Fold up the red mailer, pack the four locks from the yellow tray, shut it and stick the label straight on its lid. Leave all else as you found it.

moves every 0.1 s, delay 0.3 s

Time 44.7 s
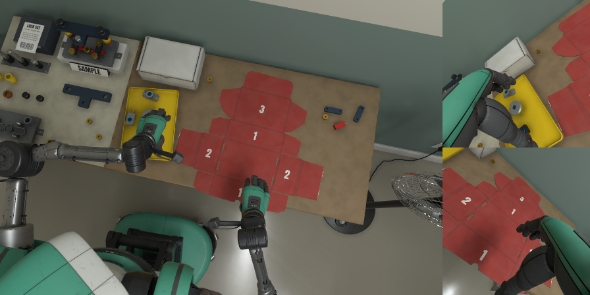C578 R522760263499600500517500599096t515488623i521606624m504606625r487607622l472604602e532766177 L457747310500600499484499401096t515512623i521394624m504394625r487393622l472396602e367714286

hold
R500497500 L500497500
R500491499e499495502 L500491499e503505499
R500484499e497489502 L499483499501500500500e504504497
R500477499501500500500e497482501 L499477499e505497494
R499474498e500478502 L499474499e506493494
R500473499e502477503 L500473499e506491494
R500476500e501478502 L500477500e505489494
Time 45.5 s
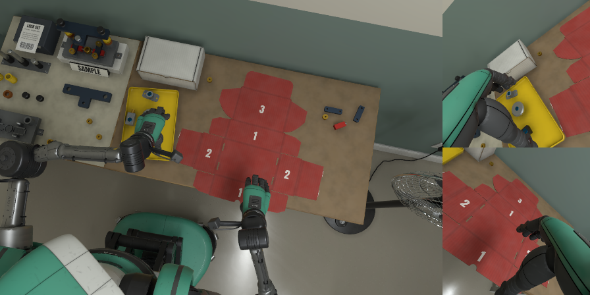C578 R522755263499600500517500599096t515488623i521606624m504606625r487607622l472604602e532764178 L457741310500600500484500401096t515512623i521394624m504394625r487393622l472396602e368715286

R500479501e500479500 L500480501e503488494
R500481501e499480499 L500481500e503488494
R500480500e499479499 L500480500e503488494
R500480500e498480499 L500480500e503487494
R500480500e498479499 L500481500e503487494
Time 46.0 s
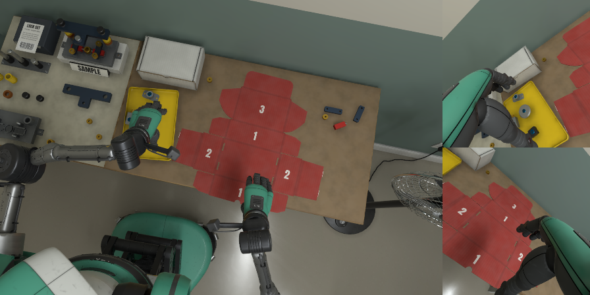C578 R522742263499600500516500599096t515488623i521606624m504606625r487607622l472604602e532752179 L457728310500600500484500401096t515512623i521394624m504394625r487393622l472396602e371710282

R500479500e499479500 L500480500e504488494
R500479500e499479501 L500480501e505490494
R500481500e498481500 L500482501e506492494
R500486500e496483498 L500487501e505495494
R500493500499500500500e496490498 L500494500499500500500e505502494
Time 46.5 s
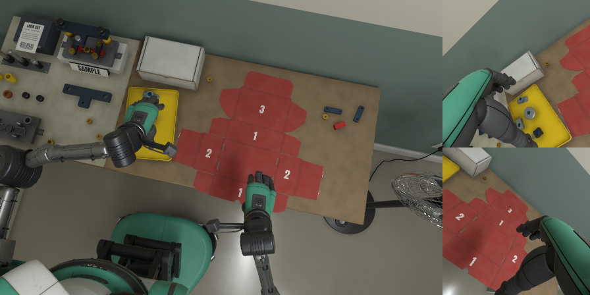C578 R522731263499600500516500599096t515488623i521606624m504606625r487607622l472604602e532741179 L457717310500600500484500401096t515512623i521394624m504394625r487393622l472396602e373703279

Le504506496
hold
R500500501
hold
hold
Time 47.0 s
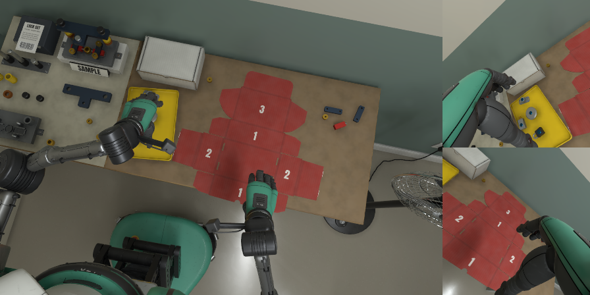C578 R522727263499600499516501599096t515488623i521606624m504606625r487607622l472604602e530734178 L457713310500600499484499401096t515512623i521394624m504394625r487393622l472396602e375702277

R491508510502489500500
R477523526503470501500
R466533532504458502500
R461535528505454503500
R456534519505455503500e495508514
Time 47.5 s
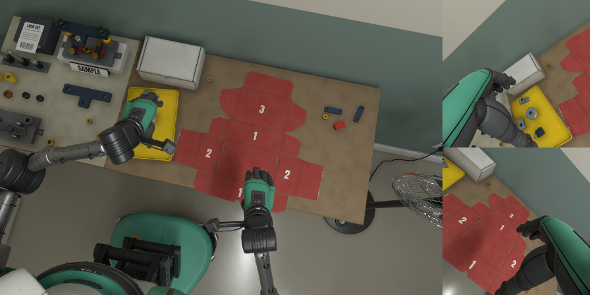C578 R519729266499600501505499600096t515488623i521606624m504606625r487607622l472604602e530735179 L457713310500600499484499401096t515512623i521394624m504394625r487393622l472396602e376702277

R451534511505456503500e494509517
R446533505505456503500e492510520
R444533502505457503500e490510524
R456524501504468502500 L499499500
R478511500502484501500
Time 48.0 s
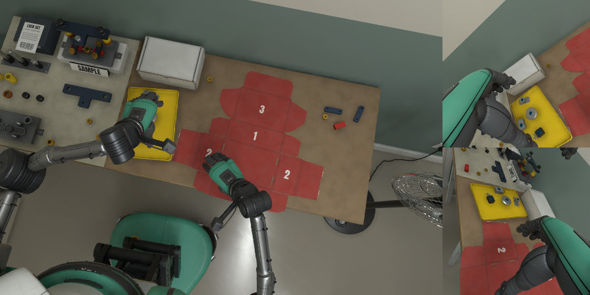C578 R496748278492600505431491572096t515488623i521606624m504606625r487607622l472604602e529737185 L457713310500600499484499401096t515512623i521394624m504394625r487393622l472396602e376703277

hold
hold
hold
hold
hold
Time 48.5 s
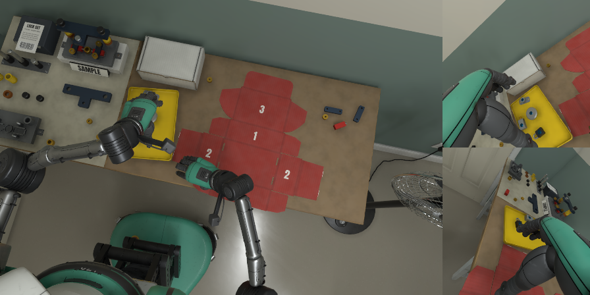C578 R481756278488599506409487540096t515488623i521606624m504606625r487607622l472604602e526740193 L457713311500600499484499401096t515512623i521394624m504394625r487393622l472396602e376702277

L499502500499501500500
L496506499497504501500
R500500500 L492511498495509501500e492513498
L488516498492514501500e488520496
L484522498490518501500e485526494
L480526498490522500500e481528492
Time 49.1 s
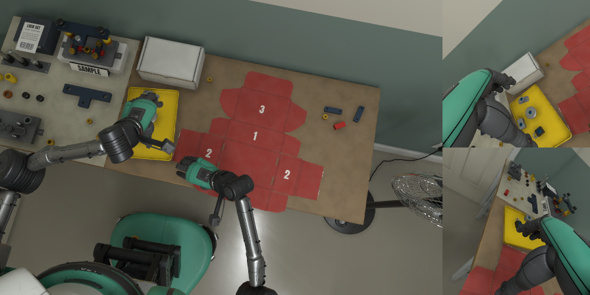C578 R481756278488599506410487540096t515488623i521606624m504606625r487607622l472604602e526740193 L456714310500600497481497402096t515512623i521394624m504394625r487393622l472396602e375703277

L476529497490525498500e476532489
L471529497491527496500e473534485
L467531497494529494500e472536481
L464531497497529492500e470535477
L462531497500527491500e469532474
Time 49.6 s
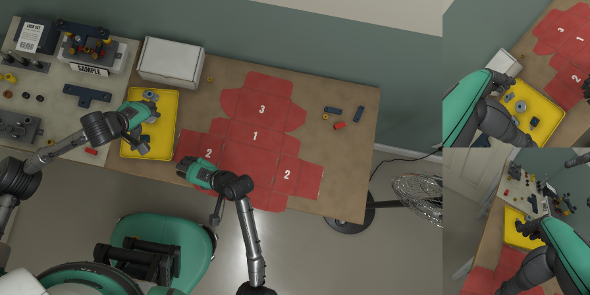C578 R481756278488599506410487540096t515488623i521606624m504606625r487607622l472604602e525740193 L447726308496598481448482416096t515512623i521394624m504394625r487393622l472396602e366717273

L460529497504525491500e469528471
L460527497507524491500e470525470
L462525496508521491500e472520470
L464522496509518492500e474516472
L467517497510515493500e477512474
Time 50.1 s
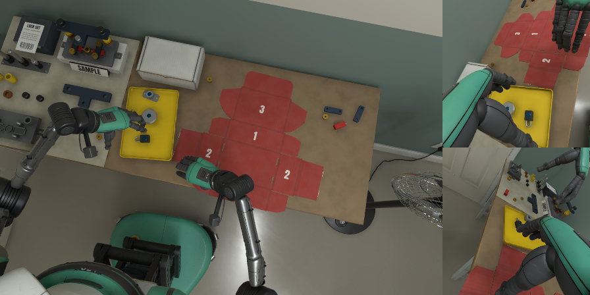C578 R481756278488599506410487540096t515488623i521606624m504606625r487607622l472604602e525740193 L428742307500598480413491452096t515512623i521394624m504394625r487393622l472396602e350734260

L472514497510513495500e481509478
L478510498509510496500
L484507498506507498500
L490505499504504499500
hold
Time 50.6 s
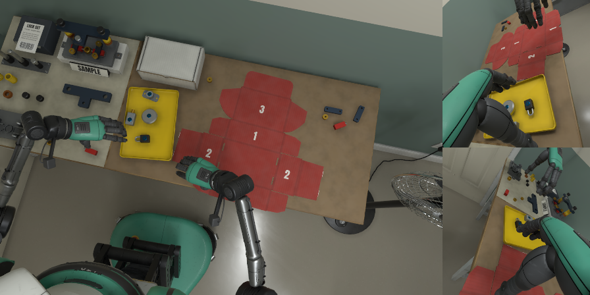C578 R481756278488599506410487540096t515488623i521606624m504606625r487607622l472604602e525740193 L410753306511599495402510482096t515512623i521394624m504394625r487393622l472396602e336743246

hold
hold
hold
hold
Lm500503500
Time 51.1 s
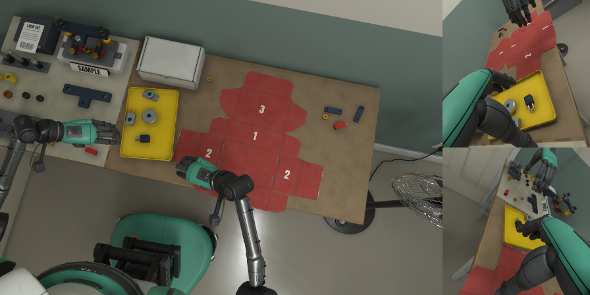C578 R481756278488599506410487540096t515488623i521606624m504606625r487607622l472604602e526740193 L406755306514599501402514489096t515512623i521394624m504394625r487393622l472396602e333743242

Li498500500m500520498r500513502l500503502
Li496500500m500547483r500540494l502524507
Li495500500m502555459r502561468l506556494
Lm502539454r503550450l507561465
Li498500500m502515468r502524457l504537454
Lr501505479l501509465
Lm500500496l500500488
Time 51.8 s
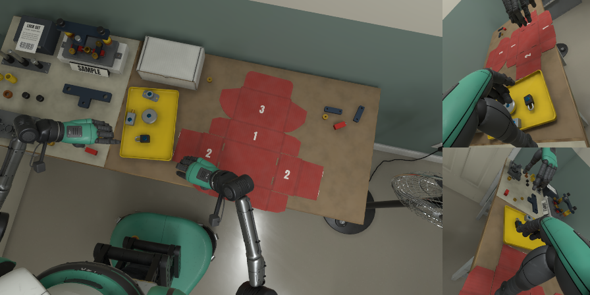C578 R481756278488599506410487540096t515488623i521606624m504606625r487607622l472604602e526740193 L406755306514599501402514489079t515512623i517394624m504442607r487436613l474425609e333743242

Lr500500495l501499495
Rm500497500 Lr500499495
Ri498500500m500480498r500487501l500497502
Ri496500500m500453483r500460494l502476507
Ri495500500m502445459r502439468l506444494
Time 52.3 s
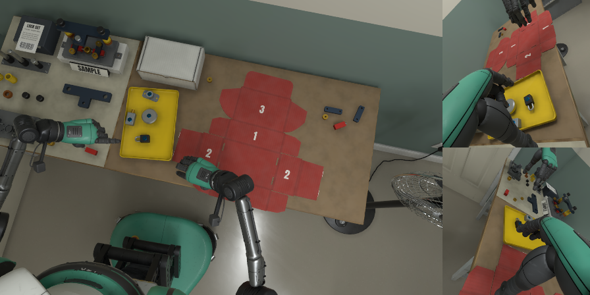C578 R481756278488599506410487540096t515488623i521606624m504606625r487607622l472604602e526740193 L406755306514599501402514489072t515512623i515394624m506456574r490460570l479462562e333743242

Rm502461454r503450451l507439465
Ri498500500m502485468r502477453l504463454
Rl501491465
Rm500500496r500500491l500500488
Rl501500498
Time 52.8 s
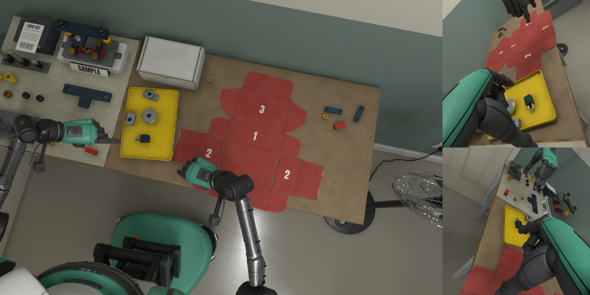C578 R481756278488599506410487540073t515488623i516605624m506547588r489544592l477548596e526740193 L406755306514599501402514489072t515512623i515394624m506456574r490460566l479461560e333743242

Rl501500498 B501497499
Rl500501497 B502489498
B504478496
Rl500501499 B506468494
B507459492
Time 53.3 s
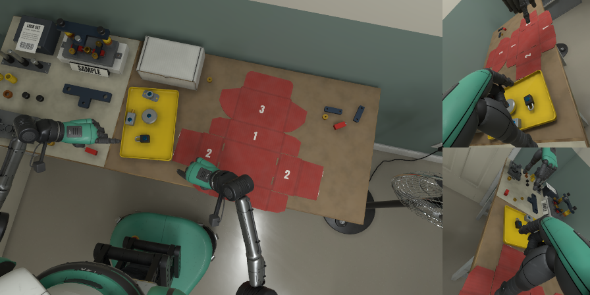C578 R481756278488599506410487541072t515488623i515606624m506544574r490540567l479538562e526740193 L406755306514599501402514489072t515512623i515394624m506456574r490460566l479461560e333743242

B508452491
B509446490
L500499499 B510442489
B511439488
B511438488
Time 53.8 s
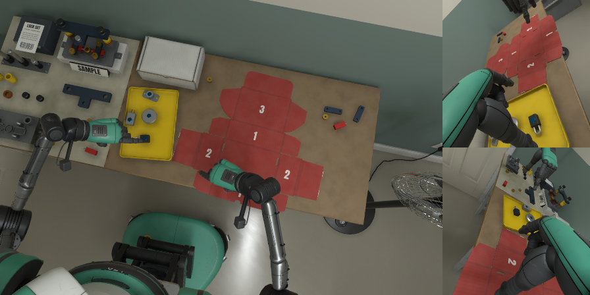C578 R501756277488599506411487543072t515488623i515606624m506544574r490540566l478539560e544740190 L427755306514599501401514492072t515512623i515394624m506456574r490460566l479461560e352743244

B511438488
B510441489
B510446490
B508452491
B507459492
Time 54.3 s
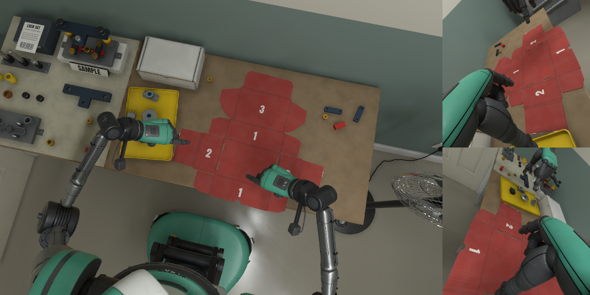C578 R538756274488599507412487546072t515488623i515606624m506544574r490540566l478539560e576740185 L464755306514599500401514496072t515512623i515394624m506456574r490460566l479461560e387743247

B506468494
B504478496
B502488498
hold
hold
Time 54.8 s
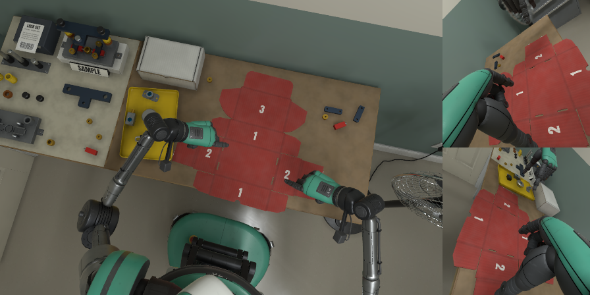C578 R565756270488599507414486549072t515488623i515606624m506544574r490540566l478539560e601740180 L493755304513599500401513499072t515512623i515394624m506456574r490460566l479461560e413743248

hold
hold
hold
hold
hold
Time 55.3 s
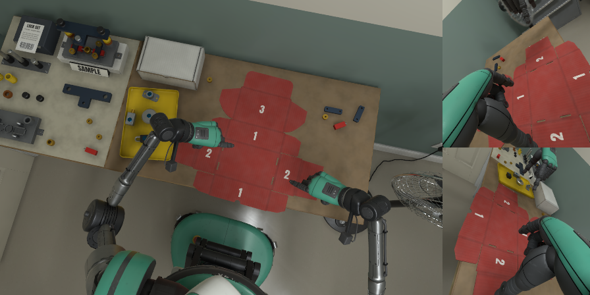C578 R567755269489599507414487549072t515488623i515606624m506544574r490540566l478539560e603740180 L495755304514599500401514499072t515512623i515394624m506456574r490460566l479461560e417743248

L499500500
hold
hold
R495502518500498500500t500503501i500498501 L524515495500502504500
R491505536500496500500t500508502i500492502 L545531490500505507500
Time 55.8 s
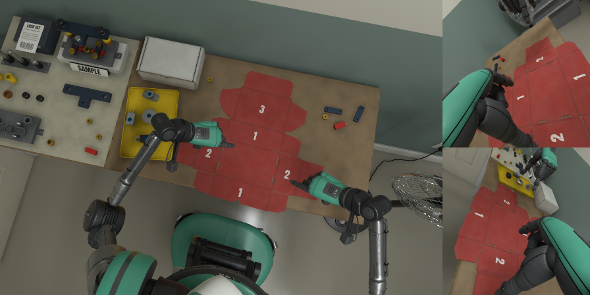C578 R568756269489599507414487550072t515488623i515606624m506544574r490540566l478539560e604740180 L496755304514599500401514499072t515512623i515394624m506456574r490460566l479461560e417743248

R490508544500495500500t500511501i500488501 L545541492500506509500
R492510542500495500500t500512500i500489500 L531546495500506509500
R493511537500495500500t500509498i500493498 L515552497
R495512533501495500500t500509493i500492490 L504552498501502501500
R497513530501495500500t500512486i500488483 L499534498
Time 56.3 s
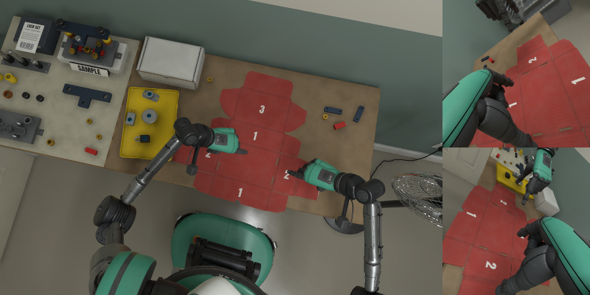C578 R565757281488599506412487545060t515495625i515597626m506544574r490540566l478539560e601741193 L509766301505600499400505505072t515512623i515394624m506456574r490460566l479461560e425745251

R499515529501495500500t501511484i501489484 L499512499501500500500
R500517526500495500500t500507490i500497493
R501518523500495500500t500504495i500497498
R502517519501495500500i500498499r500500499
R502518516501495500500t501509498i502491497m500500498r500500497l501500498
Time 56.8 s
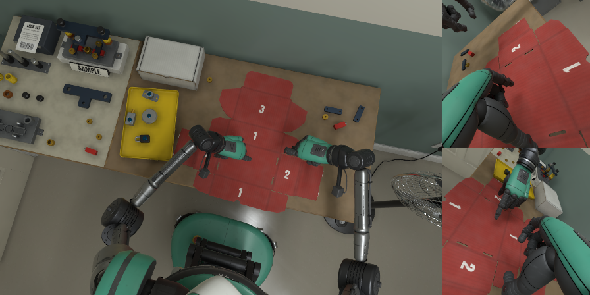C578 R562764299487599505408486536032t516514612i516578610m506544574r490540566l478539560e595739210 L512786300500600499400500509072t515512623i515394624m506456574r490460566l479461560e429748248

R503519513501496500500t500501499i500499499m500499500r500500499l501500500
R504520511501497500500r500500501
R508523508i499504501m500500501l500500501
R512527506
R515530503
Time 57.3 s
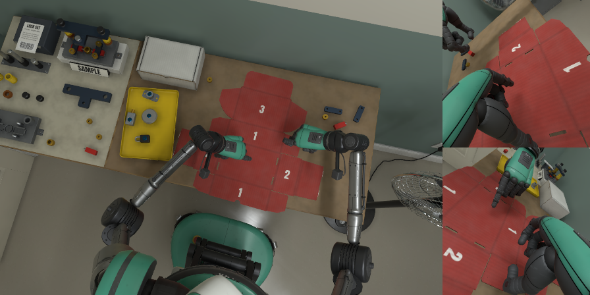C578 R563775309486599503405486527021t516522606i517572606m506544573r490540565l479539559e589736221 L512785300500600500400500509072t515512623i515394624m506456574r490460566l479461560e429748248

R517528501
R511518499
R504506500
hold
hold
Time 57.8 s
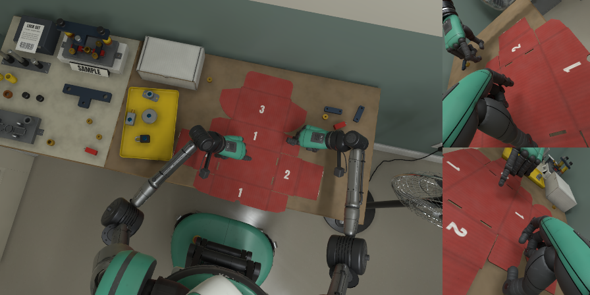C578 R569789311486599503404485526026t516519606i516575607m506544574r490540566l479539560e586734226 L513785300500600500400500509072t515512623i515394624m506456574r490460566l479461560e429748248

hold
hold
R496512500500499500500 L501513499
R492522499 L502526498
R492522500 L501526498
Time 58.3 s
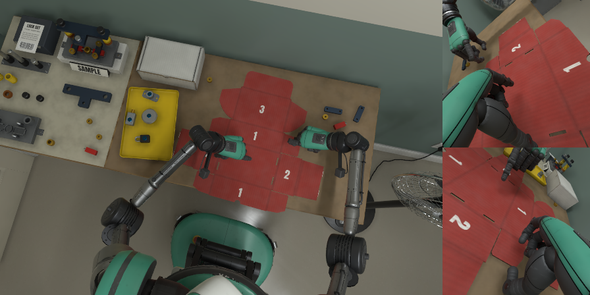C578 R569791311486599504404486526026t516519606i516575607m506544574r490540566l479539560e586733227 L512785300500600500400500509072t515512623i515394624m506456574r490460566l479461560e429748248

R495515500 L501518500
R498508500 L500515500
L500514499
Rt501500500 L499512499
hold
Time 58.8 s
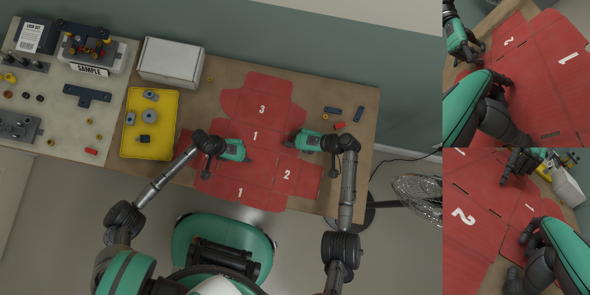C578 R567799311486599503404485525026t516518606i516575607m506544574r490540566l479539560e583734229 L513796300500600499400500509073t515512623i515394624m506456574r490460566l479461560e430749246

Lt501498501
Rt502500501
Lt501497501
R495501503
R489501505t500500501 Lt501496501
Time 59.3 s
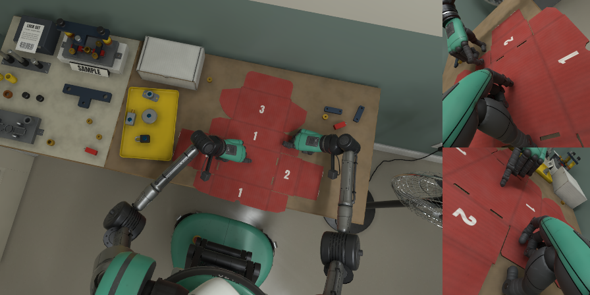C578 R566799311486599504404486525026t517519606i516575607m506544574r490540566l479539560e582733229 L514796300502600500400502509074t515514622i515395624m506456574r490460566l479461560e430750246

R491502505
R497499503500499502500
R498488502502499510500 Lt501496502
R496476503505500519500t499501499
R490470504505500518500t498502499 Lt501495502
R482470506503500511500t498503498
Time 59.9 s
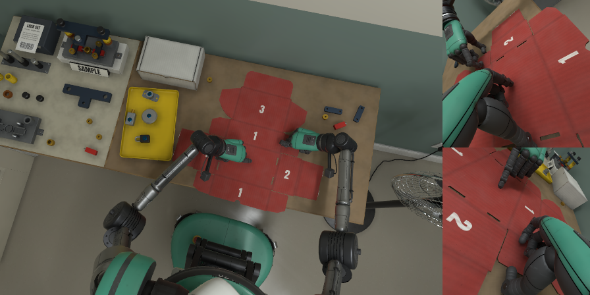C578 R564799312486599504404485524027t517518607i516575607m506544574r490540566l479539560e581733230 L514796300502600500400502509073t515513622i515395624m506456574r490460566l479461560e430750246

R472476509500500503500 Li501499500
R466486510498499497500t498503499 Lt501494502
R464500511497499492500t498502499
R465512511497500490500 L499512500t502494501
R469523510497500490500t499498501 Lt503494501
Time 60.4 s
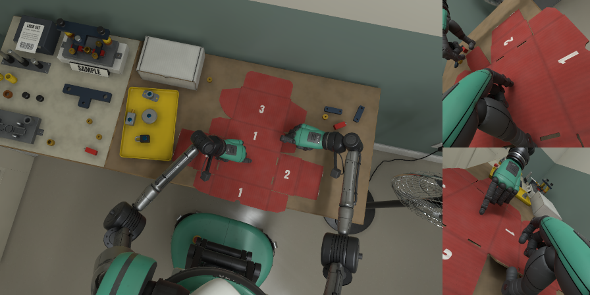C578 R558784314466594509410465524026t517518606i516575607m506544574r490540566l479539560e582735228 L514796300502600501400502509074t515514622i515395624m506456574r490460566l479461560e430750246

R473528509497500492500t499496501
R478528508498500493500t500498501 Lt503493502
R484528506499500495500t500498501
R492519504 Lt501494502
R498503502t501499501 Lt501493502
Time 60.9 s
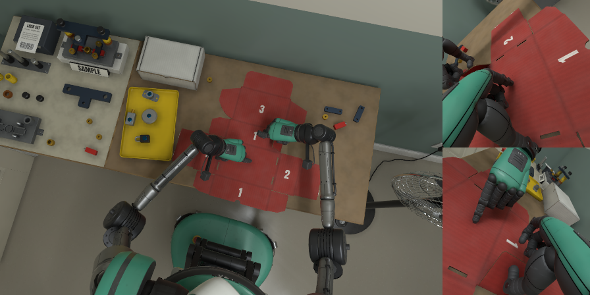C578 R541790318482598504405481524025t515520606i516575607m506544574r490540566l479539560e574735232 L513796300501600500400501509074t516513622i516393623m506456574r490460566l479461560e430749246

R503477500
R509453498 Lt501492502i501501500
R518456489e528506483
R525475476t500501499e531510475 Li500501500
R532489459
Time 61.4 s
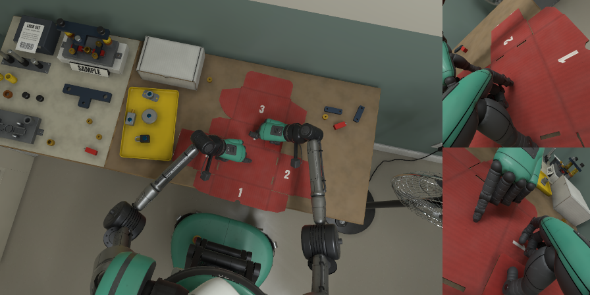C578 R537793319486599503404486524027t516518607i516575607m506544574r490540566l479539560e570735234 L513796300501600500400501509074t516514622i515394624m506456574r490460566l479461560e430750246

R536492444 Lt500491502
R532495434 Lt500491503
R524498432499499501500
R512505438 Lt500490503
R501513444498499500500
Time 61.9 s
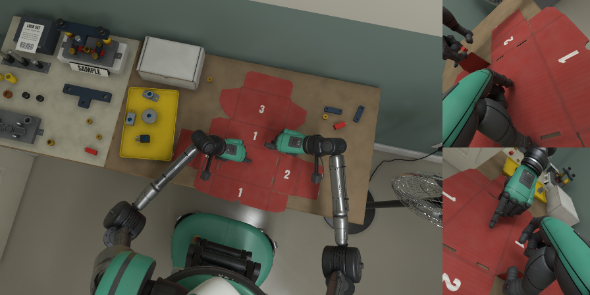C578 R551779303487599505404486525026t516519606i516575607m506544574r490540566l479539560e587742216 L513796300501600500400501509073t516514622i515395624m506456574r490460566l479461560e430750246

R494527447498499500500 Li500499500
R493535451
R496525469
R499510490 Lt500490502
Li501500500
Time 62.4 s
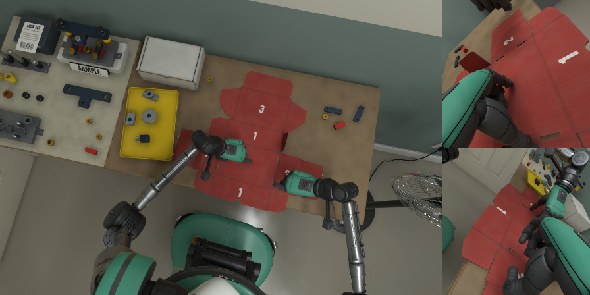C578 R556784270487599504404486525026t516519606i516575607m506544574r490540566l479539560e598746184 L513796300501600500400501509073t515513623i515395624m506456574r490460566l479461560e430750246

Lt501490502
hold
Lt500492502
R502501502 Lt500493501i501501500
R502501503 Lt500494501
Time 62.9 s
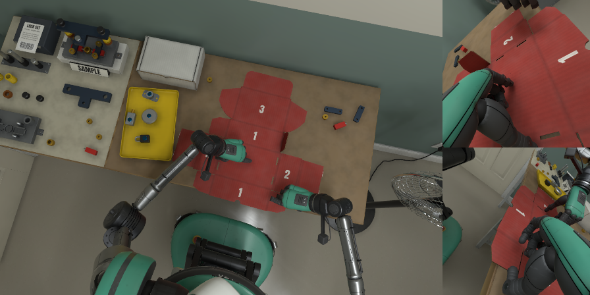C578 R555791262486599504404486525026t516519606i516575607m506544574r490540566l479539560e598746176 L513796300501600500400501509073t515513622i515394624m506456574r490460566l479461560e430750246

hold
hold
Lt499495501
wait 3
Lt499494501
hold
Li500500499
Li500499499
Lt499493501
Li500498499
R501504502
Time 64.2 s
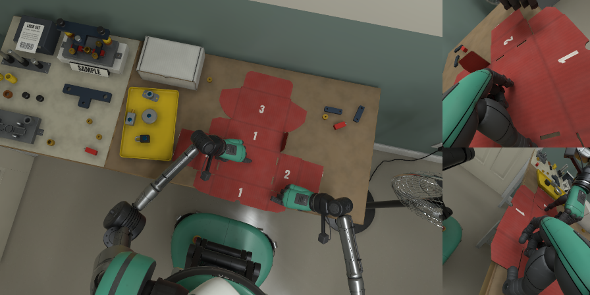C578 R555791262486599504404486525026t516519606i516575607m506544574r490540566l479539560e598746177 L513796300501600500400501509073t515514622i515395624m506456574r490460566l479461560e430750246

R501516503 Li500498498
R500525504500500501500 Li501497498
R499522504
R497514503
R493506504 Li501497498
R490504503
R493504503
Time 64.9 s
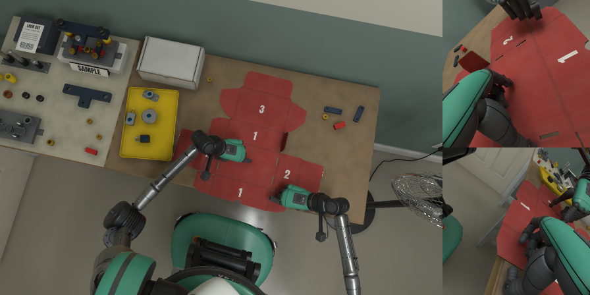C578 R555798263485599503404485525026t516519606i516575607m506544574r490540566l479539560e595747177 L513796300501600500400501509074t515513622i515394623m506456574r490460566l479461560e430749246

R497500502500500504500t501500501 Li501496498
R497488501502500513500 Li501496498
R494476502504500519500 Li501496498
R488469504504500517500
R480471506502500510500t500504498 Li501495498
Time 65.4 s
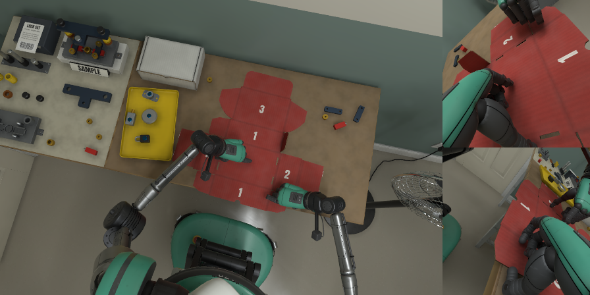C578 R552799264485599504404484525027t516517607i516575607m506544574r490540566l479539560e594748178 L513796300501600500400501508074t515513622i515393623m506456574r490460566l479461560e430749246

R470478508500500502500t499505498
R464489509498499496500e490507512 Li501495497
R462503510497499492500t499503499 Lt501494502
R464516510496500490500
R469526509497500490500t500496501
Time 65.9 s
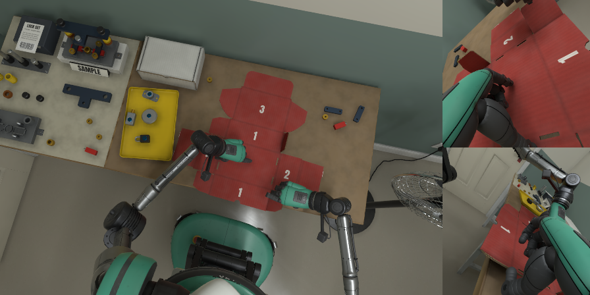C578 R546784266466594510409465524027t517518606i516575607m506544574r490540566l479539560e593749177 L513796300501600501400501508074t514513622i515393623m506456574r490460566l479461560e430749246

R474527508498500492500t500496501
R479528506499500494500
R484527505499500497500t500498501
R492516503t501498501 Lt501494501i500494497
R499498502500500499500 Lt501495501
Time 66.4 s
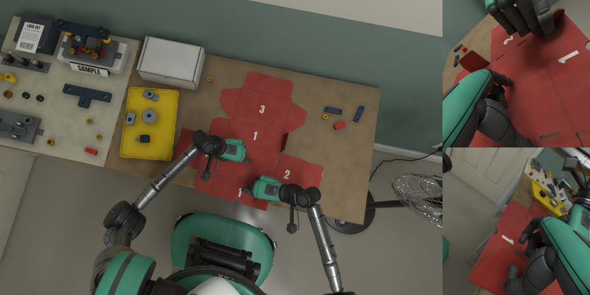C578 R529791270482598504405482524024t516520605i516575607m506544574r490540566l479539560e587753187 L513796300501600500400501508074t515513622i516393623m506456574r490460566l479461560e430749246

R503476500500500500500t500499501
R509456500500503501500 Lt502494501
R518460499500510501500
R528476498500518500500
R543487498500525500500t500501499e513494465 Lt501495501
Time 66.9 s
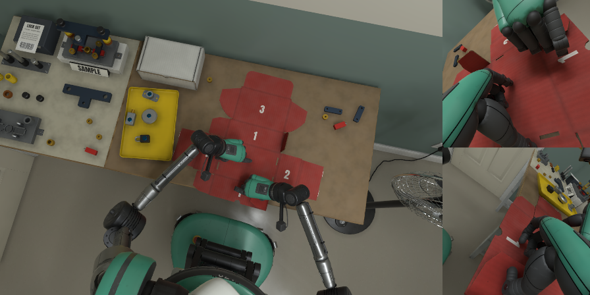C578 R525792271486599504404486525027t517517607i516575607m506544574r490540566l479539560e585753189 L513796300500600500400500509073t515513622i515393623m506456574r490460566l479461560e430749246

R554491499499530501500e511492459
R560494500499532501500e509491459
R561499501500531500500e505491463
R555507501500529499500e498495468
R549516501500527499500e491499473
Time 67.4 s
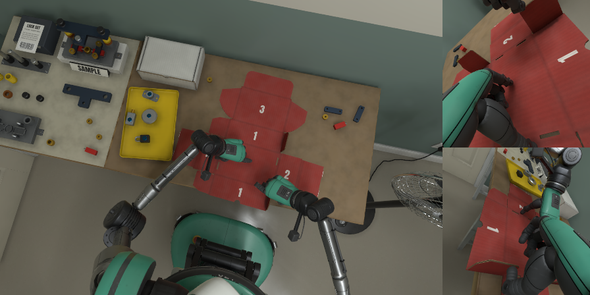C578 R543779270488599508419485557026t517518606i516575607m506544574r490540566l479539560e592750175 L513796300500600500400500509073t515512622i515392623m506456574r490460566l479461560e430749247

R545530501500527500500
R538535501500523500500
R522524501500514499500
R508509501
hold
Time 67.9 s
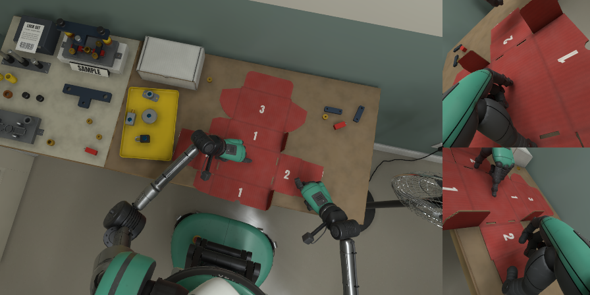C578 R571785269493599513459485590026t517518606i516575607m506544574r490540566l479539560e590748159 L513796300500600500400500509073t515513622i515393623m506456574r490460566l479461560e430749247

Lt502495501
hold
hold
hold
hold
hold
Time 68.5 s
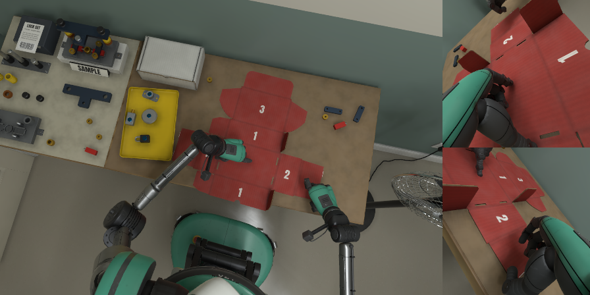C578 R577791269495599514470486594026t517518606i516575607m506544574r490540566l479539560e586749157 L513796300500600500400500509073t515512622i515393623m506456574r490460566l479461560e430749247

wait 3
R502512500499501501500
R503523499498501501500
R503523500498501500500
R502515504
R503508509
R504503513
R503502510
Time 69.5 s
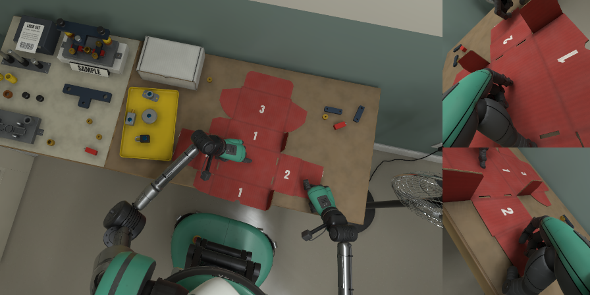C578 R578798268495599512472487595026t517518606i516575607m506544574r490540566l479539560e585749157 L513796300500600501400500509073t515512622i515392623m506456574r490460566l479461560e430749247

R502501505502500501500
R501498502511500504500 Li501496498
R500493502521499506500
R500491501526499507500t500501500e495493475
R502490501527500508500e486498479
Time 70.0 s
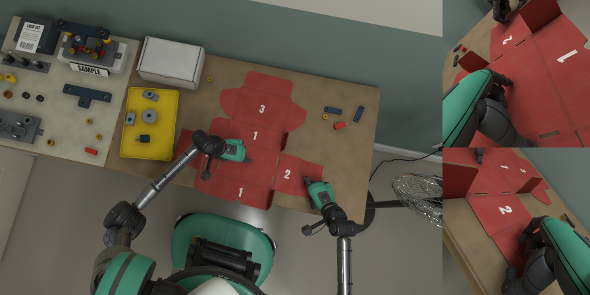C578 R579799271495599513472486595026t517518606i516575607m506544574r490540566l479539560e586750160 L513796300500600501400500509073t515512622i515392623m506456574r490460566l479461560e430749247

R503488502527501507500t499501500e471507486
R502485503526500505500t498501500 Li502496498
R498478505518497500500
R494472507507494494500
R489469508498492490500 Li503496498
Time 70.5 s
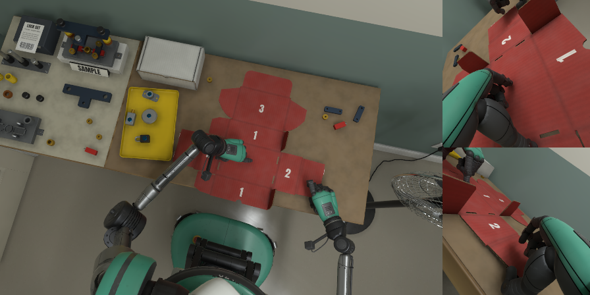C578 R578794272484584552475445580027t518518607i516575607m506544574r490540566l479539560e579749150 L513796300500600501400500508073t516512622i514392623m506456574r490460566l479461560e431749247

R484470508493492488500
R479472509490492488500
R475474509489492487500
R473477509489493487500
R473481509489495486500
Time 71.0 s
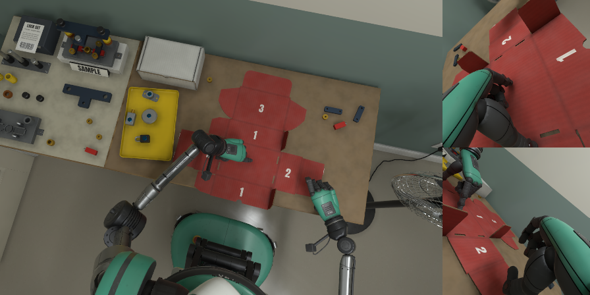C578 R574779276487579560461441570026t516519607i516575607m506544574r490540566l479539560e584747149 L513796300500600501400500508073t516512622i515392623m506456574r490460566l479461560e431749247

R471484510490498485500 Lt500495501i503497498
R472487511491500486500
R483492508494501491500
R494497501496501495500
R497502483490503493500
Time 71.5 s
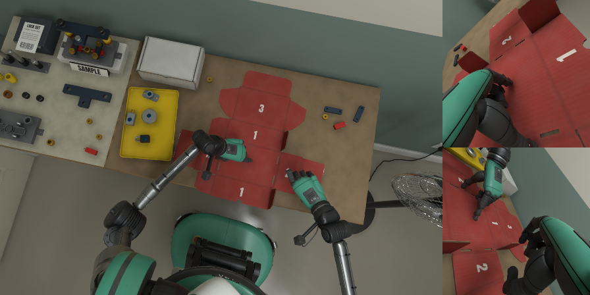C578 R560768279503591542441468574026t516519607i516575607m506544574r490540566l479539560e593747163 L513796300500600501400500508073t516512622i515392623m506456574r490460566l479461560e431749247

R496504470483506490500
R498502477487506492500 Li502498499
R500501492
R501501500
hold
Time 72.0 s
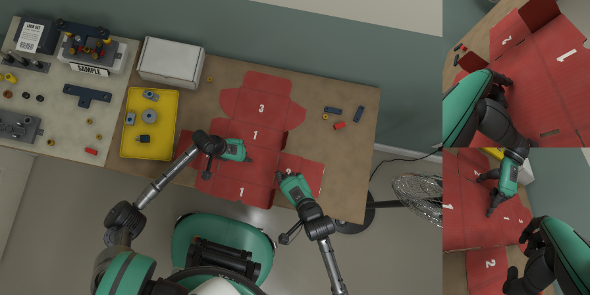C578 R555767274519595524442491581026t516519607i516575607m506544574r490540566l479539560e591750170 L513796300500600501400500508073t516512622i515392623m506456574r490460566l479461560e430749247

R501500501499500500500
hold
hold
R500501502 Lt499495501
hold
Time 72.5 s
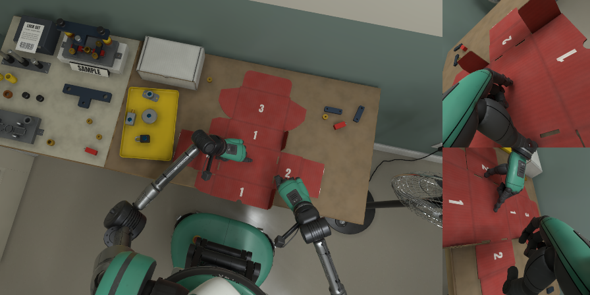C578 R555767271523595519444497583026t516519607i516575607m506544574r490540566l479539560e591750171 L513796300500600501400500508073t516512622i515392623m506456574r490460566l479461560e430749247

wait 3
R507493501499503504500e498501499
R516489501499507509500e498501496
R535503501498510513500e500497483
R550523501497513516500e499495473
R551536500497514517500e494497474
R540543500498513515500e489501481
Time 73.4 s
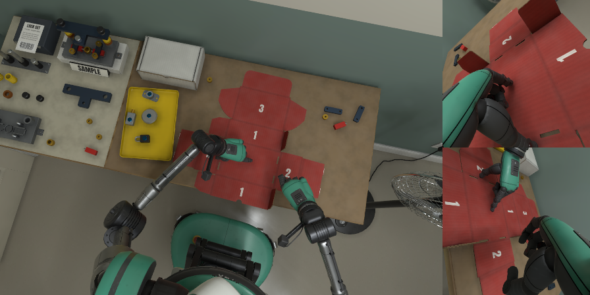C578 R558764271517597518448494585026t516519607i516575607m506544574r490540566l479539560e590750170 L513796300500600501400500508073t516512622i515392623m506456574r490460566l479461560e431749247

R522548500499508509500e487504488
R507549501
R500533501
R500512501 Lt499495501i503498499
hold
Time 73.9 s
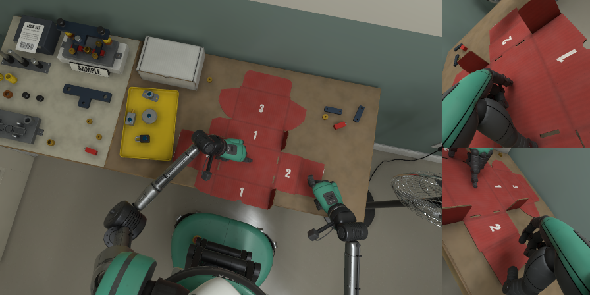C578 R578783270495599512469487594026t516519607i516575607m506544574r490540566l479539560e587750160 L513796300500600501400500508073t516512622i515392623m506456574r490460566l479461560e430749246

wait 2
R500501501
hold
R500501501
hold
Li503497499
hold
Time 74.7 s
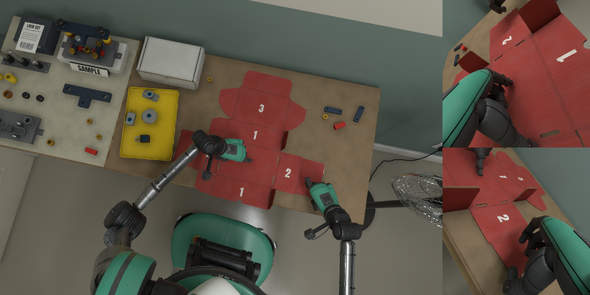C578 R578791270495599512469487594026t516519607i516575607m506544574r490540566l479539560e585750159 L513796300500600501400500508073t516512622i515392623m506456574r490460566l479461560e430749247

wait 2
Li503498499
hold
Lt498495501
R501508502
R503519502499501500500
R503522502
R502517503
R502510508
R504504513
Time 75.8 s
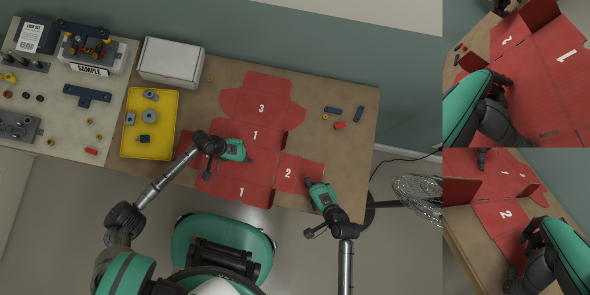C578 R578796270495599512470487595026t516519607i516575607m506544574r490540566l479539560e584751159 L514796300500600501400500508073t516512622i515392623m506456574r490460566l479461560e430749247

R504501513t501500500
hold
R501499504507500502500
R500495503518500506500
R499491502525500508500t499501500e491496474
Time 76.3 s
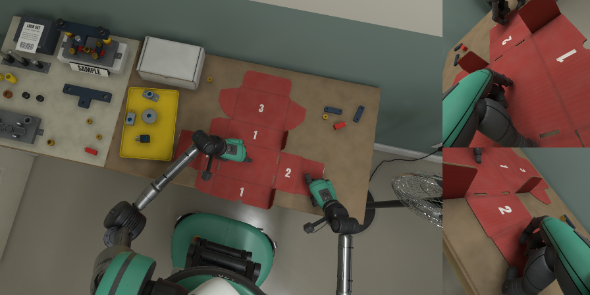C578 R580799274495599512470488595027t517518607i516575607m506544574r490540566l479539560e584752163 L514796300500600501400500507073t516512622i515392623m506456574r490460566l479461560e430749246

R500490501527500508500e489497477
R501489501527500508500t499502499e481502483
R502487502527500507500e467510492
R500481505521498502500e472510498 Lt498495501
R495473507512495496500e495501500
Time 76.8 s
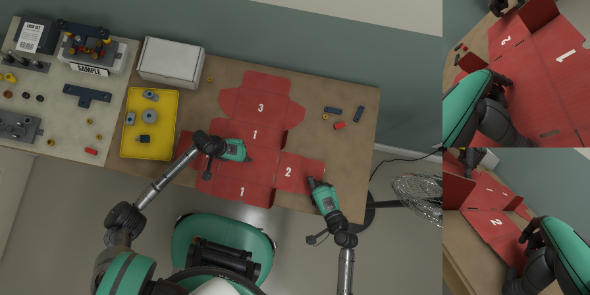C578 R579795274485588545473452584027t517517607i516575607m506544574r490540566l479539560e581750154 L514796300500600501400500507073t516512622i515393623m506456574r490460566l479461560e430749246

R490469509502493492500e521491499 Li505498499
R485468509495492489500t499501500e538484500 Lt497495501i505498499
R480470510491492487500e543482506
R476471510490492487500e536486514
R473474510490492487500e523494521 Li506498499
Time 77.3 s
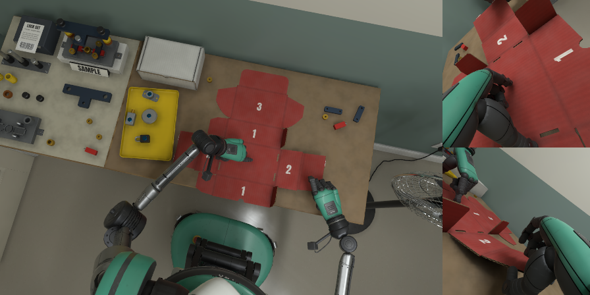C578 R577782277484577562465437569026t517518606i516575607m506544574r490540566l479539560e576751152 L514796300500600501400500507073t516512622i514392623m506456574r490460566l479461560e431749246

R471478510489493486500e512503527
R470481511489496485500t498502500
R469484512490499484500
R476488510493501488500 Lt496495501
Li505499500
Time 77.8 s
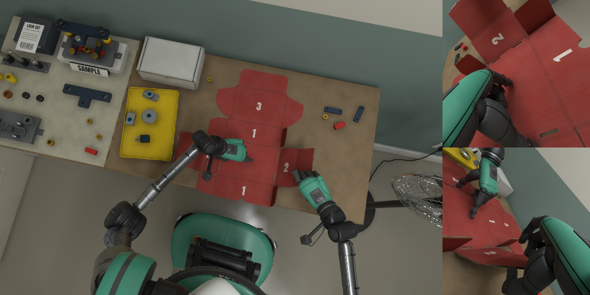C578 R564770280497589545442462572026t517518606i516575607m506544574r490540566l479539560e591747160 L514796300500600501400500507073t516512622i515392623m506456574r490460566l479461560e431749246

R495500490493502495500
R495502471485505490500t501501499
R496502471484506490500
R499501485t501499500
R500501497497501498500 Lt495495501
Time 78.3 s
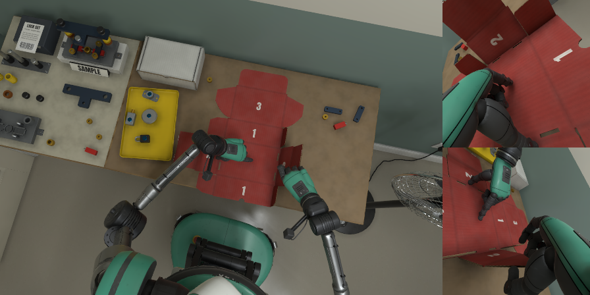C578 R557766279514594531439483578025t514520607i516575607m506544574r490540566l479539560e590750171 L514796300500600501400500507073t516512622i515392623m506456574r490460566l479461560e431749246

Li505500500
Li505500500
hold
hold
hold
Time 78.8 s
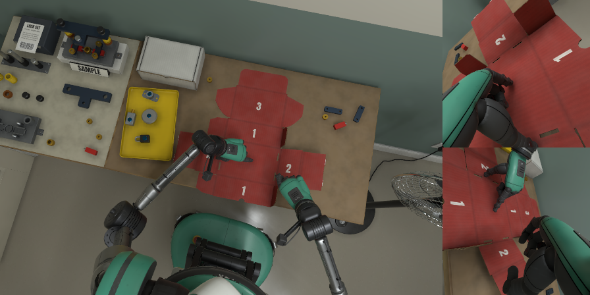C578 R556767272522595520442497582025t516519606i516575607m506544574r490540566l479539560e590750172 L514796300500600501400500507073t516512622i515392623m506456574r490460566l479461560e431749246

Lt495495500
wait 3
Lt494494501
hold
hold
Lt494494501
R494502515498501503500t500494504i499505504 L499498499499500500500t498484503i501506502
R482505540494502507500t500489511i499511512 L502474501499496500500t499482501i500513503
R473509554491501510500t500487516i499515517 L497463512499497497500t502484493i499512502
R468513550490501511500t501484513i500513512 L483474526499504494500t502489488i499508500
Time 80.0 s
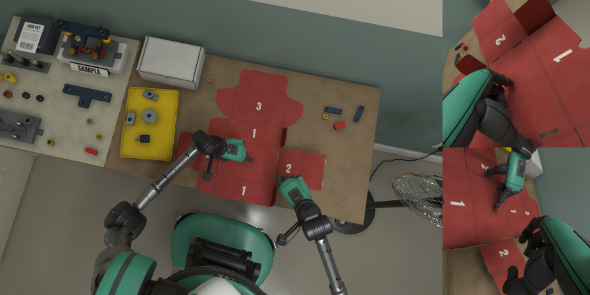C578 R556767272522595520442497581025t516519606i516575607m506544574r490540566l479539560e590750172 L514796300500600501400500507073t516512622i515392623m506456574r490460566l479461560e431750246

R468518537491501511500t502482507i500515505 L467491538499509492500t501490484i499503498
R468521525492502510500t500485501i500513499 L456496549499511492500t501495491
R468527513494501508500 L457504553499509493500t501494494i500505491
R468536502t498495499e477508499 L468515550499506495500i501510483
R474534497 L481520537t500497498i501510483
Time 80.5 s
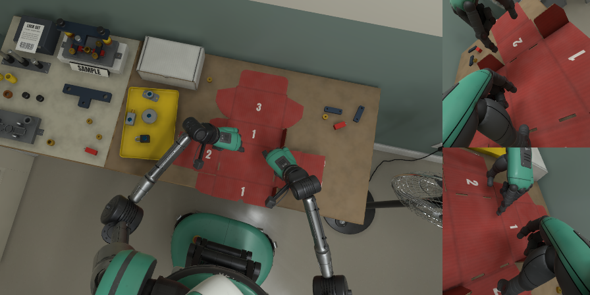C578 R542773294506600504444500583057t517498624i515596625m506544574r490540566l479539560e579754198 L508785310507600499401507509040t516488613i515410627m506456574r490460566l479461560e428746251

R486519496 L491512518t500496498i501508494
Lt501487496i501511502m500500498r500500497l500500498
Lt500501500i500502498m501500500r500500499l500499500
Lt500497500i500503496m500500499r500500499l500500499
Lt500504502i500499497m500500501r500500501l500500501
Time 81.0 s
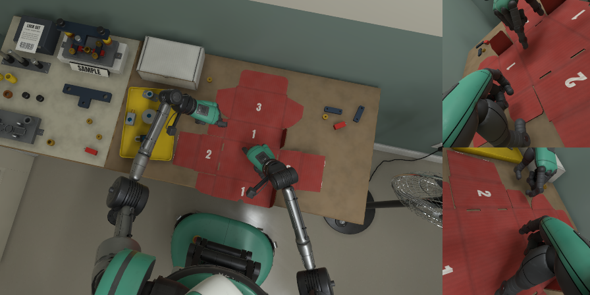C578 R528787296499600499444501583072t515488623i515605623m506544574r490540566l479539560e570757200 L493791331514599496403515518027t516481606i516423609m506456574r490460566l479461560e435736264

Lt500504501i500497500r500500501
hold
L500500500
hold
R500505500 L501505500
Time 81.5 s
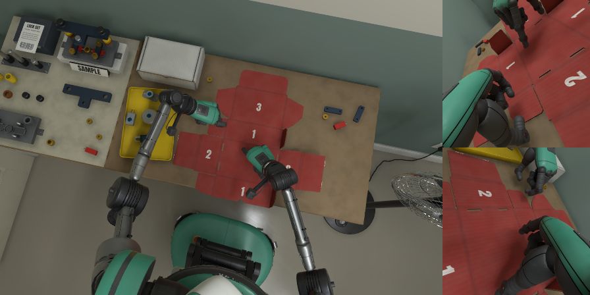C578 R527787296499600499444500583072t515488623i515605623m506544574r490540566l479539560e570757200 L493791331513599497403514518022t517478606i517427608m506456574r490460566l479461559e435736263

R500515500 L502517500
R500522500 L503523499
R500520500 L503520499
R500517499 L502512499
R500515499 L501505499
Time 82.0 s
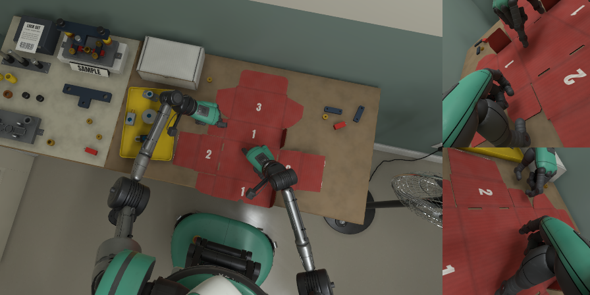C578 R527789296499600499444500583072t515488623i515605623m506544574r490540566l479539560e570757199 L494794331513599497403514518026t517481606i516425608m506456574r490460566l479461559e436736264

R500514499499500500500i501500500 L500503499
R501514499 Lt500501500
Rt501502501 L500503502
Rt501503501i502501500
hold
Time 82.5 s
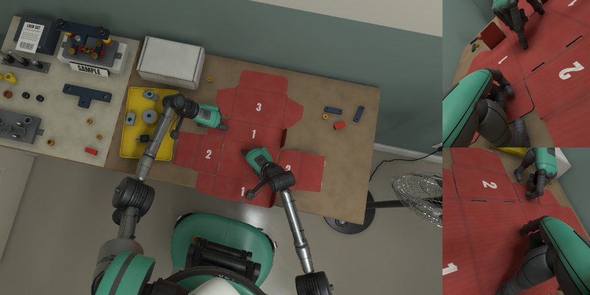C578 R527795296498600501444499583073t514486622i514605623m506544574r490540566l479539560e569757198 L494799330513599497403513518026t516481606i516425608m506456574r490460566l479461559e439736264

Lt501501501
Rt501505502i502501500
Ri502499500
Ri502498501 Lt500501501
Rt501506502i502497501
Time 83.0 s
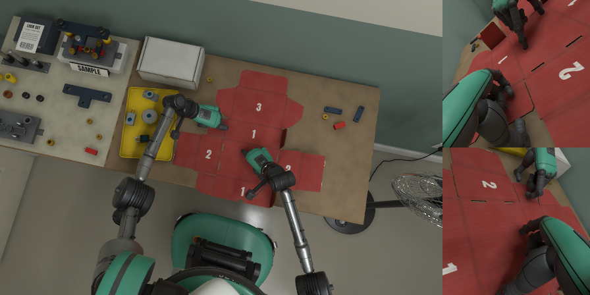C578 R527795296498600501444499583074t515486622i515605623m506544574r490540566l479539560e569757198 L495799330513599497403513518026t517481606i516425608m506456574r490460566l479461559e439736264

Ri502495502 L503502500
Ri502494502 L507501499t499501501
Rt501507502i502493502 L506501499499501499500
Ri502492503 L503500501499501498500
Rt501508503i502490503 L503490501498500490500
Rt501509503i502489503 L504477501497500482500
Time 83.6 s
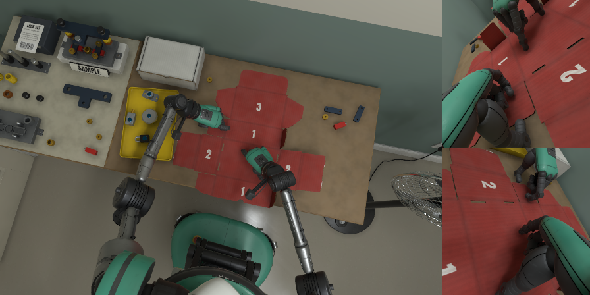C578 R527795297498600501445498583074t515485622i515604624m506544574r490540566l479539560e569757198 L496799330513599497403513518027t516482607i516425608m506456574r490460566l479461559e439737264

L509470500496500482500t500498499
Rt501510503 L517470498497500488500t500497498
Rt501511504i502489503 L527476496499500496500
Ri503489503 L534485495500501503500t499497499
Rt502512504i503488503 L538498494501501508500t499498499
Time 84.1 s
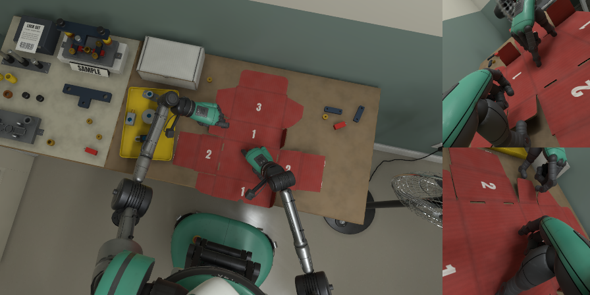C578 R527795297498600501445498583073t515485622i515603624m506544574r490540566l479539560e569757198 L498789329533594493408534517029t517484608i516425608m506456574r490460566l479461559e438737263

L537510495501500511500
Rt502512504 L533522495501500511500
L528530497501500510500t500505502
L524529498501500507500
Rt501513504 L519529498501500505500
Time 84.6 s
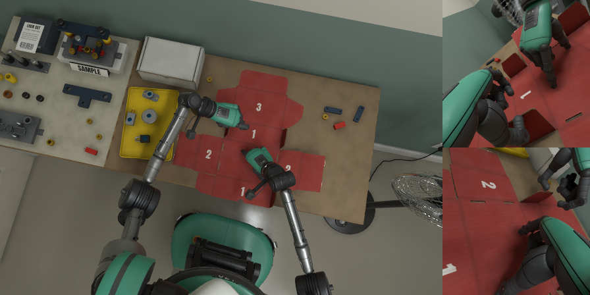C578 R527795297498600501445498583072t515486622i516604624m506544574r490540566l479539560e569757198 L515785326523597495405523518024t516479605i516424608m506456574r490460566l479461559e443737263

L511520499
Ri501488503 Lt500501500
Rt500514504 Lt499501500
hold
Rt501514503 Lt500501501
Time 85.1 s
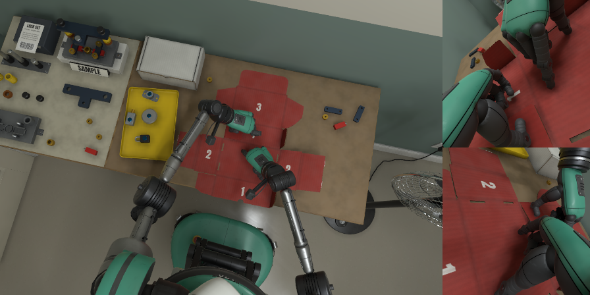C578 R527795297498600501445498583072t516486622i516603624m506544574r490540566l479539560e569757198 L524797324513599497403514519026t517481606i516424608m506456574r490460566l479461559e454735264

hold
Rt501515503 L500504501
Lt499501501
hold
hold
Rt501515504
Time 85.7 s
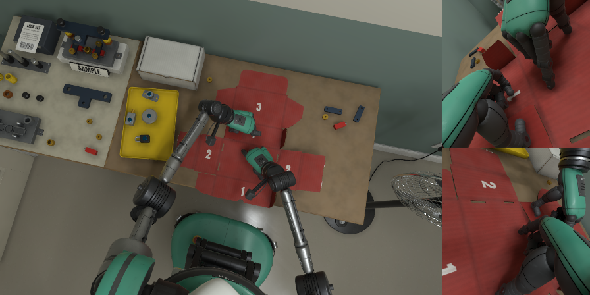C578 R527795297498600501445498583072t515486622i515604624m506544574r490540566l479539560e569757198 L524797324513599497403513519027t516482606i516424608m506456574r490460566l479461559e454735264

Rt501516504
L500503502t500498500i500503499
L496493504500500501500t500495500i500505500
L490481507500500503500i500505500
L485479510501500504500i501505500
Rt501517504 L482486511501500504500i501505500
L479494511500500504500i501505500
L477498512500500505500t501497500i500505500
L474501513500500505500t501496500i500505500
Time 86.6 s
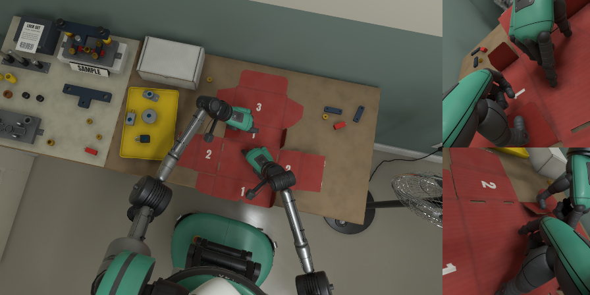C578 R527795297498600501445498583072t515487623i516604624m506544574r490540566l479539560e569757198 L520791326509600498402509519019t516477606i517430608m506456574r490460566l479461559e451735265

L473502513500500505500t501496500i500505500
L481502509t501496500i501505500
Lt500496500i500505500
Rt501516504 Lt500496500i501505500
Rt501515504 Lt500496500i501505500
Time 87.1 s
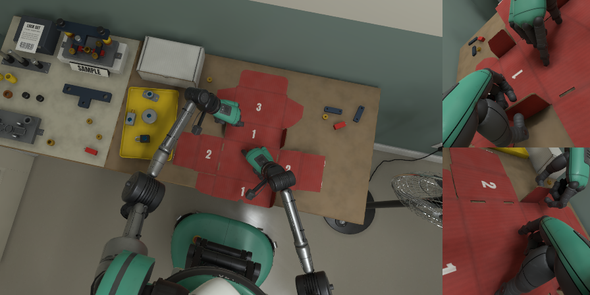C578 R527795297498600501445498583072t515487623i516604624m506544574r490540566l479539560e569757198 L507789332501600499402501519012t517473606i518438608m506456574r490460566l479461559e446732267

Rt500514504i501488503 Lt500496500i501505500
L500501502t500496500i500505500
Ri501488503 Lt500496500
Lt500496500
Lt500501499i500501499
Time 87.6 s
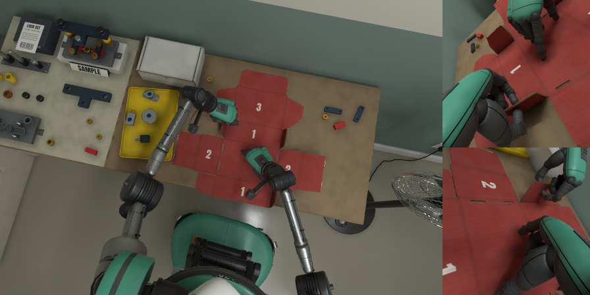C578 R527795297498600501445498583072t515487623i515604624m506544574r490540566l479539560e569757198 L505789332500600499402500519002t517467607i519445608m506456574r490460566l479461559e446732268

Lt500496497i501506496m500500499r500500499l500500499
L500502503t501490494i502511493m500500497r500500497l501500497
Rt500515504 L500503504t502485491i503515490
Lm500500497r500500497l501499497
Rt501515504 L500502503m500500497r500500497l501500498
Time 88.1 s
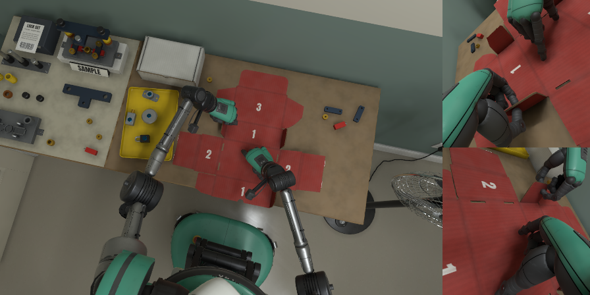C578 R527795297498600501445498583072t515487623i515603624m506544574r490540566l479539560e569757198 L505790332500600499402500519000t517464606i519448608m506456573r490460565l478461559e446732268

Lt502485492m500500497l500500498
L499502503500500501500m500500497r500500497l500500498
Lm500500497l500500498
L499501502501500500500
L498496496506500499500m500500497r500499497l500499498
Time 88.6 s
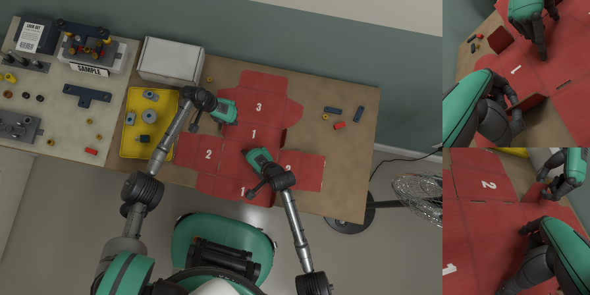C578 R527795297498600501445499583071t515487623i515604624m506544574r490540566l479539560e569757199 L506790333500600499402501519000t518464606i520449607m506456569r490460561l479460555e446732268

L497490487512500499500
L495488478514500498500
L494490474515500497500i503515489m500499498r499499499l500499499
L495494472514500497500
Ri498488502 L497500471514501498500
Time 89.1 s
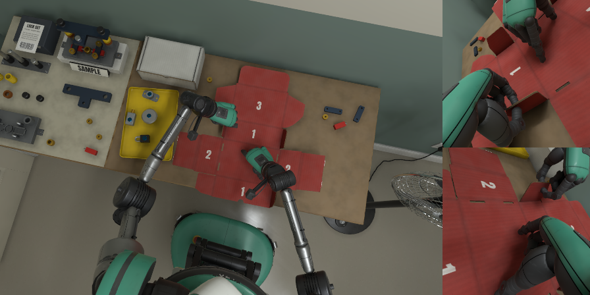C578 R527795297498600501444498583071t515487623i517603625m506544574r490540566l479539560e569757198 L505787329502599511402500519000t518462606i519448608m506456564r490459557l478459552e439737263

L500507471514501498500r500498499
L501513471514500498500
Ri497488503 L500518473513500498500
L499520477512501498500
L500516487508501498500
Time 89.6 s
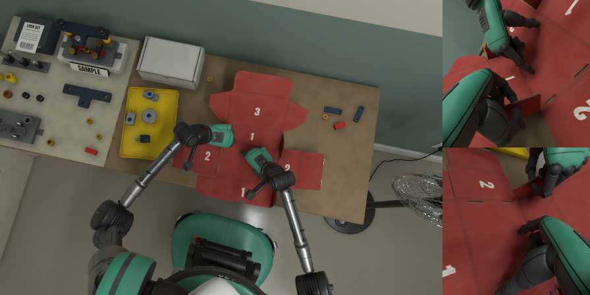C578 R527795296498600501444498583072t515487623i517604624m506544574r490540566l479539560e569757198 L504784317507592538402500519000t518462606i519448608m506455563r490457556l478458551e422746247

Rt502514503 L501510496
Rt503514503
Ri498488502
Ri498489502
Lt501489494i503513491
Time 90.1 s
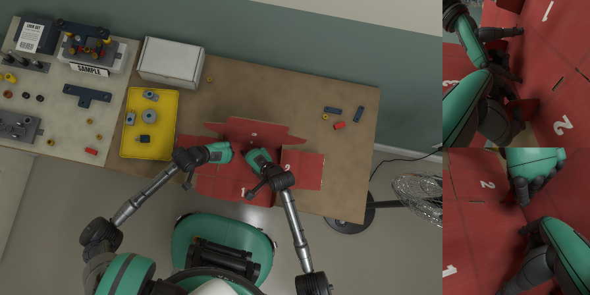C578 R527795296498600500444499583071t514487623i515603625m506544574r490540566l479539560e569757199 L503789309510585552402500519000t518463606i519449608m506455563r490457556l478458551e414749235

Rt504515504 L501501508495501502500t500495498i501506497
Ri499488502 L501497515491500502500t500501500i500499500
Ri499487503 L501493520489500502500t500501500
L501491521488500503500t500502500i500497501
Rt504515504 L501476515491500502500t500503500i500497500
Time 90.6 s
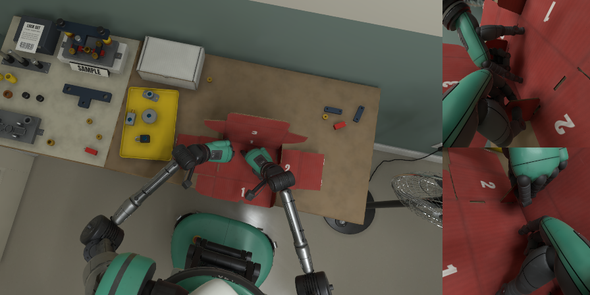C578 R527795296498600501443498582071t514487623i515604624m506544574r490540566l479539560e569757199 L503788310509587548402500519000t518463606i519449608m506455562r490457556l478458551e415749236

L501457506t500505501i499495500m500500501
Rt504516504 L493464493491501498500t499510502i498488500m500501505r500501502l500501504
L483487480481502496500t499514501i498484500m500501506r500502506l500501503
Ri498488502 L473503466475502495500t497514501i498483500m500500506r500502504l501502506
Rt504516504 L467509454474502494500t498508500i499489499m500500506r500502506l501501504
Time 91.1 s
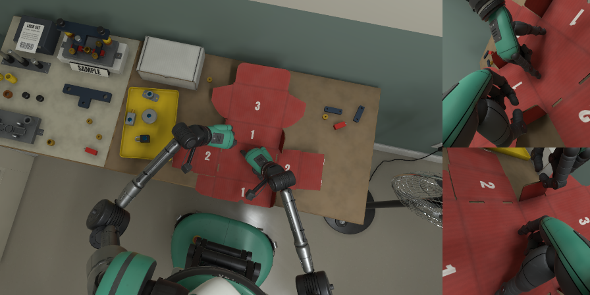C578 R527795296498600501443498582072t515487623i516603624m506544574r490540566l479539560e569757198 L503774315508593536402501519004t518468606i519444608m506455563r490457556l478458551e419745248

L468516452480501496500t499502499m500501505r500501505l500500503
L474523456489501499500m500501504l500500502
L481533461495501501500r500500502
Ri498487503 L484542466498501503500r500500501
L490533478l501500501
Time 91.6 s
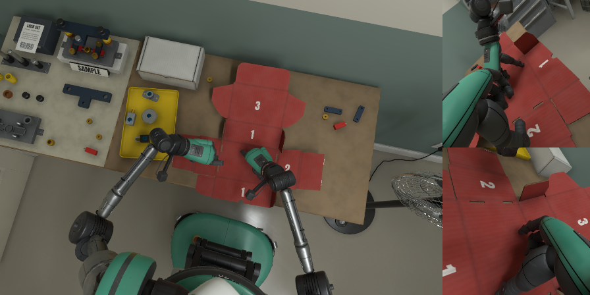C578 R527795296498600501443498582071t515487623i516604624m506544574r490540566l479539560e569757199 L489777293516599499403516519027t516482607i516425607m506456573r490460564l478460558e408744240

L496514492
Rt504515504 L500503501
hold
hold
Ri498488502
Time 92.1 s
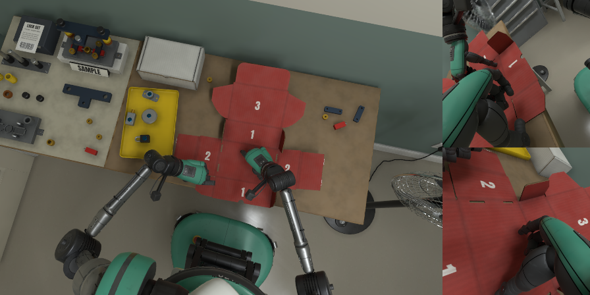C578 R527795296498600500443498582071t515487623i516603624m506544574r490540566l479539560e569757199 L483791280513599497403514519026t516482606i516424607m506457574r490460566l479461559e400744227

Ri497488502
hold
L500503502
L500514500499498500500
L501524499499496499500
L502524499
Rt504516504 L504516500
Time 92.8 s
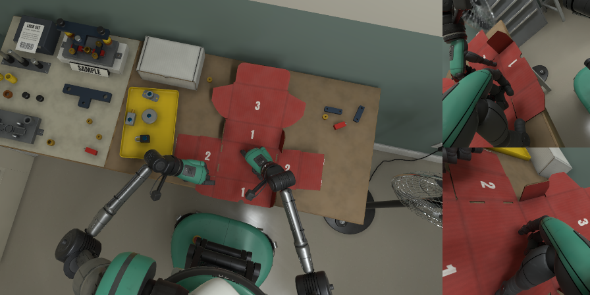C578 R527795296498600501443498582071t515487623i515603624m506544574r490540566l479539560e569757199 L483792281513599497403514519026t516482606i516424607m506457574r490460566l479461559e400744227

L508508501
L510503501t501500500
L508503501
Rt505515504i499488503 L504500501499500498500
L504490500497500490500
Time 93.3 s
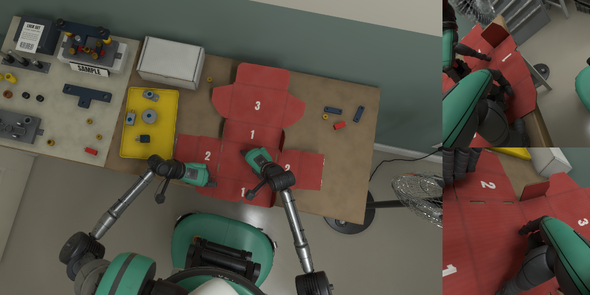C578 R527795296498600501443498582071t514487623i515603624m506544574r490540566l479539560e569757199 L485799279514599497402514516026t516481606i516424607m506457574r490460566l479461559e402746225

L506477500496500481500t501499500
L512469499497500482500
L519470498498500488500
Ri500489502 L528477497499500497500t499496499
L535486496500500504500
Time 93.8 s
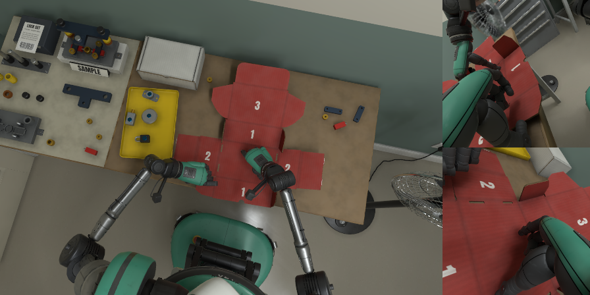C578 R527795296498600501443498582071t515487623i514602625m506544574r490540566l479539560e569757198 L487793279530595494406531515029t517484607i516424607m506457574r490460566l479461559e402746223

Rt507515504 L539499495500500508500
L538512496501500510500t499499500
L533524497501500511500
Rt507515504i500488503 L529528498501500509500t499505501
L523527498501500506500
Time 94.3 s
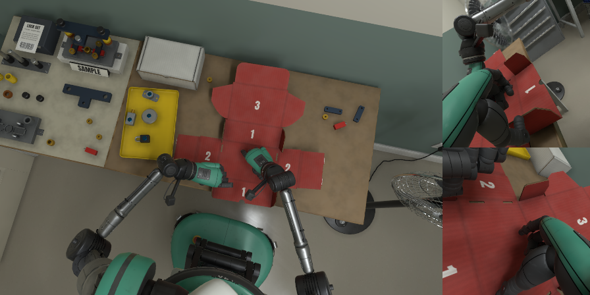C578 R527795296498600501444498582071t514488623i515603624m506544574r490540566l479539560e569757199 L502783277528596495405528515020t517475605i516424607m506457574r490460566l479461559e406748227

Rt506515504 L518528499501500504500
Rt506514504 L510519500t500502501
L503502501t500501501
L496476502e496498501
L490452505499498500500
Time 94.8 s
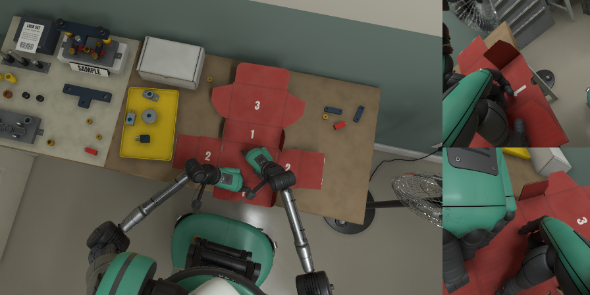C578 R527795296498600501443498582070t515488623i515603624m506544574r490540566l479539560e569757199 L514797275514599497402514516026t516481606i516424607m506457574r490460566l479461559e418753232

L477455509500486500500
Rt506513503 L462474514500474500500
L446488521500466500500t501499499e461487464
L436493527500463500500e463485458
L435500527500463500500e471486457
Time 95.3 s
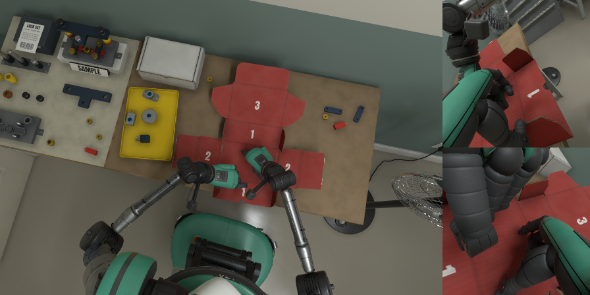C578 R527795297498600501443498582070t515488623i516603625m506544574r490540566l479539560e569757199 L507782277514599499401514503027t516482607i516424607m506457574r490460566l479461559e414751231

L441508525500465501500e484491459
L447525523500467501500e499500459
Rt507514504 L454538521500470501500e509506463
L471531513500481501500
L489513506500492501500
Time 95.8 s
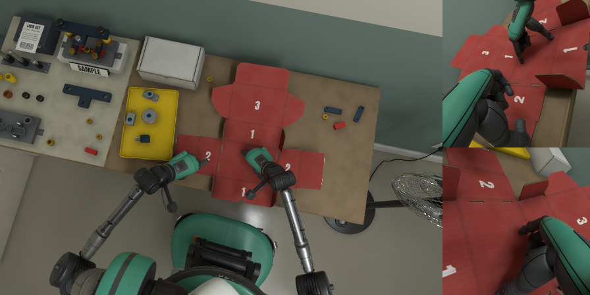C578 R527795297498600501443498582071t515487623i515603624m506544574r490540566l479539560e569757199 L475782290512599507419514442026t517481606i516424607m506457574r490460566l479461559e398744211

L498503502
hold
hold
hold
Ri499488502
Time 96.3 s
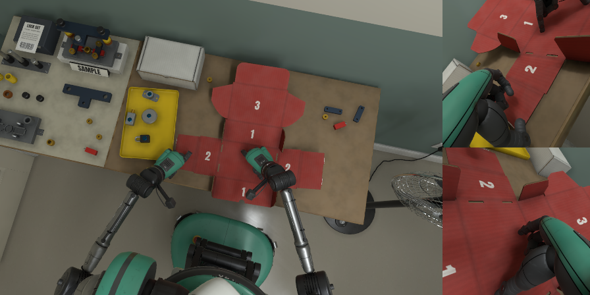C578 R527795297498600501443498582071t515487623i516603625m506544574r490540566l479539560e569757199 L465791293510599509435513425026t517481606i516424607m506457574r490460566l479461559e400746201

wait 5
Rt506515504
Le509506495
Le519512490
L500501502e525515489
Le523513491
hold
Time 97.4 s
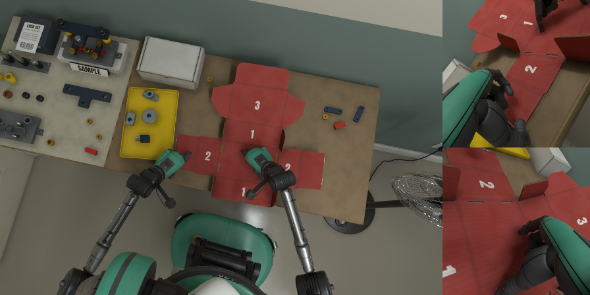C578 R527795297498600501443498582071t515487623i515603624m506544574r490540566l479539560e569757199 L465791293510599509435513425026t517481606i516424607m506457574r490460566l479461559e402747200

hold
hold
Rt507514504
L500502502
L500510501
L500521500500499500500
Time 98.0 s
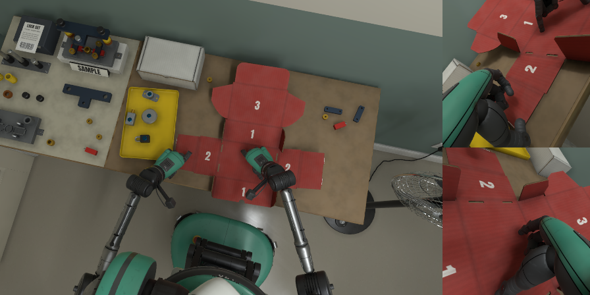C578 R527795297498600501443498582071t515488623i515603624m506544574r490540566l479539560e569757199 L465791293510599509435513425026t517481606i516424607m506457574r490460566l479461559e410752196

L500523501
Rt506513504 L501517504
L502509511e507504506
L502503516
L501502513
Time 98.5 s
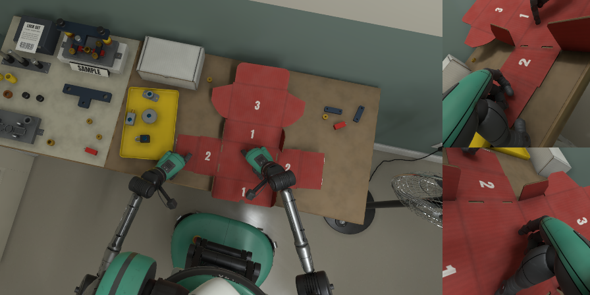C578 R527795297498600501443498582071t515488623i515603624m506544574r490540566l479539560e569757199 L465799293509599509435513425026t517481606i516424607m506457574r490460566l479461559e411752195

Rt506512503 L501502507501500499500
Rt506512503i500488503 L501499503507500493500
L501494502515501487500
Rt506512503i501488503 L501492502519501484500t499499500
L501491502520500484500e481486485
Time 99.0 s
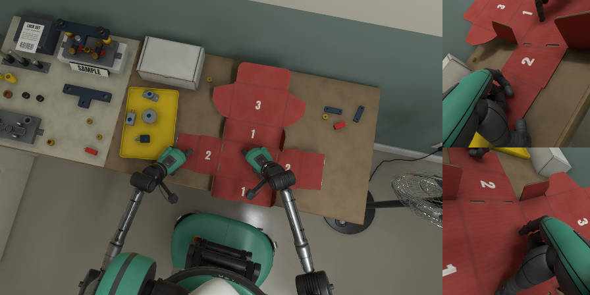C578 R527795297498600501444498583071t515488623i514603624m506544574r490540566l479539560e569757199 L466799297511599511436515425027t518482606i516424607m506457574r490460566l479461559e413753199

L500491501518500485500e488490487
Ri502488503 L499491502517500487500t498499500e509501484
L499490503517501488500e534512480
L503483504514506493500e525510491
Rt504512503i503488503 L509473504509514500500e492499511
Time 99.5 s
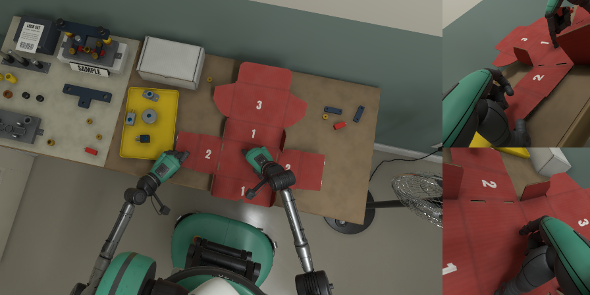C578 R527795297498600501444499583071t516488623i514604624m506544574r490540566l479539560e569757199 L466794298535584540445553436027t517482607i516424607m506457574r490460566l479461559e406748190

L514469503503520508500
Rt503511503 L518470500497522513500
Ri503488503 L521472498494522516500t501500500
Rt502511503 L524475497494522517500
L526478496493520517500
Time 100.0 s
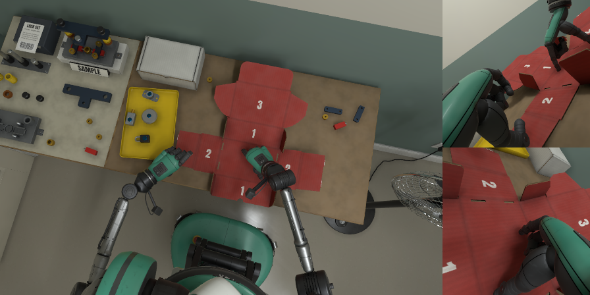C578 R527795297498600500444499583070t517488623i514604624m506544574r490540566l479539560e569757199 L471782299546577544434563459026t515482607i516424607m506457574r490460566l479461559e407748191

L528480496493518518500
Rt502511503i503488503 L529483496494513519500
L532486496496507519500
L525490498499502514500
Rt501511503 L512494500500500507500
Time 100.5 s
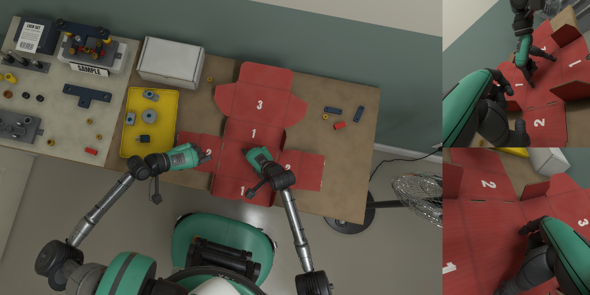C578 R527795297498600501445499583070t516488623i515603624m506544574r490540566l479539560e569757199 L484770296530593520407533483026t516482607i516424607m506457574r490460566l479461559e391737220

Ri504488503 L500500490498499508500
L493502473496497516500
L493507464495502516500
Rt500510503 L498513465493512508500
L506524470490519501500
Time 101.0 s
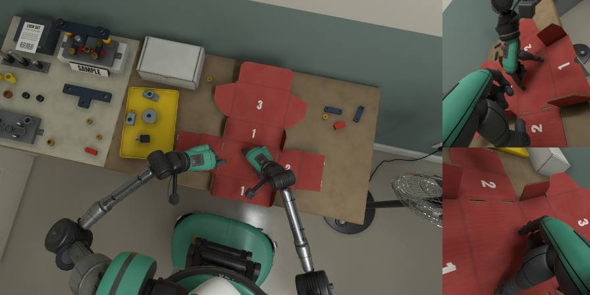C578 R527795297498600501445499583070t516488623i515603624m506544574r490540566l479539560e569757199 L490768291507599515402509485026t516482607i516424607m506457574r490460566l479461559e396736234

L514535475488522497500
L514530483491517497500
L508515493496508498500
Rt500510502
L500500501
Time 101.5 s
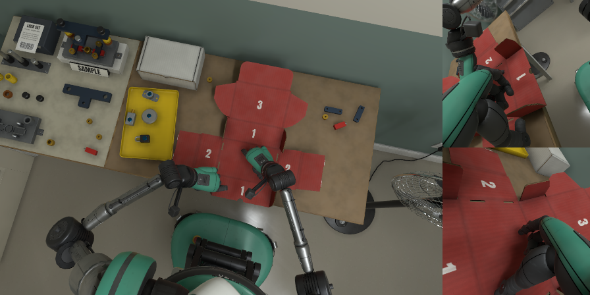C578 R527795297498600501445498584070t516488623i515603624m506544574r490540566l479539560e569757199 L492779273500600501401500511026t516482607i516424607m506457574r490460566l479461559e397737235

Rt499510502i503488503
hold
hold
L500500501
hold
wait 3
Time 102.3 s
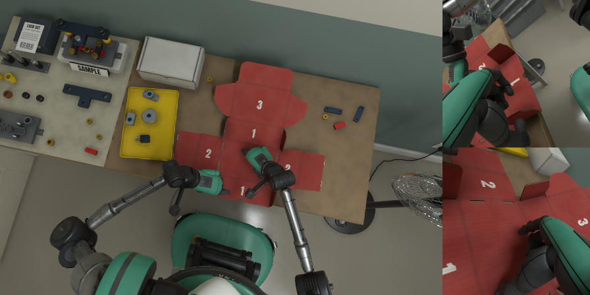C578 R527795297498600501445499584071t516488623i515603624m506544574r490540566l479539560e569757199 L493781272501600499401501515026t516482607i516424607m506457574r490460566l479461559e398738235

Rt499510502
Rt499509502
hold
Rt498509502
hold
Rt498508502
L500500502
Ri503488503 L497493504500494499500
Rt498507502 L493484507500485498500e489494490
Rt498507501 L481486518501475497500e480488481
L465495531502468496500e473481474
L454502540502464495500e472479470
Rt498506501 L451505544502463494500e480484470
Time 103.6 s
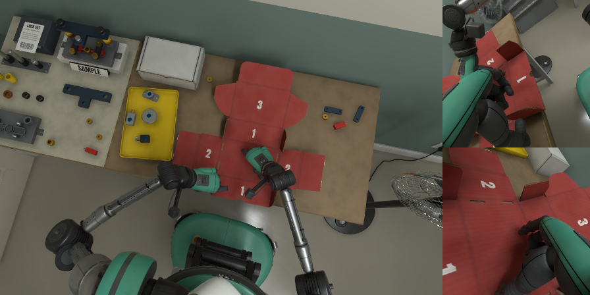C578 R527795297498600501445498584071t515487623i515603624m506544574r490540566l479539560e569757199 L491776274503600500400503500026t516482607i516424607m506457574r490460566l479461559e396737233

L458507539502463495500e492498469
Rt498505500i503488503 L469509529502465496500e505513468
L482524516501475497500e512520473
L493542507501489499500
Rt497505501 L499540502
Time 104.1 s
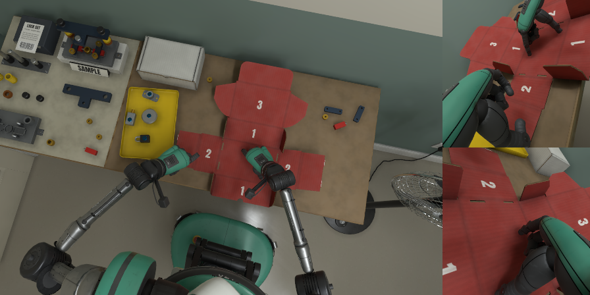C578 R527795297498600500445499584071t515488622i515603624m506544574r490540566l479539560e569757199 L469778293510599507422512439026t516482607i516424607m506457574r490460566l479461559e385730218

L501519501
L501504501
hold
hold
hold
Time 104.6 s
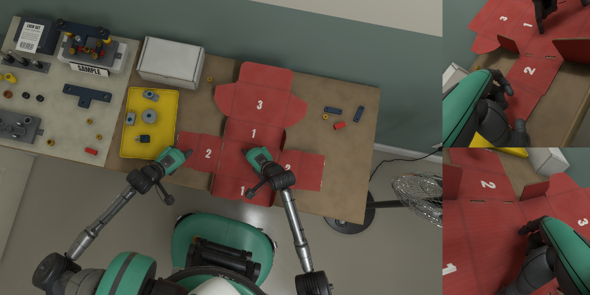C578 R527795297498600501445498584072t515487622i515603624m506544574r490540566l479539560e569757199 L466791296511599509432514428026t516482607i516424607m506457574r490460566l479461559e390737211

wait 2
Le503504497
Le511512490
L500501502e520520484
Le525522482
Le527522483
Le529521484
L500500501500499500500e532520485
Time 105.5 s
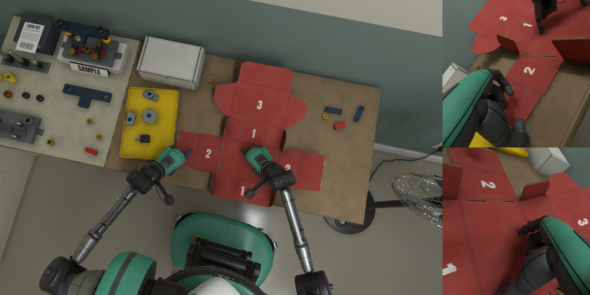C578 R527795297498600501445498584071t515487622i515603624m506544574r490540566l479539560e569757199 L466791296511599510432514428026t516482607i516424607m506457574r490460566l479461559e395741207

Le528516488
L500501501
L500501502
Rt498505501
Ri504488503
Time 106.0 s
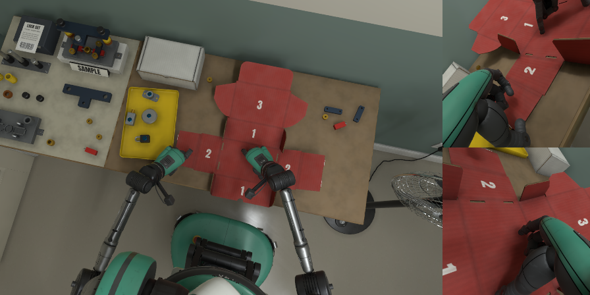C578 R527795297498600500445499584071t515487622i515603624m506544574r490540566l479539560e569757199 L466791296511599510433515428026t516482607i516424607m506457574r490460566l479461559e410752199

hold
hold
L499513502
L497523502499499500500
L498523503
L501515505e506503502
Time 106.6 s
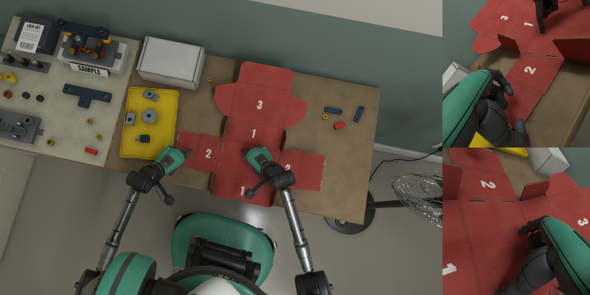C578 R527795297498600501445498584071t515487622i515603624m506544574r490540566l479539560e569757199 L466791296511599510433515428026t516482607i516424607m506457574r490460566l479461559e410752199

L502507511e507504508
L503502516
L502502512
L501501506501500499500
L501498503509501492500t498499500
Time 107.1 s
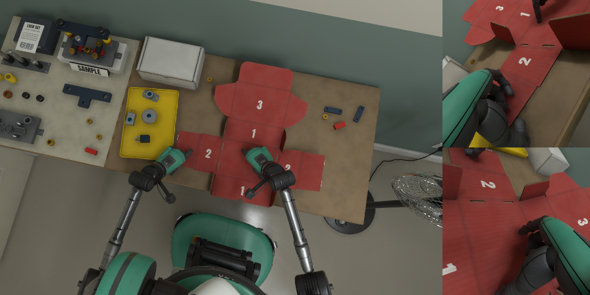C578 R527795297498600501445499584071t515487622i515603624m506544574r490540566l479539560e569757199 L466800298511599509433514427026t517481606i516424607m506457574r490460566l479461559e412753200

L501494503517501485500
L501491502521501481500e489490476
L501490502521500481500t498498499e499494477
L500488503522500482500t498497499e518504477
L501485504522502484500e531510482
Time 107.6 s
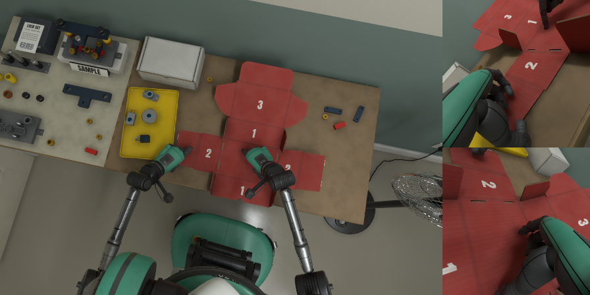C578 R527795297498600500446499584071t515488622i515603624m506544574r490540566l479539560e569757199 L466798301521596520435529430028t517483607i516424607m506457574r490460566l479461559e411752198

L505477504515509492500
L511469505508517502500t499497499
L517468503501522510500
L521470501497522514500t499497499
L524472499495522517500
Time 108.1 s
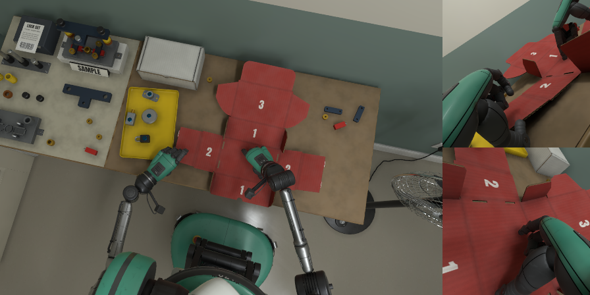C578 R527795297498600500446499584070t515488623i515603624m506544574r490540566l479539560e569757199 L467789301546575548445566449027t516483607i516424607m506457574r490460566l479461559e416753189

L527474498494522518500
L528478497494520518500
L529481496494517518500
L531483495496511519500t500499500
L530486495498505519500
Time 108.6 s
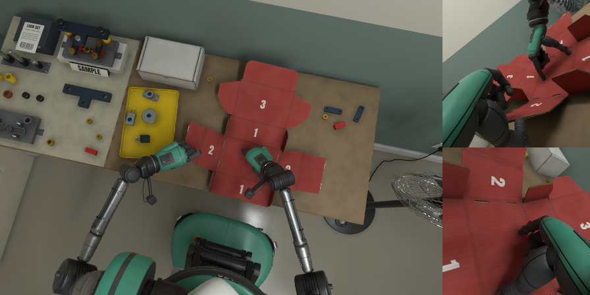C578 R527795297498600500446499584069t515489623i515603624m506544574r490540566l479539560e569757199 L477775300541587527415547475025t516481606i516424607m506457574r490460566l479461559e398745210

L520491498500501512500t501500500
L507496497500500506500
L496501483498499511500t501500500
L491504468496499518500
L494509464494506514500t501501501
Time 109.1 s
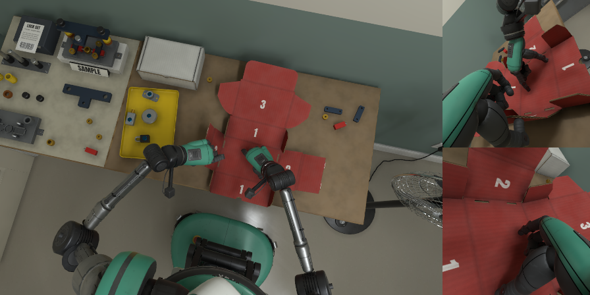C578 R527795297498600500446499584069t515489623i515602625m506544574r490540566l479539560e569757199 L491767297515597516402517489025t515480606i516424607m506457574r490460566l479461559e400740233

L500517467492514505500
L508529471489520499500t500501500
L515535475489521497500
L512524486493514498500
L505509496
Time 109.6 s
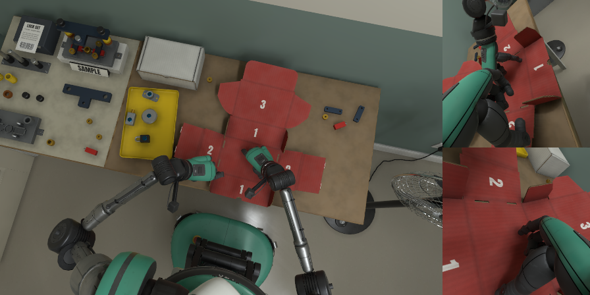C578 R527795297498600500446499584069t515489623i515602625m506544574r490540566l479539560e569757199 L488771281498600509400498498026t517481607i516424607m506457574r490460566l479461559e397738234

hold
hold
hold
hold
hold
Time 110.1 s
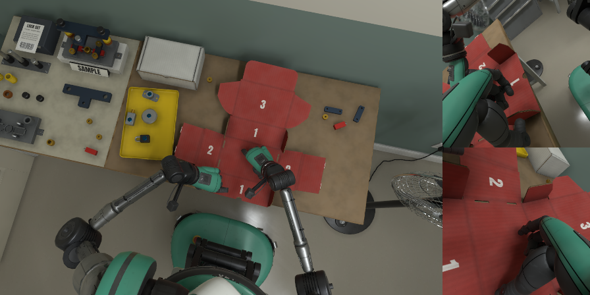C578 R527795297498600500446499584069t515489623i515602625m506544574r490540566l479539560e569757199 L492780274501600499402501518026t516481606i516424607m506457574r490460566l479461559e401741234

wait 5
L501512504500502500500t500496500i500505500
L501523506500503500500
Ri503489503 L501528507500504500500i500505500
L501526507500504500500t501498500i501505500
L501516505i501505500
L501506503t500498500i500505500
Lt500497500i500505500
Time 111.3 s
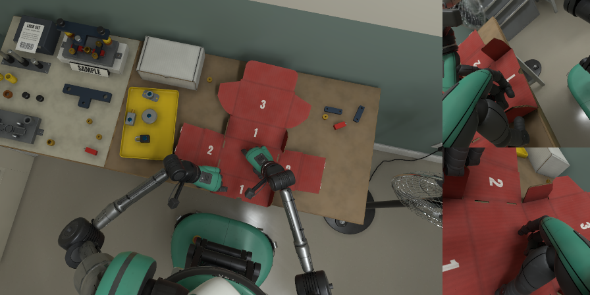C578 R527795297498600500445499584069t515489623i515602625m506544574r490540566l479539560e569757199 L493788275501600499402501522020t516478606i517429607m506457574r490460566l479461559e403742234

Lt500496500i500505500
Lt501496500i501505500
Lt501496500i501505500
Lt500496500i500505500
Lt500496500i500505500
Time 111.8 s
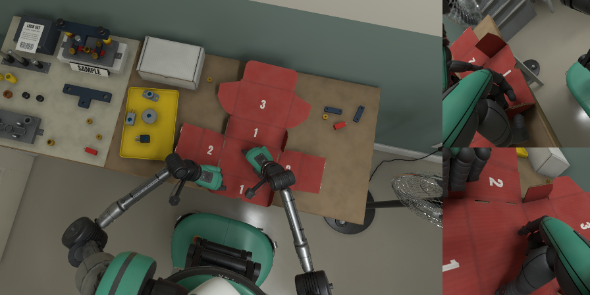C578 R527795297498600500445499584069t515489623i515602625m506544574r490540566l479539560e569757199 L493792277501600499403501524013t517474606i518437608m506457574r490460566l479461559e404743235

Lt500496500i500505500
Lt500496500i501505500
Lt500501500i501505500
Lt500499499i500501499
Lt501494496i501504496m500500498r500500498l500500498
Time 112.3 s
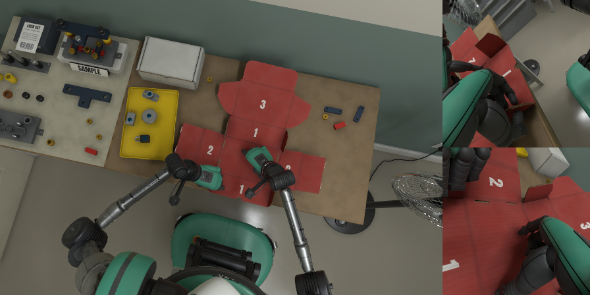C578 R527795297498600500445499584069t515489623i515602625m506544574r490540566l479539560e569757199 L493792277501600499403501524003t517468606i519444608m506457574r490460566l479461559e404743234

Lt502488494i502508493m500500497r500500497
Lt502486493i502510493m500500497l500500497
Lm500500497r500500497
L501494506502500499500t501485492i502511494m500500497l501499498
L502487513506500498500m500500497r500500497l501499498
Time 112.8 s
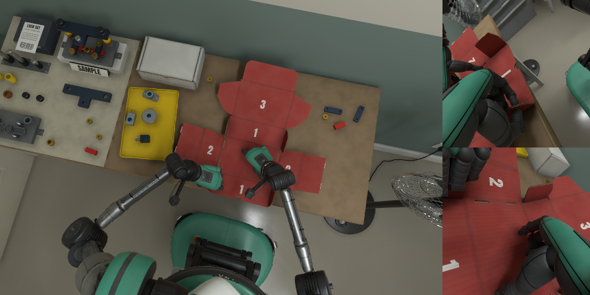C578 R527795297498600500445499584069t515489623i515602625m506544574r490540566l479539560e569757199 L493792277501600499403501524000t518465606i520450605m506457572r490459565l479460558e404743235

L504484520509499498500m500500497r500500497l501499498
L504486525509499498500m500500497r500500497l500500498
L506490528509499498500
Rt497503500 L507495529510499499500m500500497r500500497l500500498e510504507
L509501529510499500500
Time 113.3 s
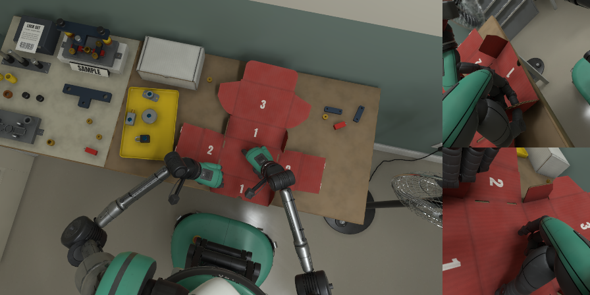C578 R527795297498600500445499584069t515489623i515602625m506544574r490540566l479539560e569757199 L494788280503600506403501524000t518464606i520450606m506456568r490459562l479459555e404743236

L510506528510499501500
L510512527510499502500m500499498r500499498l500499499
L509516525510499502500
L506514517507500501500
L502508508503500501500r499499499
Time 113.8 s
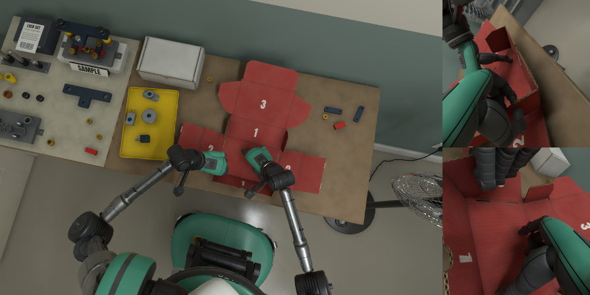C578 R527795297498600500446499584069t515489623i515603625m506544574r490540566l479539560e569757199 L498785294504597523403499523000t520464606i520450605m506456565r490459558l479459552e409744239

L500505504
Ri504489503
Rt498504501
hold
R502502497 L500505502
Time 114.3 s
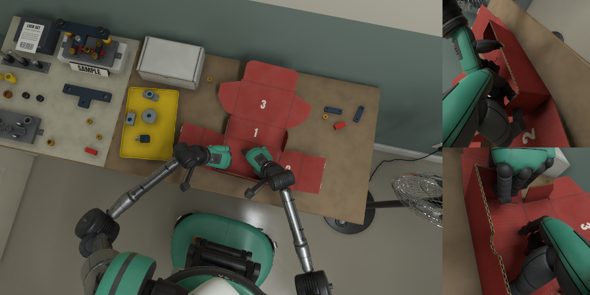C578 R527795297498600500445499584069t515489622i515602625m506544574r490540566l479539560e569757199 L500789300502595532402495522000t519464606i520450606m506454562r490458556l478458551e412745241

R504478498t498504501 L500507502
R509457503499496503500t499501500 L500507502
R517449508500490508500t502497500i499505499
R530455513500485513500t502496500i497512497
R544461520500482516500t502496500i497512497e520481527
R541471519501485514500
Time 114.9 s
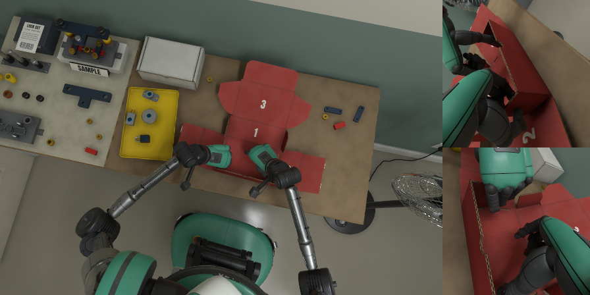C578 R530784297495600499442498581061t513492623i519592628m506544574r490540566l479539560e571756201 L501789301502595531402495522000t519464606i520450606m506454562r489458556l478458551e412745241

R521485511501492508500i499503499
hold
R499500500
hold
hold
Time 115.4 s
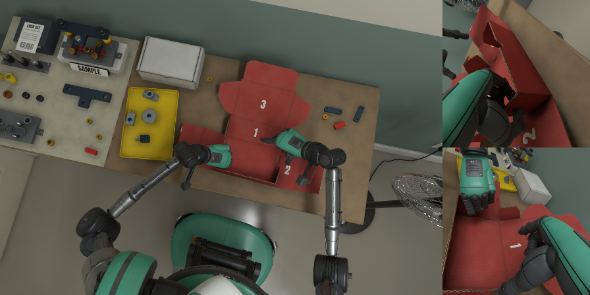C578 R544769304476597497427484566071t515488623i516604624m506544574r490540566l479539560e579749211 L501789301502595531402495522000t519465606i520450606m506454562r489458556l478458551e412745241

hold
Rt516510503i501507497m500500505r500500501
Rt547539497i504520490m499511532r500498514l500499506
Rt559569479i508529482m498554551r497524546l496508529
Rt537588459i510531476m498597528r493575548l487541544
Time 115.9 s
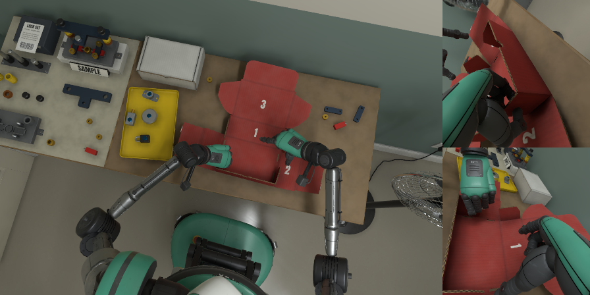C578 R544769304476597497427484566072t516488623i515606624m506544574r490540566l479539560e579749211 L501789301502595531402495522000t519465606i520450606m506454562r489458556l478458551e412745241

Rt495580455m500596493r493604512l479576523
Rl485573496
Rt481522487m501517488l495540485
Rm500505495r500509491l500513489
R503503502500499501500t496502499r500503497l500505494 Lt499486492i502511492r500499499
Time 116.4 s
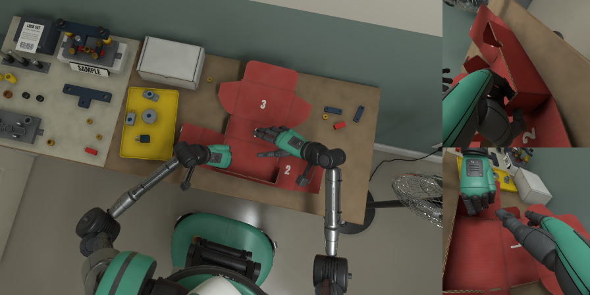C578 R544769304476597497427484566035t570590583i526639603m504643612r483626613l461596603e579749211 L501789301502595531402495522000t519465606i520450606m506454562r489458556l478458551e412745241

R514516507500494505500t497501500
R526529513500489510500
R531536516500486512500t500501499
R524535513501487511500
R516532508501490509500
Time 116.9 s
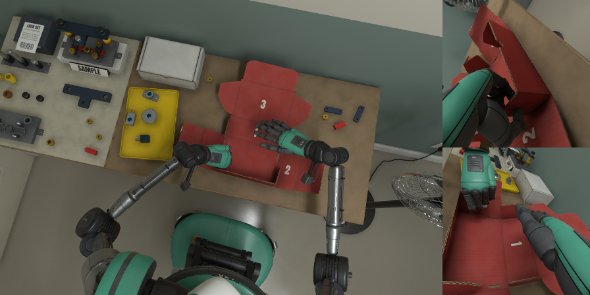C578 R547773305472596496424480561028t555603575i526640601m504653602r483645597l460622585e580748212 L500789301502595532402495521000t519465606i520450606m506454562r490457556l478458551e412745241

R508530503501492507500
R504528499
R501522498
R501512499
R499503496500499500500
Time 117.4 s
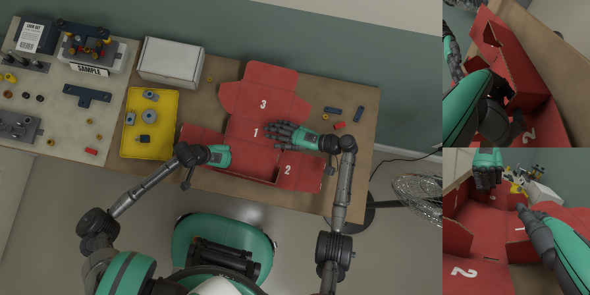C578 R555790310456589490418465545027t556604574i526640601m504653602r483645597l460622585e578737228 L501789301502595531402495522000t519465605i520450606m506454562r490457556l478458551e412745241

R496499489500497501500
R493498482500496502500
R491499480500497503500
R491500480500498503500
R490500480500499504500
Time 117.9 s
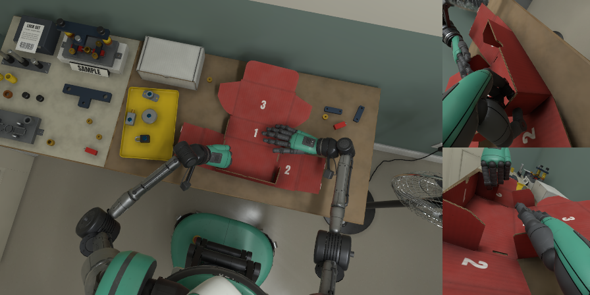C578 R554794306456589489417464542028t556604574i526640601m504653602r483645597l460622585e578737228 L501789301502595531402495522000t519465605i520450606m506454562r490457556l478458551e412745241

R490501480500500505500
R491503479500500504500r500499501l501499501
R492506478500500503500l501500501
R493509478 Lt498486493
R494511483499500501500l500498503
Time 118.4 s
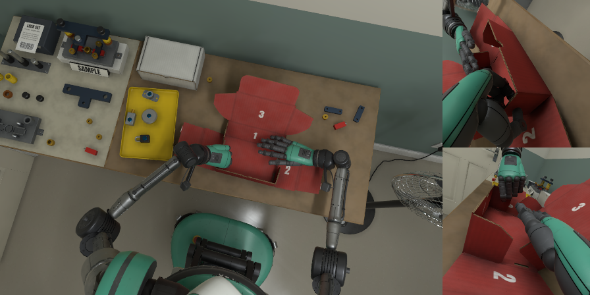C578 R549792296450586490419458540028t556604574i526640601m504653602r483645597l460623584e578747216 L501789301502595531402495522000t519465605i520450606m506454562r490457556l478458551e412745241

R497512491500500500500l500498502
R500512498501500499500l499498503
R501513501501500499500
R498512502500500499500
R493511502l498495505
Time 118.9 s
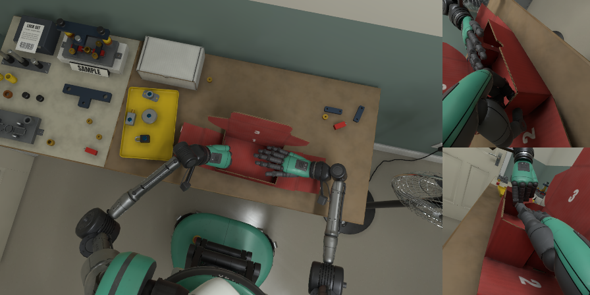C578 R547794288449586495419454538027t556604574i526640601m504653602r483644598l461624583e577752206 L500789301502595532402495521000t519465606i520450606m506454562r490457556l478458551e412745241

R492510503
R495509502l498496504
Rl498497504
Rl498497504
hold
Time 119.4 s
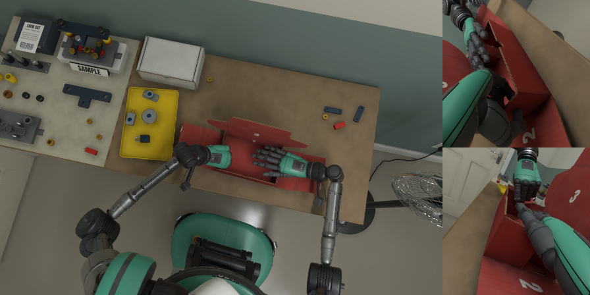C578 R545795290450587500419454535028t556604574i526640601m504653602r483644598l461623584e576753205 L501789301502595532402495521000t519465606i520450606m506454562r490457556l478458551e412745241

hold
L500505500t499490495i502508494
L500504500t499497499i500503499
L500503501t500501500i500499500m500500501
L500498501t500502500
L499477502t500502500i500498500
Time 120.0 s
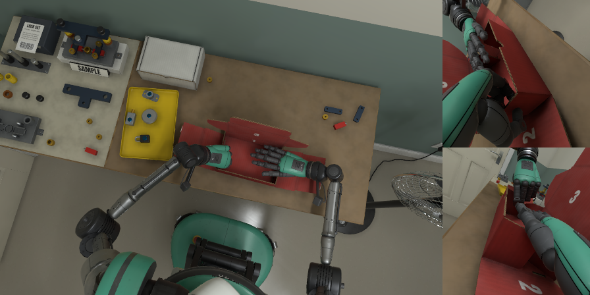C578 R545795290450587500419454535027t556604574i526640601m504653602r483644598l460623585e575753205 L501789301502595532402495521000t519465606i520450606m506454562r490457556l478458551e412745241

Rl500496504 L496454503499500498500t500503500i500497500
L491443506490502492500t500506501i499490501m500500502r500501502l500501502
L486443508479504485500t499510501i498484502m500503504r500500504l500502504e498489514
L479444513472505479500t498510501i498485501m500500506r500501504l500501503e503491515
L475448514471506478500t498505500m500502507r501503504l501502503e506493515
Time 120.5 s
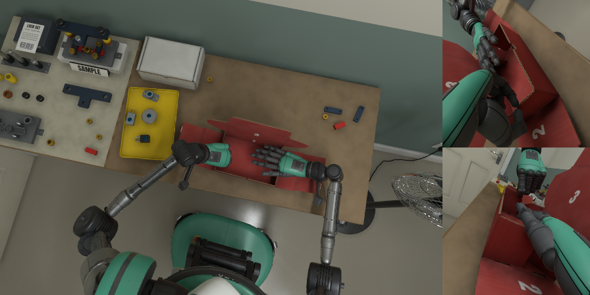C578 R545795290450587500419454535027t556604574i526640601m504653602r483644598l460623586e575753205 L500779301503595532402496521002t519468606i520448606m506454563r490457556l478458551e411743243

Rt500499501 L483466510481504485500t499500499i499496500m500501506r500503504l501502503
L494488505492502494500m500501504r500502504
Rt499499501l499498502 Lm500500503r500500502
Lr500500502l500500501
Rt501499501
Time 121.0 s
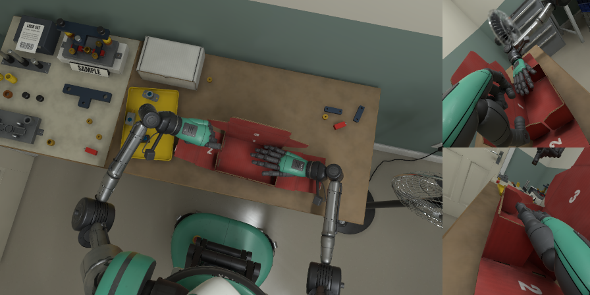C578 R544795290450587499419454536027t556604574i526640601m504653602r483644598l460622586e576753205 L491752304534594492409534523020t517478607i517431607m506456572r490460562l479461556e411739250

Rt503499501 Ll500499501
Lr500499501
Rt499500501 L501502501l501499501
Rl499499502
hold
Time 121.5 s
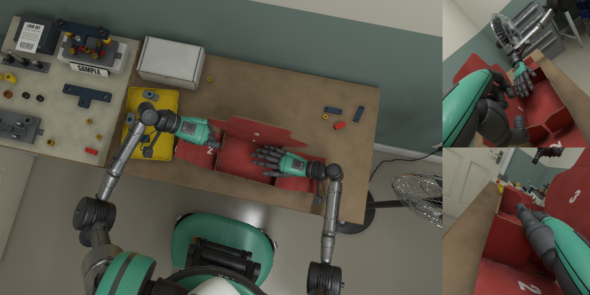C578 R545795290450587499419454536028t556603574i526640601m504653602r483644598l460622586e576753205 L491752304534593490410536523019t517477606i517430607m506456574r490461565l478462558e412738250

Rt499500500l499499502
hold
Rl499497503
Rt498501500l500496504 Lt500502505i500496506m500500504
L501500502t501511514i500485515m499497522
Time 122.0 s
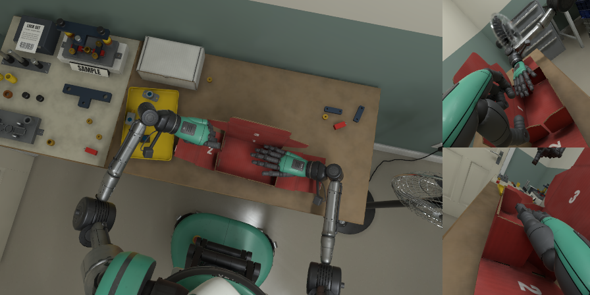C578 R544795290450587499419454536028t555604575i526640601m504653602r483644598l460624584e576753205 L491753304534593490409536523019t517477606i517430607m506456574r490460566l479461559e412739250

Rl499498502 Lt502524517i503473516m499475542
Rt501500501l499499501 Lt498531511i506471509m500451543
Lt498524504i505484503m501443527
Rt501499501 Lt497512499i504495500m501464507
Rt495502501l498498502 Lt499504499i502498499m501482500
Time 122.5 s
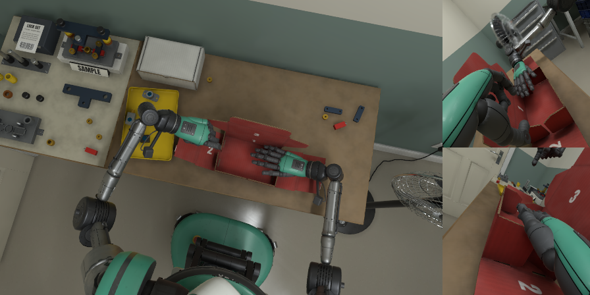C578 R545795290450587499419454536027t554605574i526640601m504653602r483644598l461622586e576753205 L491752304534593490409536523040t518488620i517414623m505452599r490460566l479461559e412739250

Rt500500501
hold
Rt496501500l499498503
Rt496501500 Lm500499500
hold
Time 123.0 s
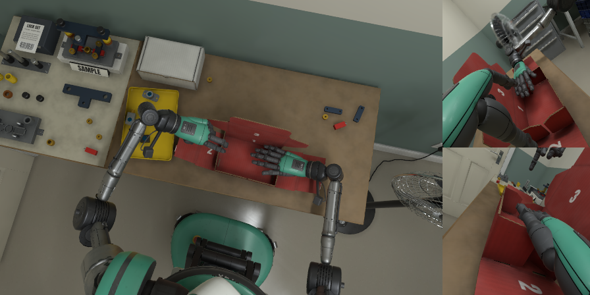C578 R545795290450587499419454536027t555604575i526640601m504653602r483644598l460623584e576753205 L491752304534593490409536523096t515512623i523399626m506395625r490460566l479461559e412739250

Rt496502500l499498503
Rt503499500
Rt501500500
Rt503499499l500496504
Rt503498499
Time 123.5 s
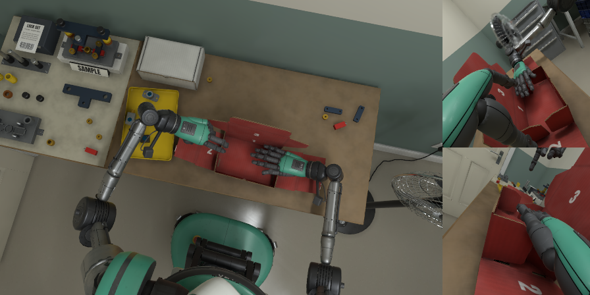C578 R544795290450587500419454535027t552605575i526640601m504653602r483644598l460624584e576753205 L491752304534593490409536523096t515512623i523399626m506394625r490460566l479461559e412739250

Rt503498500l500496504
Rt501499500l499498502
Rt506497500
Rt506497500l499499500
Rt499500501l499499500
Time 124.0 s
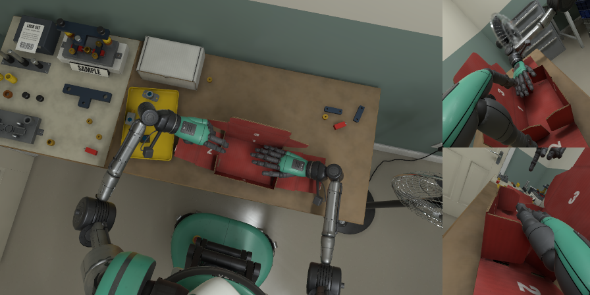C578 R545795290450587500419454535028t556603574i526640601m504653602r483644598l461621587e576753205 L491752304534593490409536523096t515512623i523399626m506394625r490460566l479461559e412739250

Rt497501501l499499499
Rt495502501l498500499
Rl498500498
Rt498501501l498501496
Rt503499501l498502496
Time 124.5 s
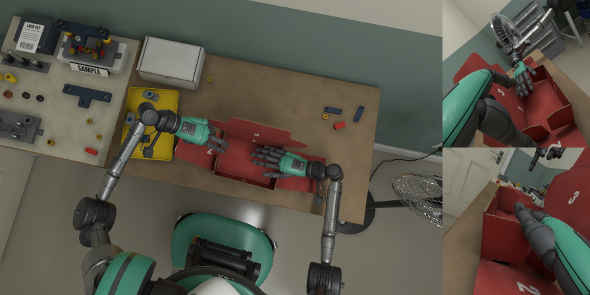C578 R545794290451587500419454535029t558602574i526640601m504653602r483644598l461621588e576753205 L491752304534593490409536523096t515512623i523399626m506394625r490460566l479461559e412739250

Rt502499501l498502495
R499509498496500501500t500500501l499500497
R499509498i500503496l499497501
Rt498500501l499499501
Rl500500502
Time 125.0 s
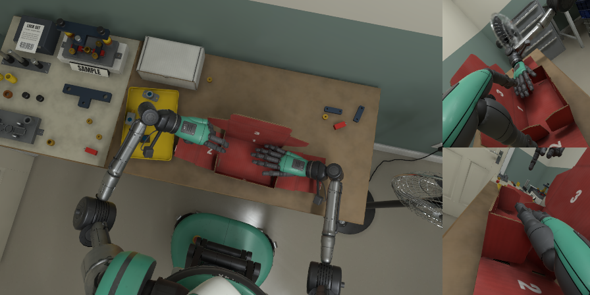C578 R545795290450587498419454536028t557603574i526641601m504653602r483644598l459624582e576753206 L491753305534593490409536523096t515512623i523399626m506394625r490460566l479461559e412739250

hold
Rl500498504
Rt502499500l500498504
Rl500497504
Rl500497504
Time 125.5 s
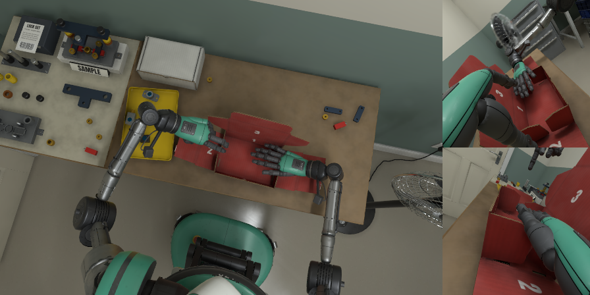C578 R545795290450586498419454537028t554604575i526641601m504653602r483644598l459625580e576753206 L491752304534593490409536523096t515512623i523399626m506394625r490460566l479461559e412739250

Rt501500500l500496505
Rt500500501l500496505 Lt500497501i500498499m500501500
Rt500500501 L488501503500498500500t500489501i500503499m500507500
Rl500496505 L470501507500494499500t500484501i500509499m500512500
Rt502499500l500498503 L458500510500492498500t500487500m500512500
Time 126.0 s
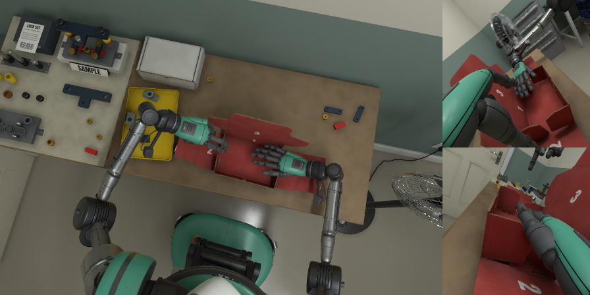C578 R545795290450586498419454536028t555604574i526641601m504653602r483644598l460624583e576753206 L491752304534593490409536523096t515512623i523399626m506394625r490460566l479461559e412739250

Rl500498503 L456500510499492498500t500489500i501510500m500512500
Rt501500500 L459500509499492499500t500488500i501512500m500512500
Rl499498502 L463501509500492499500t500485500i500513500m500512500
L466501508500492499500t500488500i500512500m500512500
Rt501499500 L469501507499492499500t500497500i500505500m500512500
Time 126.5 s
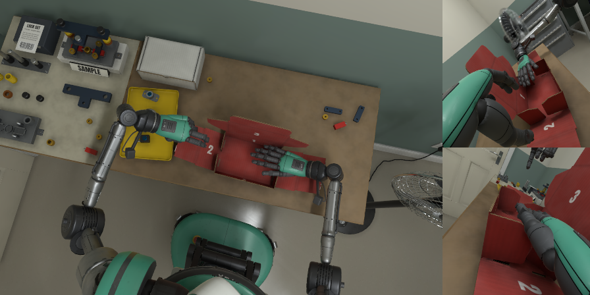C578 R544795290450587499419454536028t556604574i526641600m504653602r483644598l461623585e576753205 L476752308537593494408538514072t515495624i523409625m506408625r490460566l479461559e403737244

Rt501499500l498498503 L472501507499492499500t500498500i500505500m500505500
Rt500500501 L476501506500492499500t500498500i500504500m500504500
Rl498498503 L480501505500492499500t500494499m500502499
Rl498498502 L485501504499493499500t500499500m500502500
L488506504499495499500t500495499i500503499m500503499
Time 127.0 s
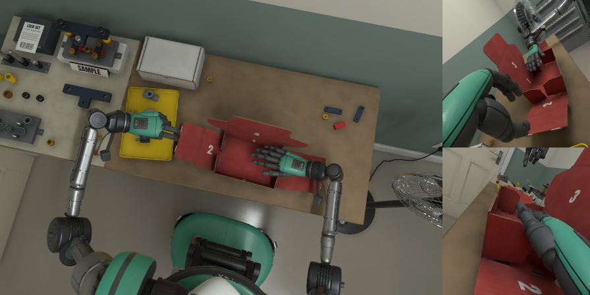C578 R544795290450587499419454536028t556604574i526641600m504653602r483644598l461623585e576753206 L457753311540591499409540499042t515482624i524424625m506426625r490460566l479461559e396735237

Rl499497503 L490514504500498498500t500501500i500499500m500500501
Rl499498502 L491524504500500497500i500499500
Rl499498502 L492533504500500497500
L494540503500500497500
L496543502500500497500
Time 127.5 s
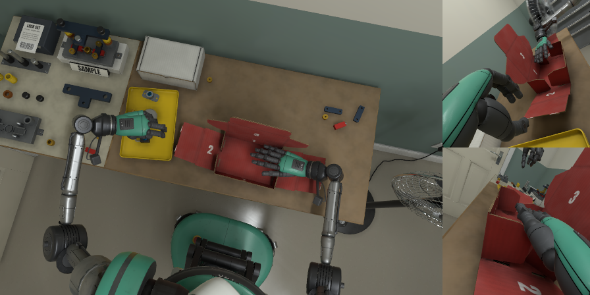C578 R544795290450587500419453535028t556604574i526641600m504653602r483644598l460623585e576753205 L449755313543590503410543490033t515477624i524429625m506429625r490460566l479461559e394736232

Rt499500500l499499500 L499540502500500498500
L501534502501500498500
Rl499499500 L503529501501500497500
Rt499500500l498499499 L505526500500500496500
Rt501500500l498499499 L509523499500500496500e508505501
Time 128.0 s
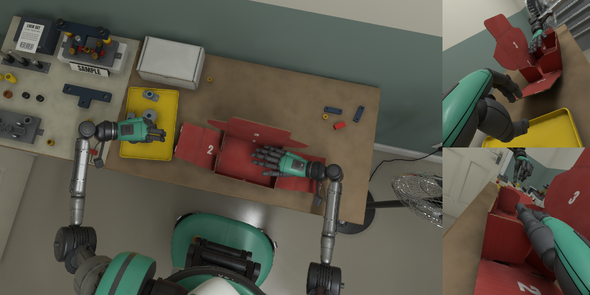C578 R544795290450587500419453535028t556604574i526641600m504653602r483644598l460622587e576753205 L446775314548587503413548490036t515478624i524427625m506427626r490460566l479461559e399741231

Rl498500498 L513522498500500497500
Rl498500497 L519512497500500497500
Rt499500501l498501496 L527499495500502498500
Rl498501496 L529485495501503499500
Rl499500498 L527476496500504498500
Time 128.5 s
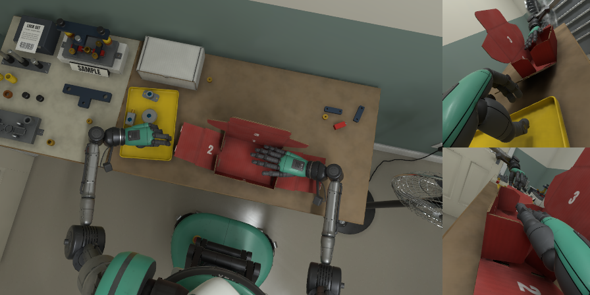C578 R544795290450587500419454535028t556604574i526641600m504653602r483644598l460622586e576753205 L450788313554584504417554490036t515478624i524427625m506427626r490460566l479461559e405745232

Rt501499501l500499501 L526473496500505497500
Rl500498503 L527475496500506497500
Rl501499503 L529478496500507496500
Rl501498504 L531480496500507496500
L532484495500507496500m500499499
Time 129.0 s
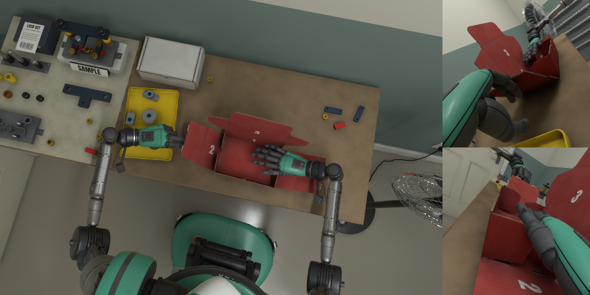C578 R545795290450587498419454536028t555604574i526641600m504653602r483644598l459624580e576753206 L464781310558582502418558496036t515478624i524427625m506428626r490460566l479461559e407747230

Rl500497504 L533488495499508496500
L534492496499509495500
Rl499498504 L536495496499510494500
Rl499498504 L536497496499509496500
Rl499497504 L536499495500508498500m500499501
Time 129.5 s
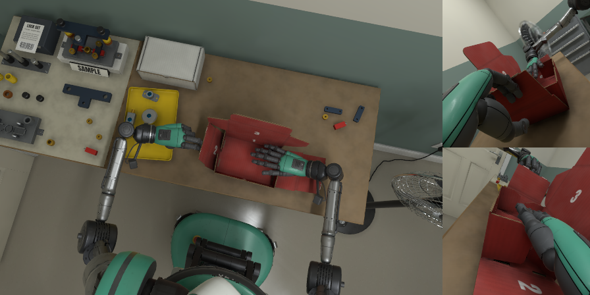C578 R544795290450587498419454536028t555604575i526641600m504653602r483644598l460624582e575753206 L480771307563578494423563506036t515479624i524427625m506428625r490460566l479461559e412748235

L532503495500505501500
Rl499496504 L525509496501502504500
L515514498502500506500i500498501
Rt500500499 L507518499502500506500i500497501
L501521501501500506500
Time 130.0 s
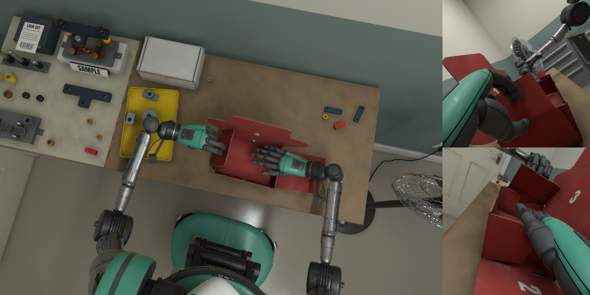C578 R544795290450587499419454536028t556604575i526641600m504653602r483644598l460624584e575753205 L498769303565574483428567517036t515479624i524429625m506427625r490460566l479461559e423750242

Rt501500500 L499522501501500506500
Rt500500501 L501518501502499510500t500500501i500501500m500502500
L504510500504499517500t500497500i500503499m500504499e491494506
Rt500499501 L506505500505500521500t501493499i500505499m500506499r500500498l500500499
Rt502499501 L506505500505500522500t500501500i500501500m500502500r500500501l500500501
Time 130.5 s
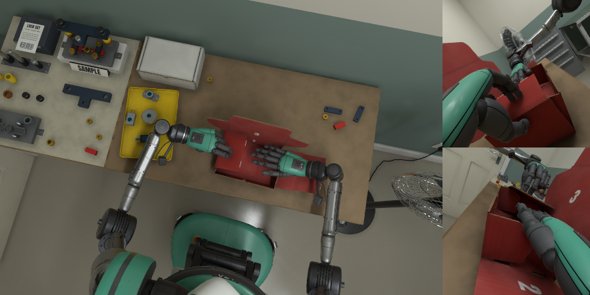C578 R544795290450587499419454536028t555604574i526641600m504653602r483644598l460622585e576753206 L502778302557581485422559520039t515479624i524426626m506424626r490460566l479461559e424750242

Rt501499501 L506506500505500522500r500500501l500500501
L506507500505500523500i500498501r500500501
L505509500505500523500
Rt499500500i501503496 L503511501505499523500i500499500m500502501
L501511501504499517500i500499500
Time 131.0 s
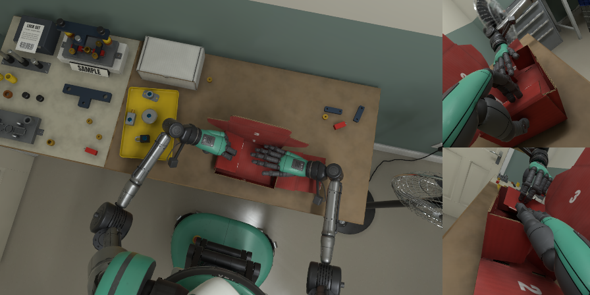C578 R544795290450587499419454536028t557604574i526641600m504653602r483644598l460622585e576753206 L503781302527596493407528523036t515479624i524429625m506427625r490460566l479461560e421746247

hold
Rt501499501 L497512503500500505500
Rt500500501l500498503 L496512503t500496499m499501503
L496512503499499503500t500495499
Rt502499500l500498503 L496512503499499503500t500496499i500498500m499498504
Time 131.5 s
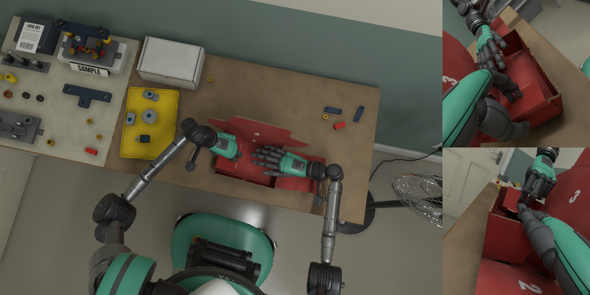C578 R545795290450587499419454536028t554604574i527641600m504653602r483644598l460622585e576753206 L505781301499600501403499524040t515482625i524427625m507428623r490460566l479461560e424743252

Rt502499500l499498502 L497512503500499507500t500497500i500497500m499497504
Rl499499501 L498514503501499512500i500497500m499496505
Rt503499500l499498502 L499516503502499515500i500499500m499495505
L498518503502499517500t500496499m499495505
L497520503502499518500m499494506
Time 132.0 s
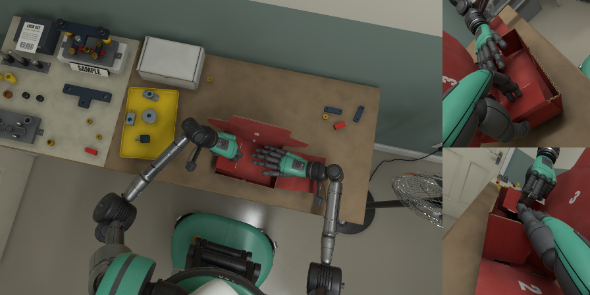C578 R545795290450587499419454536028t554604574i527641600m504653602r483644598l460623585e576753206 L505781301497600501403497524041t515482624i524425626m506428623r490460566l479461560e425743253

L495522503502499518500t500493499m499493506
L493525504502499518500t500490499m499490508
L492529504502499519500t500489499i500503500m500495504r500500499l500500499
R500502504499500500500l500498503 L500502505499500500500t501481498i499505500m500498503r500500497l500500498
L498502505498500496500t501471496i499508500m500500502l501500497
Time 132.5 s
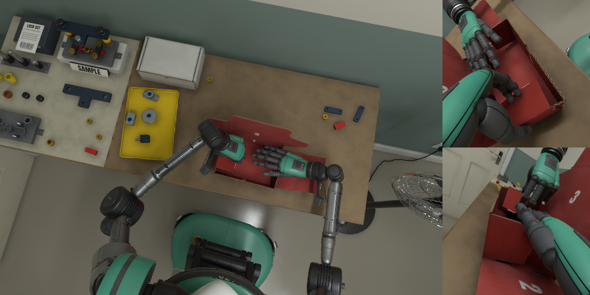C578 R545795290450587499419454536028t556604574i527641600m504653602r483644598l460623585e576753206 L507782301476597507406475524047t515489625i524424625m506430622r490460566l479461560e431741258

Rl500497502 L499504504500500500500t501470496i499509499m500503501r500500497
Rl500495504 Lr500500497l501499497
Rt499500500l500499500 L499505501r500500497
Rl500500499 Lt501478496i500506499m500504500r500500497l500500498
Rt499500500l500501499 Lt501483497i500503499m500502500r500500497l500500498
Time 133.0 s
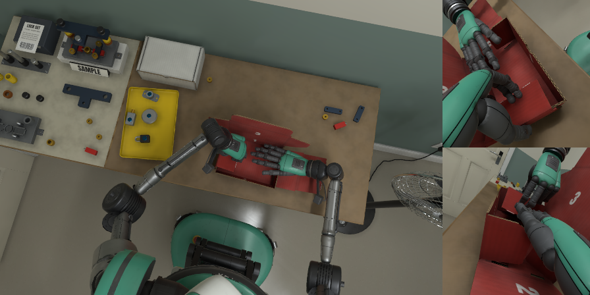C578 R544795291450587499419454536029t557603574i527641600m504653602r483644598l460622587e576753206 L507781302475597507407474525044t516488625i523428625m507430623r490460563l479461557e432741259

Lt500486498i500502500m500500501l500500498
Rt499501500 Lt500489499i500501500m499499501r500499497l500499498
Rl500501500 Lt500490499
Rt500501500 L496503501499500497500i499500500m500498501l500499499
Rl500501499 L492501502496500489500t500488499i500501500m500499501r499498500
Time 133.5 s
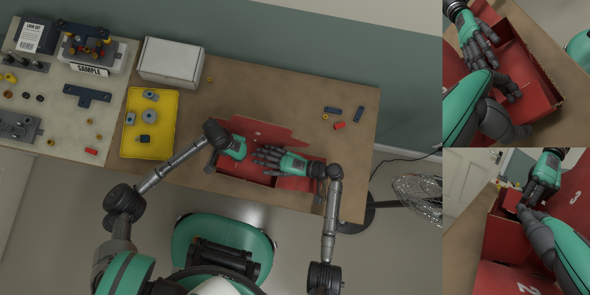C578 R545795290450587499419454536028t555604574i527641600m504653602r483644598l460620587e576753206 L508781302474596507407473524045t516488625i524428625m507430623r490460559l479460553e432740259

Rt501500500l500501499 L489499502494500483500t500487499i500502500m500501501r499498499
Rt499500500l500501499 L488498501494500481500l500499499
Rt500500501 L489498501494500480500i500502500m500504500
L491499501494501479500t501496500i500502500l501500500
L492499501494500479500t501499500m500503500r500501502l501501502
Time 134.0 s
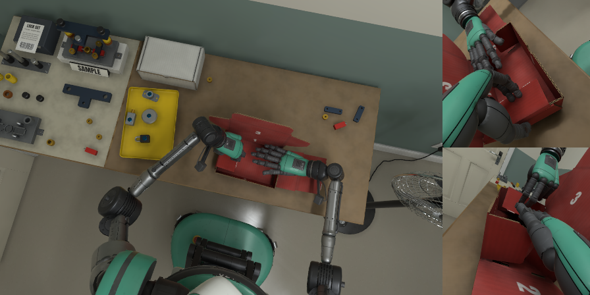C578 R545795291450586499419453536028t556604574i527641600m504653602r483644598l460623585e576753206 L506781302489599503404488525041t515483624i523428625m506426625r490458557l478459552e427742256

Rl500499501 L493500501494500479500r500501503l501501503
Rt498501500 L493500502494500479500r500501504l500501503
Rt499501499 L494501502494500479500r500501503l500501503
Rt501500499l500499501 L496501502496500484500t500501500m500501500r500501503
L498501501l501501502
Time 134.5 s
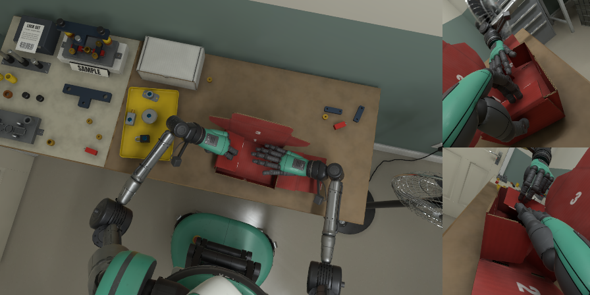C578 R545795291450586499419453536029t557603575i527641600m504653602r483644598l460624584e576753206 L503779302526596492407527525034t515478624i523430625m506429625r490458558l479459553e421746248

Rt500499500 Lr500500502
Rt499500500l500499501 Li500499500l501500502
Lr500500502
Rt502499500 Ll500500501
Rt502499500l500499501
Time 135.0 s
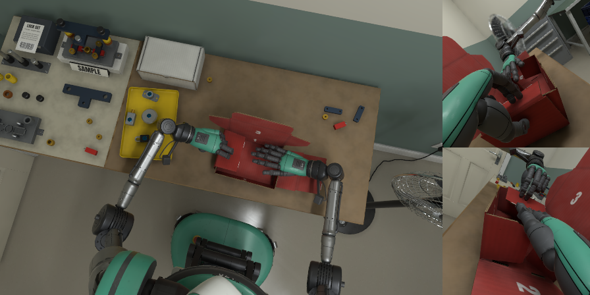C578 R545795291450586499419453536028t556604574i527641600m504653602r483644598l460623585e576753206 L502779303546588487415548523034t515479624i523430625m506429625r490459562l479461557e422748244

L499500499
Rt503499501l500499501
Rl500499502
Rt500500501l500500501 Lt500503500i500496500m500495500r500500502l500500501
Rt496501500 Li500495500m500494500
Rt497501500l499500500 L500500500m500494500
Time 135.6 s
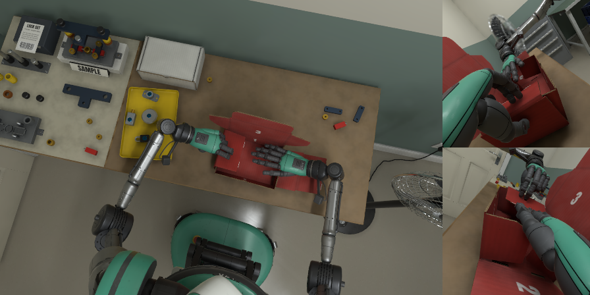C578 R545795291450586499419453536029t558603574i527642600m504653602r483644598l460622585e576753206 L502779302546588487415548522035t515479624i523429625m506429625r490459564l479461558e422748244

Rt497501500l500499501 Lm500496500l501500501
hold
Rl500499500 Lm500501500
L500500500500499500500t500504500i500496500m500499500
Rl500499500 L499499500500493503500t500509500i500489500m500493500r500501500
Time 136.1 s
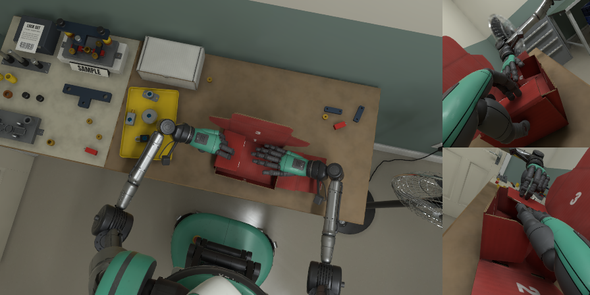C578 R545795291450587499419453536028t555604574i527642599m504653602r483644598l460623585e576753206 L502779302546588487415548522044t515482624i523424625m506422625r490459566l479461559e422748244

L498498499501486506500t500514500i500484500m500486500
Rl500501500 L498498495502481506500t500517500i500484500m500480499
Rt501500500 L498498492502479505500t500513500m500481499
Rl500500501 L498499491501478505500m500486499
L500499490500477504500i500498500m500499500
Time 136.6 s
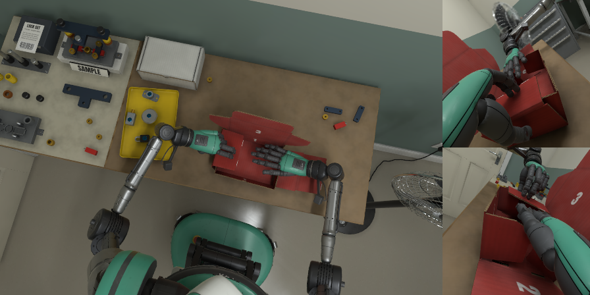C578 R545795291450586499419453536028t554604574i527642599m504653602r483644598l460622585e576753206 L501778302542590494410543511066t515493624i524411625m506412625r490460566l479461560e419749241

Rt501500500l501498502 L501500490500477504500m500505500
L501500490500477504500m500507501
Rt499500500 L501500490500477503500e503508469
Rt497501500l500499501 L502500490499478503500
Rt496501500 L503500490499480503500
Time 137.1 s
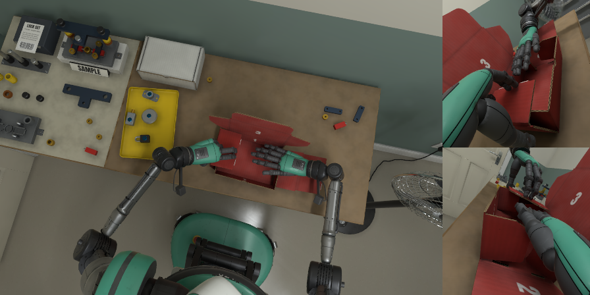C578 R545795291450586499419453536029t557604574i527642599m504653602r483644598l460623585e576753206 L500778298533594510410535473086t515503624i524403625m506401624r490460566l479461560e410750226

Rt498501500 L503501491499481503500m500503500
Rt501499500 L503501492499482502500i500501501
L503501493500483502500m500504500
Rl499500500 L504502494500485501500m500504501
Rt502499500 L504502495500487501500i500502500
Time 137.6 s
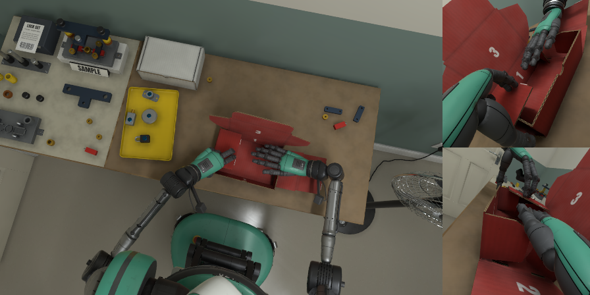C578 R545795291450586499419453536028t554605574i527642599m504653602r483644598l461622586e576753206 L501778293524595519425531441086t515503624i524402625m506402625r490460566l479461560e415755210

Rt503499500 L504502496500489501500
Rt504499500 L504502497500491501500i500502500e516502488
L502502498500495501500m499504500e508501495
Li500502500
Rt498500501 L500502500m500504500
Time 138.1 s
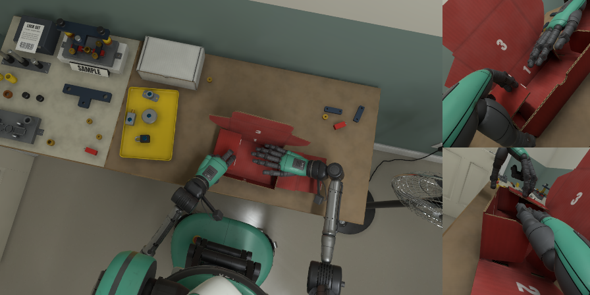C578 R545795291450586499419453536029t556604574i527642599m504653602r483644598l460623585e576753206 L503778290518595525442530425086t515503624i524403625m507402626r490460566l479461560e428759197

Rt497501501 Lm500504500
Lt500496500i500504500m500504500
L500502502500499500500t500490500i500509500m500509500e497499503
Rl501500501 L500503504501499499500t500487500i500513500m500512500e494499505
L500504505501499499500t500489500i500512500m500512500e492499506
L500504504501500499500t500500501i500506500m500505500e491499505
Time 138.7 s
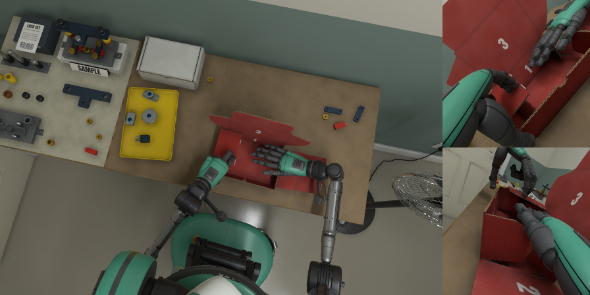C578 R545795291450586499419453536029t556604575i527642599m504653602r483644598l460623585e576753206 L503778290517595526444531423081t515501624i524406625m506404625r490460566l479461560e430759195

Rl500498503 L501504504502501499500i500506500m500505500e494499503
Rl500497503 L502504505502501499500t500499500m500505500e497499501
Rl500497503 L502504505503500498500t500501500m500505500e498500499
Rt500500499 L502504504503500498500t500496500m500502500e498499498
Rl499501499 L501503504503501498500t500483500i499507500m500506499r500500497l500500498e499500498
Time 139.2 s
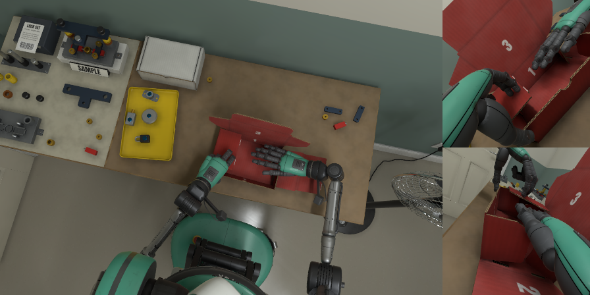C578 R545794290450587499419453536029t556604575i527642599m504653602r483644598l461623586e576753206 L504778291520593530447536423068t515497625i524415625m506414625r490460566l479461560e427758197

Rl499501498 L501503504503501499500t501471498i499512499m500511498e499499499
Rt500501500l499501498 Lt502470498i499513499m500512498r500500497l501500497
Rl500501499 L502501502t503471495i499516497m499514497r500500497
Lt502483497i499512499m499512499r500500497l501500498
Rt501499500 Lt501493498i500507500r500500497l500500498
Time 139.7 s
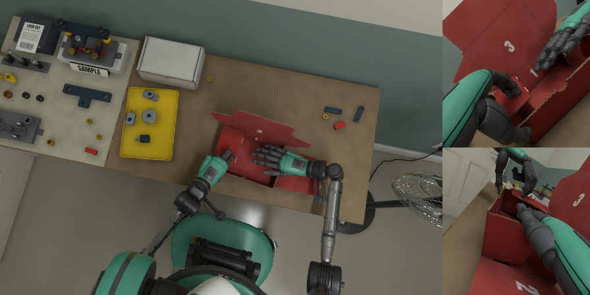C578 R545795291450587499419454536028t555604574i527642599m504653602r483644598l460622586e576753206 L505778293523591535448542425048t514486624i523424625m506422624r490460564l479461558e426758195

Lt500501500m500504501r500500497l500500498
Rt501500500l500500499 L500501501500500500500t500502501m501504501l500500498
Rt499500501 Lt500502501r500499498l500499498
Rt499500501l500499501 Lt500502501i501500501m500502501
Rl500499501 Lm500502501r500498500l500499500
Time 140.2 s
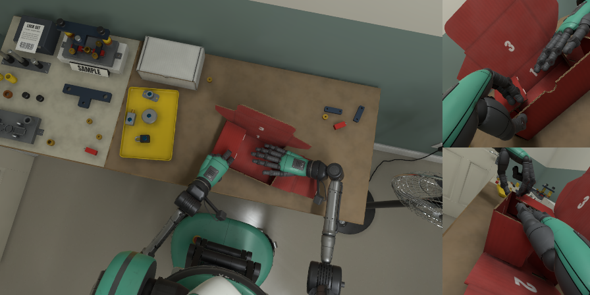C578 R545795291450587499419453536029t556604574i527642599m504653602r483644598l460624584e576753206 L505778293523591535448542426021t515471623i523438624m506433623r490460560l479461554e426758196

Ri500503497 Lt500512501i500482501m500486501r500499501l500500501
R498502500498502500500l500499502 Lt500503501i500492501m500495501r500501505l500501504
R497501500495504501500t501500500l500499502 Lt500507500i500490500m500490500r500501504
R496501499492506502500 Lt500508500i500492500m500489500r500500503
R496502498491507503500i500499500 Lm500487500r500500502l500500502
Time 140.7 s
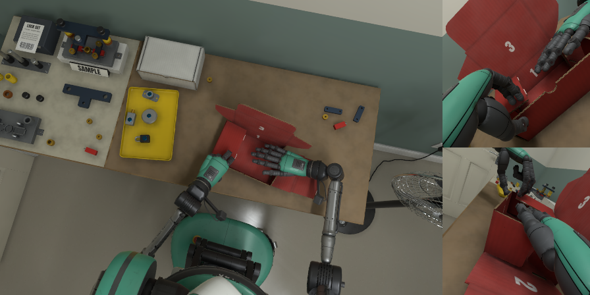C578 R545795291450586499419454536029t555604575i527644597m504653602r483644598l460623584e576753206 L505778293523591535448542426035t515479624i524429626m506428625r490459559l478460554e426758196

R496503498491508503500t501500500 Lm500490500r500500502
R497504498491507503500i500499501 Lm500498500l500500502
R498505499492505502500t499500500 Lm500503500r500500502
R499506499494503502500 Lm500504500
Lm500503500l501500501
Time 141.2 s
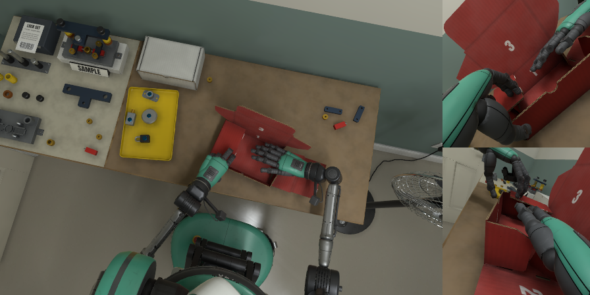C578 R543793290446584496426455550030t557603574i527643596m504653602r483644598l461623585e574754203 L505779293523591535448542426056t515487624i524419626m506414625r491460564l478461558e426758196

R501507500
Rt501500500l499498502
Rt506495497 Lm500502500
Rt510494497
Rt530483496 Li500499499
Rt537476494
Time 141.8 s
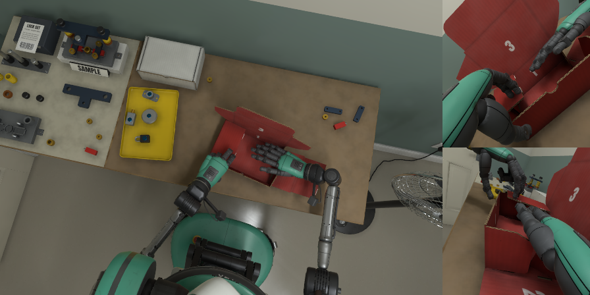C578 R542793290446584496428456553030t556604574i527643597m504653602r483644598l461623585e574755201 L505779293523591535448542426055t515488624i524419626m506417625r491460566l479461560e426758196

Rt534473492 Li501500500
Rt527469489 Li500500501m500502500
Rt519474490
Rt514476490
Rt511476489
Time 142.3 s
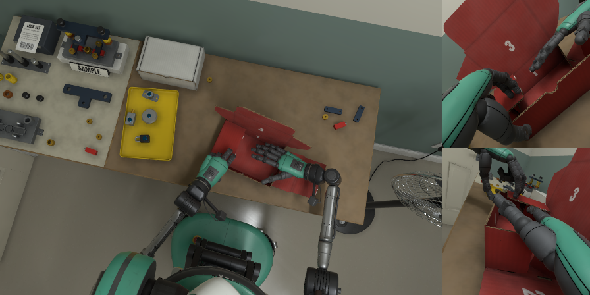C578 R542793290446584496428456553057t598576566i527643597m504653602r483644598l461623585e574755201 L505778293523591535448542426055t515488624i524418625m506418625r491460566l479461560e426758196

Rt509475488
Rt507475488 Lm500503500
Rt505475488
Rt501472490
Rt501482491
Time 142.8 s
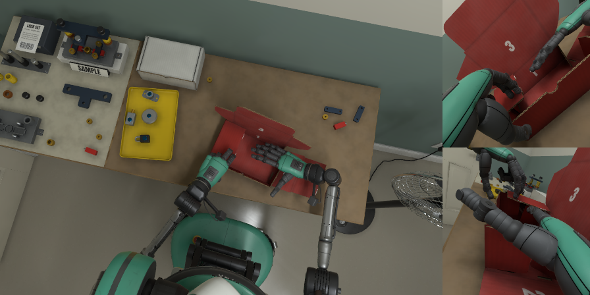C578 R542793290446584496428456553096t620536549i527643597m504653602r483644598l461623585e574755201 L505778293523591535448542426055t515488624i524418626m506418625r491460566l479461560e426758196

Rt500500499
Rt500508502
Rt500507503
hold
hold
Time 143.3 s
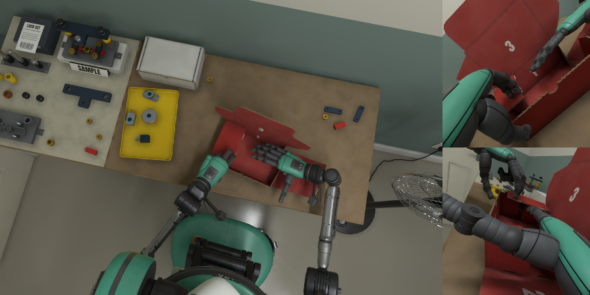C578 R542793290446584496428456553096t623513538i527643597m504653602r483644598l461623585e574755201 L505778293523591535448542426055t515488624i524418626m506418625r491460566l479461560e426758196

hold
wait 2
R501508499 L501501505498502501500
R501509499 L502501509496503502500m499503500
R501509500 L502502512496504503500
R501509501 L501503512496504502500
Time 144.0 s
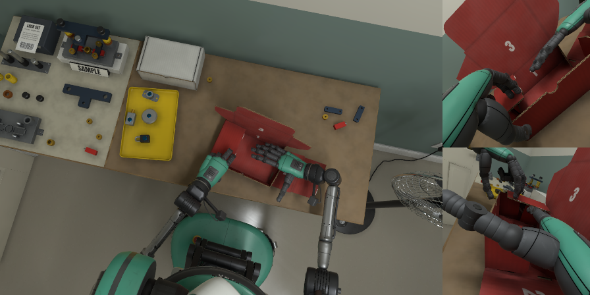C578 R542793290446584496428456553096t623518540i527643597m504653602r483644598l461623585e574755201 L505778293523591535448542426055t515488624i524418626m506418625r491460566l479461560e426758196

L500504509500503499500
L500506505505502496500m500498501
L500507503508502494500
L501507503508502493500m500498501
L501507503508502493500t499499500m500498501
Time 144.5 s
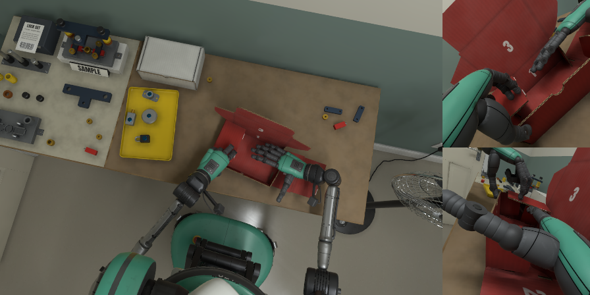C578 R542793290446584496428456553096t623518540i527643597m504653602r483644598l461623585e574755201 L505778297524592531442539428054t515488624i524418626m506422625r491460566l479461560e423758204

L501507503508502492500
L501506502508502492500
L501506502508502493500m501500500
L502504502505502496500t500498500
hold
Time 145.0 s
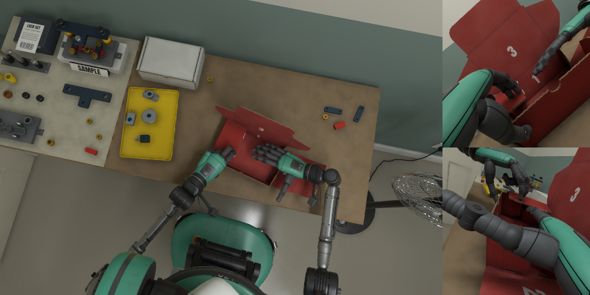C578 R542793290446584496428456553096t623518540i527643597m504653602r483644598l461623585e574755201 L505780298536583543446556437056t515489624i524418626m506418626r491460566l479461560e418756200

Lt500497500
Lm500502500
hold
Li500501499
L501500502499500500500
L501499502495500504500t500496500m500503499
L500497503491500508500
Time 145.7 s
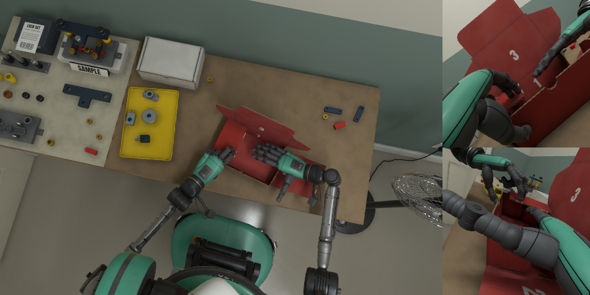C578 R542793290446584496428456553096t623518540i527643597m504653602r483644598l461623585e574755201 L505781298542577549449564443056t515489624i524418626m507417626r491460566l479461560e415755200

L499496503489500510500
L498496503489500510500
L498497503488501510500m499504500
L498498502489501509500t500499500
L499499502493500506500t500501500m499505500
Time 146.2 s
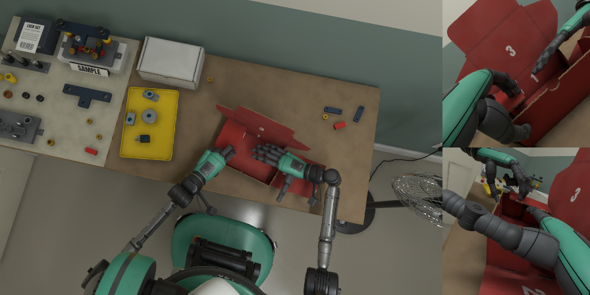C578 R542793290446584496428456553096t623518540i527643597m504653602r483644598l461623585e574755201 L505780298533586538442551436054t515486624i524419625m507417625r491460566l479461560e416755204

Lt500502500m499506500
hold
L500503501m499506500
Lt501492500m499506499
Lt502483500
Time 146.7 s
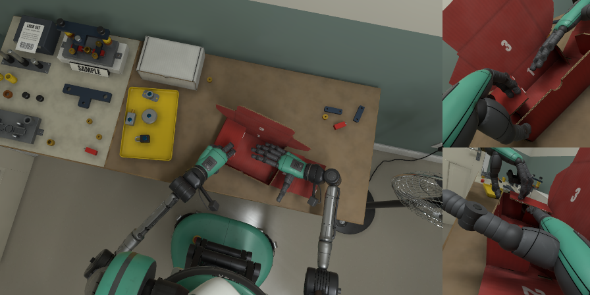C578 R542793290446584497428456553096t623518540i527643597m504653602r483644598l461623585e574755201 L504778298524593528437537431054t515487624i524419625m506417626r491460566l479461560e417756211

hold
Lt502482499
Lt502477497
L502503502499500500500t503477496
L502501502t502482496
Lt501493497
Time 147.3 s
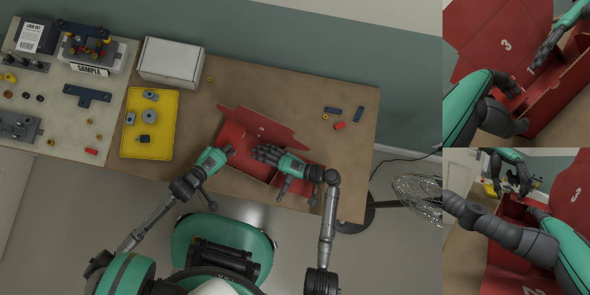C578 R542793290446584496428456553096t623518540i527643597m504653602r483644598l461623585e574755201 L503779298524593528437536431040t516474625i524419625m505420625r491460566l479461560e417756211

Lt499505500
Lt498510500
Lt498511500
Lt498513500
Lt500506502
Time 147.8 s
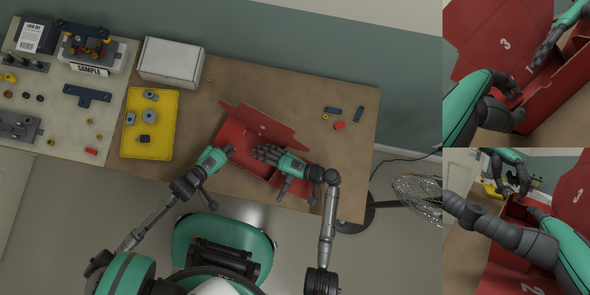C578 R542793290446584496428456553096t623518540i527643597m504653602r483644598l461623585e574755201 L504779298524593527437536431027t517462623i524419625m505423625r491460566l479461560e417756211

Lt501500502
hold
Lt501497500
L501502502
hold
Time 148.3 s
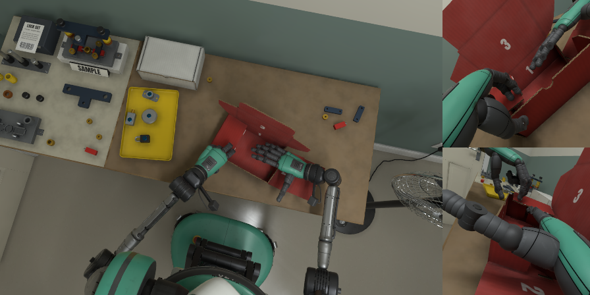C578 R542793290446584496428456553096t623518540i527643597m504653602r483644598l461623585e574755201 L504779298524593527437536431037t516473625i524419625m505423624r491460566l479461560e417756211

hold
Rt498516508l499499501
Rt483548522
Rt457570530l498499501
Rt440567525
hold
Rl498498502
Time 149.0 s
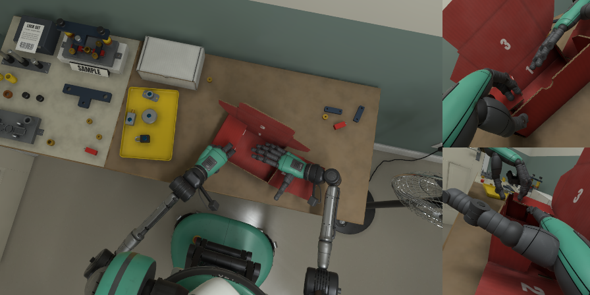C578 R542793290446584496428456553096t621535549i527643597m504653602r483644598l461624584e574755201 L504779298524593527437536431035t517470624i524419625m505423624r491460566l479461560e417756211

Rt488506501l498498503
Rt492503500
Rl499497504
hold
R499510500495503501500l499495505
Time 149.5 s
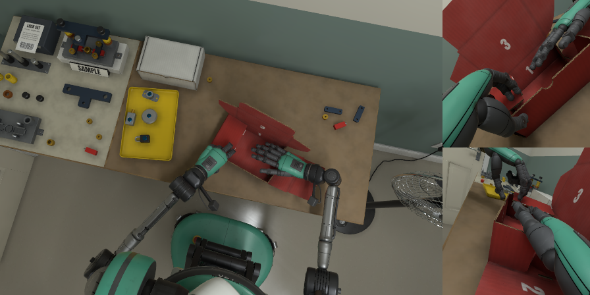C578 R542793290446584496428456553031t561602574i527643597m504653602r483644598l460624583e574755201 L504779298524593527437536431035t517470624i524419625m505423624r491460566l479461560e417756211

R497510501496508501500l499495505
R497512501499509500500l499496503
R499513501501505499500l498499500
R501515502503502498500l498501499
R502515502504501497500t499500500l499499500
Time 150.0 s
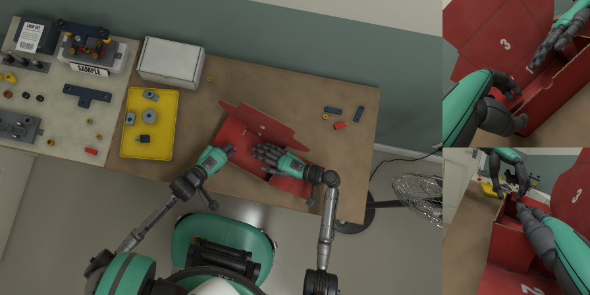C578 R542793290446584500430456556029t556604574i527643597m504653602r483644598l460621587e573756199 L504779298524593527437536431035t517470624i524419625m505423624r491460566l479461560e417756211

R502515502502500498500t498501501l499499501
R501514502l499500500
R500513501t499500501l500499501
R501512501t502499501l500499502
R502512501497500501500
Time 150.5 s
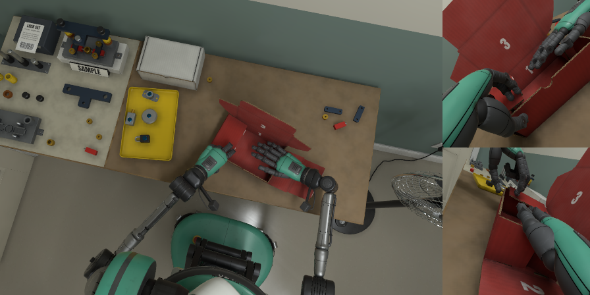C578 R543795292452587512430454555029t554605574i527643597m504653602r483644598l459621586e572757196 L504779298524593527437536431035t517470624i524419625m505423624r491460566l479461560e417756211

hold
Rt502499501l499499502
hold
Rt502499500
Rt500500501
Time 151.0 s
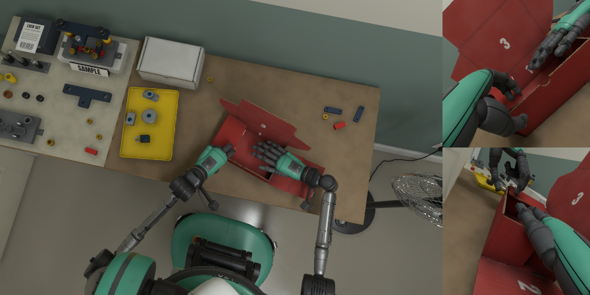C578 R543796293453587513429454554029t556604574i527643597m504653602r483644598l460623585e572757196 L504779298524593527437536431035t517470624i524419625m505423624r491460566l479461560e417756211

Rl499497503
hold
hold
Rt501500500
Lt498516500
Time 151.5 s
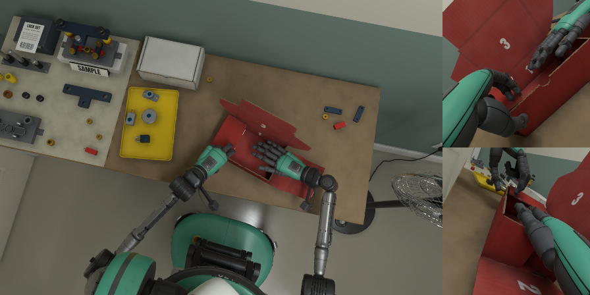C578 R543796293453587513429454553030t557603575i527643597m504653602r483644598l460624584e572757196 L504779298524593527437536431035t517470624i524419625m505423624r491460566l479461560e417756211

Lt497527501
Rt498501500 Lt496525501
Rt497501500 Lt497517500
Rt497501500 Lt498515498
Rt499500500 Lt498514497
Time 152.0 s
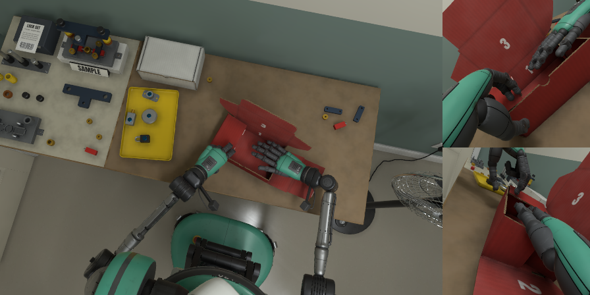C578 R543796293453587513429454553030t557603574i527643597m504653602r483644598l460623585e572757196 L504779298524593527437536431048t515484625i524419625m505423624r491460566l479461560e417756211

Rt502499500 Lt498513497
R500512499
hold
hold
L500500504498509502500
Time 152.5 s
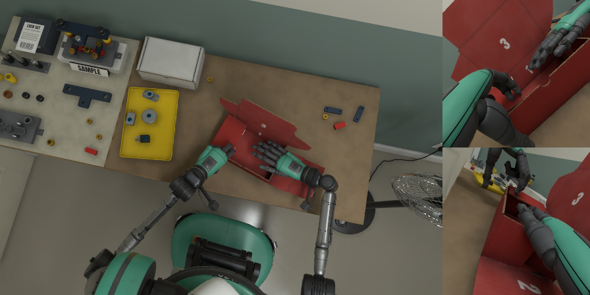C578 R543796293453587513429454554028t554605574i527643597m504653602r483644598l460623585e572757196 L504779298524593527437536431075t511510623i524419625m505423624r491460566l479461560e417756211

L498500506496519503500
Rt501499501 L496499509496523503500
L496499510496523503500e478476542
L496499510497523503500e487479538
Rt500500501 L497499509497523503500e494482533
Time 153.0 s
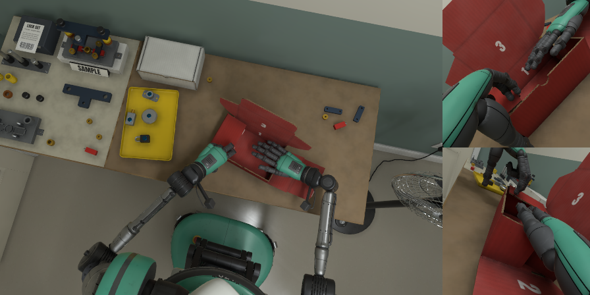C578 R543795293453587513429454554029t555604574i527643597m504653602r483644598l460623585e572757196 L504779299525594522428533439079t510514622i524419625m505423624r491460566l479461560e411752219

L498500509498523502500e501487528
Rt501500501 L498500511499523500500
L498500511499523500500
Rt502499500 L499500511499523500500
Rl499498502 L501500511499523500500
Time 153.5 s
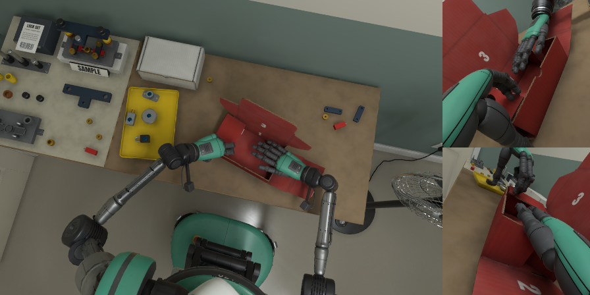C578 R543796293453587513429454554029t556604575i527643597m504653602r483644598l460623585e572757196 L502778302526596507408527473078t510514622i524419625m505423624r491460566l479461560e405742238

Rt501499500 L501501511499523500500
Rt500500501 L502501511499522500500
L502500511499522500500
Rt500500501 L503500511499523500500
L503500510499521500500
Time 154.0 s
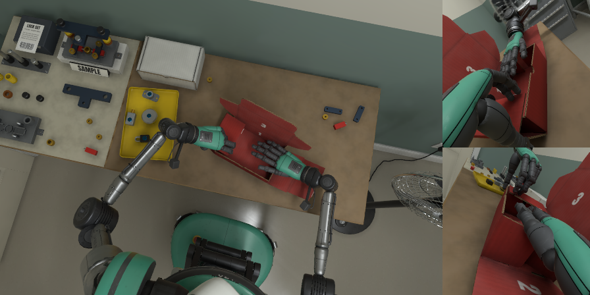C578 R543796294453587513429454554029t556604574i527643597m504653602r483644598l460623585e572757196 L501778307528596495405528513078t510514622i524419625m505423624r491460566l479461560e414740250

Rl499498502 L502501507499513501500
L501501503
Rt501499500
hold
Rt501500500 L501501502500500500500
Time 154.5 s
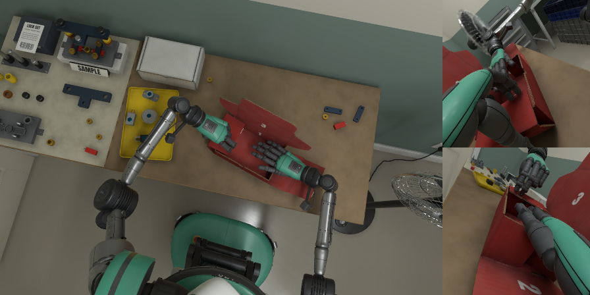C578 R543796294453587513429454553029t556604575i527643597m504653602r483644598l460623585e572757196 L502778310525596484416529546078t510514622i524419625m505423624r491460566l479461560e428735262

Rt499500500 L501501502
Rt499500500
Rt500500501
L501501503498500496500
L502500506495500491500
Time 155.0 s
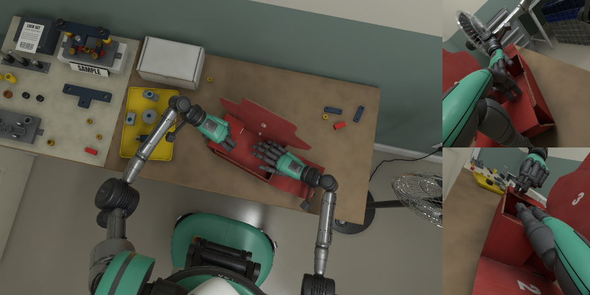C578 R543796294453587513429454554029t556604574i527643597m504653602r483644598l460622585e572757196 L502778310524596484416529546078t510514622i524419625m505423624r491460566l479461560e428735263

Rl499499502 L503500507494499489500
L503500507494500490500
L502501505496500493500
Rl499498502
L501501502
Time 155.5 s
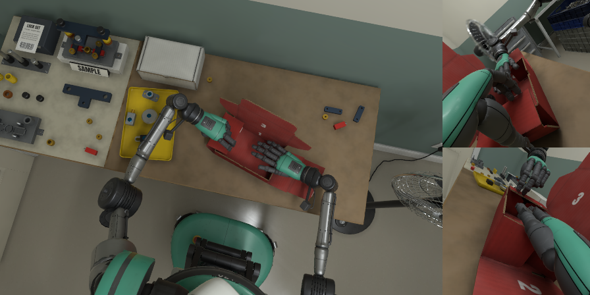C578 R543796293453587513429454554029t556604574i527643597m504653602r483644598l460623585e572757196 L502777312534592480419540544078t510514622i524419625m505423624r491460566l479461560e431735263

hold
Rl499498503
hold
Rl499498503
L501501503
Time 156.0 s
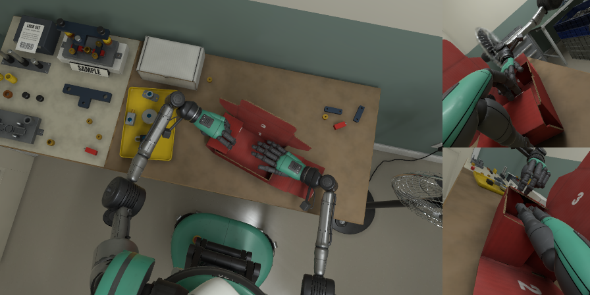C578 R543796293453587513429454553029t555604574i527643597m504653602r483644598l460623585e572757196 L503777312540589476422546542078t510514622i524419625m505423624r491460566l479461560e433735264

hold
hold
Rt501500500
Rl499498502
Rl499498501 Lt503488502
Rt502499500l499498502 Lt503482504i500500501
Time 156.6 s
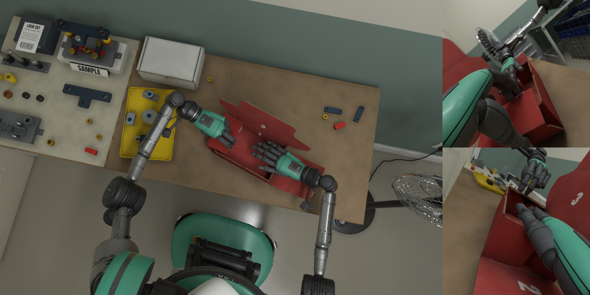C578 R543795293453587514429454553029t555604575i527643597m504653602r483644598l460623586e572757196 L503777313540589477422546543078t510514622i524419625m505423624r491460566l479461560e433735264

Rt501499500l499499500 Lt503481503
Rt500499500 Lt505475500
Rt499500500l499500499 Lt505475499
Rt501499500l499500498 Lt505476497
Rt503499501l499500498 Lt504479495
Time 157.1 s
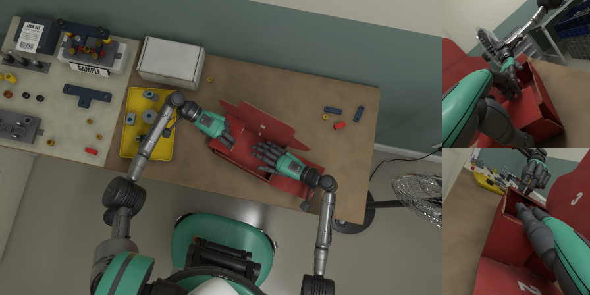C578 R543795293453587514429454553029t557604574i527643597m504653602r483644598l460621588e572757196 L503777313540589477422546543064t513499625i524419626m505423625r491460566l479461560e433735264

Rl498501497 Lt503486495
Rl498502496 Lt501497497
Rt496501501l498503495 Lt499509501
Rt496501501l498503494 Lt497521503
Rt496501501l498503494 Lt496521503
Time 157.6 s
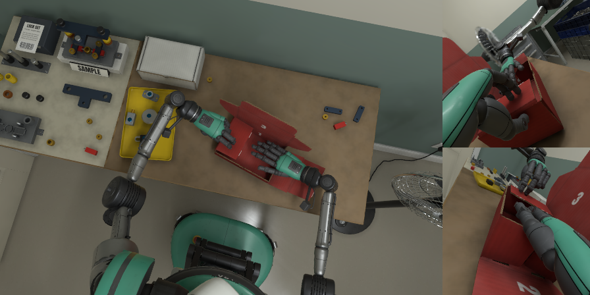C578 R543795293453587513429454553030t559603574i527643597m504653602r483644598l461621588e572757196 L503777313540589477422546543036t518471622i524419626m505422625r491460566l479461560e433735264

Rl498503494 Lt497512502
Rl498502494 L501501502t499498500
Rl498502495 Lt501492500
Rl498501495 Lt501492500
Rt501499500l500497502
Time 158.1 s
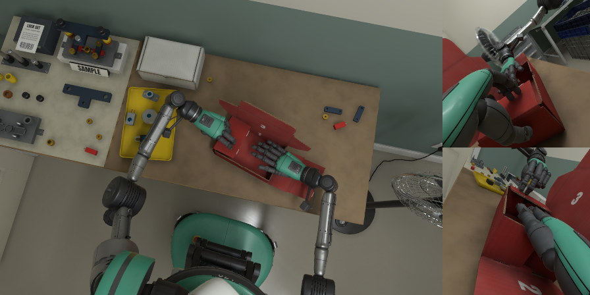C578 R543796293453587513429454553029t554604575i527643597m504653602r483644598l460625582e572757196 L503777313540589477422546543056t515492625i524419626m505423624r491460566l479461560e433735264

Rt502499500l500497503 Lt501495499
Rl500498504 Lt501493499
Rt502499500l500499503 L501501501t501492498
Rl500498504 L504504504500500501500t501493499
Rl500497505 L507507508501500503500
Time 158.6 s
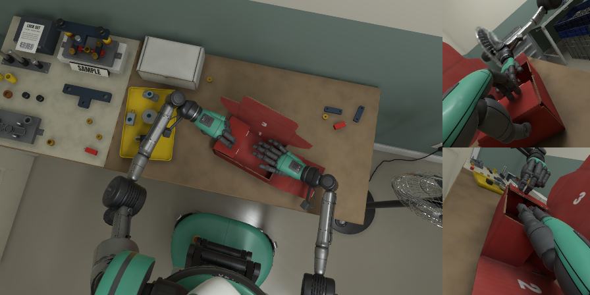C578 R543796294452587512430454554028t553605574i527643597m504653602r483644598l459626577e572757197 L503777313540589476422546542049t516485625i524419626m505423625r491460566l479461560e433735264

Rt500499501l500497505 L508508507503500506500t499500501
Rt501499501 L506508503505500510500t498506501
Rl500497504 L505508500507500513500t497510502
Rt502499501l500497504 L504507500508500514500
Rt502499501l500497504 L504506500508500515500t500501500
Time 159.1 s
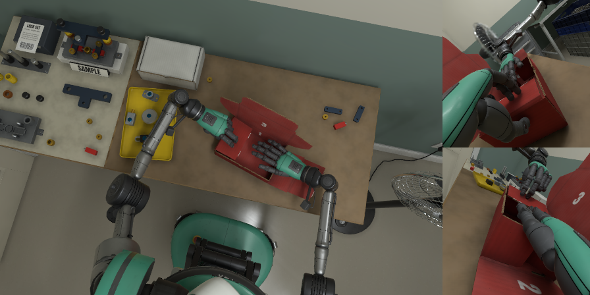C578 R543796294452587512430454554029t554604574i527643597m504653602r483644598l459626580e572757197 L505779315536591478420542543042t517478624i524419626m505423625r491460566l479461560e436733266

Rl500498504 L504505499508500515500t501497499
Rl500498504 L504504499508500515500
Rl500497504 L503504499508500514500t501496499
Rl499497503 L502503500505500509500t502495499
L501502501t502494499
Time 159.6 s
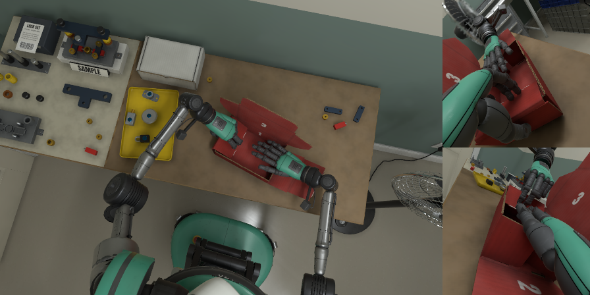C578 R543796294452587513430454554029t555604575i527643597m504653602r483644598l460624583e572757197 L506783315512599492413514548050t515485625i524419626m505423624r491460566l479461560e435733266

Rl499498502
Rl499498503
Rt499500500l499497503 Lt501498500
Lt500500501
Rt499501500l498498502 Lt500501502
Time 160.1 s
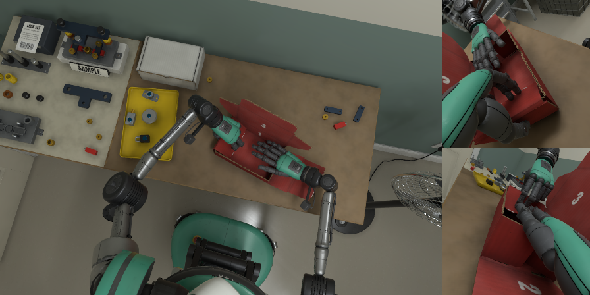C578 R543796294453587513430454554030t556604575i527643597m504653602r483644598l461623585e572757196 L506784314498600499412499548046t516481624i524419626m505422625r491460566l479461560e434732266

Rl499498502 L501500500
Rl499498502
Rt500499500l499498502 Lt500499498
Rt501499500l499498502 Lt501500497
Rl499499501 Lt501501496
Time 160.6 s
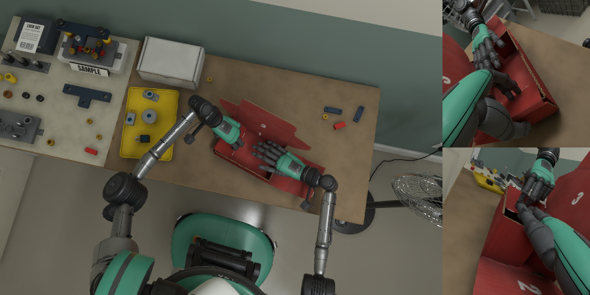C578 R543796293453587513429454554029t555604574i527643597m504653602r483644598l460623585e572757196 L506784314498600499412499548048t515483626i524419626m505422625r491460566l479461560e434732266

Rt500500501 Lt501498497
Rt500500501 Lt500498499
Rl499499502 L503501502499500499500t500497502
Rt501499501 L504502502498500498500t500495503
L505502502498500497500t499496504
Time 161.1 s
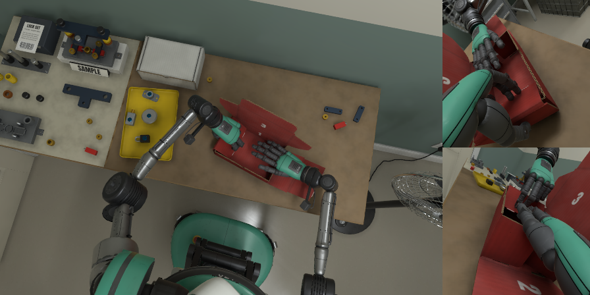C578 R543796294453587513429454554029t555604574i527643597m504653602r483644598l460622585e572757196 L506784314498600499412499548048t516484622i524419626m505423624r491460566l479461560e434732266

L506502502t499496503
Rt501499500 L505503502502500504500t499496502
L504505501505500509500t499495500
Rl499497503 L504505500506500511500
Rt502499500 L503505500506501512500
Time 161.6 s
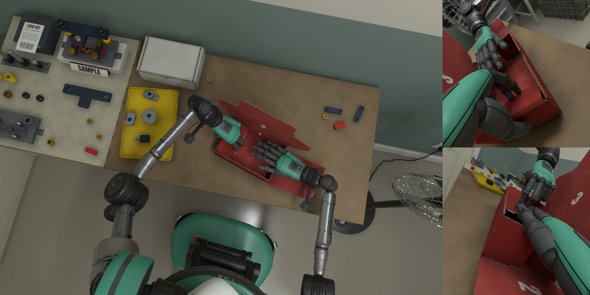C578 R543796293453587513429454553029t555604575i527643597m504653602r483644598l460623585e572757196 L508784314502600497412503548048t516483626i524419626m505422625r491460566l479461560e436732266

Rt503499500 L503506500507501512500
Rl499499501 L503505501506500511500
Rl499500500 L503504501504500507500t499501497
Lt499503496
Rt500500501l499500500 L503502501500500501500
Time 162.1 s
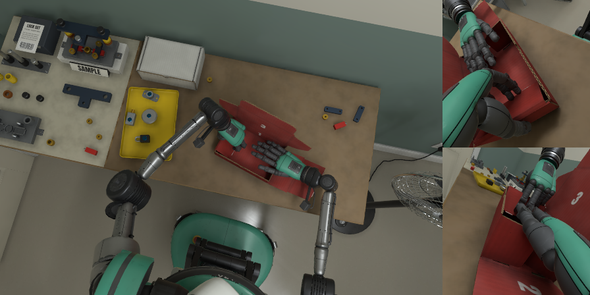C578 R543796294453587513429454554029t556604574i527643597m504653602r483644598l460622587e572757196 L508786314483598508414482548048t515483627i524419626m505423624r491460566l479461560e437731268

Rt499500501 Lt500496496
Lt500496498
Rt498500501l499499501 Lt500495500
L501500501
hold
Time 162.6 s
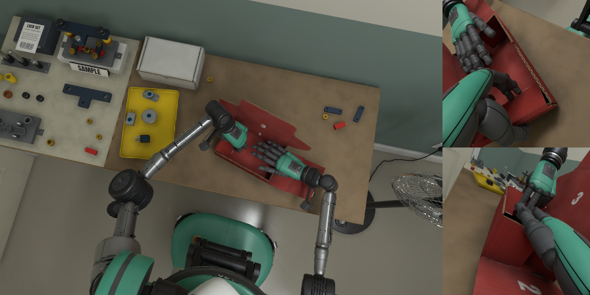C578 R543796293453587513429454554030t557603574i527643597m504653602r483644598l460624584e572757196 L508787314477597511415475547050t515486622i524419626m505423624r491460566l479461560e439731268

Rl500498502 Lt500497503
Rt499500500l500497503 Lm501499501
L501502501501500502500t501500501i500505500
L500503502502500504500
Rt499500500l499497503 L500504502503500506500i500505499
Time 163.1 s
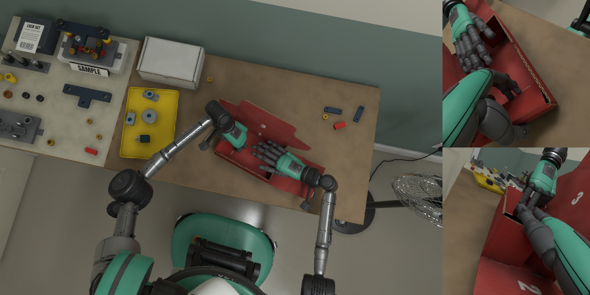C578 R543796293453587513429454554029t555604575i527643597m504653602r483644598l460624584e572757196 L508786314477597511415475547049t514485623i524419626m505422625r491460566l479461560e439731268

Rl499498502 L499504502503500507500t500498500i500501500m500501500
L499504502503500507500t501479496i499509498m500510497r500500498l500500498
Rt500500501 L499504502503500507500t503462489i498517496m499518494r500500497e502496503
Rt499500501 L499505502503501506500t504456483i498522494m499521492l500500497e502496503
Rt498501501l499499502 L501505500503501506500t504464486m500513496r500500497
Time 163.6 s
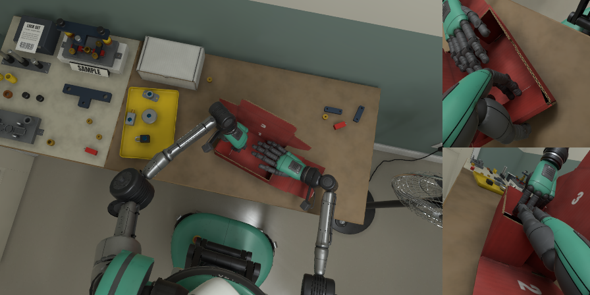C578 R543796293453587513429454554028t552605574i527643597m504653602r483644598l461622586e572757196 L507787314470594515418467546049t515486624i524423625m506421626r491460566l479461560e440730269

L504504499503500505500t503469486i499515496m500511498r500500497l501500498
Rt499500500 Li499513497m500510499l501499498
Lt503470486i499513496m500511498r499500497l501499498
Lt503467484i499513495m500511497l500500498
Rt501499501l500499502 Lr500500497l500500498
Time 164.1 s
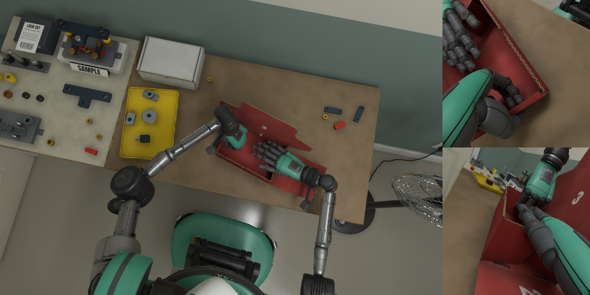C578 R543796293452587513430454554028t553605574i527643597m504653602r483644598l460623585e572757196 L505788316460589521422455543008t516464620i522441622m506440620r491460562l479461556e441728270

Rt500500501 Ll500500498
Rl500498503 L503502499498501499500t502466483i498512495m499510496r500499498l500499498
Rt500499500l500495505 L501501500496501494500
Rt500499500l500498501 L499499502494500491500
Rt502499500l500497502 L499498502493500490500t502468483r500499499l500499499
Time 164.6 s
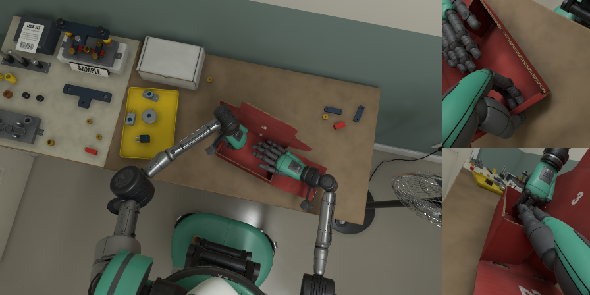C578 R543796294453587513430453554028t552605575i527643597m504653602r483644598l460624585e572757196 L505788316462590520421457543008t517465621i523443622m507442621r490460558l479460553e441728270

Rl499501499 L498498502493500489500t502466482i497518493m499516494
Rt502499500 L498497502493500488500i496520492m499517493r500498499
Rl499501500 L498498502495500491500
Rt499500500
Rl500499501 Li501521490m497516491r499500500
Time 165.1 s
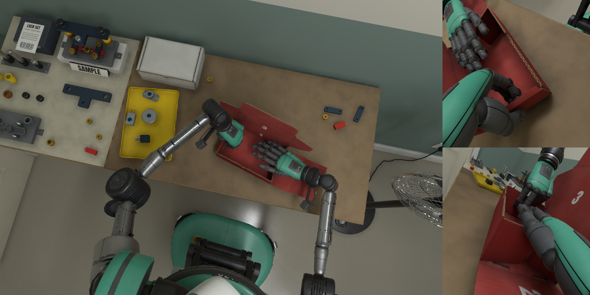C578 R543796294452587513430454554028t552605574i527643597m504653602r483644598l460621586e572757196 L505787316478597511415476547005t516461621i524441624m507441623r490458556l478458551e437730268

Rl500497503
Rl500496504
Rl499499500 L500499503
Rl499501498 L499499503498499497500t502470485i502518492m499514493
Rl498502496 L496498504494499489500t501478490i503515494m499510495
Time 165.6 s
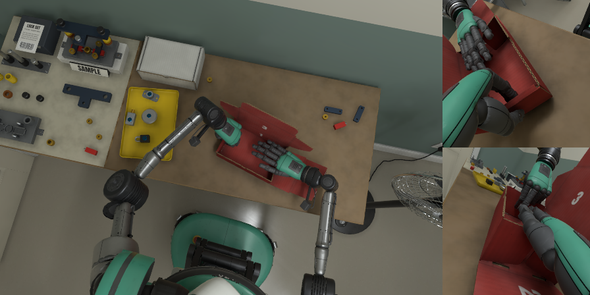C578 R543796294453587513429454554028t551605574i527643597m504653602r483644598l461623586e572757196 L505787316486599506414485548004t514461622i518443624m506443624r490457556l478458551e435731268

Rl498501496 L494498506489499481500t499485494i504511496m499506497
L492498507487499477500t499489496i503508497m500504498
Rt500500501l499500498 L491500506488499479500t498491497i501504499m500502499
Rl499501497 L494505504493499488500t498492498i500502500m500501500
Rl499500500 L497510502t498493498i500501500m500500499
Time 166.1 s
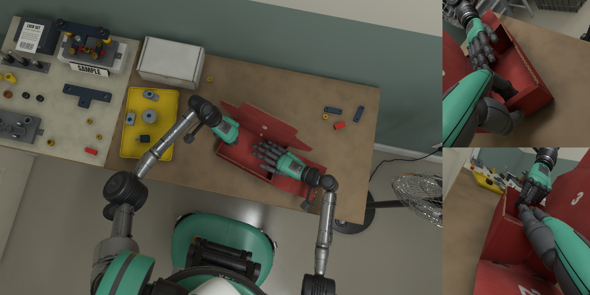C578 R543796294453587513429454554028t550605574i527643597m504653602r483644598l460623586e572757196 L505786316500600499413501549004t514462622i522444624m506443624r489456556l478458551e435732267

Rt500499501l500499501 L498514502498499500500t499492498i500504499m500502499
Rt501499501l500499502 L498519501t499493498
Rl501499502 L498523501t503492498i499504499
Rt501499501l501499502 L498525501
Rt501499501l500499502 L497524501i499502499
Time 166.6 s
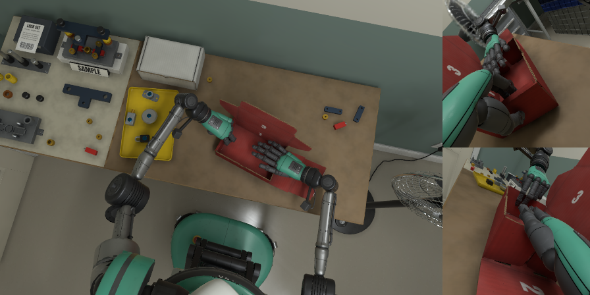C578 R543796293452587512430454554027t550606574i527643597m504653602r483644598l459623583e572757197 L504786317520597490415523548007t513464623i524443625m506442624r489456556l478458551e436733266

Rl500499502
Rl500499502
Rl500499502 L497521500t501492498
L497516500496499503500
Rl500498503 L497510500496499504500
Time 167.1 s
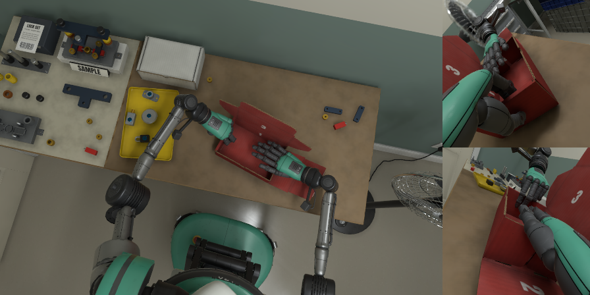C578 R543796293452587512430454554028t550605574i527643597m504653602r483644598l460623584e572757197 L504787317521597492415523548007t514465624i523444624m506444623r489456556l478458551e436733266

L498505501496499504500
Rl499498502 L498501501499499506500
L500502500503499513500
L502504500507499518500t502493498
Rt501500500 L502506499510499521500
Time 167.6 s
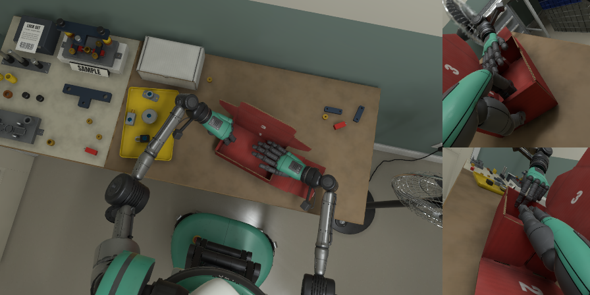C578 R543796293452587513430454554028t550605575i527643597m504653602r483644598l461623585e572757197 L504787317518598491415520548007t514465624i523444625m506444624r489456557l478458551e436733266

L502507499509500519500i499504499
L501506500505500512500
hold
hold
R502489497
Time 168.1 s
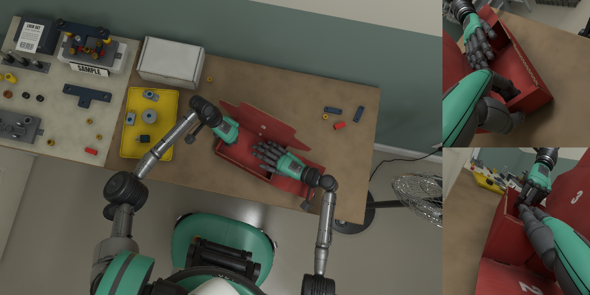C578 R543796293453587513430454554028t551605574i527643597m504653602r483644598l460622585e572757196 L504788316490599505413489548006t514464623i523443625m506443624r489457556l478458551e435731267

R505466493 Lt503484495i499509497m500507498r500500501l501501501
R507452483t502499500l500501500 L498504501t505470486i498516493m499513494r500501502l501501502
R510452471499500501500t504499500l500501499 Lt506461478i496521490m499518490r500500501l500500501
R517448477501501496500 L497504495500497500500e492500498
R524442491504501490500 L496504490500495500500t506461477i494521490m500518490r500500499l500499499
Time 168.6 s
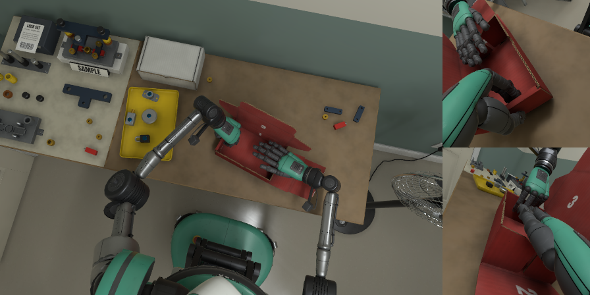C578 R544789292452587511430455555028t551605574i527643597m504653602r483644598l460621586e573757194 L504788317486599506414485548006t515464623i523443625m506443624r489457556l478458551e436731267

R528439500505501487500 L495504488500494500500t506460477r500500499
R527444501504501487500t501500500 L496504487500494501500i494519490
R517465500502501492500 L497504486500493501500
R507487500t501500500 L497504486500493500500
R501499500t499500500 L496504486499493500500
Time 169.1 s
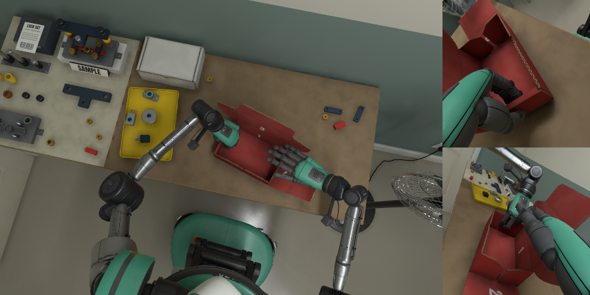C578 R555761284463592516426461554029t555604574i527643597m504653602r483644598l460622585e584754188 L503788314486599506411485543004t514463624i525445624m505445623r490457556l478458551e431732266

L496504486499494500500
L497504485500494501500
L497504486500494501500
L498503491499496500500
L499503496499498500500
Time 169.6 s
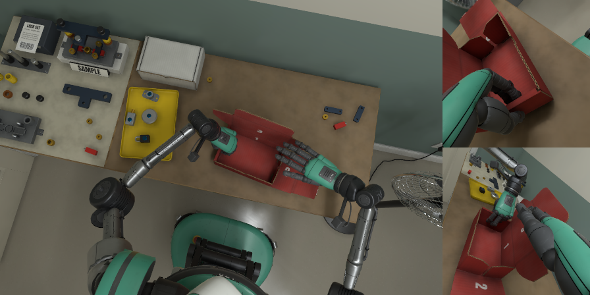C578 R560752284470594518424465554029t555604574i527643597m504653602r483644598l460622585e588751190 L502788307486599504406485532004t513463624i523445624m505445623r490457556l478458551e424734262

hold
hold
hold
hold
hold
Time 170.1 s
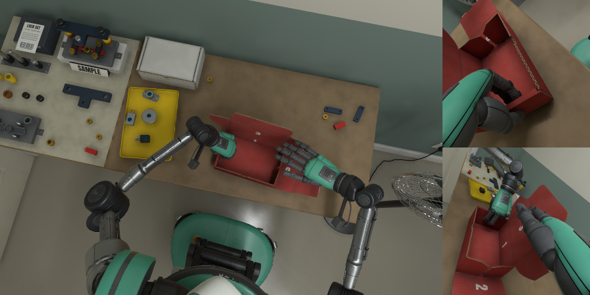C578 R560752284470594518424465554029t555604574i527643597m504653602r483644598l460622585e588751190 L501788304485599503405485526004t513463624i523445624m505445623r490457556l478458551e421735260

R500499499
Re497502500
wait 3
Rt503498501i500499502 Lt509460476i497520490
Rt518482511i499491510m500494506r500492508l501499501
Rt522454529i498481518m501481515r502453523l502483512
Rt501426543i498472521m502468519r505410504l511441515
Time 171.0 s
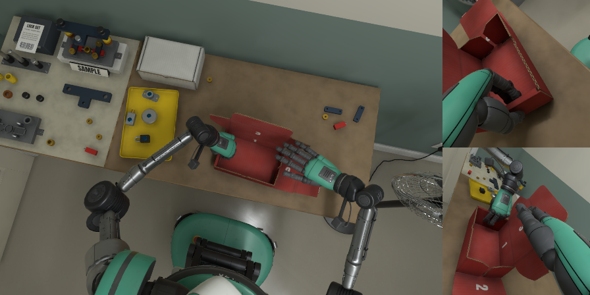C578 R560752283470594518424465554029t556604574i527643597m504653602r483644598l460622585e588751190 L501788304485599503405485526004t513463624i523445624m505445623r490457556l478458551e421735260

Rt458411540i498474517m502463516r507410465l517421486
Rt444429522m501476508r506447447l514440461
Rt457458505i499491504m500486503r503486463l511477461
Rt479483498m500494501l505498482
Rt491492498r500500496l502500495
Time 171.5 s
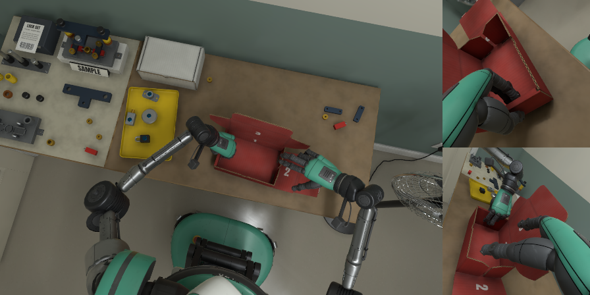C578 R560752283470594518424465554081t551518624i524612622m506615624r489545590l470547589e588751190 L501788304485599503405485526004t513463623i521445624m505444623r490457556l478458551e421735260

R506500499t494503500i500493501m500495500l501500498
R526500492501501501500t496510500i500488501m500491500
R545500485502501501500t498513501i500488501m500488500
R552500483502501502500i500488500m500488500
R550500484502501502500i500488500m500488500
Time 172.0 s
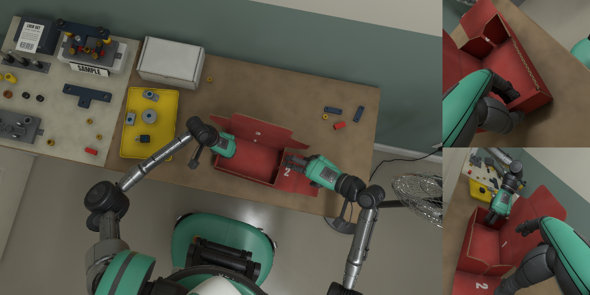C578 R562752283470594518424465554096t516491624i523601625m506604625r490540566l479539560e588751190 L501788304485599503405485526004t513463623i521445624m505444623r490457556l478458551e421735260

R544501486501501501500t500503498i500489500m500488500
R539501488501501501500t500507499i500489500m500488500
R533501490501502501500t500510500i500489500m500488500
R527503492501502501500t500511500i500495500m500490500
R520506494502501502500t500511500i500496500m500495500
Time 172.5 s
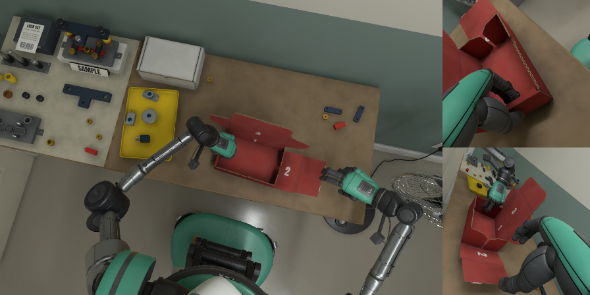C578 R587752275468592522426461555063t515505625i523582626m506585625r490540566l479539560e594748183 L501788304485599503405485526004t513463623i521445624m505444623r490457556l478458551e421735260

R516512495502500502500t500504499i500496499m500498499 Lt508460477
R512525496502500502500t501517497i499488498m500490497r500500498l500500498
R511538497502500502500t500502500i501500500m500499500r499500500l501500500
R508548498502500503500t501509499i500497500m500496500r500500499l500500499
R505551499502500503500t500495501i501506501m500504502r500500501l500500501
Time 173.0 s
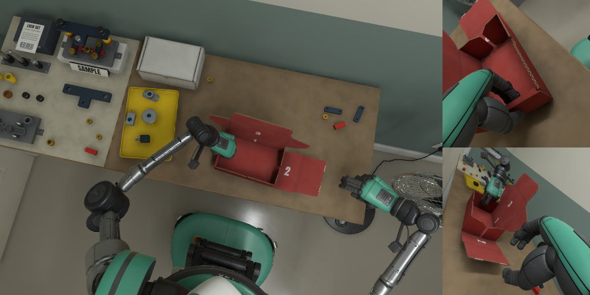C578 R599756271465590526429456555039t515519624i523571625m506573625r490540566l479539559e596747180 L501788304485599503405485526004t513463623i521445624m505444623r490457556l478458551e421735260

R502543500502500502500m500503501
R499533501502500502500
R496526502502500502500
R494524502502501503500
R490522503502501503500
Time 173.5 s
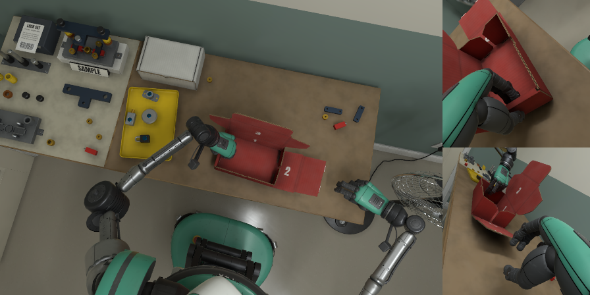C578 R601779270460586530431450553034t515522624i524572625m506572625r490540566l479539559e591750180 L501788304485599503405485526004t513463623i520445624m505444623r490457556l478458551e421735260

R485518505502500503500
R478505508501499502500
R473490510501498501500
R473478509501496501500
R476472508502495502500
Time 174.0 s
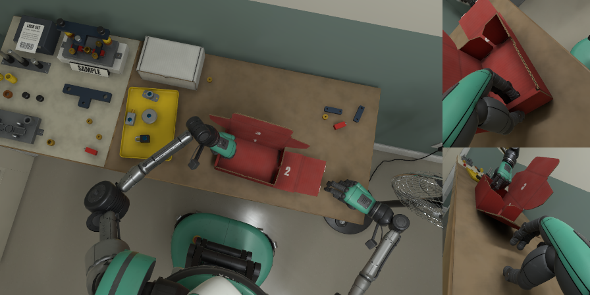C578 R595790272455583533435444551036t515521624i524573625m506573625r490540566l479539559e587753182 L501788304485599503405485526004t513463623i520445624m505444623r490457556l478458551e421735260

R476472509502494503500
R474475510502494503500
R472478511501493503500
R470480512501493503500
R470485512502492504500
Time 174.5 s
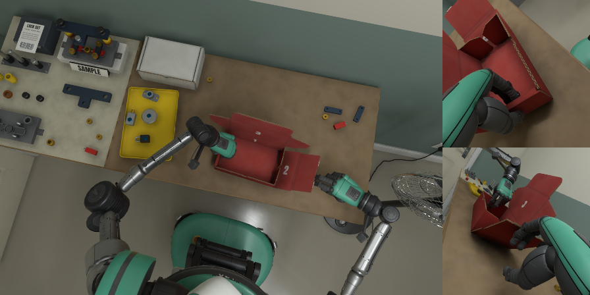C578 R582778277450581532432441544036t515521624i524573625m506573625r490540566l479539559e583754183 L501788304485599503405485526004t513463623i520445624m505445623r490457556l478458551e421735260

R469489513502491504500
R468493513502490505500
R467496514502490505500
R466498514502492503500
R467500513501494501500 Lt507461477i499520490
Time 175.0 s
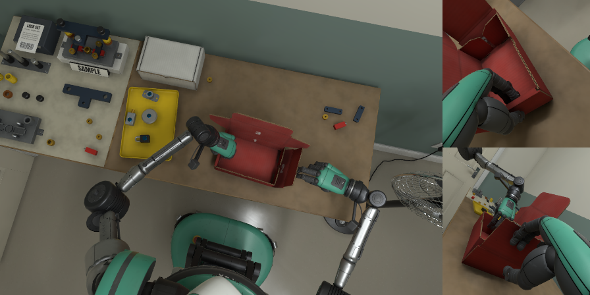C578 R566770283441576526431435532036t515521624i524573625m506572625r490540566l479539559e581755190 L501788304485599503405485526004t513463623i520445624m505445623r490457556l478458551e421735260

R473505509499497497500
R481511506498499494500
R489516503498500494500
R495519502498500495500
R498521501498500494500i500501500
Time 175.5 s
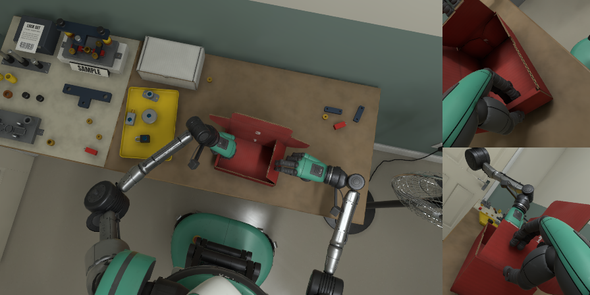C578 R549770289437576520428435523035t515521624i524571625m506572625r490540566l479539559e576755198 L501788304485599503405485526004t513463623i521445624m505445623r490457556l478458551e421735260

R498520501498500492500i499500500
R497512501496500487500i500499500m500497499e500500500
R495505502494500482500i500499500m500496499
R494502502494500479500m500496499
R494503502494500479500
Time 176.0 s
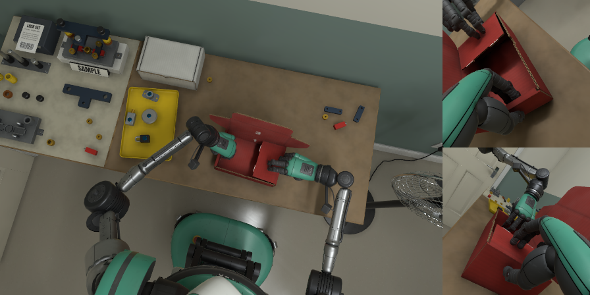C578 R547780289447583516421445525038t515521624i523573625m506575626r490540566l479539559e575755199 L501788304485599503405485526004t513463623i521445624m505445623r490457556l478458551e421735260

R495504502493500479500m500498500
R495505502493500479500
R496507502494501479500
R497507501494501481500
R498505501496500488500m500500501
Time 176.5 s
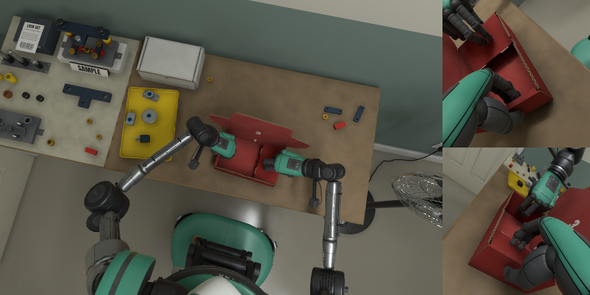C578 R545781290482598505406481529036t515521624i524572625m506572624r490540566l479539559e578753202 L501788304485599503405485526004t513463623i521445624m505445623r490457556l478458551e421735260

hold
hold
R500501500500500500500t500499500i500501500m500501500
R498502502499500495500t500497500i500503500m500504500
R496504503497499490500
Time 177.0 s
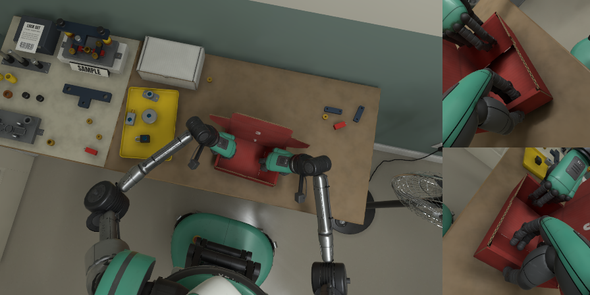C578 R545784290504600499405504530036t515521624i524572625m506572625r490540566l479539559e579751206 L501788304485599503405485526004t513463623i521445624m505445623r490457556l478458551e421735260

R495506504496499488500m500503501
R496506503496499487500i500501500
R497507502496499487500
R498508501496500487500
R498509501496500487500t499503500
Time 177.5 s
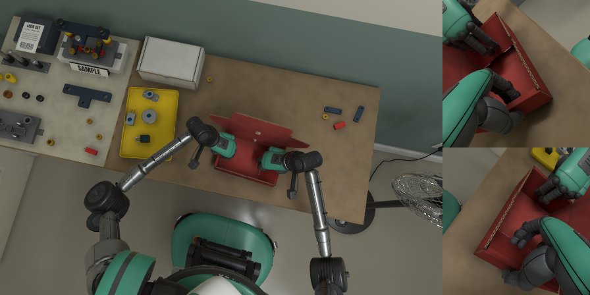C578 R544785291518598494406519529044t515517624i524575625m506577626r490540566l479539559e578750210 L501788304485599503405485526004t513463623i521445624m505445623r490457556l478458551e421735260

R498510501496500487500m500499499
R498507500497500492500t500506500i500498500m500497499
Rt501515499i500495500m500495499r500500498l500500498
R499504500t502525496i499492498m500492498r500500497l501500497
Rt503534493i499488497m499488497
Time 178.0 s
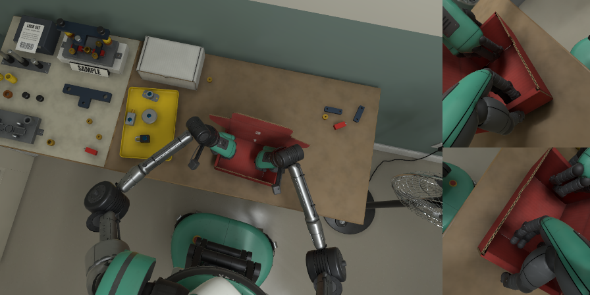C578 R544788291540591488413542526050t515511624i524575625m506576625r490540566l479539559e576747217 L501788304485599503405485526004t513463623i521445624m505445623r490457556l478458551e421735260

Rt502527495i499492498m499492498r500500497l501501497
Rt501519497r500500497
Rt502529492i499491498m500490496l500500498
R497504500t503539486i499486496m500486494r500500497l500500498
R498504500m500486494l500500498
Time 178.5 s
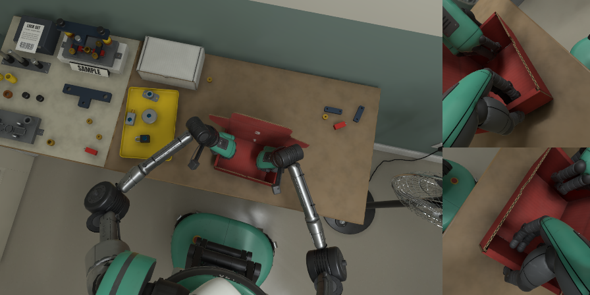C578 R545788291541591488413542526030t516522622i523566624m506569624r490540562l479540556e576747217 L501788304485599503405485526004t513464623i521446624m505445623r490457556l478458551e421735260

R498504500r500501497l500501498
R497504500m499490496l500501498
R497504500
Ri499493497m500494498r499501499l500501499
Rt505535484i498488496m500489497
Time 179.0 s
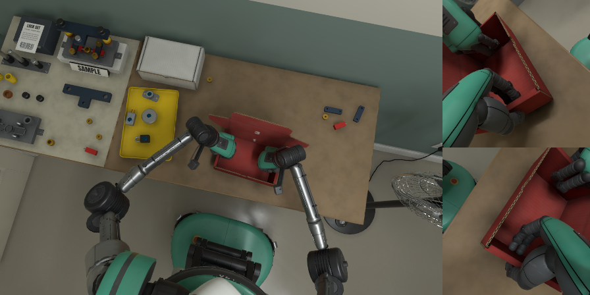C578 R546788291540591488413542526016t516530621i523560622m506561621r490541558l479540553e576747216 L501788304485599503405485526004t513464623i521446624m505445623r490457556l478458551e421735260

Rt505536484i498486495m500486496r500501499
R494503501r500501499 Li498518491m500517490
Rt504535483i499488495m499488495r500502499
L502503499
R497502500501500503500 Lt507459477i497516492
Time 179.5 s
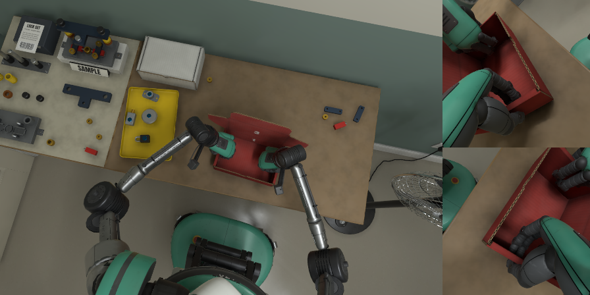C578 R546788291540591488413542526007t516534621i522555622m506557621r490542556l478542551e577747216 L501788304485599503405485526004t513464623i521446624m505446623r490457556l478458551e421735259

R500500500502500509500
R502498499503500512500i498488495m500488494
R503498498504500513500 Li494514493
R503497498504500513500t505535482i497483493m500483492
R504497498504499513500i497481492m500482491
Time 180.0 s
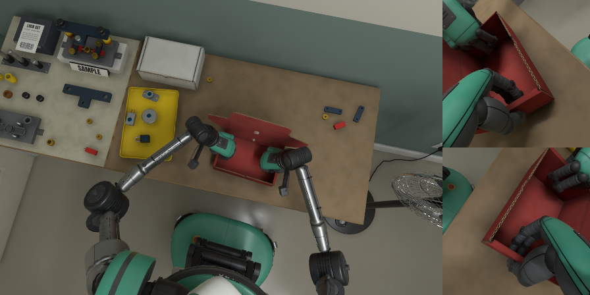C578 R547787290532594490410533527005t516536621i523555622m505557622r490543556l478542551e578748214 L501788304485599503404485525003t514465624i526447624m507446623r490457556l478458551e421735260

R503498499503500509500i496479491m500481490 Li496516492
R502498501
hold
hold
R502499499503500511500
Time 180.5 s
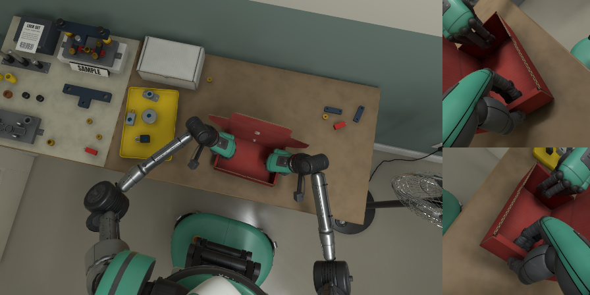C578 R548787290513599496405513528003t515538622i522556624m504556623r490544556l478542551e580750208 L501788304485599503405485526004t514464624i524446624m506446623r490457556l478458551e421735259

R504498498506500521500t502529486i495485493m501486492
R506497498507500525500t501523491i496490495m501491495l500500499e496508483
R507498499507500524500t500517494i497493497m500495497
R504503500504501516500t499514496i499495498m498497498
R501508500501501507500t499511496i499497498m499497498
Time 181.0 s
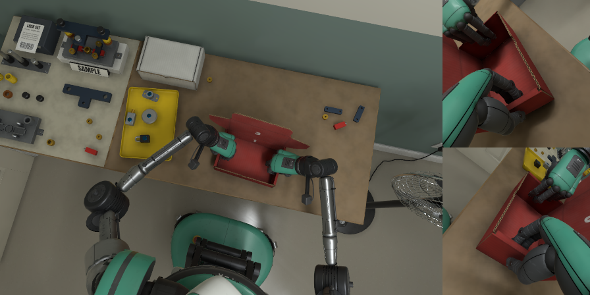C578 R548786290494600502404494528003t517536622i523554624m507554623r490544556l478542551e581751204 L501788304486599503405485526004t514464624i525446624m507445623r490457556l478458551e421735260

R500512501t499510497m500498499
R499516501t499509497i500498499m500499499
R499520501t500508498i501500500m501500500
R499523501
R499523500t499508498
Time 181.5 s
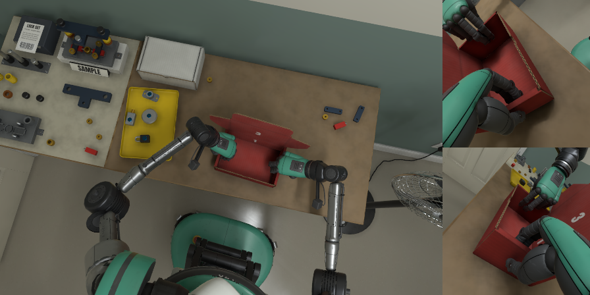C578 R548786290476597509407475527006t517534623i522555623m506555623r490545557l478542550e579753201 L501788304486599503404485526004t514464623i525446624m507445623r490457556l478458551e421735259

Rt499508498m499500500
Rt499508498m499501500 Lt507460477i494518491m498518489
R500521500t499508498
R500516500494501501500i500501500l501500501
R500511499494501500500t499508498
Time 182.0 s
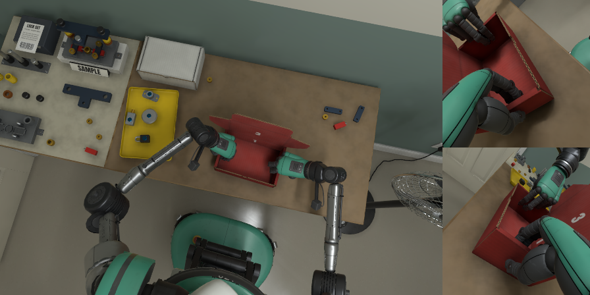C578 R548787290477597511407475526008t517533624i523555623m506555623r490544556l478542550e579753200 L501788303486599503404485526004t514464623i525446624m507445623r490457556l478458551e421735259

R500505500495501499500i500501501
R500501500495501498500
R499502500494501491500
R497504501493500483500i500499500
R496506501492500478500r500499500
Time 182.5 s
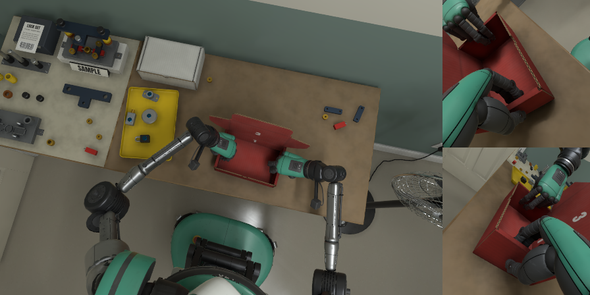C578 R548787290479597508406478527008t516533623i523556624m506556623r490544556l478542551e579753201 L501788303486599503404485526004t515464624i527446624m507445623r490457556l478458551e421735259

R496507501492501479500m500499500 Lt507459477
R498506501495501486500t500505499m500498500
hold
Ri499498499
Rt500506499
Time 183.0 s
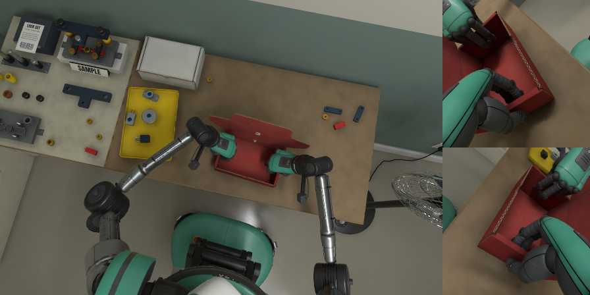C578 R548787290510599498405510529007t516535623i523556625m506557623r490543555l478541551e581750206 L501788304486599503404485526004t515464624i527446624m507445623r490457556l478458551e421735259

Rt500504499 Lt505468485i493515493m498513493
Rt500501500i500499500m500499500 Lt502488496i497505498m499505498
Rt500499500i501501500m500501500 Lt500501500i501500500m501500500
Rt500499500i501502500m500502500 Lt502501500i504499500m502499500
Rt500498500i500503500m500503500 Lt501502500i502498500m501498500
Rt500498499i500503500m500503500 Lt501502500m501498500
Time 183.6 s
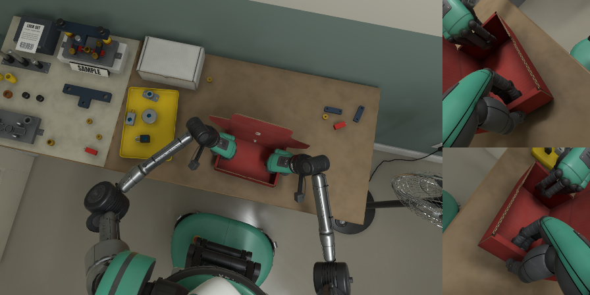C578 R548788290512599497405512529007t516535624i523556624m506556624r490543556l478542551e580750207 L501788303485599503405485526004t514464624i523445624m504445623r490457556l478458551e421735259

Rt500494500i500507501m500507501r500499502l500499501 Lt500505500i501494500m501494500r500501502l500501501
Rt500489501i500512501m500512501r500498505l501497503 Lt500510500i500488500m500488501
Ri500511501m500511501r500496507l501498505 Lt500514500i499484500m500483501r500502508l501502505
Rr500498510 Lt500516500i499482501m500481501l501501504
R501504499498500500500i500503500l500500503 Lt500517500i498482501m500481501r500502512l501501506
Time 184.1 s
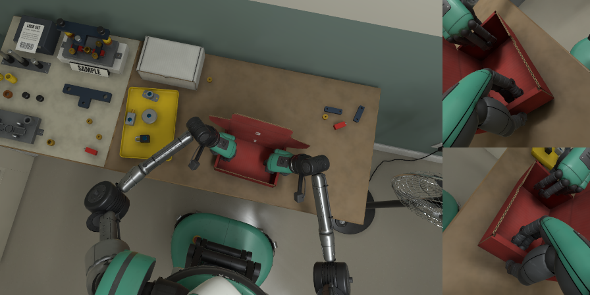C578 R548788290512599497405512529015t516531623i524561625m506561624r490543555l478541551e580750207 L501788303485599503405485526012t515468624i527442624m507441624r490457556l478458551e421735259

Rr500500509 Lt500513500i498486500r500501511
Rr500500509l500500502 Lt500508500i498492500r500500512l501501504
Rr500500510 Lr500500510l500500502
Rr500501510l501500502 Lr500499509
Rr499502510 Lr500498509
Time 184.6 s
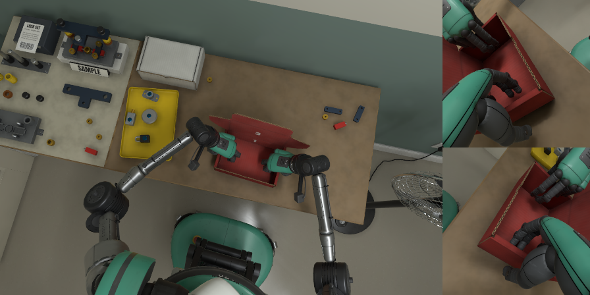C578 R548787290512599498405512529036t515521625i524572625m506572625r490540561l478539556e580750207 L501787303486599504405485526061t515491624i525416625m507414625r490461563l478461558e421735259

Rr499502510l500500502 Ll501500500
Rr499503510l500500501 Lr500497509
R501507500 L499507501
R501497500 L499496502r499497508
R501483500498499502500 L498481504498500499500
R503463500501499512500r500502506 L497460505495501488500r499498505
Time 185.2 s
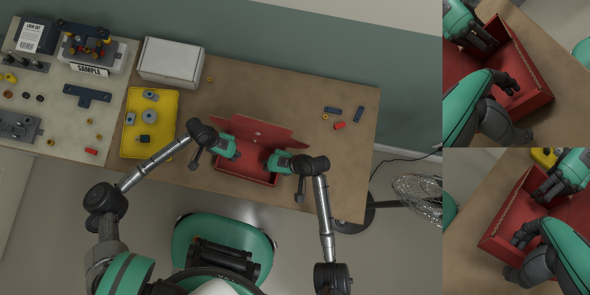C578 R548786290512599498405512529036t515521625i524572625m506572625r490539565l478539559e581750207 L501786303486599505404485526067t515494624i524412625m507412625r491461566l479461560e420735259

R506449498505500522500r500499496e502501495 L494446503493501477500r500500498
R510455494508503526500r500499493 L488458502494493480500r500501496
R515469491508507524500r500499492 L481479505497482489500r500501495
R529482485507510518500r500499497 L467498513499472500500
R544490477505512513500r500500498 L451507521500467508500r500500498
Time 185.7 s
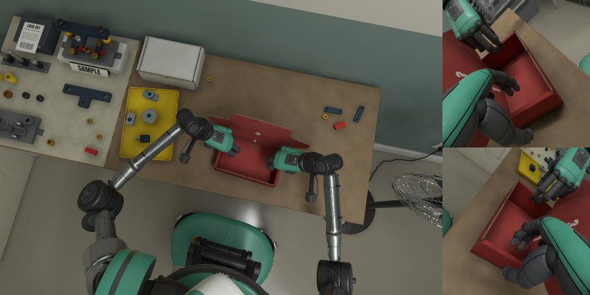C578 R549773290496600501404496529036t515521625i524572625m506572625r490542574l479539560e582749207 L501772305502600499404503527067t515494624i524412625m507412625r490458573l479461560e416733259

R561495468505513512500r500500499e507505457 L439511526500465511500r500500498
R567497464504512511500e506503460 L434511527500465511500r500500498
R545499475502508506500 L435510527501465510500
R517501490 L438509527501465508500r500501499
L440508527501466503500
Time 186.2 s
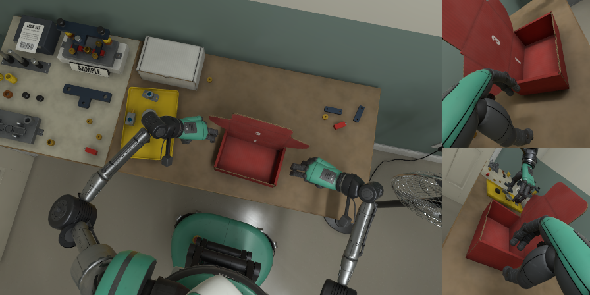C578 R567762280466593518418462543036t515521625i524572625m506572625r490540566l479539559e584753189 L480770314503600499403502478067t515494624i524412625m507412625r490459568l479461560e399728249

L442508525502466500500
R499500500500500500500 L443507524503467498500r500500499
L444505524503467498500
L443504524503466498500
L447504523503468498500
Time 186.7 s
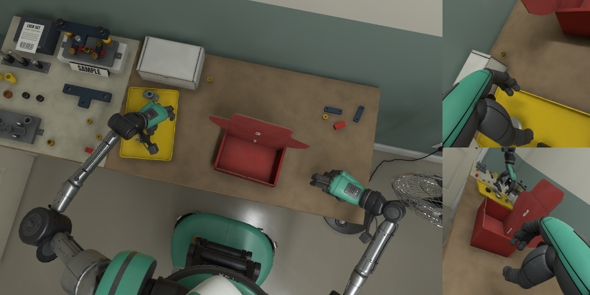C578 R579762274463590522423457548036t515521625i524572625m506572625r490540566l479539559e585753183 L447775328494600497435494424067t515494624i524412625m507412625r490460567l479461559e387719241

L466503515502480499500
R500500501
hold
L501500499
hold
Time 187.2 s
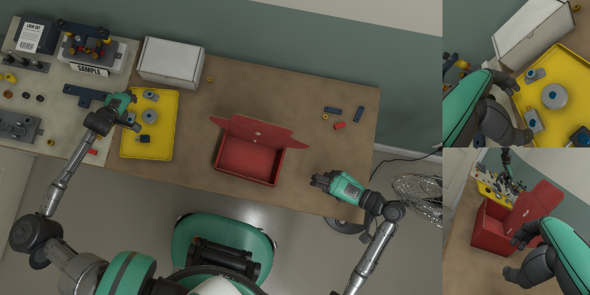C578 R578762274463590522424457548036t515521625i524572625m506572625r490540566l479539559e585754183 L420777339499600500483500401067t515494624i524412625m507412625r490460566l479461559e384717238

hold
L500500499
L499500499
hold
hold
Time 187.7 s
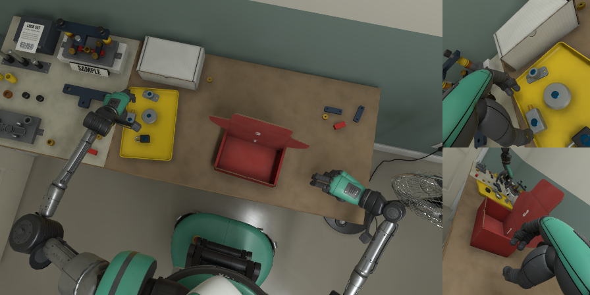C578 R579762274463590522424457548036t515521625i524572625m506572625r490540566l479539559e585753183 L420777339498600500484500401067t515494624i524412625m507412625r490460566l479461559e384717238

hold
L501499500
Le506514497
Le511527494
Le515532493
L499500500e518532494
Le522532495
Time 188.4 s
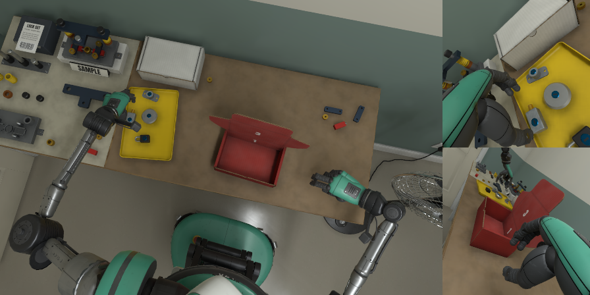C578 R579762274463590522423457548036t515521625i524572625m506572625r490540566l479539559e585753183 L420777339498600500484500401067t515494624i524412625m507412625r490460566l479461559e385718237

L499500500e525531496
Le527530497
Le525524499
L500500500
hold
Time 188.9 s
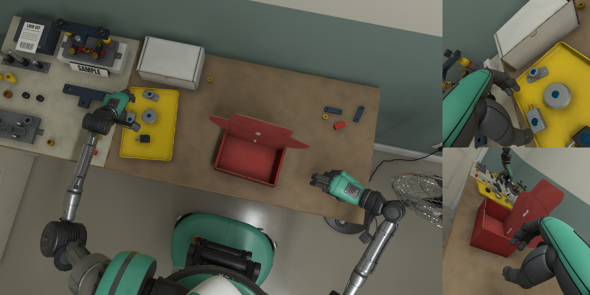C578 R579762274463590522423457548036t515521625i524572625m506572625r490540566l479539559e585753183 L420777339499600500484500401067t515494624i524412625m507412625r490460566l479461559e395735234

hold
L500500500500499500500
hold
L500500499500499499500t500504500i500496500m500495500
L498502497500497498500t500509500i500490500m500490500
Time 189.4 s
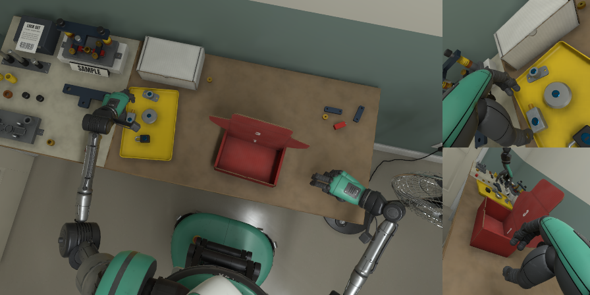C578 R579762274463590522423457548036t515521625i524572625m506572625r490540566l479539559e585753183 L420777339499600500484499401067t515494624i524412625m507412625r490460566l479461559e401741234

L497503496499496498500
L498502497499497499500
hold
L500500500
hold
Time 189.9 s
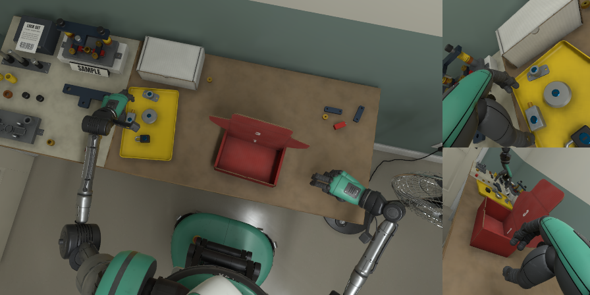C578 R579762274463590522424457548036t515521625i524572625m506572625r490540566l479539559e585753183 L419778338501600499488499401083t515502624i524404626m507404626r490460566l479461559e401742232

hold
L500509500500503500500
L501519500500505500500
L501524499500505500500
L501524500
L500524500500501500500
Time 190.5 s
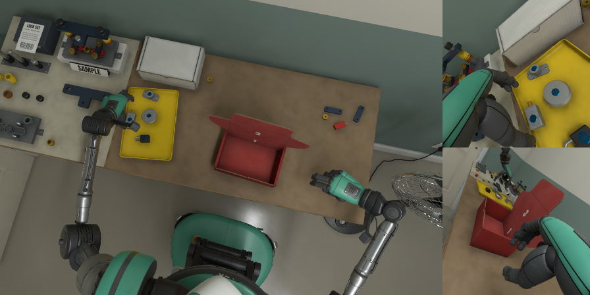C578 R579762274463590522424457548036t515521625i524572625m506572625r490540566l479539559e585753183 L419779338501600499487499401086t515504624i524403625m507403625r490460566l479461559e401742232

L500521500
L500513499
hold
hold
hold
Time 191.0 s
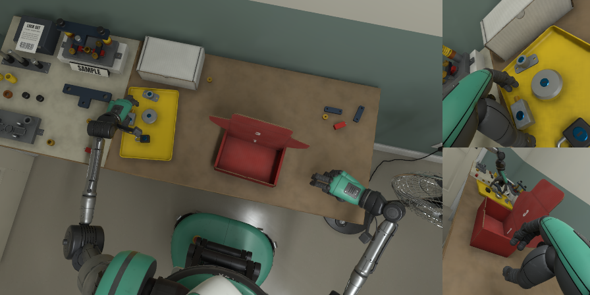C578 R579762274463590522424457548036t515521625i524572625m506572625r490540566l479539559e585753183 L419792338501600498483498402086t515504624i524403625m507403625r490460566l479461559e403744232

hold
hold
L500499501
hold
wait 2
Lt500493500i499505500m500505500
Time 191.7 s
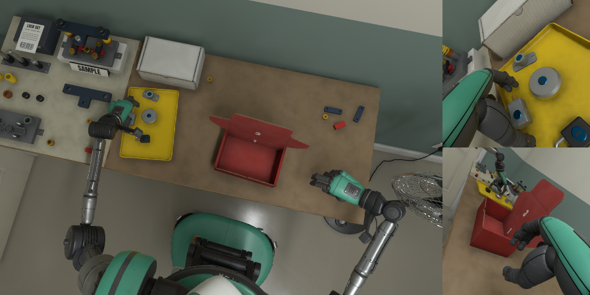C578 R579762274463590522424457548036t515521625i524572625m506572625r490540566l479539559e585753183 L419793338501600499483499402086t515504624i524403625m507403625r490460566l479461559e404744231

hold
Lt500494500i500504500
Lt500494500i500505500m500505500
Lt500494500m500505500
Lt500494500i500505500m500505500
Lt500495500i500505500m500505500
Lt500495500i500505500m500505500
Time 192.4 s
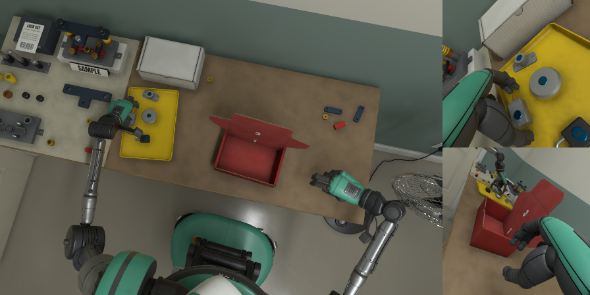C578 R579762274463590522424457548036t515521625i524572625m506572625r490540566l479539559e585753183 L419793338501600499483499402073t515496624i524408625m507408625r490460566l479461559e404744231

Lt500495500i500505500m500505500
Lt500496500i500505500m499500500
Lt500501500i500505500m500499500
Li500505500
Li500505500
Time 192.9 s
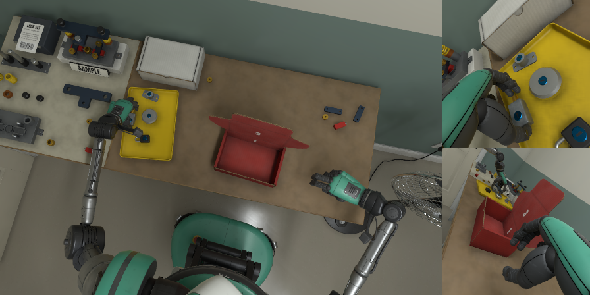C578 R579762274463590522424457548036t515521625i524572625m506572625r490540566l479539559e585753183 L419793338501600499483499402057t515488624i524416625m507415626r490460566l479461559e404744231

Li500505500
Li500505500
Li500505500
Li500505500
Li500505500
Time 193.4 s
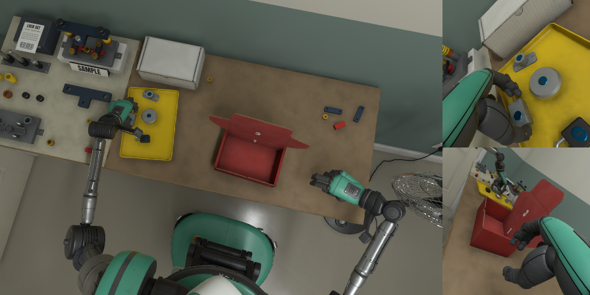C578 R579762274463590522424457548036t515521625i524572625m506572625r490540566l479539559e585753183 L419793338501600499483499402055t515489624i524424626m507414626r490460566l479461559e404744231

Li500506500
Lt500493500i500503499m500503499
Lt501482498i499506498m499508498r500500497l500500498
Lt502473496i499510497m499512498
Lt502474495i498513496m500511498r500500497l501500497
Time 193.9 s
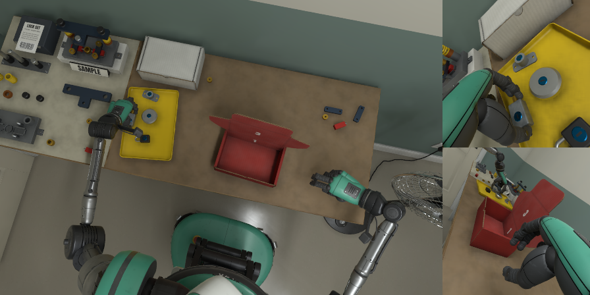C578 R579762274463590522424457548036t515521625i524572625m506572625r490540566l479539559e585753183 L419793338501600499483499402052t515490624i524431626m507414626r490460566l479461559e404744231

Lt502473495i498516496m500513498r500500497
Lr500500497l501499498
Lr500500497l500500498
Lm500511498r500500497l500500498
hold
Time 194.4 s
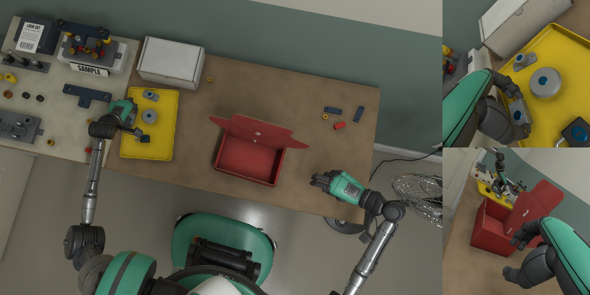C578 R579762274463590522423457548036t515521625i524572625m506572625r490540566l479539559e585753183 L419793338501600499483499402047t515486624i524431625m506418625r490460563l479461556e404744231

Lr500499497l500499498
hold
hold
Lt503473494r500499499l500499498
hold
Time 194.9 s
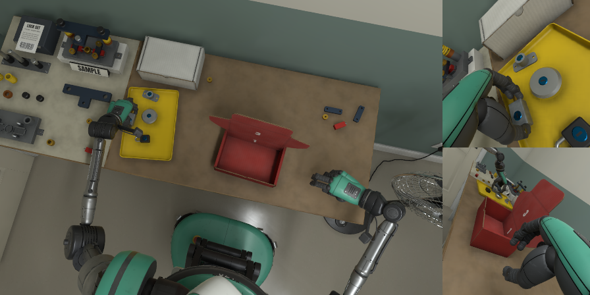C578 R579762274463590522424457548036t515521625i524572625m506572625r490540566l479539559e585753183 L419793338501600499483499402046t514486624i524431626m506419625r490460558l479460553e404744231

hold
Lr499499499
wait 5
L500496500
L500487500
L500474501500501500500
L502461500
L512454494501502500500
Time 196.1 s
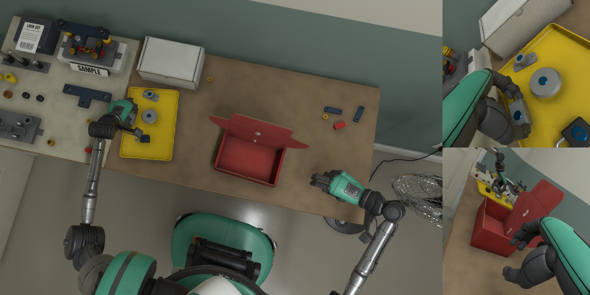C578 R579762274463590522424457548036t515521625i524572625m506572625r490540566l479539559e585753183 L419792338501600499483499402046t514485624i524431626m506419625r490458556l478459551e404744231

L528453485500504500500
L542460478500504500500t504474495i498517495r500499500
L552468475500504500500
L555480473499505499500e510509499
L554490475499505499500
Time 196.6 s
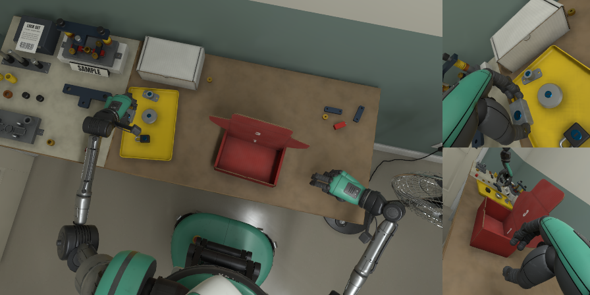C578 R578762274463590522423457548036t515521625i524572625m506572625r490540566l479539559e585753183 L425773335501600499479499402046t514485624i524431626m506419625r490458556l478459551e400741232

L553497476500505500500
L554499476500505500500
L556499476500504499500
L557499476500504499500
L558500477500504499500
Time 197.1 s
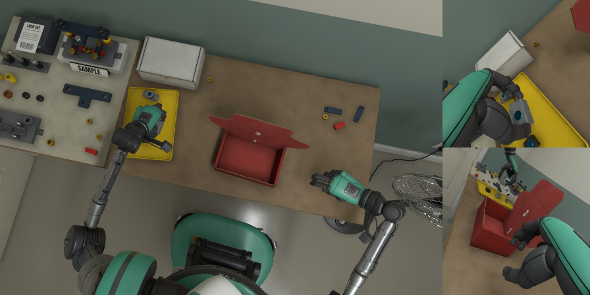C578 R579762274463590522423457548036t515521625i524572625m506572625r490540566l479539559e585753183 L452764322500600499471499404046t515485624i524431626m506419625r490457556l478459551e404745231

L558500479499505500500
L558500481499505500500
L558500483500504499500
L557501484500503499500
L557502484500504500500
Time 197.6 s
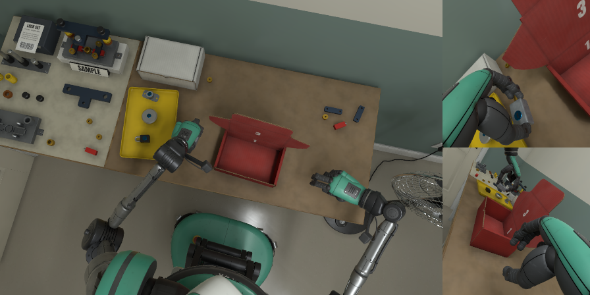C578 R579762274463590522423457548036t515521625i524572625m506572625r490540566l479539559e585753183 L483764309500600499464499407046t515485624i524431626m506419625r490457556l478459551e416750235

L558503485500504499500
L558505486500504499500
L559505486500504499500e531493518
L559505487500504499500e524482531
L545504491e516482529
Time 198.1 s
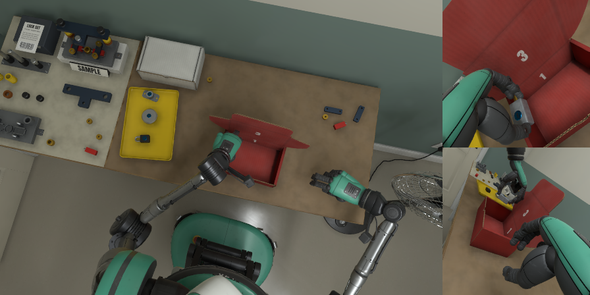C578 R579762274463590522423457548036t515521625i524572625m506572625r490540566l479539559e585753183 L513765301500600499457499410046t515485624i524431626m506419625r490457556l478459551e436754241

L521502496e508490515
L504501499
Li497517495m501510499
hold
hold
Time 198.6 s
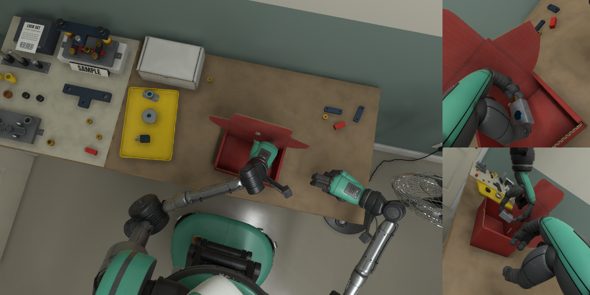C578 R579763274463590522424457548036t515521625i524572625m506572625r490540566l479539559e585753183 L538767295500600499453499412046t515485624i524431626m506419625r490457556l478459551e448748251

L500520500
L501539500
L503545499
L506538498
L512532496500501500500
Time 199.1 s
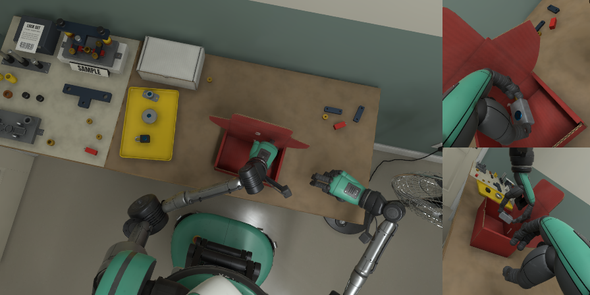C578 R579762274463590522424457548036t515521625i524572625m506572625r490540566l479539559e585753183 L538770295501600499452500412046t515485624i524431626m507419626r490457556l478459551e447748250

L516526496
L512519497
L504512499
L499507500
hold
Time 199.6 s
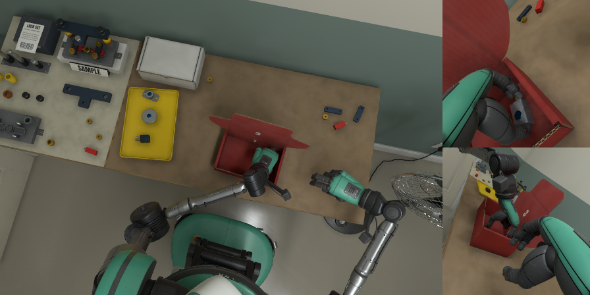C578 R579762274463590522423457548036t515521625i524572625m506572625r490540566l479539559e585753183 L543790294501600498452499412046t515485624i524431626m507419626r490457556l478459551e449752245

hold
hold
L498506500t501486498i499508498m500505499
Lt500499500i500499500m500500501
Lt500501500m500499500
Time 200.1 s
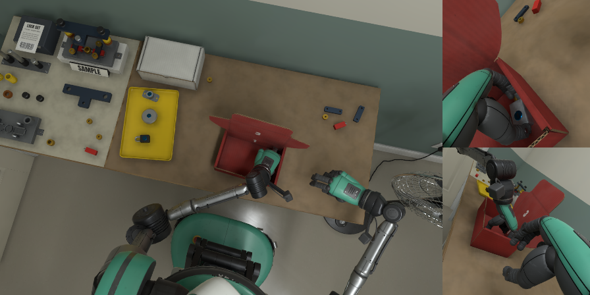C578 R578762274463590522423457548036t515521625i524572625m506572625r490540566l479539559e585753183 L544792294502600500452500412046t515486624i524431626m507420625r490457556l478459551e450752245

Lt500501500i500498500m500498501
Lt500501500i500498500m500498500
Lt500502500i500497500m500497500
Lt500506500i500486500m500492500r500501502l500500502
Lt500511500i500475499m500485500r500502506l500501503
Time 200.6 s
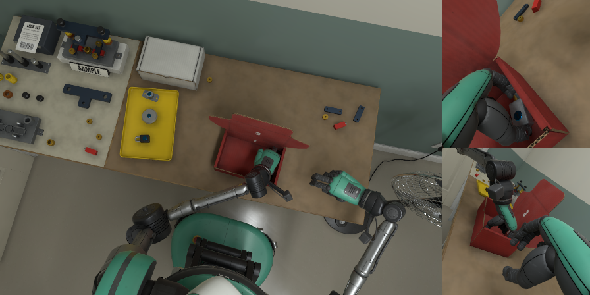C578 R579762274463590522424457548036t515521625i524572625m506572625r490540566l479539559e585753183 L544793294501600499452500412050t515489624i524430626m506418625r490457556l478459551e450752245

Lt500514500i499468497m500481500r500500505l501502506
L500500500t500514500i499479498m500485500r500501503l501501503
Lt500508500i500493500m500491500r500500502
Li500502502m500495500r500500502l500500502
Lr500500502
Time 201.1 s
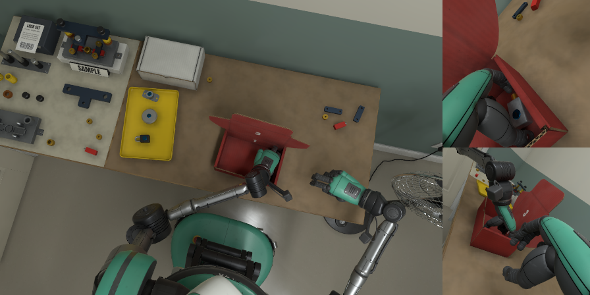C578 R579762274463590522424457548036t515521625i524572625m506572625r490540566l479539559e585753183 L544793293501600499452499412082t515500625i524405625m506402625r490459561l478460554e450752245

Lm500500499r500501503l500501504
L500493501i500502500m500504499
L499481501m500505500
L493470500t500496501i500499500m500502501l501500500e494495508
L481463499t500487502i500504501m500505501r500500498l501499498
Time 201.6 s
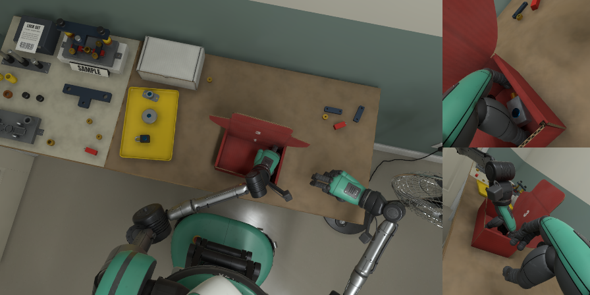C578 R579762274463590522424457548036t515521625i524572625m506572625r490540566l479539559e585753183 L544794293501600499452499412096t515507624i523398626m506394626r490459564l478461558e450752245

L476457495t500481502i500508502m500508500r500500497l501500497
L479453490t500502500i501500500m500500499r500500501l500500501
L474460492500501501500t500511498i500496499l500500502
L458477501500504501500m500496500r500500502
L444491509499507501500i500498499m500499500
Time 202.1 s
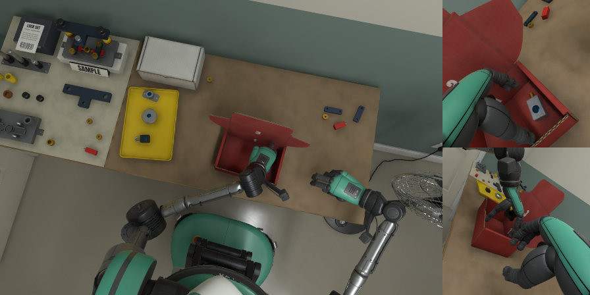C578 R579762274463590522424457548036t515521625i524572625m506572625r490540566l479539559e585753183 L537778293501600499452500412079t515496626i523403627m506402626r490460564l479461558e445750247

L439495513499508500500e441489495
L440496514500508500500e442484493
L443497514500508501500e445480490
L445497515500508501500
L446498517499508500500
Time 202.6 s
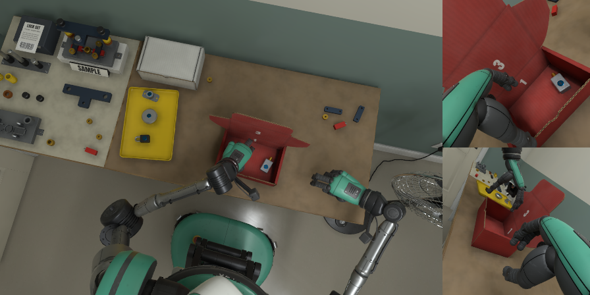C578 R579762274463590522424457548036t515521625i524572625m506572625r490540566l479539559e585753183 L515766294501600499445500417093t515507625i524400625m506399625r490460566l479461560e425747247

L446500521499509500500
L446500527500509501500
L447500531500509501500
L449501534499509500500
L451501535499509500500
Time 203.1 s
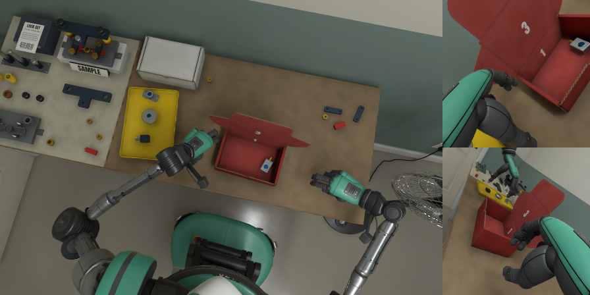C578 R579762274463590522424457548036t515521625i524572625m506572625r490540566l479539559e585753183 L485765304501600499433500426093t515507624i524399625m506399625r490460566l479461560e398734241

L453500536500509500500
L456505535500510500500
L459514535500510500500
L462524535500510500500
L463534536500509500500
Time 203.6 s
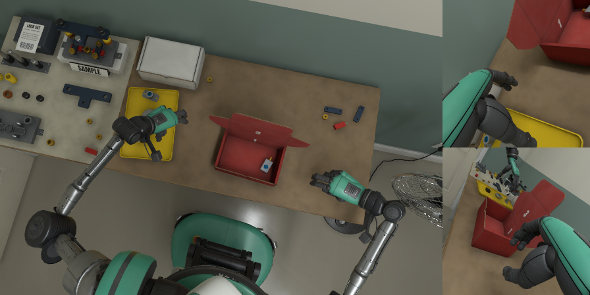C578 R579762274463590522424457548036t515521625i524572625m506572625r490540566l479539559e585753183 L458765322501600498422500438093t515507624i524399625m506399625r490460566l479461560e389723241

L472531527501507501500
L487517513501504501500
hold
hold
hold
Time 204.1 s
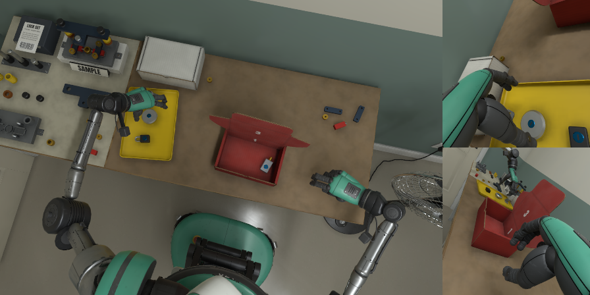C578 R579762274463590522423457548036t515521625i524572625m506572625r490540566l479539559e585753183 L439778340502600498413501452093t515507624i524399625m506399625r490460566l479461560e398727250

hold
L493497497
R500500500 L487494495
L490495496
L496498498
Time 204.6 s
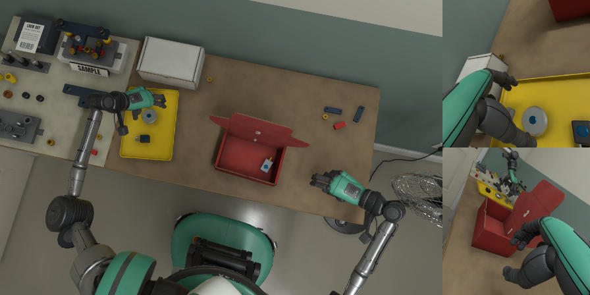C578 R579762274463590522424457548036t515521625i524572625m506572625r490540566l479539559e585753183 L438779340501600499412500453093t515507624i524399625m506399625r490460566l479461560e399727250

hold
hold
L500509500t500497500i500503500m500503500
L499519500t500495500i500505500m500505500
L499524499i500505500m500505500
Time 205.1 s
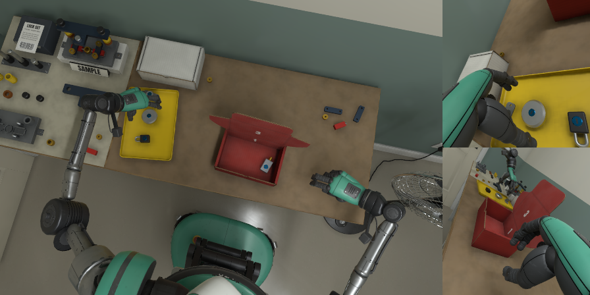C578 R579762274463590522423457548036t515521625i524572625m506572625r490540566l479539559e585753183 L435778339501600499412500453093t515507624i524399625m506399625r490460566l479461560e397726249

L500523500t500496500i500505500m500505500
L500523500t500496500i500505500m500505500
L500522500t500496500i500505500m500505500
L500514500t500496500i500505500m500505500
Lt500496500i500505500m500505500
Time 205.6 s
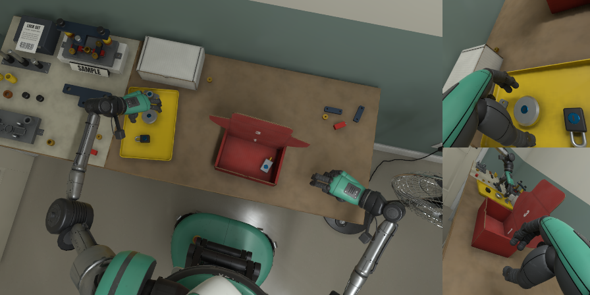C578 R579762274463590522423457548036t515521625i524572625m506572625r490540566l479539559e585753183 L434786339501600499412500453082t515502625i524405625m506405625r490460566l479461560e399729249

Lt500496500i500505500m500505500
Lt500496500i500505500m500505500
Lt500496500i500505500m500505500
Lt500496500i500505500m500505500
Lt500496500i500505500m500505500
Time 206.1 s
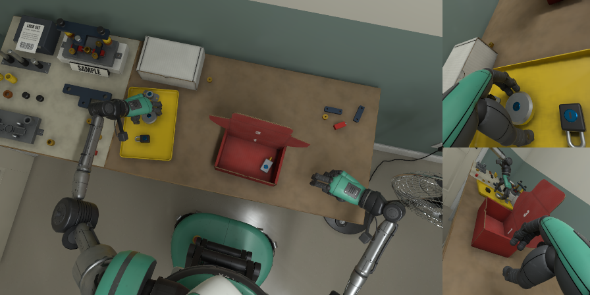C578 R579762274463590522423457548036t515521625i524572625m506572625r490540566l479539559e585753183 L434793339501600499412500453067t515495625i524414625m506413625r490460566l479461560e401731249

Lt500496500i500505500m500505500
Lt500496500i500505500m500505500
Lt499500500i500501500m500501500
Lt500490499i500504499m500504499r500500499l500500499
Lt501479498i499508499m500508498r500500497l500500497
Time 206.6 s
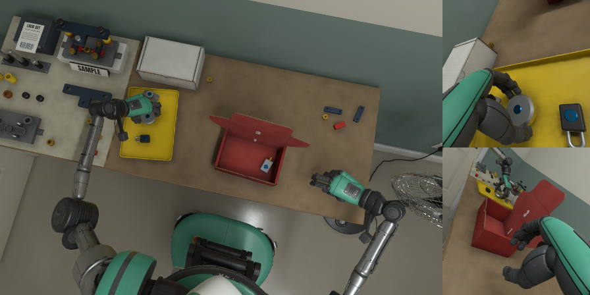C578 R579762274463590522424457548036t515521625i524572625m506572625r490540566l479539559e585753183 L434793339501600499412500453055t515490625i524421625m506420625r490460566l479461560e401731249

Lt502473495i499512498m500512496l501500497
Lm500512497r500500497
Lt502473495i498515498m500515497r500500497l501499498
Li498515498l501500498
Lr500500497l500500498
Lm500514496l500500498
Lr500499497l500500498
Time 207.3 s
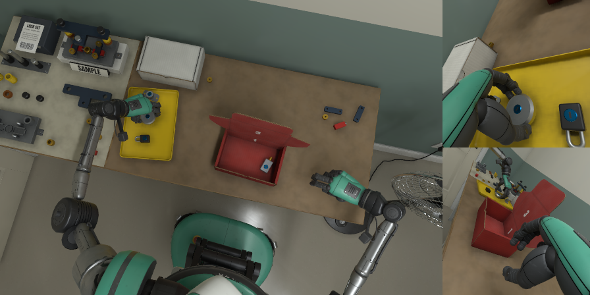C578 R579762274463590522423457548036t515521625i524572625m506572625r490540566l479539559e585753183 L434793339501600499412500453051t516487624i524422625m506421625r490460562l479460556e401731249

L500498500
L500491500r500499498l500499498
L500480499
L501466498501502501500
L505455494500505501500r500499499l500499499
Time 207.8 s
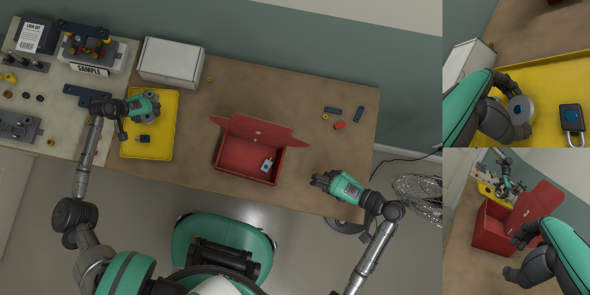C578 R579762274463590522424457548036t515521625i524572625m506572625r490540566l479539559e585753183 L434792339501600499412500453051t516487624i524422625m506422625r490459558l479460553e401731249

L518450482500510500500
L531452470500514499500
L540466463499516500500t501473495r499499499
L543479462499517500500
L546491461499517499500
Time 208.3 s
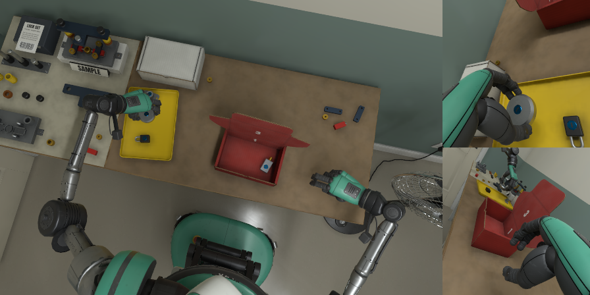C578 R578762274463590522423457548036t515521625i524572625m506572625r490540566l479539559e585753183 L439772334500600500408500462051t516487624i524422625m506422625r490458556l478459551e395725248

L549497462499517499500
L552500463499517499500
L555500466500517500500
L557500470500517500500
L557500476500516499500
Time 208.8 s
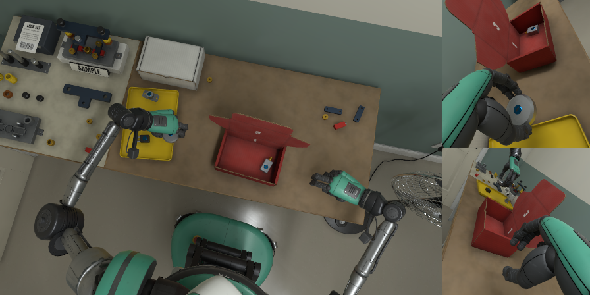C578 R579762274463590522423457548036t515521625i524572625m506572625r490540566l479539559e585753183 L463764314500600499400500492051t516487624i524422625m506422625r490458556l478458551e394725245

L557500482499515499500
L558502485499514499500
L559504487500514499500
L560506488500513500500
L561507489500513500500
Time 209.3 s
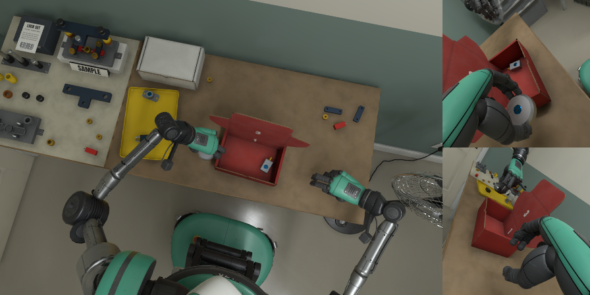C578 R579762274463590522423457548036t515521625i524572625m506572625r490540566l479539559e585753183 L493764300500600499402500521051t516487624i524422625m506422625r490458556l478458551e407733253

L558506490500512499500
L536504493501508499500
L513501497
hold
hold
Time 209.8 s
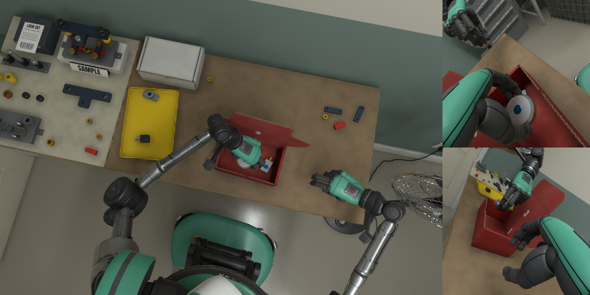C578 R579763274463590522423457548036t515521625i524572625m506572625r490540566l479539559e585753183 L524768294500600499410500544051t516487624i524422625m506422625r490458556l478458551e433736263

hold
hold
L500522500
L500543500500499500500
L500551499
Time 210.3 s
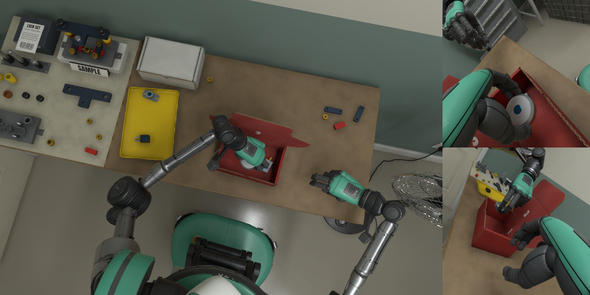C578 R578762274463590522423457548036t515521625i524572625m506572625r490540566l479539559e585753183 L525768294500600500411500545051t516487624i524422625m506422625r490458556l478458551e436736263

L500545499
L500533499500500499500
L500520500
L500509500
L500503500
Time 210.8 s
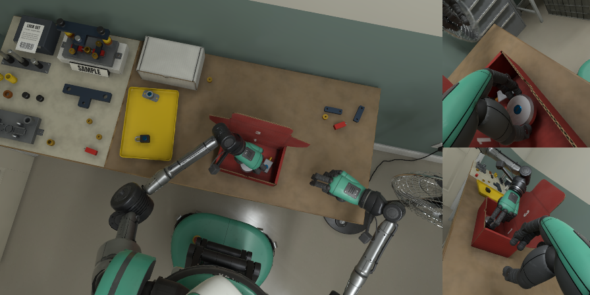C578 R579762274463590522424457548036t515521625i524572625m506572625r490540566l479539559e585753183 L525789294500600499410501544051t516487624i524422625m506422625r490458556l478458551e437741259

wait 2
Lt500479497i499510499m500510498
Lt500493500i500503500m500503500
Lt500501500i500499500m500499500
Lt500501500i500499500m500499500
Lt500501500i500498500m500498500
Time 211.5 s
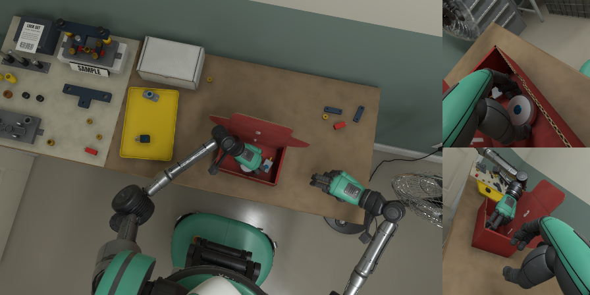C578 R579762274463590522423457548036t515521625i524572625m506572625r490540566l479539559e585753183 L525792294502600499410502544051t515488625i524422626m506422625r490458556l478458551e438742257

Lt500502500i500498500m500497500
Lt500504500i500494500m500493500r500501501l500501501
Lt500507500i499491500m500488500r501503503l500500503
Lt500505500m500487500r500501506l500501503
Lt500502500m500489500r500501504l501503504
L500500499500500501500r500500503l501502505
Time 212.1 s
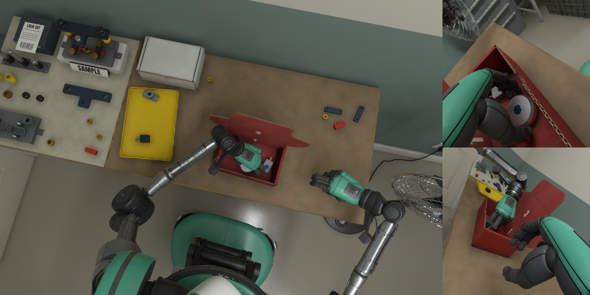C578 R578762274463590522423457548036t515521625i524572625m506572625r490540566l479539559e585753183 L525792294502600499410502544058t515492625i524418626m506419625r490458556l478459551e438742257

Lr500500502
Lm500499500r500500502l500499503
Lm500501500r500500502l500500502
L500498500m500502500r500500502
L500489501m500504500r500500502
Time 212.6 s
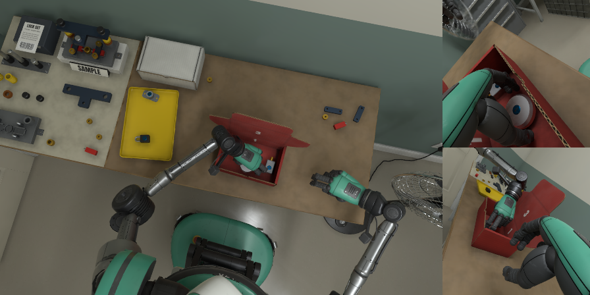C578 R579762274463590522424457548036t515521625i524572625m506572625r490540566l479539559e585753183 L525793293501600499410501544073t515496625i523411626m506406625r490460562l478461558e438742257

L499477502m500504500r500500502
L501465508
L501459512
L496454505
L485456495500498500500
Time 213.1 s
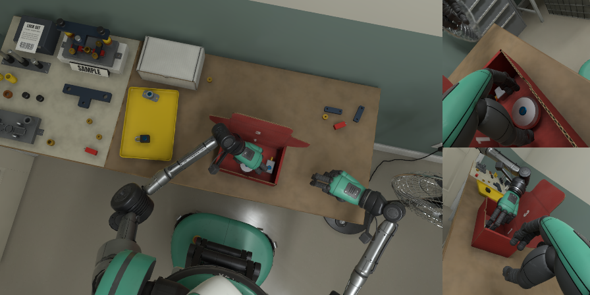C578 R579762274463590522424457548036t515521625i524572625m506572625r490540566l479539559e585753183 L525786294501600500410501544071t515496625i523411626m506410625r490460566l478461560e437741258

L467470498500487500500
L451485507499475501500
L443493513499469500500
L443495514500468500500
L444497514500468501500
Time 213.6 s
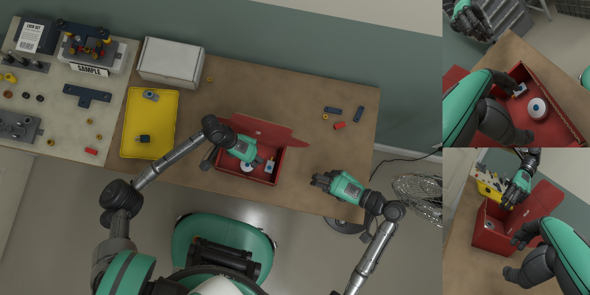C578 R579763274463590522424456548036t515521625i524572625m506572625r490540566l479539559e585753183 L516767296501600500405501532071t515496625i523411626m506410625r490460566l478461560e430737261

L444498514500468501500
L444499514500466500500e454480471
L443499514500465500500e457477470
L443499514500464500500
L443500515500464500500
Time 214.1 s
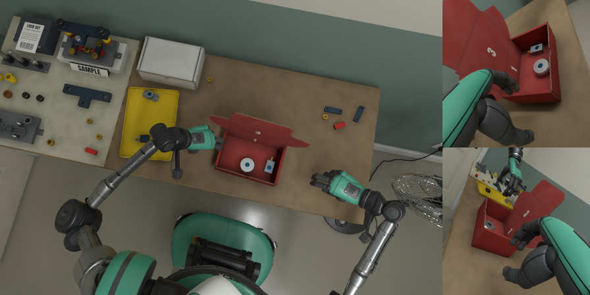C578 R579762274463590522424457548036t515521625i524572625m506572625r490540566l479539559e585753183 L486765304501600500404501473071t515496625i523411626m506410625r490460566l478461560e403734247

L445500515500464501500
L447501514500463501500
L449508513500463500500e491496479
L451517513500463500500
L453530512499462501500
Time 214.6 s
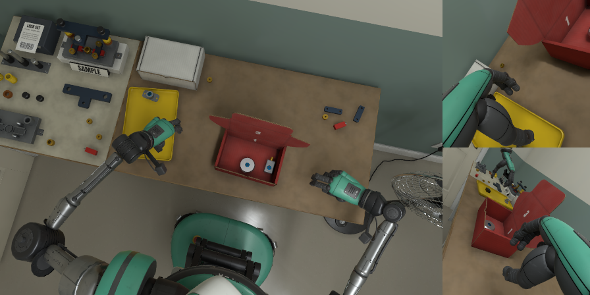C578 R579762274463590522424457548036t515521625i524572625m506572625r490540566l479539559e585753183 L455765312501600500441500419071t515496625i523411626m506410625r490460566l478461560e384721232

L457537511500464501500
L473528506500477501500
hold
hold
L501501500
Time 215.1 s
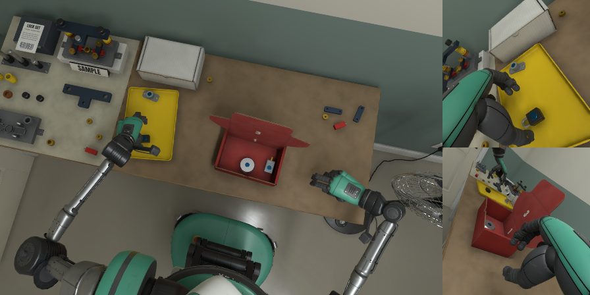C578 R579762274463590522424457548036t515521625i524572625m506572625r490540566l479539559e585754183 L431777318501600500502499400071t515496625i523411626m506410625r490460566l478461560e384726223

Lt500498500i500502500m500503500
Lt500496500i500504500m500505500
Lm500505500
Lt499496500i500504500m500505500
Lt499496500i500504500m500505500
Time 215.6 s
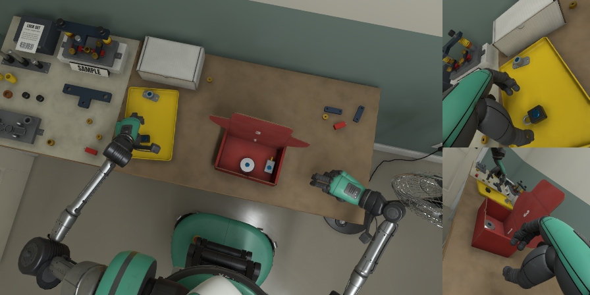C578 R579762274463590522424457548036t515521625i524572625m506572625r490540566l479539559e585754183 L431779319501600499505499400069t515495625i523412626m506412625r490460566l478461560e385728223

Li500504500m500505500
Lt500496500i500504500m500505500
Lt500496500i500504500m500505500
Lt500496500i500505500m500505500
Lt500496500i500505500m500505500
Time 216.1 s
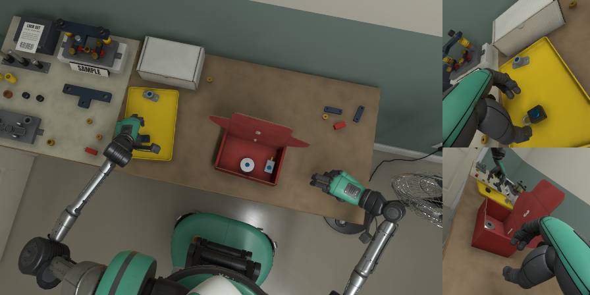C578 R579762274463590522424457548036t515521625i524572625m506572625r490540566l479539559e585754183 L431779319501600499505499400056t515490625i523419626m506420625r490460566l478461560e385728223

Lt500496500i500505500m500505500
Lt500496500i500506500m500505500
Lt500495500i500506500m500505500
Lt500495500i500506500m500505500
Lt500495500i500506500m500505500
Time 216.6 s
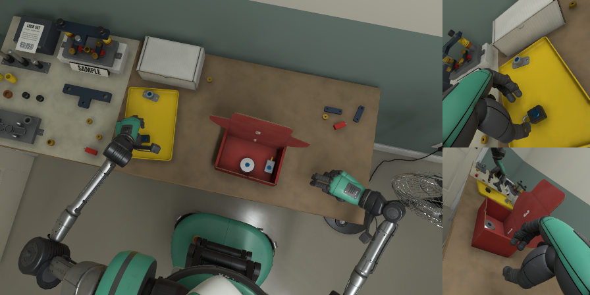C578 R579762274463590522424457548036t515521625i524572625m506572625r490540566l479539559e585754183 L431779319501600499505499400042t515484625i523426626m506428625r490460566l478461560e385728223

Lt500495500i500506500m500505500
Lt500494500i500506500m500505500
Lt500494500i500506500m500505500
Lt500494500i500506500m500505500
Lt500494500i500506500m500505500
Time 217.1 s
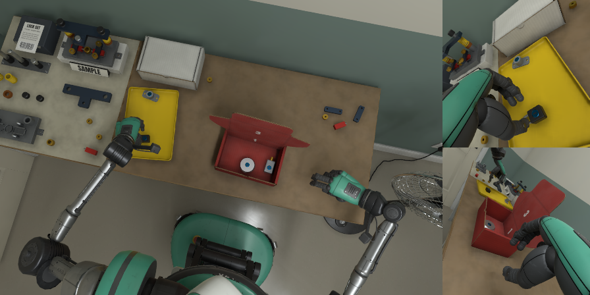C578 R579762274463590522424457548036t515521625i524572625m506572625r490540566l479539559e585754183 L431779319501600499505499400026t515476625i523436626m506436625r490460566l478461560e385728223

Lt500494500i500506500m500505500
Lt500494500i500507500m500505500
Lt500494500i500506500m500505500
Lt500494500m500505500
L500501499t500494500m500504500
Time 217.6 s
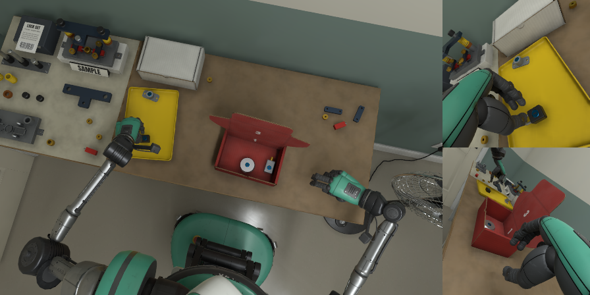C578 R579762274463590522424457548036t515521625i524572625m506572625r490540566l479539559e585754183 L431779319501600499505499400009t515467625i523445626m506443626r490460566l478461560e385728223

L500509498500498500500t500494500
L501517497500497500500t500492497i500503498m500504498r500500499l501500499
L501521497t501489496i499504498m500505497r500500498l501499498
L500521499501499500500t500495498i500501499m500502499r500500497l501500497
L500522499500499500500t501497499i500499500r500500497
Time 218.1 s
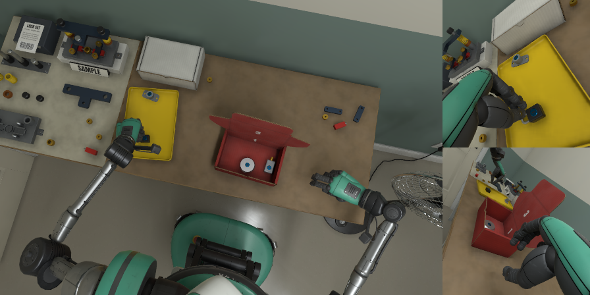C578 R579762274463590522424457548036t515521625i524572625m506572625r490540566l479539559e585754183 L431781318501600499507499400000t515460625i523450626m506449626r490460566l478461560e385728222

L500520500r500499498l500500498
L500513500l500499500
Lt502489497i499504499m500502500l500499500
L499508499t502488496i499504498m500503499
Lt502487496i499505498r500500499l500500499
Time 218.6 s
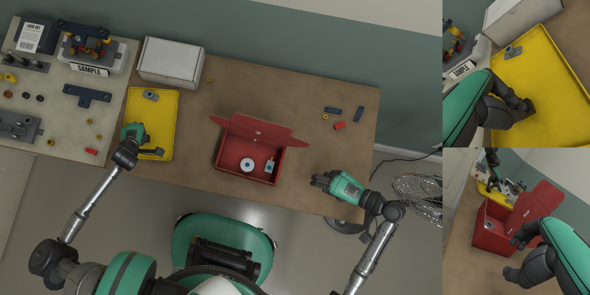C578 R579762274463590522423457548036t515521625i524572625m506572625r490540566l479539559e585754183 L431791318501600500508500400000t514462625i523453624m506452624r490460562l479461556e388733221

Lt502485495i499506498m500503498
hold
Lt502483494i498505498m499504498r500499498l500500499
hold
Lt503482493i498506497l500499498
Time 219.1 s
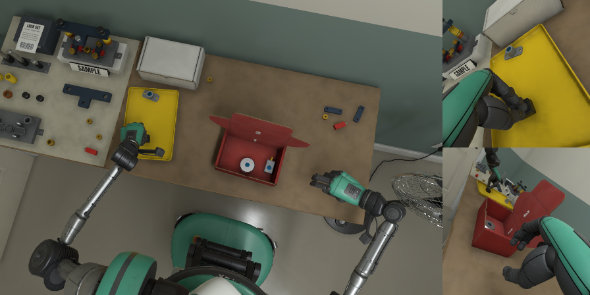C578 R579762274463590522424457548036t515521625i524572625m506572625r490540566l479539559e585754183 L431791318501600500508500400000t514461625i523455624m506453624r490459561l479460556e388733221

Lt503481492i498506497m500505497r500500499
Lt503479492i497507497m500506497
hold
Lt504478491i497507497m499506496r500499499l500500499
Lt504477490i497508496r499499498
Lt504476490m498507496
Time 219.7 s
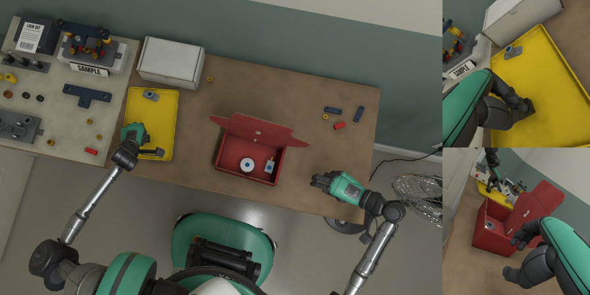C578 R579762274463590522424456548036t515521625i524572625m506572625r490540566l479539559e585754183 L431791318501600500508500400000t514460624i523456624m507453624r490458559l478459554e388733221

L499506499t504475489i497508496l501499499
L498499500t504474488i497509495m499508495r500500499
L499489500t505474488r500499499l500499499
L501471500500503500500i496507496l500500499
L507456498500507500500t503482491i496506497r500499499
L522448495500512500500r500500499e488477511
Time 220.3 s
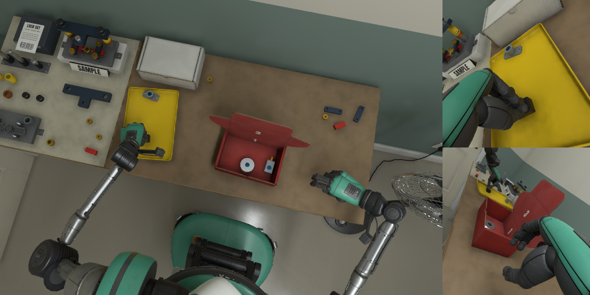C578 R579762274463590522424457548036t515521625i524572625m506572625r490540566l479539559e585754183 L431791317501600499508499400000t514457623i524456624m503454623r490458557l478458552e388733220

L537450491500517500500e492480517
L546464490500520500500
L551481489499520500500
L555492488499521500500t503487494i497507496m502505497r500499499l500499499
L557497487500522500500t501495498i499503499m502501500r500499498l500499498
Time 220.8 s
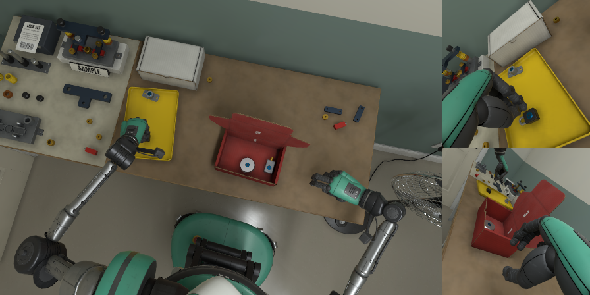C578 R579762274463590522423457548036t515521625i524572625m506572625r490540566l479539559e585753183 L439769316501600500492500400000t514451621i524453624m503454622r490457556l478458551e383724225

L559500487500522499500t500504501i501499501m502498502r500499498
L561500487500522499500t499505501i501499501m501498502r500500501l501501501
L561501487500522499500i500499500r500502503l501501503
L560502487500521499500t498504500i500499500m500497501r500502504l501502504
L559504487500520499500i501499500r500501503
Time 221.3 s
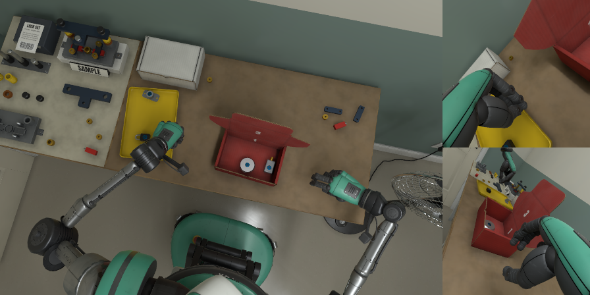C578 R579762274463590522423457548036t515521625i524572625m506572625r490540566l479539559e585754183 L468764309500600500454500411000t515451622i525451625m505453624r490456554l478457549e391729236

L558506487500519500500t498504500r500501502l501501502
L558509487500519500500t497504500i501497501m499496502r500500502
L554509488500517499500i501497501
L534506493500511499500i502496501r500500501l500500501
L512502498t497504501
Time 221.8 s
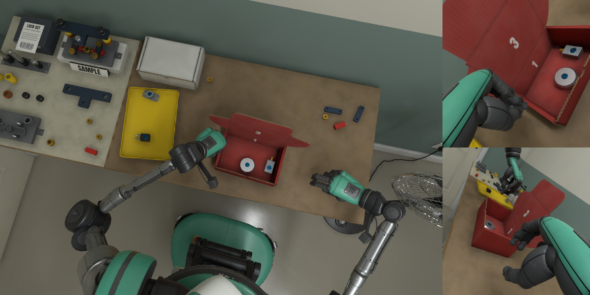C578 R579762274463590522423457548036t515521625i524572625m506572625r490540566l479539559e585754183 L500765302500600500424500435000t515454621i525452625m505453623r490458559l479460554e410739248

hold
Lm499495503
Lt498504500
L500500500t498505500i502496501
L487498503500495500500t498508501i503493502m499494503
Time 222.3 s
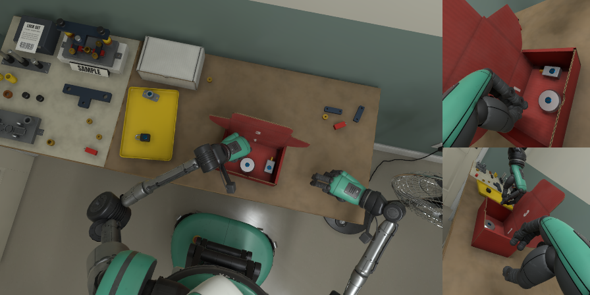C578 R579762274463590522424457548036t515521625i524572625m506572625r490540566l479539559e585754183 L516768299500600500414500449000t515454620i525452625m504454623r490458560l478460555e420742252

L463494508500488500500t499519503i504482504m500484503r500500502l500500502
L445492512500483500500t500530503i504469504m499472502r500502504l500500503
L439491513500481500500t501529501i501467501m501473499
L439493513500480500500t501519500i498479499m502480498r500501503
L440496514500479500500t501508500i498490497r500500502l500500501
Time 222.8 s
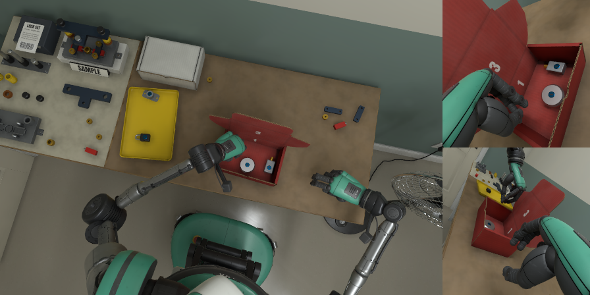C578 R579763274463590522424457548036t515521625i524572625m506572625r490540566l479539559e585754183 L509767300500600500419500442004t513463621i527446627m503445627r490458561l478460555e415741250

L440499514500478500500i497494497m502496499
L439500514500478501500t501500501i498497497
L439499514500478501500i498499498m501501499l501501501
L440499514500478501500t500499500e479481480
L443504514500477500500t500499500e485486481
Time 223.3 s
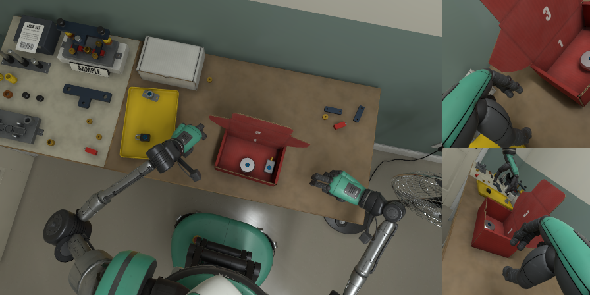C578 R579762274463590522424457548036t515521625i524572625m506572625r490540566l479539559e585754183 L476764308501600500446501416061t514492623i526417628m505415626r490460566l478460558e394732239

L447511513500477500500i499500500e490492483
L451523512500478501500t501499501
L454539511500478501500
L465538508500483501500
L483522503
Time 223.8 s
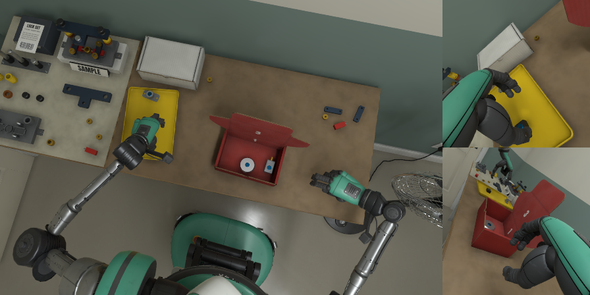C578 R579762274463590522424457548036t515521625i524572625m506572625r490540566l479539559e585753183 L445766315501600500485500401060t514491624i524416626m506416625r490460566l479461559e383723228

L496506501500498500500
hold
hold
L501500499
hold
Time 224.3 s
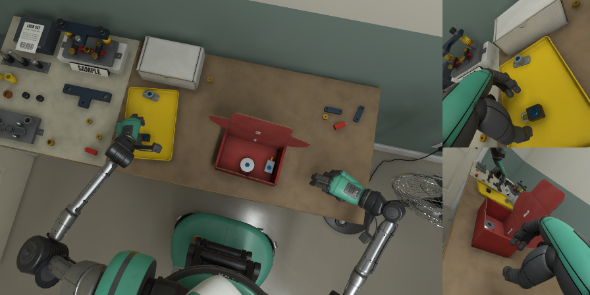C578 R578762274463590522424457548036t515521625i524572625m506572625r490540566l479539559e585753183 L431779319501600500508500400060t515490625i524416626m506416625r490460566l479461559e384727223

hold
hold
L500509500500505500500t500496500i500504500m500505500
L501519501500509500500
L500523500500509500500m500505500
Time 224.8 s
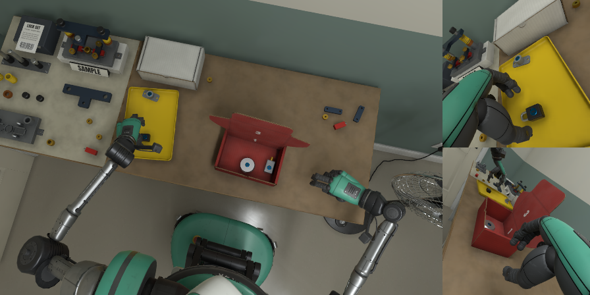C578 R579762274463590522423457548036t515521625i524572625m506572625r490540566l479539559e585753183 L431779319501600500508500400060t515490625i524416626m506416625r490460566l479461559e385727223

L500522500500507500500t500496500i500505500m500505500
L500523500t500496500m500505500
L500521501i500506500m500505500
L501513500500500500500t500496500i500506500m500505500
Lt500495500i500506500m500505500
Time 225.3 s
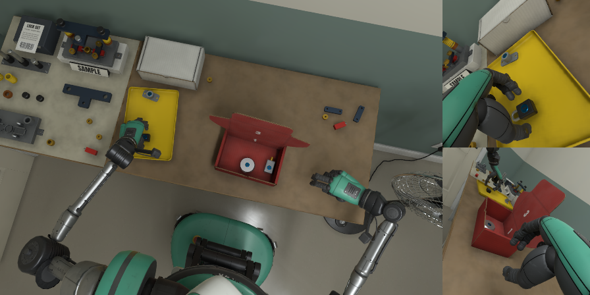C578 R579762274463590522423457548036t515521625i524572625m506572625r490540566l479539559e585753183 L431789319501600499496499400048t515485625i524422626m506423625r490460566l479461559e385727223

Li500507500m500505500
Lt500495500i500507500m500505500
Lt499495500i500507500m500505500
Lt499494500i500507500m500505500
Lt500494500i500507500m500505500
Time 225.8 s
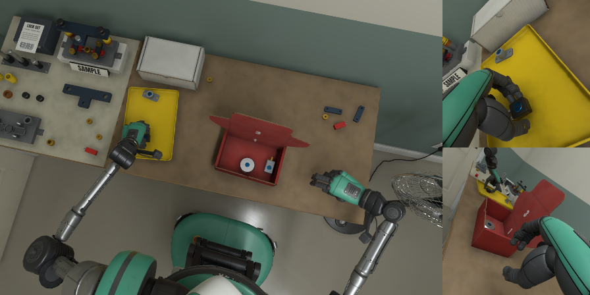C578 R579762274463590522423457548036t515521625i524572625m506572625r490540566l479539559e585753183 L431794319500600499495499400034t516479625i524431626m506431625r490460566l479461559e387730222

Lt500497499i500503499m500501499
Lt501488497i499506498m500504498r500499499l500500499
Lt502478493i498510496m500509496r500500497l500500497
Lt503472491i498514495m500512495
Lr500500497l501499497
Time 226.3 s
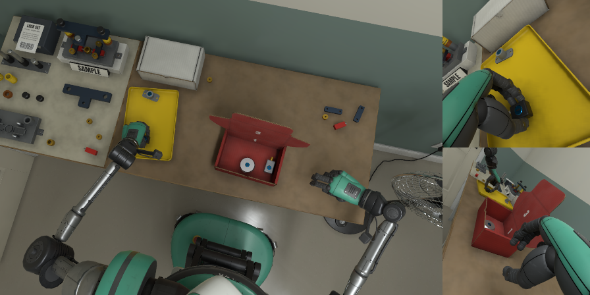C578 R579762274463590522424457548036t515521625i524572625m506572625r490540566l479539559e585753183 L432794319501600499495499400025t515476625i524437626m506435625r490460566l479461559e386730222

Li498515495m499513495r500500497l501499498
Lr500500497l501499498
Lr500500497l500500498
L500498500
L500491500t504473491m499512495r500499497l500500498
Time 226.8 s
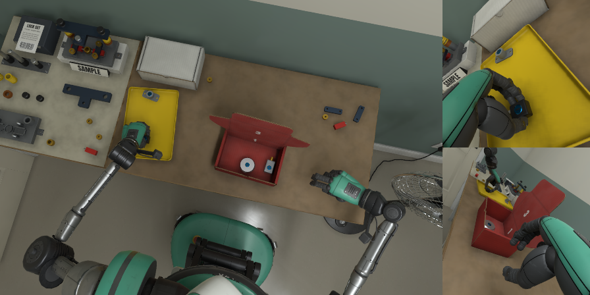C578 R579762274463590522424457548036t515521625i524572625m506572625r490540566l479539559e585753183 L431794319501600499495499400023t515474624i524437626m507436625r490460561l479460555e387730222

L500481500
L502467499500503500500
L506455498500506500500r499499499l500499499
L520448495500510500500
L535449492500514500500
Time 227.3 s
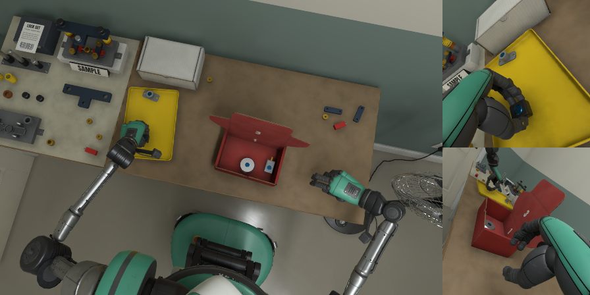C578 R579762274463590522424457548036t515521625i524572625m506572625r490540566l479539559e585753183 L431789319501600500495500400023t515474625i524437626m506436625r491459558l479460552e385729223

L545462489500517500500r500499499l500499499
L550478488499518500500
L554490487499519500500
L557496487500520500500
L559499486500520500500
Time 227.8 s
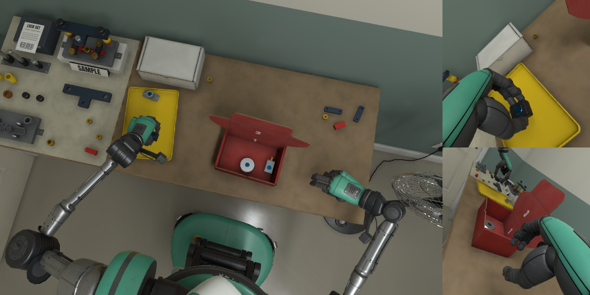C578 R579762274463590522423457548036t515521625i524572625m506572625r490540566l479539559e585753183 L447766315500600500472500404023t515474625i524437626m506436625r490458556l478458551e381719228

L561500486500519499500
L561501486500518499500
L560501486500518499500
L559503486500518500500
L558506487500517500500
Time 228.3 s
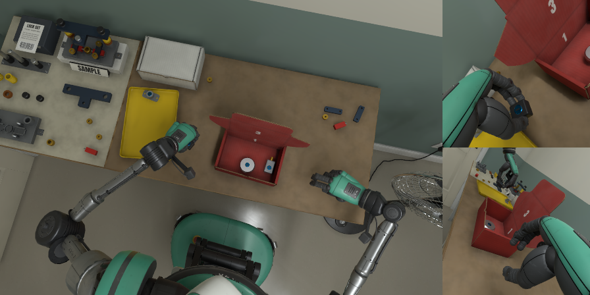C578 R579762274463590522423457548036t515521625i524572625m506572625r490540566l479539559e585753183 L478764308500600500440500420023t515474625i524437626m506436625r490458556l478458551e393729239

L558509487500517499500
L554509487500516499500
L534506491500510499500
hold
hold
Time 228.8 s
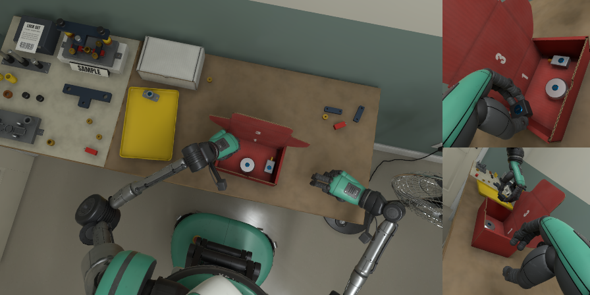C578 R579762274463590522423457548036t515521625i524572625m506572625r490540566l479539559e585753183 L510767300500600500417500444023t515474625i524437626m506436625r490458556l478458551e414740250

L498499500
L499502501
L500519501
L500537500
L497542499
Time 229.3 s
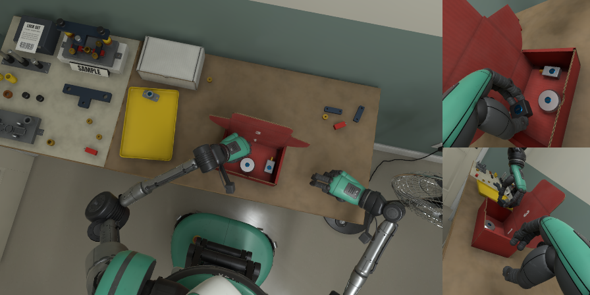C578 R578762274463590522423457548036t515521625i524572625m506572625r490540566l479539559e585753183 L515768298501600500414500448023t515474625i524437626m506436625r490458556l478458551e420741252

L493538500
L490532501
L490526501
L494519500
L498513499
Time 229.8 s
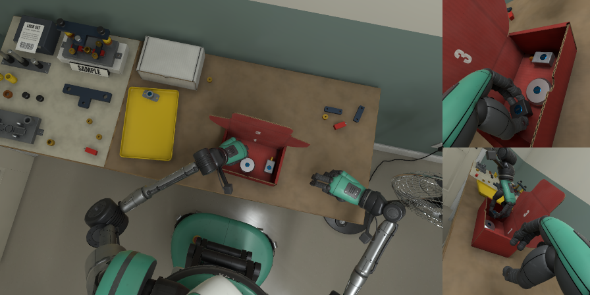C578 R579762274463590522424457548036t515521625i524572625m506572625r490540566l479539559e585753183 L514786299501600499415500448023t515474625i524437626m506436625r490458556l478458551e418744248

L500506500
hold
hold
Lt501486497i498508498m500506498
Lt500501500i500501500m500501500
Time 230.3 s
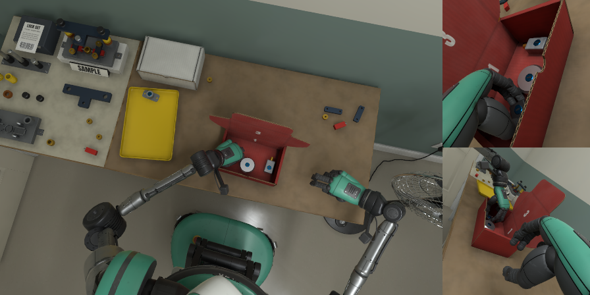C578 R579762274463590522424457548036t515521625i524572625m506572625r490540566l479539559e585753183 L512794299501600500415500448023t515474625i524438626m506436625r490458556l478458551e417745245

Li500499500m500499500
Lt500501500i500498500m500498500
Lt500501500i500498500m500497500
Lt500502500i500497500m500497500
Lt500507499i500490499m500492500r500500503l501502502
Lt500510499i500487499m500489500r500501504l500501503
Lt500506500i500488500r500503505l501502506
Li499492500r500501506l500501504
Li499495500
Lt500499500r500499503l500500502
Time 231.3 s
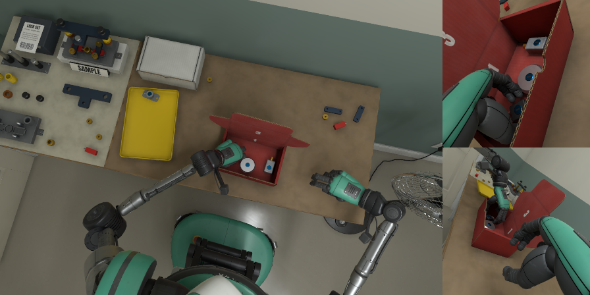C578 R579762274463590522423457548036t515521625i524572625m506572625r490540566l479539559e585753183 L512794299501600500415500448045t515485624i524425625m506425625r490459559l478459553e417745245

Li500501500r500500502
Li501503500l500500502
L500493500
L499482500
L504470502
L513461504
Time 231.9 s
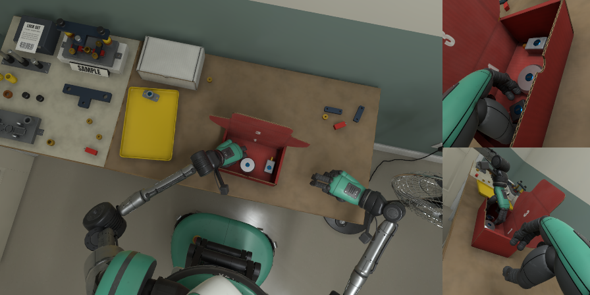C578 R579762274463590522424457548036t515521625i524572625m506572625r490540566l479539559e585753183 L512794299501600500415500448049t515485624i523420625m506422625r490460565l478460558e417745245

L512455501l501501501
L499452493
L477460494501501501500
L455476505502504501500
L443490516502505501500
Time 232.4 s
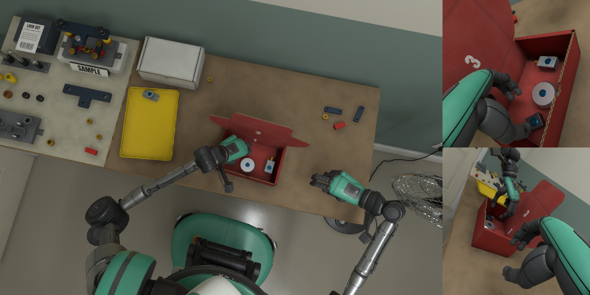C578 R579762274463590522424457548036t515521625i524572625m506572625r490540566l479539559e585753183 L515777300501600500414501448048t515485624i524422625m506422625r490460566l478461559e419743250

L440495523503506502500
L443496526503506502500
L446497527503506502500
L449498530504506502500
L450499534504506502500
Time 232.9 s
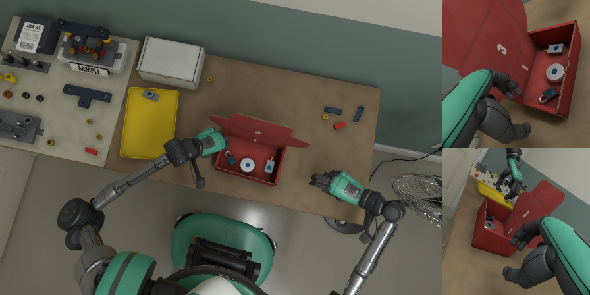C578 R578762274463590522424457548036t515521625i524572625m506572625r490540566l479539559e585753183 L493765304499600504411501454048t515485624i524422625m506422625r490460566l479461560e402733247

L451500539504506502500
L453500544504506502500
L456500546505506502500
L459500546505506502500
L462505545505506503500
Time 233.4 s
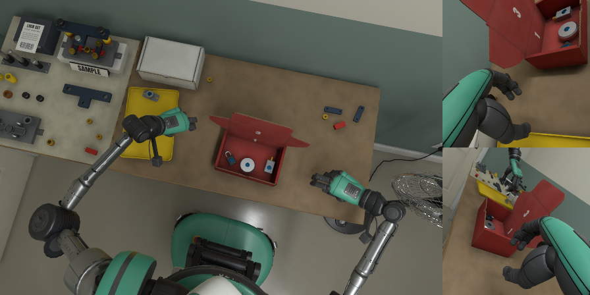C578 R579762274463590522424457548036t515521625i524572625m506572625r490540566l479539559e585753183 L466765322498599511407502464048t515485624i524422625m506422625r490460566l479461560e391723245

L465514544504506503500
L469524541504506502500
L474533538504505502500
L480535532504504502500
L489522518503503502500
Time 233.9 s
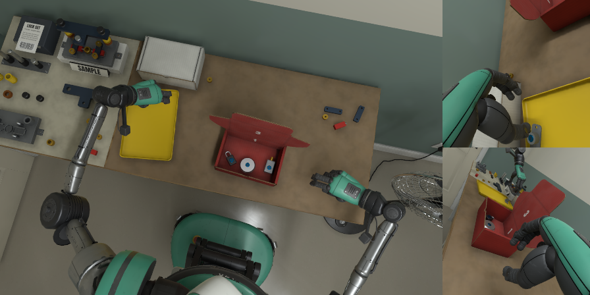C578 R579762274463590522423457548036t515521625i524572625m506572625r490540566l479539559e585753183 L444767346496598520403501474048t515485624i524422625m506422625r490460566l479461560e399723254

L496508506
L499501500
hold
hold
hold
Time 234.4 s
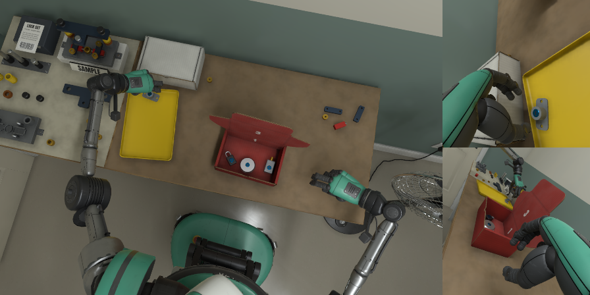C578 R579763274463590522424457548036t515521625i524572625m506572625r490540566l479539559e585753183 L436780360496597525402501481048t515485624i524422625m506422625r490460566l479461560e412723264

hold
hold
hold
L498509498
L496518498
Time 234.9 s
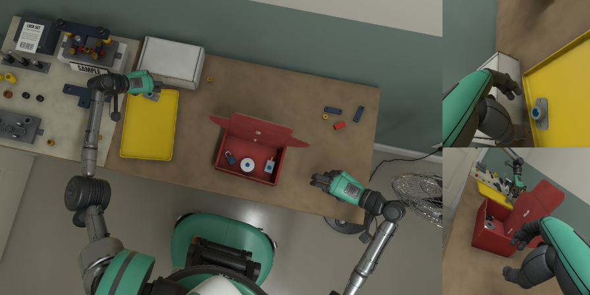C578 R579762274463590522424457548036t515521625i524572625m506572625r490540566l479539559e585753183 L436780360496597525402500481048t515485624i524422625m506422625r490460566l479461560e412723264

L497523498
L498522500
L499522500
L500520500
L500513499
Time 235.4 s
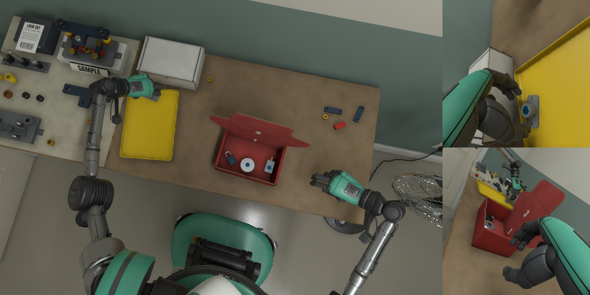C578 R579762274463590522423457548036t515521625i524572625m506572625r490540566l479539559e585753183 L435787359496597525402500481048t515485624i524422625m506422625r490460566l479461560e413724264

hold
hold
Li499500500
L500500500
Lt500495500i500505500m500505500
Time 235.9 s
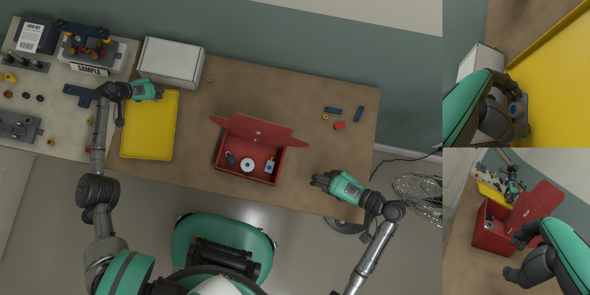C578 R579762274463590522424457548036t515521625i524572625m506572625r490540566l479539559e585753183 L435794359496597525402500481048t515485624i524422625m506422625r490460566l479461560e417725266

hold
Lt500495500i500505500m500505500
Lt500496500i500505500m500505500
Lt500496500i500505500m500505500
Lt500496500i500505500m500505500
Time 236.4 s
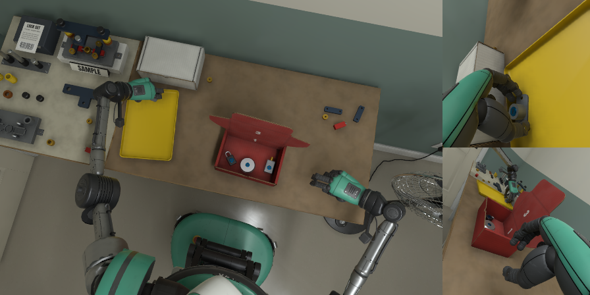C578 R579762274463590522424457548036t515521625i524572625m506572625r490540566l479539559e585753183 L435794359495597525402500481040t515481624i524425625m506426625r490460566l479461560e417725266

Lt500496500i500505500m500505500
Lt500499500i500505500m500505500
Lt500501500i500506500m500505500
Li500507500m500505500
Li500508500m501505500
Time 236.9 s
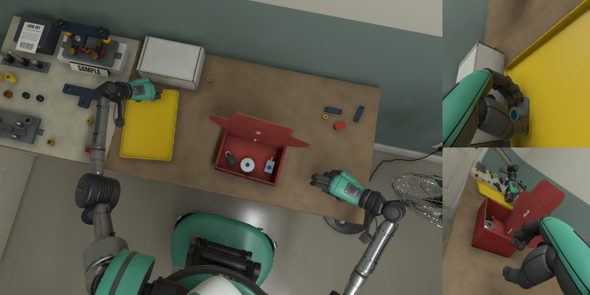C578 R579762274463590522424457548036t515521625i524572625m506572625r490540566l479539559e585753183 L435794359495597525402500481030t515477625i524430626m506434625r490460566l479461560e417725266

Li500509499m501505500
Li499510499m500505500
Li499510499m500506500
L499502500i499510499m500506500
Lt500496499i499512498m500506499
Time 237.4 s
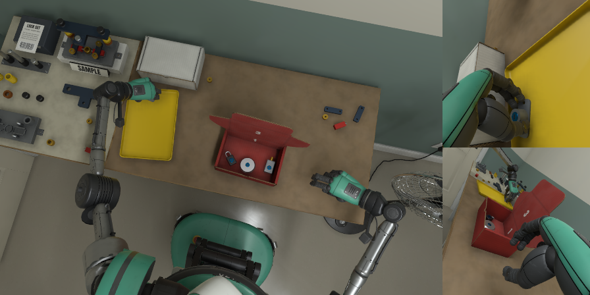C578 R579762274463590522424457548036t515521625i524572625m506572625r490540566l479539559e585753183 L435793359496597525402501481027t515480625i525436627m507442626r490460566l479461560e417725266

Lt501489498i498509497m499502498
Lt502477495i497511495m499505496r500500498l500499498
Lt503468492i497513494m499508495r500500497l501500497
Lt503468491i497515494m499510494l501500497
Lt499481495m499514494r500500497l501500497
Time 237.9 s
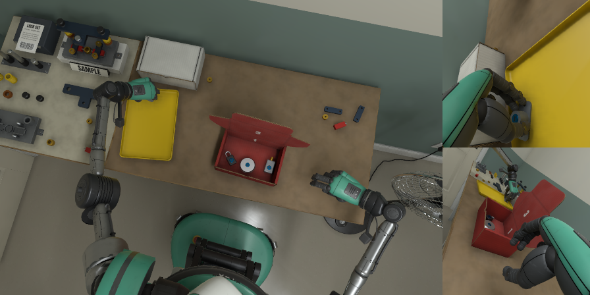C578 R579762274463590522424457548036t515521625i524572625m506572625r490540566l479539559e585753183 L435793359496597525402501481023t515482625i525442627m506447625r490460566l479461560e417725266

Li499503499m500508497r500500497
Lt500490497i499507498m500503500r500500497l500500498
Lt498506503i501496503m501494505r500500505l500500504
Lt498502503i501498502m501494504
Lt499500502l500500504
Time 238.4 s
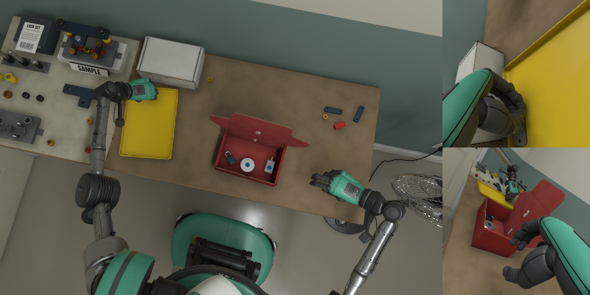C578 R579762274463590522424457548036t515521625i524572625m506572625r490540566l479539559e585753183 L435794359495597525402500481000t517462621i522452623m506456621r490460561l479461555e417725266

Lt500496501
Lt500494500
L500495499t500495500
L500487498t500494498i499502499m499503499r500500499
L497474500t501485494i498507497m499507496r500500497l500500498
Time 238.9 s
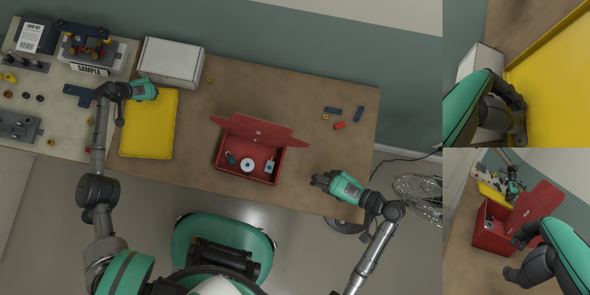C578 R579762274463590522423457548036t515521625i524572625m506572625r490540566l479539559e585753183 L435794359495597525402500481000t515462625i524450625m507450625r490460566l479461560e417725266

L494461504t501485494m499507496l501500497
L494465504t501495498i500503499m500502498r500500497
L497482502t500498500i500501500m500501500r500500497l501500497
Lr500500497
Lt500497499r500499498l500499498
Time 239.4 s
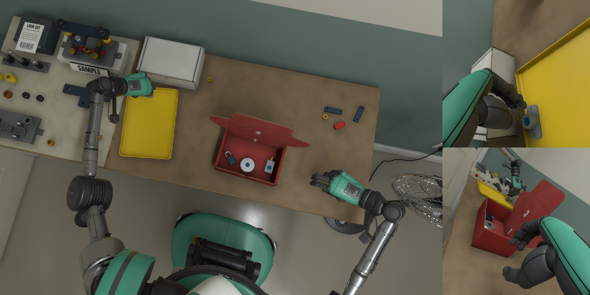C578 R579762274463590522424457548036t515521625i524572625m506572625r490540566l479539559e585753183 L433782360495597525402500481000t515458624i524450625m506451624r490460564l479461557e413724264

hold
Lt500497499m500501499
Lt500504501i501492502r499499500
Lt500522503i501477504m499511482r499500501l500500501
Lt499533503i497457502m499512465r500500502l500500502
Lt501539500i492455497m500505457r500501505
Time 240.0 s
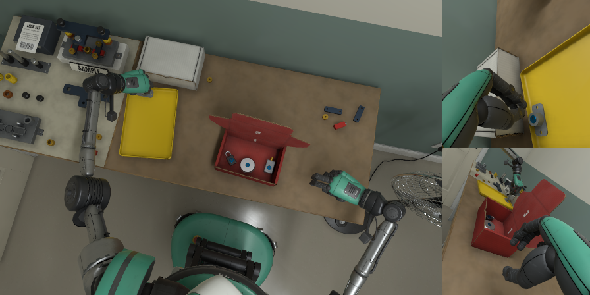C578 R579762274463590522424457548036t515521625i524572625m506572625r490540566l479539559e585753183 L433780360495597525402500481000t515459624i524450625m506450625r491459560l479460554e412722264

Lt500535496m501495469l500500502
Li494485495r500500502
Lr500500501l500500502
Lm500499499r500500501
hold
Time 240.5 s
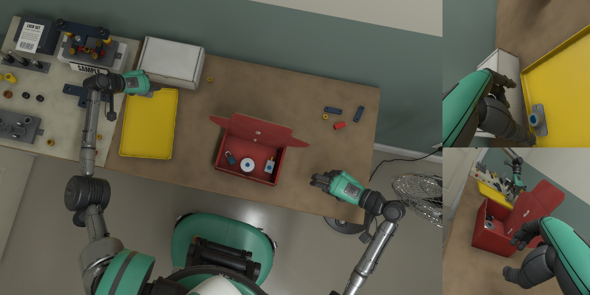C578 R579762274463590522424457548036t515521625i524572625m506572625r490540566l479539559e585753183 L433780360495597525402500481062t515505625i518398625m506458577r490460565l479460557e412722264

Li499496499l500501501
hold
hold
hold
hold
hold
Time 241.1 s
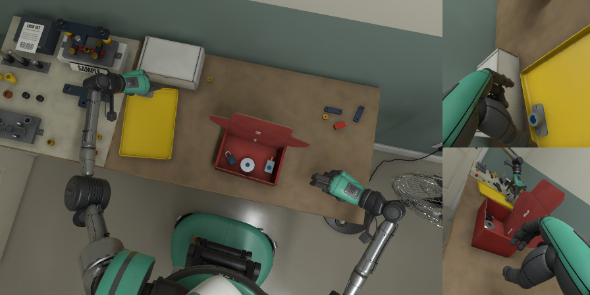C578 R579762274463590522424457548036t515521625i524572625m506572625r490540566l479539559e585753183 L433780360495597525402500481072t515512623i515395624m506456575r490460566l478461559e412722264

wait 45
L499501501501500500500t500492502i500508502
L498501502502501501500t500487502i500514502
L498502502503501501500t500485501i500516501
L498502502503501500500t500489500i500511500
L497502501503501500500t500491500i500510500
L498501501503501500500t500489500i500512500
L497501502503501501500t500489500
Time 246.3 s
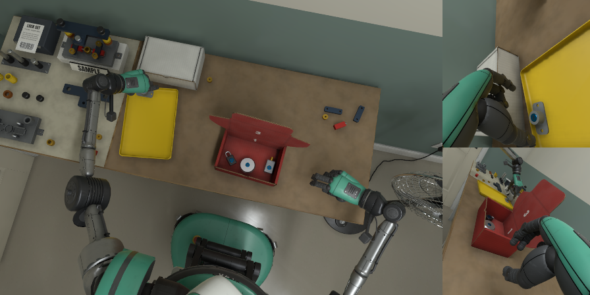C578 R579762274463590522424457548036t515521625i524572625m506572625r490540566l479539559e585753183 L432780361495596528402500482053t515500625i515408626m506456575r490460566l478461559e412723264

L497501502503501501500t500492500i500504500
L498502502502501500500t500499500i500504500m500500499
L498502502502501500500t501492499i501513498m500500497r500499498l501500499
L498502502503501501500t500498500i500501500m501500500r500499500l501500500
L497502501503501501500m500500501
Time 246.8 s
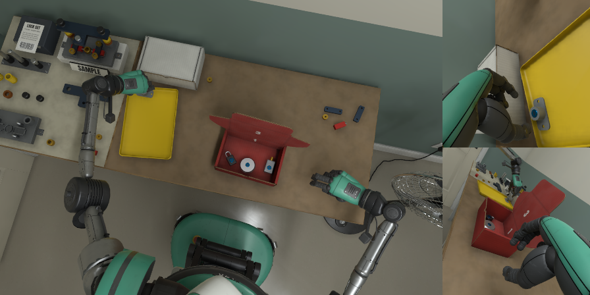C578 R579762274463590522424457548036t515521625i524572625m506572625r490540566l479539559e585753183 L431781362495594533401500483031t515485625i515423626m506456575r490460566l478461559e411723263

L497502501503502500500r500500501l500500501
L497503502502501500500
L499511501
L500518500501500500500
L500521500
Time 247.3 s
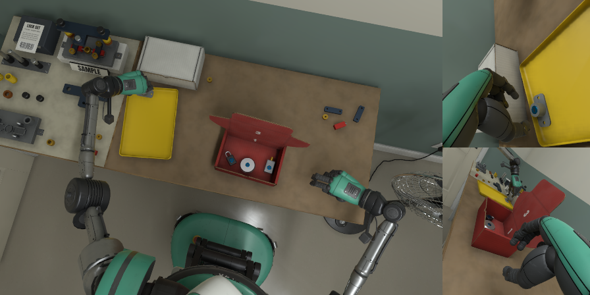C578 R579762274463590522424457548036t515521625i524572625m506572625r490540566l479539559e585753183 L429782363495593537401501486027t515482625i515425626m506456574r490459566l479461559e411724263

L500518500
L500514500
L500511500
L500506500
hold
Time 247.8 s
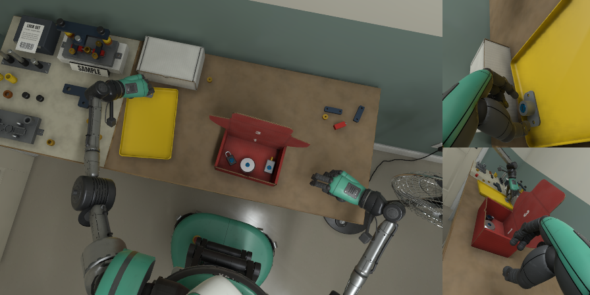C578 R579762274463590522424457548036t515521625i524572625m506572625r490540566l479539559e585753183 L429791363495592539401501486027t515482625i515424626m506456574r490459566l479461560e415725265

L500500500
hold
L500500500t500495500i500503500
L499501500t500493500i500506500
L500502500t500493500
Lt500494500i500506500
L500501500t500494500i500506500
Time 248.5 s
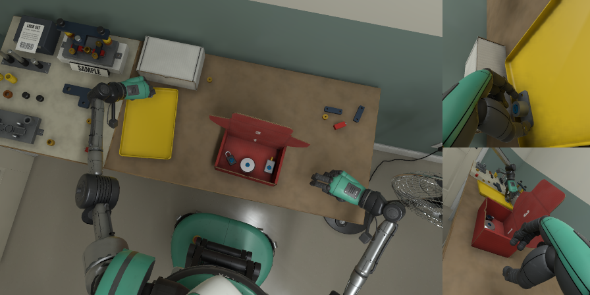C578 R579762274463590522424457548036t515521625i524572625m506572625r490540566l479539559e585753183 L429794363495592539401501486026t515481625i515425626m506456574r490459566l479461560e417725266

Lt500494500i500506500
Lt500499499i500507499
Li500507499
Lt501490498i501510498m500500499r500500499l500500499
Lt501488498i501508498m500500497r500500498l500500498
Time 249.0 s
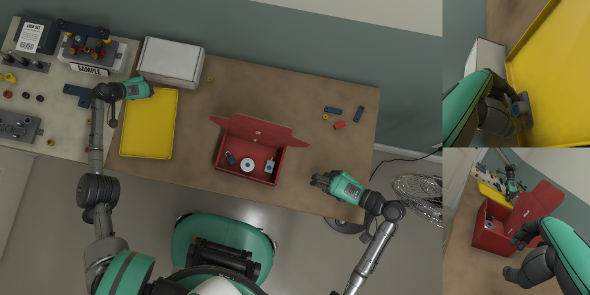C578 R579762274463590522424457548036t515521625i524572625m506572625r490540566l479539559e585753183 L429794363495592539401501486014t515473625i515432626m506456574r490459566l479461560e418725266

Lt501487497i501508497r500500497l501500497
Lt501487497i501510497m500500497r500500497
Lt501487497i502512497m500500497r500500497l501499498
Lt501487496i502514496m500500497r500500497l500499498
Lt502486496i503515496m500500497
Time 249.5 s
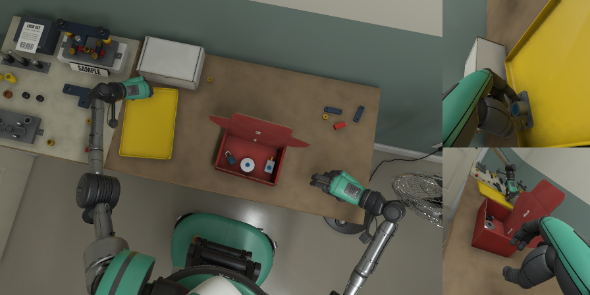C578 R579762274463590522424457548036t515521625i524572625m506572625r490540566l479539559e585753183 L429794363495592539401501486011t515471625i515435625m506456572r490459564l479461558e418725266

Lt502484495i503516495m500500497r500499498l500499498
L500499500
L499492500t501482494i502518494m500500498r499499498l500499498
L499481498t501481494i502519494m500499498r499499498
L500466495500501501500t501488497i502512497m500499498r500499497l500499498
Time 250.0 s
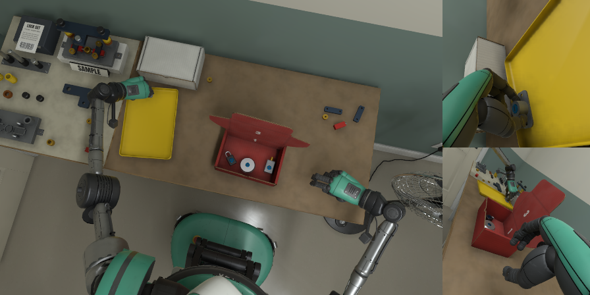C578 R579762274463590522424457548036t515521625i524572625m506572625r490540566l479539559e585753183 L429794363495592539401501486010t515470624i515435625m506456567r490459560l479460555e418725266

L503456489t501490497i502510497m500499498r500499498
L512451478500502500500t501488497i502513497m500500498r500499498e463497475
L524453467500503500500t501485496i502516495l500500499e461494471
L534463459500504500500t501482494i502518494
L539474456500504499500t502480493i503520493
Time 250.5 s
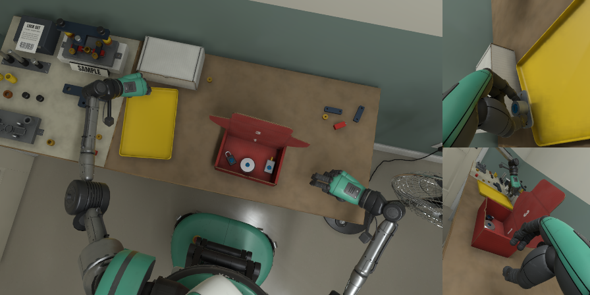C578 R579762274463590522424457548036t515521625i524572625m506572625r490540566l479539559e585753183 L429782361495592539401500487011t515470624i515435626m506455564r490458557l478458552e409725260

L541486455499504499500t502478492i504521492
L542494455499503499500t502478493
L544499455500503499500
L547500455500504499500
L550500457500504499500
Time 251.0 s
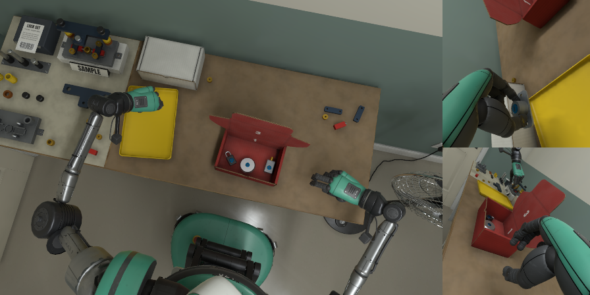C578 R579762274463590522424457548036t515521625i524572625m506572625r490540566l479539559e585753183 L446765340497592539400499492010t515470624i515435625m506455563r490457556l478458551e392722246

L552500462500503499500
L554500471500503499500
L555500479499503500500
L556502484499503500500
L557503486500503499500
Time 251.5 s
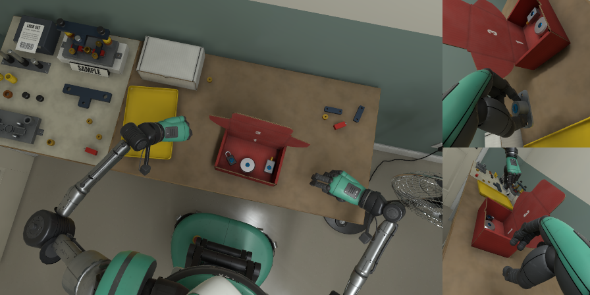C578 R579762274463590522423457548036t515521625i524572625m506572625r490540566l479539559e585753183 L471764317499592539400500498010t515470624i516435625m506455563r490457556l478458551e389724240

L559504487500503499500
L560505488500503500500
L561507489
L559507489501502499500
L540504493501502499500
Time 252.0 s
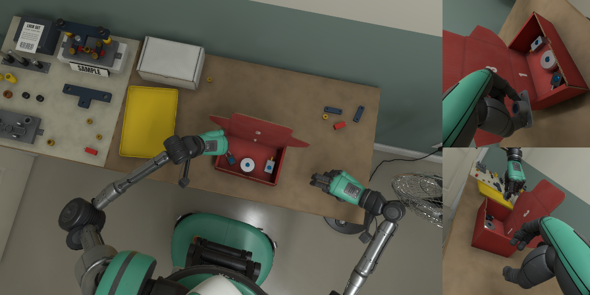C578 R579762274463590522423457548036t515521625i524572625m506572625r490540566l479539559e585753183 L501766308502592538400500504010t515470624i516435625m506455563r490457556l478458551e407736249

L515501497
hold
hold
L499500500
hold
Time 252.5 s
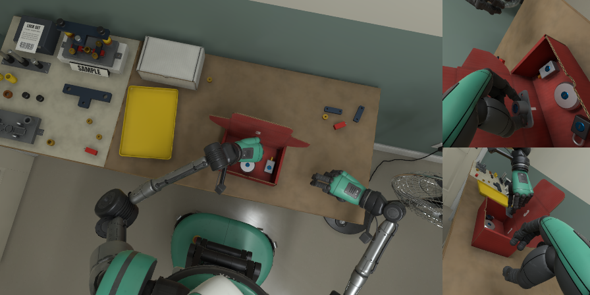C578 R579763274463590522424457548036t515521625i524572625m506572625r490540566l479539559e585753183 L525768304502592539400500507010t515470624i516435625m506455563r490457556l478458551e426742254

L500509500
L500527500
L499540501499500500500
L499541503
L499536505t503478493
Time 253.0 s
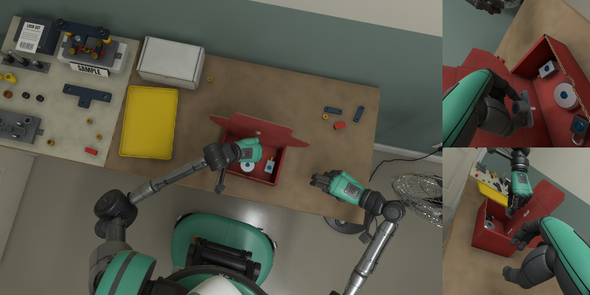C578 R579762274463590522424457548036t515521625i524572625m506572625r490540566l479539559e585753183 L525770304503592539400500507010t515470624i516435625m506455563r490457556l478458551e425742254

L499530507
L499523507
L500516504
L500509501
L500503499t502484495i501515495
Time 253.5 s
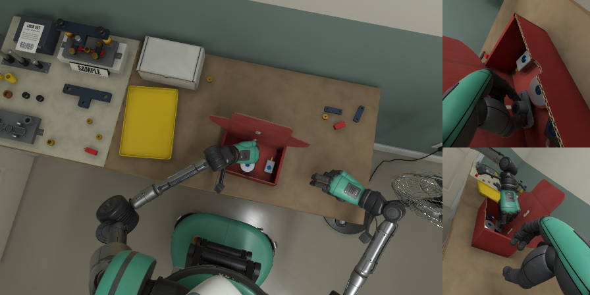C578 R579762274463590522424457548036t515521625i524572625m506572625r490540566l479539559e585753183 L524789306503592538400500507010t516470624i516435625m506455563r490457556l478458551e426746250

L499501499500501500500t501490497i500509498
hold
L500501501500500500500
Lt501494499i501506499
Lt500499500i500501500
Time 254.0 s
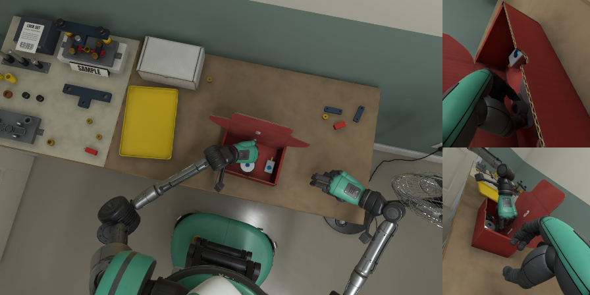C578 R579762274463590522423457548036t515521625i524572625m506572625r490540566l479539559e585753183 L524794307503592538400501507010t515470624i515435625m506455563r490457556l478458551e427746249

Lt500501500i500499500
Lt500501500i500499500
Lt500502500i500498500
Lt500503500i500497500
Lt500510500i500491500m500500502r500502502l500501501
Lt500511500i500489500m500501507r500503504l501502505
Lt500510500i500490500m500502508r500502506l500501504
Li500492500m500501507l501502504
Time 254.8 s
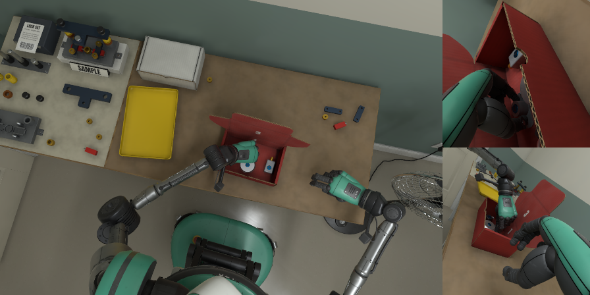C578 R579762274463590522424457548036t515521625i524572625m506572625r490540566l479539559e585753183 L524794307503592538400501507015t515473624i515432625m506455563r490457556l478458551e427746249

Lt500499500i501494500m500500505r500500502l501502503
Lt500497500i501496500r500500502l501501503
Lr500500502
Li500499500r500500502
L500495500r500500502l500500502
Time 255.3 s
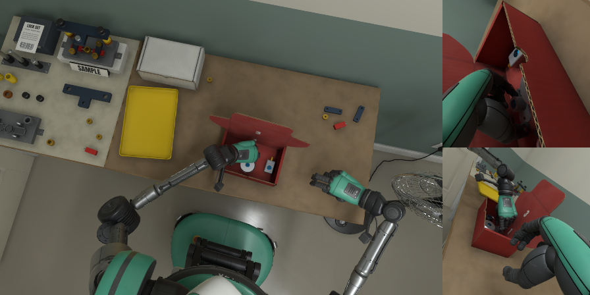C578 R579762274463590522423457548036t515521625i524572625m506572625r490540566l479539559e585753183 L524794307504592538400501507029t515483624i515422625m506457573r490460562l479462557e427746249

L500482500i500501500r500500502
L498470493i500503500
L496464476i500504500
L492460467
L488452473i500502500
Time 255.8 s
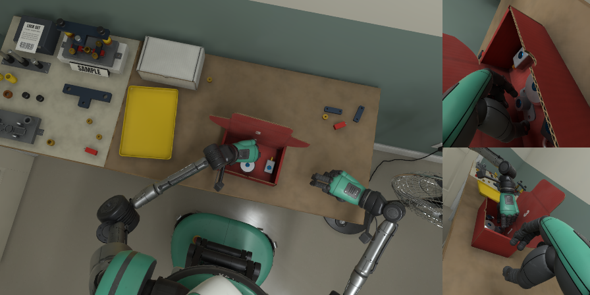C578 R579763274463590522424457548036t515521625i524572625m506572625r490540566l479539559e585753183 L524789307504592538400501507027t515481624i515421625m506457574r490460566l479461560e426746250

L477456487497500498500m500500501
L462472502491501493500e464486492
L450486510487502488500
L445490514486501486500
L444490514485501486500
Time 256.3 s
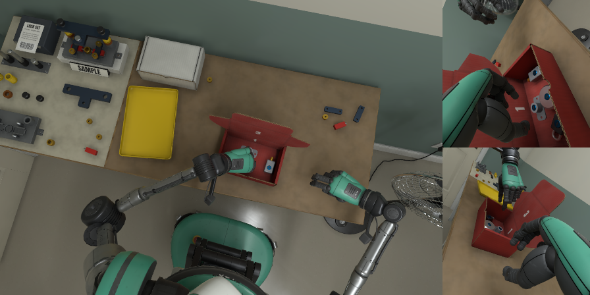C578 R579762274463590522424457548036t515521625i524572625m506572625r490540566l479539559e585753183 L516768295506593536400503508025t515481624i515425625m506457574r490460566l479461560e417742249

L444491514485501486500
L445491514485501486500e480489484
L446491515486501486500
L455492512489501488500
L476496507494501494500
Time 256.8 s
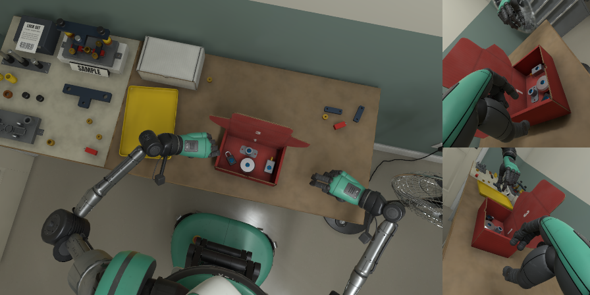C578 R578762274463590522424457548036t515521625i524572625m506572625r490540566l479539559e585753183 L488763302530595511405530505025t515481624i515425625m506457575r490460566l479461560e395732240

L493499502
hold
hold
R501500501 L500501501
R501499504 L501501503 B497501499
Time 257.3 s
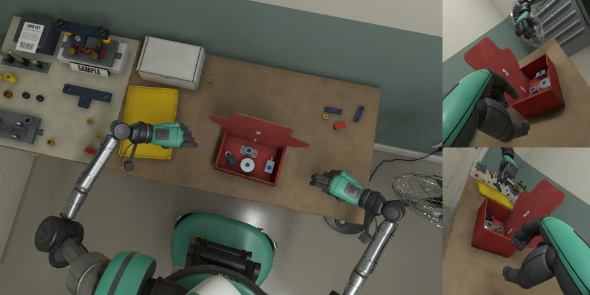C578 R578762274463590522424457548036t515521625i524572625m506572625r490540566l479539559e585753183 L474760305543590499410543502025t515481624i515425625m506457575r490460566l479461560e392730237

R502499507 L502500506499499500500 B493502498
R503499509 L502499508 B490503497
R504499510500499500500 L502498508 B488503497
R504499512 L503499509 B487503496
R504500512 L503500510500499500500 B488503496
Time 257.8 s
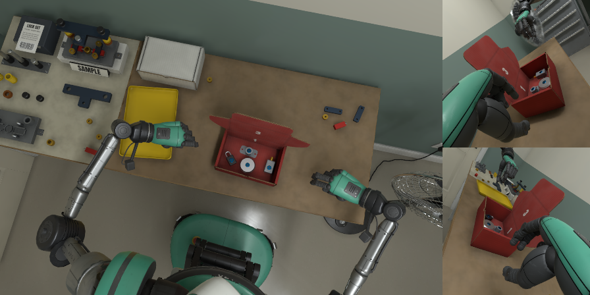C578 R579763275463590522424457548036t515521625i524572625m506572625r490540566l479539559e585753183 L474760306543590498410543501025t515481624i515425625m506457575r490460566l479461560e392731237

R504500511 L503500509 B490503497
R504500508 L502500507 B493503498
R502500505 L501500504 B496501498
hold
hold
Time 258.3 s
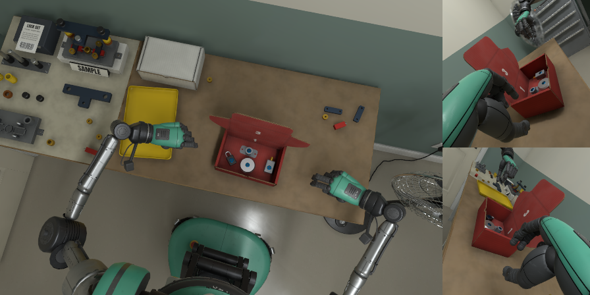C578 R579762274463590522424456548036t515521625i524572625m506572625r490540566l479539559e584751183 L474760305543590498410543502025t515481624i515425625m506457575r490460566l479461560e393732236

hold
hold
hold
hold
Le508510497
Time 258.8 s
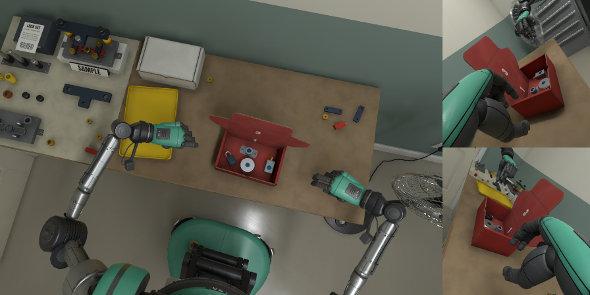C578 R579763274463590522424457548036t515521625i524572625m506572625r490540566l479539559e584751183 L475760305543590498410543502025t515481624i515425625m506457575r490460566l479461560e394732237

Le517520495
Le523525494
Le525524495
Le527522495
L499500500e527519496
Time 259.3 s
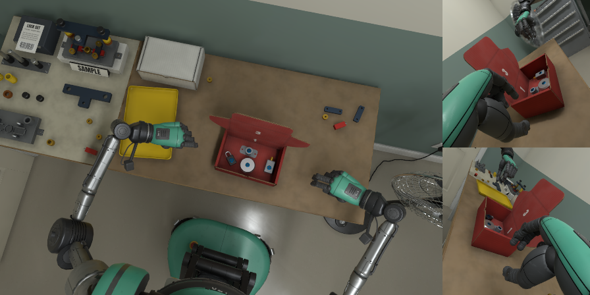C578 R579762274463590522424457548036t515521625i524572625m506572625r490540566l479539559e584751183 L474760305543590498410543502025t515481624i515425625m506457575r490460566l479461560e397736235

Le518512498
hold
hold
hold
hold
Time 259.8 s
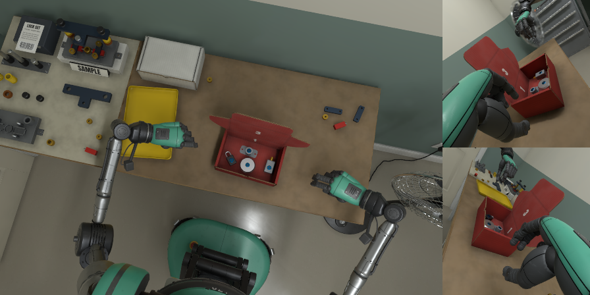C578 R579763274463590522424457548036t515521625i524572625m506572625r490540566l479539559e584751183 L474760305543590498410543502025t515481624i515425625m506457575r490460566l479461560e409747233

Lt501499500i500499500
Lt518491500i500488500m500500507r500500502
Lt543471491i503464495m498486534r499499521l500500507
Lt551451475i507448485m497441550r495469550l495489532
Lt533438460i511447473m498398522r493416542l486453543
Lt500440456i508471481m500410495r493399508l480423520
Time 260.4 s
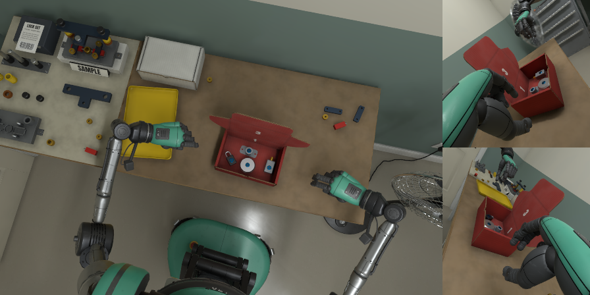C578 R579762274463590522424457548036t515521625i524572625m506572625r490540566l479539559e584751183 L474760305543590498410543502024t526477625i515418625m506457580r490460568l479461560e410747233

Lt485461472i505488489r497433486l485430494
Lt489485489i502494494m501486489l494463484
Lt492496500m500493493r500493493l500488490
Ri500501500 Lt496499500m500495495r500493493l501496495
Rt518509500i501514500m501507502r500500501
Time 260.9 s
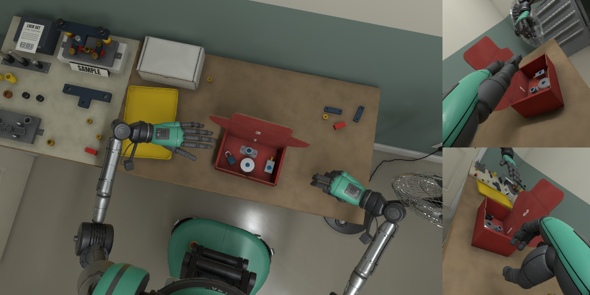C578 R579762274463590522424457548036t515521625i524572625m506572625r490540566l479539559e584751183 L474760305543590498410543502027t560398574i526361601m504352608r483362605l459384593e410747233

Rt541527491i502537495m501528504r500499517l500499507 Lt500500499
Rt550547476i503555483m500550498r497528549l496510532 Lt498499500l500499499
Rt533560460i502551476m498562483r492580545l487547543 Lt500499500
Rt502558457m498547479r493599514l479576522 Lt498499500
Rt486538471m498525484l485571493 Lt501500500
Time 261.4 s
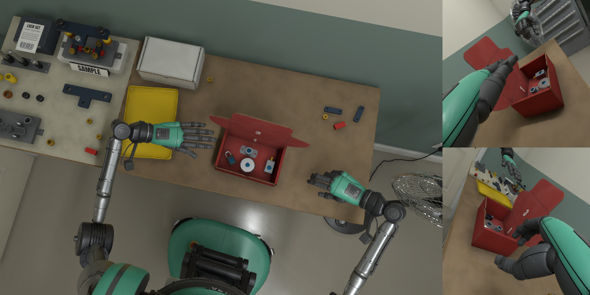C578 R579763274463590522424457548042t546537622i525598624m507591629r490538577l479538564e584751183 L474760305543590498410543502031t557397574i527356597m504347602r483355598l460378585e410747233

Rt486517488i500506494m499510491r500528484l491539482 Lt499500500
Rt492505498i500505495m500507492r500509492l501511492
Rr500506493l501505496 L504494497500499500500t499500500
Ri500502497 L517473485498495500500
Ri500502498 L531453473496491499500
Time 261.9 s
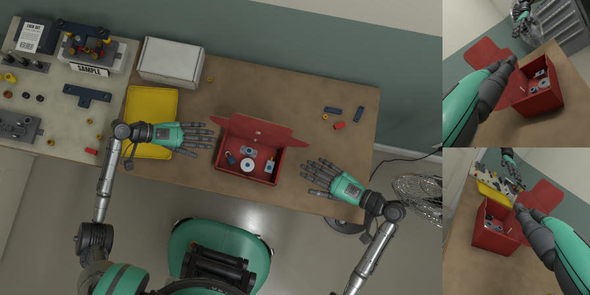C578 R579762274463590522424457548027t558603575i527641600m504649607r483639604l458620588e584751183 L474760305543590498410543502030t556396574i527356597m504347602r483355598l460377585e410747233

Rl500501499 L538448473496489499500
Rl500501499 L541457481496489499500
Rl500501499 L542471490496491498500
Ri500499501l500501499 L543484498496495498500
Ri500499501 L545493511498499498500
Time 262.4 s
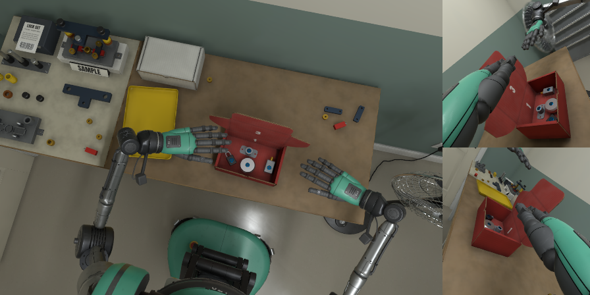C578 R579762274463590522424457548030t556604574i527645596m505653602r482645597l460623585e584751183 L487742296543590499410543489030t555396574i527356597m504347602r483355597l460377585e410748231

Ri500499501 L547498526499503499500e539494531
L550500542500504499500
L548501547500504499500
L530507530
L510512510501501499500
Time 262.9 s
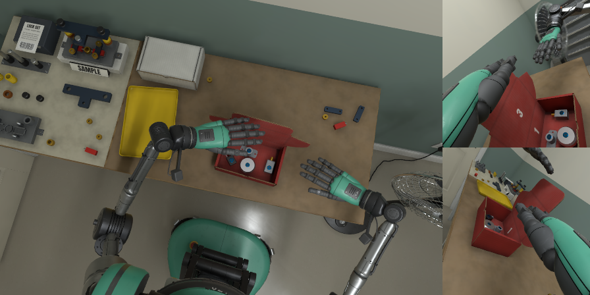C578 R579762274463590522424457548030t556604574i527644596m505653602r482645597l460624584e584751183 L511736301544589496411543483030t555396574i527356597m504347602r483355597l460377585e422747242

L499515500
L496514495
L495510485503500499500
L494506478505500499500
L495506480506500499500m500500499
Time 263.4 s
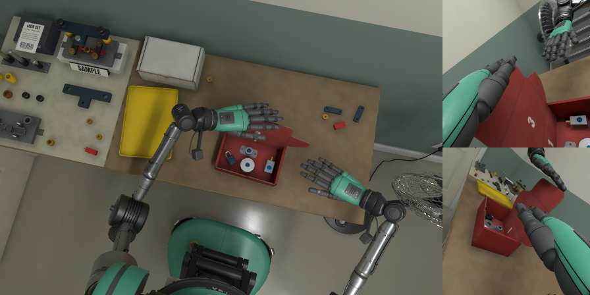C578 R579762274463590522424457548029t556604574i527644597m505653602r482645597l460624584e584751183 L522740311545589494411544486030t555396574i527356597m504347602r483355597l460377585e435742251

L496507486507500498500m501500499
L499510495509500498500m501501501
L501513502512501497500
L502517505513501497500m501501502
L502520505512501497500
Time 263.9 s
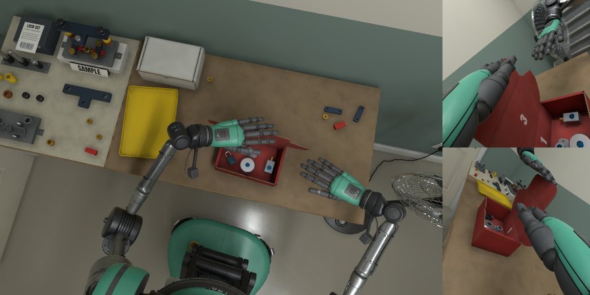C578 R579762274463590522424457548029t556604574i527644597m505653602r482645597l460624584e584751183 L520744303548588504413548490031t555396574i527356597m504345600r483355597l460377585e429748242

L502523505510501499500
L502526506508501500500
L502524506m501506507r500502502
Lm502506508
Lm502507509
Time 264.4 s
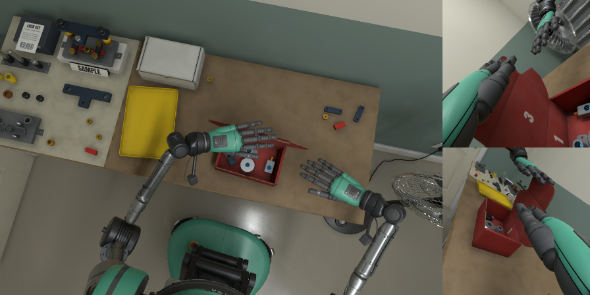C578 R579762273463590523424456548029t556604574i527644597m505653602r482645597l460624584e584751183 L520749305554580524417555503033t555396574i527356597m504340594r482354596l460377585e427752236

Lm502510512
Lm502509511r500499500
Lm501510511
Lm500509509
hold
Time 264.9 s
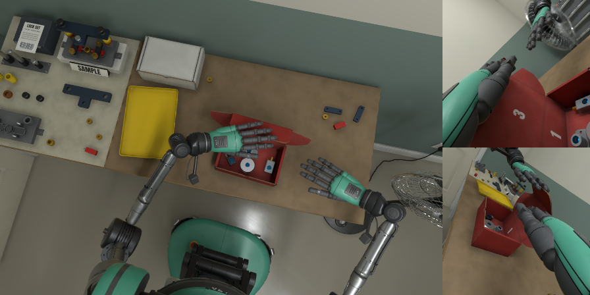C578 R579762274463590522424457548029t556604574i527644597m505653602r482645597l460624584e584751183 L521754306555580525417556505031t555396574i527356597m505345599r483356598l460377585e427753234

hold
L497515495510501499500i499503502m500506506
L495528489520502497500m500505505
L495536489522503496500i499501500e496512466
L497536495520503497500i500497497m501504504e503509474
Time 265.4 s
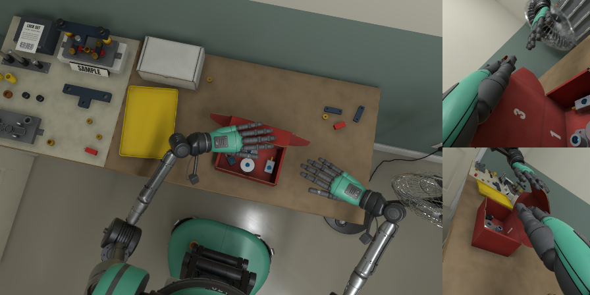C578 R579762274463590522424457548029t556604574i527644597m505653602r482645597l460624584e584751183 L521754306555579526417556506028t555396574i528357598m505350605r482355598l460377585e427753234

L500535504515502499500m501504504
L502527507510502500500i499497497m503505505
L499491492502501501500
L495454473496499502500m504505506r500503503
L492441466493498503500r500500499
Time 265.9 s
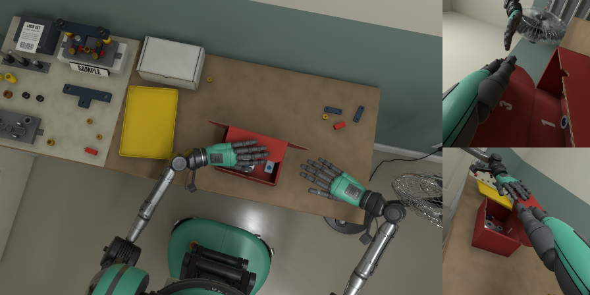C578 R579762274463590522424457548029t556604574i527644597m505653602r482645597l460624584e584751183 L519770304562562548422556528029t555396574i528357597m502347602r482355598l460377585e427757221

L491449470491497501500m502501502r500499499
L488469482485491495500m500496496e493502484
L483487493479484488500i500500501m499495494e501506469
L472497500475479482500r500499499e503507456
R500499502498502502500 L462500503473476480500m499498497r500499498e505504449
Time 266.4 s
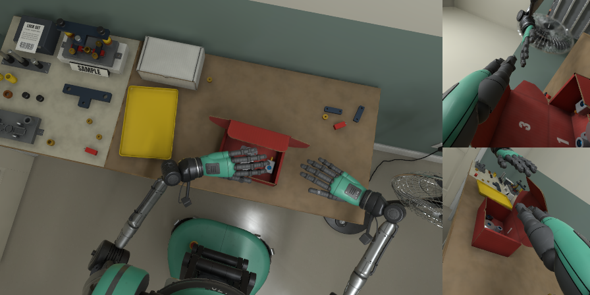C578 R579762274463590522424457548029t556604574i527644597m505653602r482645597l460624584e584751183 L516749292559568544420557520027t555396574i527356596m506352608r482355597l460377585e418756218

R496494511491510512500 L454501504471474479500i500500499e507501449
R493490521482518523500 L451500505471473479500i500499498e499495455
R492489527477522529500 L455501506471473480500i500500499r500499498e493492463
R491489528477524530500 L462501506471474480500i500500501e494491471
R491490528477524530500 L475500506470478479500e500496483
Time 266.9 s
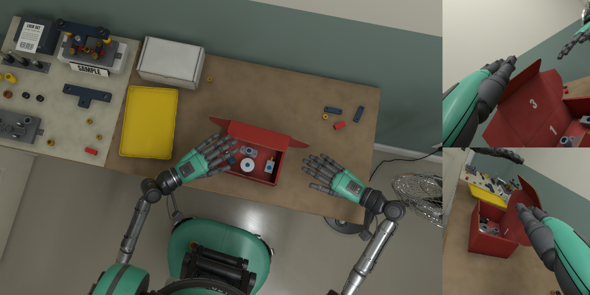C578 R578761277454587518434453559029t556604574i527644597m505653602r482645597l460624584e583751184 L497747292566566536448574458030t555396574i526356597m505347602r483356599l460377585e420758196

R491490526477524530500 L487500508468484479500e502500499
R490490525477524530500 L497501518466493478500r500497497e502507526
R489490525477524530500e484507498 L504501531465500476500e506510548
R488492526477524530500e489506494 L511502545464504474500r499497497
R488490525477524530500e496504490 L517500555464505474500r499498497
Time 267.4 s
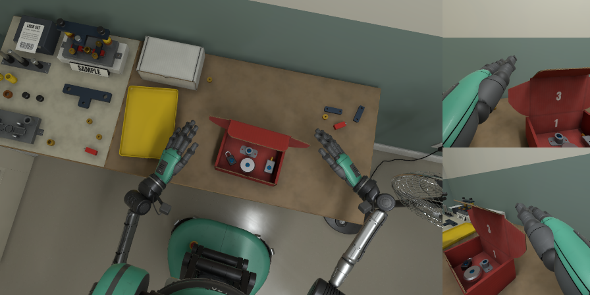C578 R571754291419557513492467594030t556604574i527644597m505653602r482645597l460624584e575753192 L483747295577558526497545411030t555396574i526356597m505347602r483357600l460377585e418755184

R488490524477524530500e497504490 L525501561464505474500
R488491521478522529500e499503493 L530501559467504476500e527490570
R492493513487514519500e499501496 L521499538480502485500r500499498e515490544
Re499500499 L508499513493500495500r500499498
L501500500499499500500r500499498
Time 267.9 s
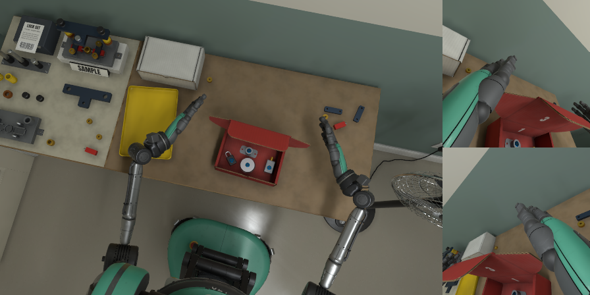C578 R565748305408518535538517591030t556604574i527644597m505653602r482645597l460624584e571755189 L493747320597520490494481402030t555396574i526356597m505347602r482356598l460377585e427758217

R500499498500500500500
hold
hold
hold
hold
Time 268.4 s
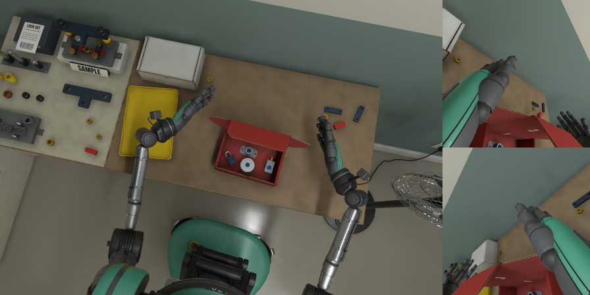C578 R564746307410510542543529586030t556604574i527644597m505653602r482645597l460624584e570756188 L497746326599511487491470405030t555396574i526356597m505347602r482358601l460377585e431756228

R491499504 L512500498
R482499507 L523500496501500499500e504501501
R478500504e498502498 L524499492e497501499
R479500497e504501490 L517499487500500500500e495502494
R484499492500501500500e503502487 L509499485
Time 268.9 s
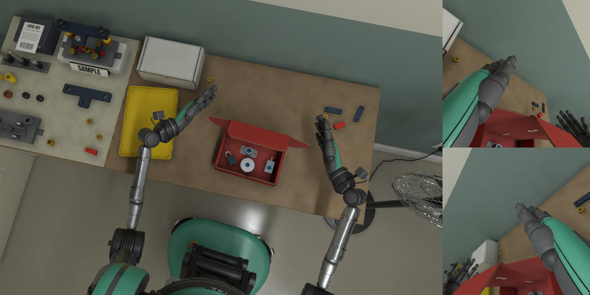C578 R561746308410510541543529586030t556604574i527644597m505653602r482645597l460624584e570756189 L501746326599511487491470405030t555396574i526356597m505347602r482358601l460377585e431756228

R489499489 L504499485
R491500490 L502499487500499500500
R492500491l500499501 L502500488
R491499492 L503500489
R489499491500501501500l500499501 L505500487500500499500
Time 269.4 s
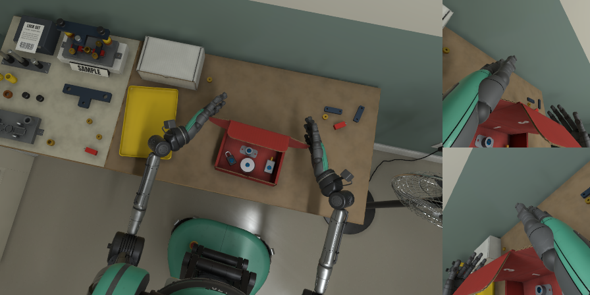C578 R553746306410511543544529585030t556604574i527644597m505653602r482645597l460625583e569757185 L507746320599511488491471405030t555396574i526356597m505347602r482358601l460377585e430757225

R488500490500501501500l500499501 L505499485500499499500
R487500488500501501500l501498502 L506499483l500502502
R486500490500501501500l501497503 L507500484499498499500e498502486
R486500492500503501500 L508500486500497499500r500497495e495501487
R485500494500505501500l500497503e491503488 L510501487500496499500r500497495l501501502e496501487
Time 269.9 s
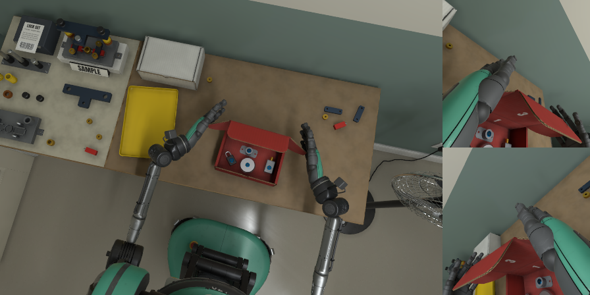C578 R550746301411512544546529584030t556604574i527644597m505653602r482645597l460624583e567758179 L507746314599512490494471404030t555396574i526356597m505347602r482358601l460376584e429759219

R482500497500506501500l500497503e494502488 L513501488500494499500r500497494l501501502e503503486
R481501499501507501500e494502491 L516500490500492499500r500497495e507503486
R481501502501508501500e489502493 L517500492499491499500r500499498l500500501e509503488
R481500506500511501500e477504497 L518500496499489499500e517504486
R481499508500513501500e468504500 L518500498500487499500e526504483
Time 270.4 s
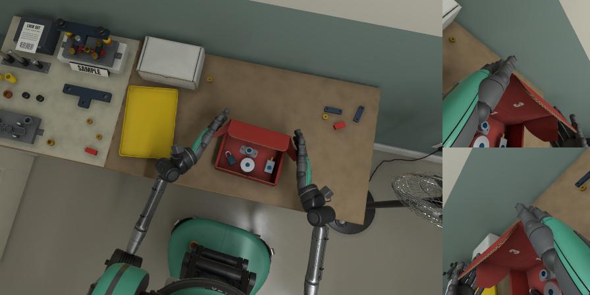C578 R542746298415512552553529580030t556604574i527644597m505653602r482645597l460620587e563760173 L512746307599511499502471404030t555396574i526356597m505347602r483356598l461378586e428760212

R486499506501509502500l500498503e476503501 L513499499500491499500e521503488
Re490501501 L506500500500496499500l500503503e509501495
R497500502500500501500r500499502l500498503 L503500500i500503503l500503503
Rl499499502 Li500503502r500501501
Rr500498503 Li500501501l499503503
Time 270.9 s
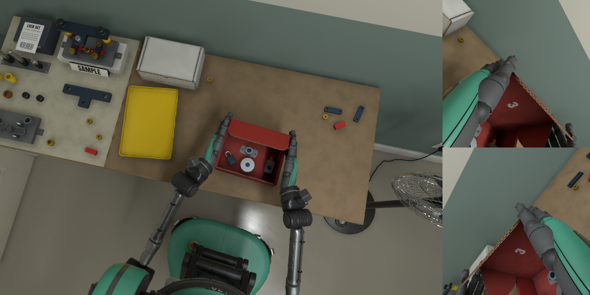C578 R536746301426511567567529569030t556604574i527644597m505653602r482646595l460623585e553761171 L519746306598512517519471406030t555396574i526356597m505347602r482355597l460376584e437761204

R497501501r500497503l499499501 L503501500i501498497
R495504504500500502500r500497504e503500502 L509505501i501498498e498500505
R492509506r500496504l500498502e504500502 L514510500i500499499l500503504e495499508
R491513499r499497504l499499500e508499494 L511514494t501500500l499504504e488499503
R490517490m499500500r498497504e512499485 L506517486t501501501m500501501r498502503l499504504e482498496
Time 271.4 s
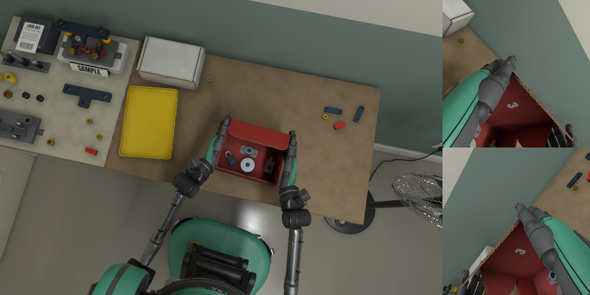C578 R536746301427512567567529568030t556604574i527644596m505653602r482647595l460623586e551761171 L519746306598511518520471406029t555396574i527357597m505347602r483355597l460376583e437761204

R489519485i498498502r496495506e515498481 L504520481t499501502e478498493
R489520485t499500501m499500501r496495506e515497482 L504520481m499501502l498504504e479497493
R489521486t498500501i498497503r495494507l498501498e511497484 L505521482497503498500t498501503i498502503r496504506l498503503
R490522487m498498503r495494507l498501497 L505522483t501502503r496506508
R491523489i497497503r496493507l499502496 L505524484i497503503r496508509
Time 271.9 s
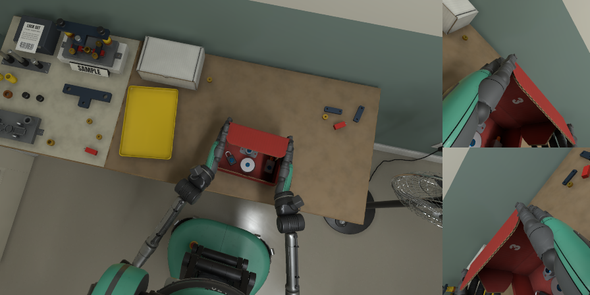C578 R534752297428512569569527567030t556604574i528645595m505654600r485649593l461621588e555761166 L519752302597512520522473406031t557396572i528355595m505347601r484351593l461378585e430761203

R492523490497496503500i496498503m496495506r497493507 L505525486496504499500t494499503m497503504r497508508l500500501
R494519490494492497500t498501500i495496506m495494507r498492508l501503497 L504520488496509506500t492498503i496504504m496503504r497507507l501498498
R496514491490488492500t498501501i494495507m494493509r499493507 L503513490496513513500t490497503i495505505m495503504r497505505l501497497e472494524
R499510492489486488500i494495507m495493508r500494505l500502497 L502511491496515517500t490498504i494505506r499503503e470492530
R500512490489486486500t494501502i493493508m497493508r501497503l500502498 L502513490497515518500t487497505i495506506
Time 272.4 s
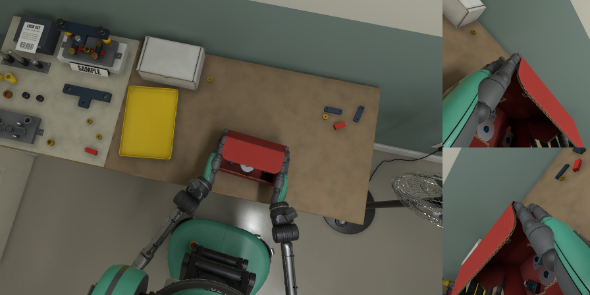C578 R532760290428513568569525568035t560602573i530647592m508658596r480644598l460621588e556759158 L517761295597512520523475406036t564399573i529354593m507344599r482356598l459379588e426759195

R499517488490487485500t492502502i493492510m498493508r502505496 L501518489499515519500t486497505i496506506r502499499
R497521488491488485500t492502501r502507494 L500522489500513520500t486498506i498505504m502499498r502496497
R495524490492491484500i493489514m501493508 L501525489502510520500i500505503m502498497r502496496
R494525493493494483500t498501500i493487517r501502497l499501498 L502527491504506520500t488500509i501502500m502499499
R493526495494496483500t500501499i493485520 L504529492505504520500t488501510m501501501
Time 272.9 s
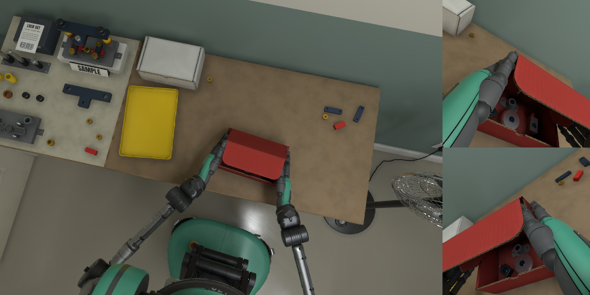C578 R533766283426543552563516576034t554604575i529651585m501655600r481641602l460623586e573756158 L513766290591541504512484402029t561396569i524357598m502347603r481358601l460377585e413756204

R493525496495496484500t502500499i497483521m503496504 L506529493504504520500t490502511i502498497r500501500
R497517498497496489500t504499499i499485516m502502498r498499502l500501499 L504516498503503513500t498501503i503498498r500501500
R498508499498497496500t505498500i500487512m500501499r499500501l500502498 L502507499t502500498i504498498r500497496
Ri502490509m498502498l500501498 Lt507501497m499500500
R499502501i503493506m498501498l500502498 L501503500498502501500t503500497i503500501r500496494
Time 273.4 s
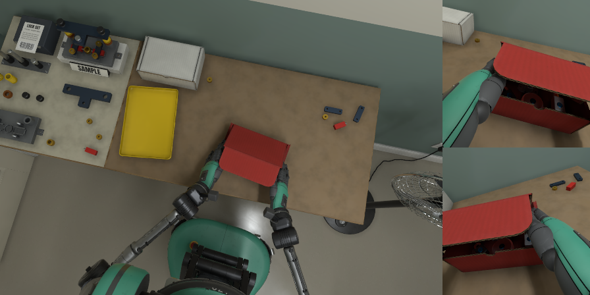C578 R533777280442567546563502578026t551605575i520642598m505650606r483645597l460622587e572756157 L512778287574567507511498401029t548395578i524356595m505347602r482358601l460377585e413756203

Ri504496503m498502498r501500500 L501502500t505501498i502502503r500497494
Ri505499501m497502497l500501498 Lt503500499i502504505r500497494
Rt500501500i507500500m497503497l500501498 Lm498501501r500499497
Ri506500500 Li501504505r500499500
Rt498501500i506501499m496502497r501499501l499502498 Li501504506r500502503
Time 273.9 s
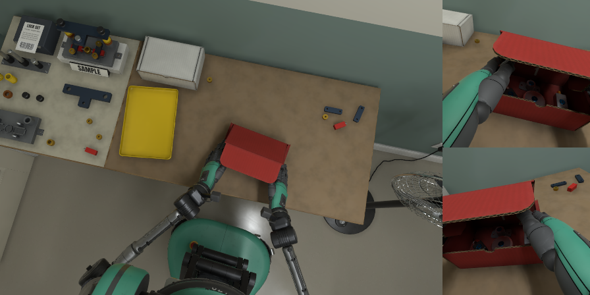C578 R532778279442569544562502579024t557603574i520633607m506652604r482646597l460623585e572756158 L512779286573568506510499400032t554396574i527352591m505346601r482355598l460377585e413756204

Rt498501500i507502498m496502497r501498502 Lt501500500i501505507m498501502r500501502
Ri508503497 Li500506508
Ri508504496m495502497r501497503l500501499 Li500507509m498502502
Rt496501501i507504496 Lm498501501
Rt495502501i506505495 Lt499500500m498501501
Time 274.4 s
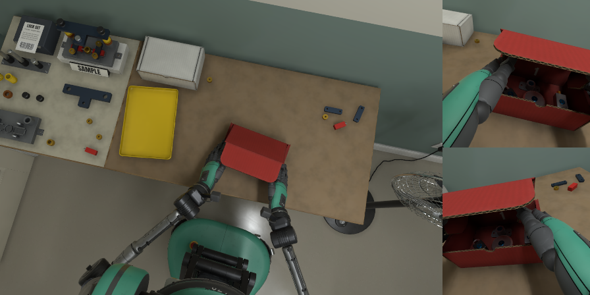C578 R532778279442569544562502579026t560603574i524635605m506653602r482646596l460624585e572756158 L512779286573568506510499400031t557396574i528355595m505345601r482355598l460377585e413756204

Rt494502501i506506495m494501499 Li500504504m498502501
Rt492503501i506506494r501497504 Lm498501501
Rt493502501i506505494 Lm498503502
Rt493502501i506504494m494502498 Li501503502m498503503
Rt492502501r502496504 Li501502501
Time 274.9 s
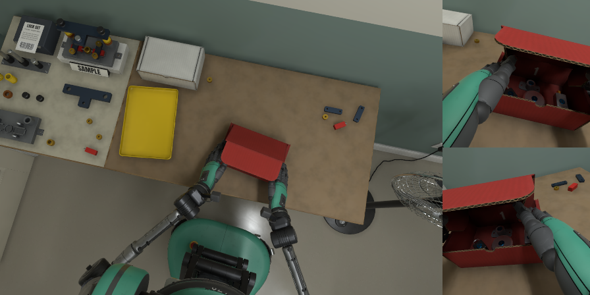C578 R532778279442569544561502579029t560602574i527641599m505652602r482646596l460624584e573756158 L512779286573568506510499400029t556396574i526360601m505346601r482355597l460377585e413756204

R500501500m494503496 Li501502501m498503504
R500501494t491503501i505504494r502496504 Li501500499
R500501487t491502501r502496505 Li501498498
R502499483t491502501i505500498m493503496 Li501497497m497503504
R505498482t491502501i506502495m493503497r502496505e510492484
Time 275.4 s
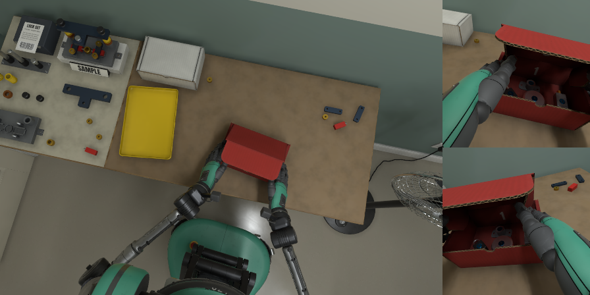C578 R532778279442569544561502579030t558603574i527643598m505652603r482645596l460624584e573756158 L512779286573569506509499400028t556396574i526361601m505346601r482355597l460377585e413756204

R513496484t491502501i506500499m493502497
R521494487499499501500t498501500i503503495m497499501r500502498 Lm495502502
R528485495499495504500t504500499i502500498m504497503r499503496
R533476505499490506500t506499499i497502497m505499500
R535465518500487508500t505499500i495501499m504500500
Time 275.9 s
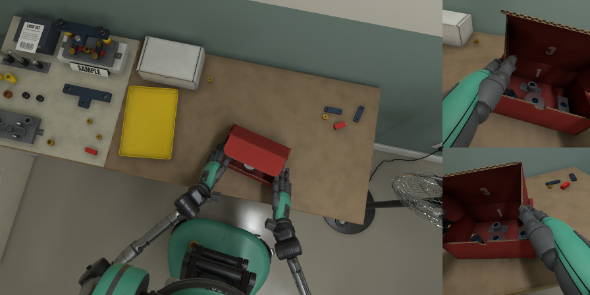C578 R536777271442569543561502579029t548605575i531644597m499655600r484641601l460624584e577752151 L512779286573568506509499400030t556396574i527357597m506347602r482355597l460377585e413756204

R535458527499486508500t503499500i495500500m502499500r499501499 Lm495502502
R531461530499484508500m501499500e542460537
R523473530501481507500t499500500i499500500m501504495e518482536
R514485530503477506500t501500500i500500499e499504539 Li500501502m495502501
R504495530505470505500t501500500e485518551
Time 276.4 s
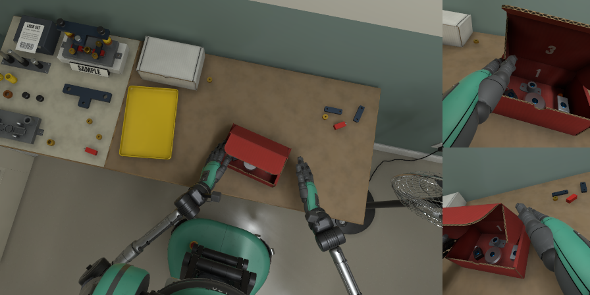C578 R552761277427562529543509590026t555604574i527641600m504649608r482645597l460624584e603734158 L512779286573569506509499400030t556396574i527357596m505347602r482355597l460377585e413756204

R496501529507465504500t501500500
R487506528508463504500i501504494 Li501501501m495503503
R481510527508465503500t501500500m500499500 Li501500500
R479512521507471502500
R481513515505478501500m500504495 Li500501501m496503504
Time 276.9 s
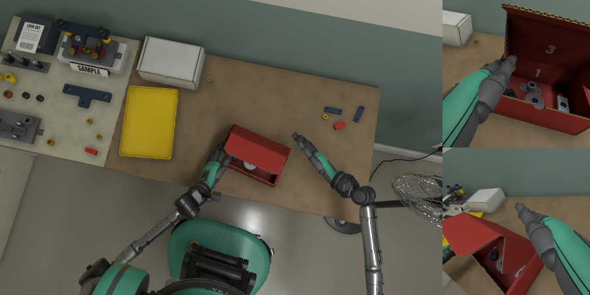C578 R554756291416553490490503599026t556604574i526638603m505651606r482645597l460624584e602735183 L512779286573569506509499400030t556396574i527356597m504347601r482355597l460377585e413756204

R483514512504483501500t499500500i500503496 Li500502502
R484514513504484501500
R485513512503486500500t499500500 Lm496501502
R490508507502491499500
R497504502m500499500 Lm496501501
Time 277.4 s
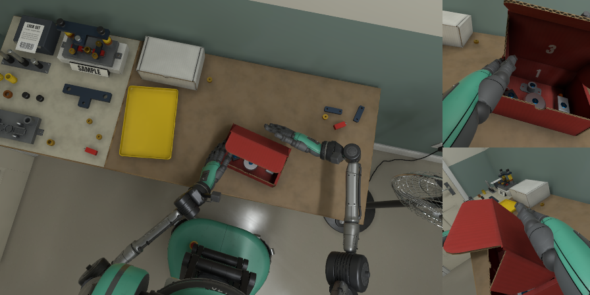C578 R544762299426552458447491584027t556604574i527640601m505650606r482645597l460624584e586732215 L512779286573569506509499400030t556396574i527356596m504347603r482355597l460377585e413756204

Li500502502m496505505
Rm500503496 Lm496506506
Lm496501500
hold
R500501499 Li501501501m495499497
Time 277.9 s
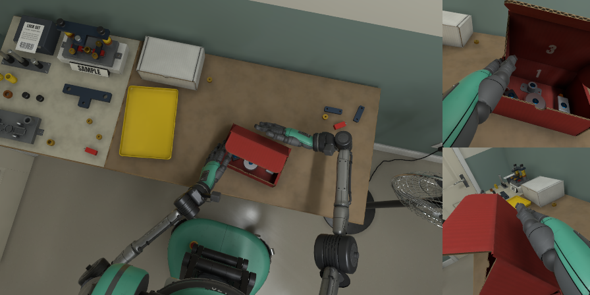C578 R540765301431553451437490577025t556604574i526640601m505647609r482645597l460624584e576725227 L512779286573569506509499400029t556396574i526357597m504348604r482355597l460377585e413756204

R497508493498501502500 Lm495499497
R494515488497503503500 Lm495500497
R493517488500503500500
R495516491504502497500 Lm496504501
R497514495506502495500 L500502500m497500498
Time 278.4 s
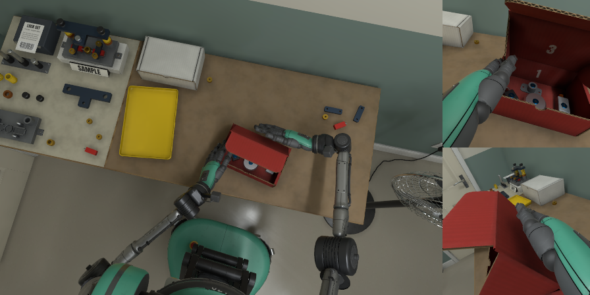C578 R539767299430552451438490578026t556604574i526641601m505650607r482645597l460624584e577727226 L512779286573569506509499400030t556396574i527357597m504347603r482355597l460377585e413756204

R497514498507502494500t499500500 Lm498501501
R498514498508502494500i500503496
R498512498507501494500m500503495 L500500499m498502503
R499508499504501496500t499501500i500503495m499503495 L496499494m498503504
Ri500503495m499503495 L492498489i502500501
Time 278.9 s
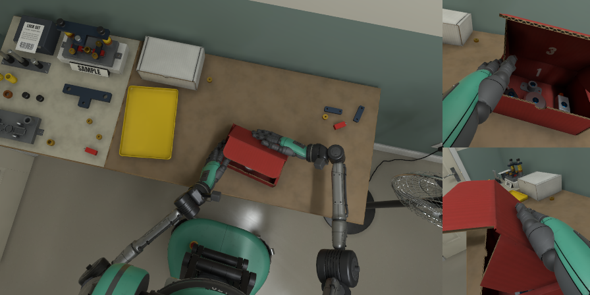C578 R537775297431560459441487580027t556604574i527641600m505650606r482645597l460624584e580735217 L512779286573569505509498400030t556396574i526358598m503346598r482355597l460377585e413756204

R499504499501500499500t500500501i500503495m498503495 L488498488i502500501m499503504
R498504498503500498500i500502495m498503495 L485498490i502500501m501502504e481491494
R498504497503500497500i500501497m499503495 L479498493i501500499m502500501e476488496
R498504497503501497500i500500499m499502495 L475498495499502499500i501500500m502499500
R498505497503501497500i500500501m499502495 L473497495494506497500i500498498m502499499
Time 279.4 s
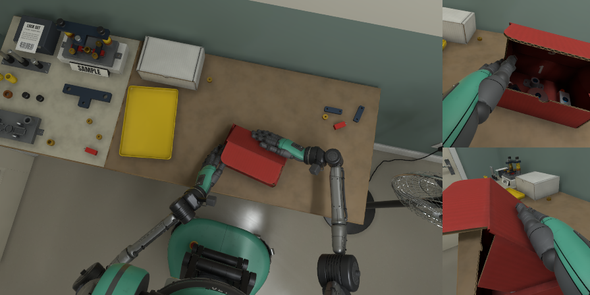C578 R537778297434566465442484580028t556604574i527643598m505652604r482645597l460624584e581737214 L508779282573569505509498400029t556396574i527357597m501348602r482355597l460377585e410754201

R498504498503500498500m500501497 L474494495489511494500i499497497m501499499
R498503499m501500501 L477489496486513492500i499498497
Rt500500499m501498504 L481485496485514491500i499498498
Rm501499502 L483483496485514491500i500501500e464434548
Rm500499501 L483481496486512492500e474438539
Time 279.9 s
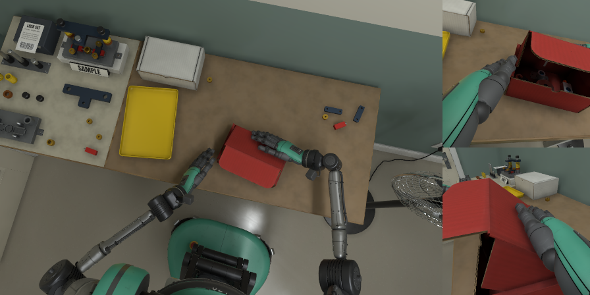C578 R537780296436571470442482580030t556604575i527644596m504655599r482645597l460624584e583739210 L495777279576564490498487401030t556396574i527356597m504347602r482355597l460377585e392743205

Rt499501500e504498499 L482479498487511493500i500501501e485458520
Rt501500500 L485478497488511493500e494483504
R499500499500500499500t499501500 L484471494485513491500e498496497
Rt500500501 L480460491481516489500e499500496
Rm500499501 L483464492484514490500e500502498
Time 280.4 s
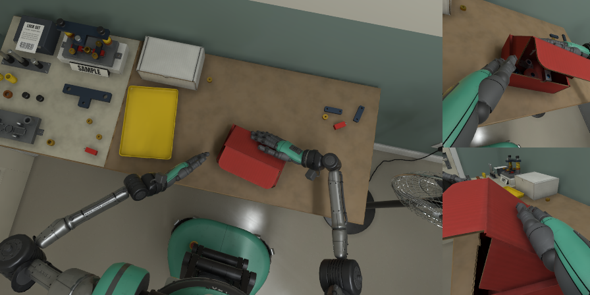C578 R537780296436571470442482580029t555604574i527644597m505654601r482645597l460624584e583739210 L485766276579546459474465410030t556396574i527356596m504347602r482355597l460377585e376714223

Rt501499501 L492481496
Rm500499502
R500500499
Rt499500500 L500500499500501499500
Rm500500501 L502485497502508494500
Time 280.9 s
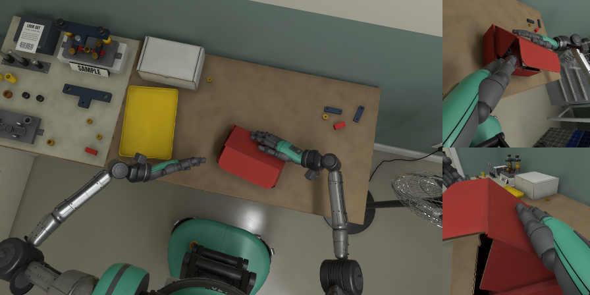C578 R536780296436571470442482580030t556604575i527644597m504654601r482645597l460624584e584739210 L478752272574525437453452426030t556396574i527356597m504347602r482355597l460377585e375713222

Rm500500499 L507462493506518486500
R499501499m500499501 L513459492509525479500
R498502498t500501500 L519474493510528477500
R497502497501501500500m500499501 L527490494510528477500
R497503497501501499500t500500499m500499500 L534499494510528477500
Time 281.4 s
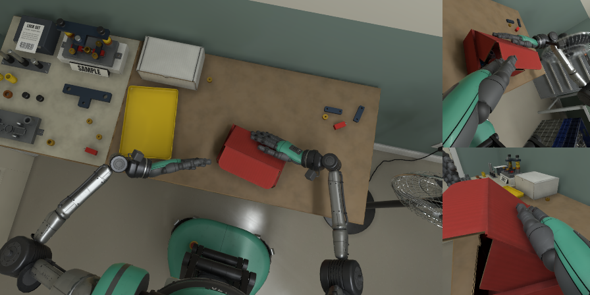C578 R537780296436571470442482580030t554604575i527644597m504654602r482645597l460624584e584739210 L480742270565519426435465433030t556396574i527356597m504347602r482355597l460377585e377718223

R498503497t501500500m500499501 L536504494509523481500
Rt501500500m500500499 L533507496506516487500
Rm499500498 L527512498503508494500
Rm498500498 L523518500501503498500
Rt501499500m498500498 L516520501
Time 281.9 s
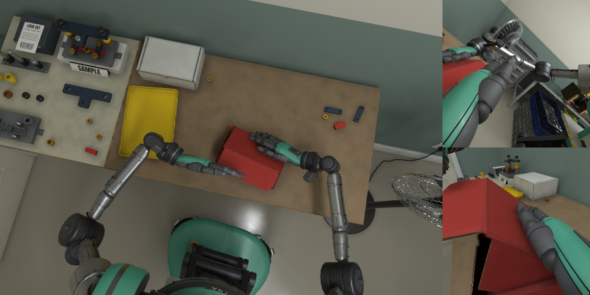C578 R536781295436572472443481580029t556604574i527644597m506653603r482645597l460624584e584740208 L495738266531515406405506470030t556396574i527356597m504347602r482355597l460377585e403740237

Rt500499500m498500497 L508520501
Rt500500501m498501497 L502520502
Rt499500501m498501496 L501520503
Rt502500500m499501496 L502519505
Rt499500500m500500501 L503518507
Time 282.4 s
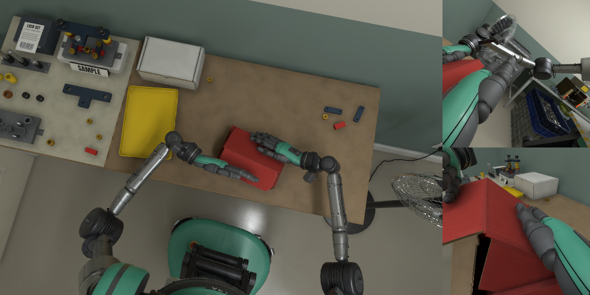C578 R536781295436572472443481580030t556604574i527644597m505654602r482645597l460624584e584740208 L504748266526515405404510475030t556396574i527356597m504347602r482355597l460377585e415744241

Rm501501501 L504516510
L505515513
Rm501498503 L507511516l497500499
Rt501500500 L508507518
L506504514
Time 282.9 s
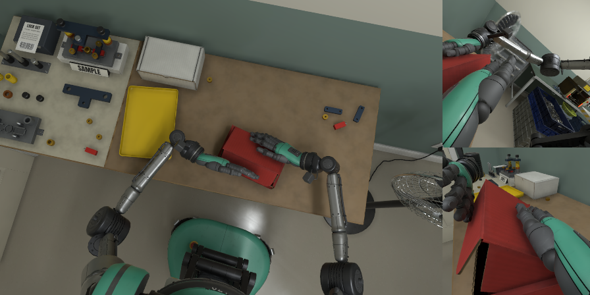C578 R536781295437572472443482580031t555604574i527644597m504655599r482645597l460624584e584740208 L505757269526516405404510475030t556396574i527356597m504347602r482355597l462377586e420746242

hold
Rt499501500 L501500503
hold
Rm500498502 Lr499499499l499500500
R498502499503500498500t501500500 L498501500
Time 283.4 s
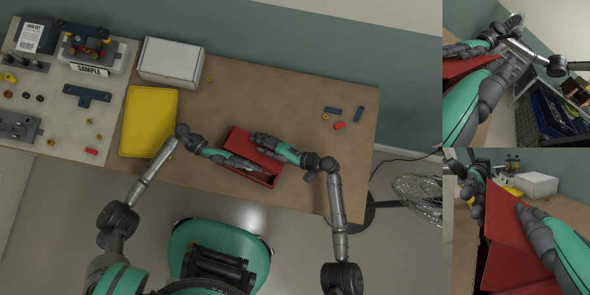C578 R536781295437572472443481580030t556604574i527644597m504654601r482645597l460624584e584740208 L508760275526516405404510475030t556396574i527356597m504347602r483356598l460378585e426745247

R497505497507502496500t501500500 L496503497r499499499
R496506496509503494500m501498503 L495505495500501500500r499499499l500499499
R496507496510502493500 L496506495r499499498
R497508498510501494500 L497505495r499498498
R497510500510501494500t500500501 L498502497l500499499
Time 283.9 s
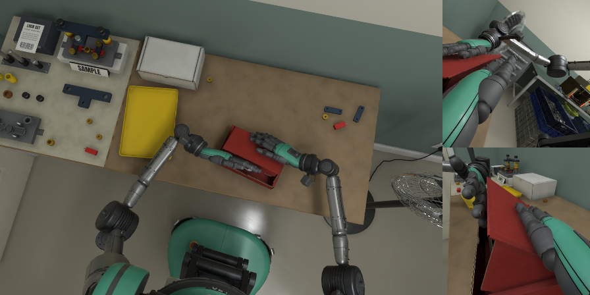C578 R536782295439576478445478580030t556604574i527644596m504653601r482645597l460624584e585741205 L507761274526516405404510475030t556396574i527356597m504347602r482355598l459378586e426745246

R497510500510502494500m500499501 L498500498r500499498l501500500
R497510499510502494500t500499501 L499499498r501498497
R497509499507501495500t500499501 Lr501498497
Rt500499501m500500499 L500498501r501498497
Lr502498497
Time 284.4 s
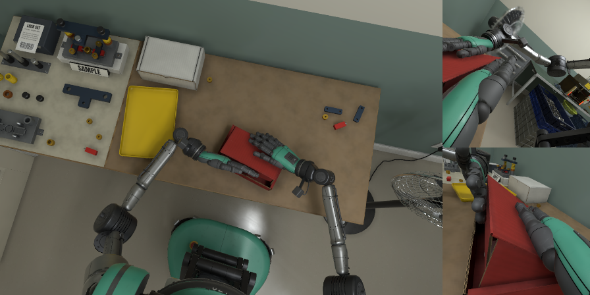C578 R535785295446584495445470578029t556604574i527644597m505652603r482645597l460624584e586744199 L506764271525516405403509476030t556396574i527356597m504347603r481356599l460377585e424746244

Rt500500501m500501499 Lr502497496
Lr502497496
R498506498501500498500t501499501 L500498502
R499507499503500497500 L499498501
R499507500504499497500t502498501 L499499500r502498497
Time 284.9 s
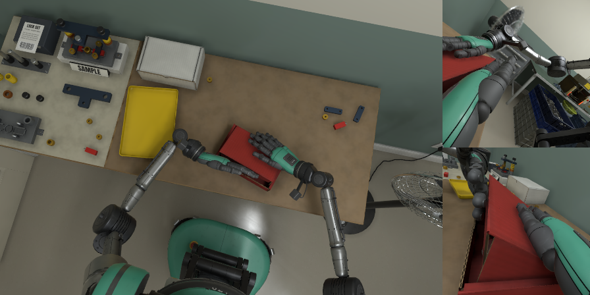C578 R535785296448585499445468577029t554605574i527644597m504653602r482645597l460624584e587744197 L505764271525515404403509476030t556396574i527356597m504347602r482357599l460377585e424746244

R499507500504499497500 L499499500r502497497
R499508500507500495500 L489492498e485497497
R499509500510500493500t503498502 L474482496
R500509501513500492500t504498501 L465479496506498499500r500497497
R500508502513500492500 L465481499513496498500r499500500
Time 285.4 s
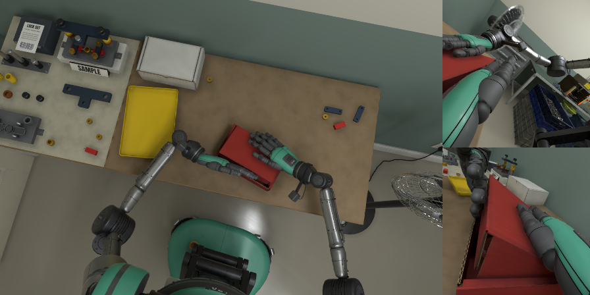C578 R536787297451587503444466575029t554604574i527644597m504653602r482645597l460624584e586745196 L504764270525515404403509476030t556396574i527356597m504347602r483357599l460377585e423746243

R500508502513500492500t501500501 L468484508523492496500r498501502
R501508503513500492500 L472486517534488495500
R501501502509500494500 L476487527540486494500
R500489501502500497500t501499500 L479488537542486494500
R499485498498500497500t500500499 L483491548542486493500
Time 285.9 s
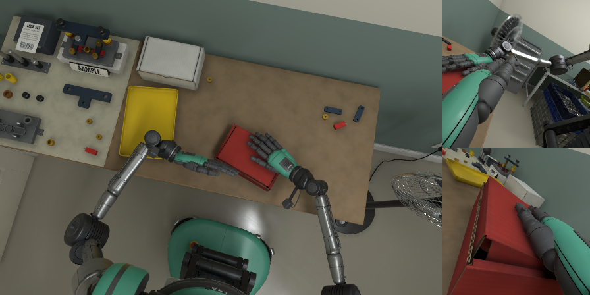C578 R537791298462590523439458567030t556603575i527644596m504654601r482645597l460624584e586747192 L488756272535538414407520470030t556396574i527356597m504347602r483354596l460377585e406742237

R498488493498501494500 L487493557542486493500e498499497
R497493485499501492500 L491495567542485494500
R496495478499501491500t499501500 L495497576542485494500
R494497470499500491500 L498499560531489495500
R493498464499500491500 L500500529515495498500
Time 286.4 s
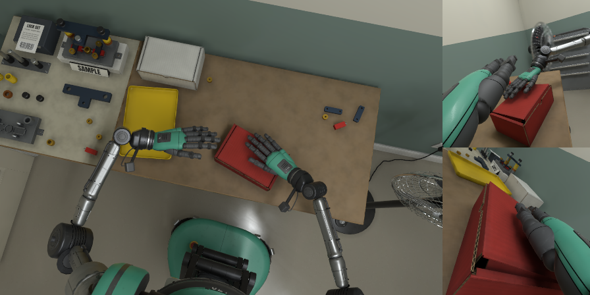C578 R537786297471592525436462567030t556603574i527644597m504654602r482645597l460624584e588746190 L479752298559577475419553475030t556396574i527356597m504347602r482355598l460377585e396738232

R495503471499500493500
R497510486t501500500
R499515497500500499500
R500518500t499500500i501499501
R500514500t497501500
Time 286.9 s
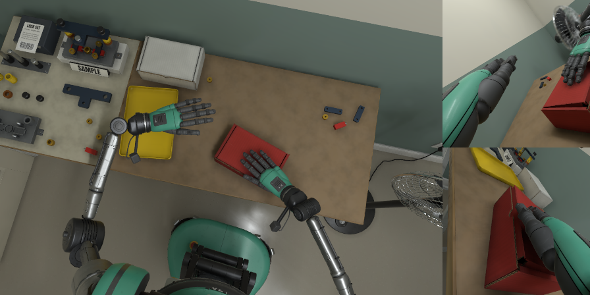C578 R535786282485596525432472568030t556604574i526644596m504654602r482645597l460624584e594744179 L479752319564576511425565486030t556396574i527356597m504347602r482355598l460377585e404741236

Ri501498502m501497503
R500493499t499501500i501497504m501496505
R500471500t501500500i501496505m501495506r501498503 L500500501
R507460497496500499500m501496505
R516464490495500499500t499500500i499500500m500500501
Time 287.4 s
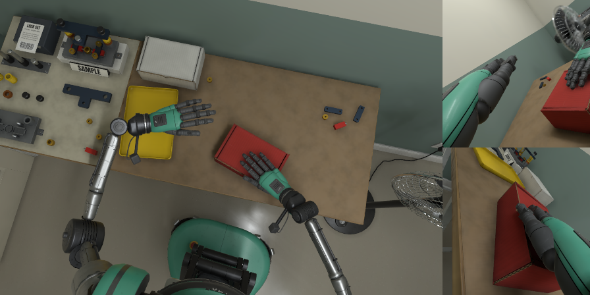C578 R535790282484595527433470568032t554605574i526646594m504656598r482646595l460624584e593745178 L479752319564576511425565486030t556396574i527356597m504347602r482355598l460377585e404741236

R529474480495500499500t499500500i500501499m500501499r499500500
R542480471495500499500t501500500r500500499
R556485462494500500500
R567490454494500500500
R554494463496500500500
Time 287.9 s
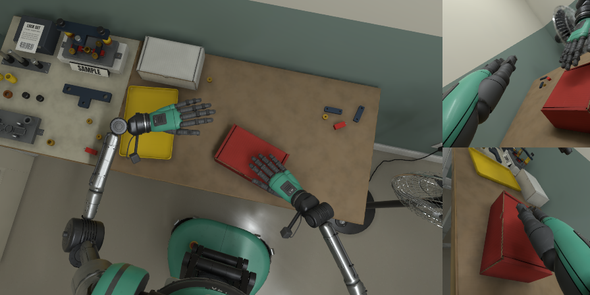C578 R544775276486597520432476569029t554604574i527643597m505653603r482645598l460624584e601738176 L479752319564576511425565486030t556396574i527356597m504347602r482355598l460377585e404741236

R525497483
R506500497
hold
hold
hold
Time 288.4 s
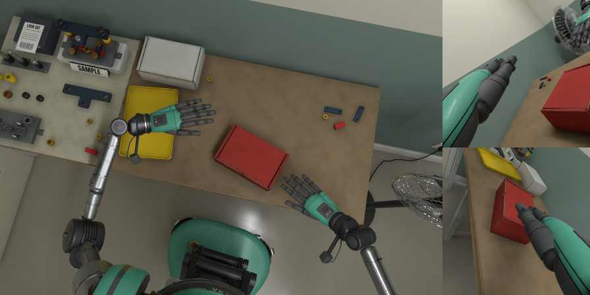C578 R567771260486598514432480571029t556604574i527643597m505653602r483645597l460624584e615714158 L479751319564576511425565486030t556396574i527356597m504347602r482355598l460377585e404741236

hold
R500500499 L500499499
R500500499
L500499500
hold
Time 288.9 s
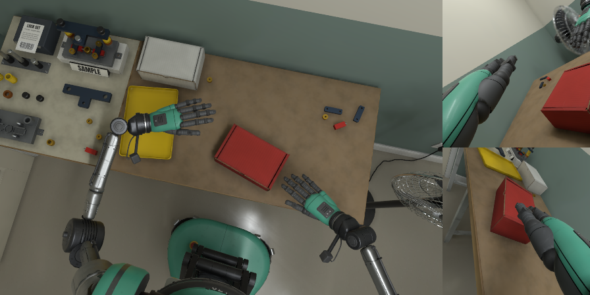C578 R567771260486598514432481571029t556604574i527643597m505653602r483645597l460624584e615714159 L479752319564576511425565486030t556396574i527356597m504347602r482355598l460377585e404741236

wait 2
R500499500 Lt512510506i499506507m500503503r500501501
Lt523535523i498517517m501514513r501528518l500509508
Lt512565540i498527522m502531520r505578516l507546519
Lt475586544i498526518m502536518r507598478l516577498
Lt444582529i499520511m501531510r506571450l516569469
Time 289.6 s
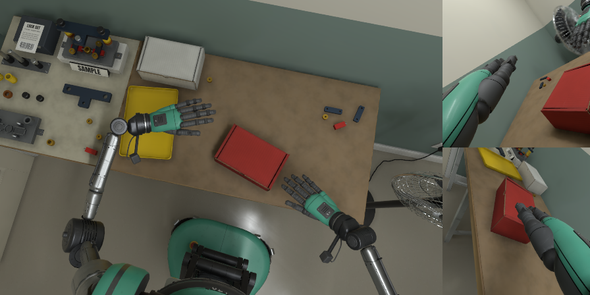C578 R567771260486598514432481571029t556604574i527643597m505653602r483645597l460624584e615714158 L479751319564576511425565486031t558398576i527358598m504347603r482355598l460377585e404741236

Li499512505m500517503r503527454l519533458
Lt472528498i499506503r501503480l508505475
Lt489511497l501500492
Lt492504499l501499497
L499500500500498500500t495494501i500507502m500503501r500500499l500500498
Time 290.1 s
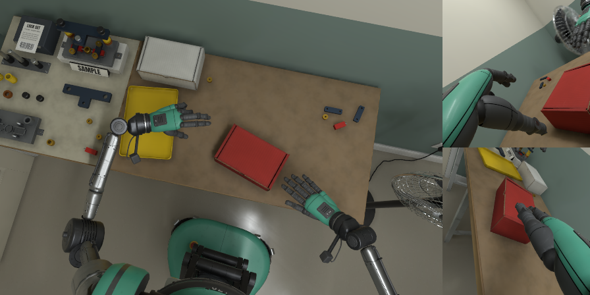C578 R567771260486598514432481571029t556604574i527643597m505653602r483645597l460624584e615714158 L479751319564576511425565486096t529502626i524392623m506391625r490460572l478461569e404741236

L489498502501486498500t497488501i500512501m500509500
L477495504503472497500t499487501i500515501m500513500
L471493505503465497500t500490500i500511500m500512500
L471492505503464496500i500511500m500512500e478498456
L474493506504467496500i500511500m500512500e482495464
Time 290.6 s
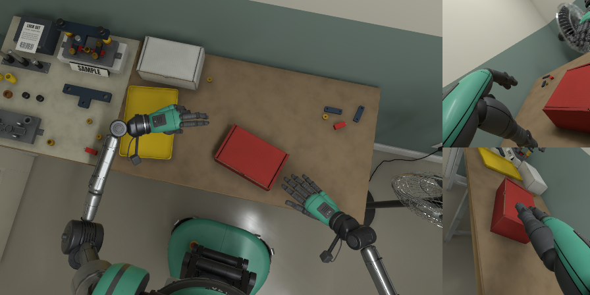C578 R567771260486598514432481571029t556604574i527643597m505653602r483645597l460624584e615714158 L477751320563576517427565480094t515507624i523401626m506397625r490460566l479461560e402742232

L479494505504471497500t500498498i500511500m500512500e494501471
L482493506503474497500t499492500i500506500m500512500e523523472
L479493507503472497500t500488500i500505500m500505500e559543470
L475494507503468497500t500488500i500504500m500505500e581546472
L481496505502476498500t500499500i500502500m500501500e564529482
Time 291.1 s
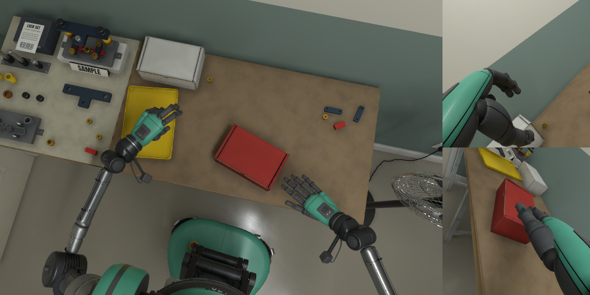C578 R567771260486598514432481571029t556604574i527643597m505653602r483645597l460624584e615714158 L462748324545571554454570446063t515496624i523420626m506417625r490460566l478461560e393742211

L492499502500489499500t500495499i500505499m500506499r500500499l501500499e531511494
L498500502500497500500t500498500i500501500m500501500r500499500l501500500e509503499
Lt500495500r500500501
Lt500493500i500502500m500502500r500500499l500500499
Lt500498500i500499500m501500500r500501500l500500501 B500502500
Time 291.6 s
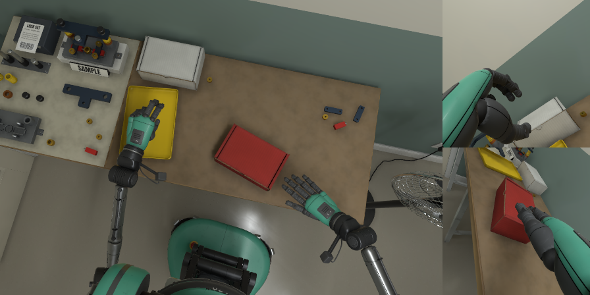C578 R567771260486598514432481571029t556604574i527643597m505653602r483645597l460624584e615714158 L452745327523567570481574436045t515485624i523426625m506425625r490460566l479461559e419758201

L501500499r499500500l500500501 B500506500
Lr500500501l500500501 B500511500
Lm500499500 B500517501
Lt500501500 B500523501
B500528501
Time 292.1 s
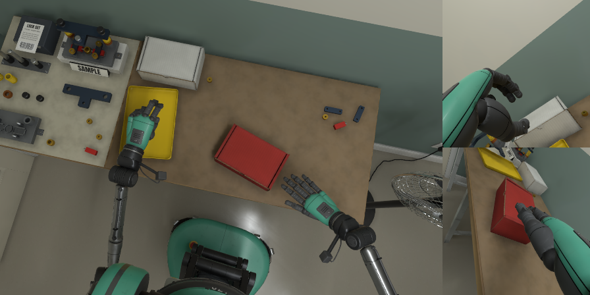C578 R567771260486598514432481571029t556604574i527643597m505653602r483645597l460624584e614714159 L452745328522567571481574436038t515479624i523427625m507427625r490460566l479461560e419758201

B500533501
B500538501
B499542501
B499545501
B500549502
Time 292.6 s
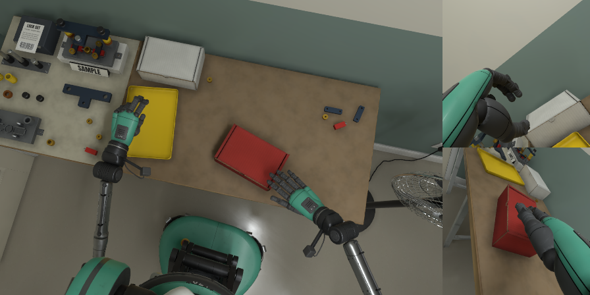C578 R554771264486598514432481571029t556604574i527643597m505653602r483645597l460624584e602714163 L439745331522567571482574435040t515480624i523426625m507426625r490460566l479461560e407758204

B500553502
B499556502
B499558502
B500559502
B500560502
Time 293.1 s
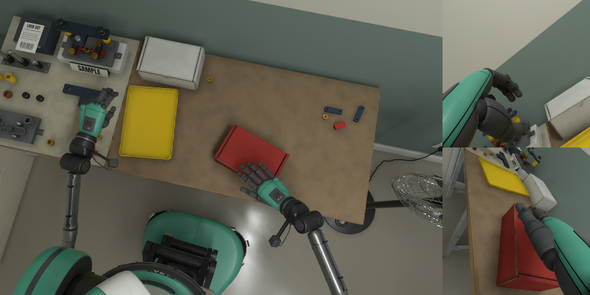C578 R529771271486598514431481570029t556604574i527643597m505653602r483645597l460624584e578714170 L414745337522567571482574435040t515480624i523426625m507426625r490460566l479461560e383758210

B499561502
B499562502
B500562502
B500561502
B499559502
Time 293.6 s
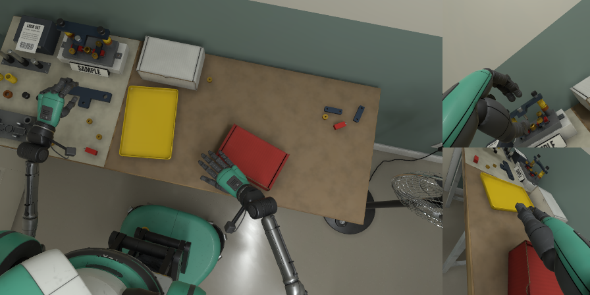C578 R498771279486598513431481570029t556604574i527643597m505653602r483645597l460624584e547714179 L382745345521567571483574435040t515480624i523426625m507426625r490460566l479461560e352758218

B499557501
B500555501
B500552502
B500549502
B500545501
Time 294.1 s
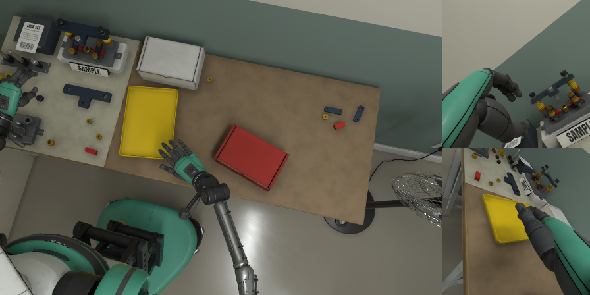C578 R466771288486598513430481569029t556604574i527643597m505653602r483645597l460624584e517714188 L350746353521567571483574435040t515480624i523426625m507426625r490460566l479461560e321758225

B500541501
B499537501
B499532501
B500527501
B500522501
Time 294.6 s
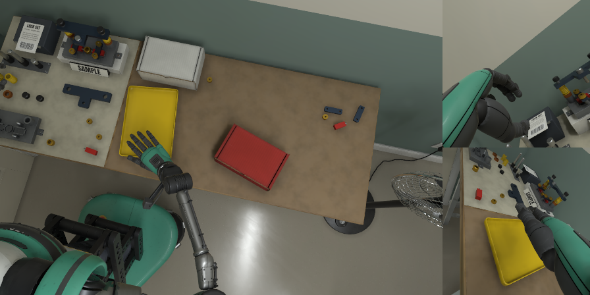C578 R441771295486598513430481569029t556604574i527643597m505653602r483645597l460624584e492714195 L325746360521567571483574435040t515480624i523426625m507426625r490460566l479461560e296758232

B500517501
B500511500
hold
hold
hold
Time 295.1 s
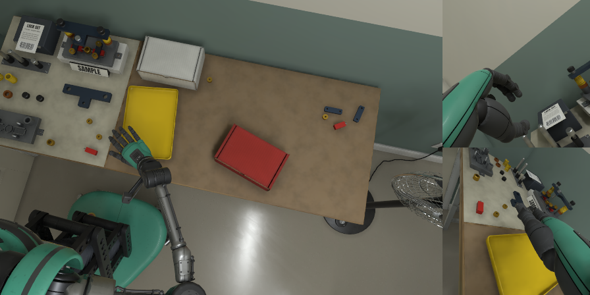C578 R428771298486598513430481569029t556604574i527643597m505653602r483645597l460624584e479714198 L311746363521567571484574435040t515480624i523426625m507426625r490460566l479461560e283758234

hold
hold
hold
Li498500500m497500500r500502502l501501502
Lr499499505l501499504
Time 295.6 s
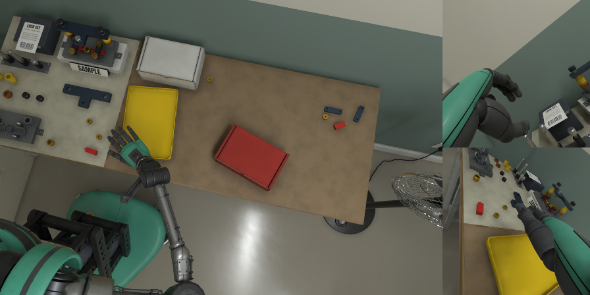C578 R428771298486598513430481569029t556604574i527643597m505653602r483645597l460624584e478714199 L311745363520567571483574435040t515480624i523426625m507426625r490460566l479461560e282758235

Lr499499505l499500504
Lr499499505l499500504
Lr499499505l499499504
Lr499499505l499499504
Lr499498505l499499504
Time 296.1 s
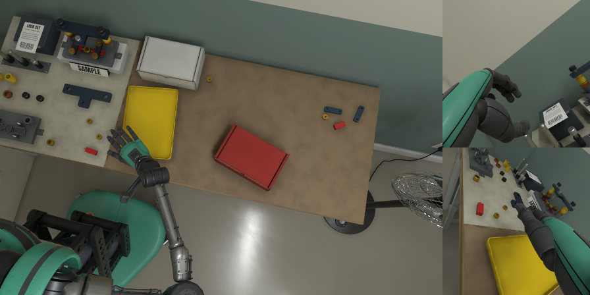C578 R427771298486598513430481569029t556604574i527643597m505653602r483645597l460624584e478714199 L310745363520567571484574435040t515480624i521426625m504426625r490460571l479461564e282758235

Lr500498505l499499504
Lr500498505l499498504
Lr500497505l500498504
Lr500497505l500498504
Lr500497505l500498504
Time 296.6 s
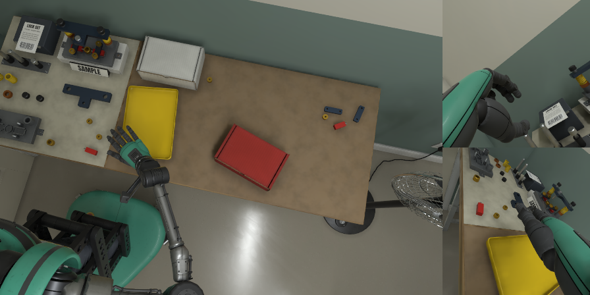C578 R427771299486598513430481569029t556604574i527643597m505653602r483645597l460624584e478714199 L310745363520567571484574435040t515480624i521426625m504426625r488458578l477460570e282758235

Lr500497505l500497504
Lr500496505l500497504
L502506506r500498503
L505516518500499500500r500498503l500498502
L507524527500498500500r500498503l500498502
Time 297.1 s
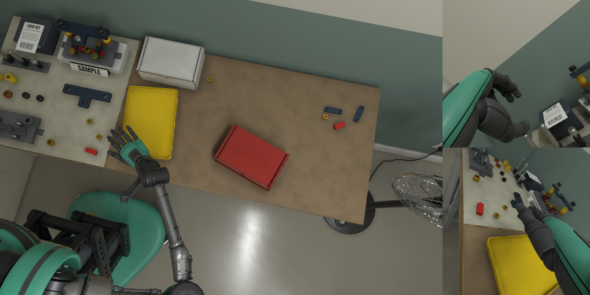C578 R427771299486598513430481569029t556604574i527643597m505653602r483645597l460624584e478714199 L310745363520567571484574435040t515480624i521426625m504426625r488454587l476457576e282758235

L508527530500498500500l500498502
L508527530500497500500r500497503l500498502
L507527529r500497503l500498502
L508526529500498501500l500498502
L507526529501498501500r500497503l500498502
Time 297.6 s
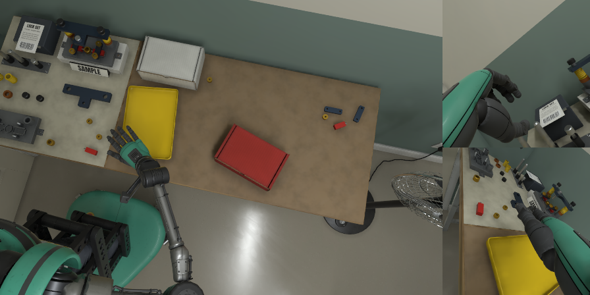C578 R427771299486598513430481569029t556604574i527643597m505653602r483645597l460624584e478714199 L313754372519567572485574435040t515480624i521426625m504426625r488450592l476453580e285759242

L506521522501498500500r500497503l500498502
L502510511l500498502
Lr500497502l500498502
L500499499r500497502l500497502
Lr500497502l500497502
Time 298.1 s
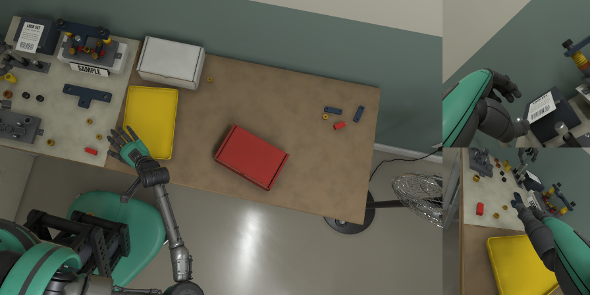C578 R427771299486598513430481569029t556604574i527643597m505653602r483645597l460624584e478714199 L317768387516567573487574434040t515480624i521426625m504426625r488446597l476450584e291758254

Lr500497502l500497502
Lr500497502l500497502
L499500501r500497502l500497502
L499500501r500496502l500497502
Lr500496502l500497502
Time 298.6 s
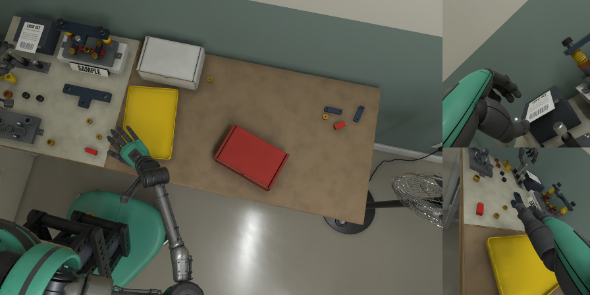C578 R427771298486598513430481569029t556604574i527643597m505653602r483645597l460624584e478714199 L317769388516567573487574434040t515481624i521426625m504426625r488441600l476446587e291758254

Lr500496502
Lr500496502l500499501
L500500500r500496502l500499501
L500504501501500500500r500496502
L501507502502500500500r500496502l500499501
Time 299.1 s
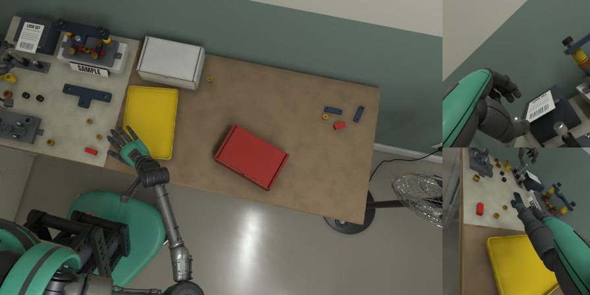C578 R427771299486598513430481569029t556604574i527643597m505653602r483645597l460624584e478714199 L317769388516567573487574434040t515481624i521426625m504426625r488435603l476442590e291758255

L501509503503500500500r500496502
L501509503503500500500
L501509504503500500500r500497501l501499501
L501508504503500499500r500498501
L501508505503500499500
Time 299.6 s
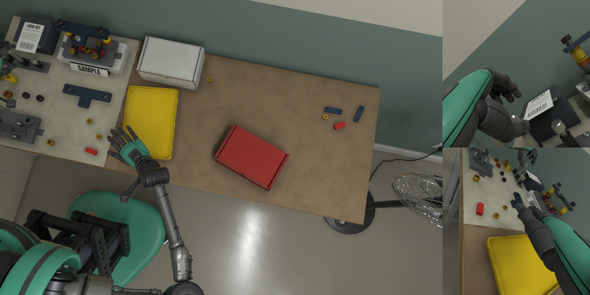C578 R427771299486598513430481569029t556604574i527643597m505653602r483645597l460624584e478714199 L317771389516565575487576436040t515481624i521426625m504426625r488429606l476440591e290758255

L501507506504500499500r500499501l500500501
L501506506504500499500r500499501
L501506506503500499500r500499501l500499501
L501504504502500500500r500499501l500499501
Lr500499501l500499501
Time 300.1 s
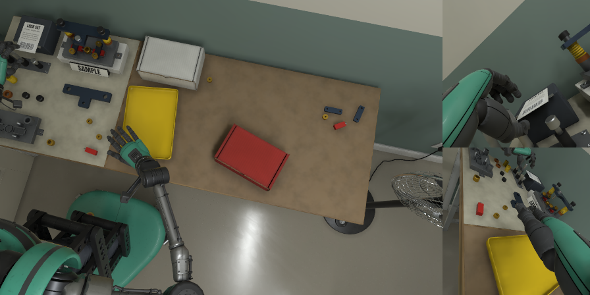C578 R427771298486598513430481569029t556604574i527643597m505653602r483645597l460624584e478714199 L318775392516560578488580441040t515481624i521426625m504426625r488426608l477439592e287756259

Lr500499501
Lr500499501l500499501
L500500500r500499501
L501502504501500500500r500499501l500499501
L502504508502500499500r500499501
L503504510502500499500r500499501l500499501
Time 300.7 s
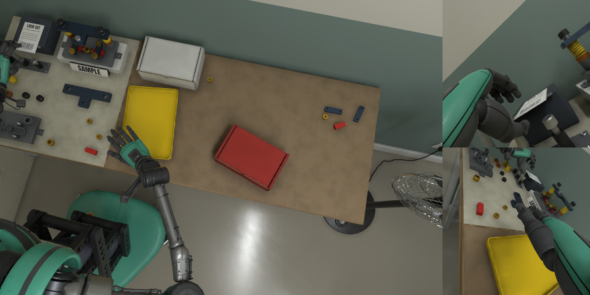C578 R427771298486598513430481569029t556604574i527643597m505653602r483645597l460624584e478714199 L318777393516557580489582444040t515481624i521426625m504426625r488424610l477438595e287756261

L502503511502500500500r500499501
L502503511502500500500r500499501
L502502510502500499500r500499501l500499501
L501501506r500499501
L500500502501500500500r500499501
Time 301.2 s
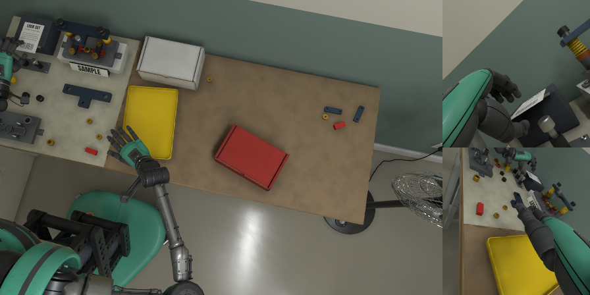C578 R427771299486598513430481569029t556604574i527643597m505653602r483645597l460624584e478714199 L319779398517554582489584447040t515481624i521426625m504426625r488422612l477437596e287754266

Lr500499501l500499501
Lr500499501
Lt500494500i500503500m500503500r499502501l499502501
Lt498494501i501503501m499503501r500499501
Lt498492499i501506499m500505498r500498501l500502501
Lt499491499i501506499m500505498l501497501
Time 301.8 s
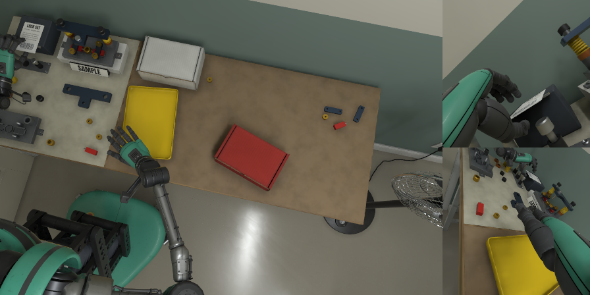C578 R427771298486598513430481569029t556604574i527643597m505653602r483645597l460624584e478714199 L320779400517553583490585448040t515481624i521426625m504426625r488420613l477435597e288752270

Lt501491499i500505499m501505498r500498501
Lt501493499i500505498m500505498r500498501l501496501
Lt501493499i500505499m500505498
Lt501493499i500505499m500505498r500498501
Lt501494499i499505498m500504498l500499501
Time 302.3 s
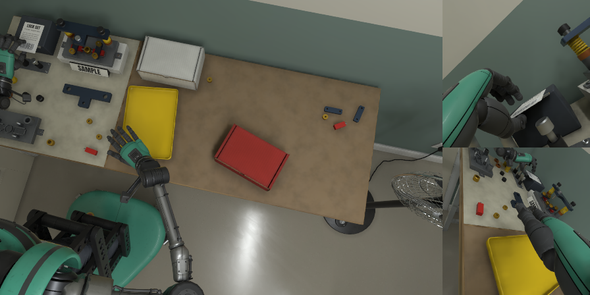C578 R427771299486598513430481569029t556604574i527643597m505653602r483645597l460624584e478714199 L320779400517553583490585448021t514469624i522433625m504433623r488419615l477435599e288752270

Lt501494499i499505498m500504498
Lt501494499i499505498m500504499r500498501l500499501
L500499500t501494499i500504499l500499501
Lt501493499i500504499m501503500l500499501
Lt501493498m501504499r500498501l500498501
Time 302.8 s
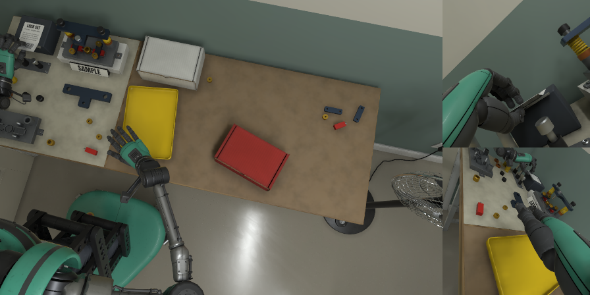C578 R427771299486598513430481569029t556604574i527643597m505653602r483645597l460624584e478714199 L320779400517553583490585448004t516459622i522441622m504440620r488416616l477432600e288752270

Lt502491497
Lt502490497m500504498l500498501
L500496498r500498501
L499491497t501490496
L500485496t501490496i500505498l500499501
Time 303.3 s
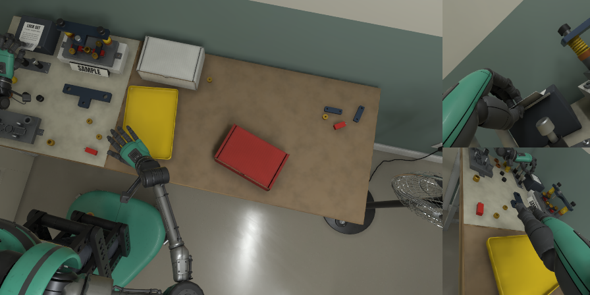C578 R427771298486598513430481569029t556604574i527643597m505653602r483645597l460624584e478714199 L320779400517553583490585448000t516455622i522443622m505443620r488413618l477430602e288752269

L502481495
L504475493502500500500
L504471492504500499500t502492497r500498501l500498501
L504466489506500499500
L504462485507501499500m500501500
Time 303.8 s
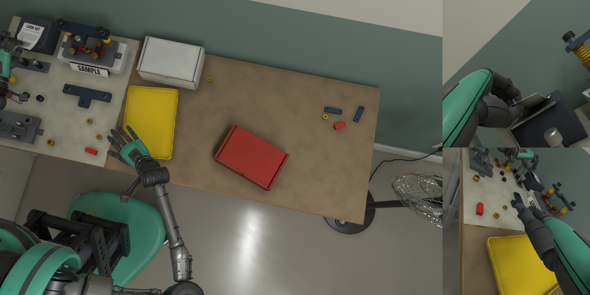C578 R427771299486598513430481569029t556604574i527643597m505653602r483645597l460624584e478714199 L320773398517553583490585448000t517452622i522442622m504445619r488411619l477428603e288754266

L503462476507501499500r500498500l500498500
L501464468507503498500
L504475459505512498500t501493497
L509487453502521499500
L515496452500526500500
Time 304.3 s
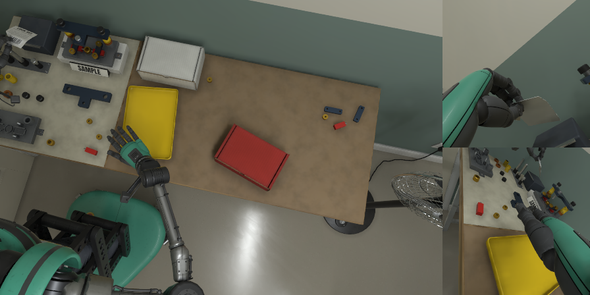C578 R427771299486598513430481569029t556604574i527643597m505653602r483645597l460624584e478714199 L322755391518544588491590457000t517452622i522442622m504445619r488409620l477426604e289757257

L521499455500528499500
L525501462500531499500
R502500501 L527503469499533499500
R505501506500497500500 L528504474499534500500
R508501512500494500500 L530506476499534500500
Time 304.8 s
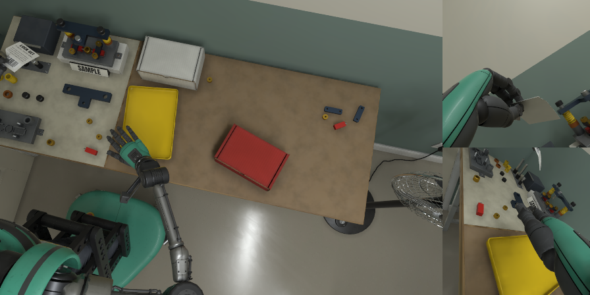C578 R427771298486598513430481569029t556604574i527643597m505653602r483645597l460624584e478714199 L328747367548539579480592467000t517452622i522442622m504445619r488408620l477425604e258744250

R510500515500492500500 L534507478499534500500
R510500515500492499500 L538507480499534500500
R510500514499492499500 L544508482500534500500
R510500514499492500500 L549509485500534500500
R510500515500492500500 L555510488500534501500
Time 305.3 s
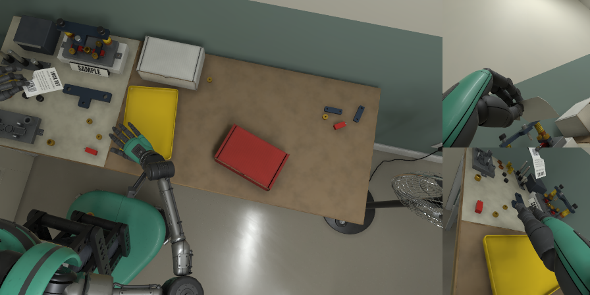C578 R430771302485598512425481563029t556604574i527643597m505653602r483645597l460624584e476719202 L347749351584538538466593484000t517452622i522442622m504445619r488408620l477425604e249725270

R510501513500493500500 L555510492500531501500
R506500508500496500500 L536506495500520501500
hold
R499499499 L499500499
hold
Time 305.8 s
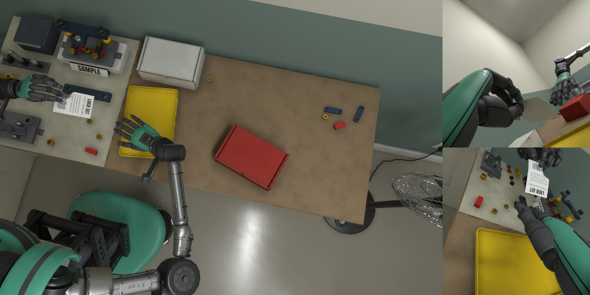C578 R435772310484598509416482551029t556604574i527643597m505653602r483645597l460624584e473726213 L374753341591537483464593507000t517452622i522442622m504445619r488408620l477425604e276729292

hold
hold
R501500502
L501500501
hold
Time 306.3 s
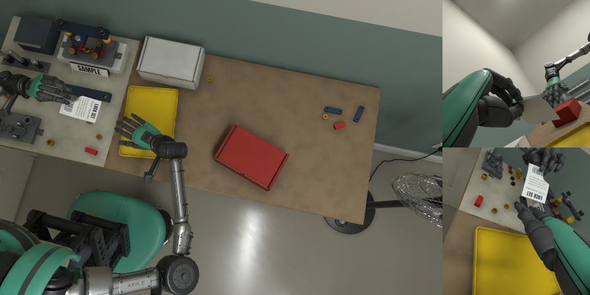C578 R435772310484598509416482550029t556604574i527643597m505653602r483645597l460624584e472726213 L377754340590538477464593510000t517452622i522442622m504445619r488408620l477425604e282729294

hold
R500500500
hold
B500498499
B501493497
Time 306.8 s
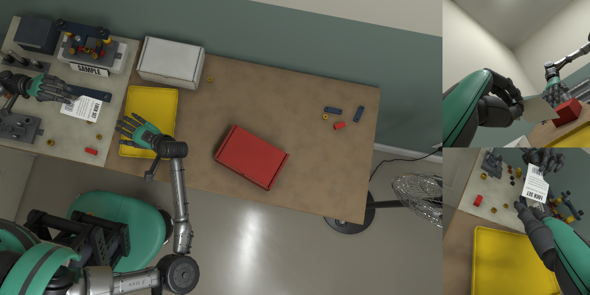C578 R435772311484598509416482551029t556604574i527643597m505653602r483645597l460624584e472726214 L377754341590538477464593510000t517452622i522442622m504445619r488408620l477425604e282729294

B503485495
B504476492
B505468489
B506461486
B507455484
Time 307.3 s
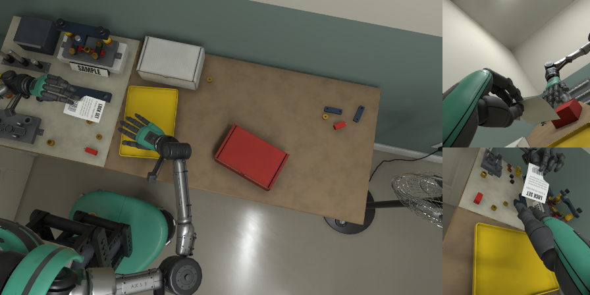C578 R439771310485598509416482551029t556604574i527643597m505653602r483645597l460624584e475727213 L381754340590537476464593510000t517452622i522442622m504445619r488408620l477425604e285729294

B508450482
B509445481
B509441479
B509438478
B510436477
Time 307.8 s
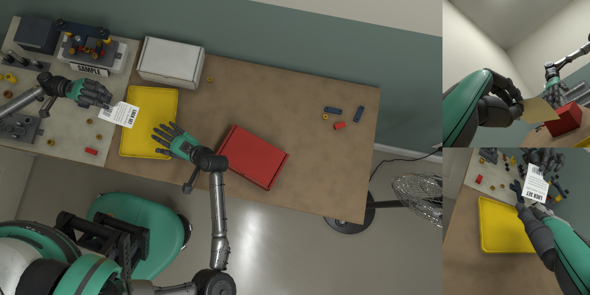C578 R468772302485598510419482556029t556604574i527643597m505653602r483645597l460624584e496726204 L412754336588538471464593512000t517452622i522442622m504445619r488408620l477425604e311729296

B510434476
B510434476
B509435477
B509438478
B509441479
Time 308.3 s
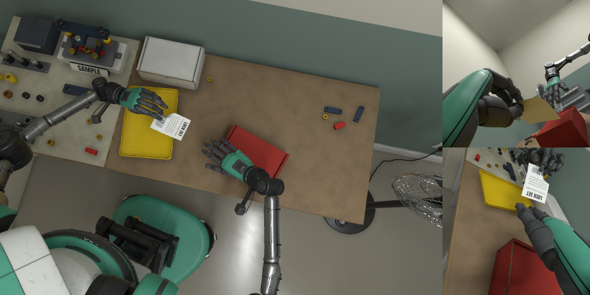C578 R509772288486598511424482563029t556604574i527643597m505653602r483645597l460624584e528726189 L456754327585538464465593515000t517452622i522442622m504445619r488408620l477425604e351729295

B509445480
B508450482
B507456484
B506462486
L497499500 B505469489
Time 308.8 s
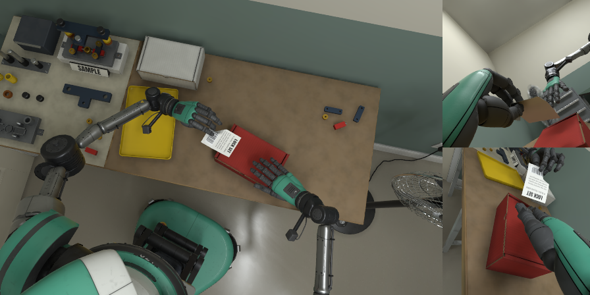C578 R546772272486598513430481569029t556604574i527643597m505653602r483645597l460624584e557726171 L496754314582538457467593518000t517452622i522442622m504445619r488408620l477425604e389729291

B504477492
B502485495
B501493497
hold
hold
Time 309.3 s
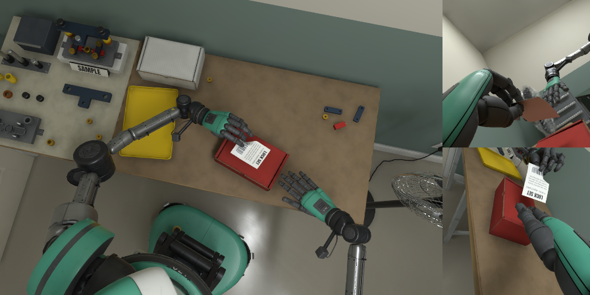C578 R565772262487598513433481571029t556604574i527643597m505653602r483645597l460624584e574727159 L518754306580538454467592519000t517452622i522442622m504445619r488408620l477425604e412729288

hold
hold
hold
Lm500497500r500499501l500499501
hold
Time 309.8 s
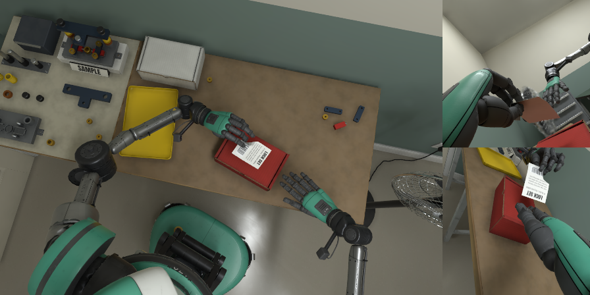C578 R565772262487598513433482572029t556604574i527643597m505653602r483645597l460624584e575727158 L518754306580538454468593519000t517452622i522442622m504445619r488408620l477425604e414729287

Lm501497500
Lm501497500r500498500l500499500
Ll500498500
Lm500497500
Lt503494498m499497500r500499500
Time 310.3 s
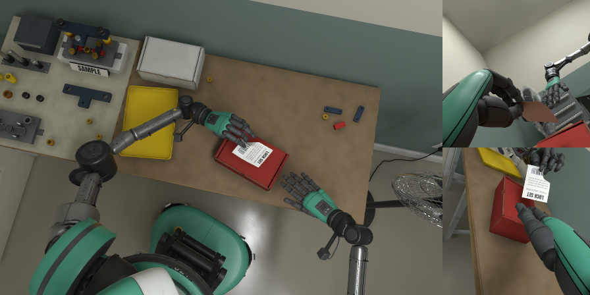C578 R566772262487598513433482572029t556604574i527643597m505653602r483645597l460624584e575726158 L518754306580538454468593519000t517452622i522442622m505442619r488406621l477424605e414729287

hold
Lt502494498m499496501
Lr500499501
Lm500497501
Lr500499500
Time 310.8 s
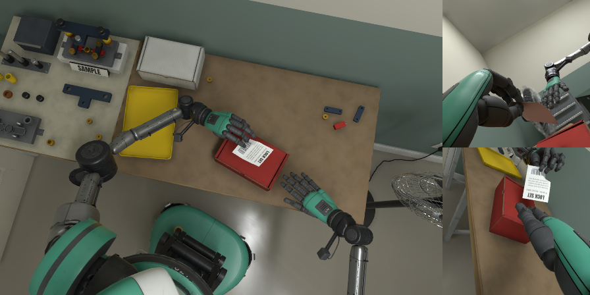C578 R566772262487598513433482572029t556604574i527643597m505653602r483645597l460624584e575726158 L518754306580538454468593519000t517452622i522442622m504438619r488404620l477422605e414729287

Lr500498500
Lt502493497
L499499500
L498499499
hold
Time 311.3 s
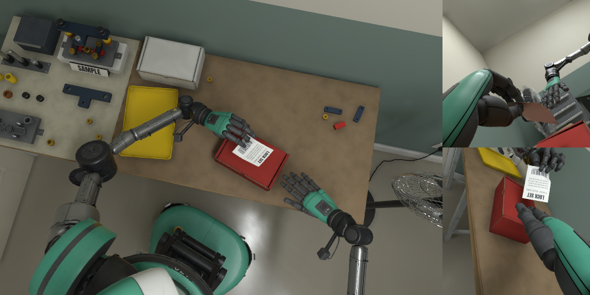C578 R566772262487598513433482572029t556604574i527643597m505653602r483645597l460624584e575726158 L518754306580538454468593519000t516452622i522442622m504434620r488402621l477422605e414729287

hold
L500500500
hold
L502502500496498502500
L505504499488495507500
L506506498482492510500
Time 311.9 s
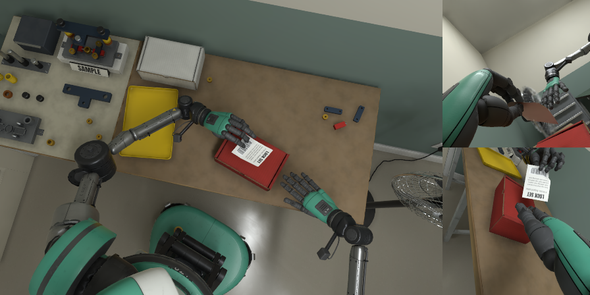C578 R566772262487598513433482572029t556604574i527643597m505653602r483645597l460624584e575726158 L518754306580538454468593519000t516451622i522442622m504434620r488402621l477422605e413729287

L506506497480491511500
L506506497480491511500
L507506498480491511500
L505505498484493509500
L503502499
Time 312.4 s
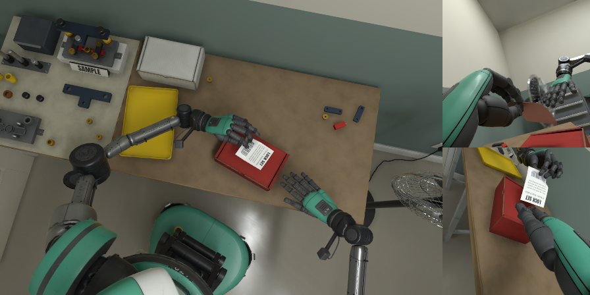C578 R566772262487598513433482572029t556604574i527643597m505653602r483645597l460624584e575727158 L520756305580537453453588491000t516451622i522442622m504434620r488402621l477422605e409731285

hold
L500500500
hold
Lm500495502r500498500
Lt503493497
Lm500495502
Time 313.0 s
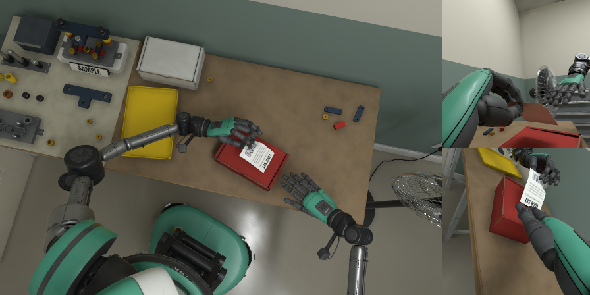C578 R566772262487598513433482572029t556604574i527643597m505653602r483645597l460624584e575726158 L522758305580537452446579472000t516451622i522442622m504434620r488402621l477422605e405731284

Lm500495502r500499500
Lt504494498m500495502
Lm500496501r500499500
Lt504494497m500497501
hold
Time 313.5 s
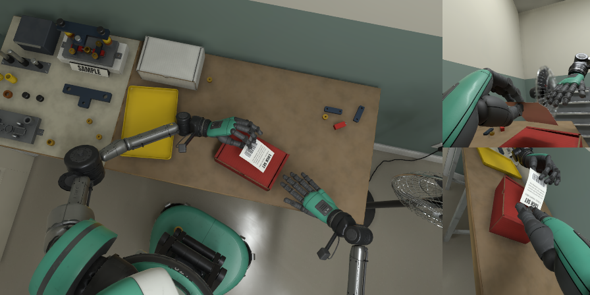C578 R566772262487598513433482572029t556604574i527643597m505653602r483645597l460624584e575726158 L522758305580537452446580472002t517451622i523442622m504428623r488400621l477422605e405731284

hold
hold
L500506500
R499500502 L499513500501501501500
R493501510 L498516500502501503500
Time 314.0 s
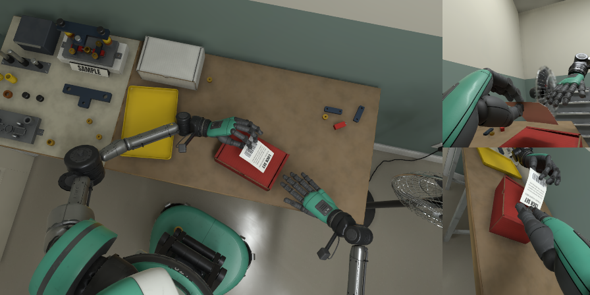C578 R566772262487598513433482572029t556604574i527643597m505653602r483645597l460624584e575726158 L522758305580537452446580472004t517452622i523442622m504423625r488399621l477422605e405731284

R487503519 L498515501503501504500
R483505522500499500500 L498514501504500505500
R482506520 L498512501504500507500
R482508517 L497511502505500509500
R481509514 L496510502506500510500
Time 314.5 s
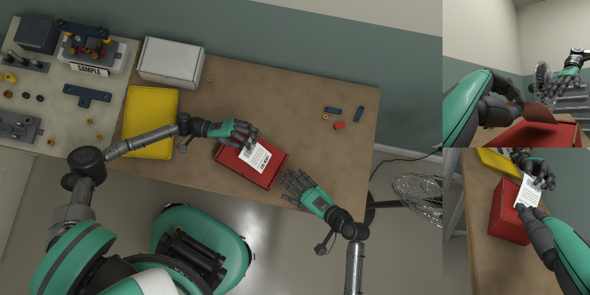C578 R563772266487598513433482572029t556604574i527643597m505653602r483645597l460624584e575729162 L522764305578541452443578475004t517452622i523442622m504423625r488399621l477422605e406732284

R480512512 L495510502507500511500
R480513510 L496509502506500511500
R487509506 L497506502504500507500
hold
hold
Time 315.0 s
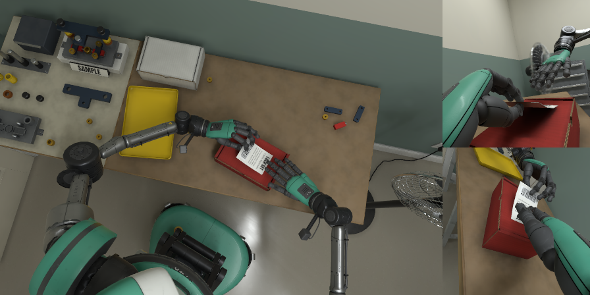C578 R553777274487598512432482571029t556604574i527643597m505653602r483645597l460624584e571734170 L520771306570557457431570482004t517452622i523442622m504423625r488399621l477422605e404728286

R500499499
R500500500
R500507500
R499514500
R499515499
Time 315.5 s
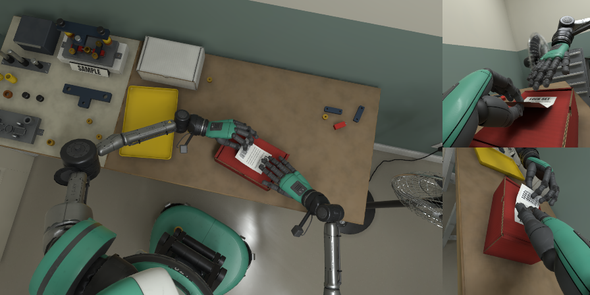C578 R550779276487598513432482571029t556604574i527643597m505653602r483645597l460624584e570735171 L519773306566563459427567485004t517452622i523442622m504423625r488399621l477422605e404726287

R500511499
R500509500
R500509500
R500510500
R500510500500500499500r500499501
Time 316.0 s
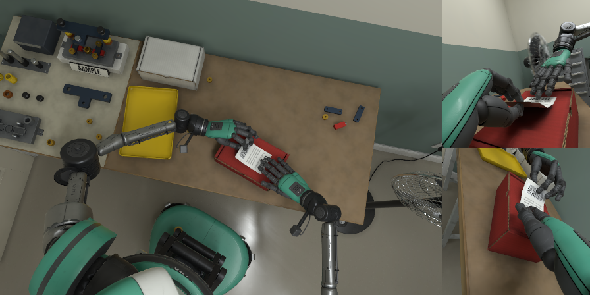C578 R550785276487598513432482571029t556604574i527643597m505653602r483645597l460624584e569737171 L519773306566563459427567485004t517452622i523442622m504423625r488399621l477422605e404726287

Ri500501499m499497503r499499502
Rm499496505r499499502
Ri499500500
R499505500r499497503
Ri499499501m499494507r499497504
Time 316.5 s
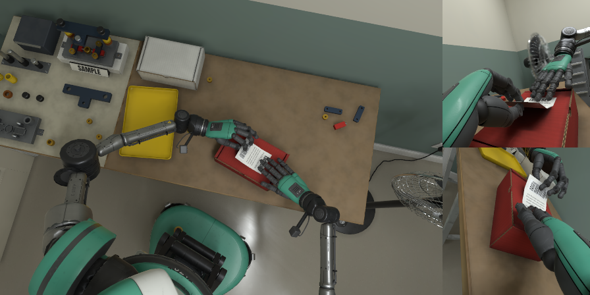C578 R550788276486598516432479571032t556604574i527645595m505657598r483646595l460624584e568738171 L519773306566563459427567485004t517452622i523442622m504423625r488399621l477422605e404726287

Ri500499500m499493508r499497504
Ri500499501m499493508r500496505 Lt497511504i500498500m500499501r500499500
Ri500497502m499492509r500498503 Lt497512504i499498500
Ri500498502 Lt497513504
R500505499m499492509r499498502 Lt500510502i499497500r500499500l500499501
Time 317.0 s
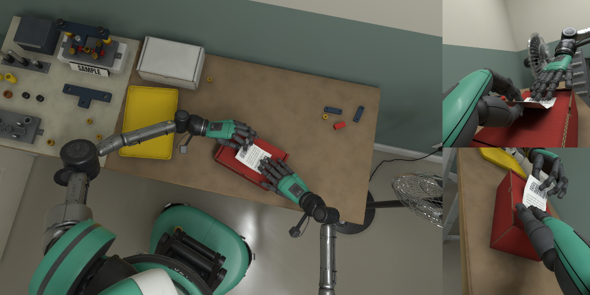C578 R550788276486598516432478570032t556604574i527645595m505656598r482647596l460624584e567739171 L519773306566563459427567485004t517452622i523442622m504423625r488399621l477422605e404726287

Ri500499502m499491510r499496504 Lt503506501
Lt505506501i500498500
Rm498490511 Lt506506501i500498500r500499500l499498500
Rr500496504 Lt507506501i500498500
Rm498490511r500496504 Li500498500
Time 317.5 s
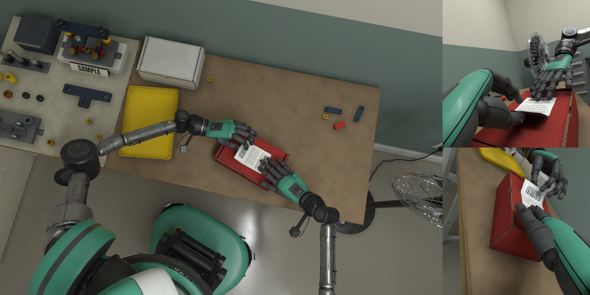C578 R550788276486598517432478570031t556604574i527644596m505656599r482646596l460624584e567739171 L519773306566563459427567485020t512465626i521439622m504422626r488398621l477421606e404726287

Lt507503501i500498500r500499500
Rm498489511 Lt506501500i501498500
Rr500496504 Lt505499500i501498500r500499500
Lt502498500i500498500r500499500
Rr500496504 L498500500t500496499i500498499
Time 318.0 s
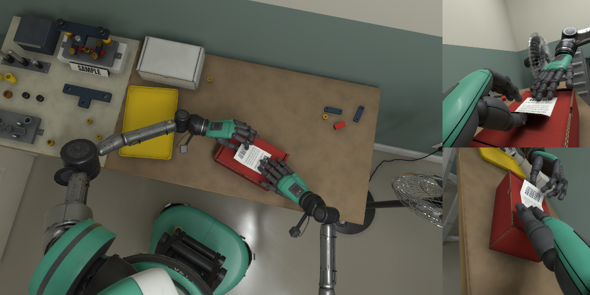C578 R549788276485597517432478570030t556604574i527643597m505655600r482645597l460624584e567739171 L519773306566563459427567485024t515468626i521436622m504422626r487396621l476419606e404726288

Rm498489511r500496505 L492499504i500498499r500499500
L486499509t499498500i500497500r500499500
L481497513t499498499i500496500
R501504498m498488512r500497504 L478495515i500496500r500499500
R497494501 L469489518t498500499i501496500r500499500
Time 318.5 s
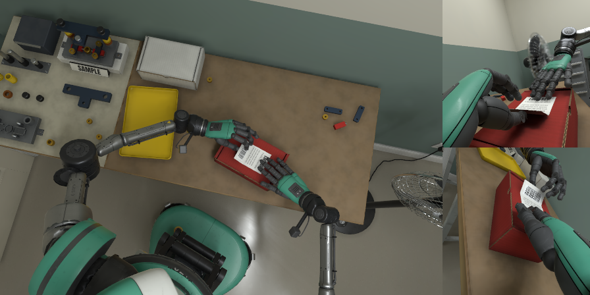C578 R549788277485597517432478570030t556604574i527643597m504654601r482644598l460624584e567739171 L518773306566563459427567485023t515465626i522433621m504422626r487395621l476419606e403726287

R491485505m499488512r500497503 L463486518500500501500t500498500i500501501
R482487511i500501499r500499500 L462482519t501497499
R475495514m500492507r500502497 L463478518t501497499i499502500
R482505510m501498502r500503496 L464475516i499502501
R493512503m501500500 L467475514t501498499i499502500
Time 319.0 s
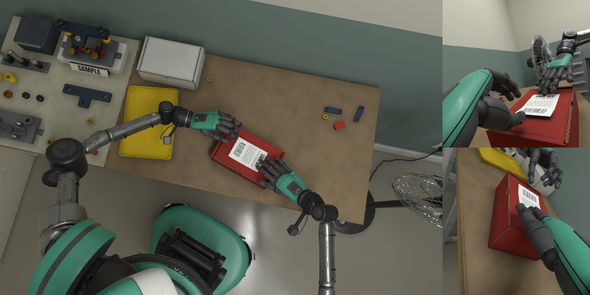C578 R547785278487598515432480571026t556604574i527643598m503647608r482642601l460624584e568738172 L504770314566563459427567485025t514464625i523428622m504422626r487393621l476419606e395722287

R499518499m501502498 L480483509
R499520499m501501499 L493493504i500502500
R500516500m502499502 Lt500499500i500502501
R499511500m502496505
Rr500500501 Li500500501
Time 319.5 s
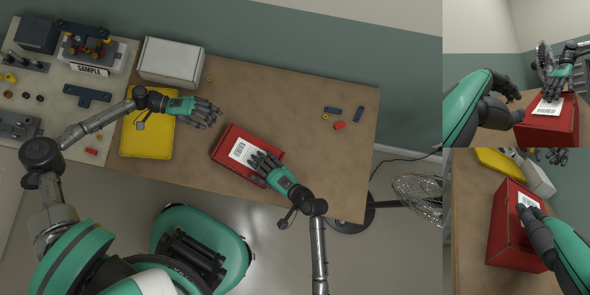C578 R541786281486598516433479571028t556604574i527644597m503650606r482644598l460624584e566740175 L488758321566563459427566485018t515460624i521432622m504422626r487393621l476419606e384713286

R498504500i500499501r500499502 Li500498501
R495493502m501492508
R489483505m501493508 Li500498501
R480485511m502494506
R476494514m501500500 Li500498501
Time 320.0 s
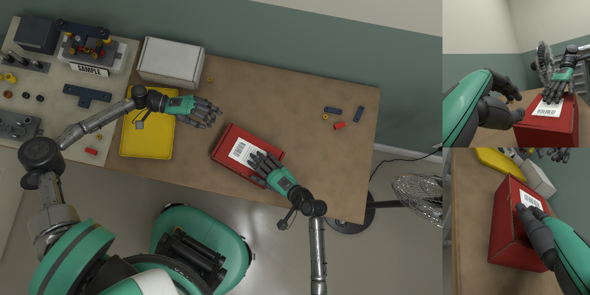C578 R541788282485597517433478571031t556604574i527644596m504655600r482646596l460624584e565741175 L487758321566563459427566485017t515459624i521432624m504422626r487393621l476419606e384713286

R482505509m500504496
R494511503m499505495
R500515500
R501515499m499501499
R500512499
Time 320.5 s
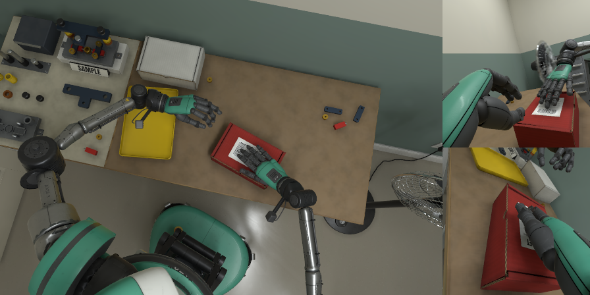C578 R532784286487598513432482571028t556604574i527643597m505650606r483645598l460624584e564741181 L487758322566563459427566485018t515459624i521429625m504422626r487393621l476419606e384713286

Rm499497503r500499501
Rm498495506
R501503499r500497503
R508486495i500498503m498495506r500497504e510491499
R515467490m498494507r500496504e518484494
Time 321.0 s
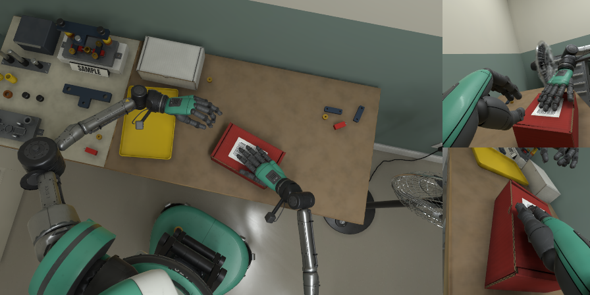C578 R532788286486598516432479571032t556604574i527645595m505657597r482647595l460624584e562743180 L487758321566563459427566485018t515459624i521429625m504422626r487393621l476419606e384713286

R522459485498500499500i500499501m500497504r500499502
R526462479m501500500r500500499
R530468473m501502498
R533471468i500501499r500502498
R536475463r500503497
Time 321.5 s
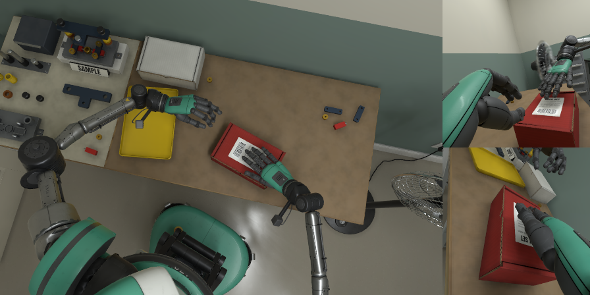C578 R537777283487598514432481571028t556604574i527643598m503652604r482644599l460624584e568738177 L487758322566563459427566485018t515459624i521429625m504422626r487393621l476419606e384713286

R540480458
R544486452r500502497
R544491451
R528495468r500499500
R511498488
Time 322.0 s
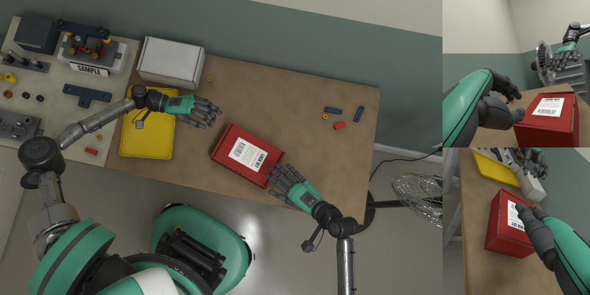C578 R556763265488598514432481571030t556604574i527644597m504654602r483645597l460624584e576726160 L487758322566563459427566485018t515459624i521429625m504422626r487393621l476419606e384713286

Rr500499501
hold
hold
hold
R499500499
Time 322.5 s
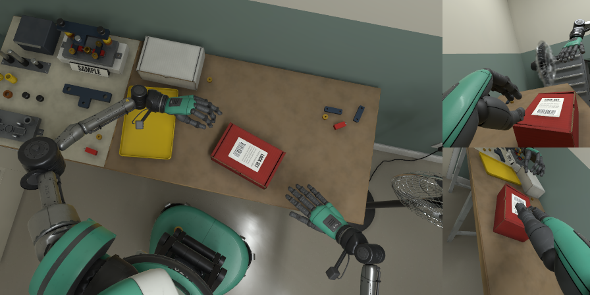C578 R568761251487598514432481571030t556604574i527644597m504654602r483645597l460624584e578716148 L487758322566563459427566485018t515459624i521429625m504422626r487393621l476419606e384713286

R499500499
hold
hold
R488508518
R475517537
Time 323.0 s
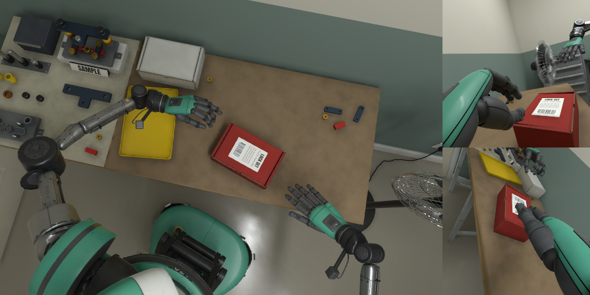C578 R568761251487598513432482571030t556604574i527644597m504654602r483645597l460624584e578716148 L487758322566563459427566485018t515459624i521429625m504422626r487393621l476419606e384713286

R468520545
R466520543
R464520539
R462520536501499500500
R460520532
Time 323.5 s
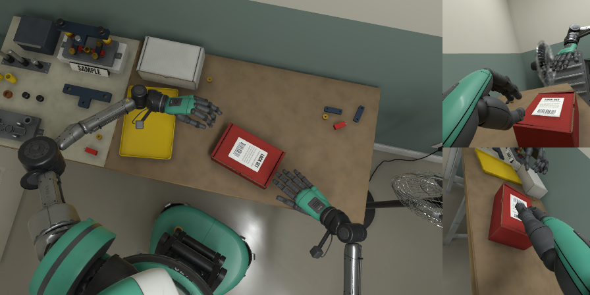C578 R558767265487598513432482571030t556604574i527644597m504654602r483645597l460624584e576726159 L488758322566563459427566485018t515459624i521429625m504422626r487393621l476419606e384713286

R458521530
R456522527
R457522523
R472520514
R490518505
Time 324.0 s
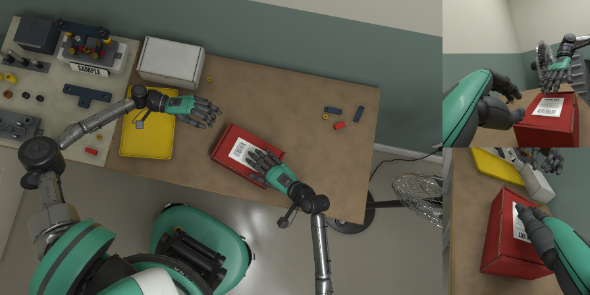C578 R537778283487598513431482570030t556604574i527644597m504654602r483645597l460624584e568738177 L487758322566563459427566485018t515459624i521429625m504422626r487393621l476419606e384713286

R499517500
R500516499
R500512499m500498502
Ri500499500
Rm500496505
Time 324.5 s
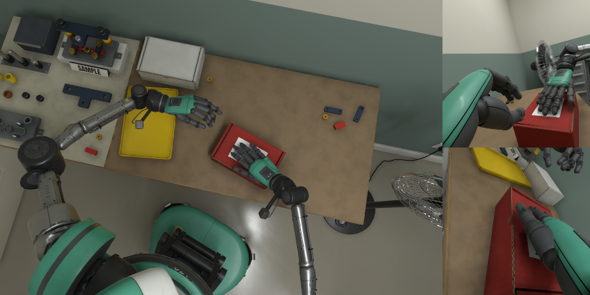C578 R527787288486598514432480570031t556604574i527644596m504656599r482646596l460624584e561743183 L487758322566563459427566485018t515459624i521429625m504422626r487393621l476419606e384713286

R500506499i500497503m500495506
Ri500498502r500497504
R500504499i500498503m500494507
R500496499m500494507r500496505
R501485498i500498503m500494507r500495506
R507475496i500498503m500494507r500496505
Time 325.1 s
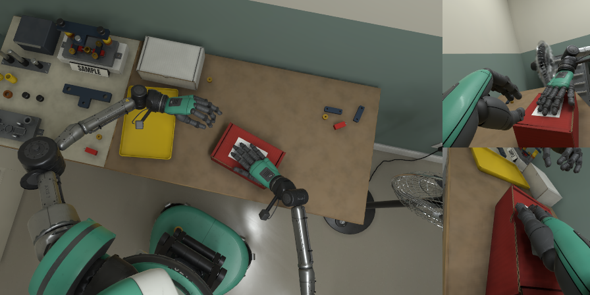C578 R527788289485597516432478570032t556604574i527645594m504657597r482647594l460624584e561744182 L487758322566563459427566485018t515459624i521429625m504422626r487393621l476419606e384713286

R515469492i500500501r500499501
R529468483i500500499m500501499r500502498
R540468474m500503497
R544471469
R541475466i500499500r500500499
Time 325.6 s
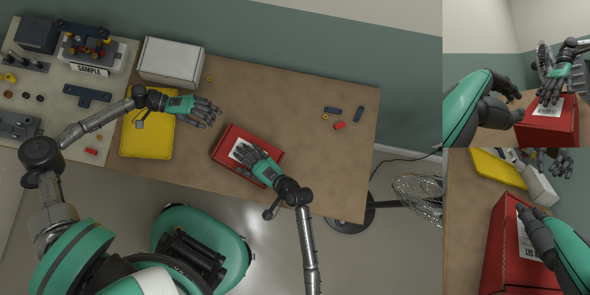C578 R530779287487598514432481570028t556604574i527643598m504650605r482643600l460624584e564741182 L487758322566563459427566485018t515459624i521429625m504422626r487393621l476419606e384713286

R539479462i500499500
R538482458i500503496e515472460
R537485453
R534488454
R521493470
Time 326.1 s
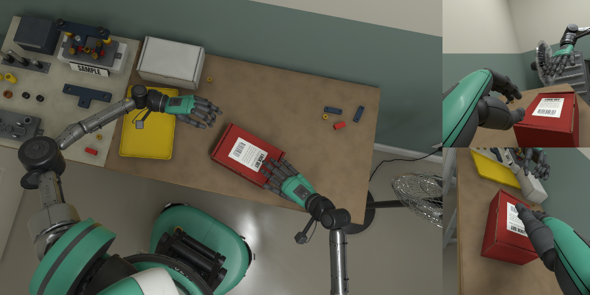C578 R551765270487598514431481570027t556604574i526639603m504653602r482644598l460624584e574730165 L488758322566563459427566485018t515459624i521429625m504422626r487393621l476419606e384713286

R508498489
hold
hold
hold
hold
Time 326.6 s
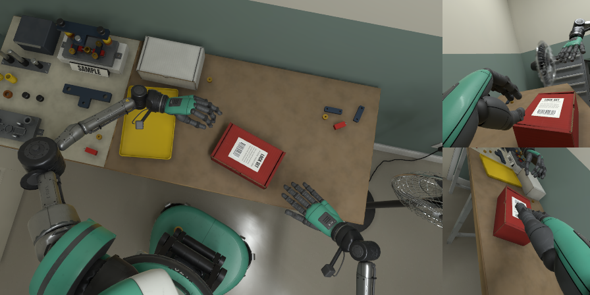C578 R565760253487598514431481570028t556604574i526640601m504653602r482645597l460624584e578718149 L487758321566563459427566485018t515459624i521429625m504422626r487393621l476419606e384713286

hold
hold
hold
hold
hold
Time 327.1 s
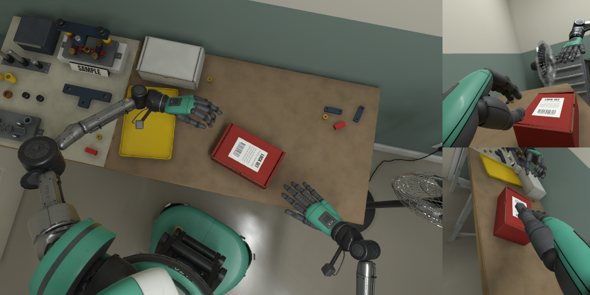C578 R565760253487598513431481570028t556604574i526640601m504653602r482645597l460624584e578718149 L487758322566563459427566485018t515459624i521429625m504422626r487393621l476419606e384713286

hold
hold
hold
hold
hold
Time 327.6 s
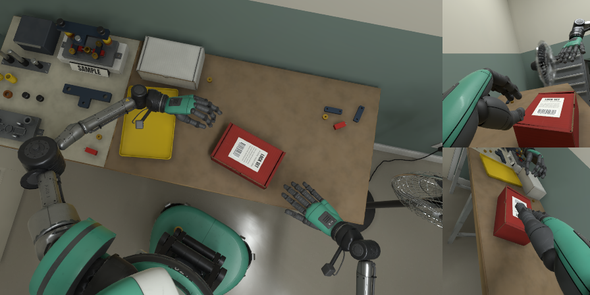C578 R565761253487598513431481570028t556604574i526640601m504653602r482645597l460624584e578718149 L487758322566563459427566485018t515459624i521429625m504422626r487393621l476419606e384713286

hold
hold
hold
hold
hold
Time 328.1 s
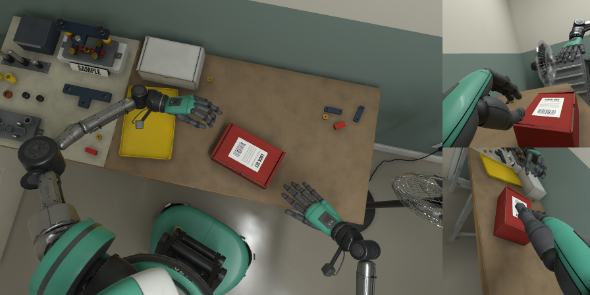C578 R565761253487598513431481570028t556604574i526640601m504653602r482645597l460624584e578718149 L487758322566563459427566485018t515459624i521429625m504422626r487393621l476419606e384713286

done
